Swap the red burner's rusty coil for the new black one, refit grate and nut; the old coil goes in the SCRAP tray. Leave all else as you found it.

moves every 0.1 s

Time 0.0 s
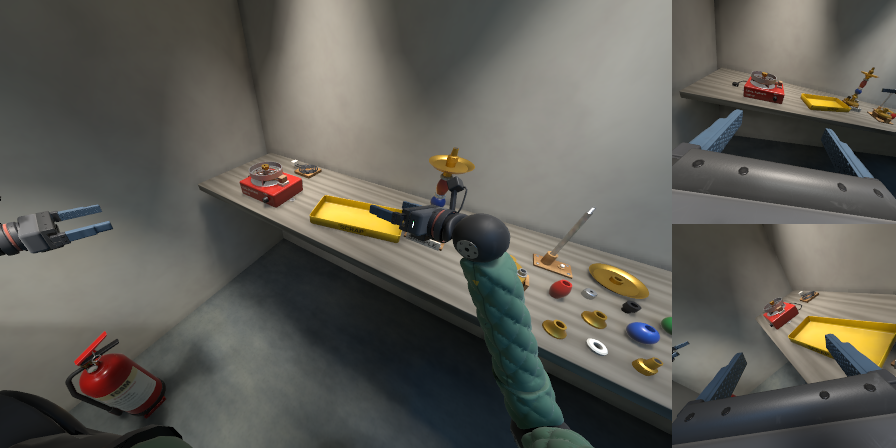C539 R535580369442523578581526552110e617668271 L353586366563517576577496436110e344643221

R501499499500500500496 L501498499
R503499499504498498500 L508500502502499501500
R506500500510495494487 L518503506504498503494
R511503501518492488500 L533507513507496505500
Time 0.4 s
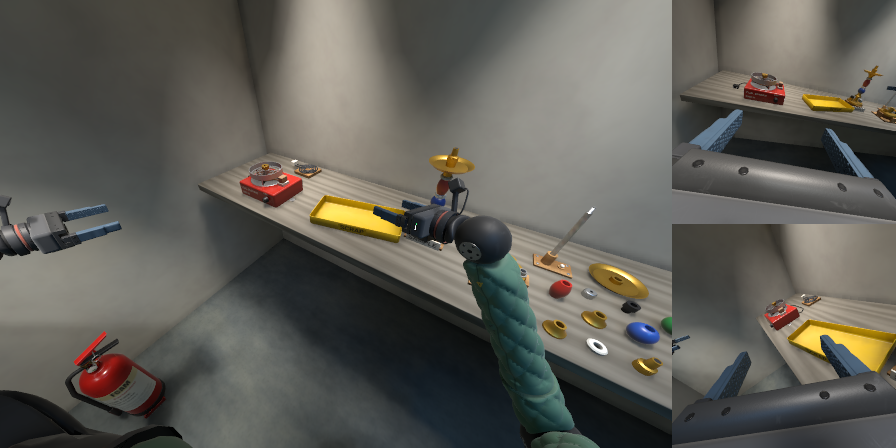C539 R536580369440519578580516558097e621667269 L357587368561516577578500438109e345644221

R514504501525490484492 L546509519510495506490
R516505501530490482500 L556513523512493507500
R517504502533491481491 L559513524513493508496
R517505502535492481500 L560514525514492509500
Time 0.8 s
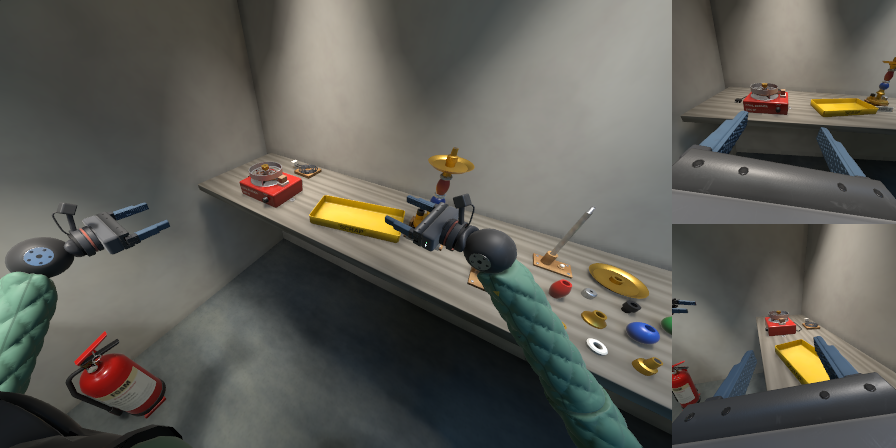C539 R541582370434506575571475566080e641659256 L376592377554509584582516446096e352652223

R517504501536494481491e563454475 L560514525514492509496
R517504501534496483500e560447481 L558514523513493508500
R515503501534498484500e558439489 L556513522512493508500e537531524
R515504502533500486493e555431496 L554513522512493507496e547535526
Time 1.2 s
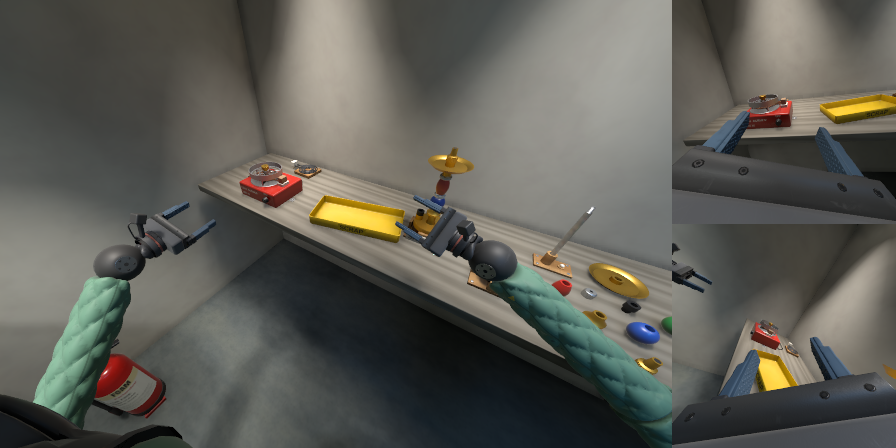C539 R547585371428486568554427541064e665639248 L403599388542498591584537461088e364663230

R516504502533502486500 L553512522511493507500e555537527
R516503500531503487496 L548511519510494507500e555533525
R512502499524503490500 L537508514508495505500e545524519
R506501498516502494500 L523505508505497503500e530515512
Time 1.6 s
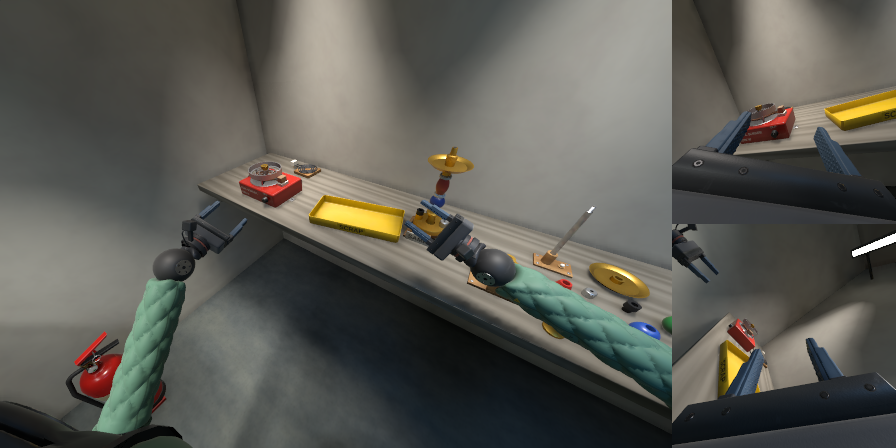C539 R553587372427473563543410510060e679617247 L419603395536490593584548473088e384676239

R501498498 L510501503
hold
hold
R498499500500500500500
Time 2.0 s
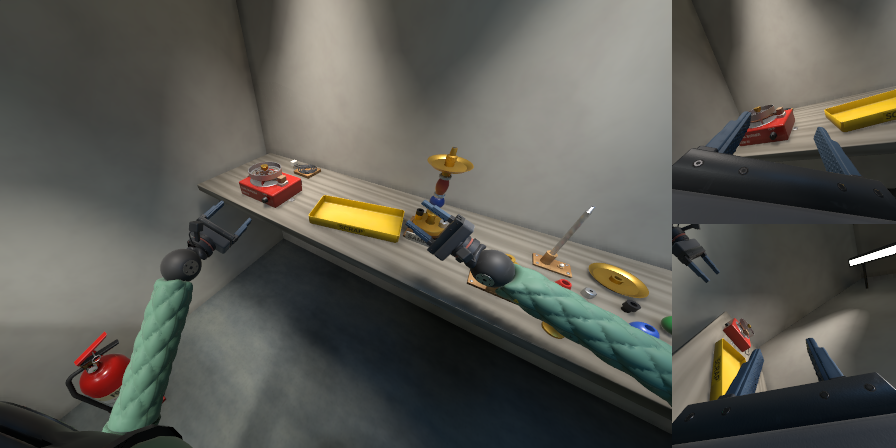C539 R553587372427470562541409504060e680615247 L422604396535488593583549475088e388678240

R499499500
hold
L498498498
hold
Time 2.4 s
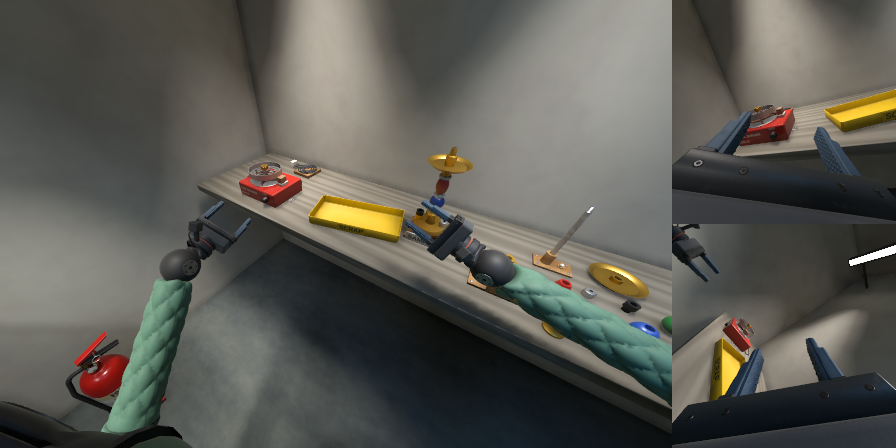C539 R553587372427470562541409504060e680615247 L421603396535488593583549474088e387678240

hold
hold
B500501500
B502506500
B505513500
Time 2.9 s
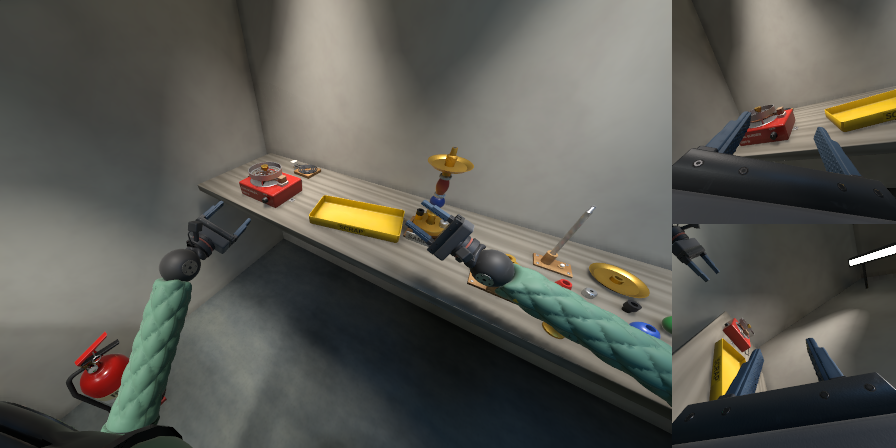C539 R553587372427470562541409504060e679615248 L421603396535488593583549475088e387678240

B509521501
B512530501
B515537501
B518544501
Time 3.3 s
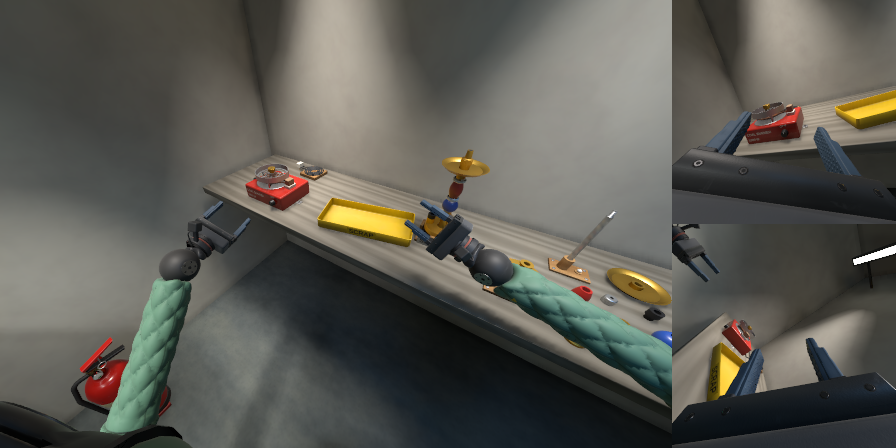C539 R553587372427470562541409504060e679616248 L420604396535489593583549474088e387677240

B521551501
B523556501
B524561502
B526565502
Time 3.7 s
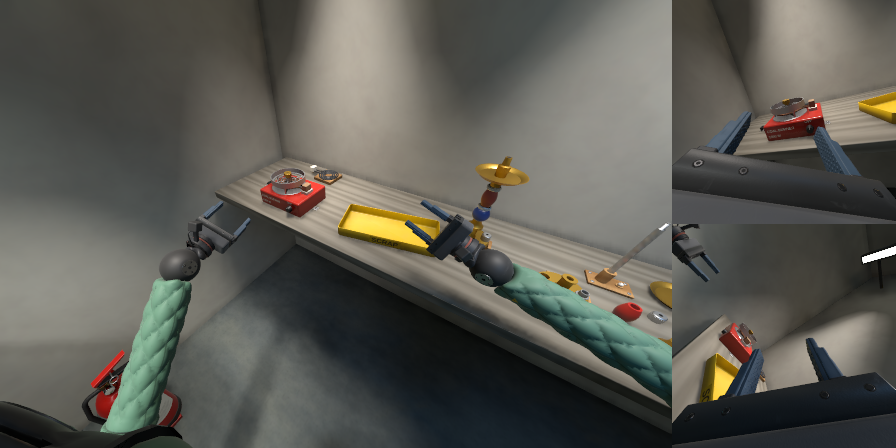C539 R553587372427470562541409504060e679616248 L421604396535489593583549474088e387677240

B527568502
B528569502
B528570502
B527568502
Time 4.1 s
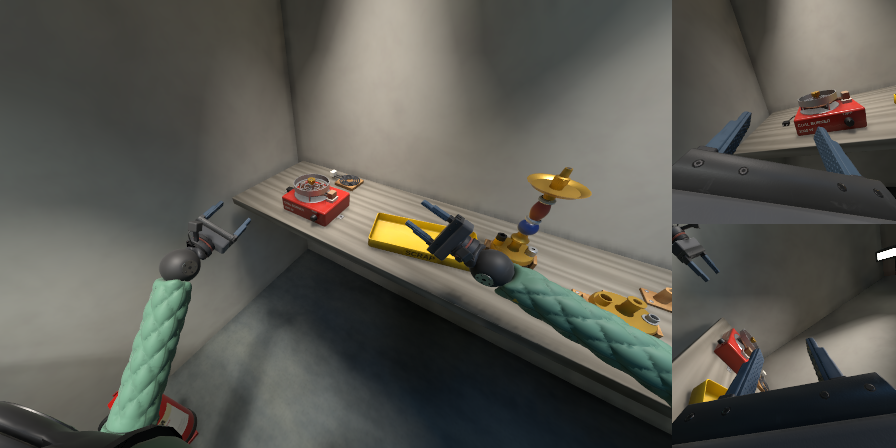C539 R554587372427470562541409504060e680615247 L421604396535489593583549474088e388677240

B527568502
B526564502
B525562502
B524559502
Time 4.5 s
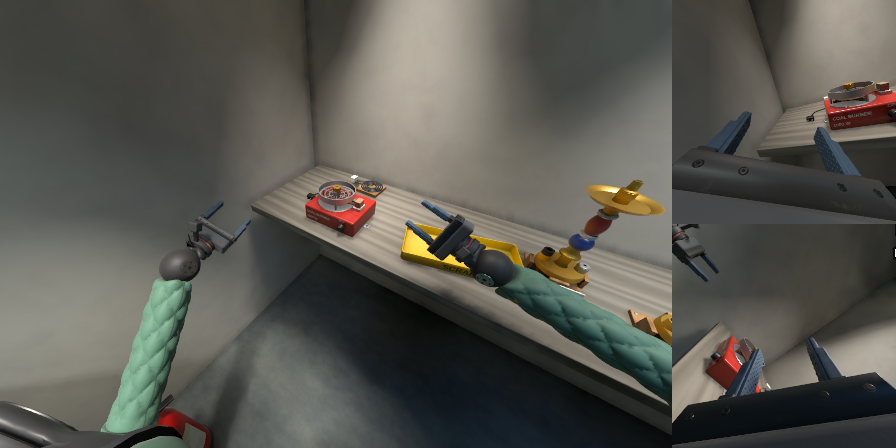C539 R553587372427470562541409504060e680615247 L421603396535488593583549474088e387677240

B522554501
B518546501
B515539501
B513532501
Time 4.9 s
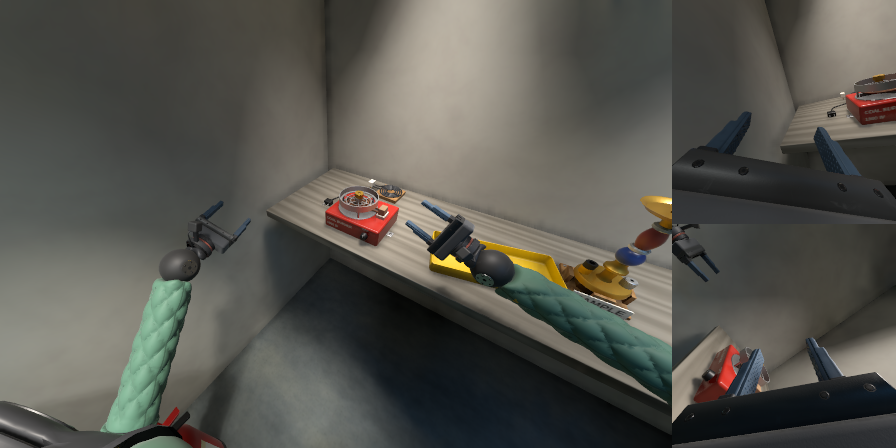C539 R554587372427470562540409504060e679615248 L421604396535489593583549474088e387677240

B510525501
B507517501
B504508500
hold
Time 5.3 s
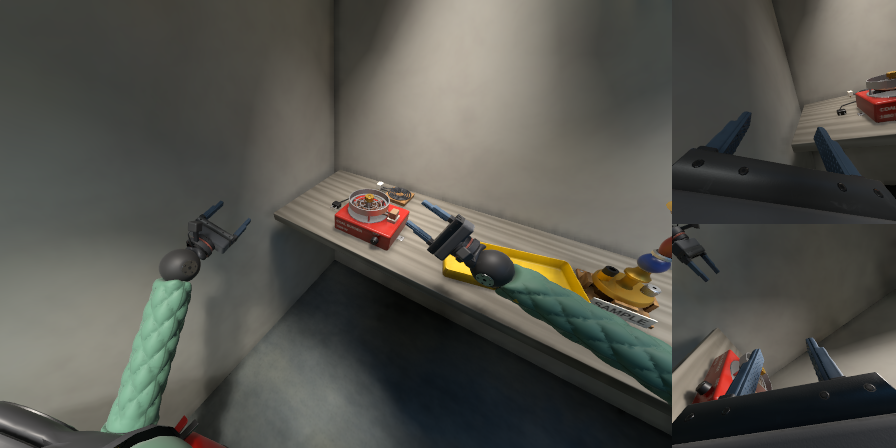C539 R554587372427470562540409504060e681615247 L421604396535488593583549474088e388677240

hold
hold
hold
hold
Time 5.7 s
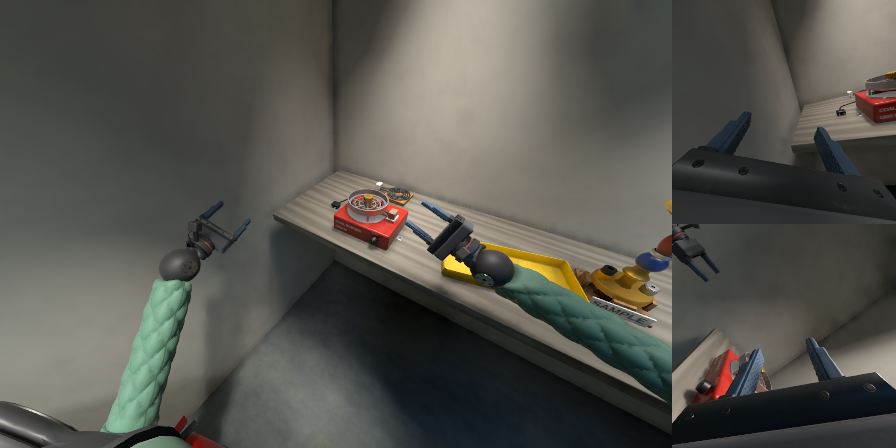C539 R553587372427470562541409504060e679615248 L421603396535488593583549474088e387677240

R496498506492497502500 L504498503498500500497
R494498511484495503500 L511496507497501501500
R493497514481495503500 L514494509496501502500
R493499513481495503500 L513495508496501502497
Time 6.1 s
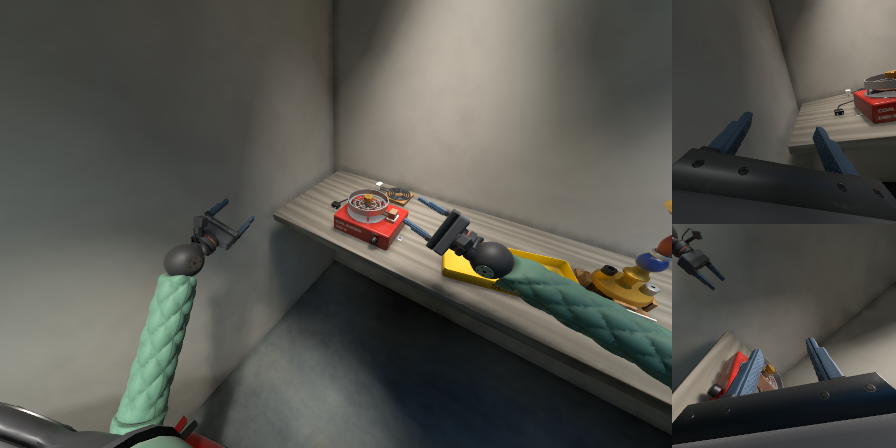C539 R552587376425478562543412522060e681609253 L425602399536492593582549472085e390679245

R493498513481496503500 L513495507496501501500
R493497512481496503500 L512495508496501501500
R492498513480496503497 L514495509495501502497
R492499515478498502500e504461528 L518495511494502502500
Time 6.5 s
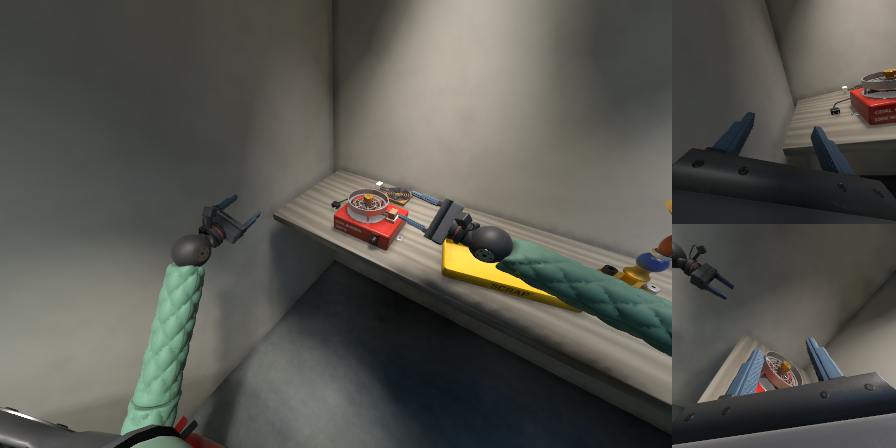C539 R549586382422492562545424547060e684596262 L430601402538499593581549468079e394680254

R491500517475498502500e501462530 L522494513493502502500
R490500518474499502500e498467531 L523493515493502503495
R488501523466500502500e492473538 L529492519490503504500
R485503528459503500497e485480546 L535491523487505504496e504487560
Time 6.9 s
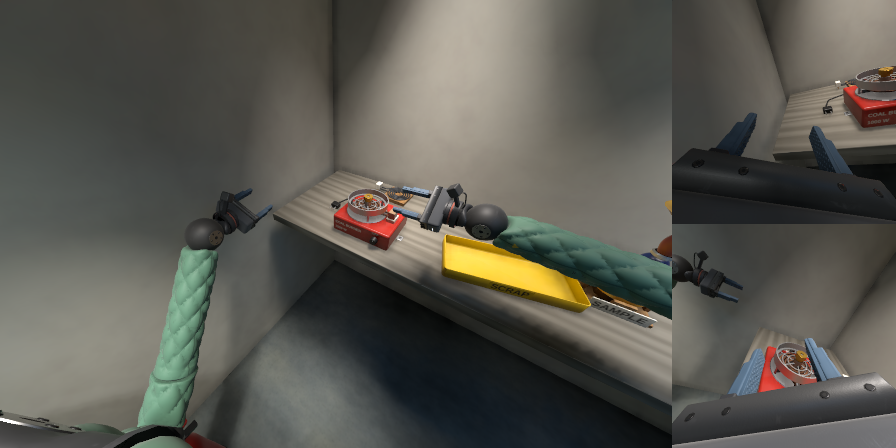C539 R546587390421513560547450573057e683584274 L441599409540511591578549460074e398679270

R483506530457506497500e479484552 L538491524485505504500e503482565
R484506530457509495500e475481555 L538492524484506505495
R485507529458513492500 L539493523483507505500
R486508529459516489497 L539494524481508505494
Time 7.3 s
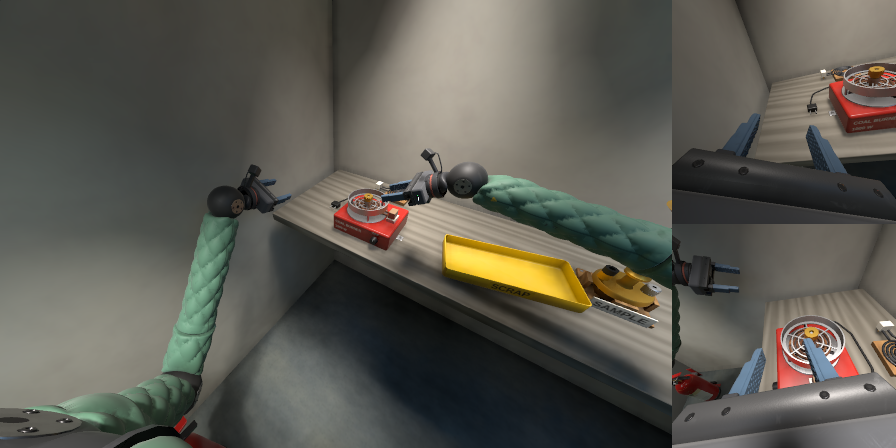C539 R539590402429552548555497584054e674575294 L457596419546533582570543443065e399670295

R486510528462518486500 L540495523479509505500
R487511527464520484500e451466563 L539496522478510505495
R488511527467522480500e445462562 L537499520476511504500
R489511527469523477500 L535500518475512504496
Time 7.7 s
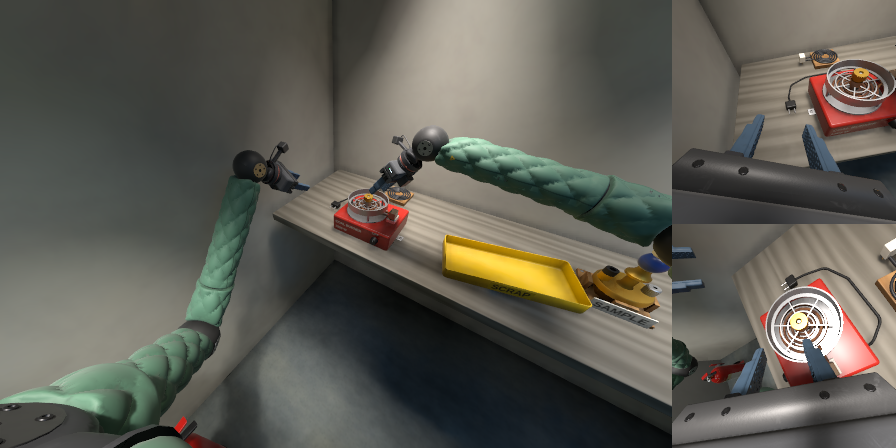C539 R535595413451582531574520564051e655561319 L472595427552556564561529426054e405656321

R489512525473522475500 L528502513477511503500
R490510522477521474497 L522501509481510502500
R493507516484516478500 L514501505486507501500
R496504510490510485500 L509500502491505501500
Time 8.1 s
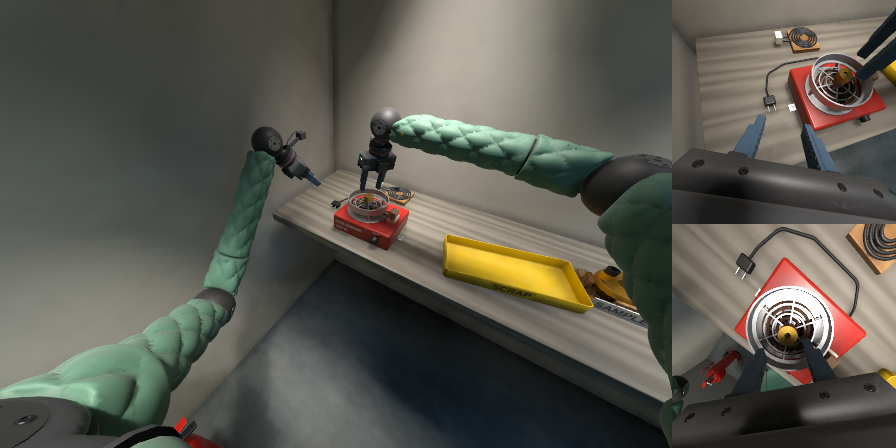C539 R530600423492600504595506529048e630548337 L484597433557575534547504412050e414645335

R500502504495506492500 L505499499495503500500
R501500501 L503499499498501500497
R502500499500501499500 L502498499499500500497
L501498499500500500497
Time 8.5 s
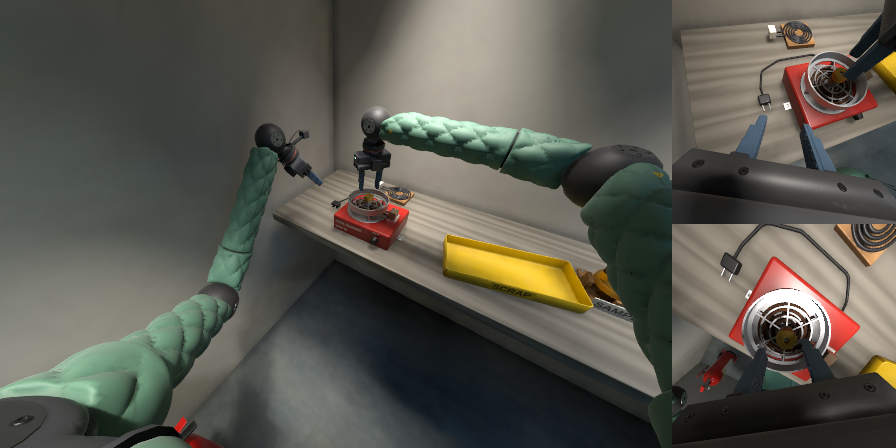C539 R530601425500600500597500524048e625546340 L485597433558576528545500410047e415644337

hold
hold
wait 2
L501498499
hold
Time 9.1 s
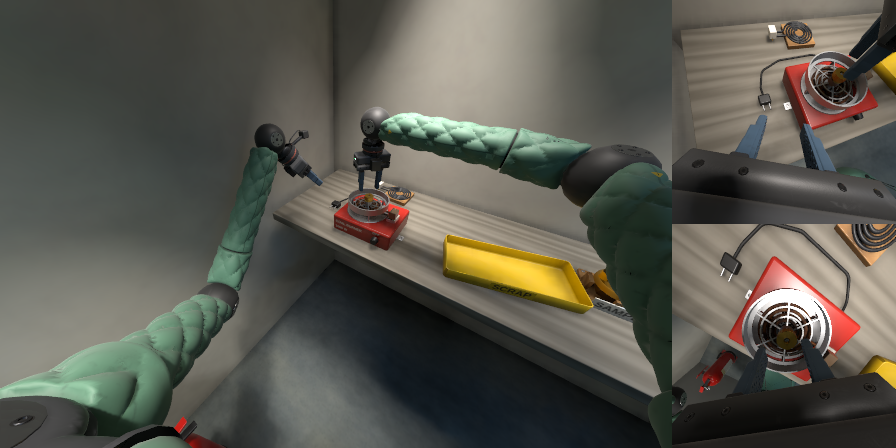C539 R530601425500600500597500524048e625546340 L485597433558576529544500410047e415644337

L502498499
R501497498 L503497499
hold
hold
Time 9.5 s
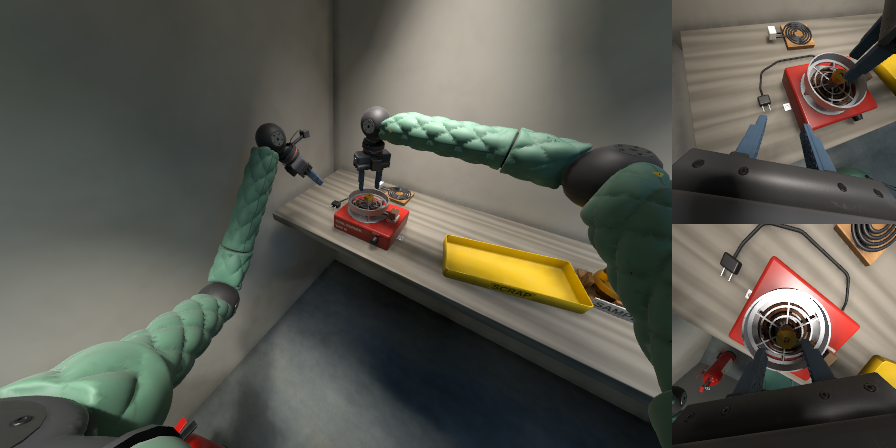C539 R530601424500600500597500524048e625546340 L485597433558576529544500410047e415644337

hold
R501500499500510500500
R501502499500521500497
R502505499500532500500
R502507499501539500500
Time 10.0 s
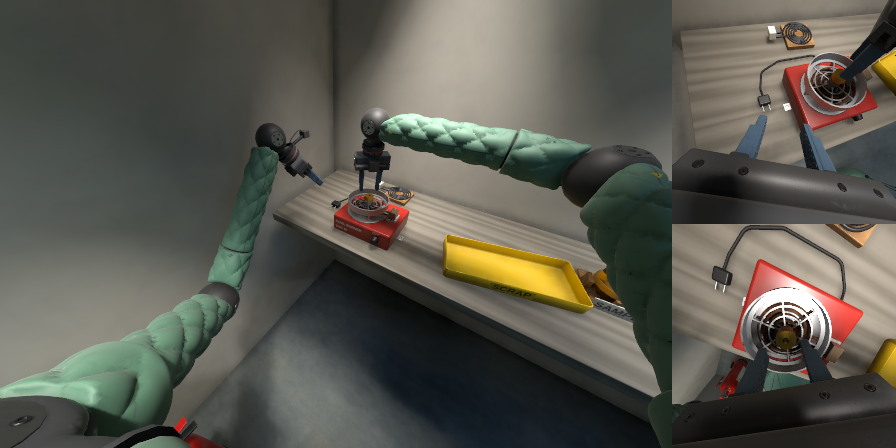C539 R530602425500600500600500498045e625546340 L485597433558576529544500410047e415644337

R503509499501544500500e497505502
R502510499500543500500
R502511499500537500500
R502514499500530500500
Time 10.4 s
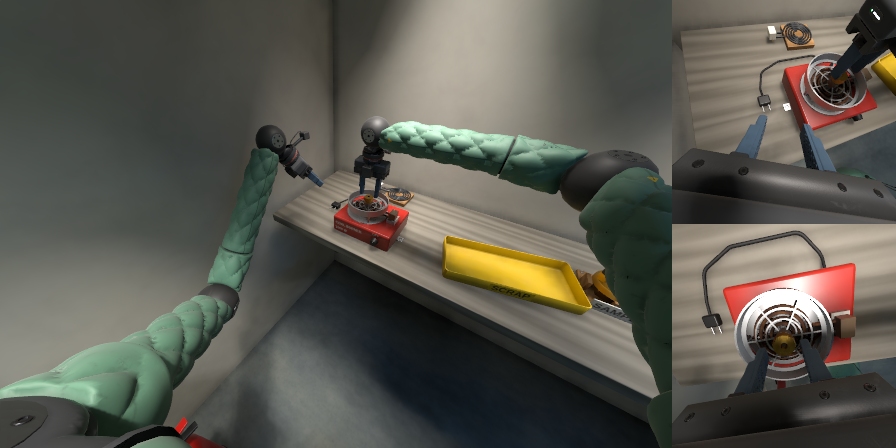C539 R531608425500600500583500444045e625549340 L485598433558576529544500410047e415645337

R502512500500517500500
R501510499500506500500
R500506498
R501502498500500500476
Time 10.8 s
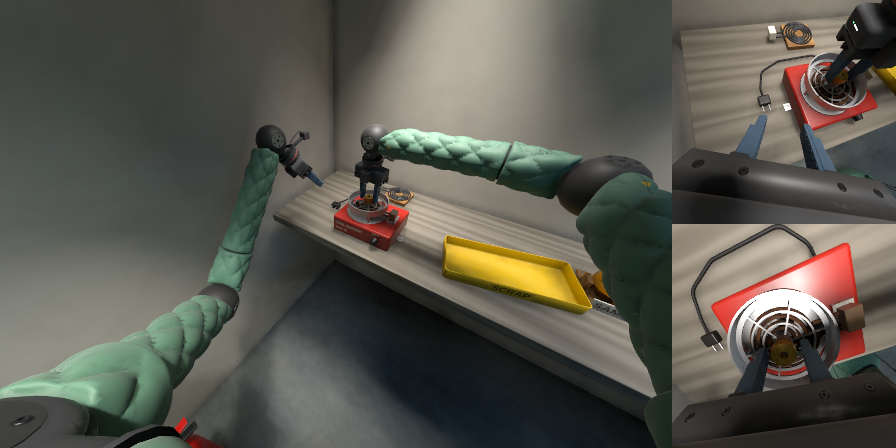C539 R531613425500600500573500431045e625551340 L485598433558576529544500410047e415644337

R501499499
hold
hold
hold
hold
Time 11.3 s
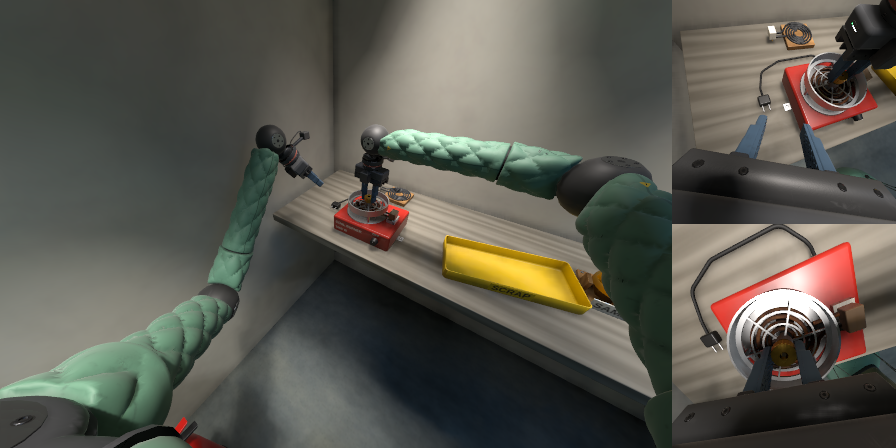C539 R531613425500600500573500431031e625551340 L485598433558576529544500410047e415644337

R501499499500480500500
R501498499500459500500
R501498499500447500500
R501498499500444500500
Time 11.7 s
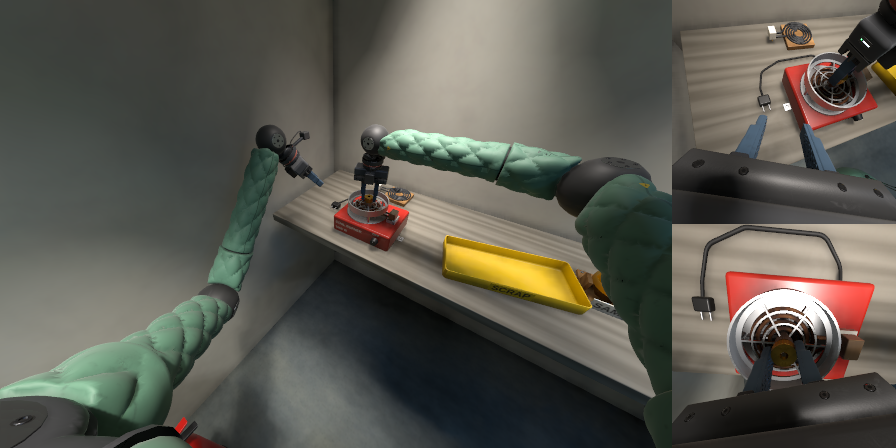C539 R531613425500600500598500481031e625552340 L485598433558576529544500410047e415644337

R501498499500442500500
R501498499500442500500
R501498499500441500500
R501498499500440500500
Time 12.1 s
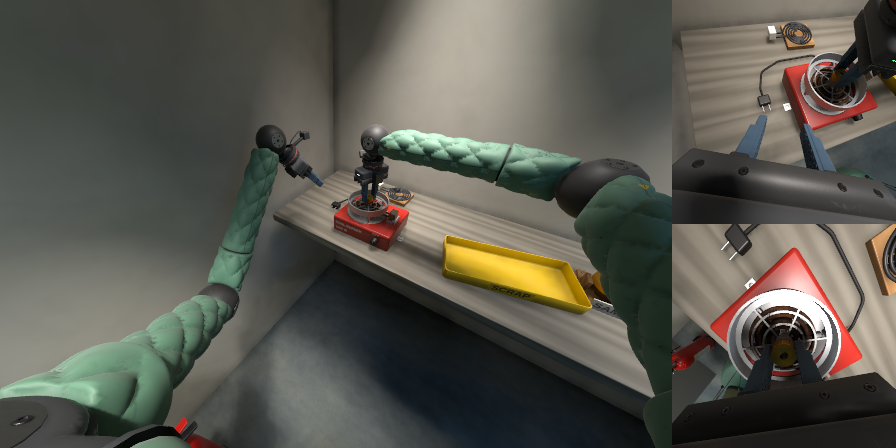C539 R531613425500600500580500560031e625552340 L485598433558576529544500410047e415644337

R501498499500441500500e494502503 Le502499502
R501498499500442500500
R501498499500442500500
R501498499500441500500
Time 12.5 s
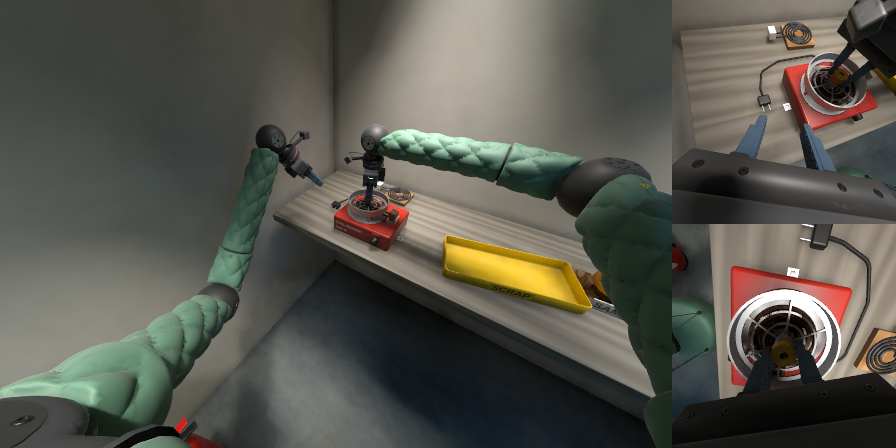C539 R531613425500600500509500600031e626552340 L485598433558576529544500410047e415644337

R501498499500442500500
R501498499500442500500
R501498499500441500500
R501498499500441499500
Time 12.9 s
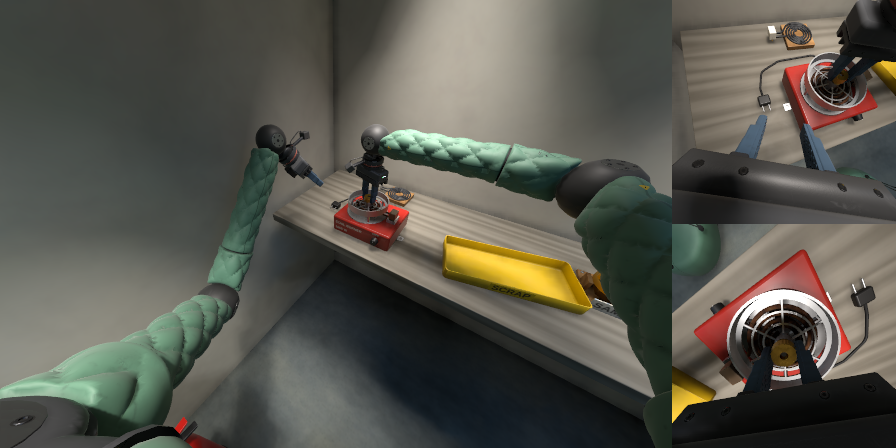C539 R531613425500600500433500575031e626553340 L485598433558576529544500410047e415644337

R501498499500442499500
R501498498500441500500
R501498498500441500500
R501498498500442499500
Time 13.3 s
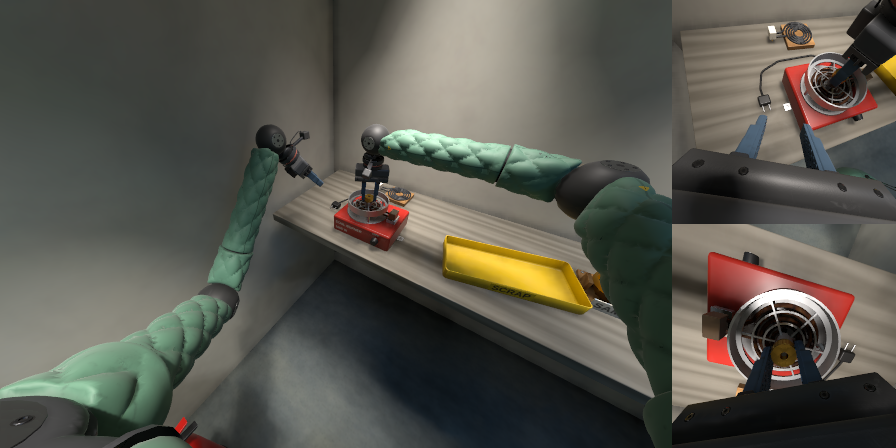C539 R531613425500600500400500501031e626553340 L485598433558576529544500410047e415644337

R501498499500444499500e494502504
R501498499500451499500
R501498499500462499510
R501498499500479499509
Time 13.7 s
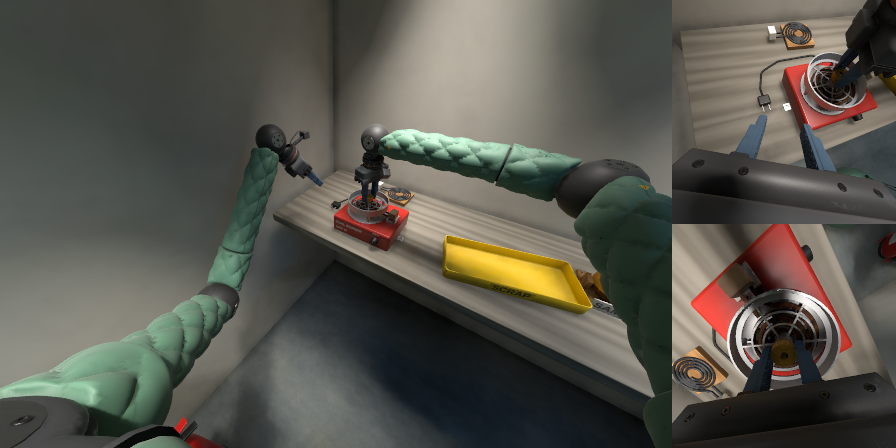C539 R531612425500600500419500442040e626553340 L485598433558576529544500410047e415644337

R501498499500498499500
R500499498500516500500
R500499498500531500500
R501499498500545500500
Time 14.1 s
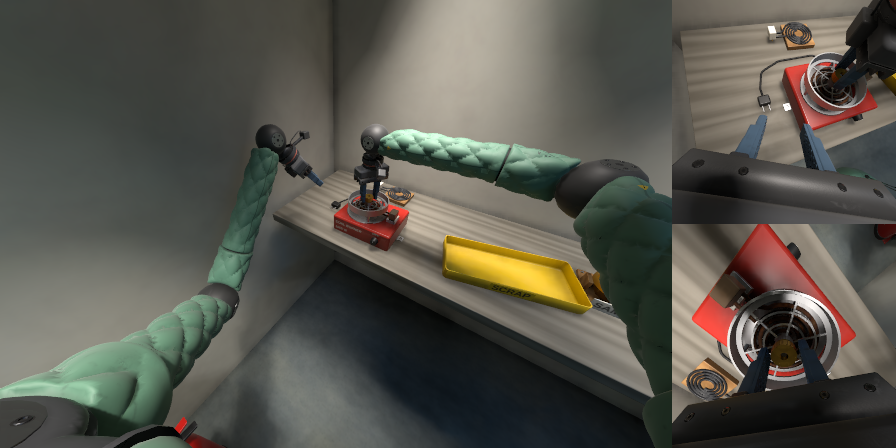C539 R531613425500600500406500467040e625553340 L485598433558576529544500410047e415644337

R501498499501554500500e495502503
R501498499501558500500
R501498499500558500500
R501499499500558500500
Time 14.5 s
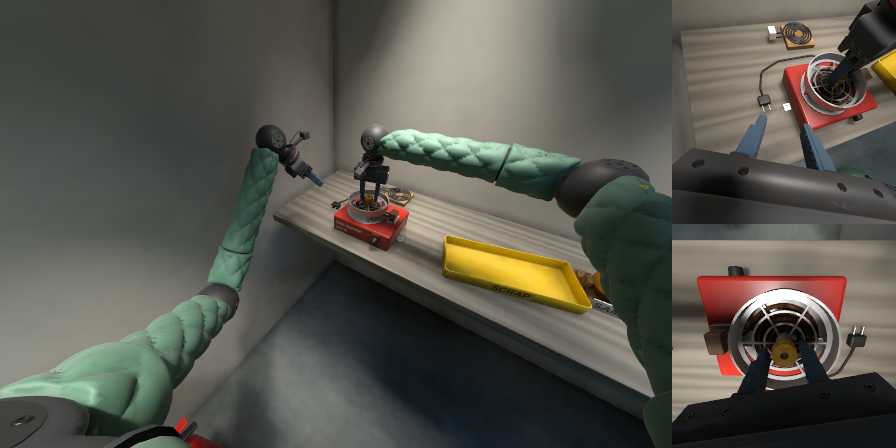C539 R531613425501600500411501545040e625552340 L485598433558576529544500410047e415644337

R500499499500558500500
R500498498501559500500e495502503 Le502499503
R501498498501558500500
R501498499501558501500
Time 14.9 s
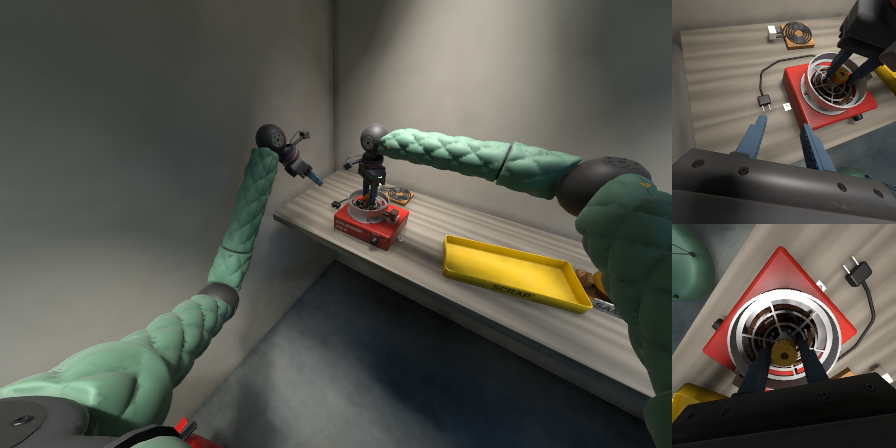C539 R531612425501600500463500593040e625551340 L485598433558576529544500410047e415644337

R501498499500558501500
R501499499500558500500
R501498499500558500500e494502503
R500498499501558500500
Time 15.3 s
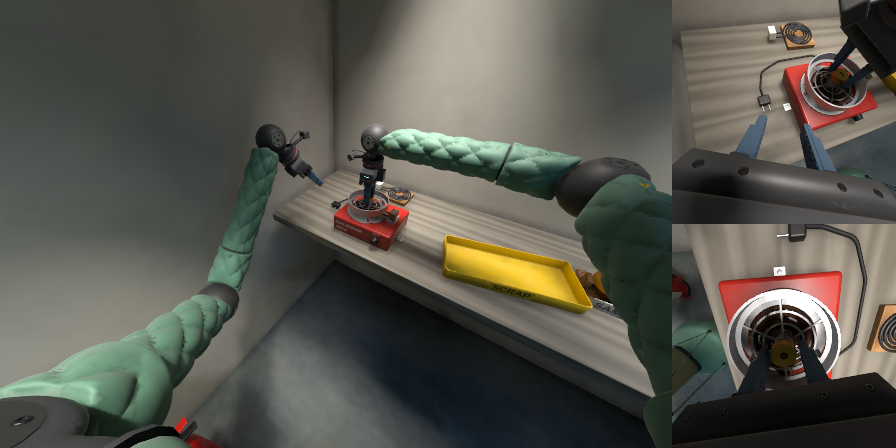C539 R531612425500600500552500585040e625552340 L485598433558576529544500410047e415644337

R500498498501559500500
R501499498500559500500
R501499499500559500500
R501498499500558500500e494502503
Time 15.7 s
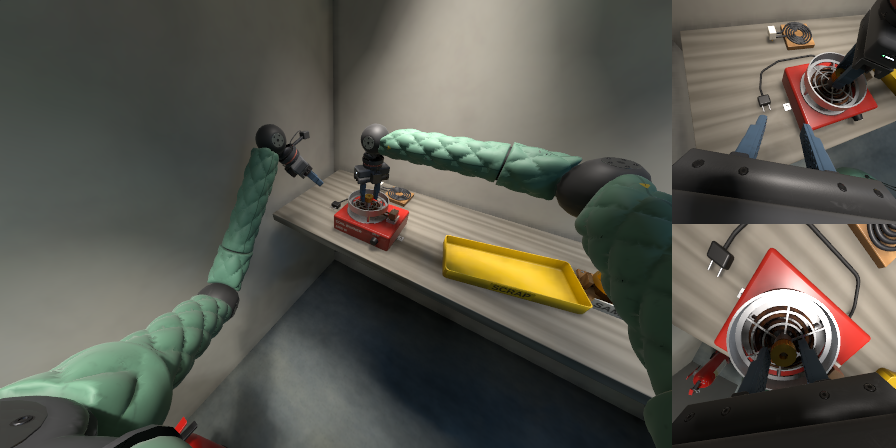C539 R531613425500600500598500519040e625552340 L485598433558576529544500410047e415644337

R500498499500557500500
R501498499501559500500
R501498499501558500500
R501498498500559500500
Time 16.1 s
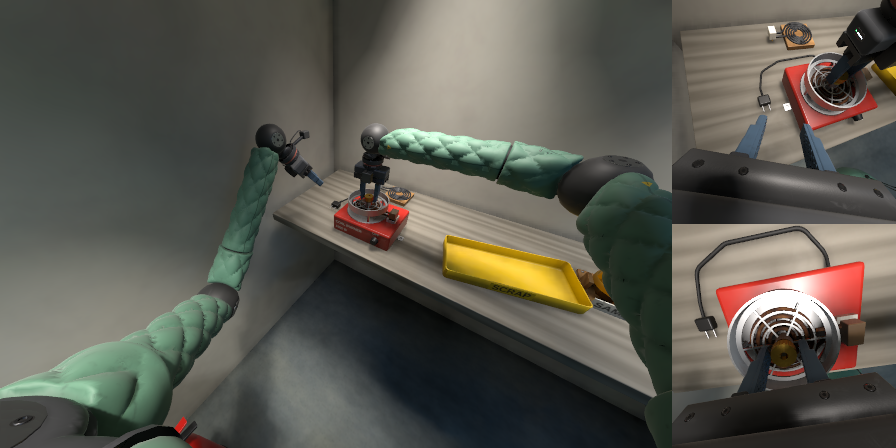C539 R531612425500600500581500441040e625551340 L485597433558576529544500410047e415644337

R501498498500557500500e494501503
R500499499500558500500
R500498499501557500500
R500498499500551500500
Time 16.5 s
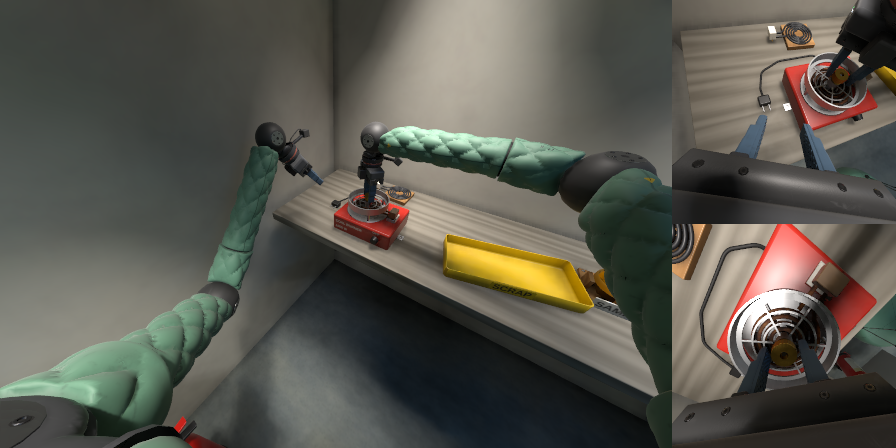C539 R531611425501600500512500401040e625549340 L485596433558576529544500410047e415644338

R501499498500540500481
R501499499500523501500
R501499499500511500500
R501498499500503500500
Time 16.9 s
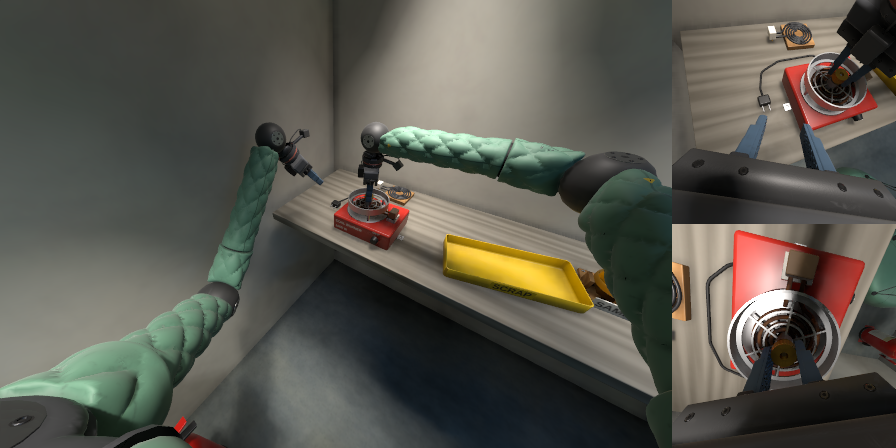C539 R531611425501600500482500402031e625549340 L485596433558576529544500410047e415644338

hold
hold
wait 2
R501498499500480500500
R501498499500459500500
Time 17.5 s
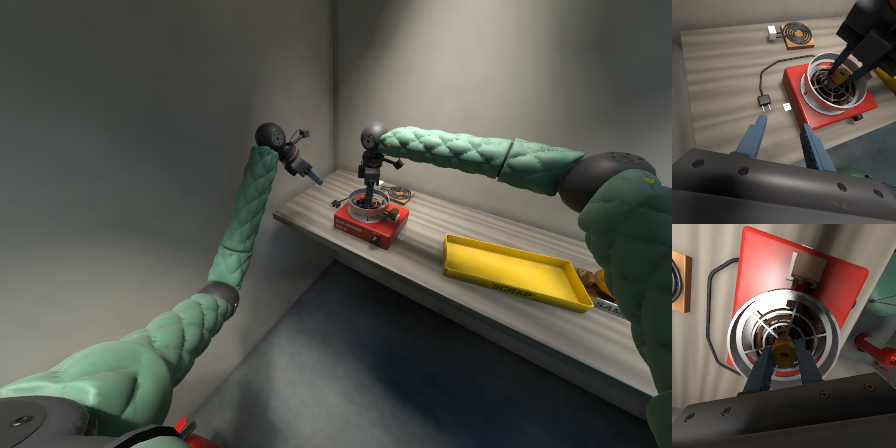C539 R531611425500600500500500400031e625549340 L485597433558576529544500410047e415644338

R501498499500447500500
R501498499500445500500
R501498498500443500500e496503502
R501498498500442500500
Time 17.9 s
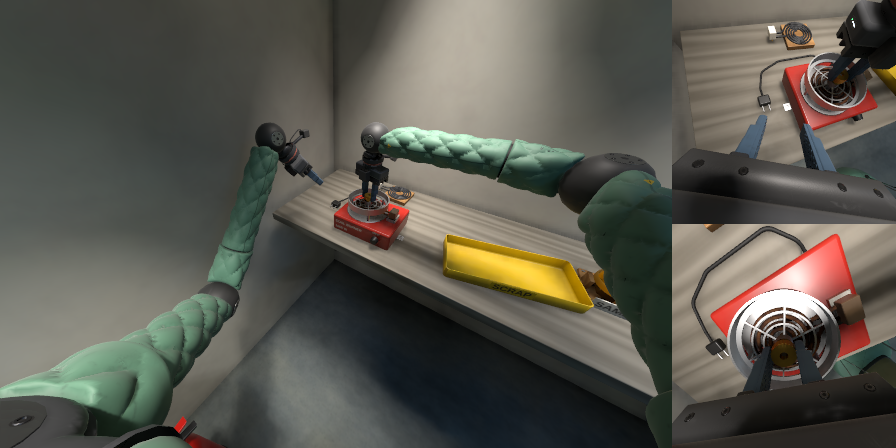C539 R531612425500600500571500430031e625550340 L485597433558576529544500410047e415644337

R501498498500443500500
R501498499500443500500
R501498499500443500500
R501498499500443500500
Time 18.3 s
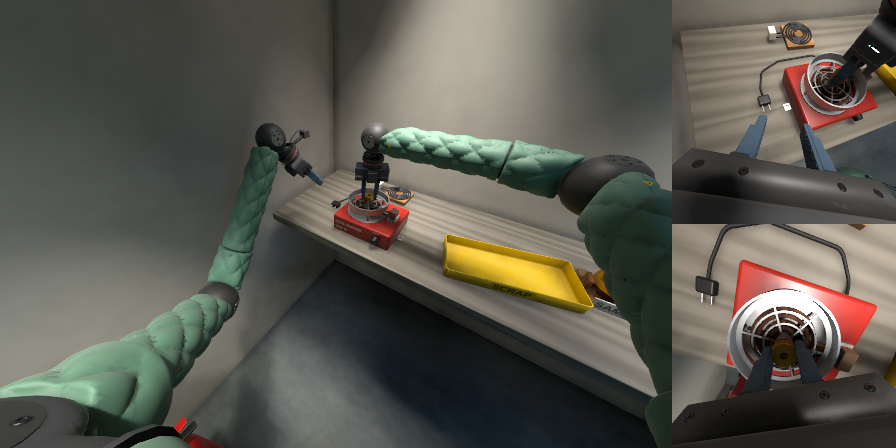C539 R531612425500600500600500503031e626550340 L485597433558576529544500410047e415644337

R501498498500442499500
R501498498500443499500
R501498498500442499500e493503504
R501498498500443499500
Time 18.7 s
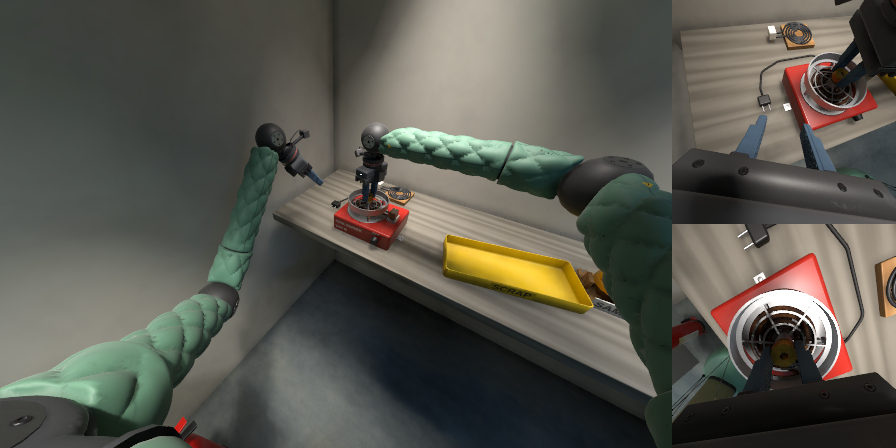C539 R531612425500600500566500575031e626551340 L485597433558576529544500410047e415644337

R501498498500442499500
R501498499500442499500
R501498499500442499500
R501498499500443500500
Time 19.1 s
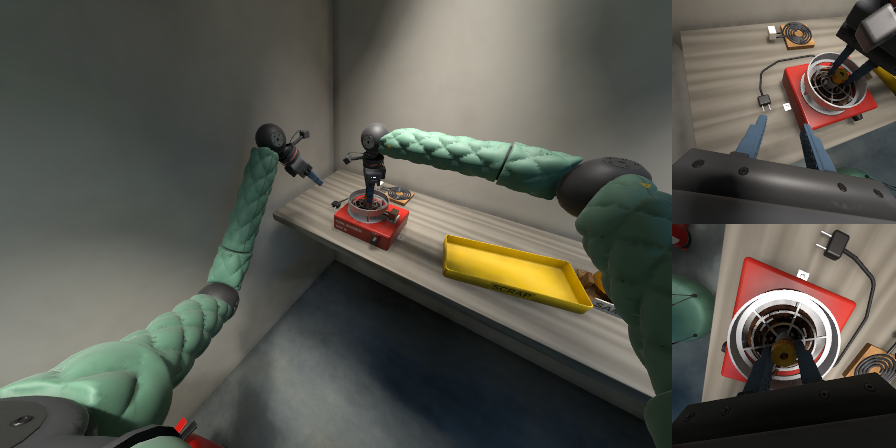C539 R531612425500600500491500600031e626552340 L485597433558576529544500410047e415644337

R501498499500443500500
R501498499500443500500e494502503
R501498499500443500500
R501498499500443500500
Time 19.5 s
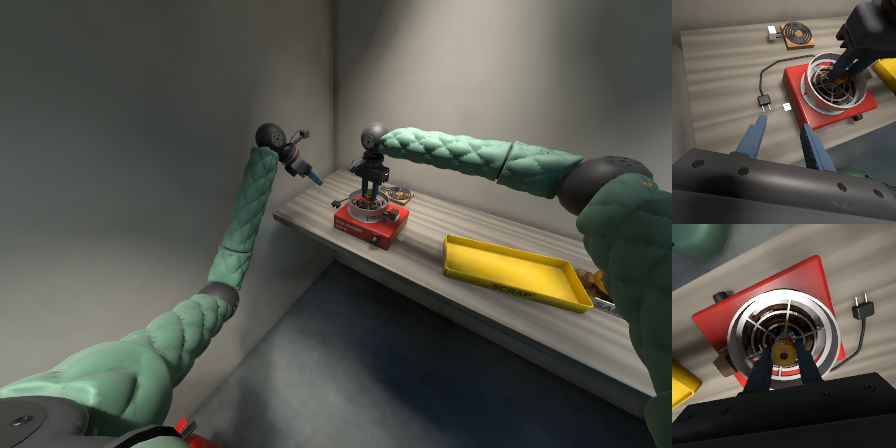C539 R531612425500600500421500562031e626551340 L485597433558576529544500410047e415644337

R501498499500442500500
R501498499500443500500
R501498499500443499500
R501498499500443499500
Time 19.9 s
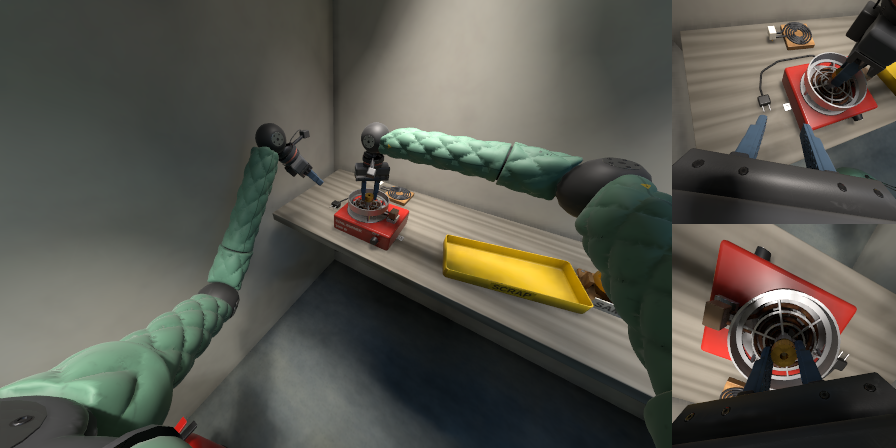C539 R531612425500600500400500495031e626552340 L485597433558576529544500410047e415644337

R501498499500450499500
R501498499500459499510
R501498499500475500509
R501498499500491500500
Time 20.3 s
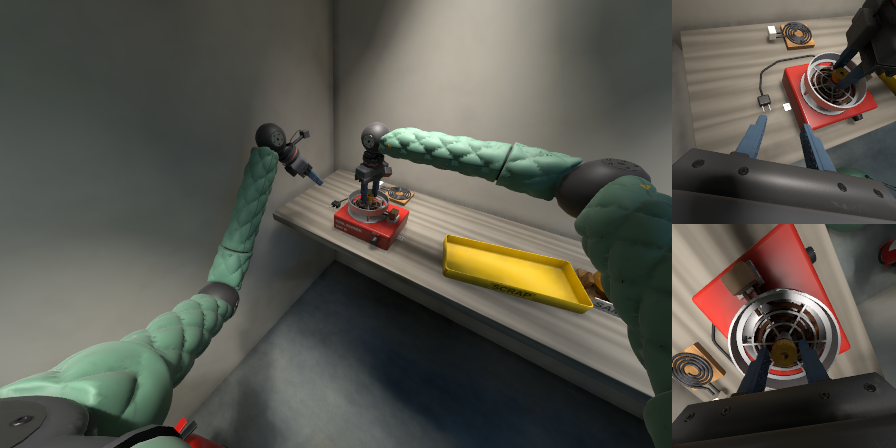C539 R531611425500600500420500440041e626552340 L485597433558576529544500410047e415644337

R501499498500511499500e495500502
R500499498500527499500
R500498499500542500500
R501498499501551500500
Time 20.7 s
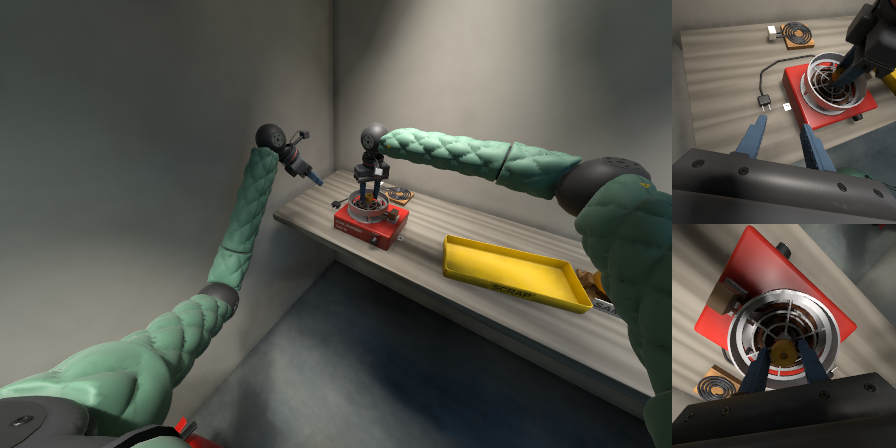C539 R531612425500600500402500479040e625552340 L485597433558576529544500410047e415644337

R501498499501556500500
R501498498500558500500
R501499498500558500500
R500499499500559500500e495503502
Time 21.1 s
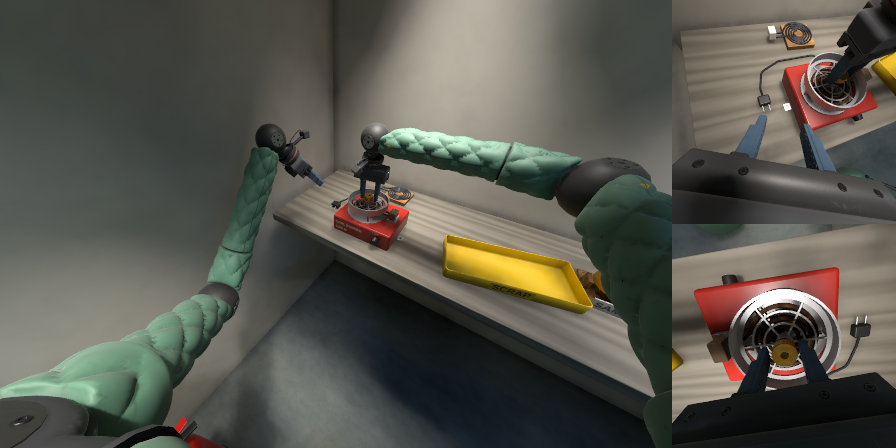C539 R531612425501600500418501557040e625552340 L485597433558576529544500410047e415644337

R500498499501557500500
R501498499501558500500
R501499498500559500500
R501499499500558501500
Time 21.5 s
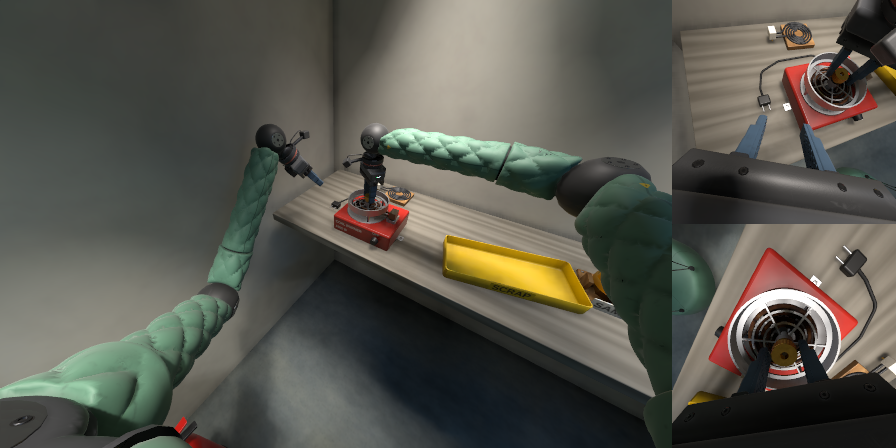C539 R531612425501600500487501599040e625552340 L485597433558576529544500410047e415644337

R500498499501559501500e495502503 Le502499502
R501498499501558500500
R501498498500559500500
R501498498500558500500
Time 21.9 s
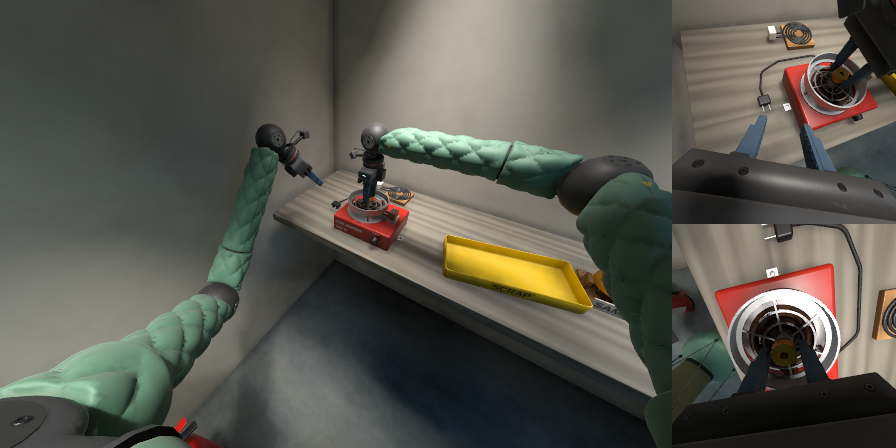C539 R531612425500600500564500577040e626551340 L485597433558576529544500410047e415644337

R501498499500558500500
R501498499500557500500
R500499499500558500500
R500499499501558500500e494501503 Le502499502
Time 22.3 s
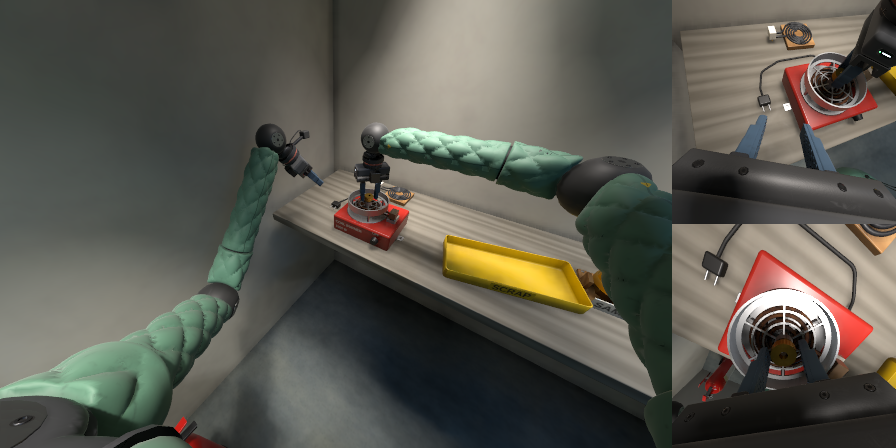C539 R531612425500600500599500517040e625551340 L485597433558576529544500410047e415644337

R500498499501559500500
R501498499500558500500
R501498498500558500500
R501499498500557500500
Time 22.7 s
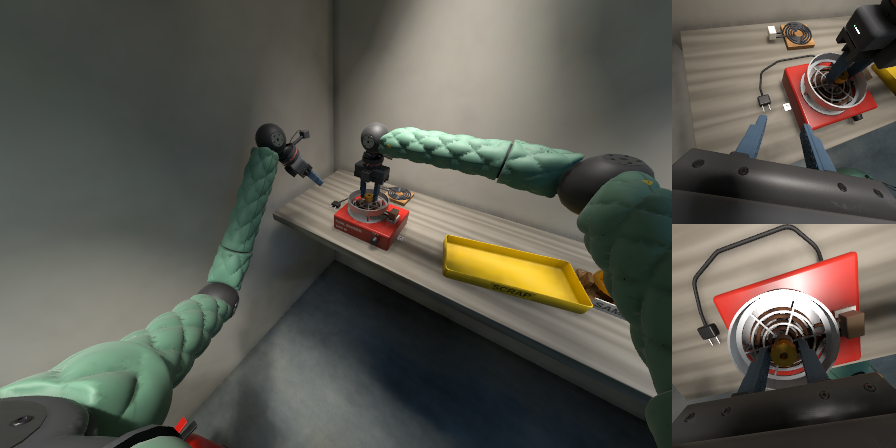C539 R531612425500600500573500432040e625550340 L485597433558576529544500410047e415644337

R501498499500559500500
R501499499500559500500
R501498499501553500500e493501504
R500499498501545500481 Le502499501
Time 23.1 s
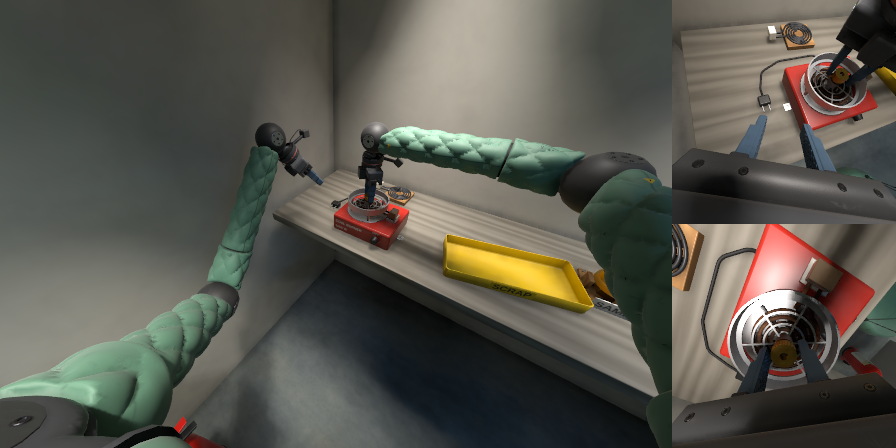C539 R531610425501600500504500400040e625548340 L485596433558576529544500410047e415643338

R500498499500529500500
R501497499500514500500
R501498499500504500500
hold
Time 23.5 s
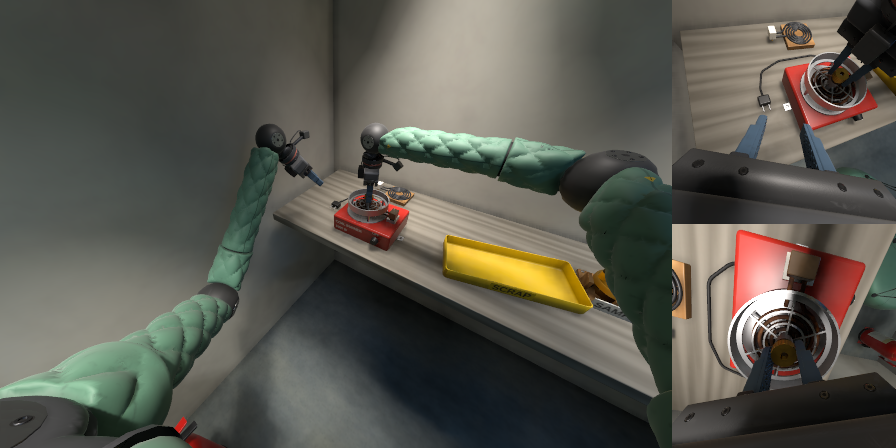C539 R531612425501600500485500401031e625548340 L485597433558576529544500410047e415644337

hold
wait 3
R501498499500480500500
R501498499500460500500
R501498499500448500500
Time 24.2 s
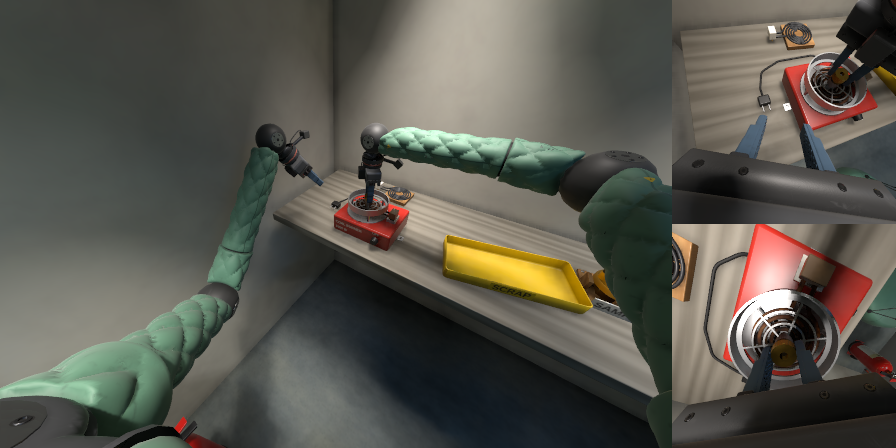C539 R531612425501600500511500401031e625549340 L485597433558576529544500410047e415644337

R501498498500444500500
R501498498499443500500
R501498499499442500500
R501498499499443500500
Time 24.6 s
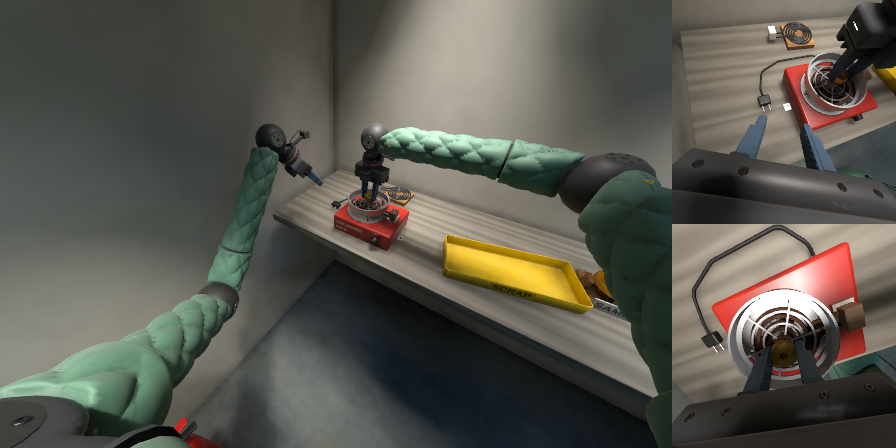C539 R531612425500600500579500438031e626550340 L485597433558576529544500410047e415644337

R501498499500443500500
R501498499500444500500
R501498499500443499500
R501498499500442499500
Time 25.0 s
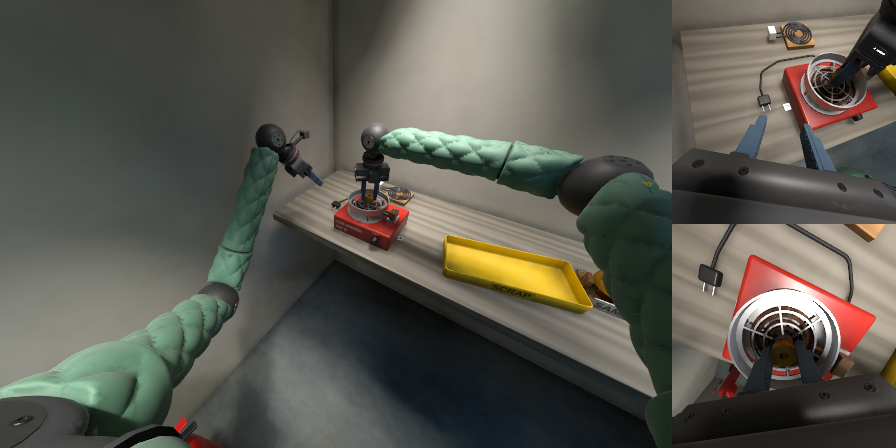C539 R531612425500600500599500514031e626551340 L485597433558576529544500410047e415644337

R501498499500443500500
R501498499500444500500
R501498499500443499500
R501498499500443499500e494501503 Le502499502
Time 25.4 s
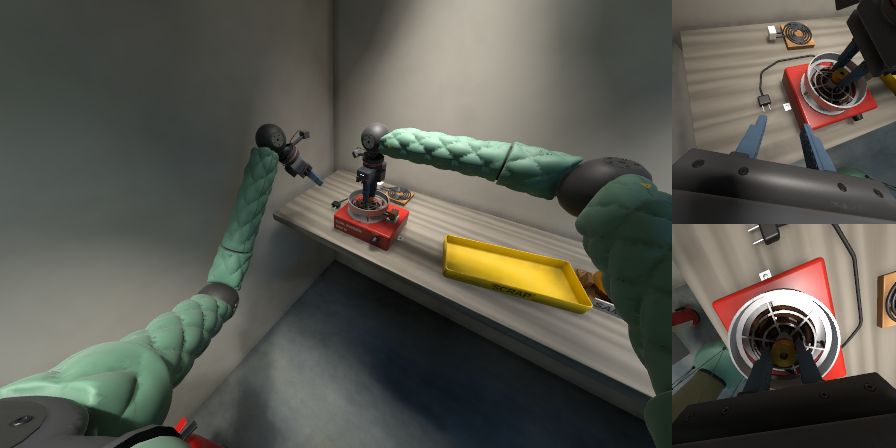C539 R531612425500600500558500581031e626552340 L485597433558576529544500410047e415644337

R501498499500442500500
R501498499500443500500
R501498499500442500500
R501498499500443500500
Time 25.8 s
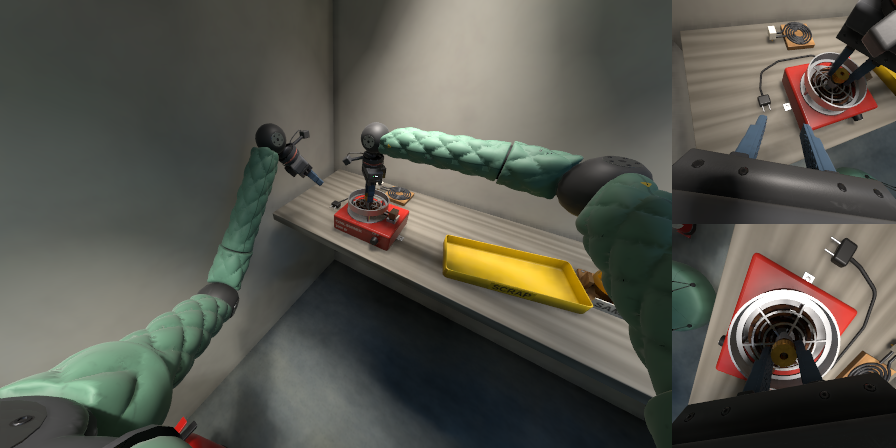C539 R531612425500600500481500598031e625551340 L485597433558576529544500410047e415644337

R501498499500443500500
R501498499500443500500
R501498499500443500500
R501498499500443500500
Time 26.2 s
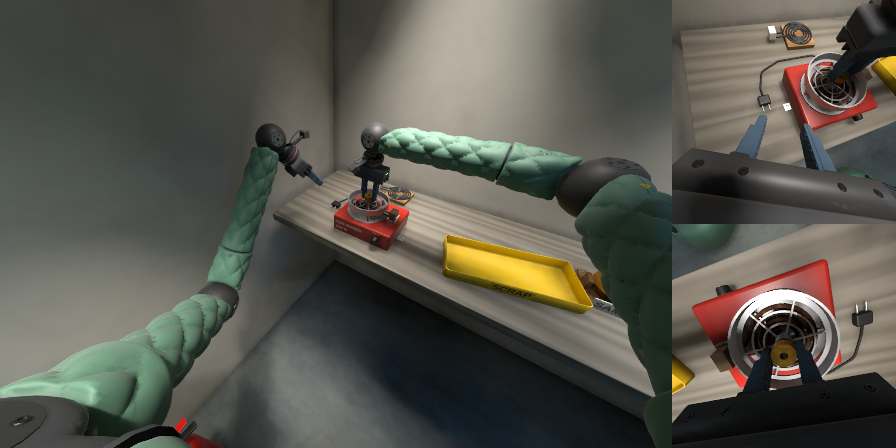C539 R531611425500600500416500554031e626552340 L485597433558576529544500410047e415644337

R501498499500442500500e494502503
R501498499500442500500
R501498499500443500500
R501498499500450500500
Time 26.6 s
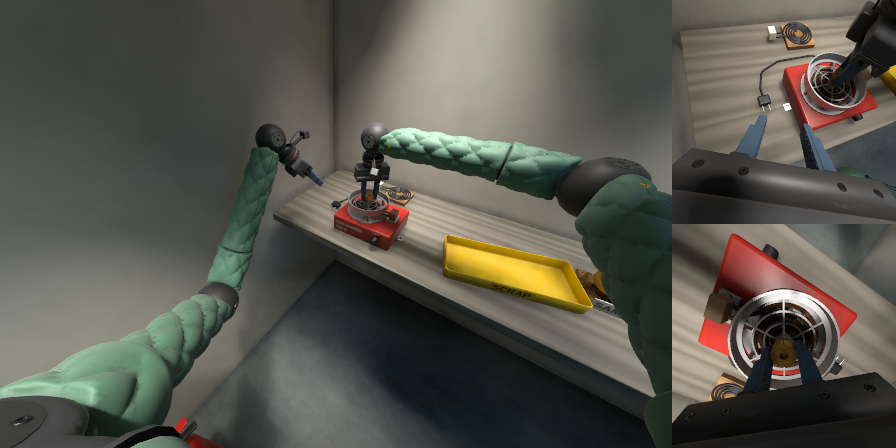C539 R531612425500600500403500476031e626552340 L485597433558576529544500410047e415644337

R501498499500458500510
R501498499500474500509
R501498499500491500500
R500498498500511500500
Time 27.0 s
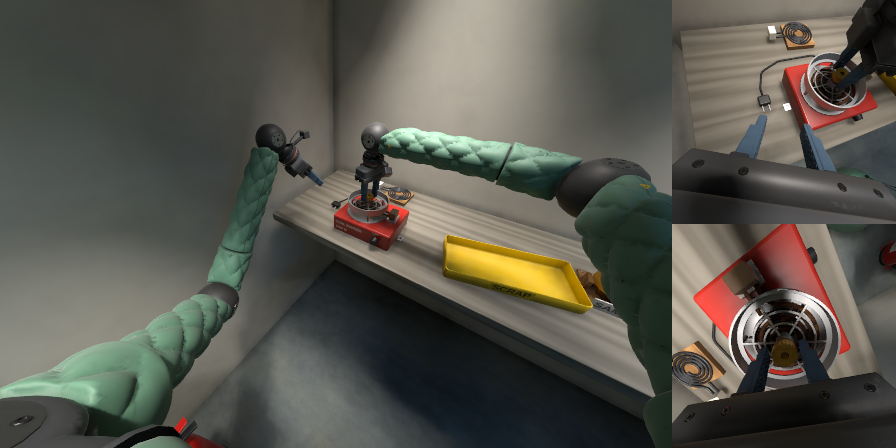C539 R531612425500600500420500441040e625552340 L485597433558576529544500410047e415644337

R500498498500527500500
R500498498500542500500
R501499499500551500500e495501502
R501499499501555500500
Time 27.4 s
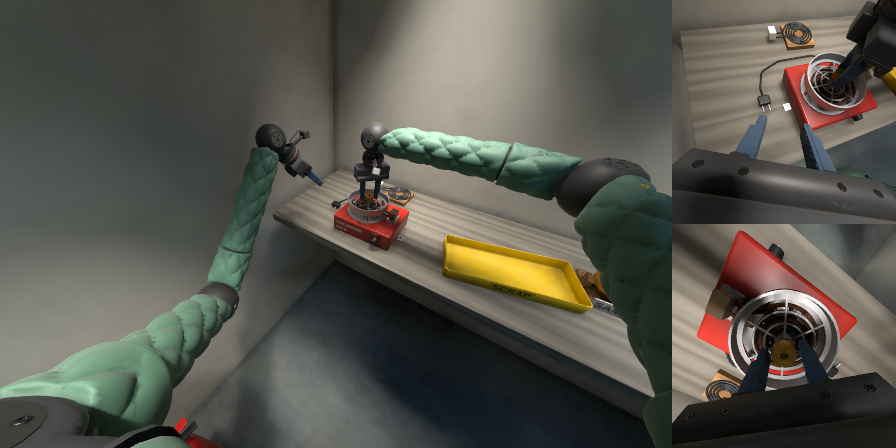C539 R531612425500600500401500489040e625552340 L485597433558576529544500410047e415644337

R501498499501557500500
R501498498500557500500
R501498499500558500500
R500499499500557500500
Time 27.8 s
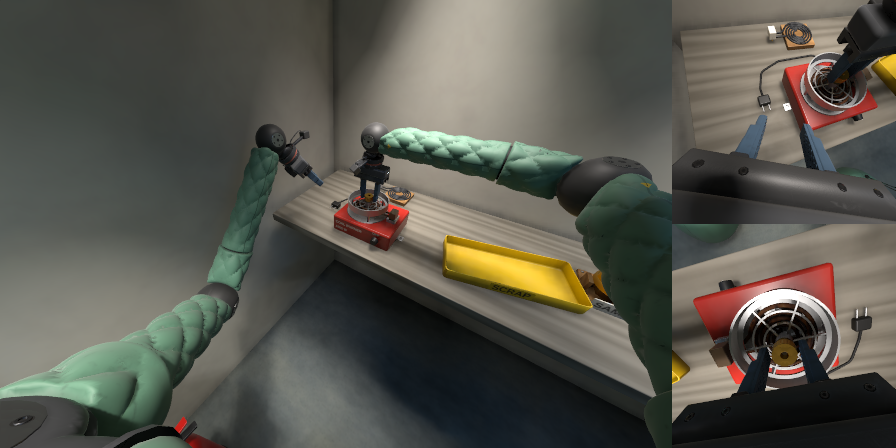C539 R531612425500600500418500557040e625551340 L485597433558576529544500410047e415644337

R500499499500556500500
R501498498501556500500
R501498498501557500500e496502502
R501498498501558501500
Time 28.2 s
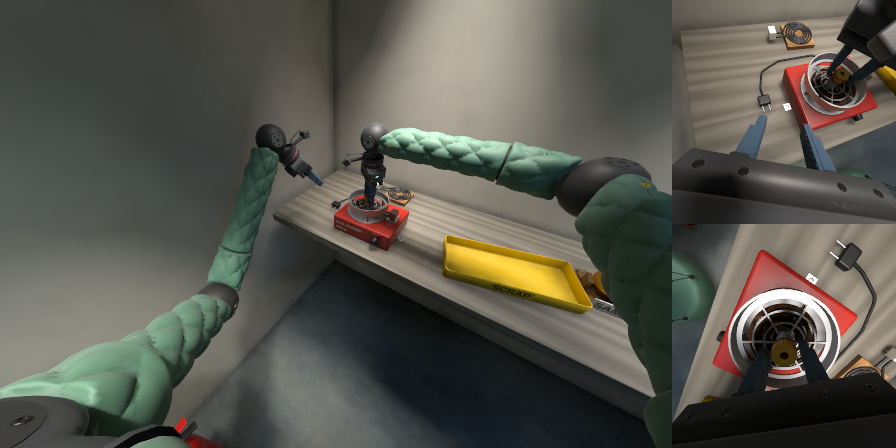C539 R531612425501600500494500600040e625552340 L485598433558576529544500410047e415644337

R501498499500557501500
R501499499500558500500
R500499499500558500500
R500498499500558500500e494501503 Le502499503
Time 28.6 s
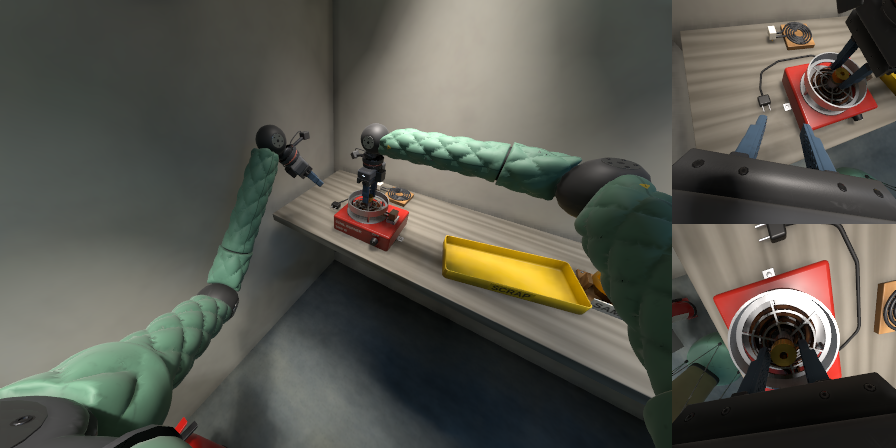C539 R531612425500600500560500580040e625552340 L485598433558576529545500410047e415644337

R501498499500558500500
R501498499501558500500
R501499498501557500500
R501498498500557500500
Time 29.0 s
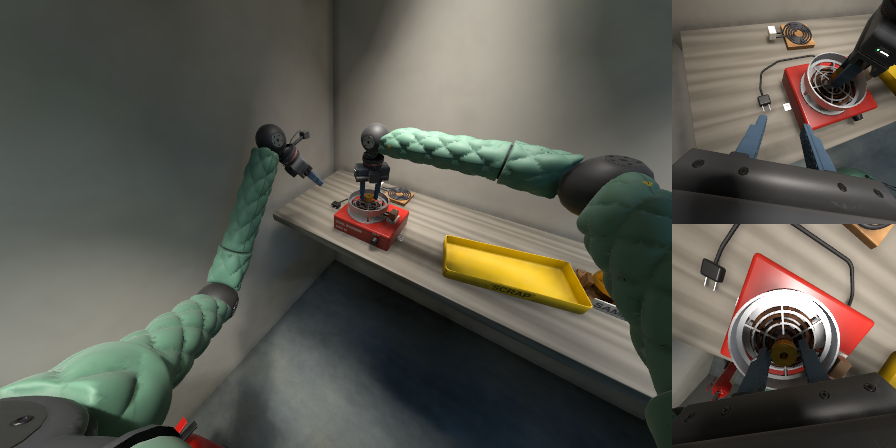C539 R531612425500600500600500500040e626551340 L485598433558576529544500410047e415644337

R501498499500557500500
R500499499500556500500
R500499499500557500500e494502503
R501498499500558500500
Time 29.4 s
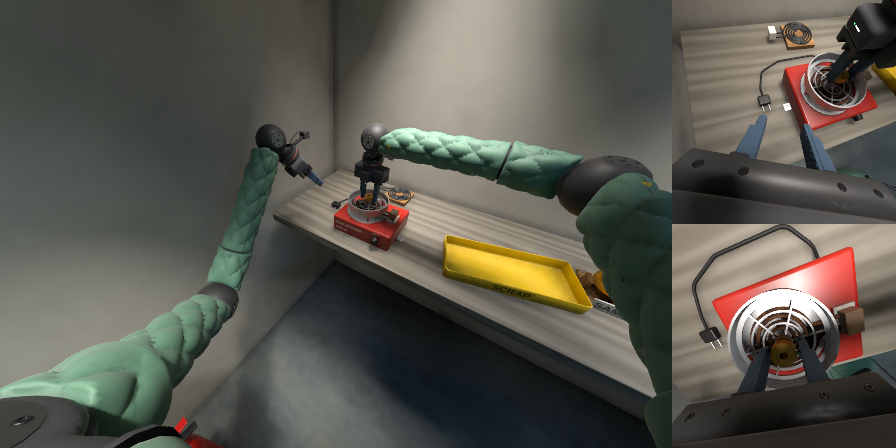C539 R531612425500600500569500428040e625551340 L485598433558576529544500410047e415644337

R501497499500557500500
R501498498500553500500
R501499499500546500481
R501499499501531500500
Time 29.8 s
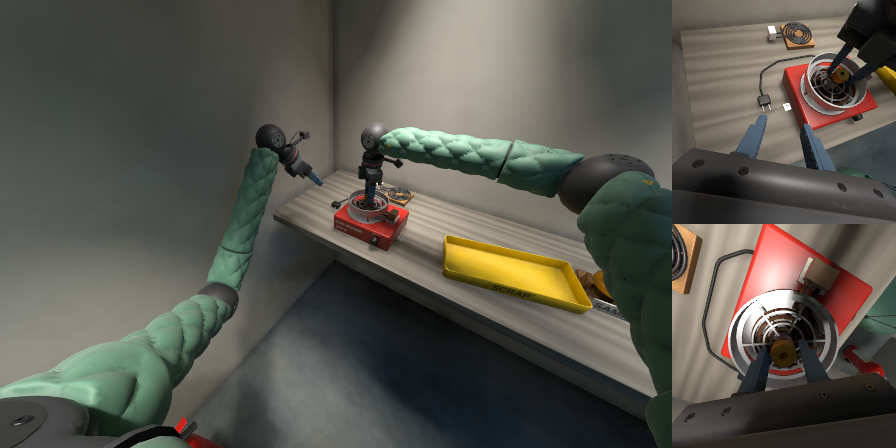C539 R531612425500600500502500400040e625550340 L485598433558576529544500410047e415644337

R500499499500516500500
R500498499500506500500
hold
hold
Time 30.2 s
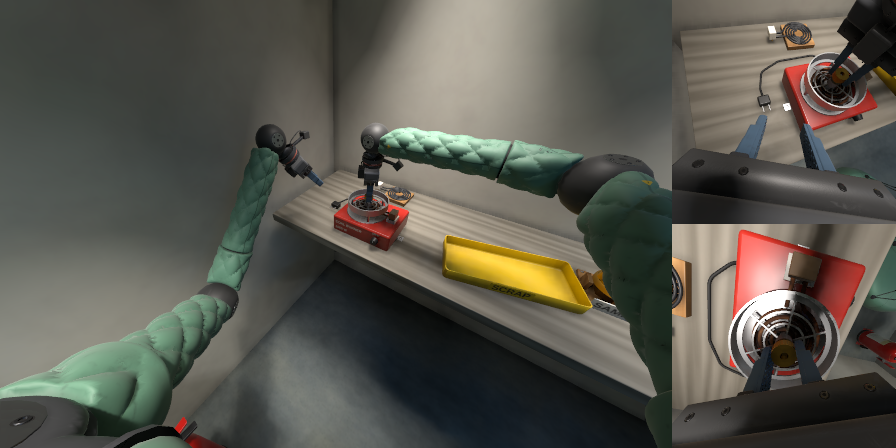C539 R531612425500600500487500401031e625550340 L485598433558576529544500410047e415644337

hold
hold
R501498499500480500500
R500498499500459500500
R500498499500447500500e494502503
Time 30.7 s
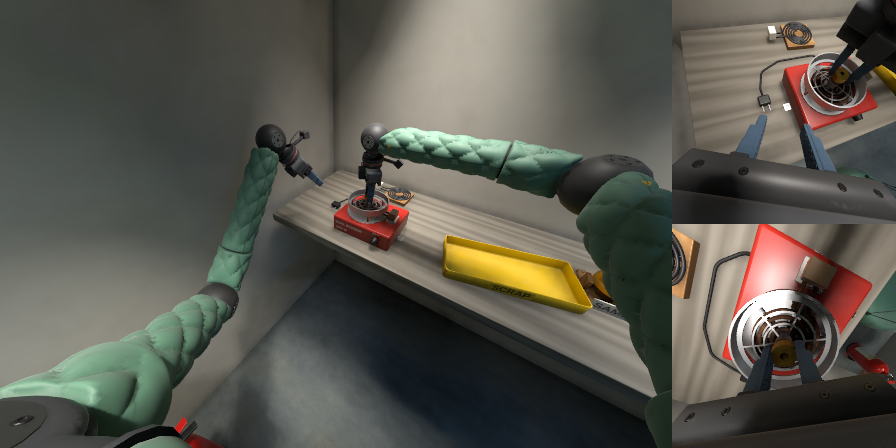C539 R531612425500600500505500400030e625550340 L485598433558576529544500410047e415644337

R500498498500445500500
R500498498500444500500
R501498498500444500500
R501498498500444500500
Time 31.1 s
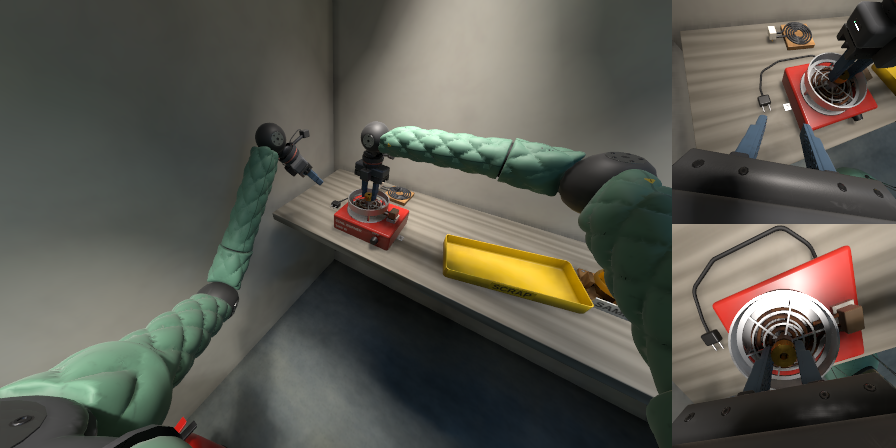C539 R531611425500600500580500440030e625549340 L485597433558576529544500410047e415644337

R501498498500444500500
R501498498500442500500
R501498498499443500500
R501498498499443500500
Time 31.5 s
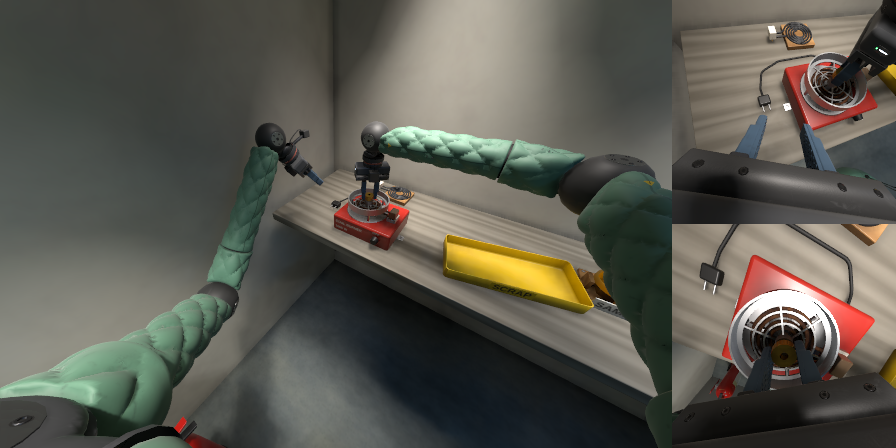C539 R531611425500600500599500517030e626550340 L485597433558576529544500410047e415644337

R501498498500443500500e495504503
R501498498500443500500 Le502499501
R501498498500444500500e493503504
R501498498500444500500
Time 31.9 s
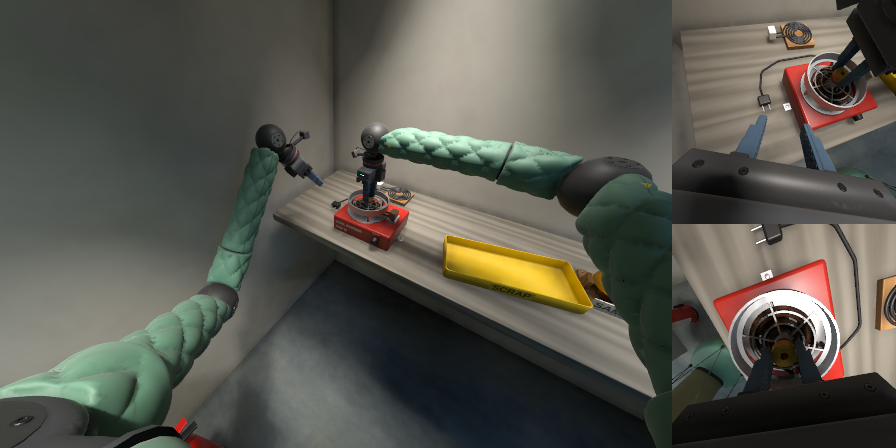C539 R531611425500600500556500583030e626551340 L485597433558576528544500410047e415644337

R501498498500444500500
R501498498500444499500
R502498498500442499500
R501498499500443500500
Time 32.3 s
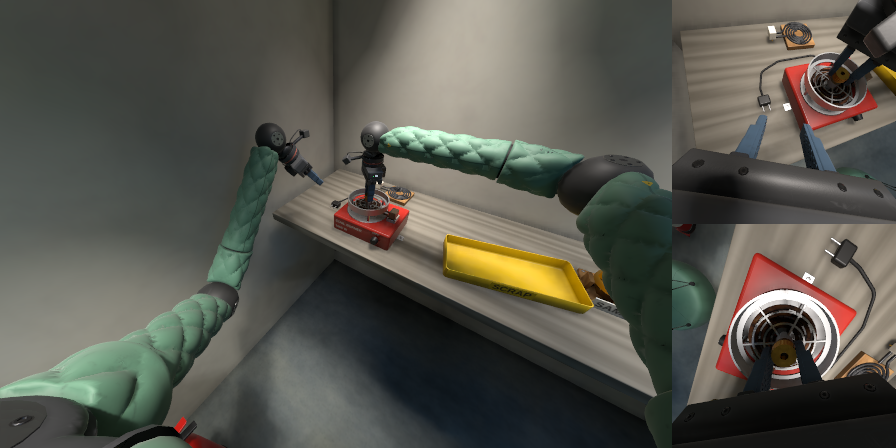C539 R531611425500600500490500599030e625551340 L485597433558576529544500410047e415644337

R501498499500443500500
R501498499500444500500
R501498499500444500500
R501498499500443500500e493502504
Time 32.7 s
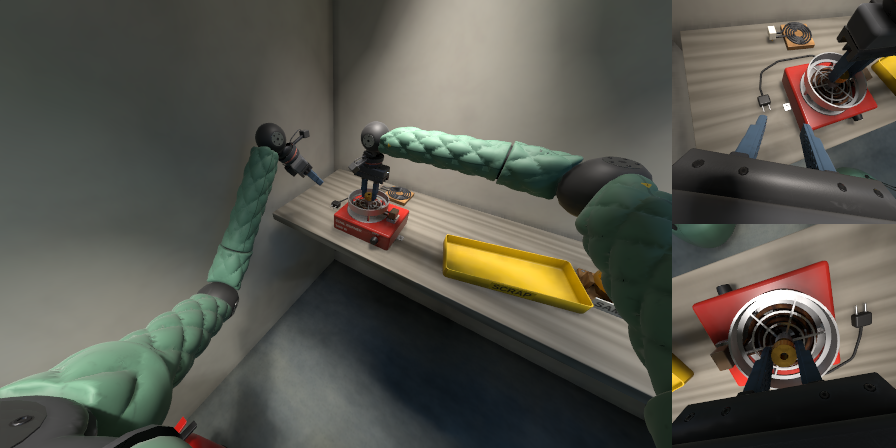C539 R531611425500600500415500553030e626551340 L485597433558576529544500410047e415644338

R501498499500443500500
R501498499500444500500
R501498499500444500500
R501498499500450500500
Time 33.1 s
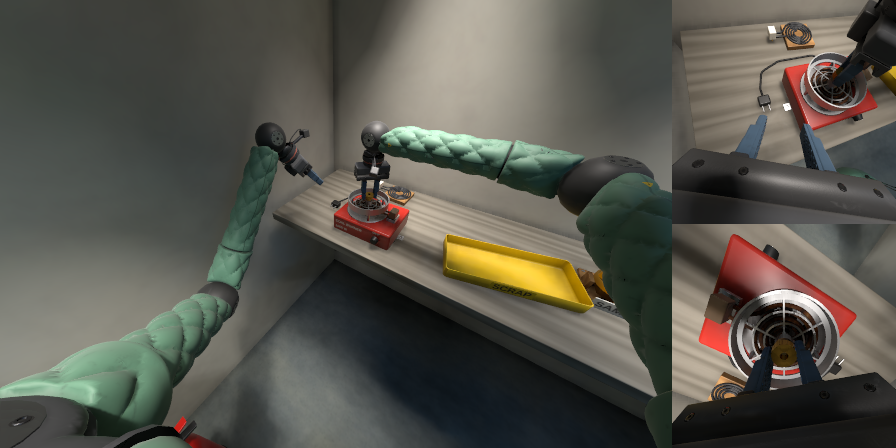C539 R531610425500600500403500475030e626551340 L485596433558576529544500410047e415643338

R501498499500459499510
R501498499500474499500
R501498499500491500500
R500498499500511500500
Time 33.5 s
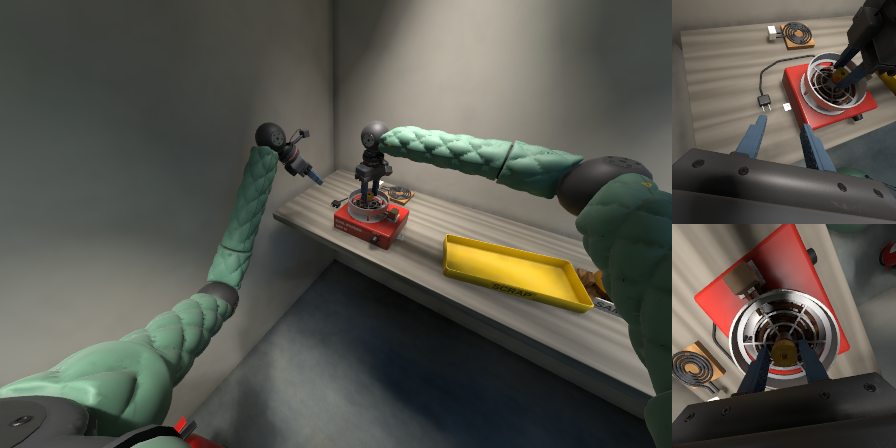C539 R531610425500600500420500440040e626551340 L485597433558576529544500410047e415643338

R500498499500527500500
R500498498500541500500
R501499498501550500500e495502503
R501499499501555500500
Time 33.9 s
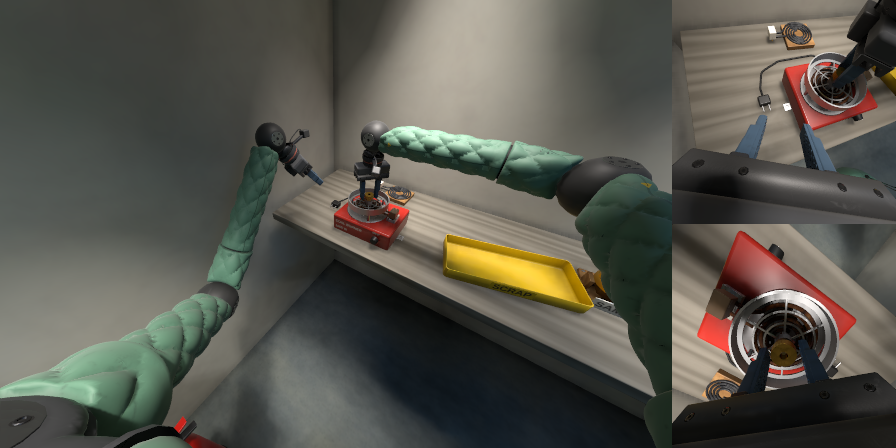C539 R531610425500600500402500479040e625551340 L485597433558576529544500410047e415643337

R501498499500557500500
R501499498500557500500
R501498499500557500500
R501498499501557500500e495502503 Le502499503
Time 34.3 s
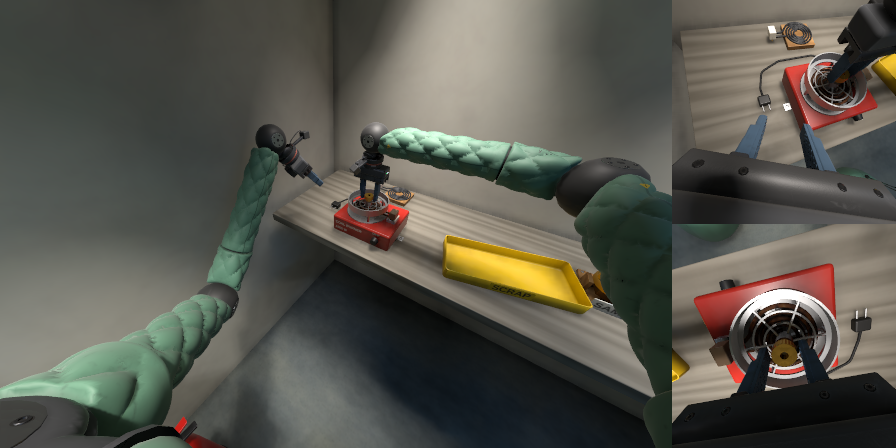C539 R531611425501600500417501556040e625552340 L485598433558576529545500410047e415644337

R500498499501556501500
R500498498501556501500
R501499498500556500500
R501499499500556500500
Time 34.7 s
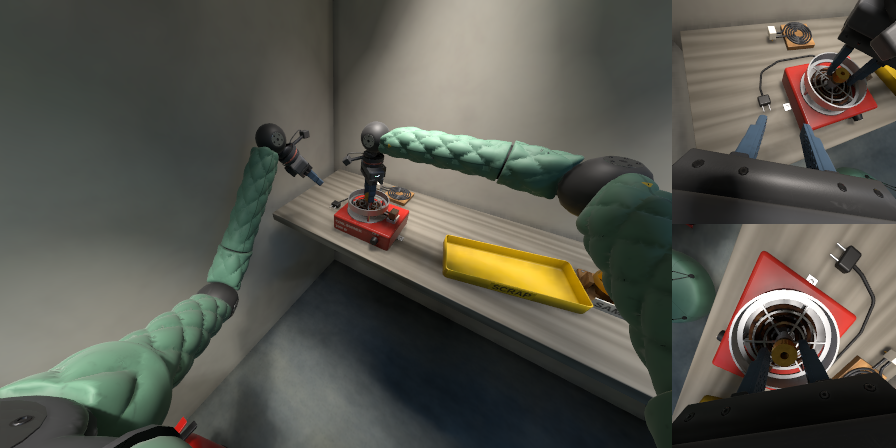C539 R531611425500600500492500600040e626551340 L485597433558576529544500410047e415644337

R501498499500556500500e494500503
R501498499500556500500
R501498499501557500500
R500499498501558500500
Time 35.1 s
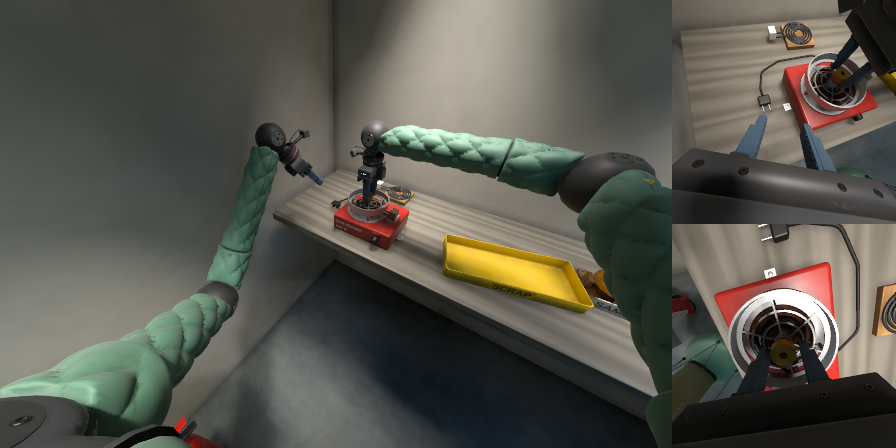C539 R531610425501600500566500575040e625549340 L485597433558576529544500410047e415643338

R501499498500557500500
R501499499500557500500
R501499499500556500500
R500498499501556500500
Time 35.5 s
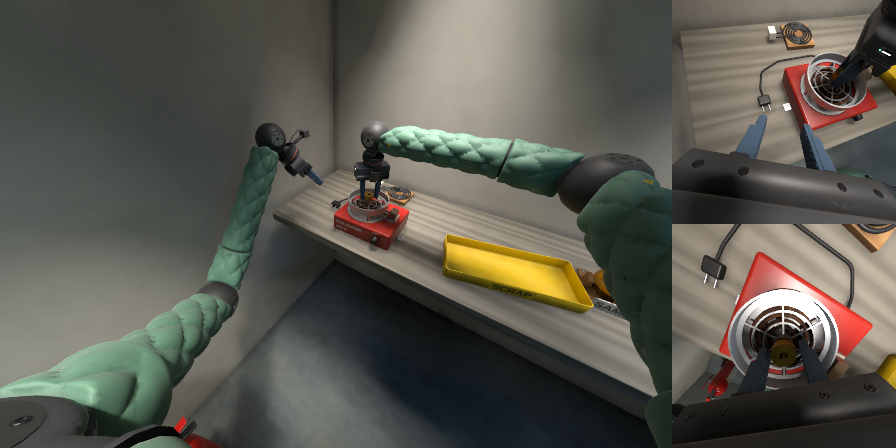C539 R531611425501600500600499504040e625550340 L485597433558576529544500410047e415643338

R501498499501556500500
R501498499501556500500e496501502
R501498498500557500500 Le503499501
R500498498500557500500e494502503
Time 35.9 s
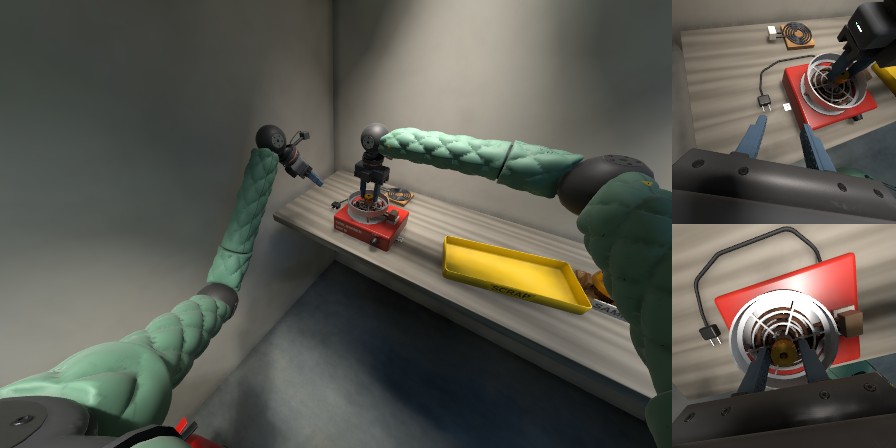C539 R531612425501600500579500439040e625550340 L485598433558576528544500410047e415644337

R500500499500556500500
R501497500501553500500
R501499498500546501480
R501499498500532501500
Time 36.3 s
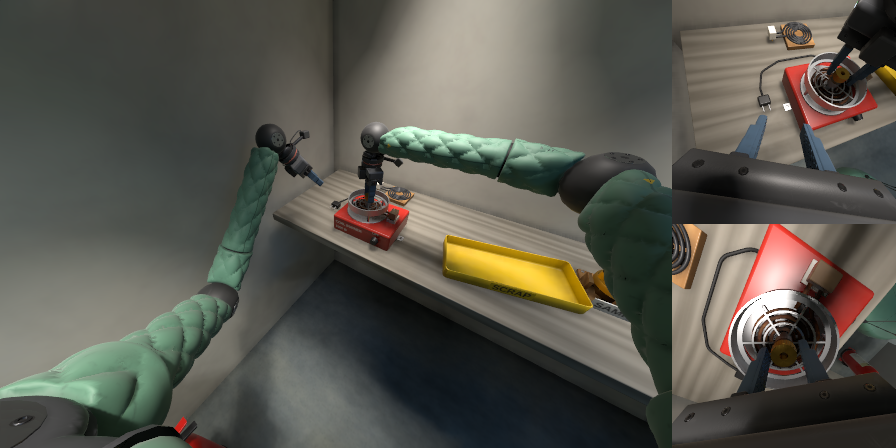C539 R531611425500600500507500400040e626550340 L485597433558576529544500410047e415644337

R501498499500516500500
hold
R500498499500501500500
hold
hold
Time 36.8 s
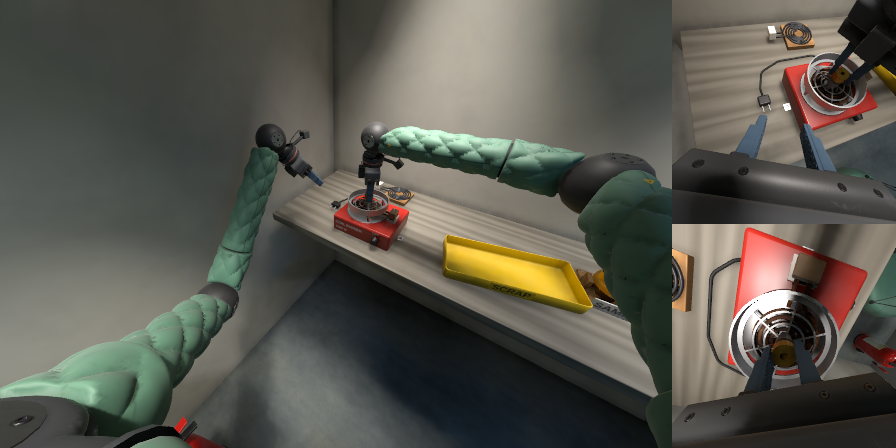C539 R531611425500600500492500400029e625550340 L485597433558576529544500410047e415644337

hold
hold
R500498499500480500500
R500498499500459500500
R500498498500447500500
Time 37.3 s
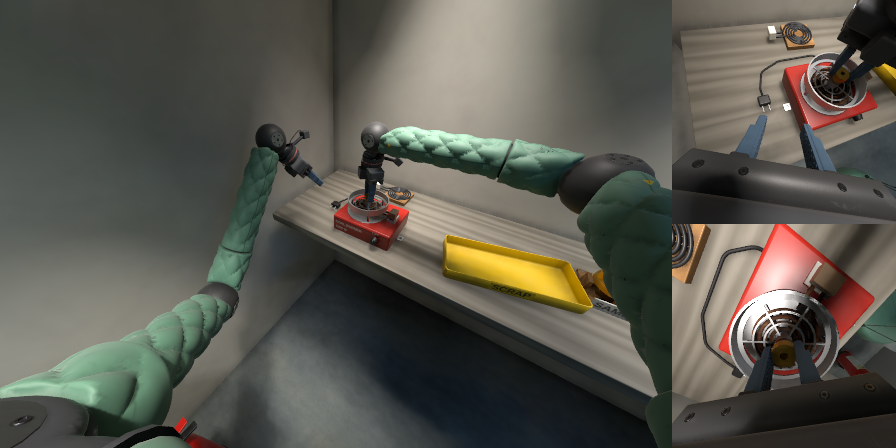C539 R531611425500600500528500404029e625550340 L485597433558576529544500410047e415644337

R500498498500443500500e496503502
R500498498500442500500 Le502500502
R500498498500441500500e493503504
R500498498500440500500
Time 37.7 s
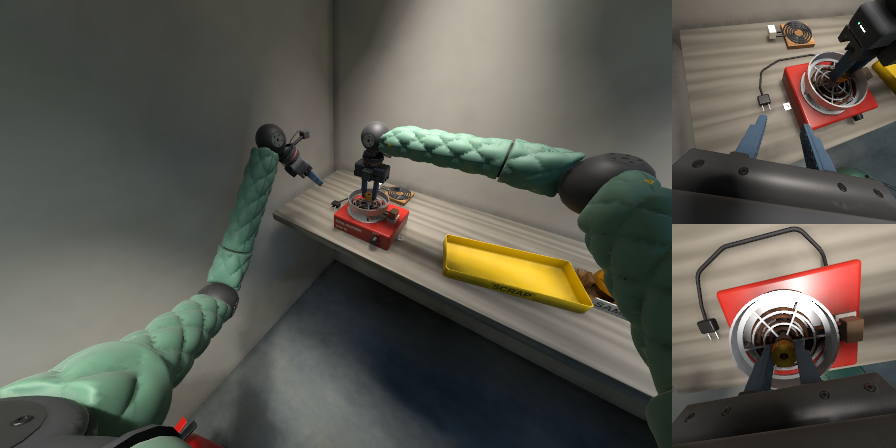C539 R531611425500600500589500455029e625550340 L485597433558576528544500410047e415644337

R500498498500440500500
R501498498500441500500
R501498498500442500500
R501498498500441499500
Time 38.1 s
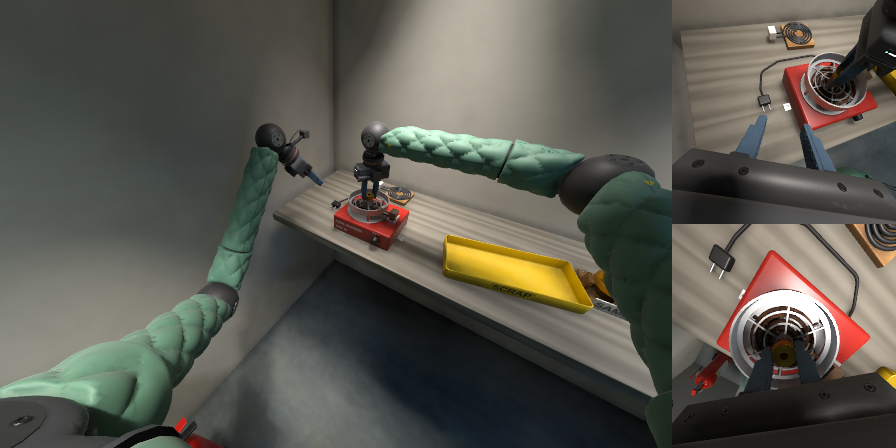C539 R531611425500600500593500536029e626550340 L485597433558576529544500410047e415644337

R501498498500441499500
R501498498500441499500
R501498498500441499500
R501498498500440500500
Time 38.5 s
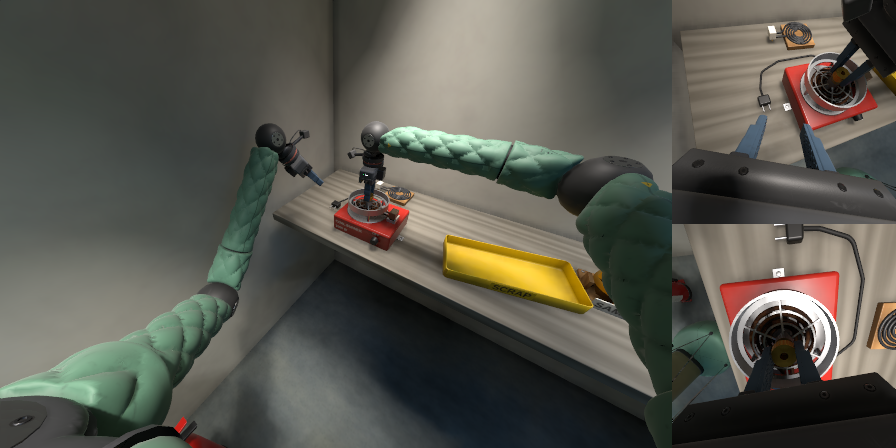C539 R531611425500600500545500589029e626551340 L485597433558576529544500410047e415644337

R502498498500440500500e495503503
R502498498500442499500 Le502499501
R502498498500441499500
R502498499500441500500
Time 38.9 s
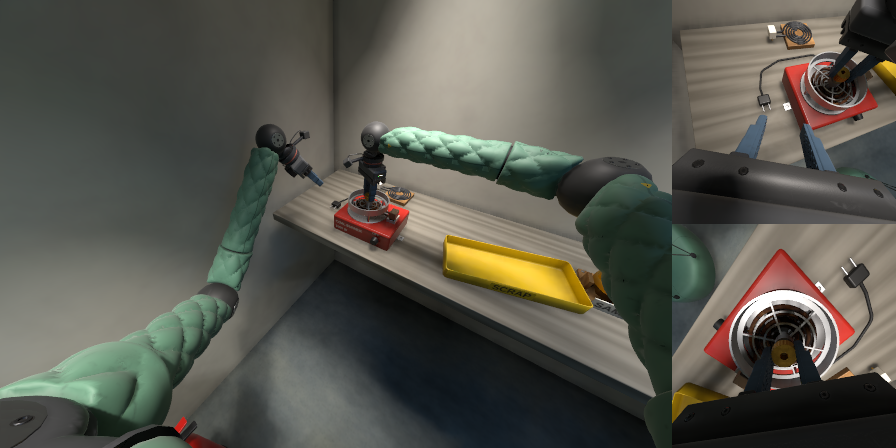C539 R531611425500600500454500589029e626551340 L485597433558576529544500410047e415644337

R502498499500442500500
R502498499500442499500e494502503
R501498499500441500500
R501498499500442500500
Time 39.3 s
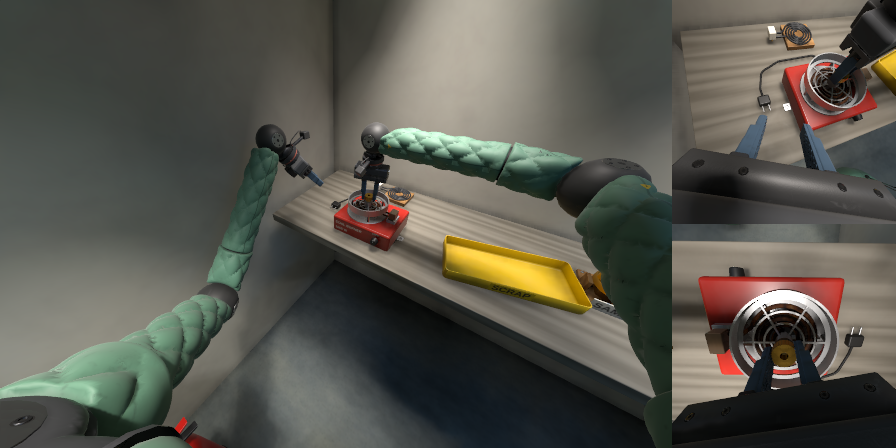C539 R531611425500600500406500535029e626552340 L485598433558576529544500410047e415644337

R501497499500442499500
R501496499500441500500
R501495499500449500500
R501495499500459500500
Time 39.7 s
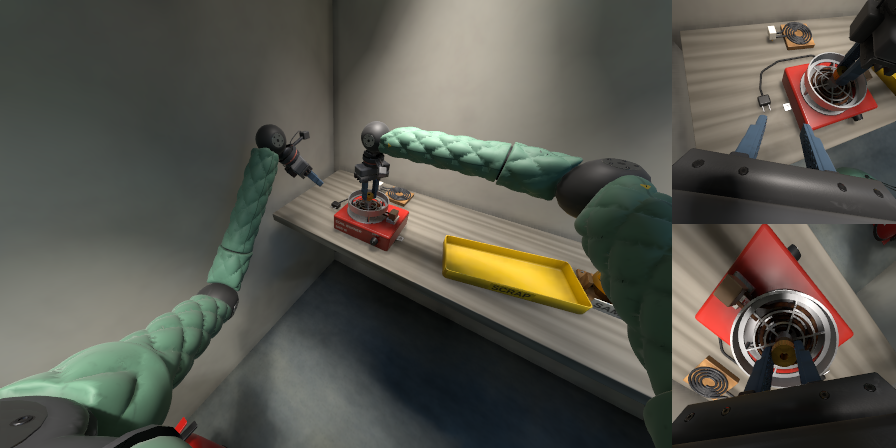C539 R531611425500600500412500452029e626552340 L485598433558576529544500410047e415644337

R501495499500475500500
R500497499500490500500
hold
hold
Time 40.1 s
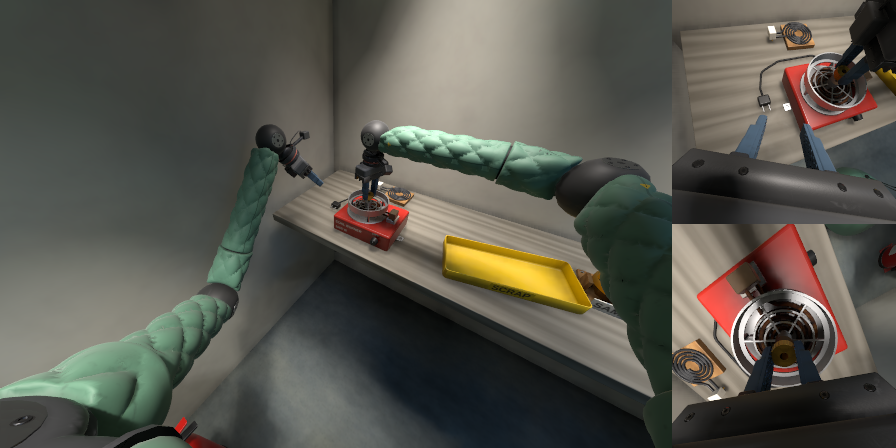C539 R531610425500600500421500439029e625552340 L485598433558576529544500410047e415644337

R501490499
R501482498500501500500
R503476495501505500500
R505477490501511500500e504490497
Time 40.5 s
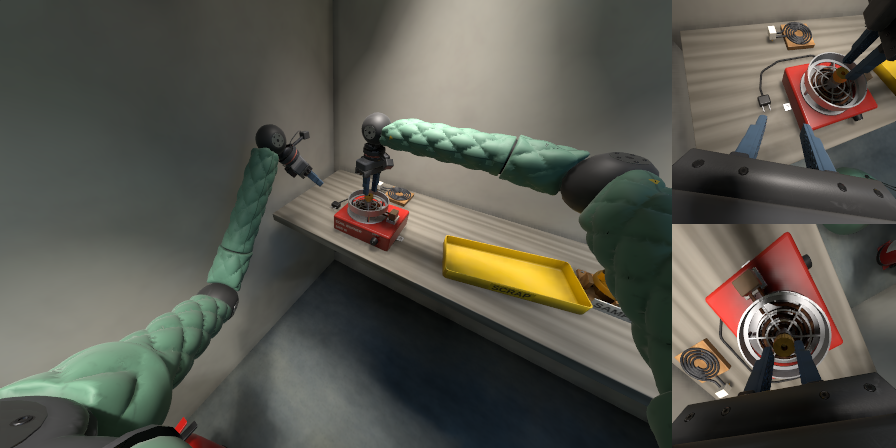C539 R532604424501600500418501443029e626549339 L485598433558576529544500410047e415644337

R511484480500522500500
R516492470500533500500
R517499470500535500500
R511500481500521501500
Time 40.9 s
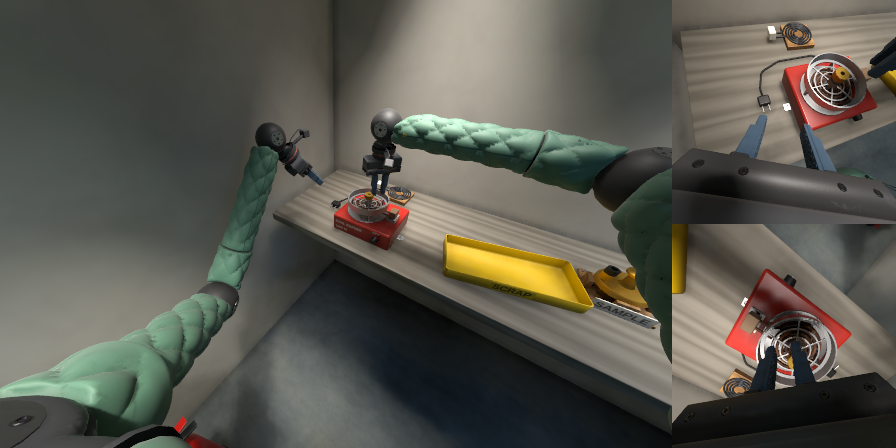C539 R537600414501600501402501481020e635545334 L485596433558576529544500410047e415643338

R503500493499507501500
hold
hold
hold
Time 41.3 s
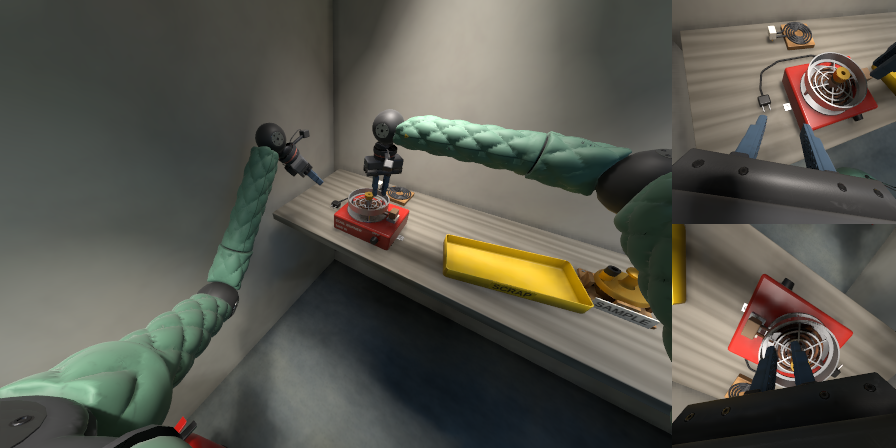C539 R537600413500600500401500483020e636546334 L485597433558576529544500410047e415644338

R500498500500500500510
R496500507
R491502516500500500521
R487505523
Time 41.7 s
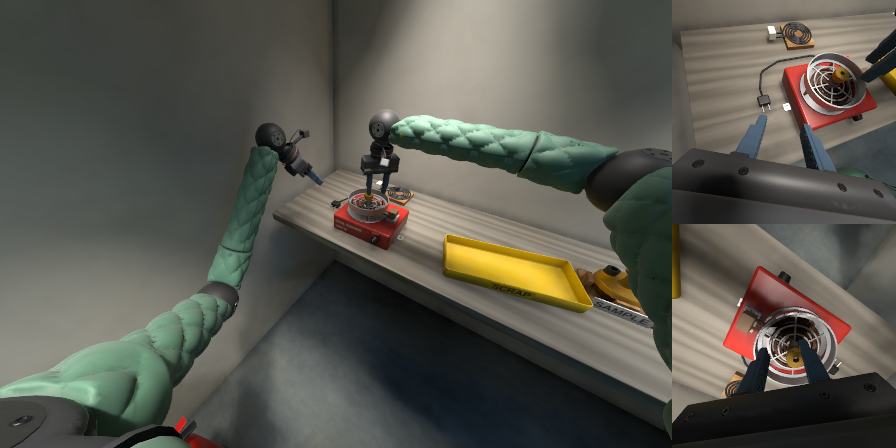C539 R535601418500600499401500483041e632546336 L485597434558576529545500410047e415644338

R487508525
R490514518501500500500
R495518509
R499516502
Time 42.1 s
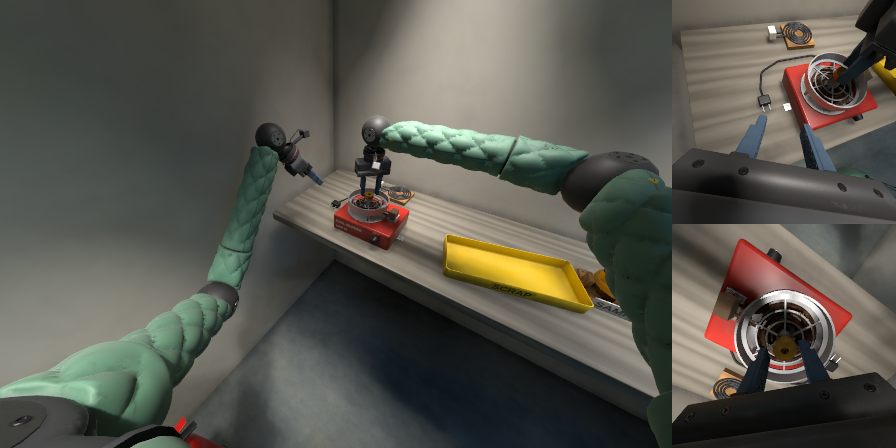C539 R531608425500600500401500483041e626549340 L485597433558576529545500410047e415643337

R501511499500500500503
R501505499
R500502499
R500499499
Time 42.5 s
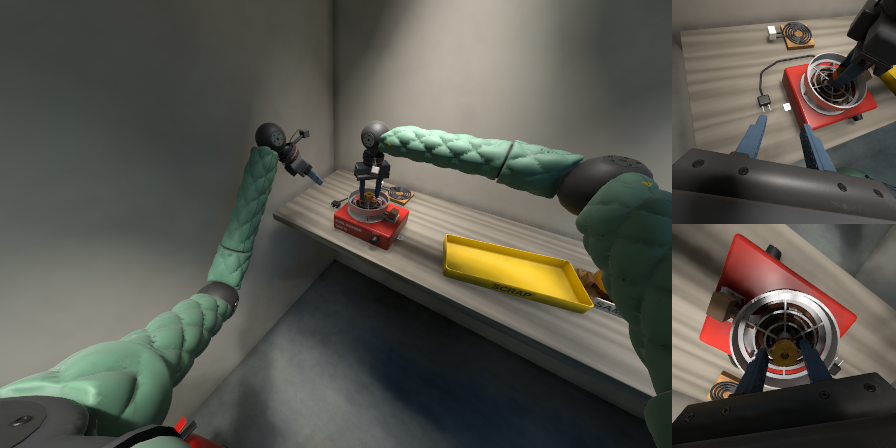C539 R531611425500600500401500483044e625551340 L485597433558576529544500410047e415644338

R500499499501500500476
R501498499
hold
hold
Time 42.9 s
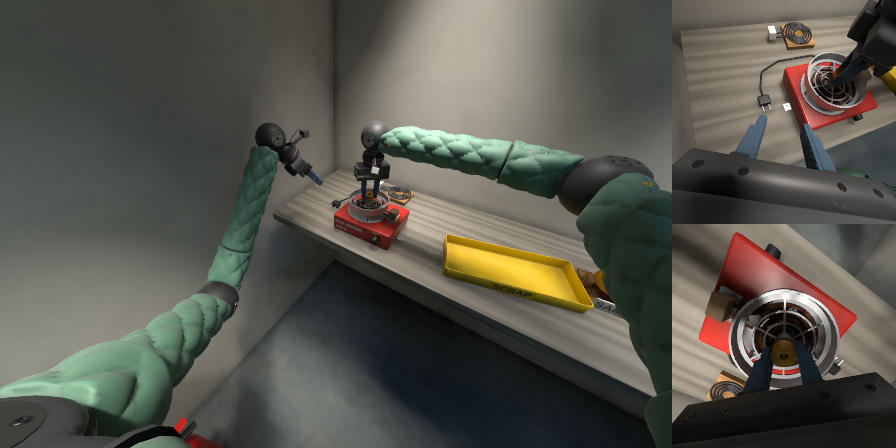C539 R531610425500600500401500483031e626551340 L485597433558576529544500410047e415644338

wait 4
R501497499
R501495499
R501493499
hold
hold
R501496498
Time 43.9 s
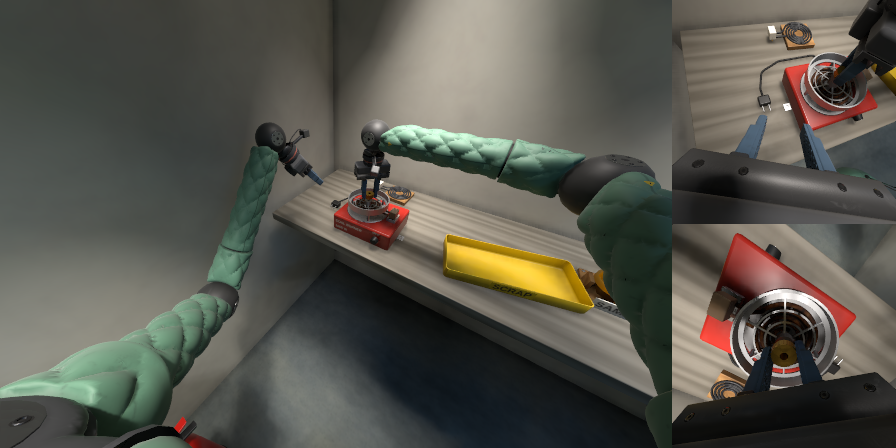C539 R531609425500600500401500483031e626550340 L485597433558576529544500410047e415643337

R501503498500500500510
R501504499500501500509
R501501499500504500500
R501498499500516500500
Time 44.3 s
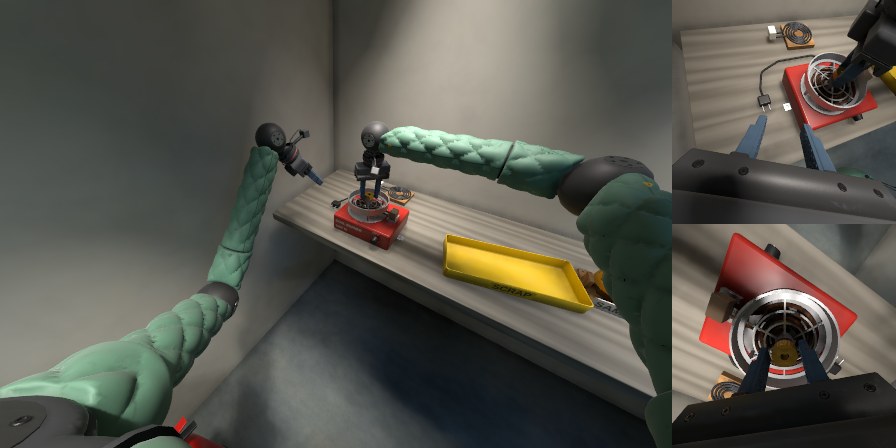C539 R531611425500600500401500485040e626551340 L485597433558576529544500410047e415644337

R500498498500529501500
R500498498500540501500
R501499499500545500500
R501498499500547500500e493501504
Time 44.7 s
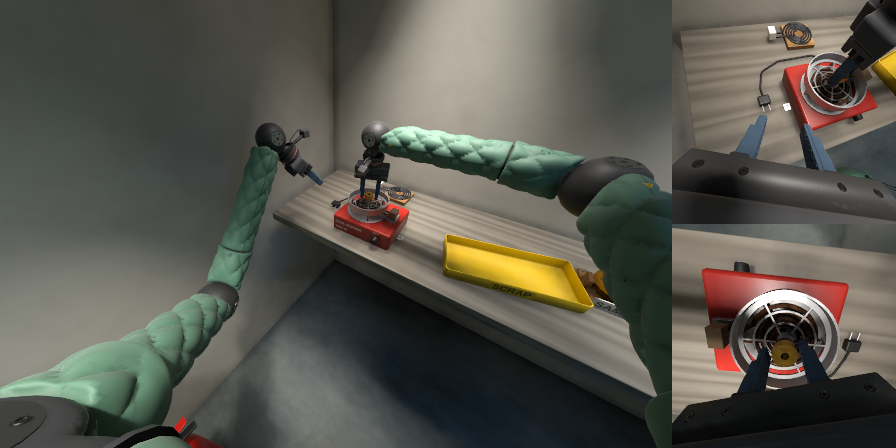C539 R531610425500600500406500535040e626551340 L485597433558576529544500410047e415644338

R500499499500548500500
R500498499500548500500
R501499498500547500500
R501498499500545500500
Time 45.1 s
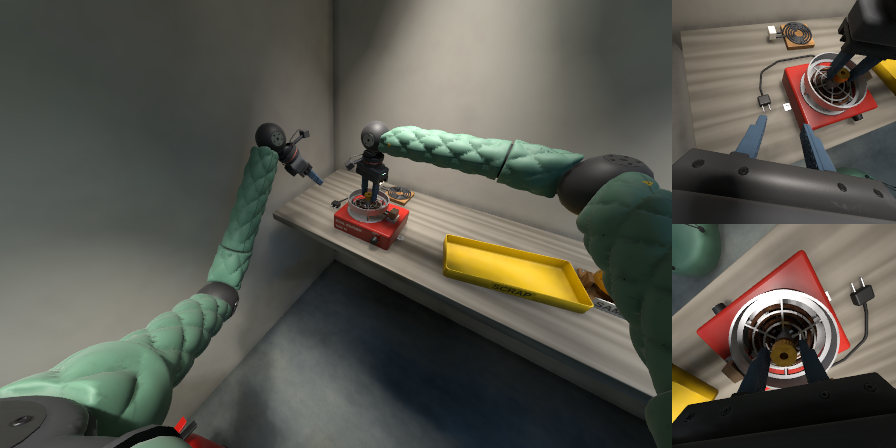C539 R531610425500600500442500582040e625550340 L485597433558576529544500410047e415644338

R501499499500539500481
R501499499500526500500
R501498498501511500500
R500498498501503500500
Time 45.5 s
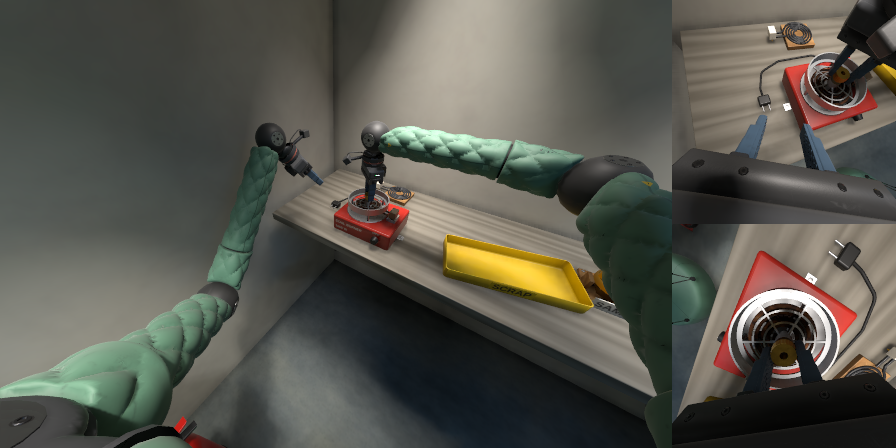C539 R531611425500600500485500599031e626551340 L485597433558576529544500410047e415644338

hold
hold
hold
hold
R500498498500479501500
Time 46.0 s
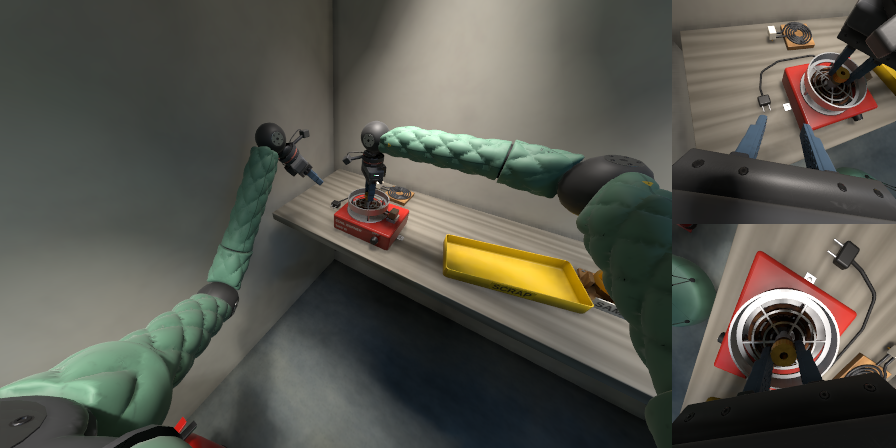C539 R531611425500600500486500599031e625551340 L485597433558576529544500410047e415644337

R501498498500459501500
R501498498500449500500
R501498498500448500500e493502504
R500498498500446500500
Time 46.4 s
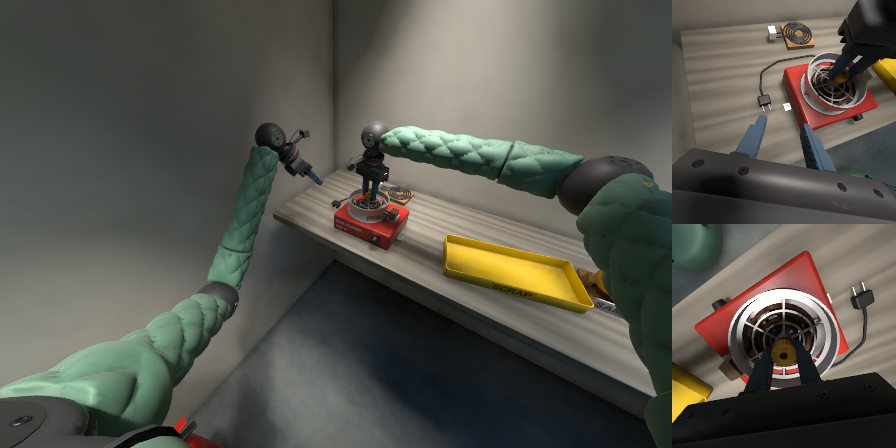C539 R531610425500600500431500572030e626550340 L485596433558576529544500410047e415643338

R500498498500447500500
R501498498500445500500
R501497498500446500500
R501497498500447500500
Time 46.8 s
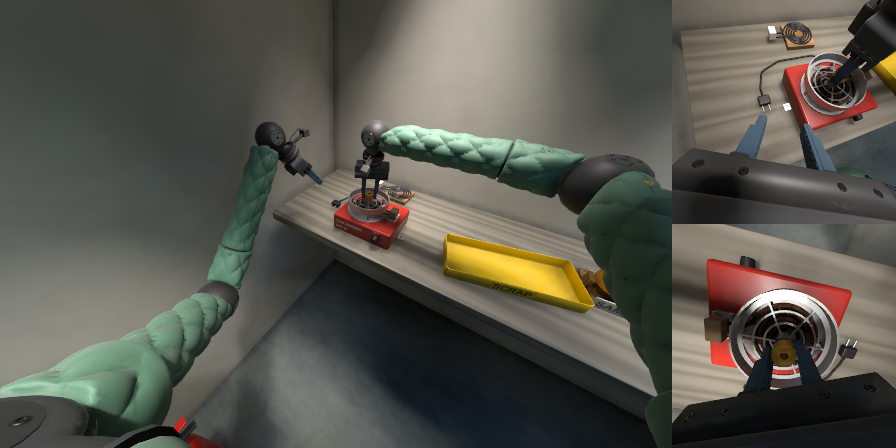C539 R531610425500600500400500508029e626550340 L485596433558576529544500410047e415643338

R501496499500448500500
R501494499500453500500
R501493499500460500500
R501494499500476500500
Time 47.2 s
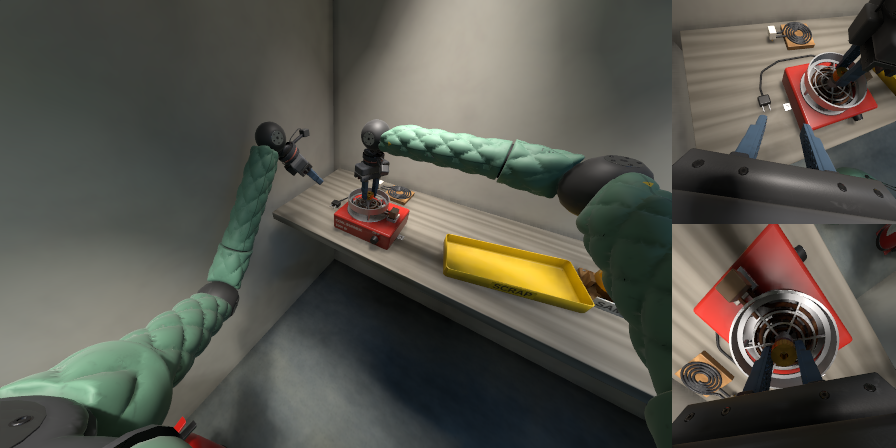C539 R531609425500600500416500446031e626551340 L485596433558576529544500410047e415643338

hold
R501496498501498500500
hold
R501499499
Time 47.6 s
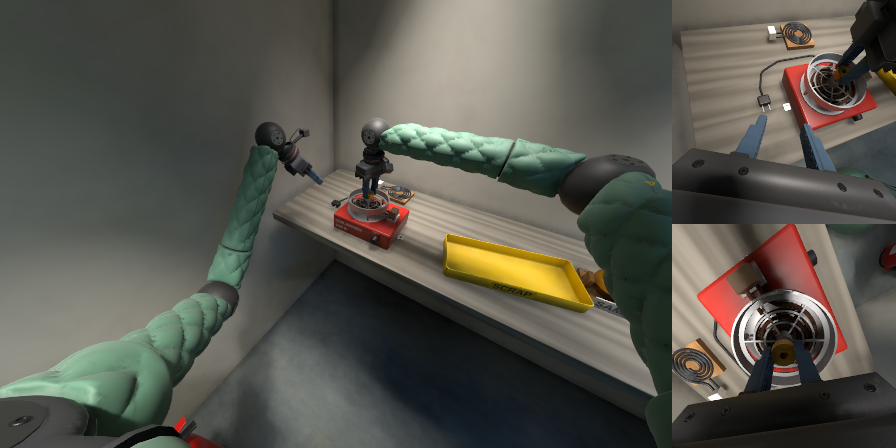C539 R531608425500600500421500439029e626550340 L485596433558576529544500410047e415643338

hold
hold
R501490499
R501482498500501500500e494492503
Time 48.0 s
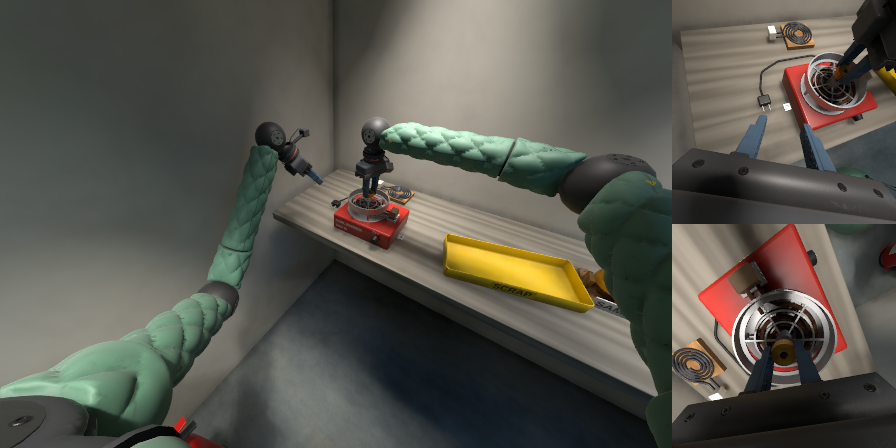C539 R531606425500600500421500439029e626550340 L485596433558576529544500410047e415643338

R503476495500505500500
R505477489500510500500
R511483480500522501500
R516492471500534501500
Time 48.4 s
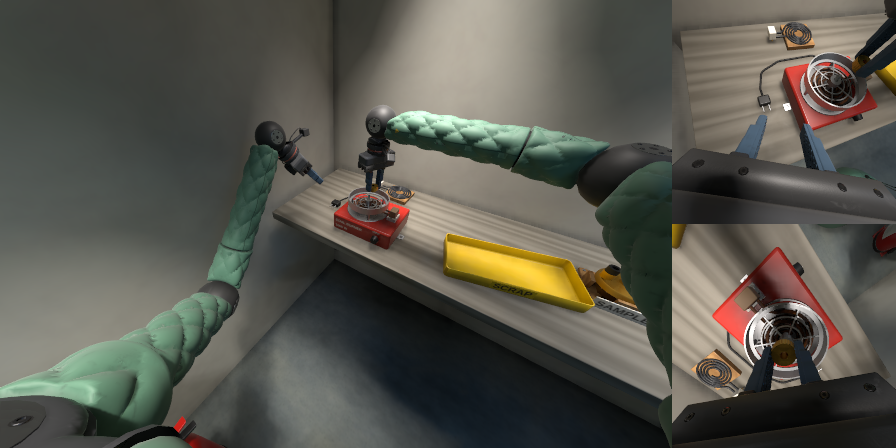C539 R533599421500600501412500452029e630544337 L485596433558576529544500410047e415643338

R521500464500541500500
R521504462499543500500
R520506462499544500500
R520506462499545500500 L502499499
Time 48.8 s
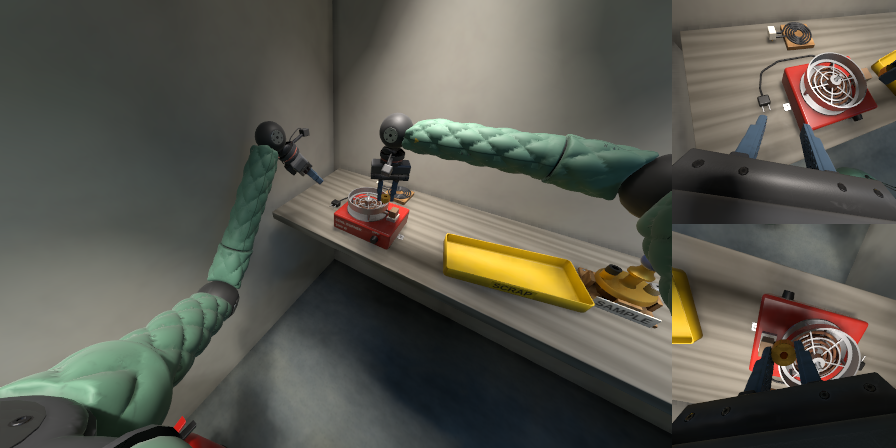C539 R542601406500600500401500511029e642545329 L485596433558576529544500410047e415643338

R520507463500545500500 L511499496
R520509464500545501500e526505479 L524499492
R520512464500546501500 L540500488
R518514467499545500500 L551500485
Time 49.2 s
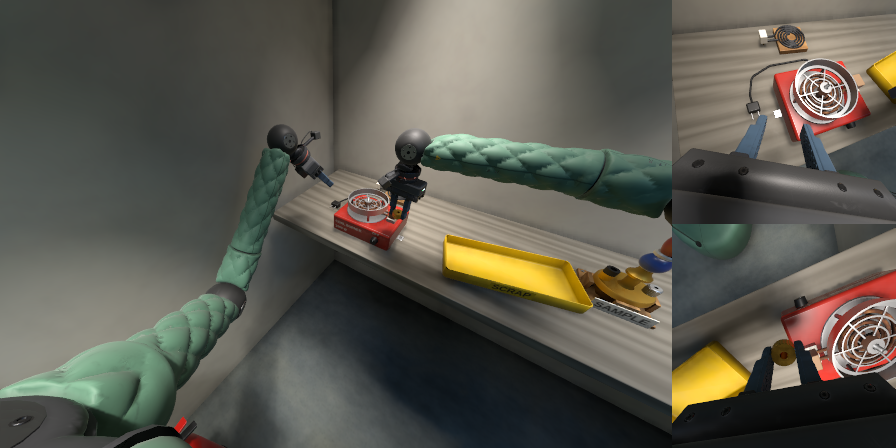C539 R551607390500600501433499574029e654547320 L497597430558576529545500410047e420645338

R516521470499544500500 L557503484
R514525474500544500500 L557504485
R511534478500545500500e512518488 L552508487e530503501
R508540483500544500500e506520493 L544510491
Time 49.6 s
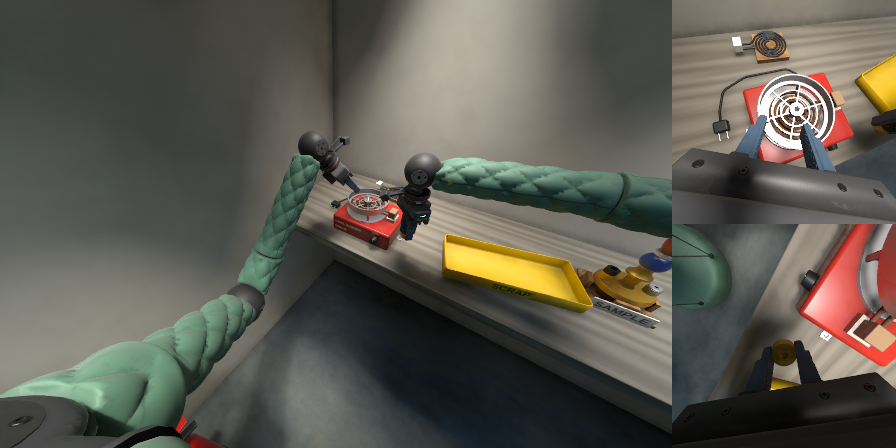C539 R556619381500600500490500599029e661553313 L519600425558577529544500410047e433647339

R503545489500540500500 L536515495
R501545495500533500500 L529520499500500500500
R500536498500524500500 L521523502
R499524499500516500500 L515522503
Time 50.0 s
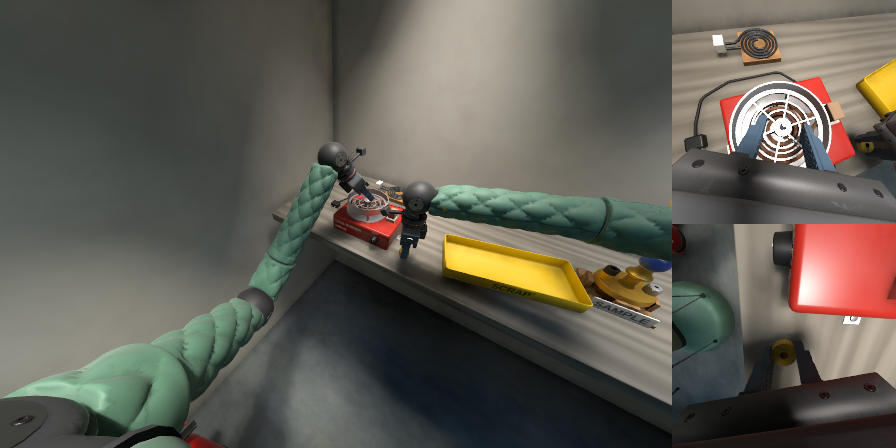C539 R557637379500600500532500595029e662562311 L531609425557577528544500410047e439649336

R498514499 L508517502
R499508499 L502510500
R499504499 L498505500
R499501500500501500517 L498502499500500500471
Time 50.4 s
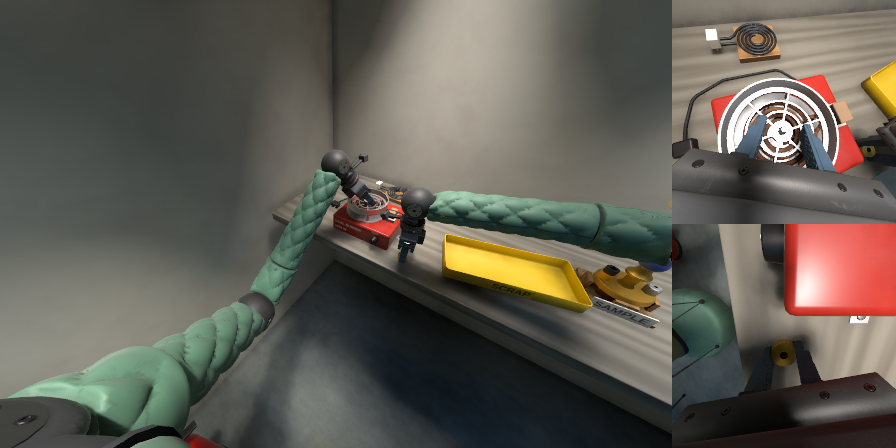C539 R557640379500600500536500593029e661564311 L532614426558577529545500410047e440651334

hold
hold
R499499499
hold
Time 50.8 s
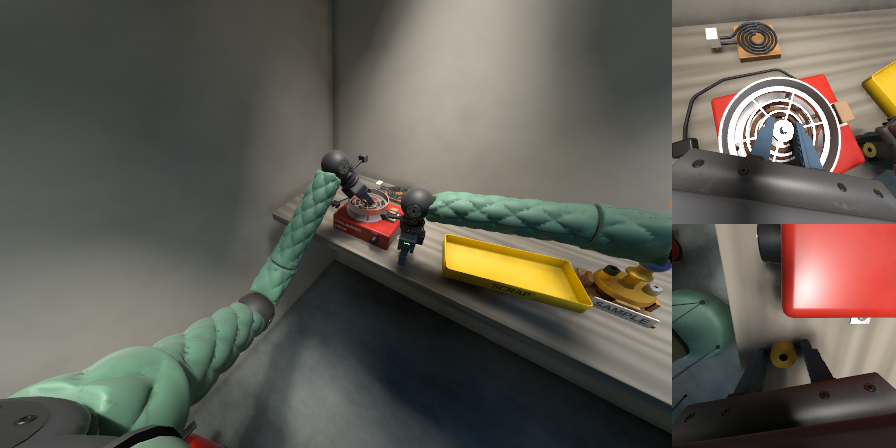C539 R557641379500600500537500593046e661565311 L532614426557577528545500410026e440652334

hold
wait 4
R498498500 L497498499
hold
hold
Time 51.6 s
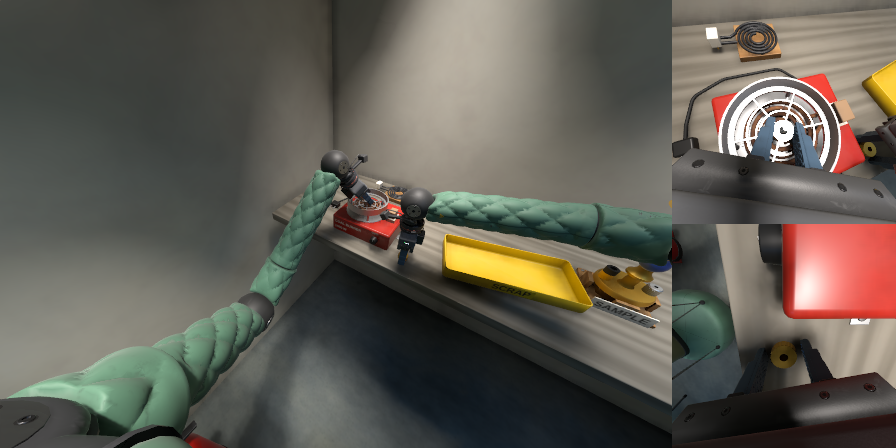C539 R556641379500600500537500593046e661565312 L532614426557577528544500410026e440652334

R498499499
hold
R499497499 L499496499
R499488499 L499487499
R499478499 L499477499
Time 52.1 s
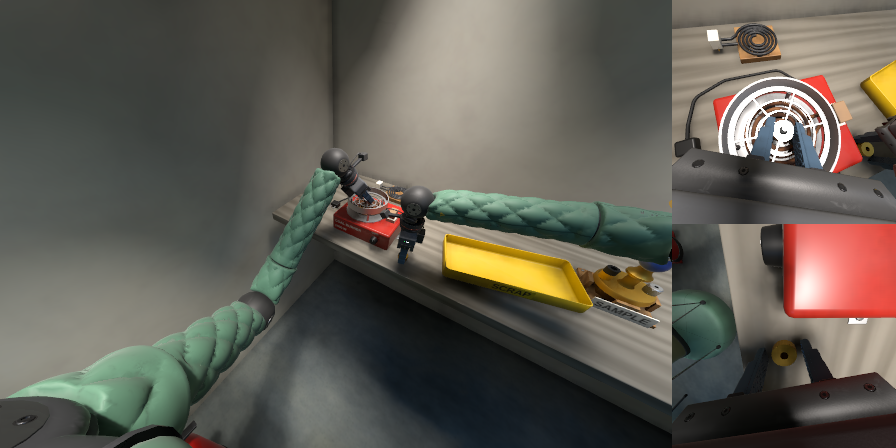C539 R556639379500600500537500593046e661564311 L532612426557577528545500410026e440651335

R499475499501502499500e499489503 L499470499e503485515
R500476500502506498500e497488504 L497468499
R499470502505514497500 L486466501
R499461505508522496500 L475469503
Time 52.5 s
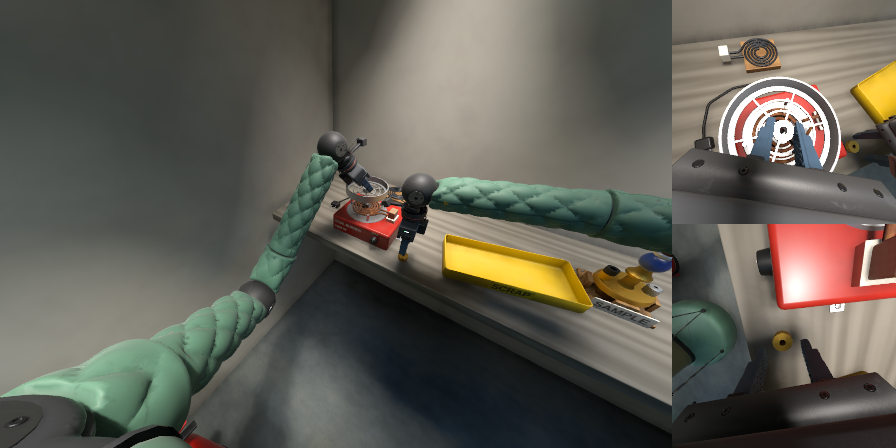C539 R556627380503600505549495587046e661558312 L528599426557577528545500410026e440645340

R498456509511530496500 L459478506
R496456514514536496500 L448488508
R495461519517540497500e488484513 L440496509
R494470522518540499500e484488516 L441499509
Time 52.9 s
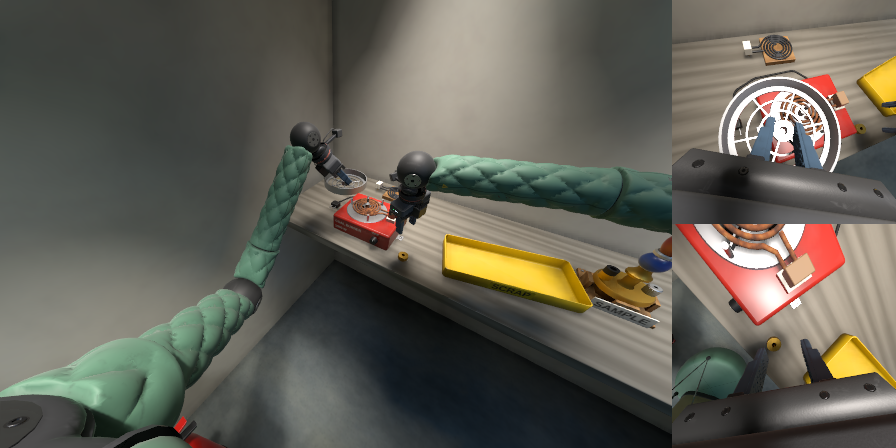C539 R555611386514597521585477548046e659550315 L508595430558577528544500410026e431643341

R495478524520540501500e484495516 L441500509
R495484525521539503500e482501517 L446499508
R494490527522538505500 L455501506
R493493529523536506500 L469500504
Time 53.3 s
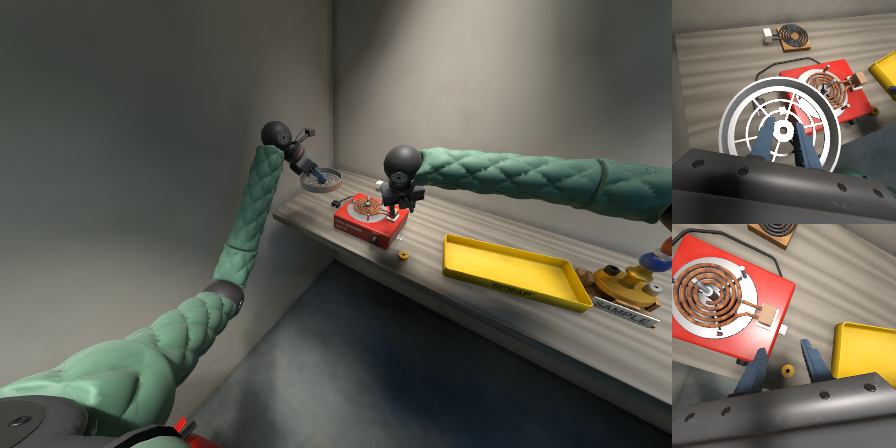C539 R553605397525589538597477490046e654549320 L488595433558577528544500410026e418643339

R493495528524535508500 L484498502
R493497526524533509500 L495498500
R496497520519525507500
R497498513513516505500
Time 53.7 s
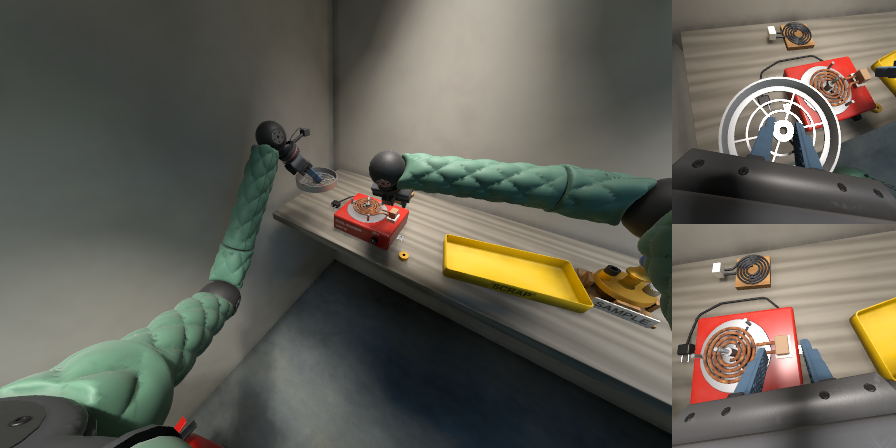C539 R551604407535579550585496448046e647554326 L485596433557577528544500410026e416643339

R499498506508508503500
R499498502504503501500
hold
hold
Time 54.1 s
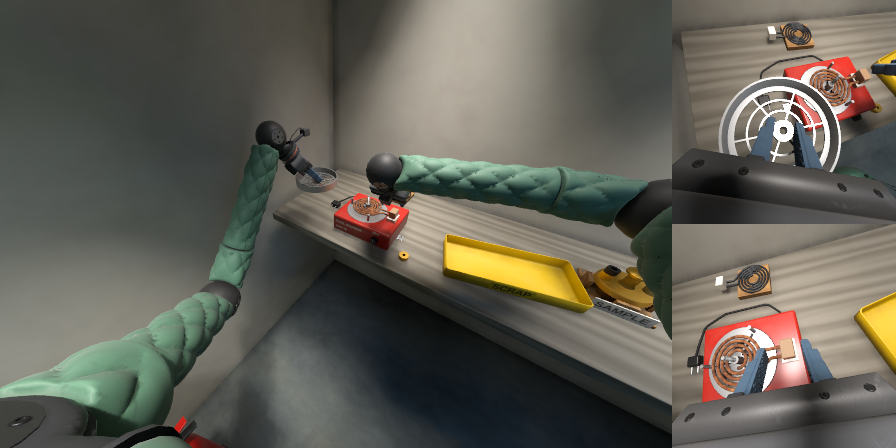C539 R551604409536577552583500444046e645556327 L485595434557577528544500410026e416643339

R500499499500500500500
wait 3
R501498499
R502498498 L501498499
hold
hold
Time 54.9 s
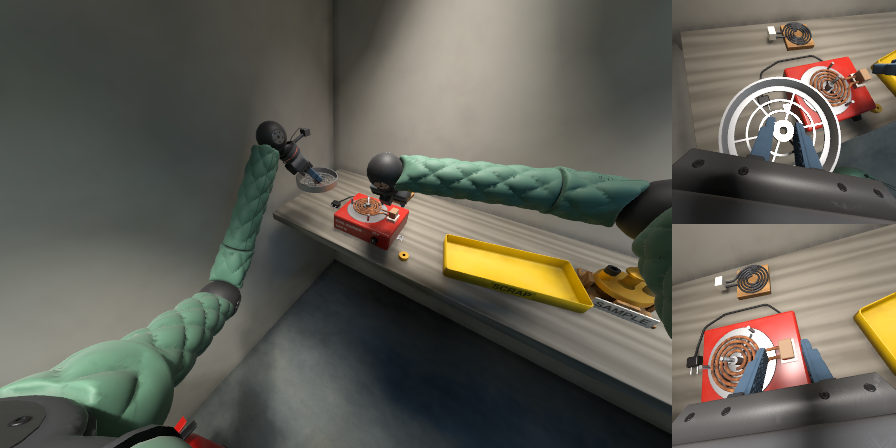C539 R551604408536577552583500444046e646556327 L486596434558577528544500410026e416643339

hold
R503507503e497504502
R506515507 Le498498501
R507521508
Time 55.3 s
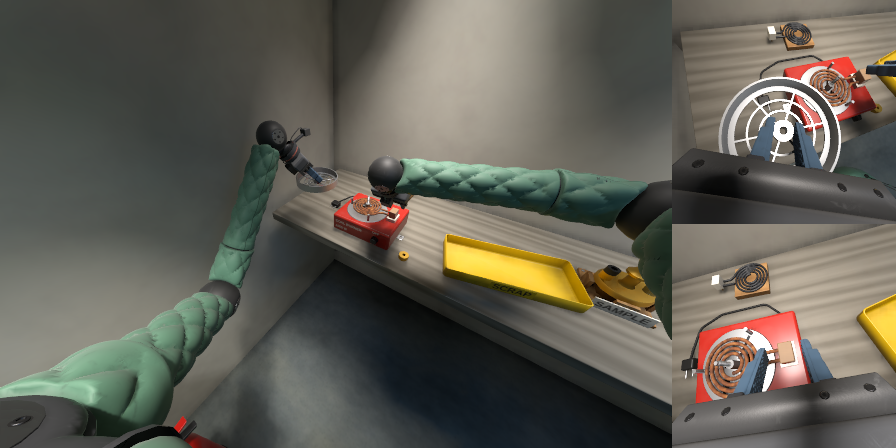C539 R553608411536577552582500443046e646556327 L486596434557577528545500410026e416643339

R505521506
R502517502
R501511500
hold
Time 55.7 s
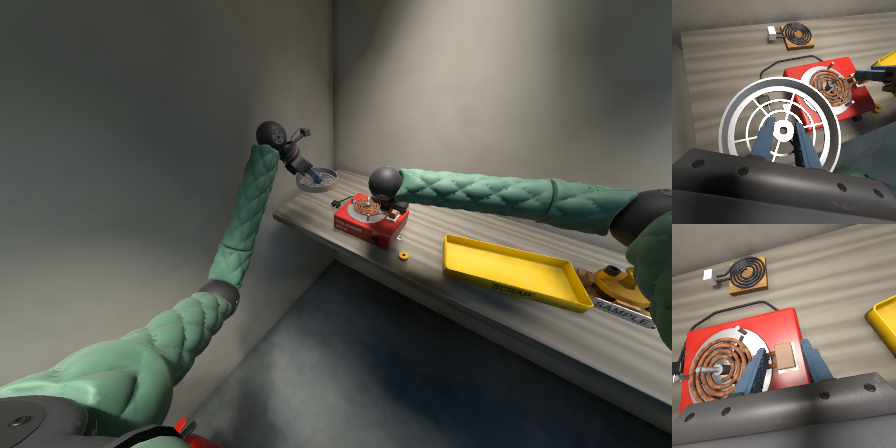C539 R553615412536577552583500444046e646560326 L486596434557577528545500410026e415643339

R500502498 L500498498
hold
R500500499500500500468
hold
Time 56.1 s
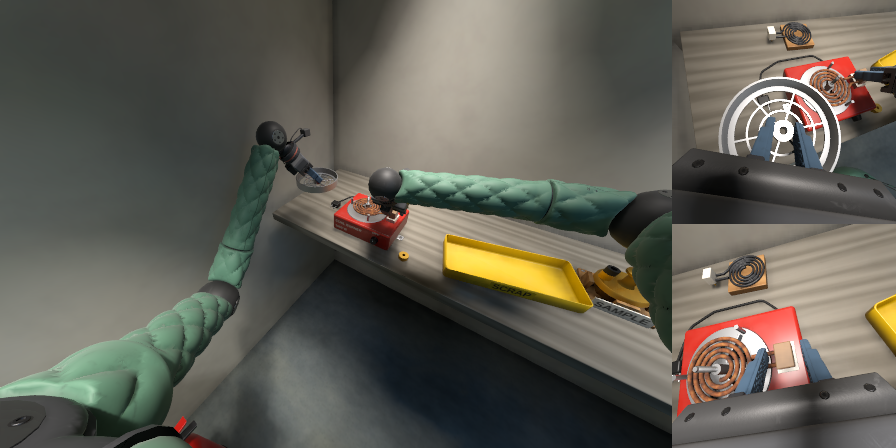C539 R553616412536577552583500444033e646561327 L486596433557577528545500410026e415643339

hold
hold
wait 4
R501494498
R501490498
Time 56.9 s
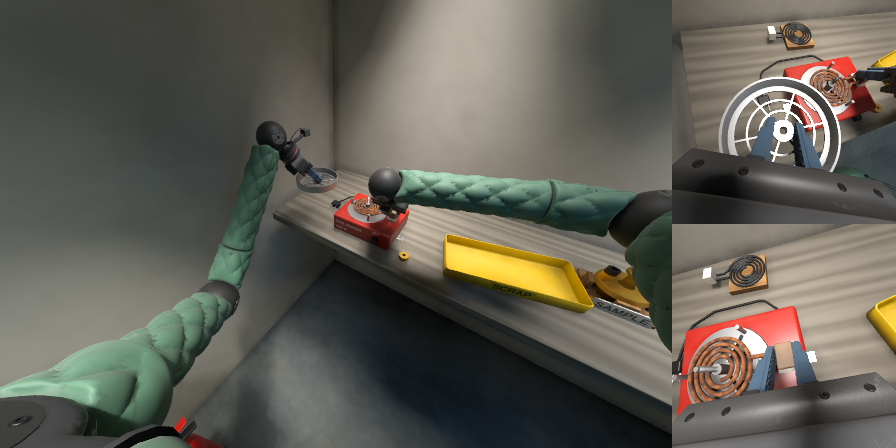C539 R553616412536577552583500444023e646561326 L486596433558577528545500410026e415643338

R501485498
R501478498
R501471498
R501468499e498487502
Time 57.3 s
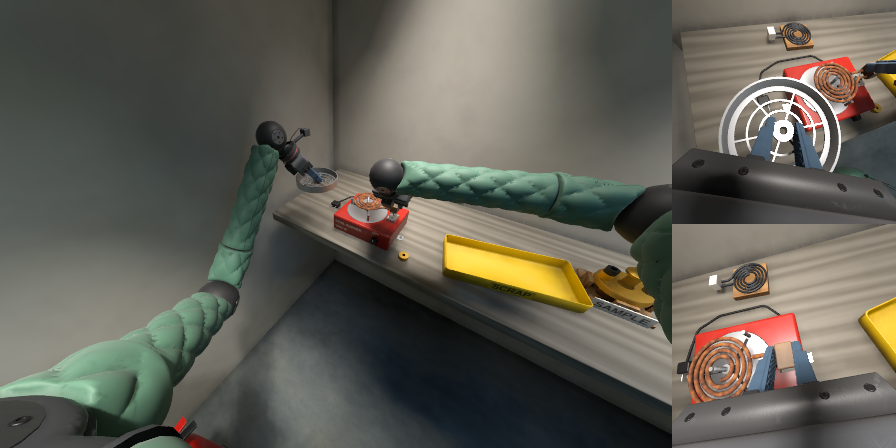C539 R554607412536577552583499444023e646558327 L486595433557577528545500410026e415643339

R504465498e504484498
R510468493
R526475484500498500500
R542484476500497500500
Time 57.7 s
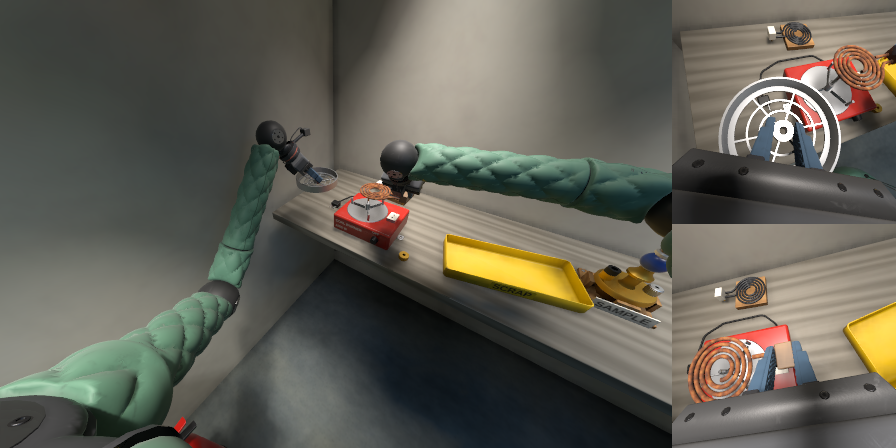C539 R561596407535577553584499445023e651551322 L486596433558577528544500410026e416643338

R553492471500497500500e542498458
R556497469500497499500
R557501468499496499500
R556501469499496499500
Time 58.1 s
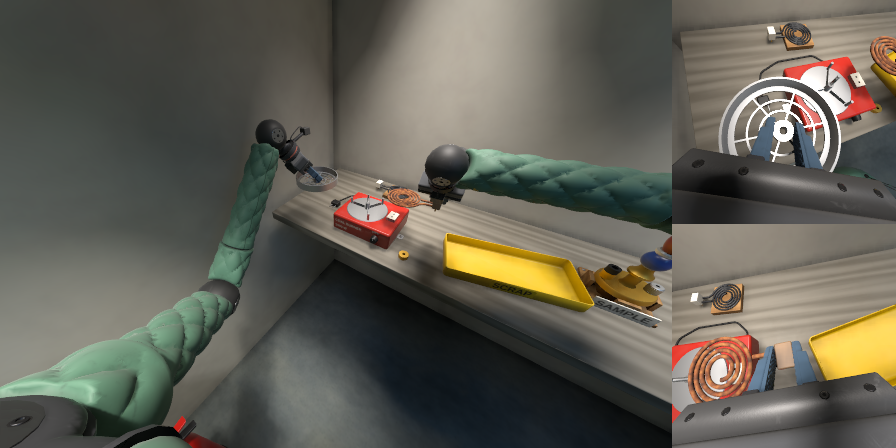C539 R584595396533577554587498450023e670550302 L485595434557577528544500410026e415642339

R555501469499497499500e536503445
R555501468500497499500e534501441
R556501467500496499500e532503437
R555502468499496499500e527505437
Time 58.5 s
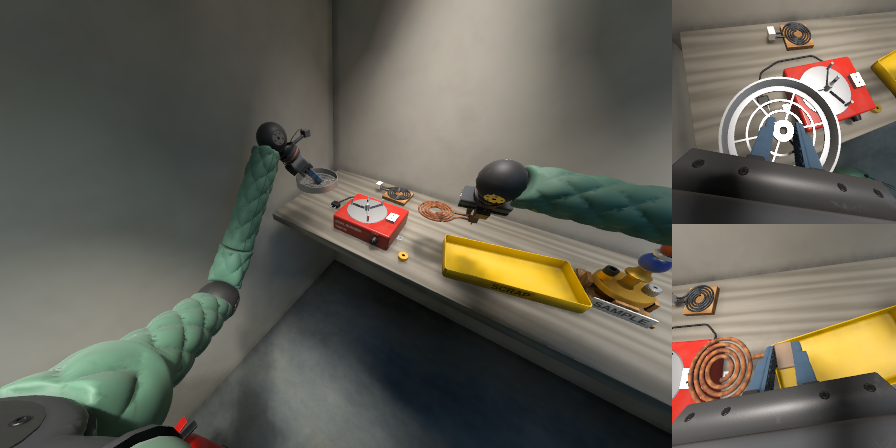C539 R607598383532577555589496455023e685552276 L485597434557577528544500410026e415644339

R556501468499497499500e523504436
R554501469500497499500e519504436
R555503469500496499500e516504433
R555506469500496498500e512504435
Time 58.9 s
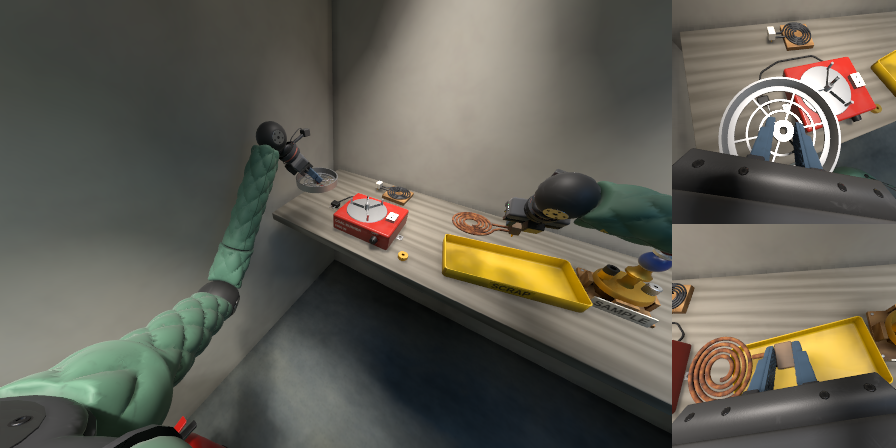C539 R630599371530577556591494460023e694552247 L485595434557577528544500410026e415643339

R552513470500497499500e508505440
R545519473500497499500
R535529479
R525534485500498499500
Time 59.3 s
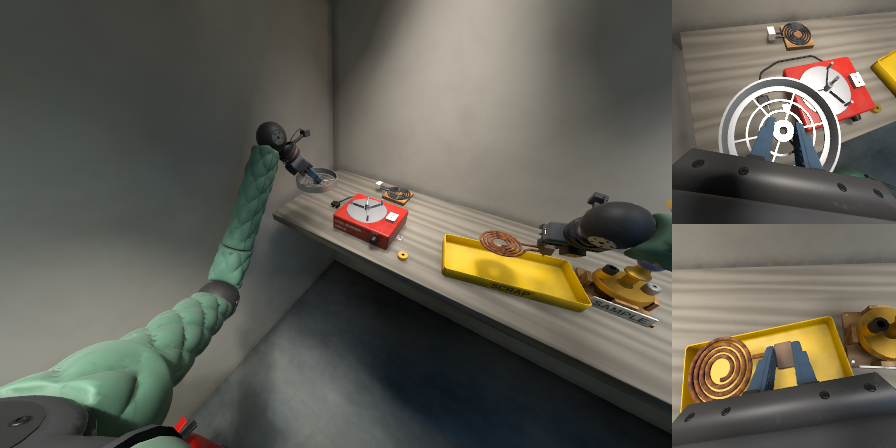C539 R646607362529577557592492463023e696554224 L485596434557577528544500410026e414643340

R512530493 L499499500
R505523497
R500512499
R499504498
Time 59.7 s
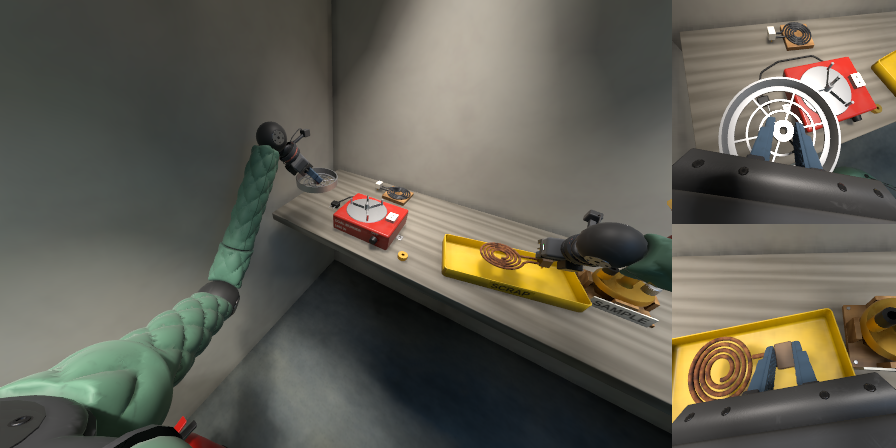C539 R650618360529577557593492464023e696556221 L485596434557577528544500410026e414643339

hold
R499498499
hold
hold
hold
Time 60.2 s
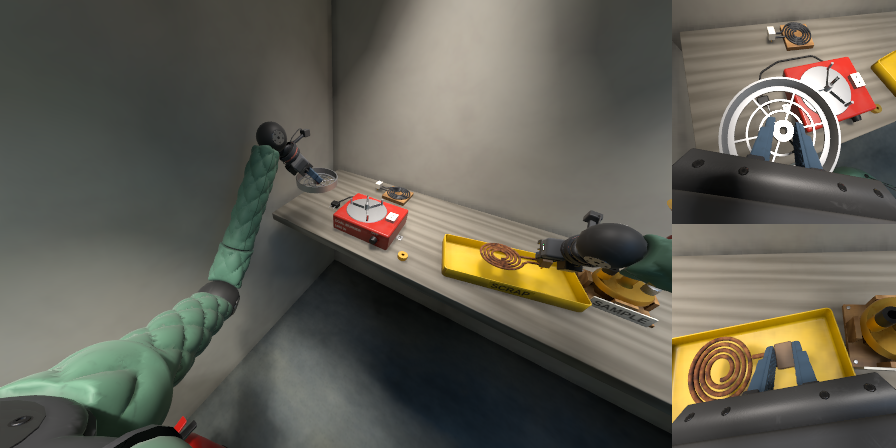C539 R650618360529577557593492464023e696556221 L485596434557577528545500410026e414643340

hold
R497497499
R497497500
hold
hold
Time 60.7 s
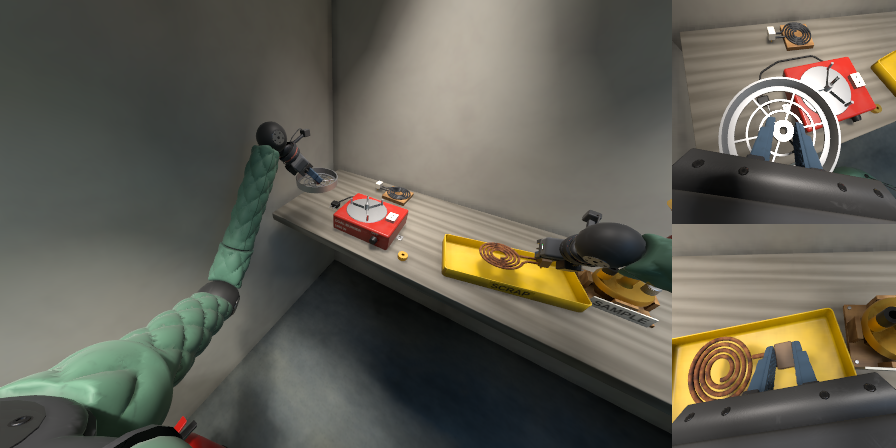C539 R649618360529577557593492464023e696556221 L485596434557577528544500410026e414643339

hold
R500509498
R501521497500499500500
R501528497
R500527498
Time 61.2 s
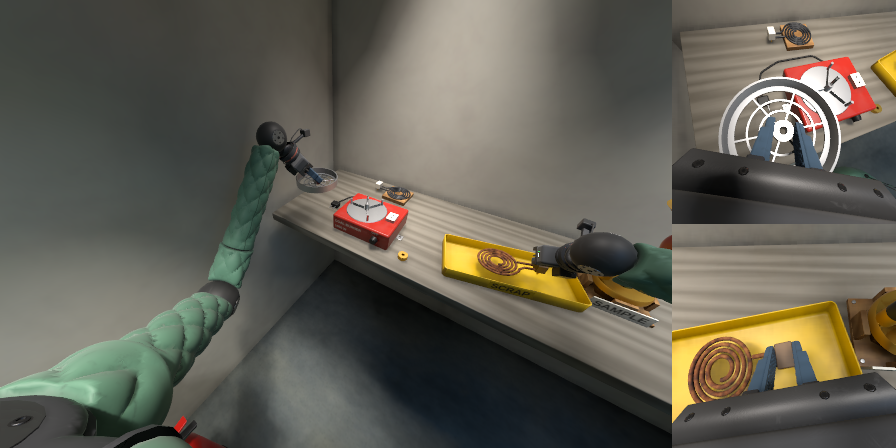C539 R650626360529577557593491464023e696557222 L485596434557577528544500410026e414643340

R499520499
R499511499
R499504498500500501500
R499500499500500500521
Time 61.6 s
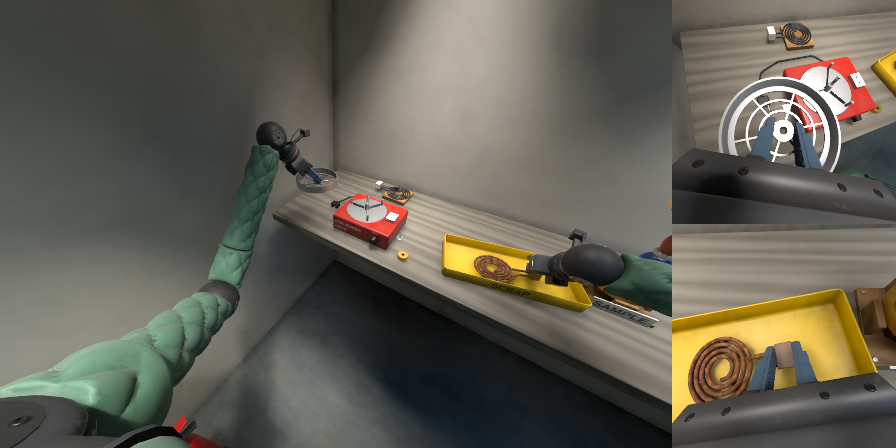C539 R650632360529577557593491465023e696559222 L485596434557577528544500410026e414643339

R499499499
hold
hold
hold
hold
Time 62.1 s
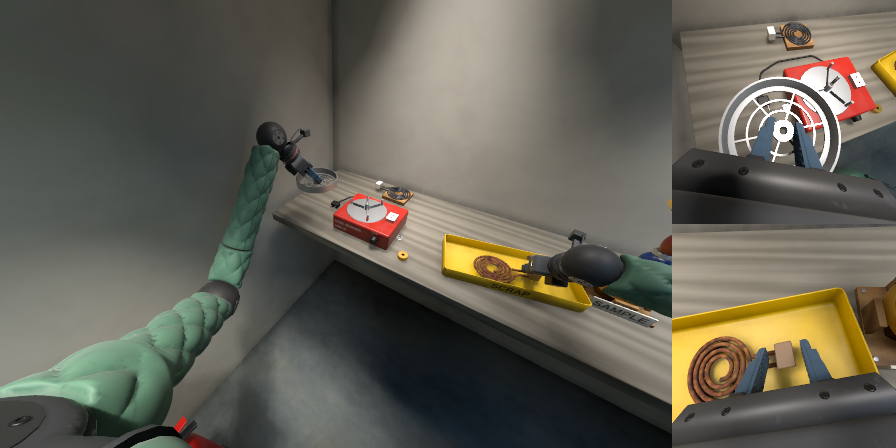C539 R650633360529577557593491465044e696559223 L485596434557577528544500410026e414643340

R499488499
R499478499
R499473499500501501500
R498473501499502502500
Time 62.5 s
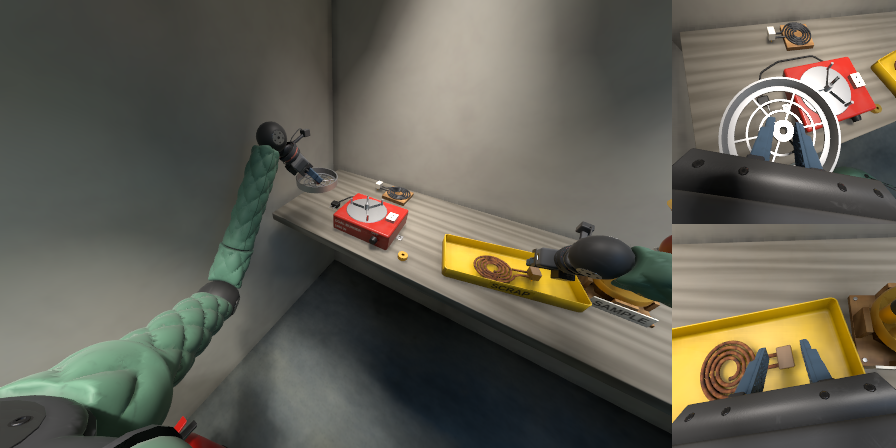C539 R650625360528577557593492464044e696558221 L485596434557577528544500410026e414643340

R494467506498503503500e500494516
R488461513497504503500e500492527
R478465526496505504500
R469477538497505504500
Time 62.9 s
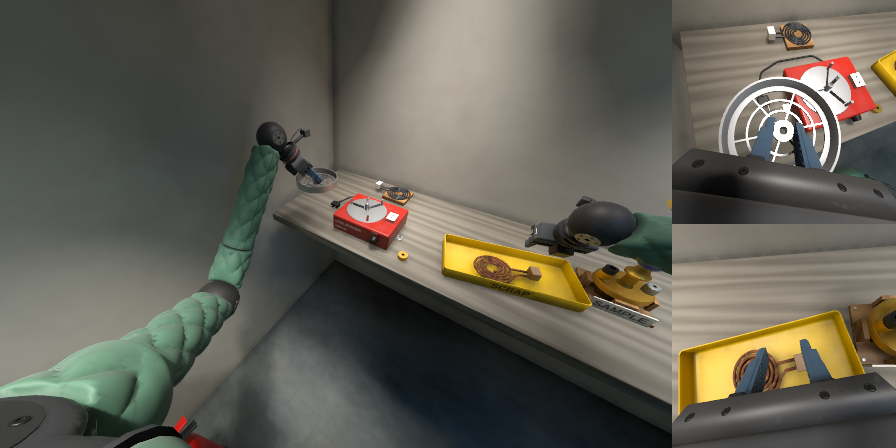C539 R646613365528581552591495459044e696555230 L485596435557577528544500410026e414643340

R463490548498504503500
R461499550498503501500
R461502550498502501500
R460502549499502502500e478500573
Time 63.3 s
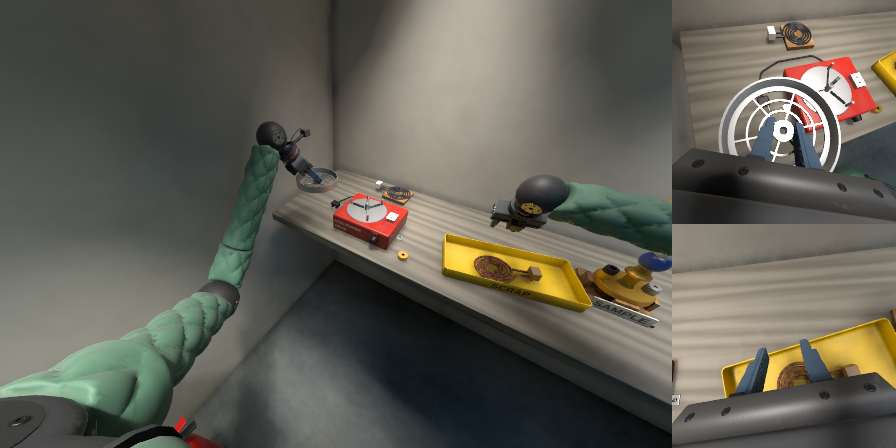C539 R629612388527584547589497455044e691555258 L485596434557577528545500410026e415643339

R460502550499502502500
R460502551499502501500
R461503550499502501500
R461503550499503501500e465504564
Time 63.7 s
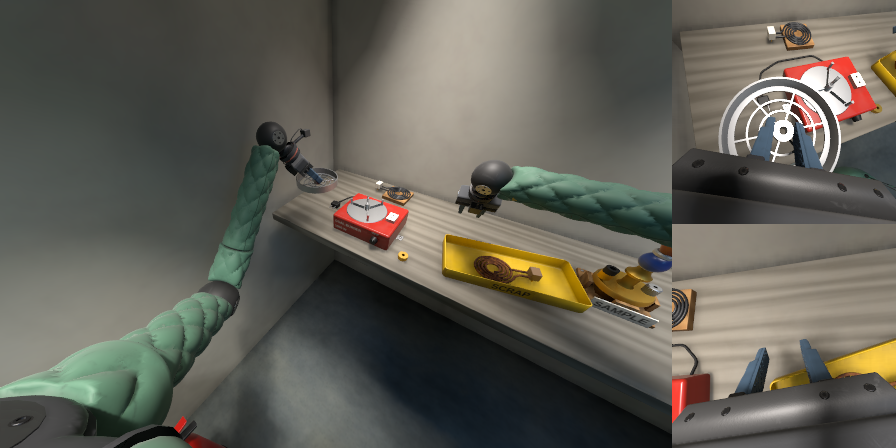C539 R613614409527585545588498452044e681556284 L485596434557577528545500410026e415643339

R460503550499503502500e462503562
R461502550
R461502549500502501500
R461502550499502501500
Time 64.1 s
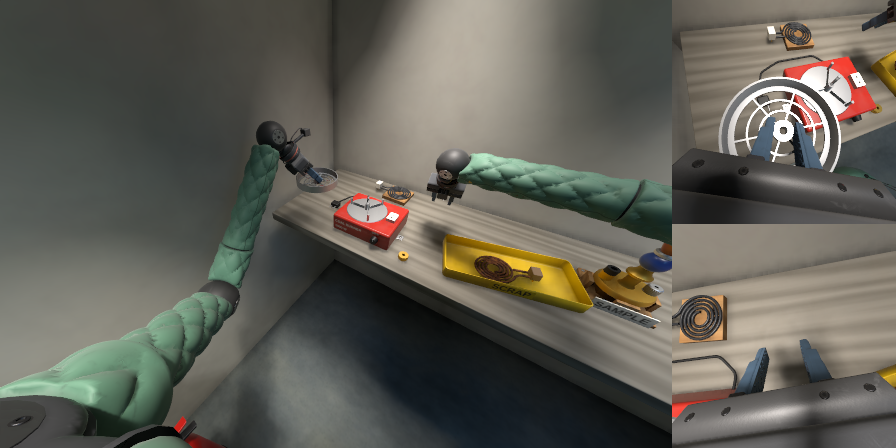C539 R598616429527587542586498449044e666556306 L486596434557577528545500410026e415643339

R460503551499503502500
R461503551499502502500e447506551
R461503549499502501500
R461501549500502501500
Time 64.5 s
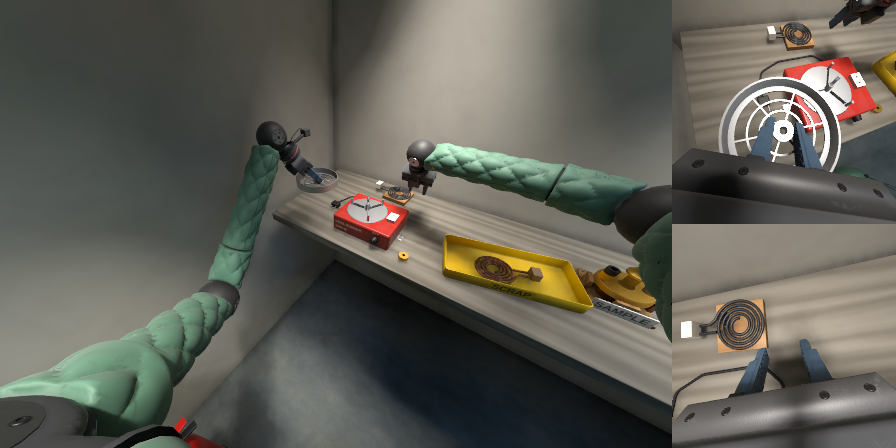C539 R584618448526588539584499446044e646558326 L486596433557577528545500410026e415643338

R462502549500502501500
R462502551499502501500
R462503551499503501500
R461503550499503501500
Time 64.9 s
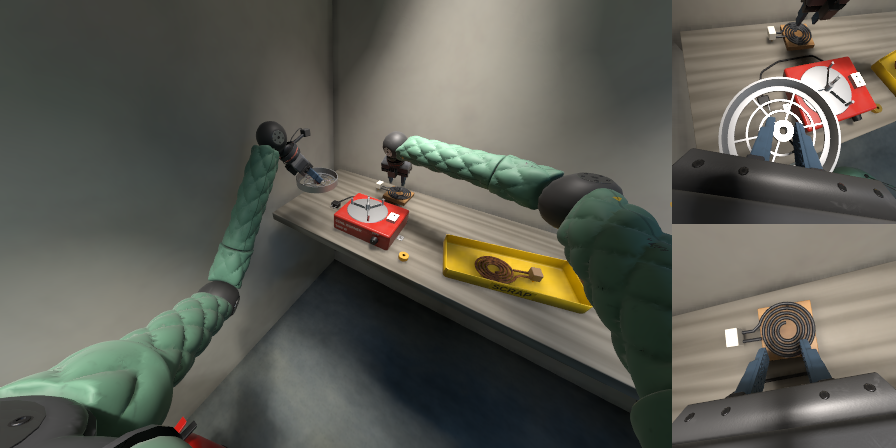C539 R566620471526590536582499443044e622560341 L486596433557577528545500410026e415643338

R464502547500502501500
R467501543500502501500
R478501531
R486500519
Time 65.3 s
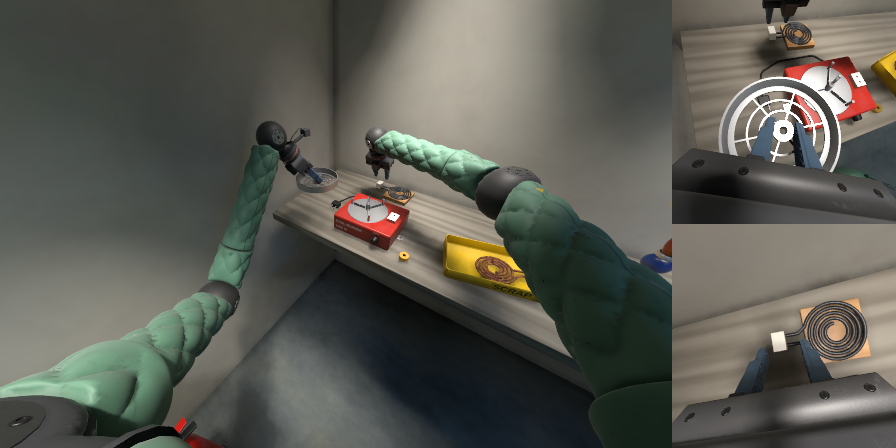C539 R554621487526590534581499441044e594561351 L486596433558577528545500410026e416643338

R496499509501500500500
R499498503
hold
R500498499
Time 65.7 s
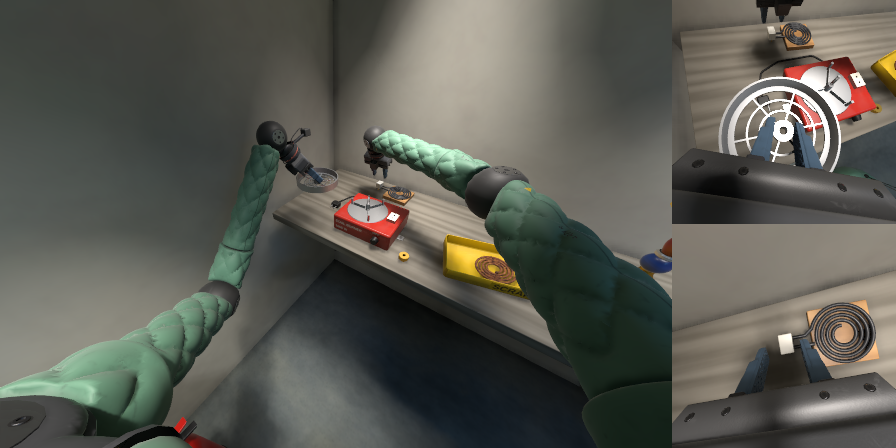C539 R553621489526590535581500441044e588562353 L486596433557577528544500410026e416643338

hold
hold
R504506501500501501500
R506515503500502501500
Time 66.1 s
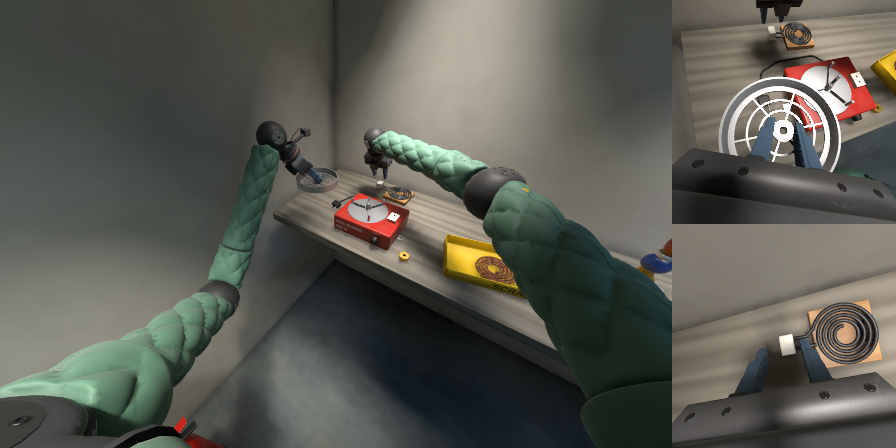C539 R553623490525590534580500440044e588562353 L486596433558577528545500410026e416643338

R506521503500503500500
R504519502
R503515500
R501510498
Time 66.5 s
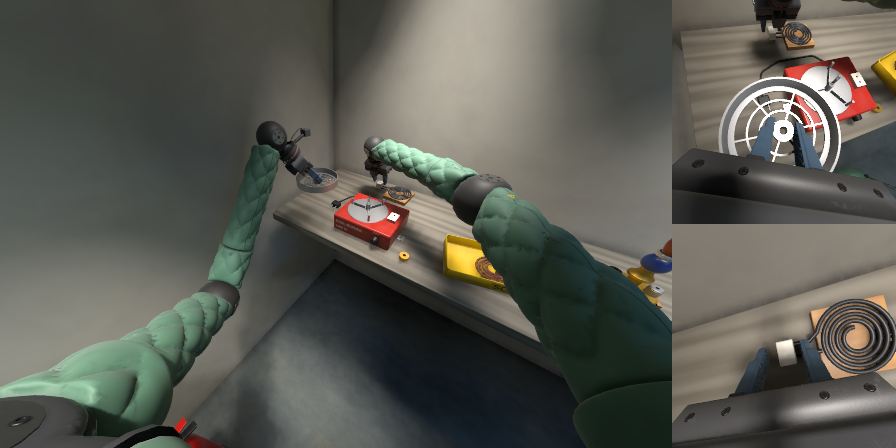C539 R554631492526590534579500438044e583567353 L486596433558577528545500410026e416643338

R501504497
hold
hold
R501498498500500500470
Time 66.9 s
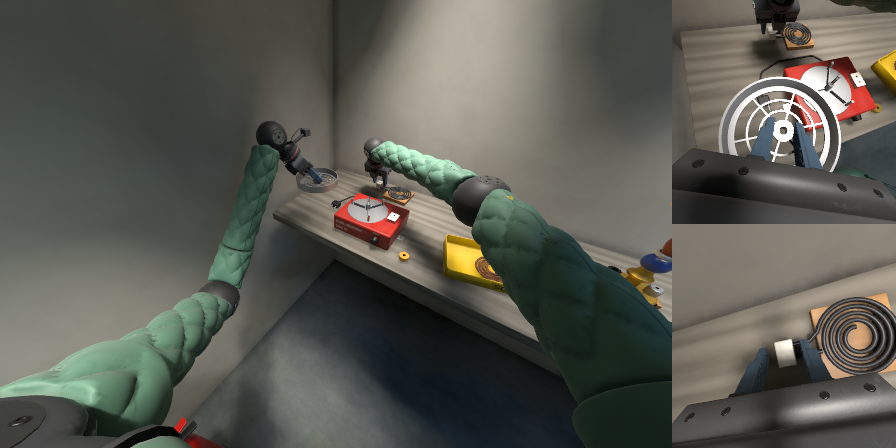C539 R554633492527590534579500438044e583568353 L486596433558577528544500410026e416643338

hold
hold
hold
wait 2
R501488497
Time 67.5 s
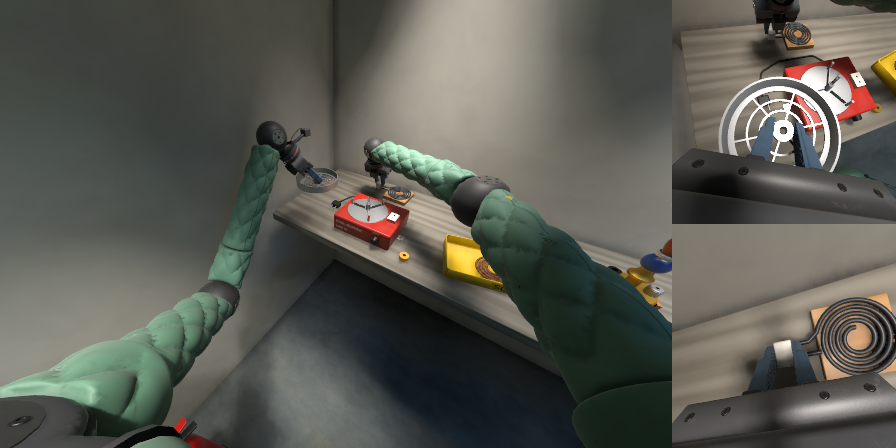C539 R554633492526590534579500438023e582568353 L486596433558577528545500410026e416643338

R501479497
R501472495
R500473490
R500465483500496500500
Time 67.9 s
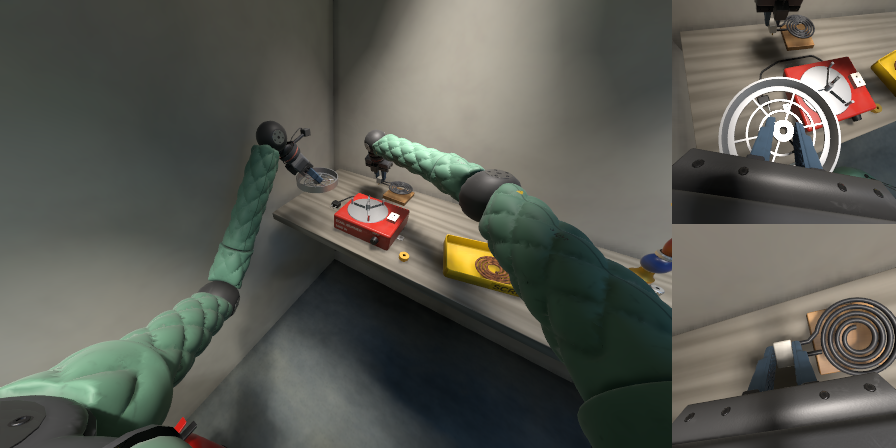C539 R554624490526590534579500439023e587563353 L486596433558577528544500410026e416643338

R501455476500491500500
R500454468499480500500
R498457461499469500500
R498466459499462501500
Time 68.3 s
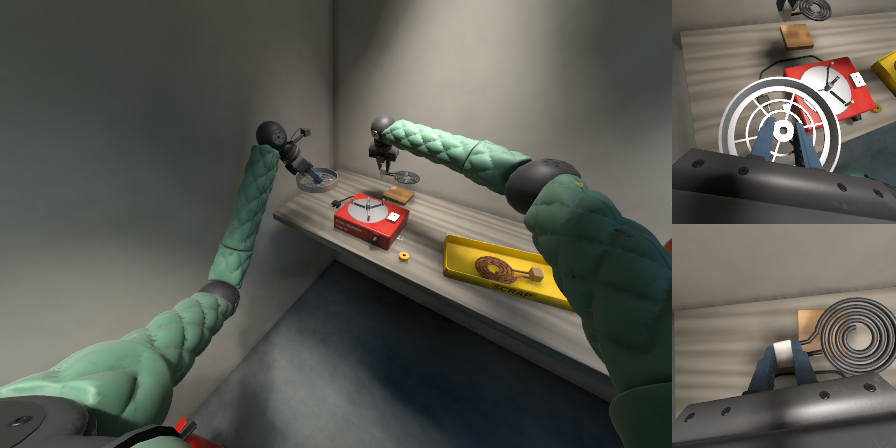C539 R554607478517590540592500461023e610555347 L486596433558577528544500410026e416643338

R497475460499458501500
R496484462499457500500
R495488463500456500500
R496492464500456500500
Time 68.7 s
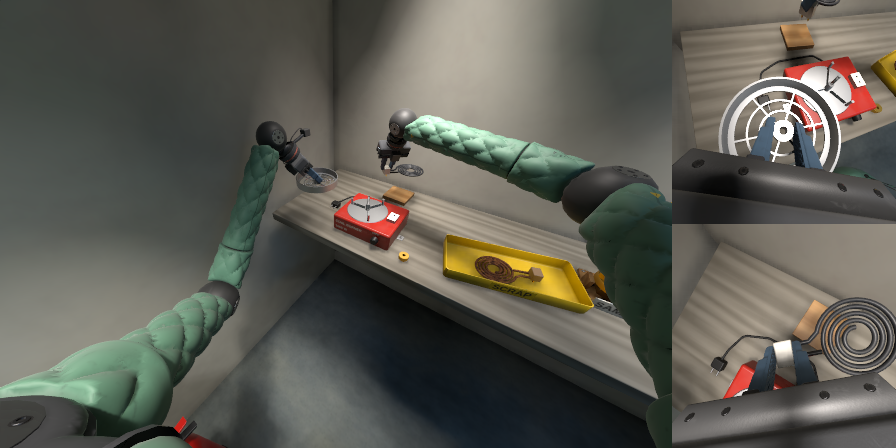C539 R552600463492590542598500520023e631555337 L486596433558577528544500410026e415643338

R497494464500456500500
R497497464500457500500
R497498464500457500500
R497499464500456500500
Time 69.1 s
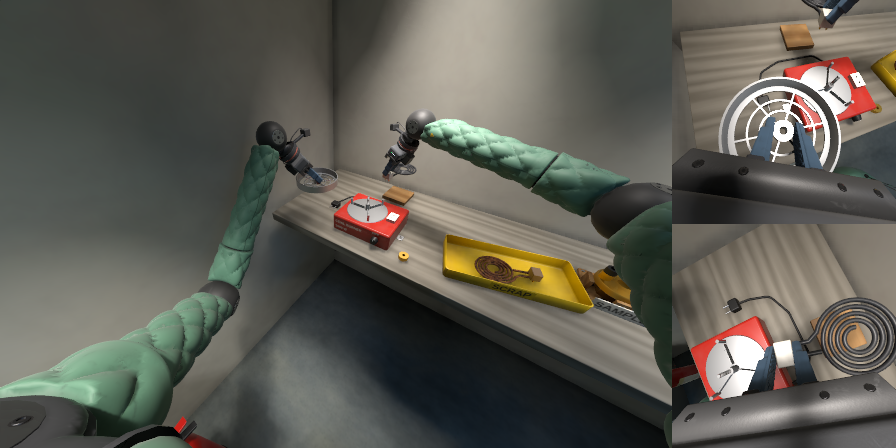C539 R550599449469590530569500572023e641560330 L486596433557577528544500410026e415643338

R497500464500455500500
R498500465500456500500
R499500464499457500500
R500500464500457500500
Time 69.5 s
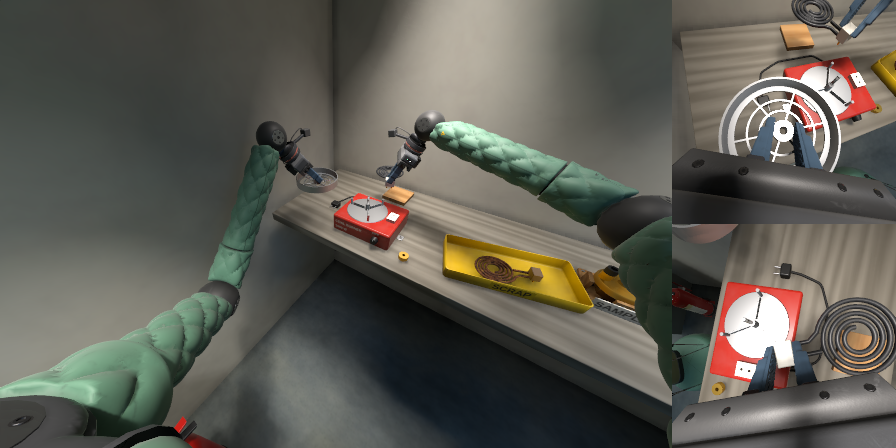C539 R550600435458590506514500599023e644564327 L486596433557577528544500410026e415643338

R500500463500456500500e493507504
R501500464500456500500e491504506
R501499465500457500500e489503508
R502500466500458500500e489503508
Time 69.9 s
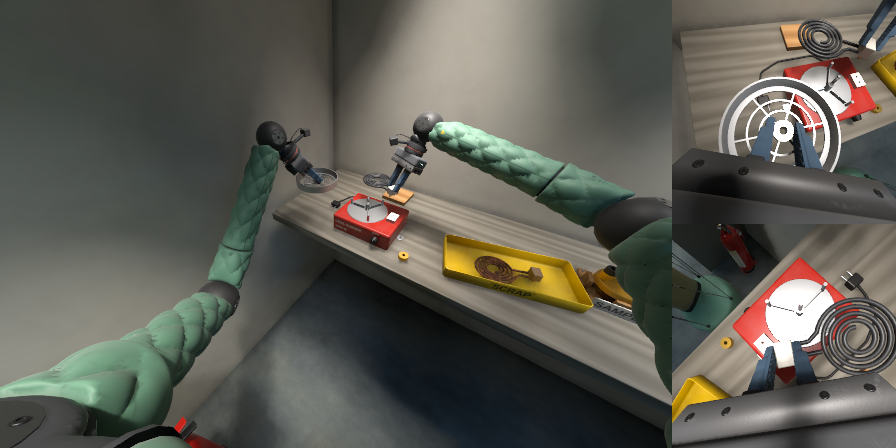C539 R550600422461591483461500592023e643565328 L486596433557577528544500410026e415643338

R503500468500460500500
R502499475500469501500
R501499482500479501500
R501499490500488500500
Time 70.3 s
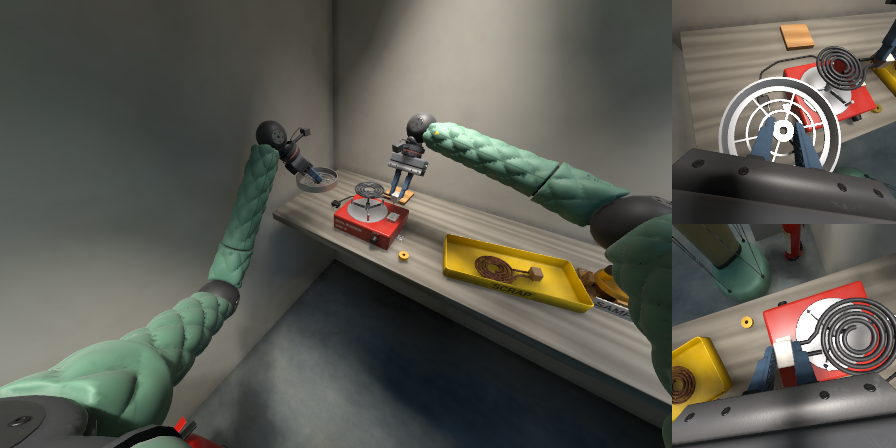C539 R551600411473590467422500563023e642565329 L486595433557577528544500410026e415643338

hold
R500498498
R500498498500500501500
hold
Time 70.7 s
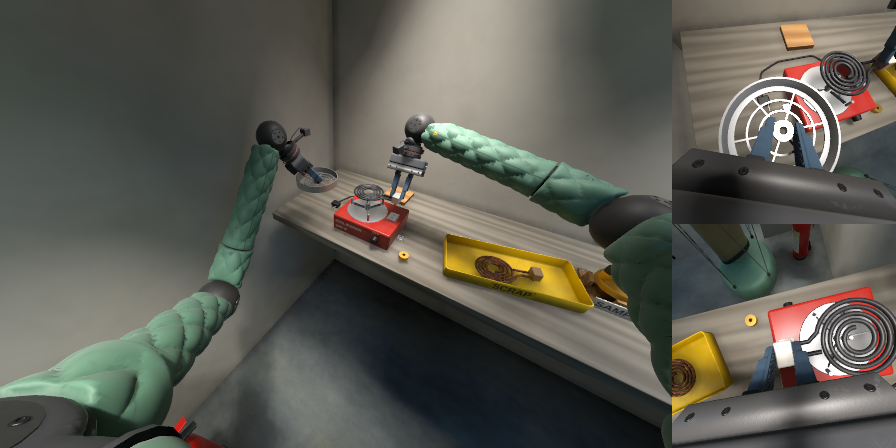C539 R552600409476590465418500557023e642565329 L486595433557577528544500410026e415643338

hold
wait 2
R500499499
hold
hold
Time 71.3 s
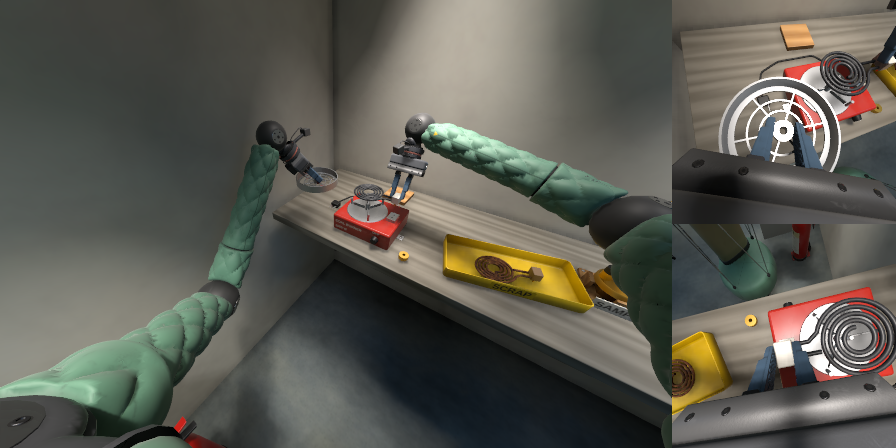C539 R552601409476590464418500557023e642565329 L486595433557577528544500410026e415643338

hold
R501508499
R501519499
R500525499
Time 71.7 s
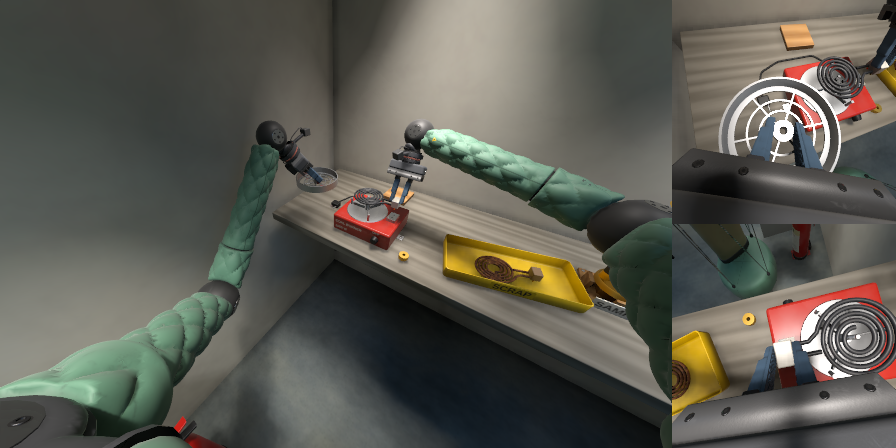C539 R552606409476590464418500557023e642567329 L486595433557577528544500410026e415643339

R500522499
R500516499
R500511499
R499508499
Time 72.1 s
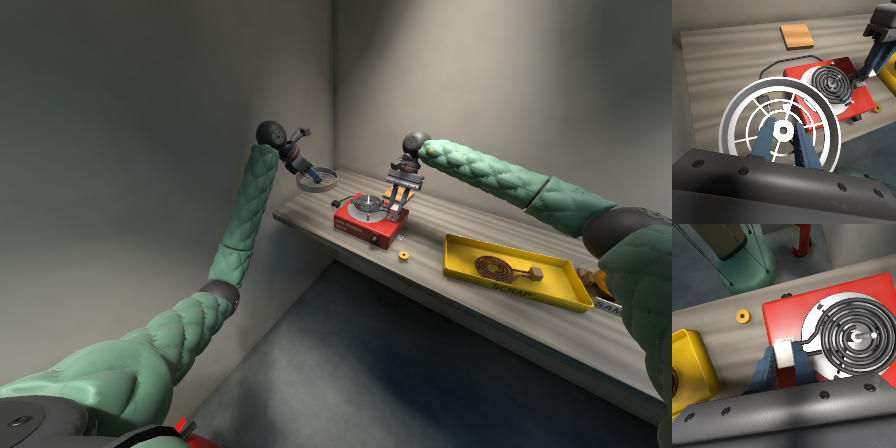C539 R552613409476590464418500557023e642571328 L486595433557577528544500410026e415643338

R499508499
R500505499
hold
hold
R501501499
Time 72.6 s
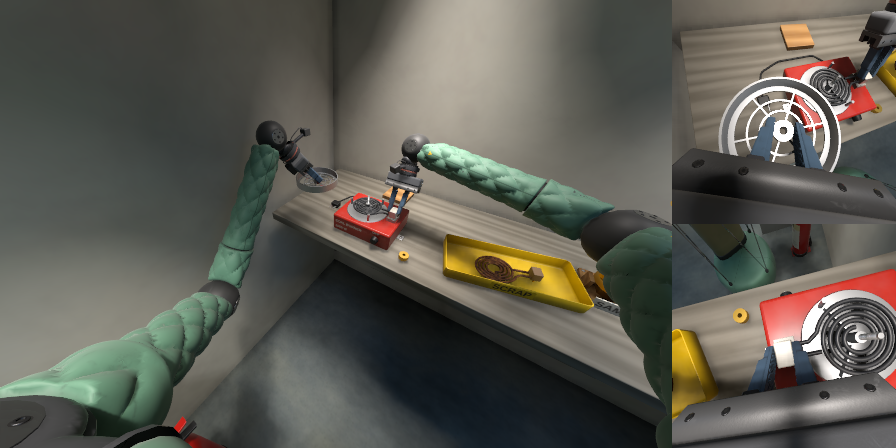C539 R552616409475590464418500557023e642573328 L486595433557577528544500410026e415643338

R501505499
R501508499
R500511499
R500515499
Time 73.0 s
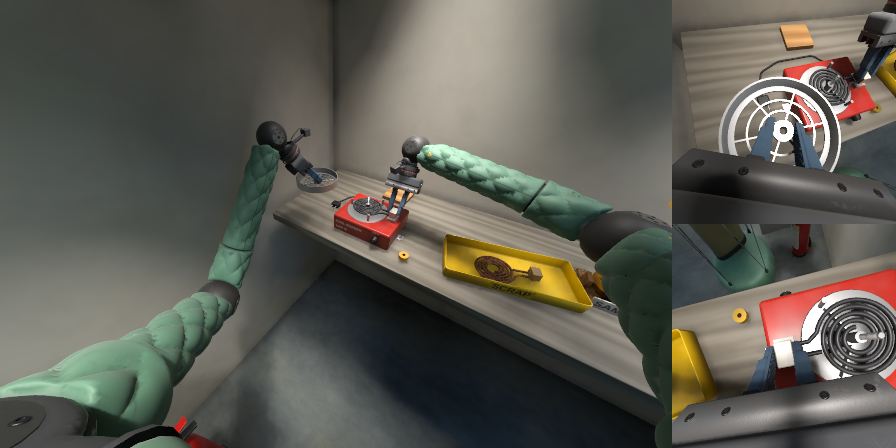C539 R552616410475590464418500557023e642573329 L486595434558577529544500410026e415643339

R500518499
R501518499
hold
hold
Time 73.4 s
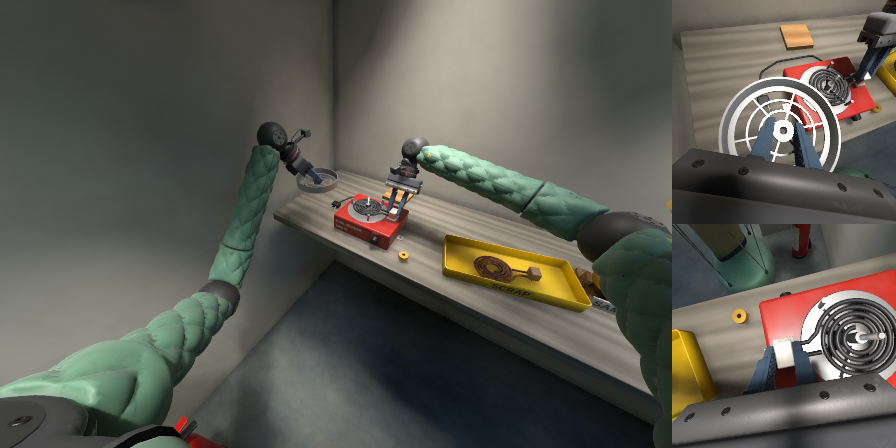C539 R552616411474590464418499557023e641574330 L486596435558577528544500410026e416643340

hold
R501511499
R501505499
R501500499
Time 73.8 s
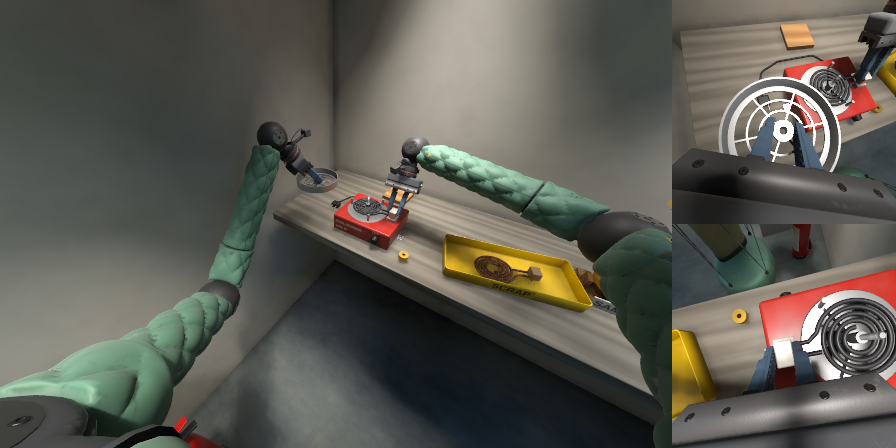C539 R552616410474589463418499557023e641574329 L486596434557577528544500410026e416643339

R501495499
R501494499
hold
hold
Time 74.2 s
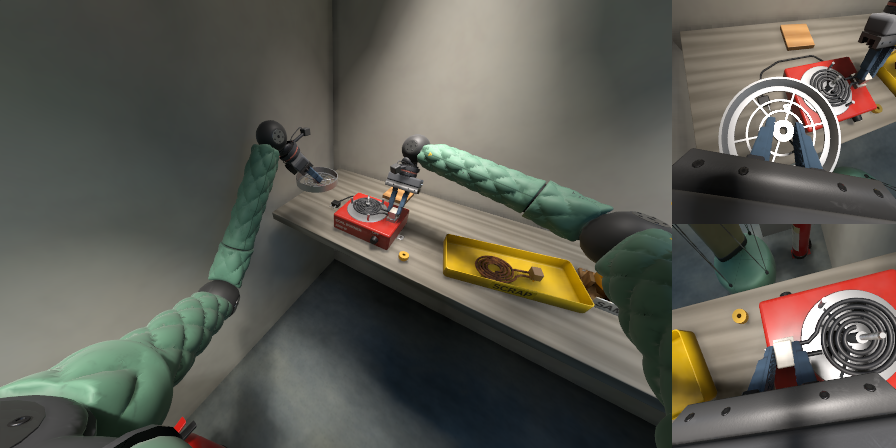C539 R551616409474590464418500557023e642573327 L486595433557577528545500410026e415643338

hold
R501496499501499499521
R501498499
hold
R501497499501500499500 L502498498
R501488499e495492505 L512498497
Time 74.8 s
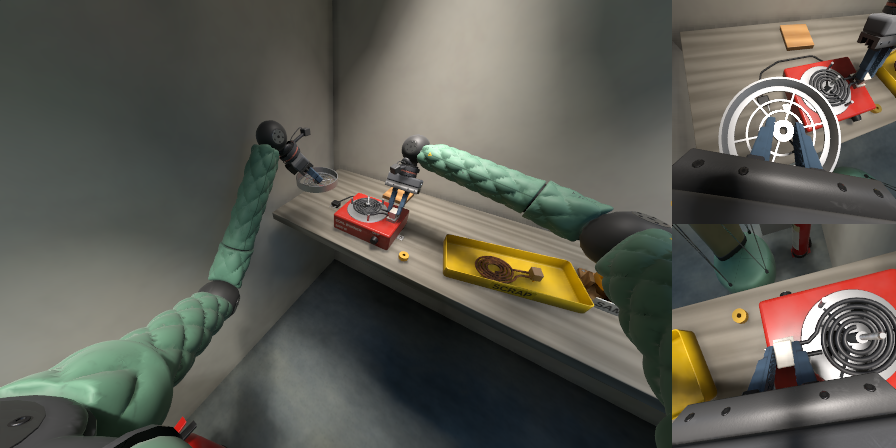C539 R552616409475590464418500557024e642573328 L486595433557577528545500410026e415643338

R501478498501499499500e496490504 L524497495
R502472491503496499500e500490501 L539496492
R503478482506492500500e507493496 L549496490
R505486469510486500500 L555496489
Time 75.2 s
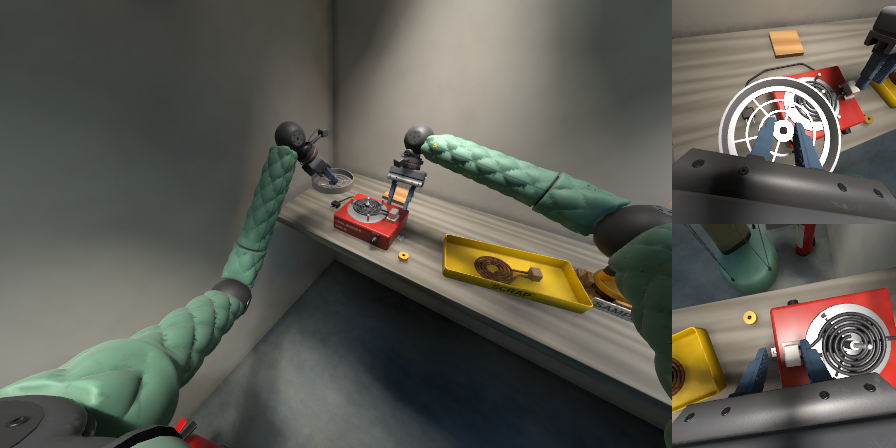C539 R552607405478592468414497550044e645568326 L503595430557577528545500410026e424643340

R507494457514480499500 L556496489
R507503449517474498500 L555497490
R507511448518469498500 L553500489
R506524456517466497500 L545506491e526501500
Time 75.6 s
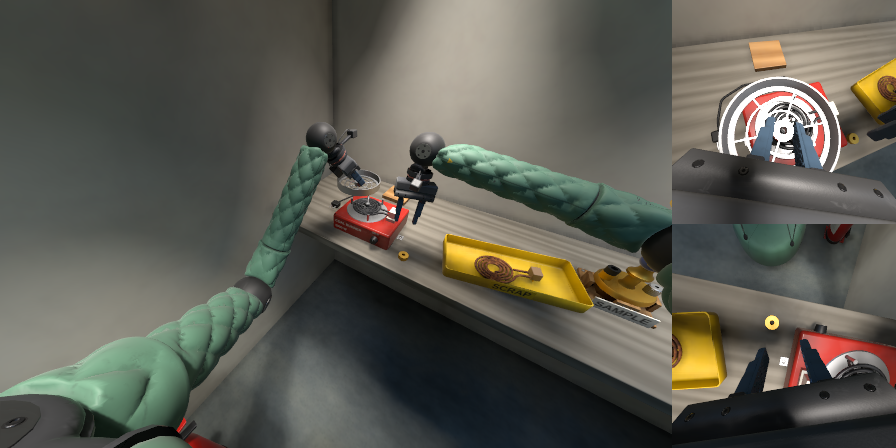C539 R555609387488598483402491518044e657568316 L522595427557577528544500410026e438643342

R504532469514466496500 L533511494
R501537481511468496500 L518517497
R500534491508473496500 L507517498
R500526496506481497500 L500511499
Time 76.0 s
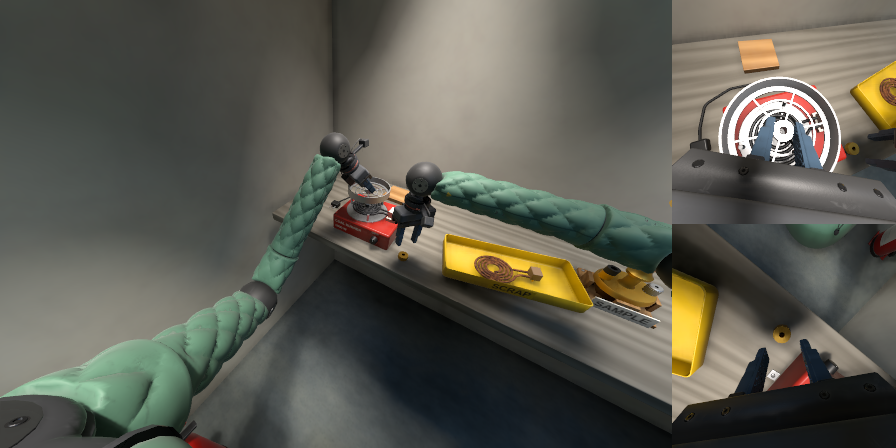C539 R556624379499600498405498469044e661573310 L532602426557577528545500410026e442645340

R500517498503488498500 L499504498
R500508499502494499500
R499503500
R499500499500499500500
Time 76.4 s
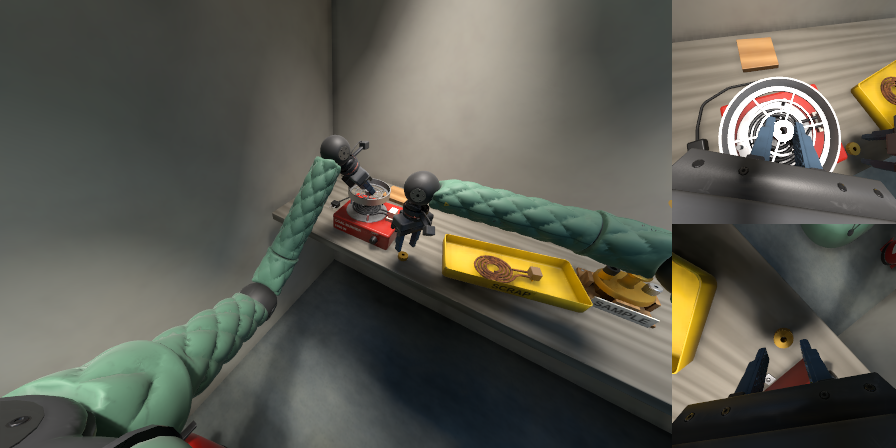C539 R556628379500600500408500462044e662574309 L532603426557577528544500410026e442646339

hold
hold
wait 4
R498498500 L498498500
hold
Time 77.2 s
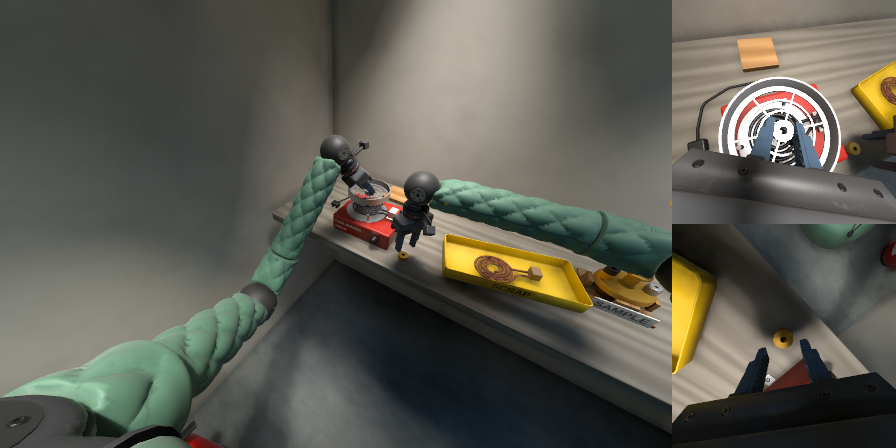C539 R556628379500600500408500461044e661575309 L532603426557577528544500410026e442646339

L498498499
R499499499
hold
R499504499 L499499499
R499512499 L499502500
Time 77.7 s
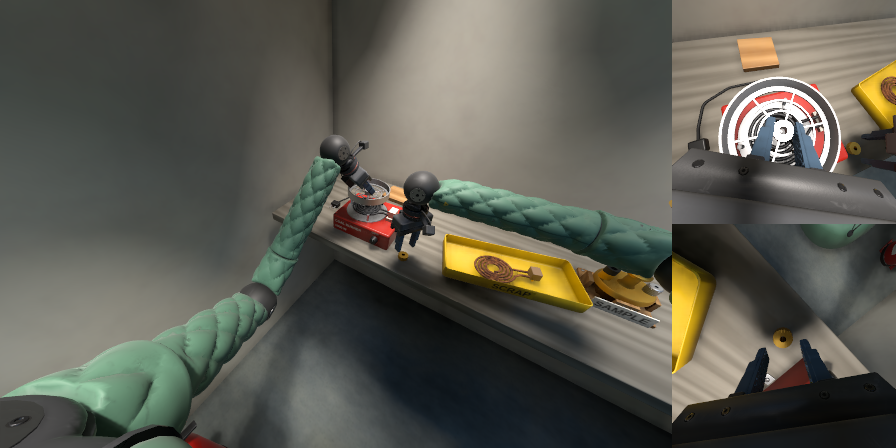C539 R556628379500600500408500461044e661575309 L532603426557577528545500410026e442646339

R499520499 L499505500
R499522499 L499507499
R499519499e497508501 L499508499
R499514499 L498509499
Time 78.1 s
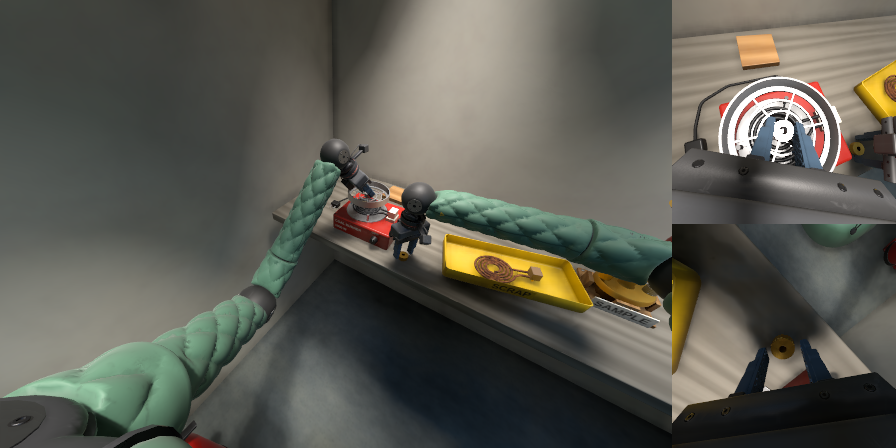C539 R556638379500600500408499461044e661578309 L532606426557577528544500410026e441648338

R499508499 L498511499
R499503499 L498513499
R499500499500500500477 L498513499
R499499499 L499510499
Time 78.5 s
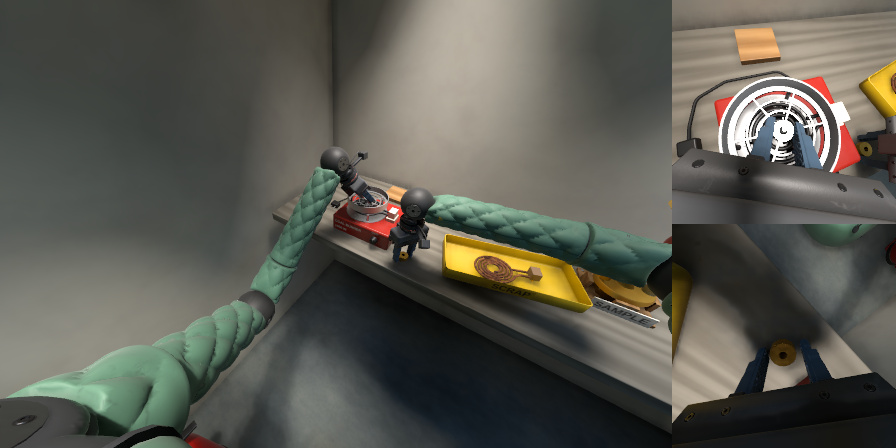C539 R556640379500600500408500461040e661579309 L532612426558577528544500410026e440651335

L499506499
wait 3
R499499499500500500490
hold
hold
R499489499 L499498499500500500520
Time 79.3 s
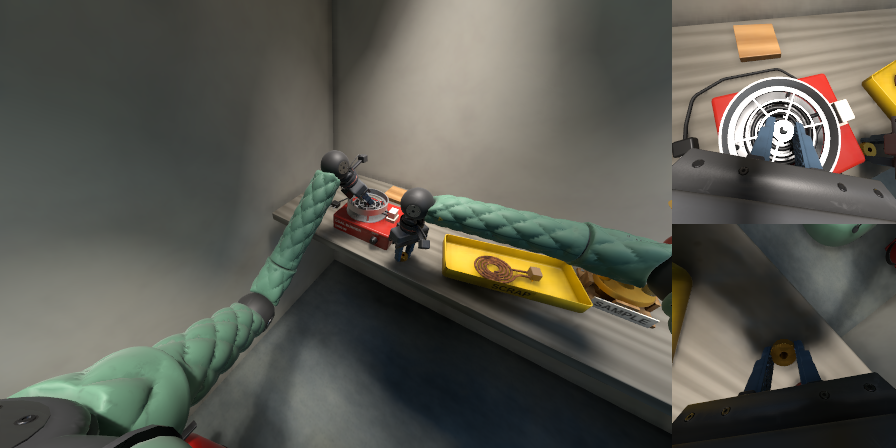C539 R556640379500600500408500461029e661579309 L532614426557577528545500410026e440652334

R499479499
R499469500501499500500
R499463500500498499500 L499496499
R498454501500497499500 L499487499e500493507
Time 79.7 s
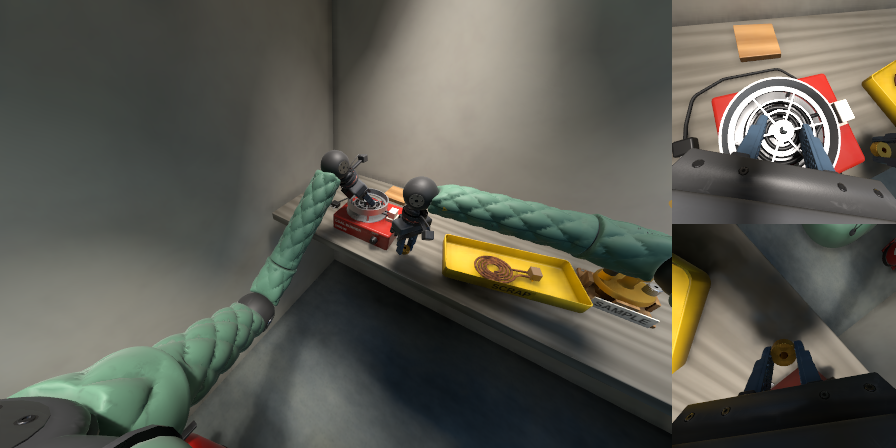C539 R556630379500600500408500460029e661575309 L532614426557577528545500410046e440652334

R495448505500495500500 L498479499
R491447514500494500500 L496476498
R486453523500494500500 L493477497
R480465532500494500500 L483474496
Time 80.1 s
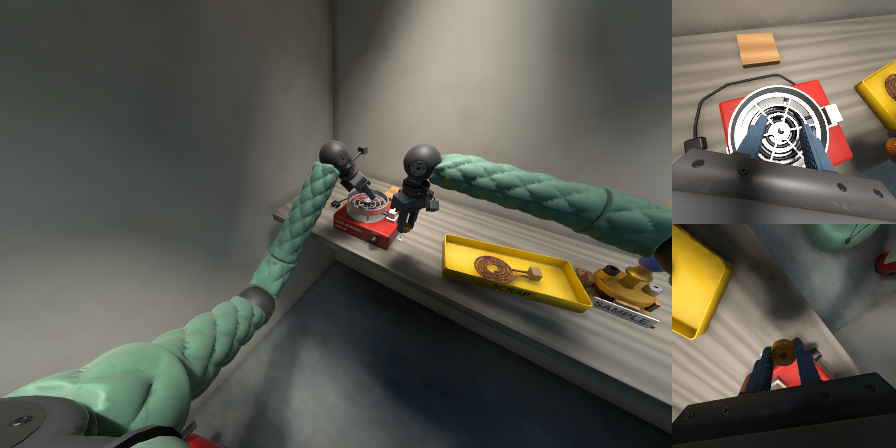C539 R553610384500600500412500453029e658566315 L531606426557577528545500410046e440648338

R477476539500494500500 L472470497
R474487542500494500500 L459474501
R474493544501495500500 L449482507e471492505
R474498544501495499500 L443491511e465495502
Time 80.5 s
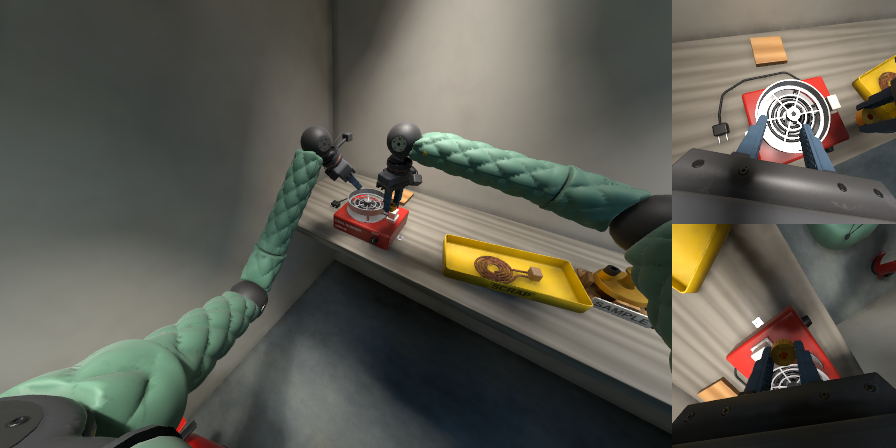C539 R544604401499600499416499446029e645562327 L516596426557577528545500410046e433645340

R474500544501495499500 L441496513e465497499
R475502543501495500500 L442499513e467498497
R477502541501496500500 L446499513501500500500
R483501531501497500500 L458499510
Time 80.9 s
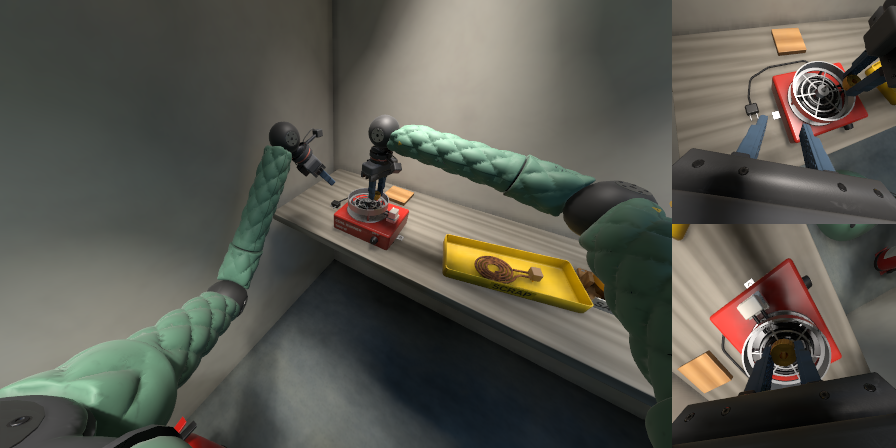C539 R534605419500600499420499441029e630561337 L493595431558576529545500410046e420643339

R488500520501498500500 L471499506
R496499510 L487499502
R499499503
hold
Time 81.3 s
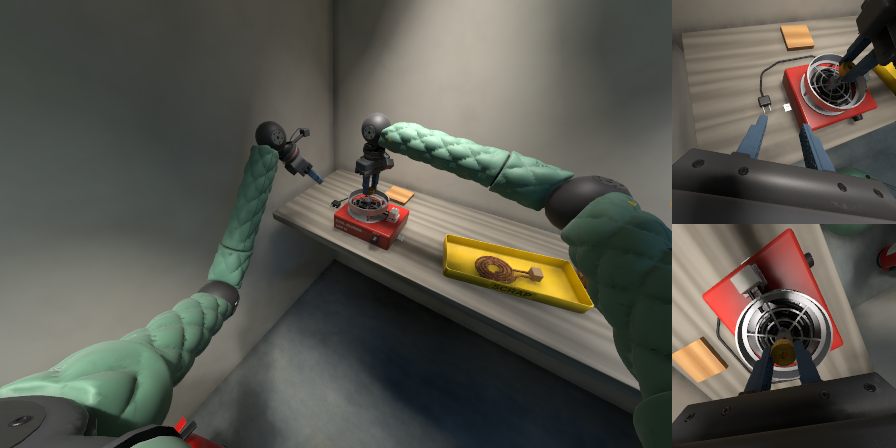C539 R531605425500600500421500439029e625561340 L485596433558576529544500410046e415643338

hold
hold
hold
R501498499
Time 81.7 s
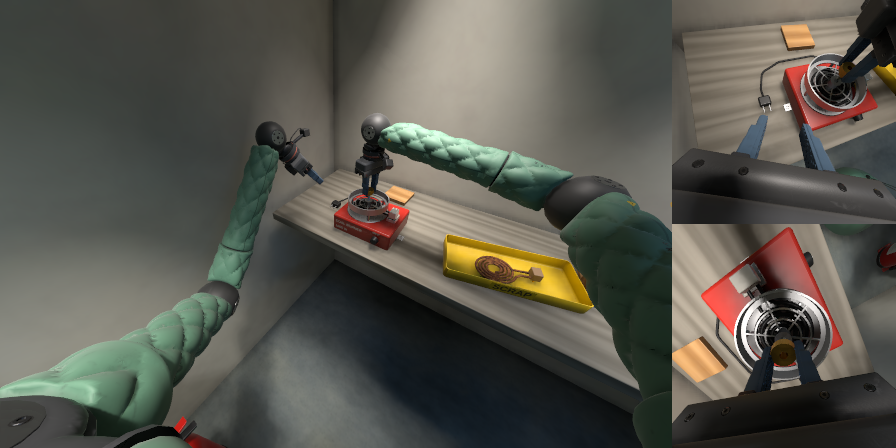C539 R531605425500600500421500439029e625561340 L485596433558576529544500410046e415643338

R502498499
R503498499 L503498498
hold
R502498498
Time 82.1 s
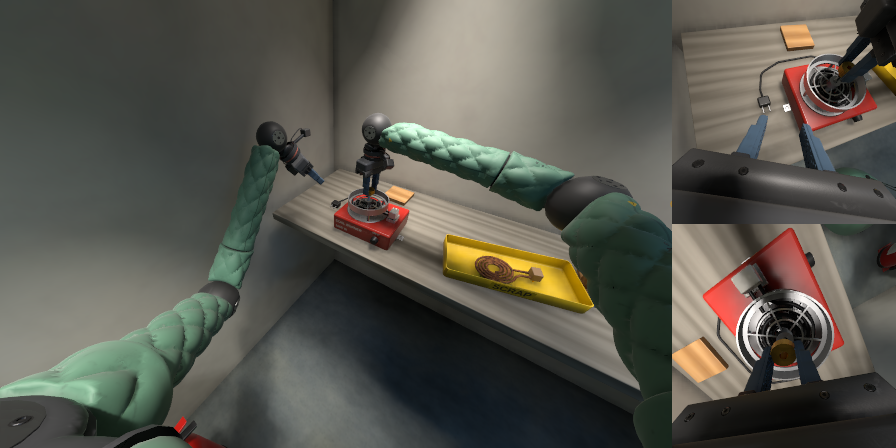C539 R531605425500600500421500439029e625561340 L486596433558576529544500410046e415643338

hold
hold
R500501499
R500504499
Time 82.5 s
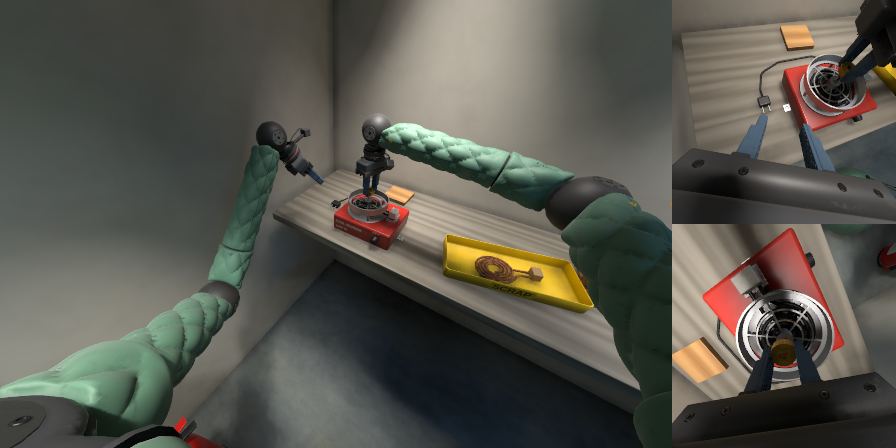C539 R531606425500600500421500439029e625561340 L486596433558576529544500410046e415643338

R500506499
R501505499
R501504499 L501498499
R501505498
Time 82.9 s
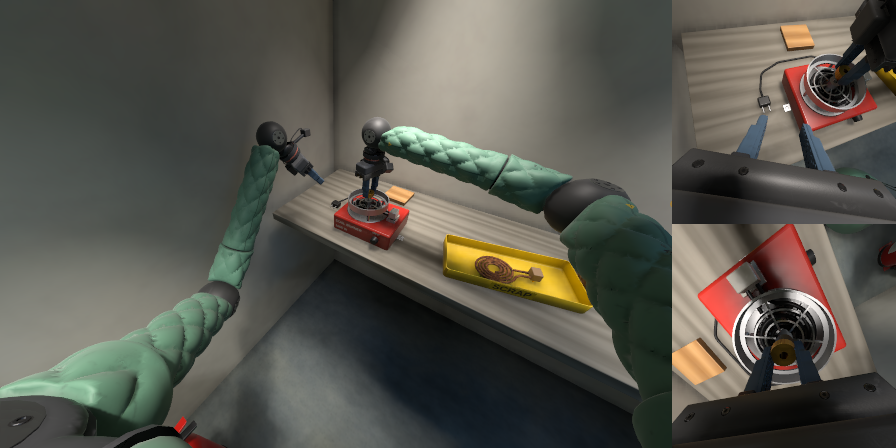C539 R531608425500600500421500439029e625562340 L486596433558576529544500410046e416643338

R502507498
R502506498
hold
R502500498
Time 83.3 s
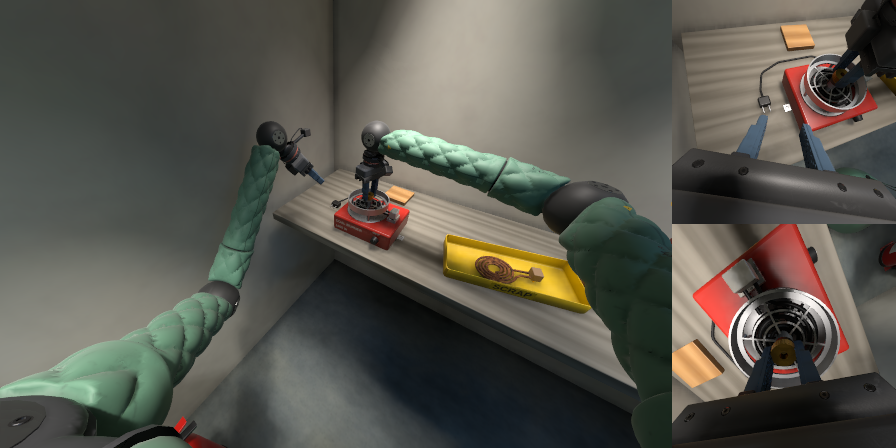C539 R531610425500600500421500439029e625564340 L486596433558576529544500410046e416643338

hold
hold
R502499498500520500500
R502499498500540500500
R502499498499552500500
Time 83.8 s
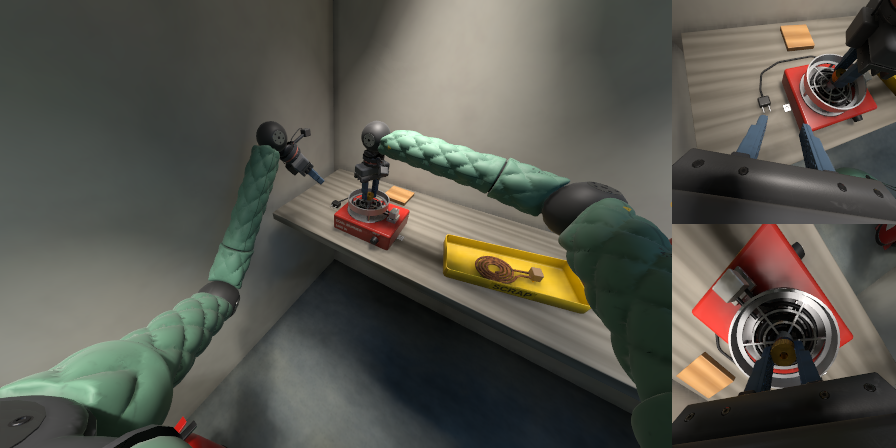C539 R531610425500600501408500462029e625564340 L486596433558576529544500410046e416643338

R502499498499556500500
R502499498500558500500
R502499498499558500500
R501499498499559500500
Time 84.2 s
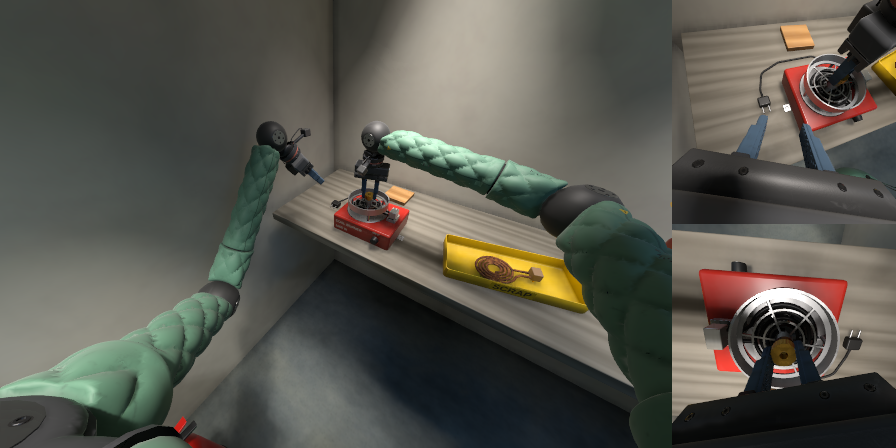C539 R531611425500600500408500540029e625566340 L486596433558576529544500410046e416643338

R501499498500557500500
R501499498500558500500
R501499498500558501500
R501499498500557501500
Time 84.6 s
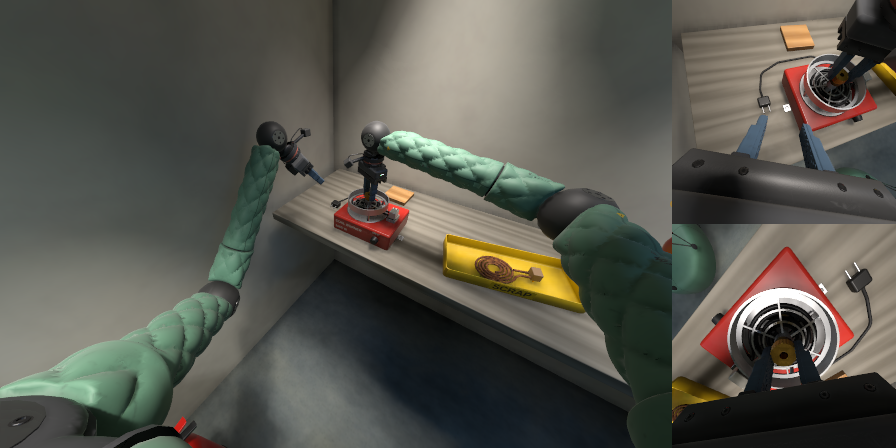C539 R531611425500600500466500594029e624568340 L486596433558576529544500410046e416643338

R501499498500557501500
R500499498500558501500
R500499499500558501500
R500499499500558501500
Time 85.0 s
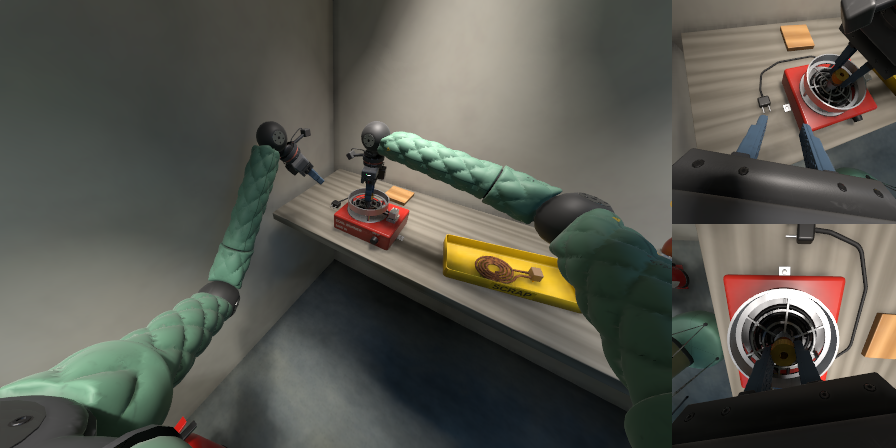C539 R531611425500600500544500590029e624570340 L486596433558576529544500410046e416643338

R501499499500557500500
R501499499500557500500
R501499499501558501500
R501499500501558500500
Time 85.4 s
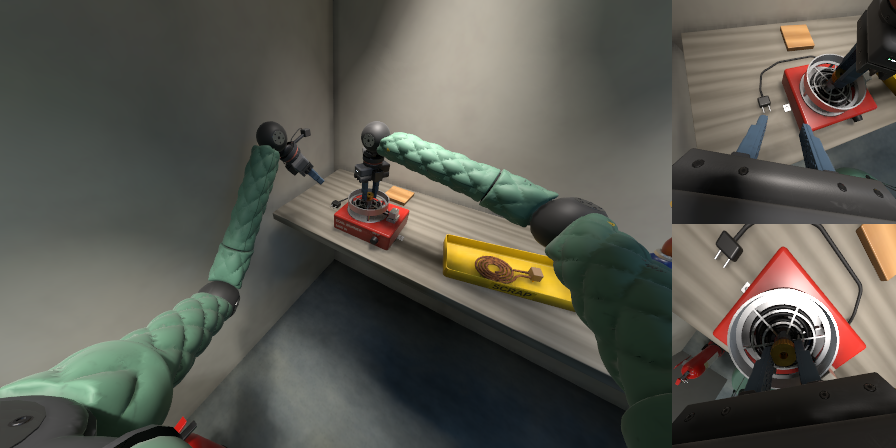C539 R531611425500600500595500530029e623573340 L486596434558576529544500410046e416643338

R501499500500558500500
R501499500500558500500
R501499500500558500500
R502499500501556500500e492515501
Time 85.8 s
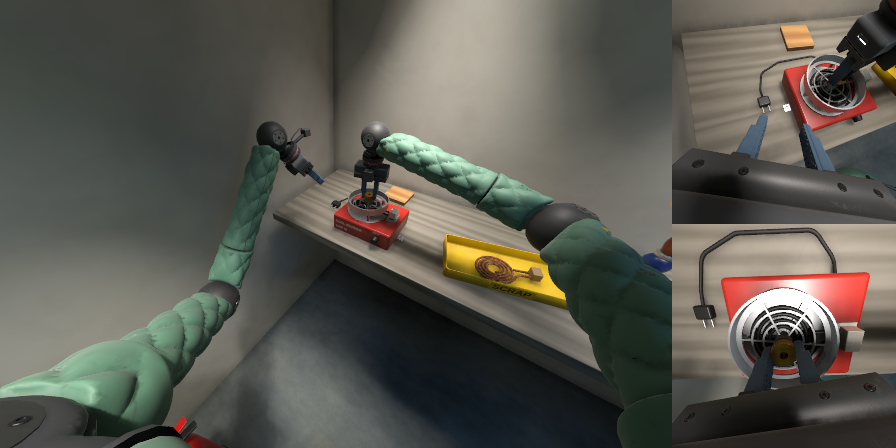C539 R531611425500600500592500461029e622577340 L486596434558576529544500410046e416643338

R502499500500558500500
R502499500500558500500
R502499499500558500500
R502499499500558500500
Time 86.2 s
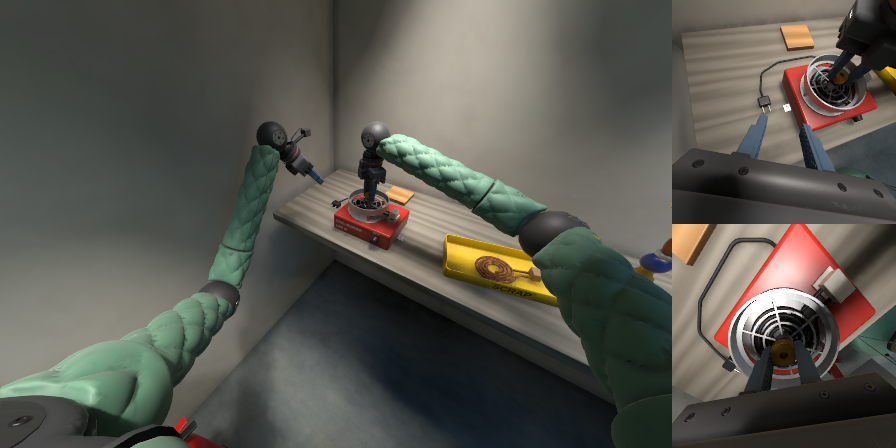C539 R531611425500600500534500406029e621582339 L486596434558576529544500410046e416643338

R502499499500551500500e497498502
R502500499500541500511
R503500499500524500500e498496502
R503500498500506500500
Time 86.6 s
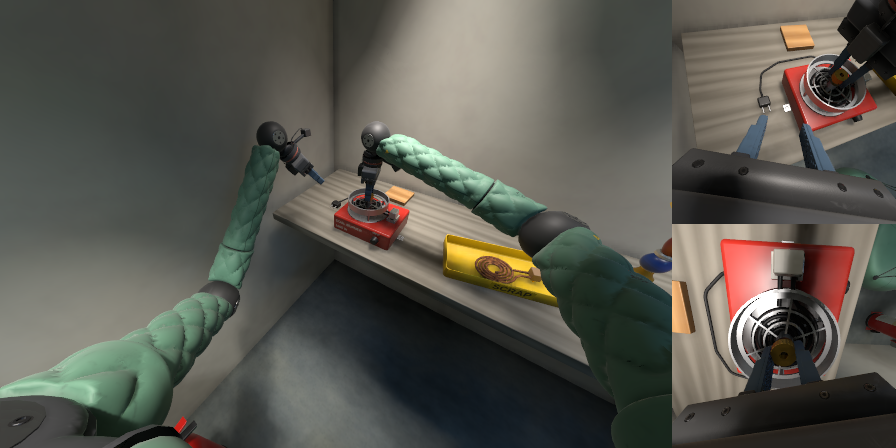C539 R531611425500600500467500406029e621581339 L486596433558576529544500410046e416643338

R503499498500487500500
R503499498500472500500
R501497499500457500500
R500498499500448500500
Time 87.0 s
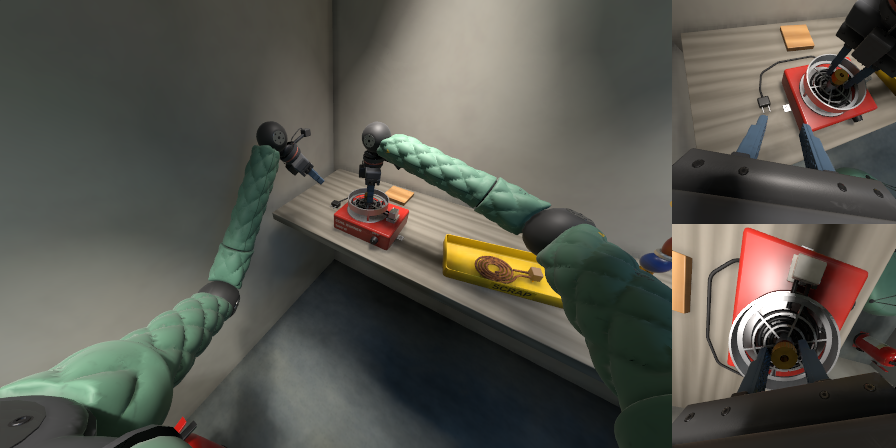C539 R531611425500600500501500400040e622579339 L486596433558576529544500410046e415643338

R500498499501444500500
R500498498501442500500
R501497499500443500500
R501497499500444500500
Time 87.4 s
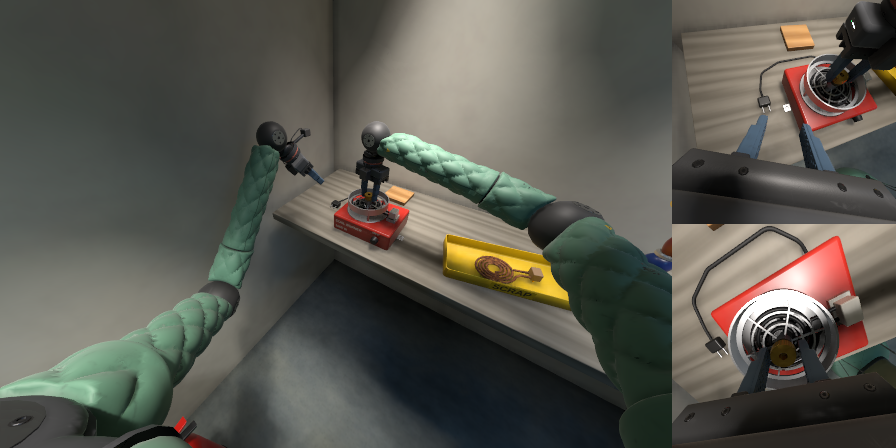C539 R531611425500600500573500431040e623574339 L486596433558576529544500410046e416643338

R501499499500443500500
R500498498500442500500
R500498499500442500500
R501498499500443501500
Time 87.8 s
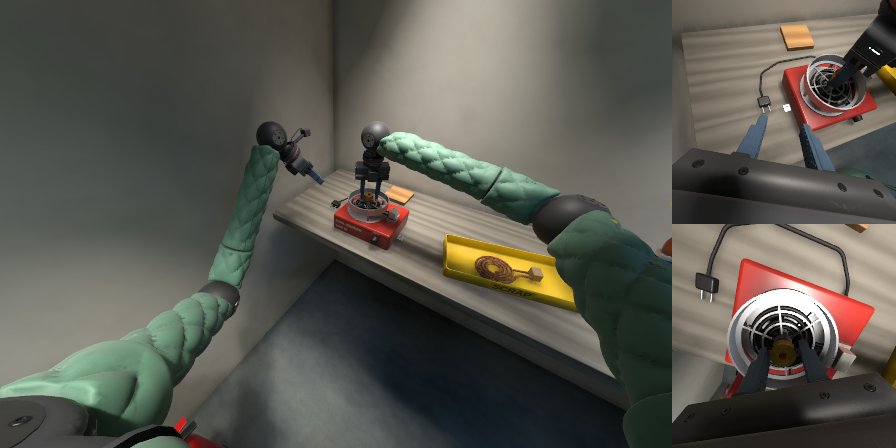C539 R531611425500600500600500505040e624571340 L486596433558576529544500410046e415643338

R501499499500443501500
R501499498500442500500
R500498498501443500500
R500497499501443500500
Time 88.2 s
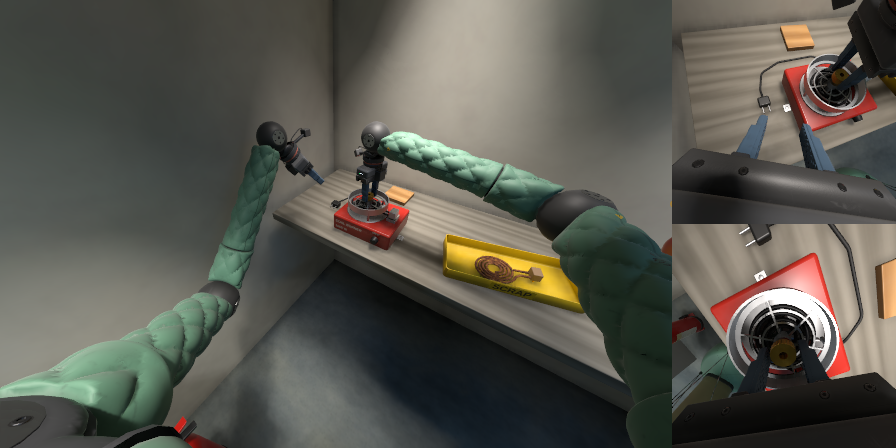C539 R531611425500600500572500569040e624568340 L486596433558576529544500410046e415643338

R501498499500443500500
R501499499500444500500
R501499499500443500500
R501498499500443500500
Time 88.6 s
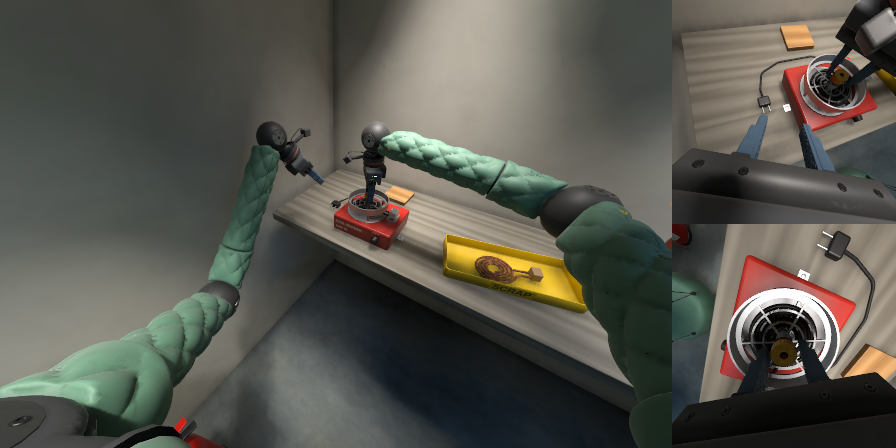C539 R531611425500600500489500599040e625566340 L486596433558576529544500410046e416643338

R501498499500443500500
R501498499500443500500
R501498498500444500500
R501498498500444500500
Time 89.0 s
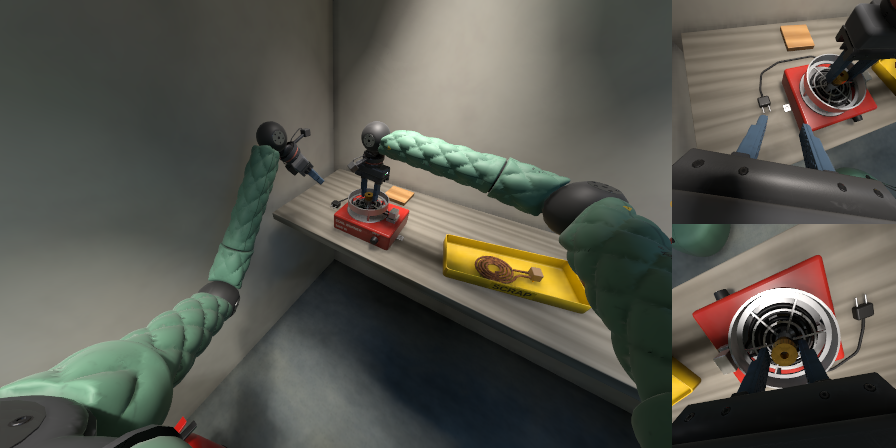C539 R532611425500600500421500561040e625563340 L486596433558576529544500410046e416643338

R500499499500442500500
R500499499500442500500
R500498499500447500500
R501498499500456500481
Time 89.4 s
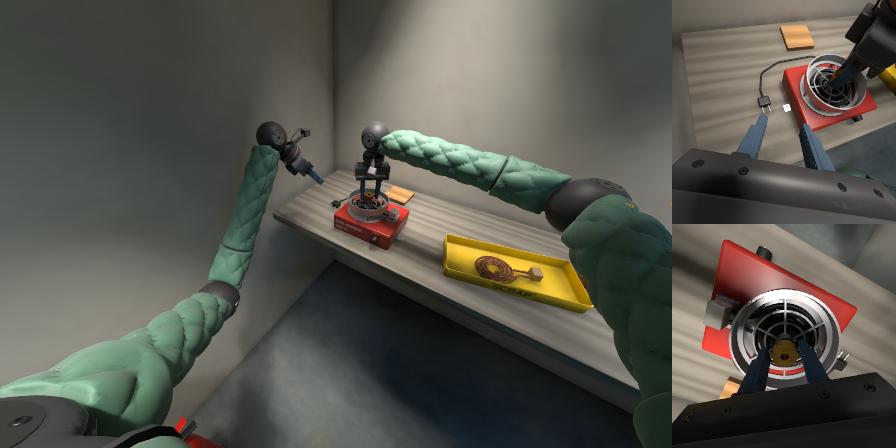C539 R531611425500600500400500494040e625562340 L486596433558576529544500410046e416643338

R501498499500470500500
R501498499500485500500
R501498499500495500500
hold
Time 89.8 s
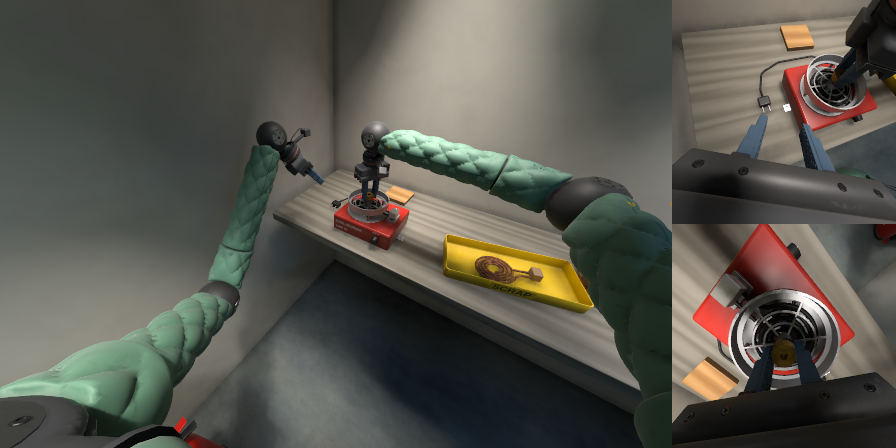C539 R531611425500600500409500458029e625561340 L486596433558576529544500410046e416643338

hold
hold
hold
R502498499500520500500
R502498499500541500500
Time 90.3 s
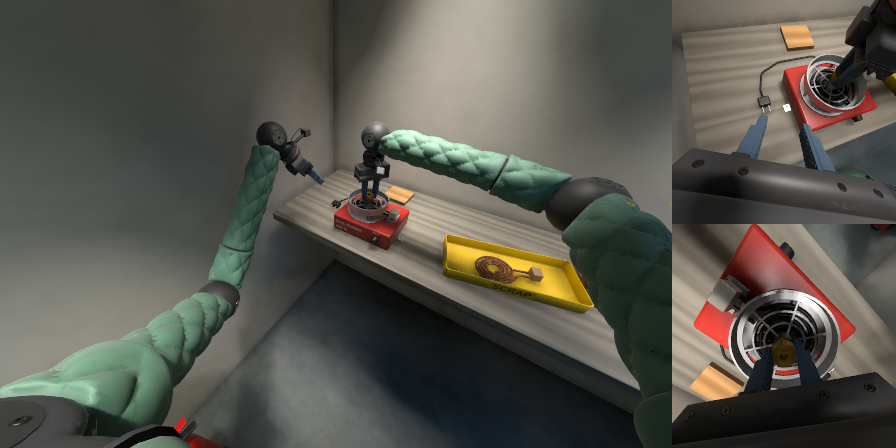C539 R531611425500600500403500474029e625561340 L486596433558576529544500410046e416643338

R502498499500554500500
R502498499500557500500
R502498499500558500500
R502498499500558500500
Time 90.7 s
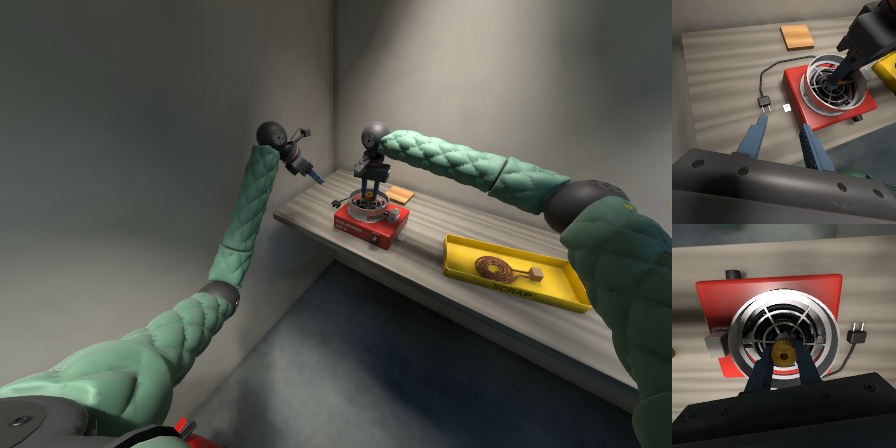C539 R531611425500600500413500549029e625563340 L486596433558576529544500410046e416643338

R502498499500558500500
R502498499500559500500
R502498499500559500500
R502498499500559500500
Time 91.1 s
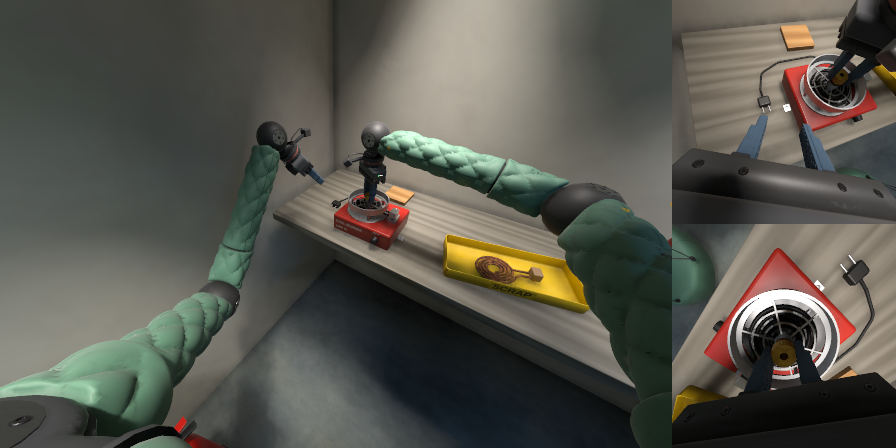C539 R531611425500600500476500597029e625565340 L486596433558576529544500410046e416643338

R502498499500559500500
R502498499500559500500e493514502
R502498499500559500500
R502498499500559500500
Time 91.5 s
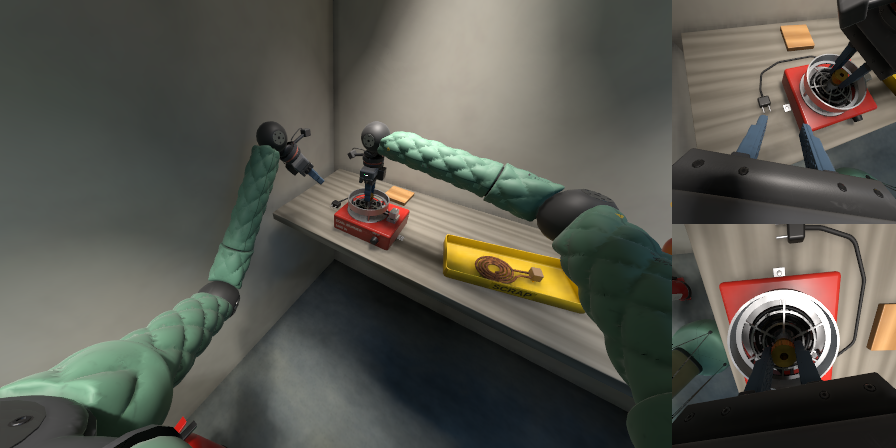C539 R531611425500600500553500585029e624568340 L486596433558576529544500410046e416643338

R502498498500559500500
R502498498500558500500
R502498498500558500500
R502498498500559500500
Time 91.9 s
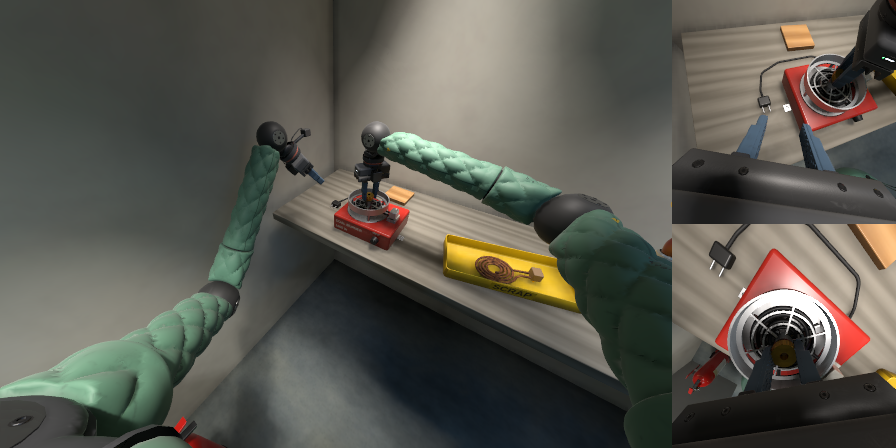C539 R531611425500600500598500520029e624571339 L486596433558576529544500410046e416643338

R502498498500558500500
R502498498500559500500
R502498498500559500500
R502498498500558500500
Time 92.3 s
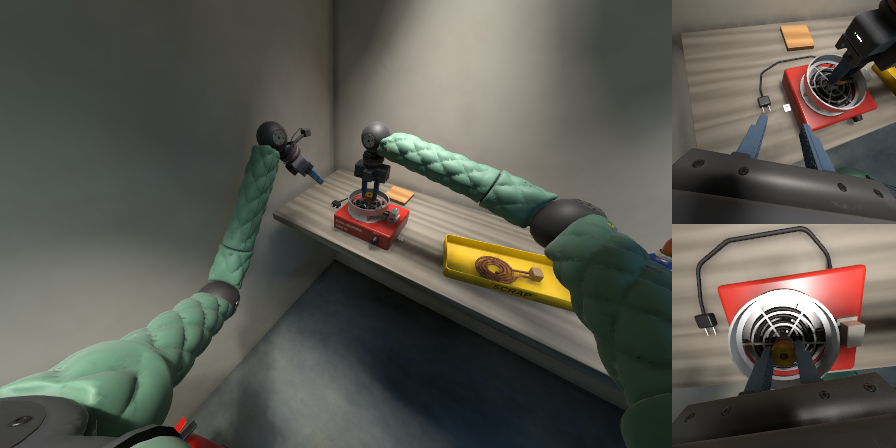C539 R531611425500600500588500452029e623574339 L486596433558576529544500410046e416643338

R502498498500559500500
R502498498500559500500
R502498499500559500500
R502498499500559500500
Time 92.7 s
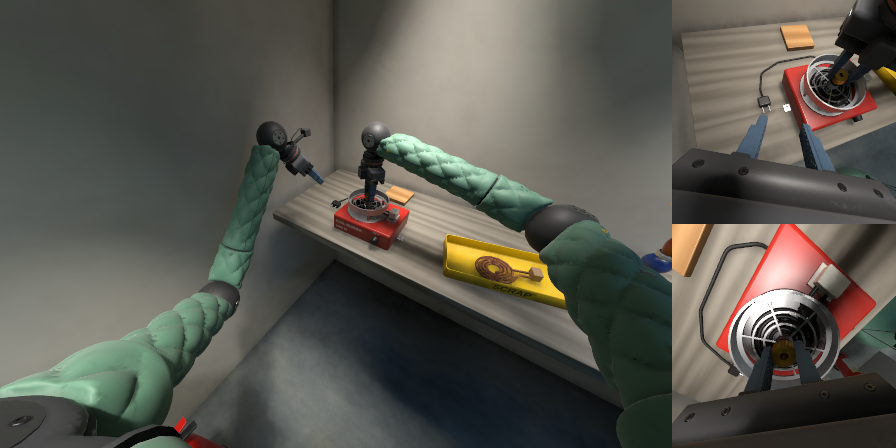C539 R531611425500600500515500401029e622577339 L486596433558576529544500410046e416643338

R502498499500553500500
R502498499500544500511
R502498499500525500500
R502498499500508500500
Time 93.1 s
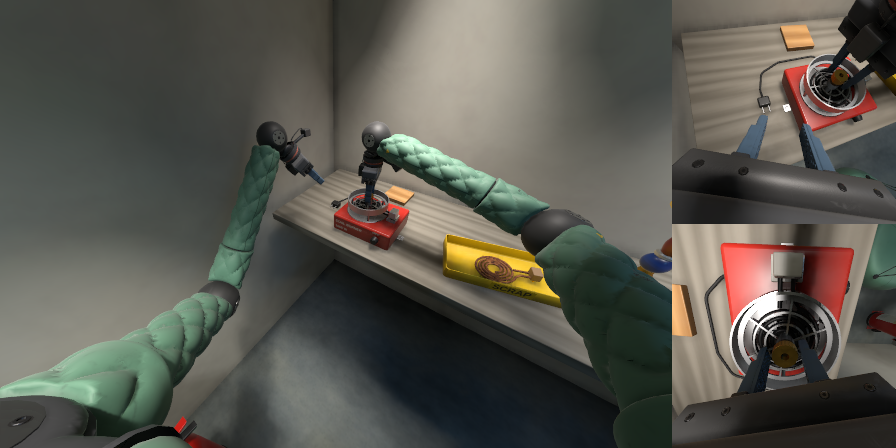C539 R532611425500600500466500406040e621580339 L486596433558576529544500410046e416643338

R500499498500488500500
R500499498500472500500
R500498499500458500500
R501498499501449500500
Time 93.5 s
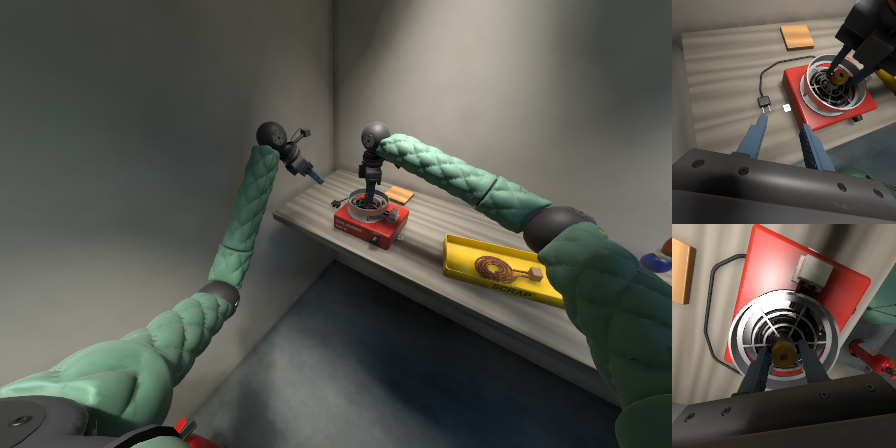C539 R531611425500600500500500400040e622578339 L486596433558576529544500410046e416643338

R501499499501443500500
R501499498500443500500
R500497499500443500500
R500498499500443500500
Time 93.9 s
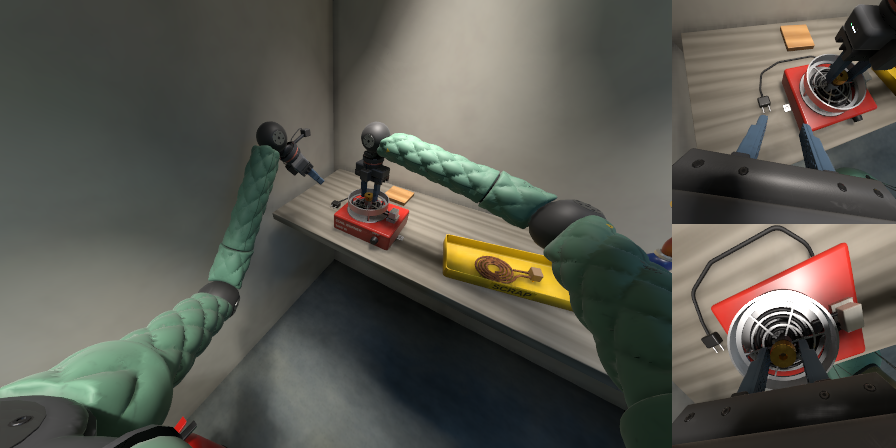C539 R531611425500600500579500438040e623574339 L486596433558576529544500410046e415643338

R501498499500442500500
R501498499500443500500
R501498499500444500500
R500499498500444500500
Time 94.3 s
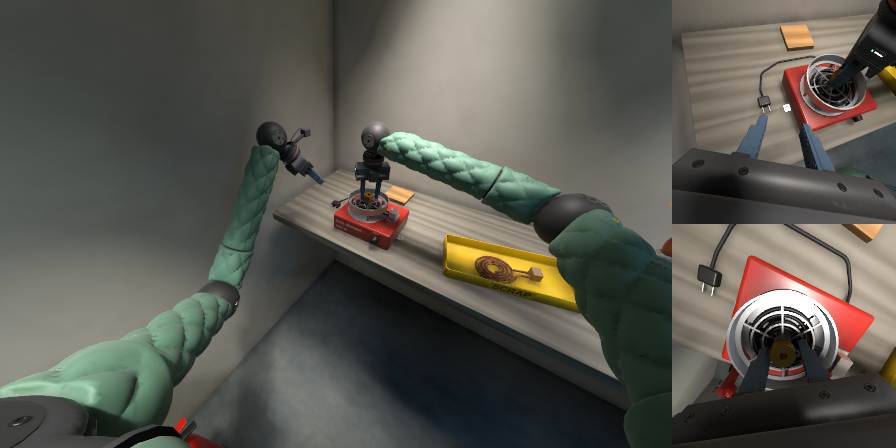C539 R532611425500600500599500515040e624571340 L486596433558576529544500410046e415643338

R500499498500442501500
R500498499500443501500
R501497499500442500500
R501498499500443500500
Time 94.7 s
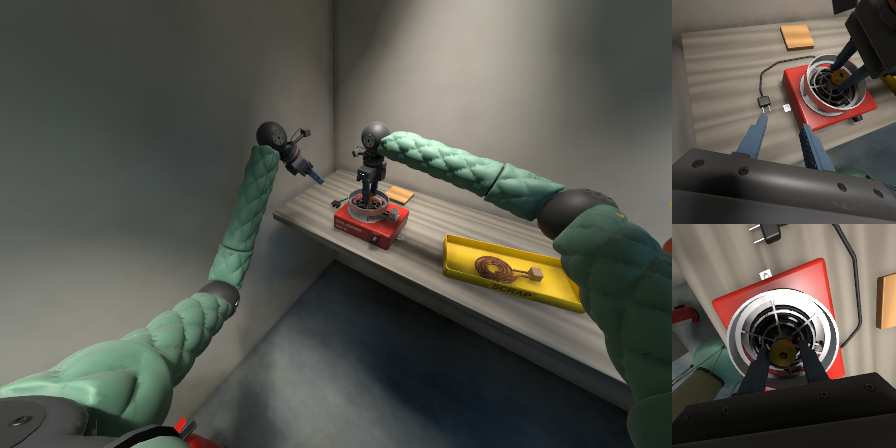C539 R531611425500600500557500582040e624568340 L486596433558576529544500410046e415643338

R501499498500444500500
R501499499500443500500
R500498499500443500500
R500498499500442501500
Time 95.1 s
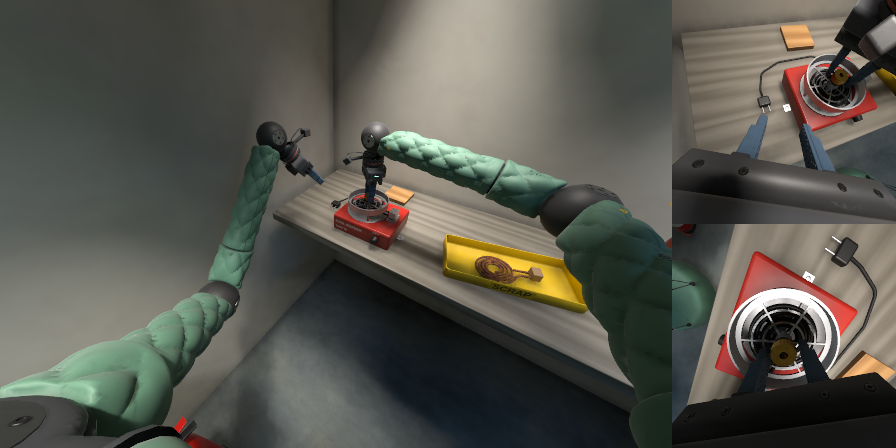C539 R531611425500600500490500599040e625565340 L486596433558576529544500410046e415643338

R501498498500443501500
R502498499500442500500
R501498499501442500500
R500499499500443500500
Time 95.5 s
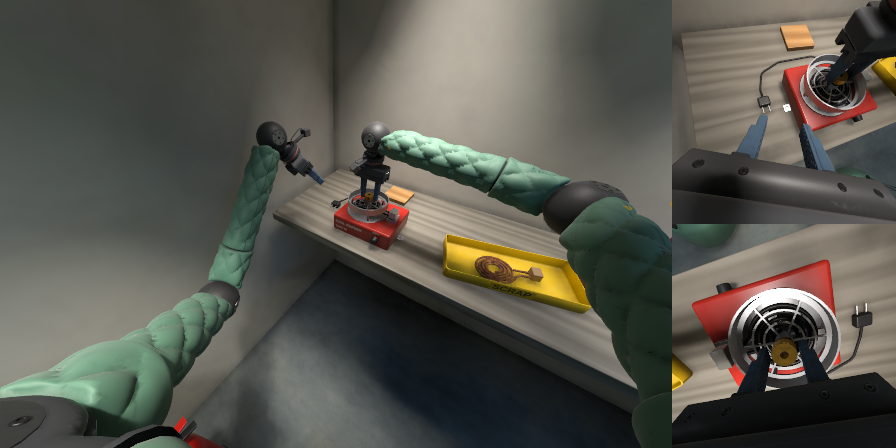C539 R531611425500600500420500561040e625563340 L486596433558576529544500410046e415643338

R501499498500443500500
R501498499500443500500
R501498499500447500500
R500498499500456500481
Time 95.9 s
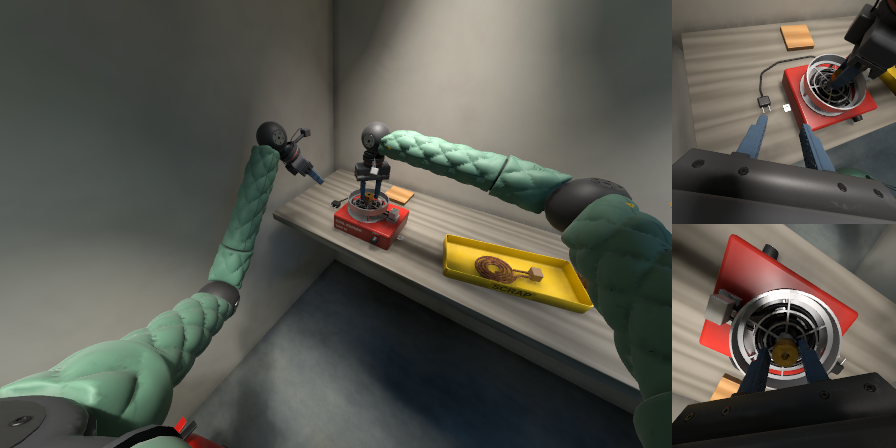C539 R531611425500600500402500479040e625562340 L486596433558576529544500410046e415643338

R500498499500469500500
R501498499500485500500
R501498498500495500500
hold
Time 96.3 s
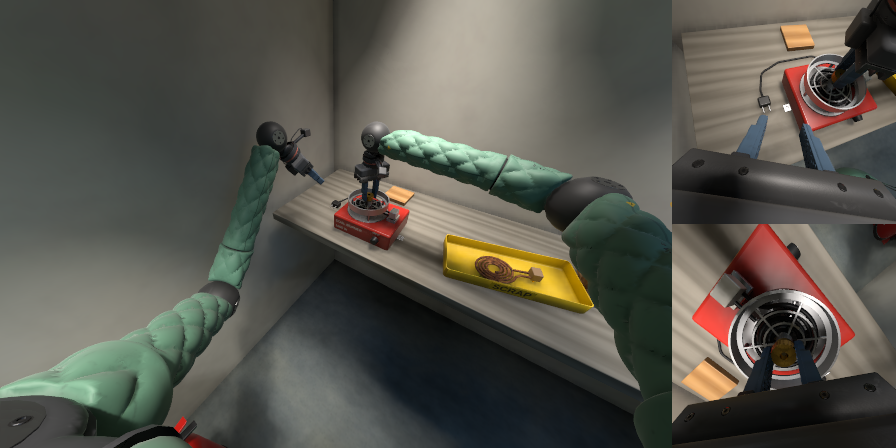C539 R531611425500600500409500459030e625561340 L486596433558576529544500410046e416643338

hold
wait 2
R502499499500521500500
R502499499500541500500
R502499499500554500500
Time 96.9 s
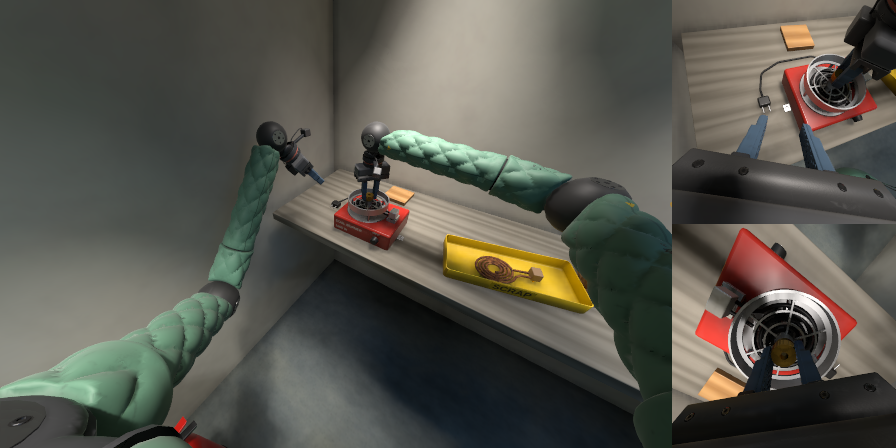C539 R531611425500600500401500485030e625562340 L486596433558576529544500410046e416643338

R502499499500555500500
R502499499500558500500
R502499499500558500500
R502499499500558500500
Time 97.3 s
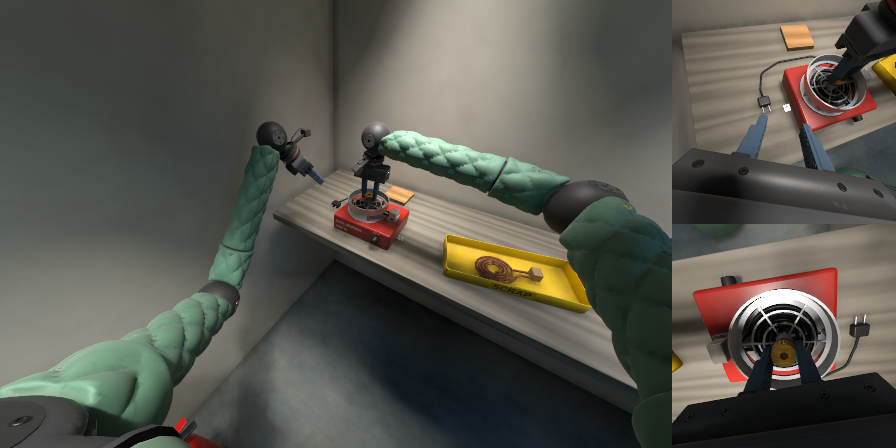C539 R531611425500600500419500558030e625563340 L486596433558576529544500410046e416643338

R502499499500559500500
R501499498500558500500
R501499498500559500500
R501499498500558500500
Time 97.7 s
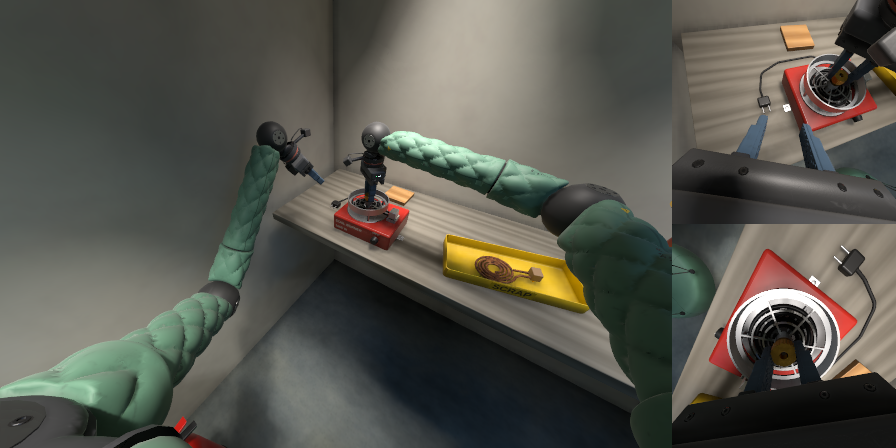C539 R531611425500600500488500599029e625565340 L486596433558576529544500410046e416643338

R501499498500557500500e494511502
R501499499500556500500
R501499499500557500500
R501499499500557500500
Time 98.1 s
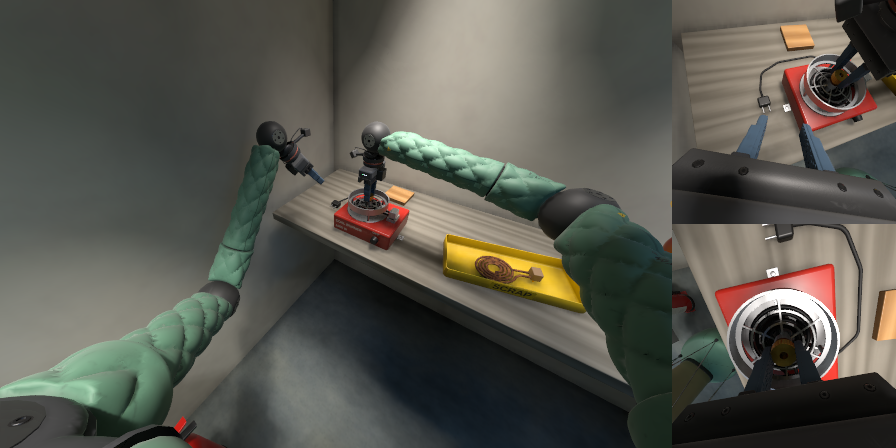C539 R531611425500600500563500578029e625568340 L486596433558576529544500410046e416643338

R501499499500558500500
R501499499500557500500
R502499499500557500490
R502499499500557500500
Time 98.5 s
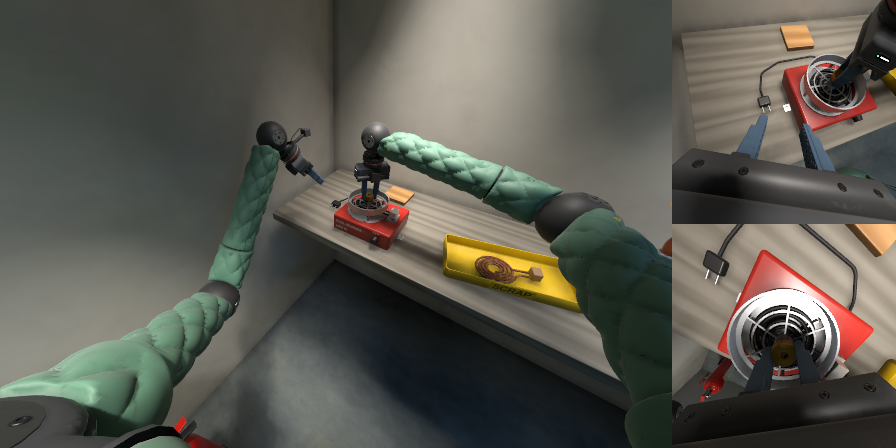C539 R531611425500600500600500509029e624570340 L486596433558576529544500410046e416643338

R502499499500558500500
R502499499500558500500
R502499499500558500500e492516501
R502499499500558500500
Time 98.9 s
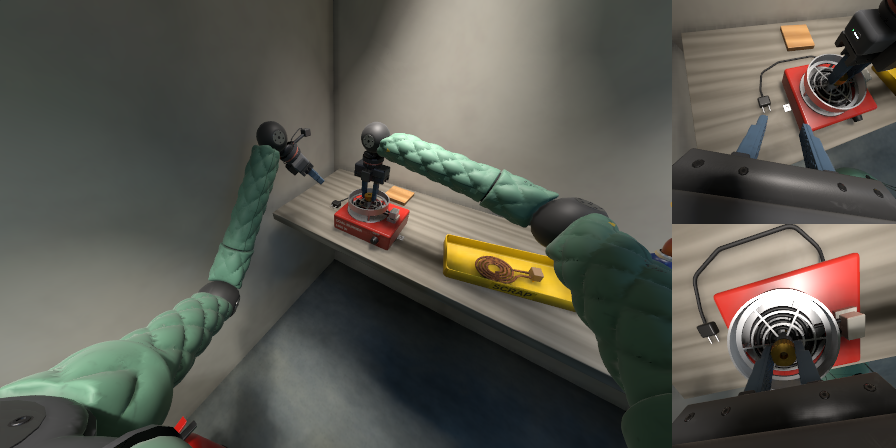C539 R531611425500600500575500433029e623574339 L486596433558576529544500410046e416643338

R502499499500559500500
R502499499500560501500
R502499499500559501500
R503499499500550500500
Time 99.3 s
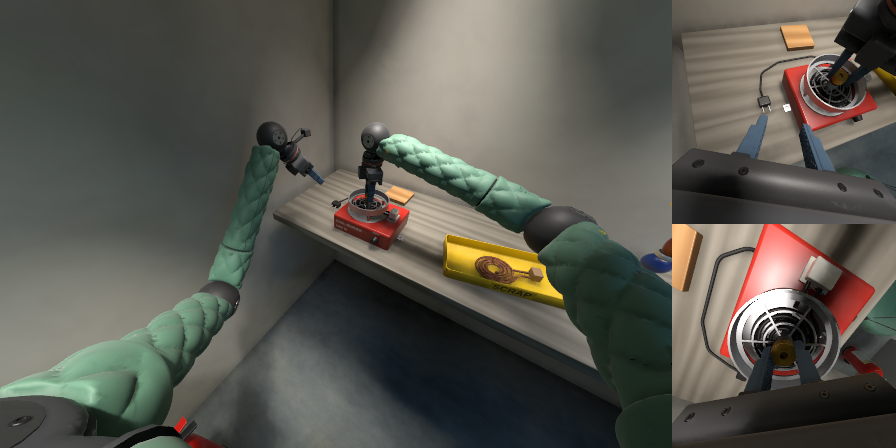C539 R531611425500600500501500400029e622578339 L486596433558576529544500410046e416643338

R503499499500540500511
R503499499500522500500
R502499498500505500500
R502499498500486500500
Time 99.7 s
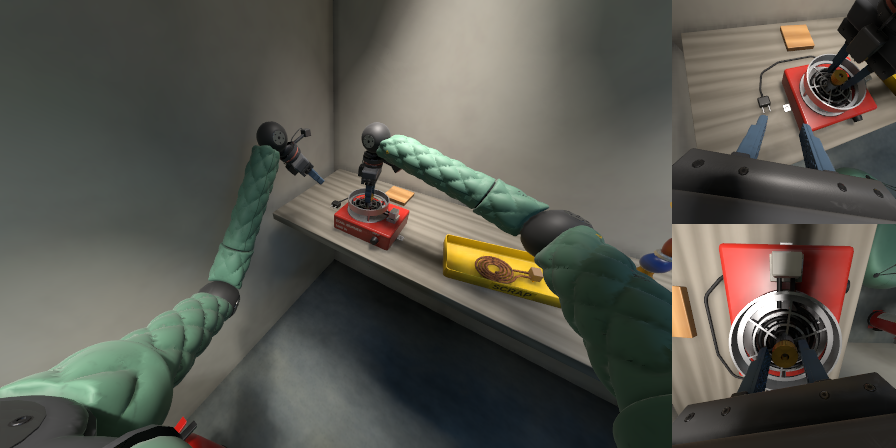C539 R532611425500600500466500406040e622580339 L486596433558576529544500410046e416643338

R500498499500470500500
R500497499500456500500
R500498499500448500500
R501499499500444500500
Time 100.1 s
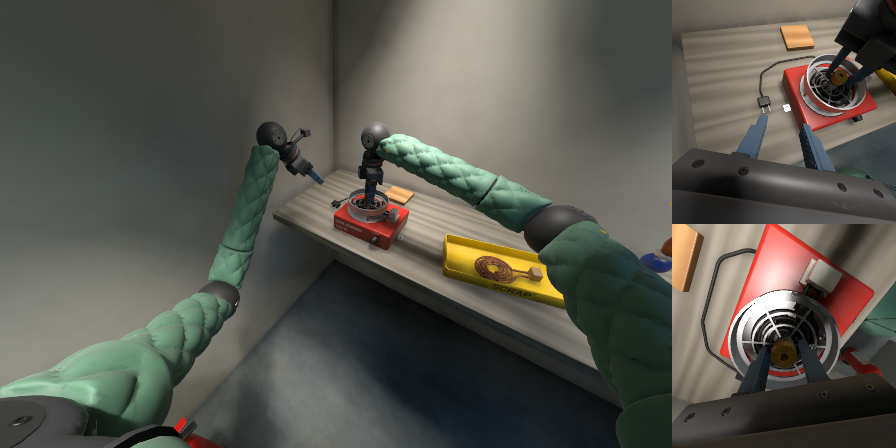C539 R531611425500600500522500402040e622577339 L486596433558576529544500410046e416643338

R501499499500443501500
R501497499500443501500
R501498498500443500500
R500498498501442500500
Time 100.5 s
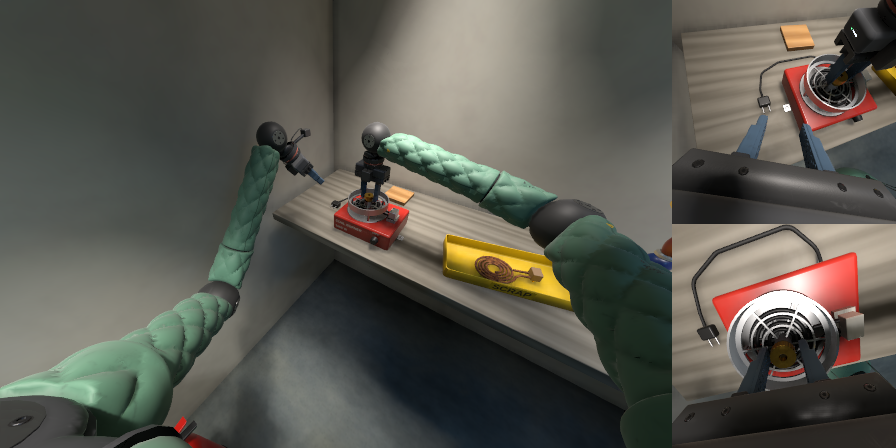C539 R532611425500600500579500439040e623573339 L486596433558576529544500410046e415643338

R500499498501442500500
R500498499500443500500
R500498499500443500500
R500498499500442500500
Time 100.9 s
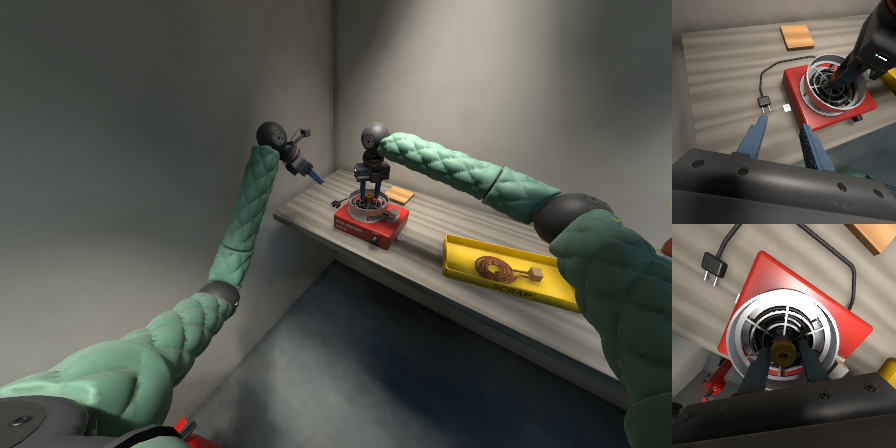C539 R531611425500600500596500527040e624570340 L486596433558576529544500410046e415643338

R501499499500443500500
R501498499500443500500
R501498499500443500500
R501498498500443500500
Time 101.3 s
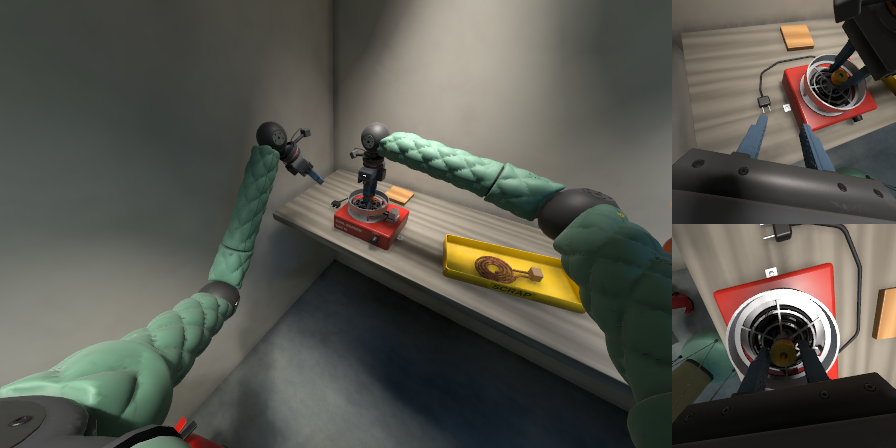C539 R531611425500600500556500583040e625567340 L486596433558576529544500410046e415643338

R501498499500443501500
R501499499500442501500
R501499499500442500500
R501498498500442500500
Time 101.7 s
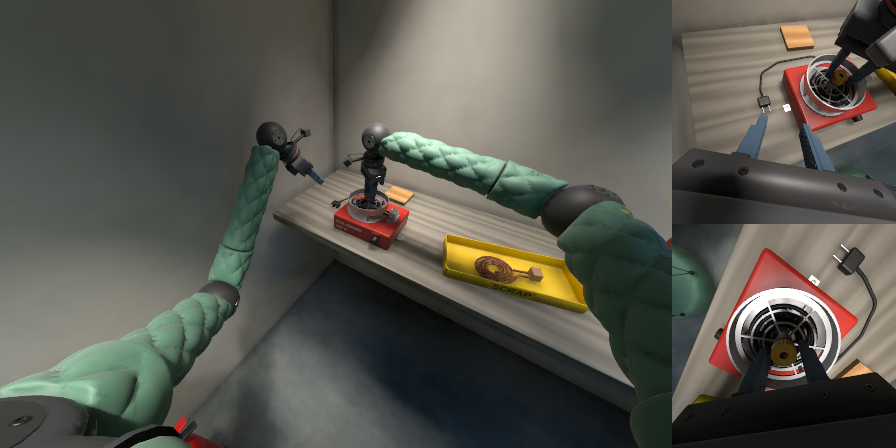C539 R531612425500600500468500595040e625565340 L486596433558576529544500410046e415643338

R500498499500442500500
R501498499500442500500
R500499499500442500500
R501498498500444500500
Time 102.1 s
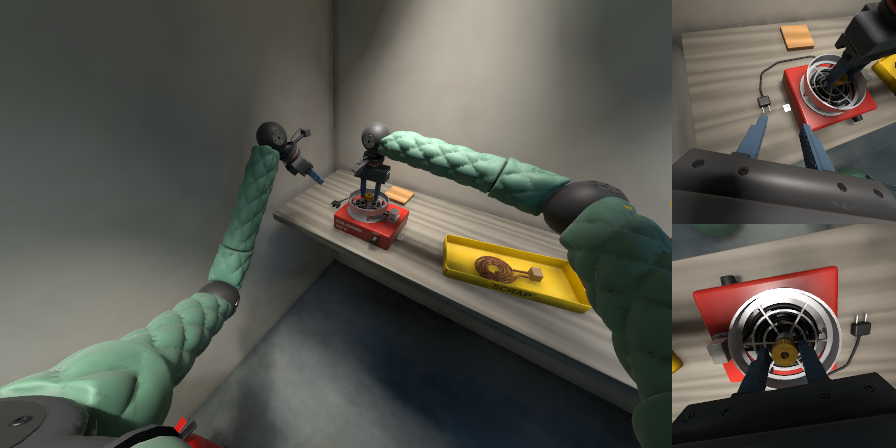C539 R531611425500600500409500542040e625563340 L486596433558576529544500410046e415643338

R501499498500444500500
R501498499500448500500
R500498499500456500481
R500498499501471500500
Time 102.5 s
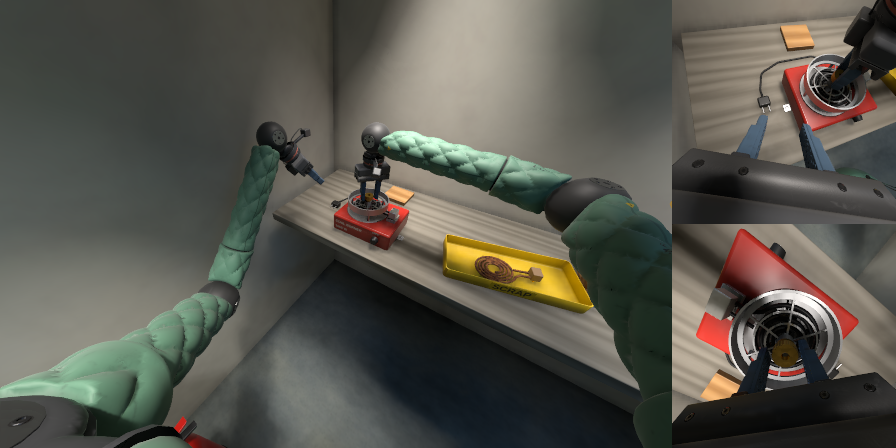C539 R531612425500600500404500471040e625562340 L486596433558576529544500410046e415643338

R501498499501486500500
hold
R502498499500499500500
hold
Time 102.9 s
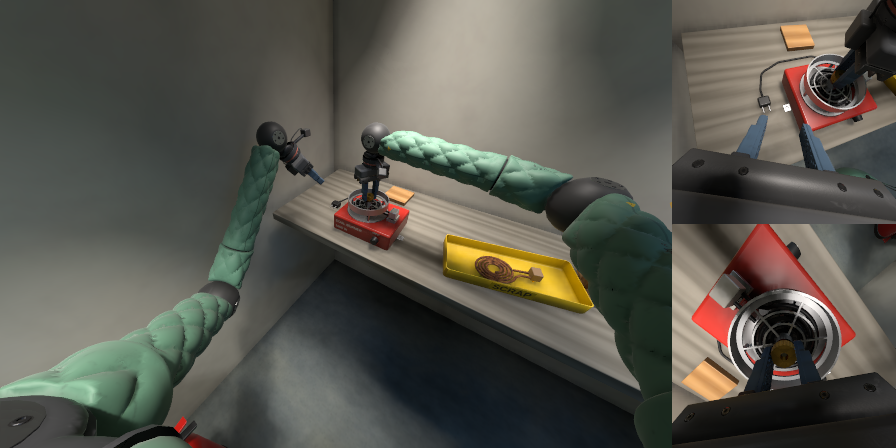C539 R531612425500600500409500459029e626562340 L486596433558576529544500410046e416643338

hold
hold
hold
R502498499500521500500
R502498499500541500500
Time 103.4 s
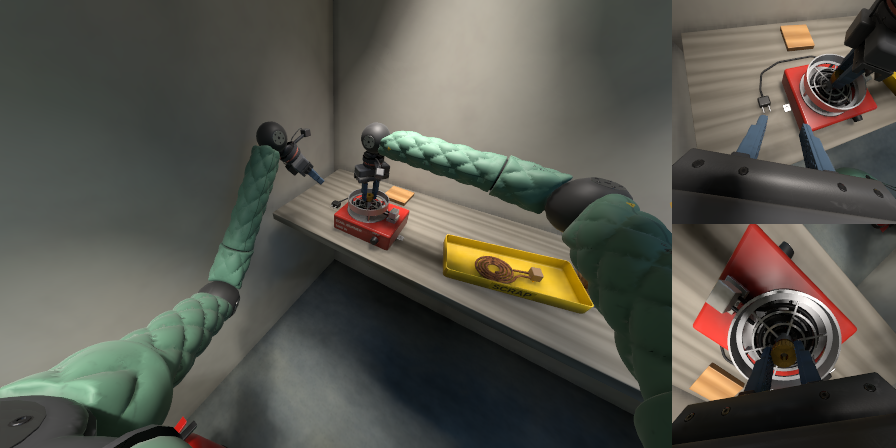C539 R531612425500600500403500476029e626562340 L486596433558576529544500410046e416643338

R502498499500553500500
R502498499500556500500
R502498499500557500500
R502498499500558501500
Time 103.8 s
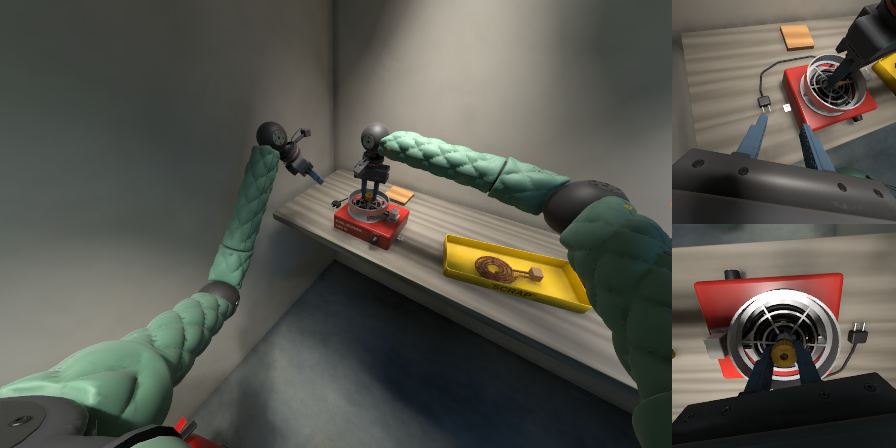C539 R531612425500600500409500541029e625563340 L486596433558576529544500410046e416643338

R502498499500558501500
R502498499500558501500
R502498499500558501500
R502498499500558501500
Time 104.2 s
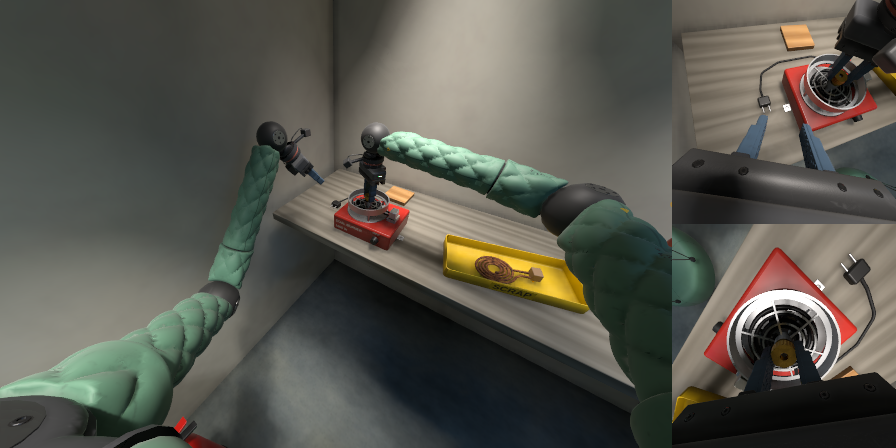C539 R531612425500600500476500597029e625565340 L486596433558576529544500410046e416643338

R502498499500558500500
R502498499500558500500
R502498499500557500500
R502498499500558500500
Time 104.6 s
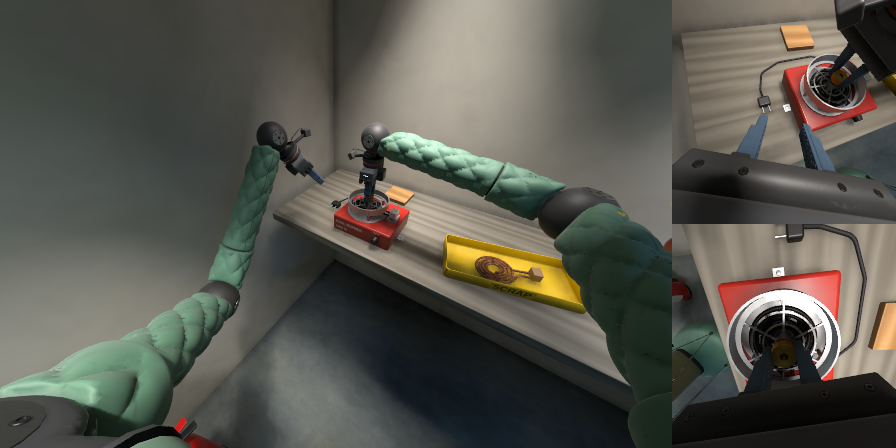C539 R531612425500600500546500589029e625567340 L486596433558576529544500410046e416643338

R502498498500558500500
R502498498500558500500
R502498498500558500500e493513502
R502498498500558500500
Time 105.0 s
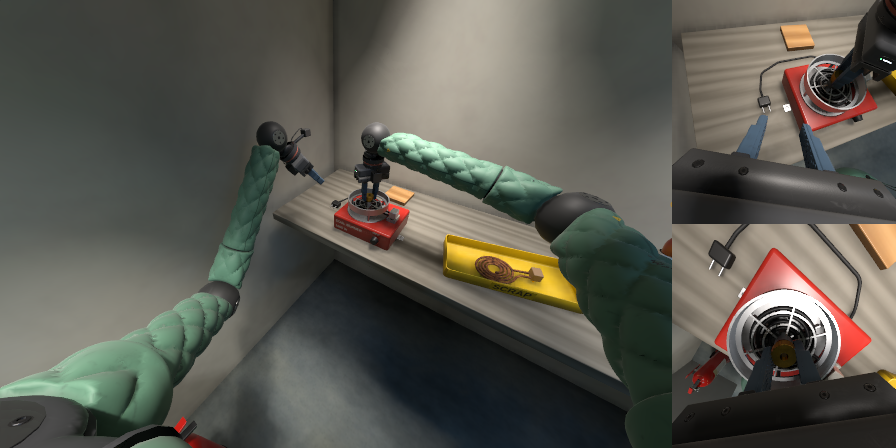C539 R531612425500600500598500520029e624570339 L486596433558576529544500410046e416643338

R502498498500559500500
R502498498500559500500
R502498498500558500500
R502498498500558500500
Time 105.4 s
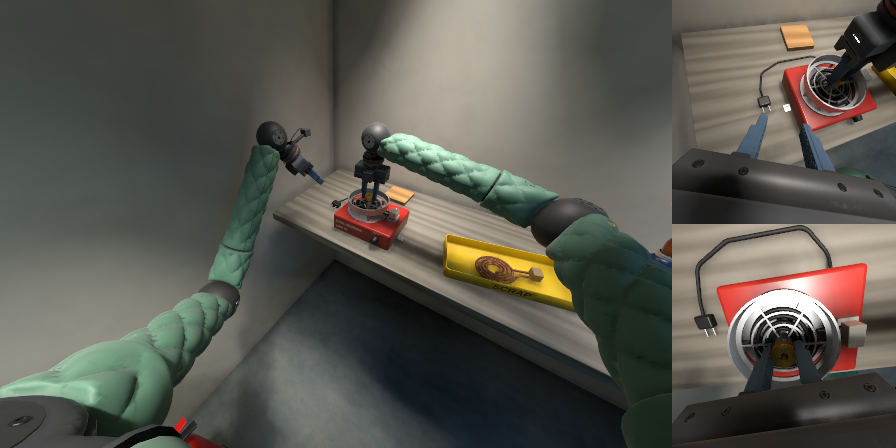C539 R531612425500600500582500443029e624573339 L486596433558576529544500410046e416643338

R502498498500559500500
R502498498500560500500
R501498498500560500500
R501498498500560500500
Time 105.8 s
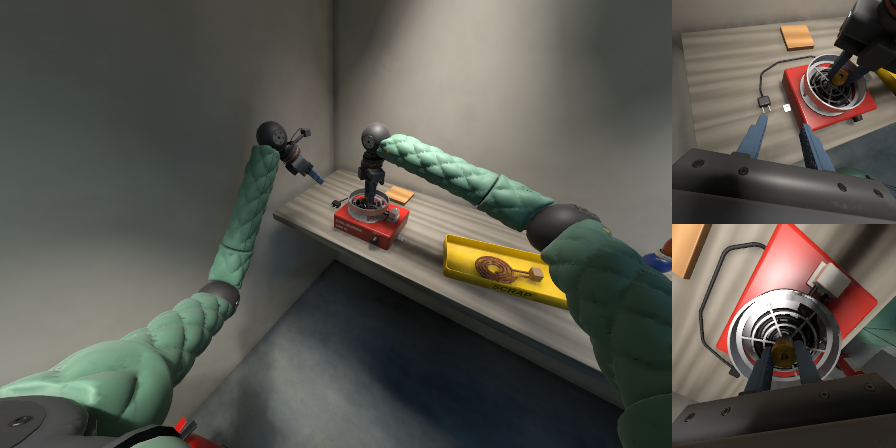C539 R531612425500600500513500401029e623577339 L486596433558576529544500410046e416643338

R501498499500552500500
R502498499500541500511
R502498499500523500500
R501498499500506500500
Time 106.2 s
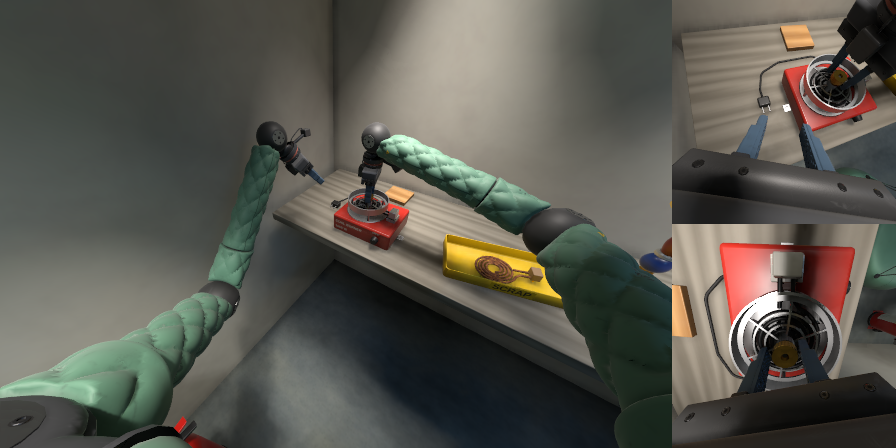C539 R532612425500600500466500406040e622579339 L486596433558576529544501410046e416643338

R500499498500486500500
R500499498500470500500
R501499499500456500500
R501498499500448500500
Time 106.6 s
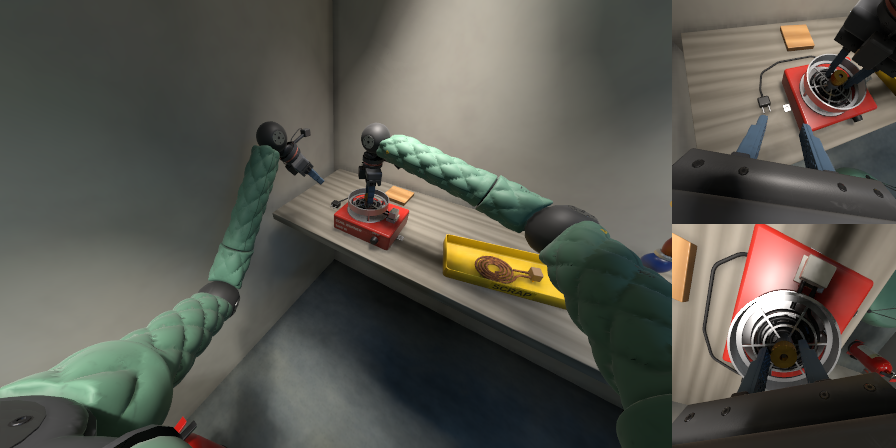C539 R531612425500600500512500401040e622577339 L486596433558576529544500410046e416643338

R501498499500443500500
R500498499500441500500
R500499499500441500500
R500498499500442501500
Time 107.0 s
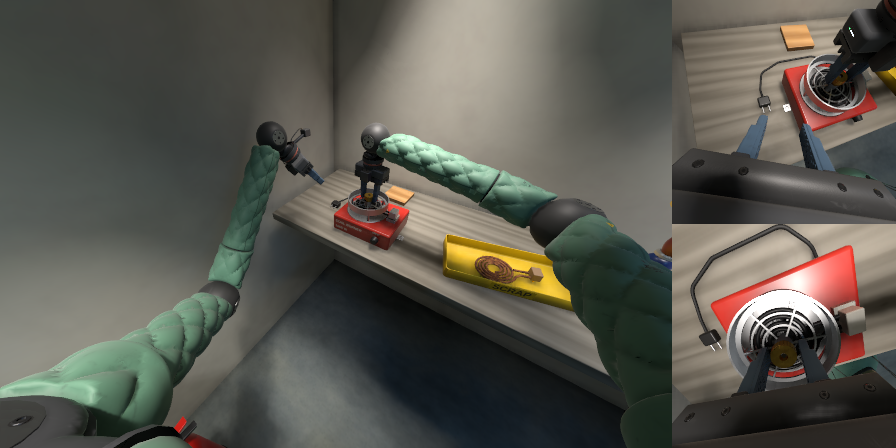C539 R531612425500600500581500441040e623573340 L486596433558576529544500410046e416643338

R501498498500442501500
R501498498500441500500
R501498499501442500500
R500498499500442500500
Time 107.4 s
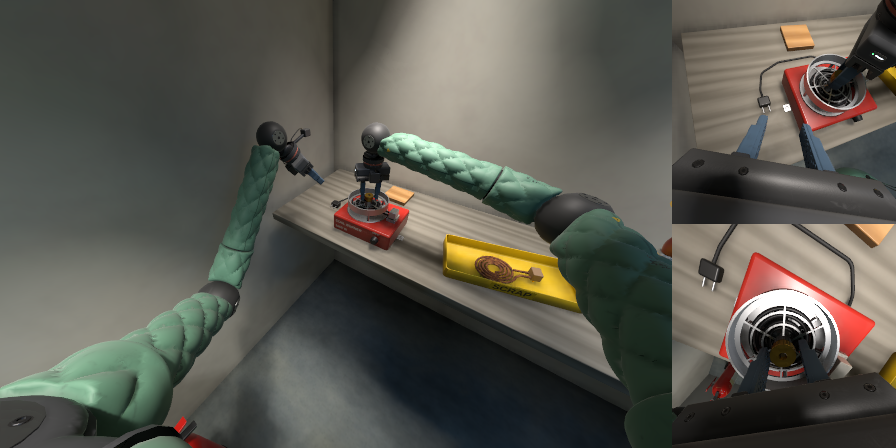C539 R532612425500600500598500519040e624570340 L486596433558576529544500410046e416643338

R501499499500442500500
R500498499500441500500
R501498499500442500500
R501498498500442500500
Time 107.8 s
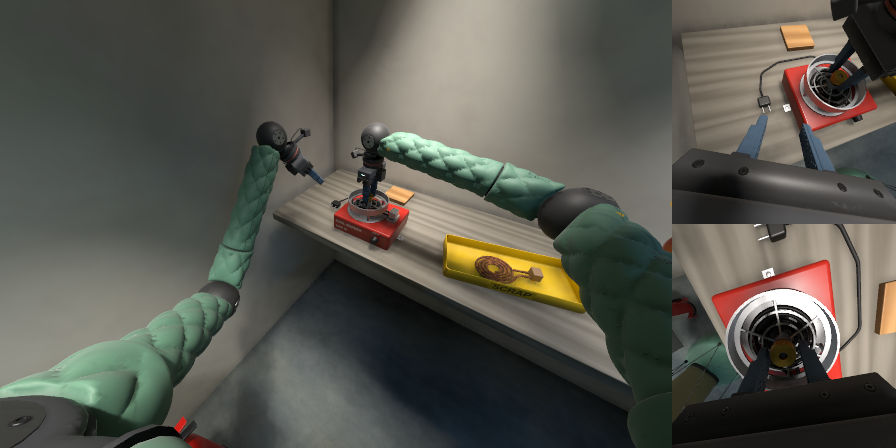C539 R531612425500600500552500585040e624567340 L486596433558576529544500410046e416643338

R501498498500442501500
R500498499500441501500
R501498499500441500500
R501499499500442500500
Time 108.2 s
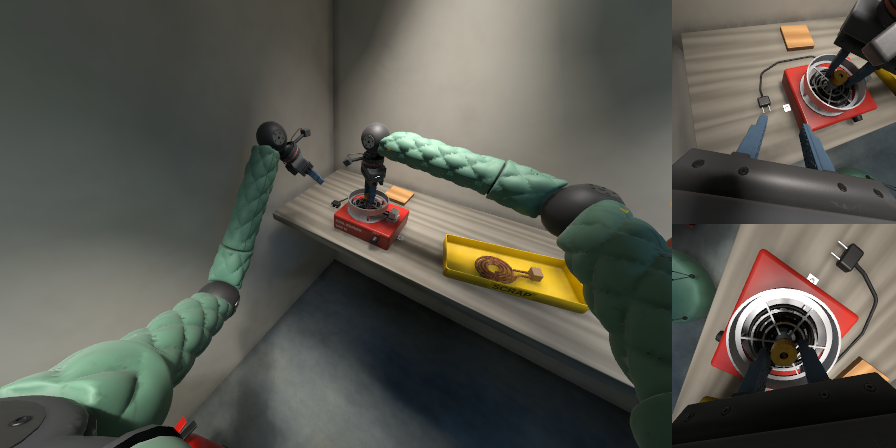C539 R531612425500600500472500596040e625565340 L486596433558576529544500410046e415643338

R501498499500442500500
R501498499500444500500
R501498498500449500500
R500499498500458500481
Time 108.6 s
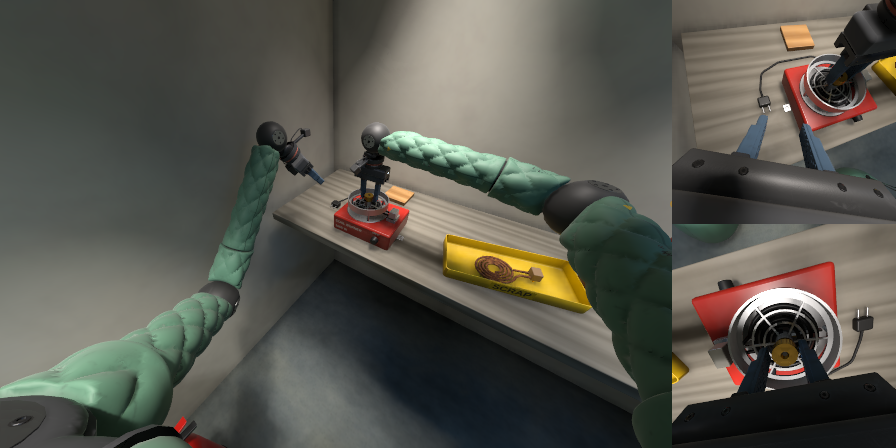C539 R532612425500600500414500551040e625563340 L486596433558576529544500410046e416643338

R500499499500474501500
R500499499500489501500
R502498498500497500500
hold
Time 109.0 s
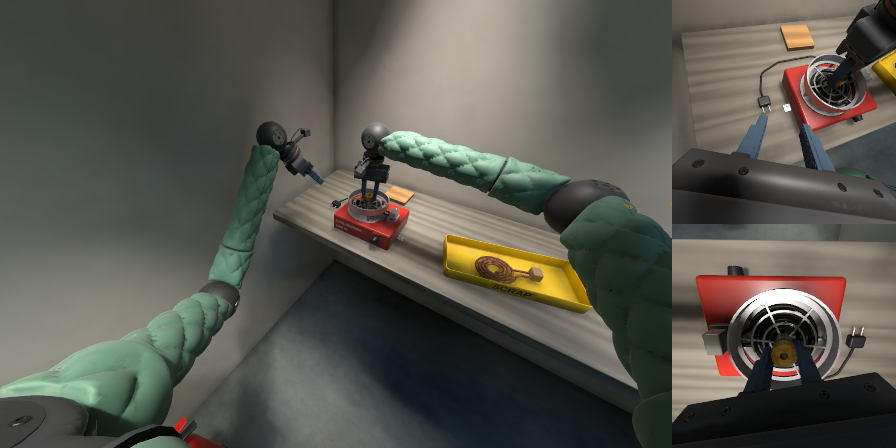C539 R531612425500600500406500535030e625563340 L486596433558576529544500410046e416643338

hold
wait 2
R502498498500521500500
R502498498500541500500
R502499498500554500500
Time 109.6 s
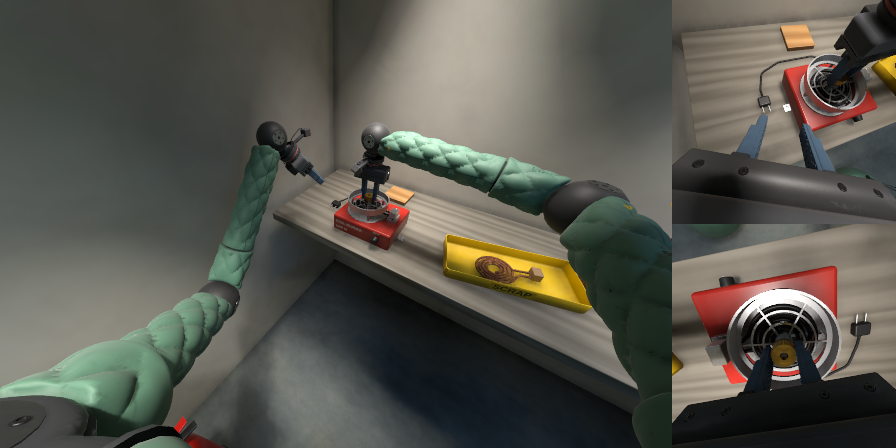C539 R531612425500600500419500559030e625563339 L486596433558576529544500410046e416643338

R502499499500556500500
R502499499500560500500
R502499499500559500500
R501499498500558500500
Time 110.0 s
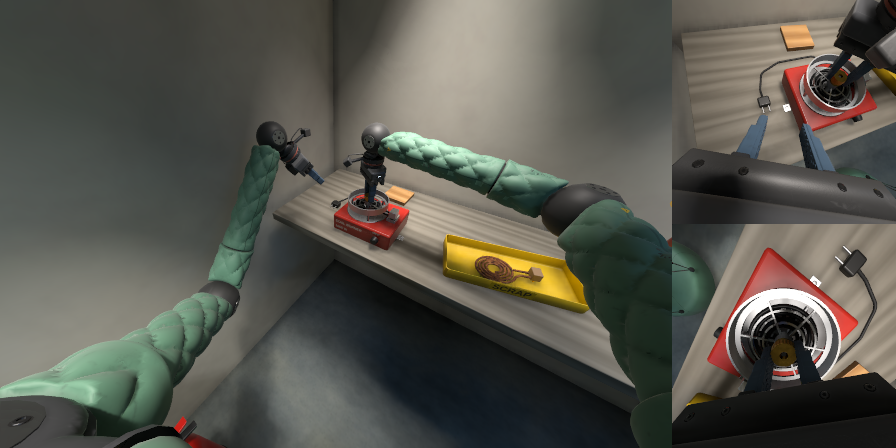C539 R531612425500600500486500599029e625565340 L486596433558576529544500410046e416643338

R501499498500559500500
R501499499500559500500
R501499499500559500500
R501499499500558500490e493513502
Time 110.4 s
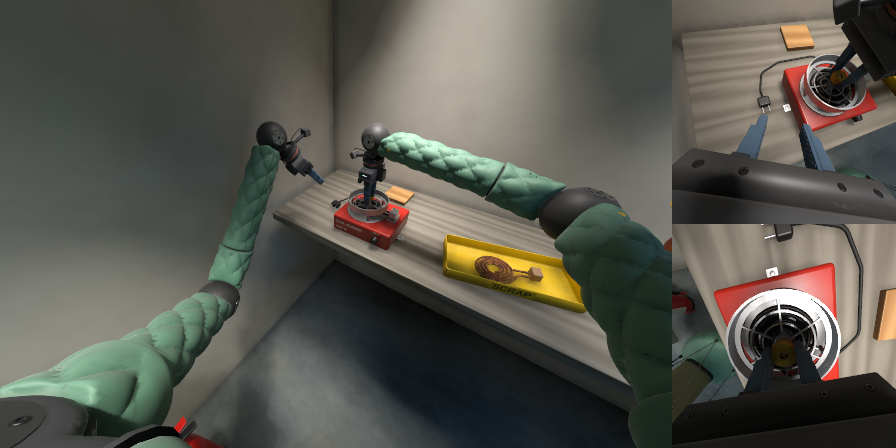C539 R531612425500600500563500577029e625567340 L486596433558576529544500410046e416643338

R501499499500558500500
R501499499500552500500
R501499499500541500500
R502498499500529500500
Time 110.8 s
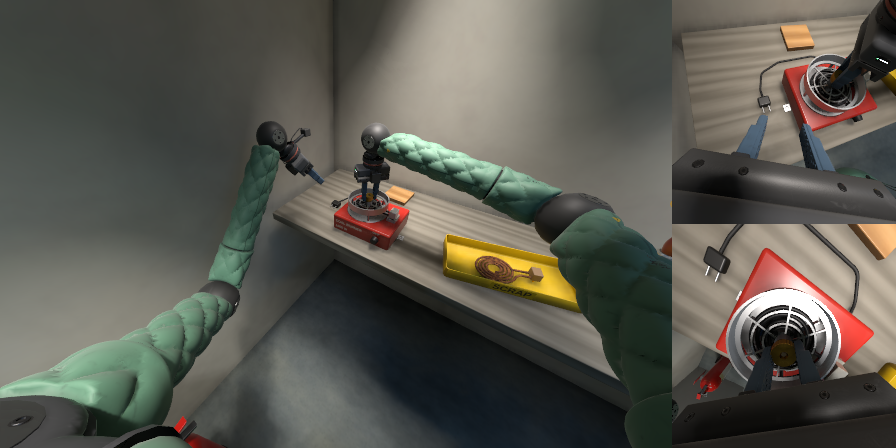C539 R531612425500600500599500516029e624570340 L486596433558576529544500410046e416643338

R502498499500522500500
R502498499500518500500
R502498500500515500500
R502498500500513500500
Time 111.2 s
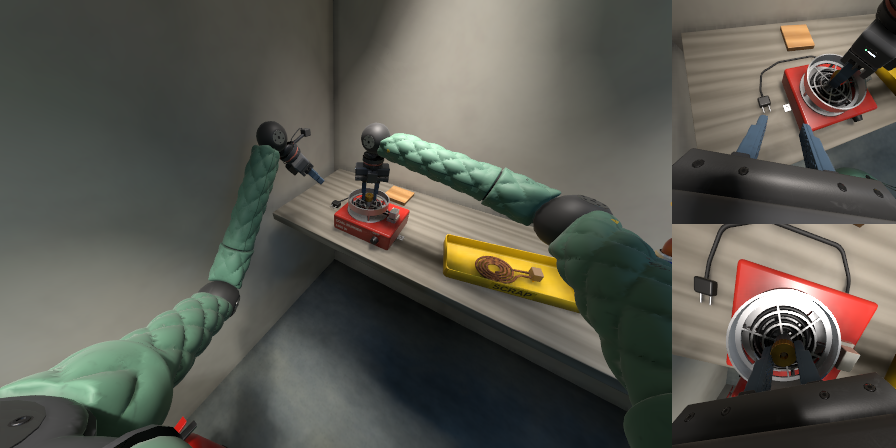C539 R531612425500600500599500489029e624571339 L486596433558576529544500410046e416643338

R502498500500513500500
R502498500500513500500
R502498500500514500500
R502498499500513500500
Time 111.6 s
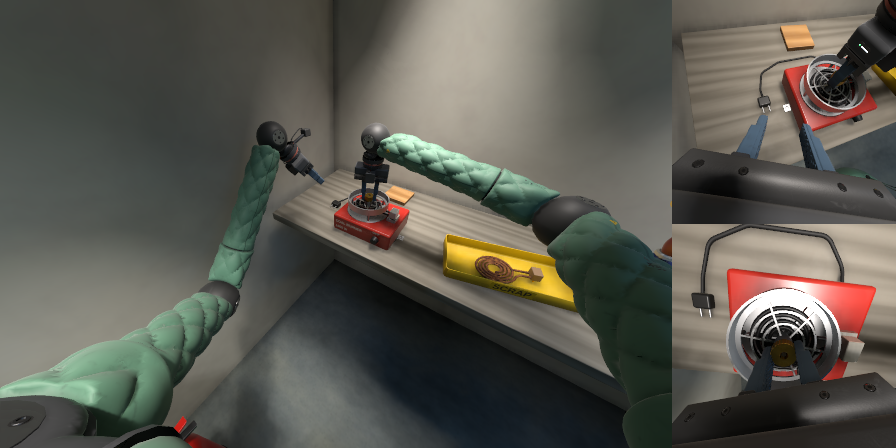C539 R531612425500600500596500472029e624572340 L486596434558576529544500410046e416643338

R502498499500510500500
R501498499500500500500
hold
hold
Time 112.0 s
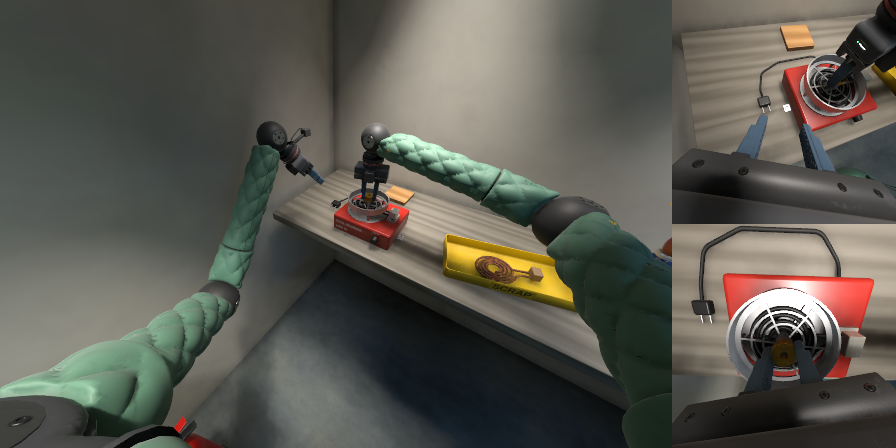C539 R531612425500600500594500467029e624572339 L486596433558576529544500410046e416643338

hold
hold
R501498498500498500517
hold
hold
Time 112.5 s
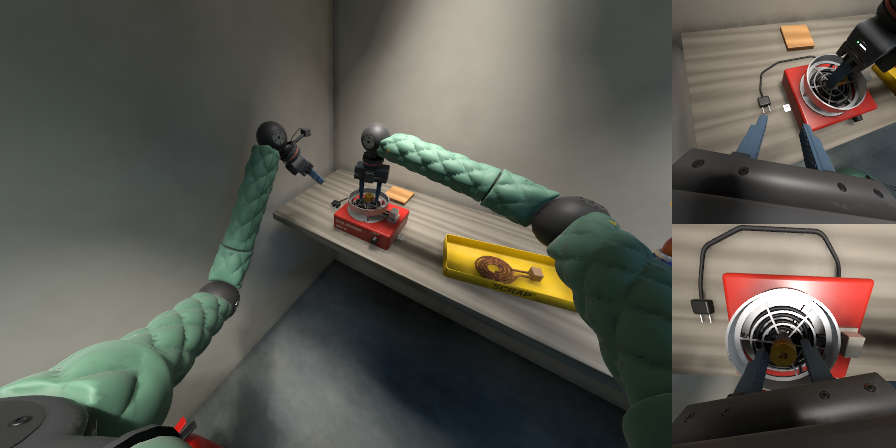C539 R531612424500600500595500468046e624572339 L486596433558576529544500410046e416643338

hold
hold
R500493499
R501483499
R501478499501500500500
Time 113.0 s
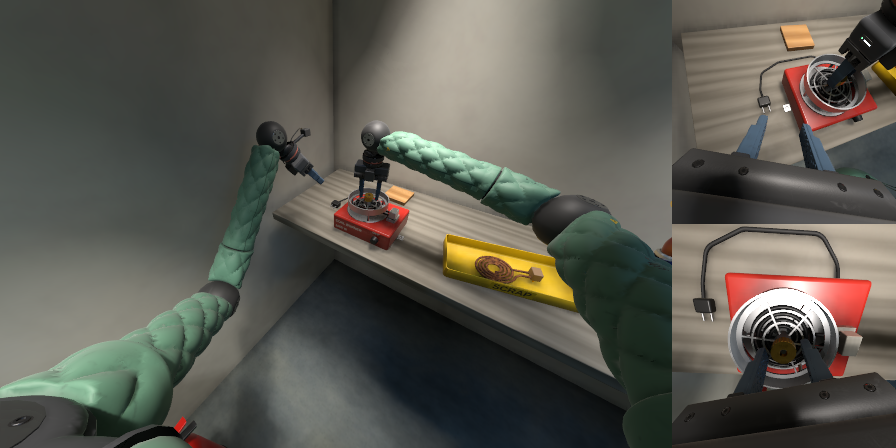C539 R531609425500600500595500468046e624571340 L486596433558576529544500410046e416643338

R501479499503501500500
R502477496507503500500
R505471491512505499500
R510470478516507499500
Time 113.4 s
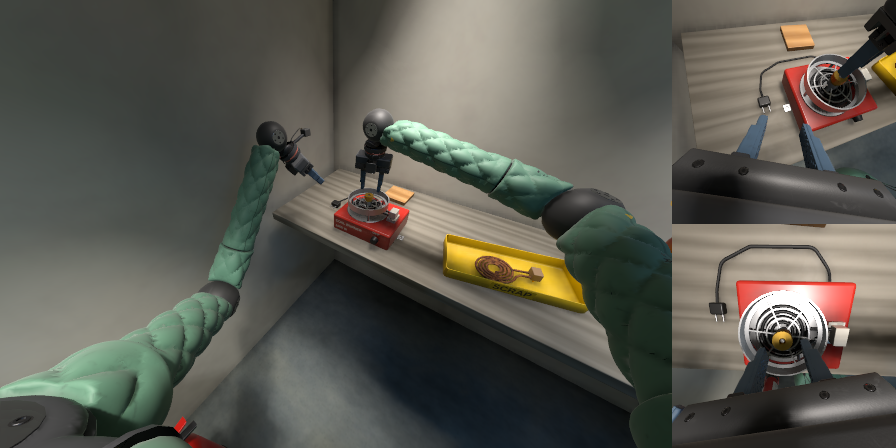C539 R532600423501600509594502465046e627566338 L486596433558576529544500410046e416643338

R515474462518507499500
R520480451517507500500
R521486447516507500500
R521491446514506500500
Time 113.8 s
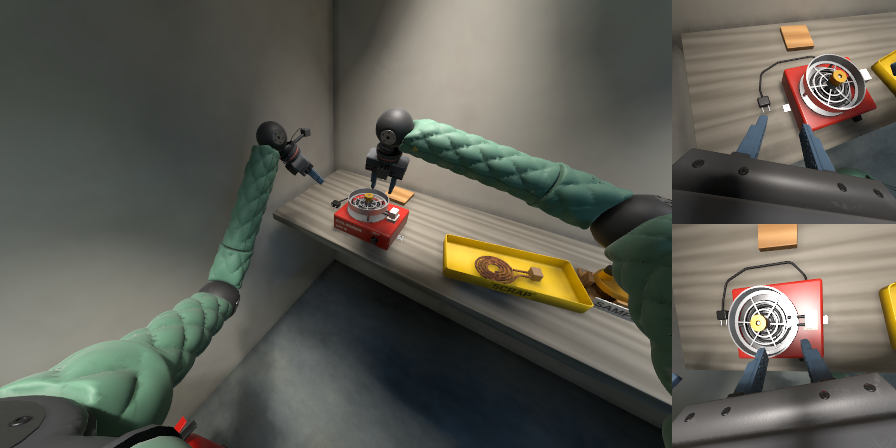C539 R539591406504594533590512457046e644565327 L486595434558576529544501410046e415643339

R520493446514506501500
R519493447513505501500
R518493450512505501500
R515493459510504501500
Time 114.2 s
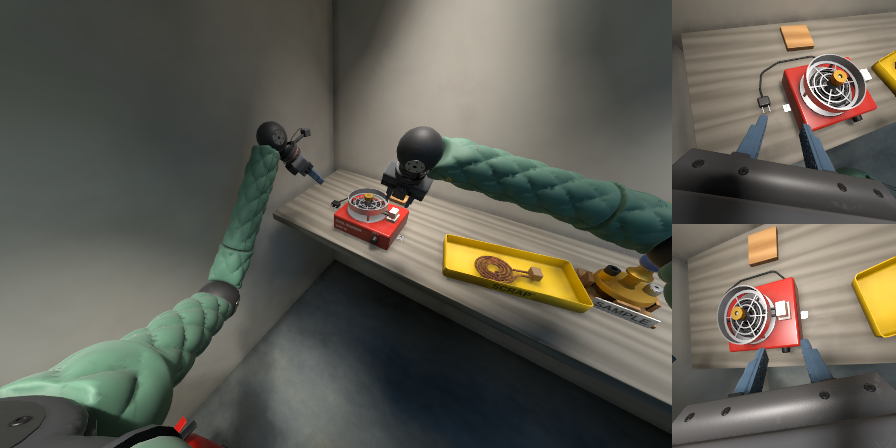C539 R547589385506586551586522454046e659566314 L486596434558576529544501410046e415643339

R510495472507503501500
R505497484504501500500
hold
hold
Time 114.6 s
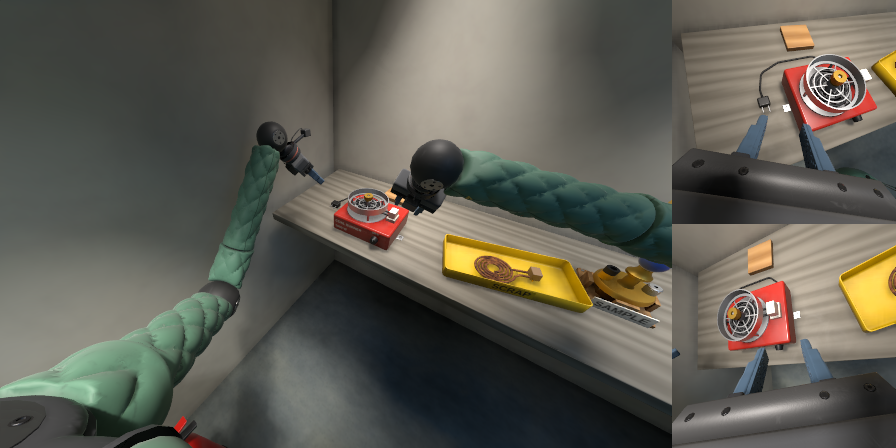C539 R550587377506582557585526453046e663567309 L486596434558576529544501410046e415643339

hold
hold
hold
hold
R498499499e498499502
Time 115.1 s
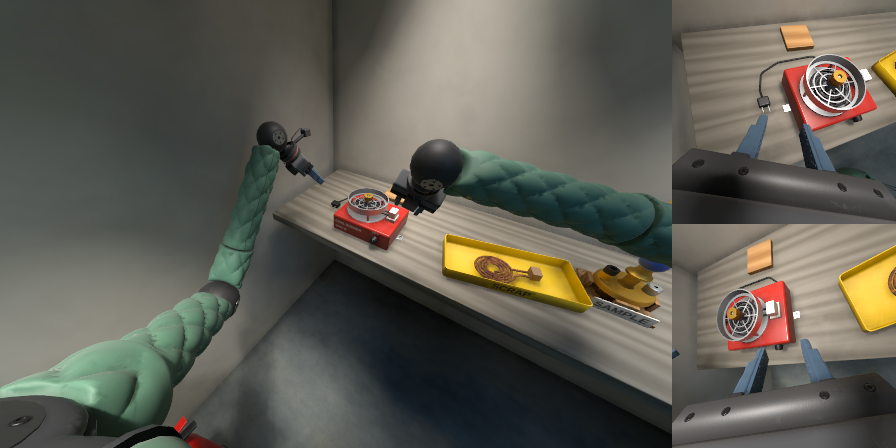C539 R550587377506582557585526453046e663567309 L486596434558576529544501410046e415643339

R497499499
hold
hold
hold
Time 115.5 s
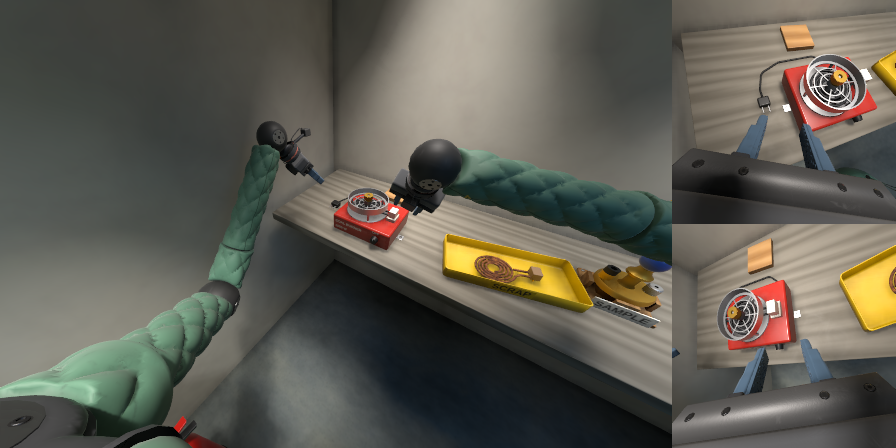C539 R549587377506582557585525453046e663566310 L486595434558576529544501410046e415643339

hold
hold
hold
hold
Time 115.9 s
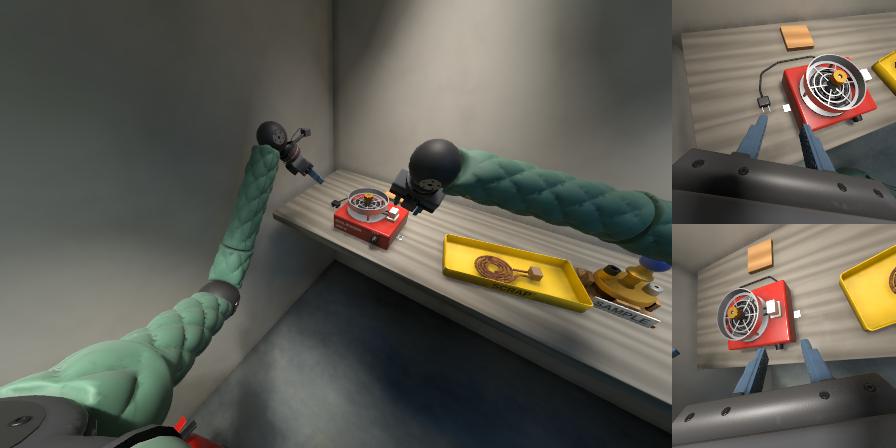C539 R549587377506582557585525453046e663566310 L486595434558576529544501410046e415643339

hold
hold
hold
hold
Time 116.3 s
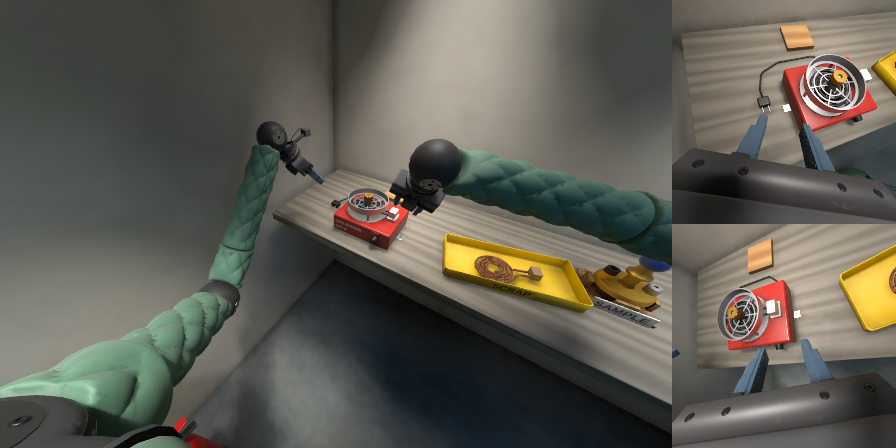C539 R549587377506582557585525453046e663566310 L486595434558576529544501410046e415643339

done
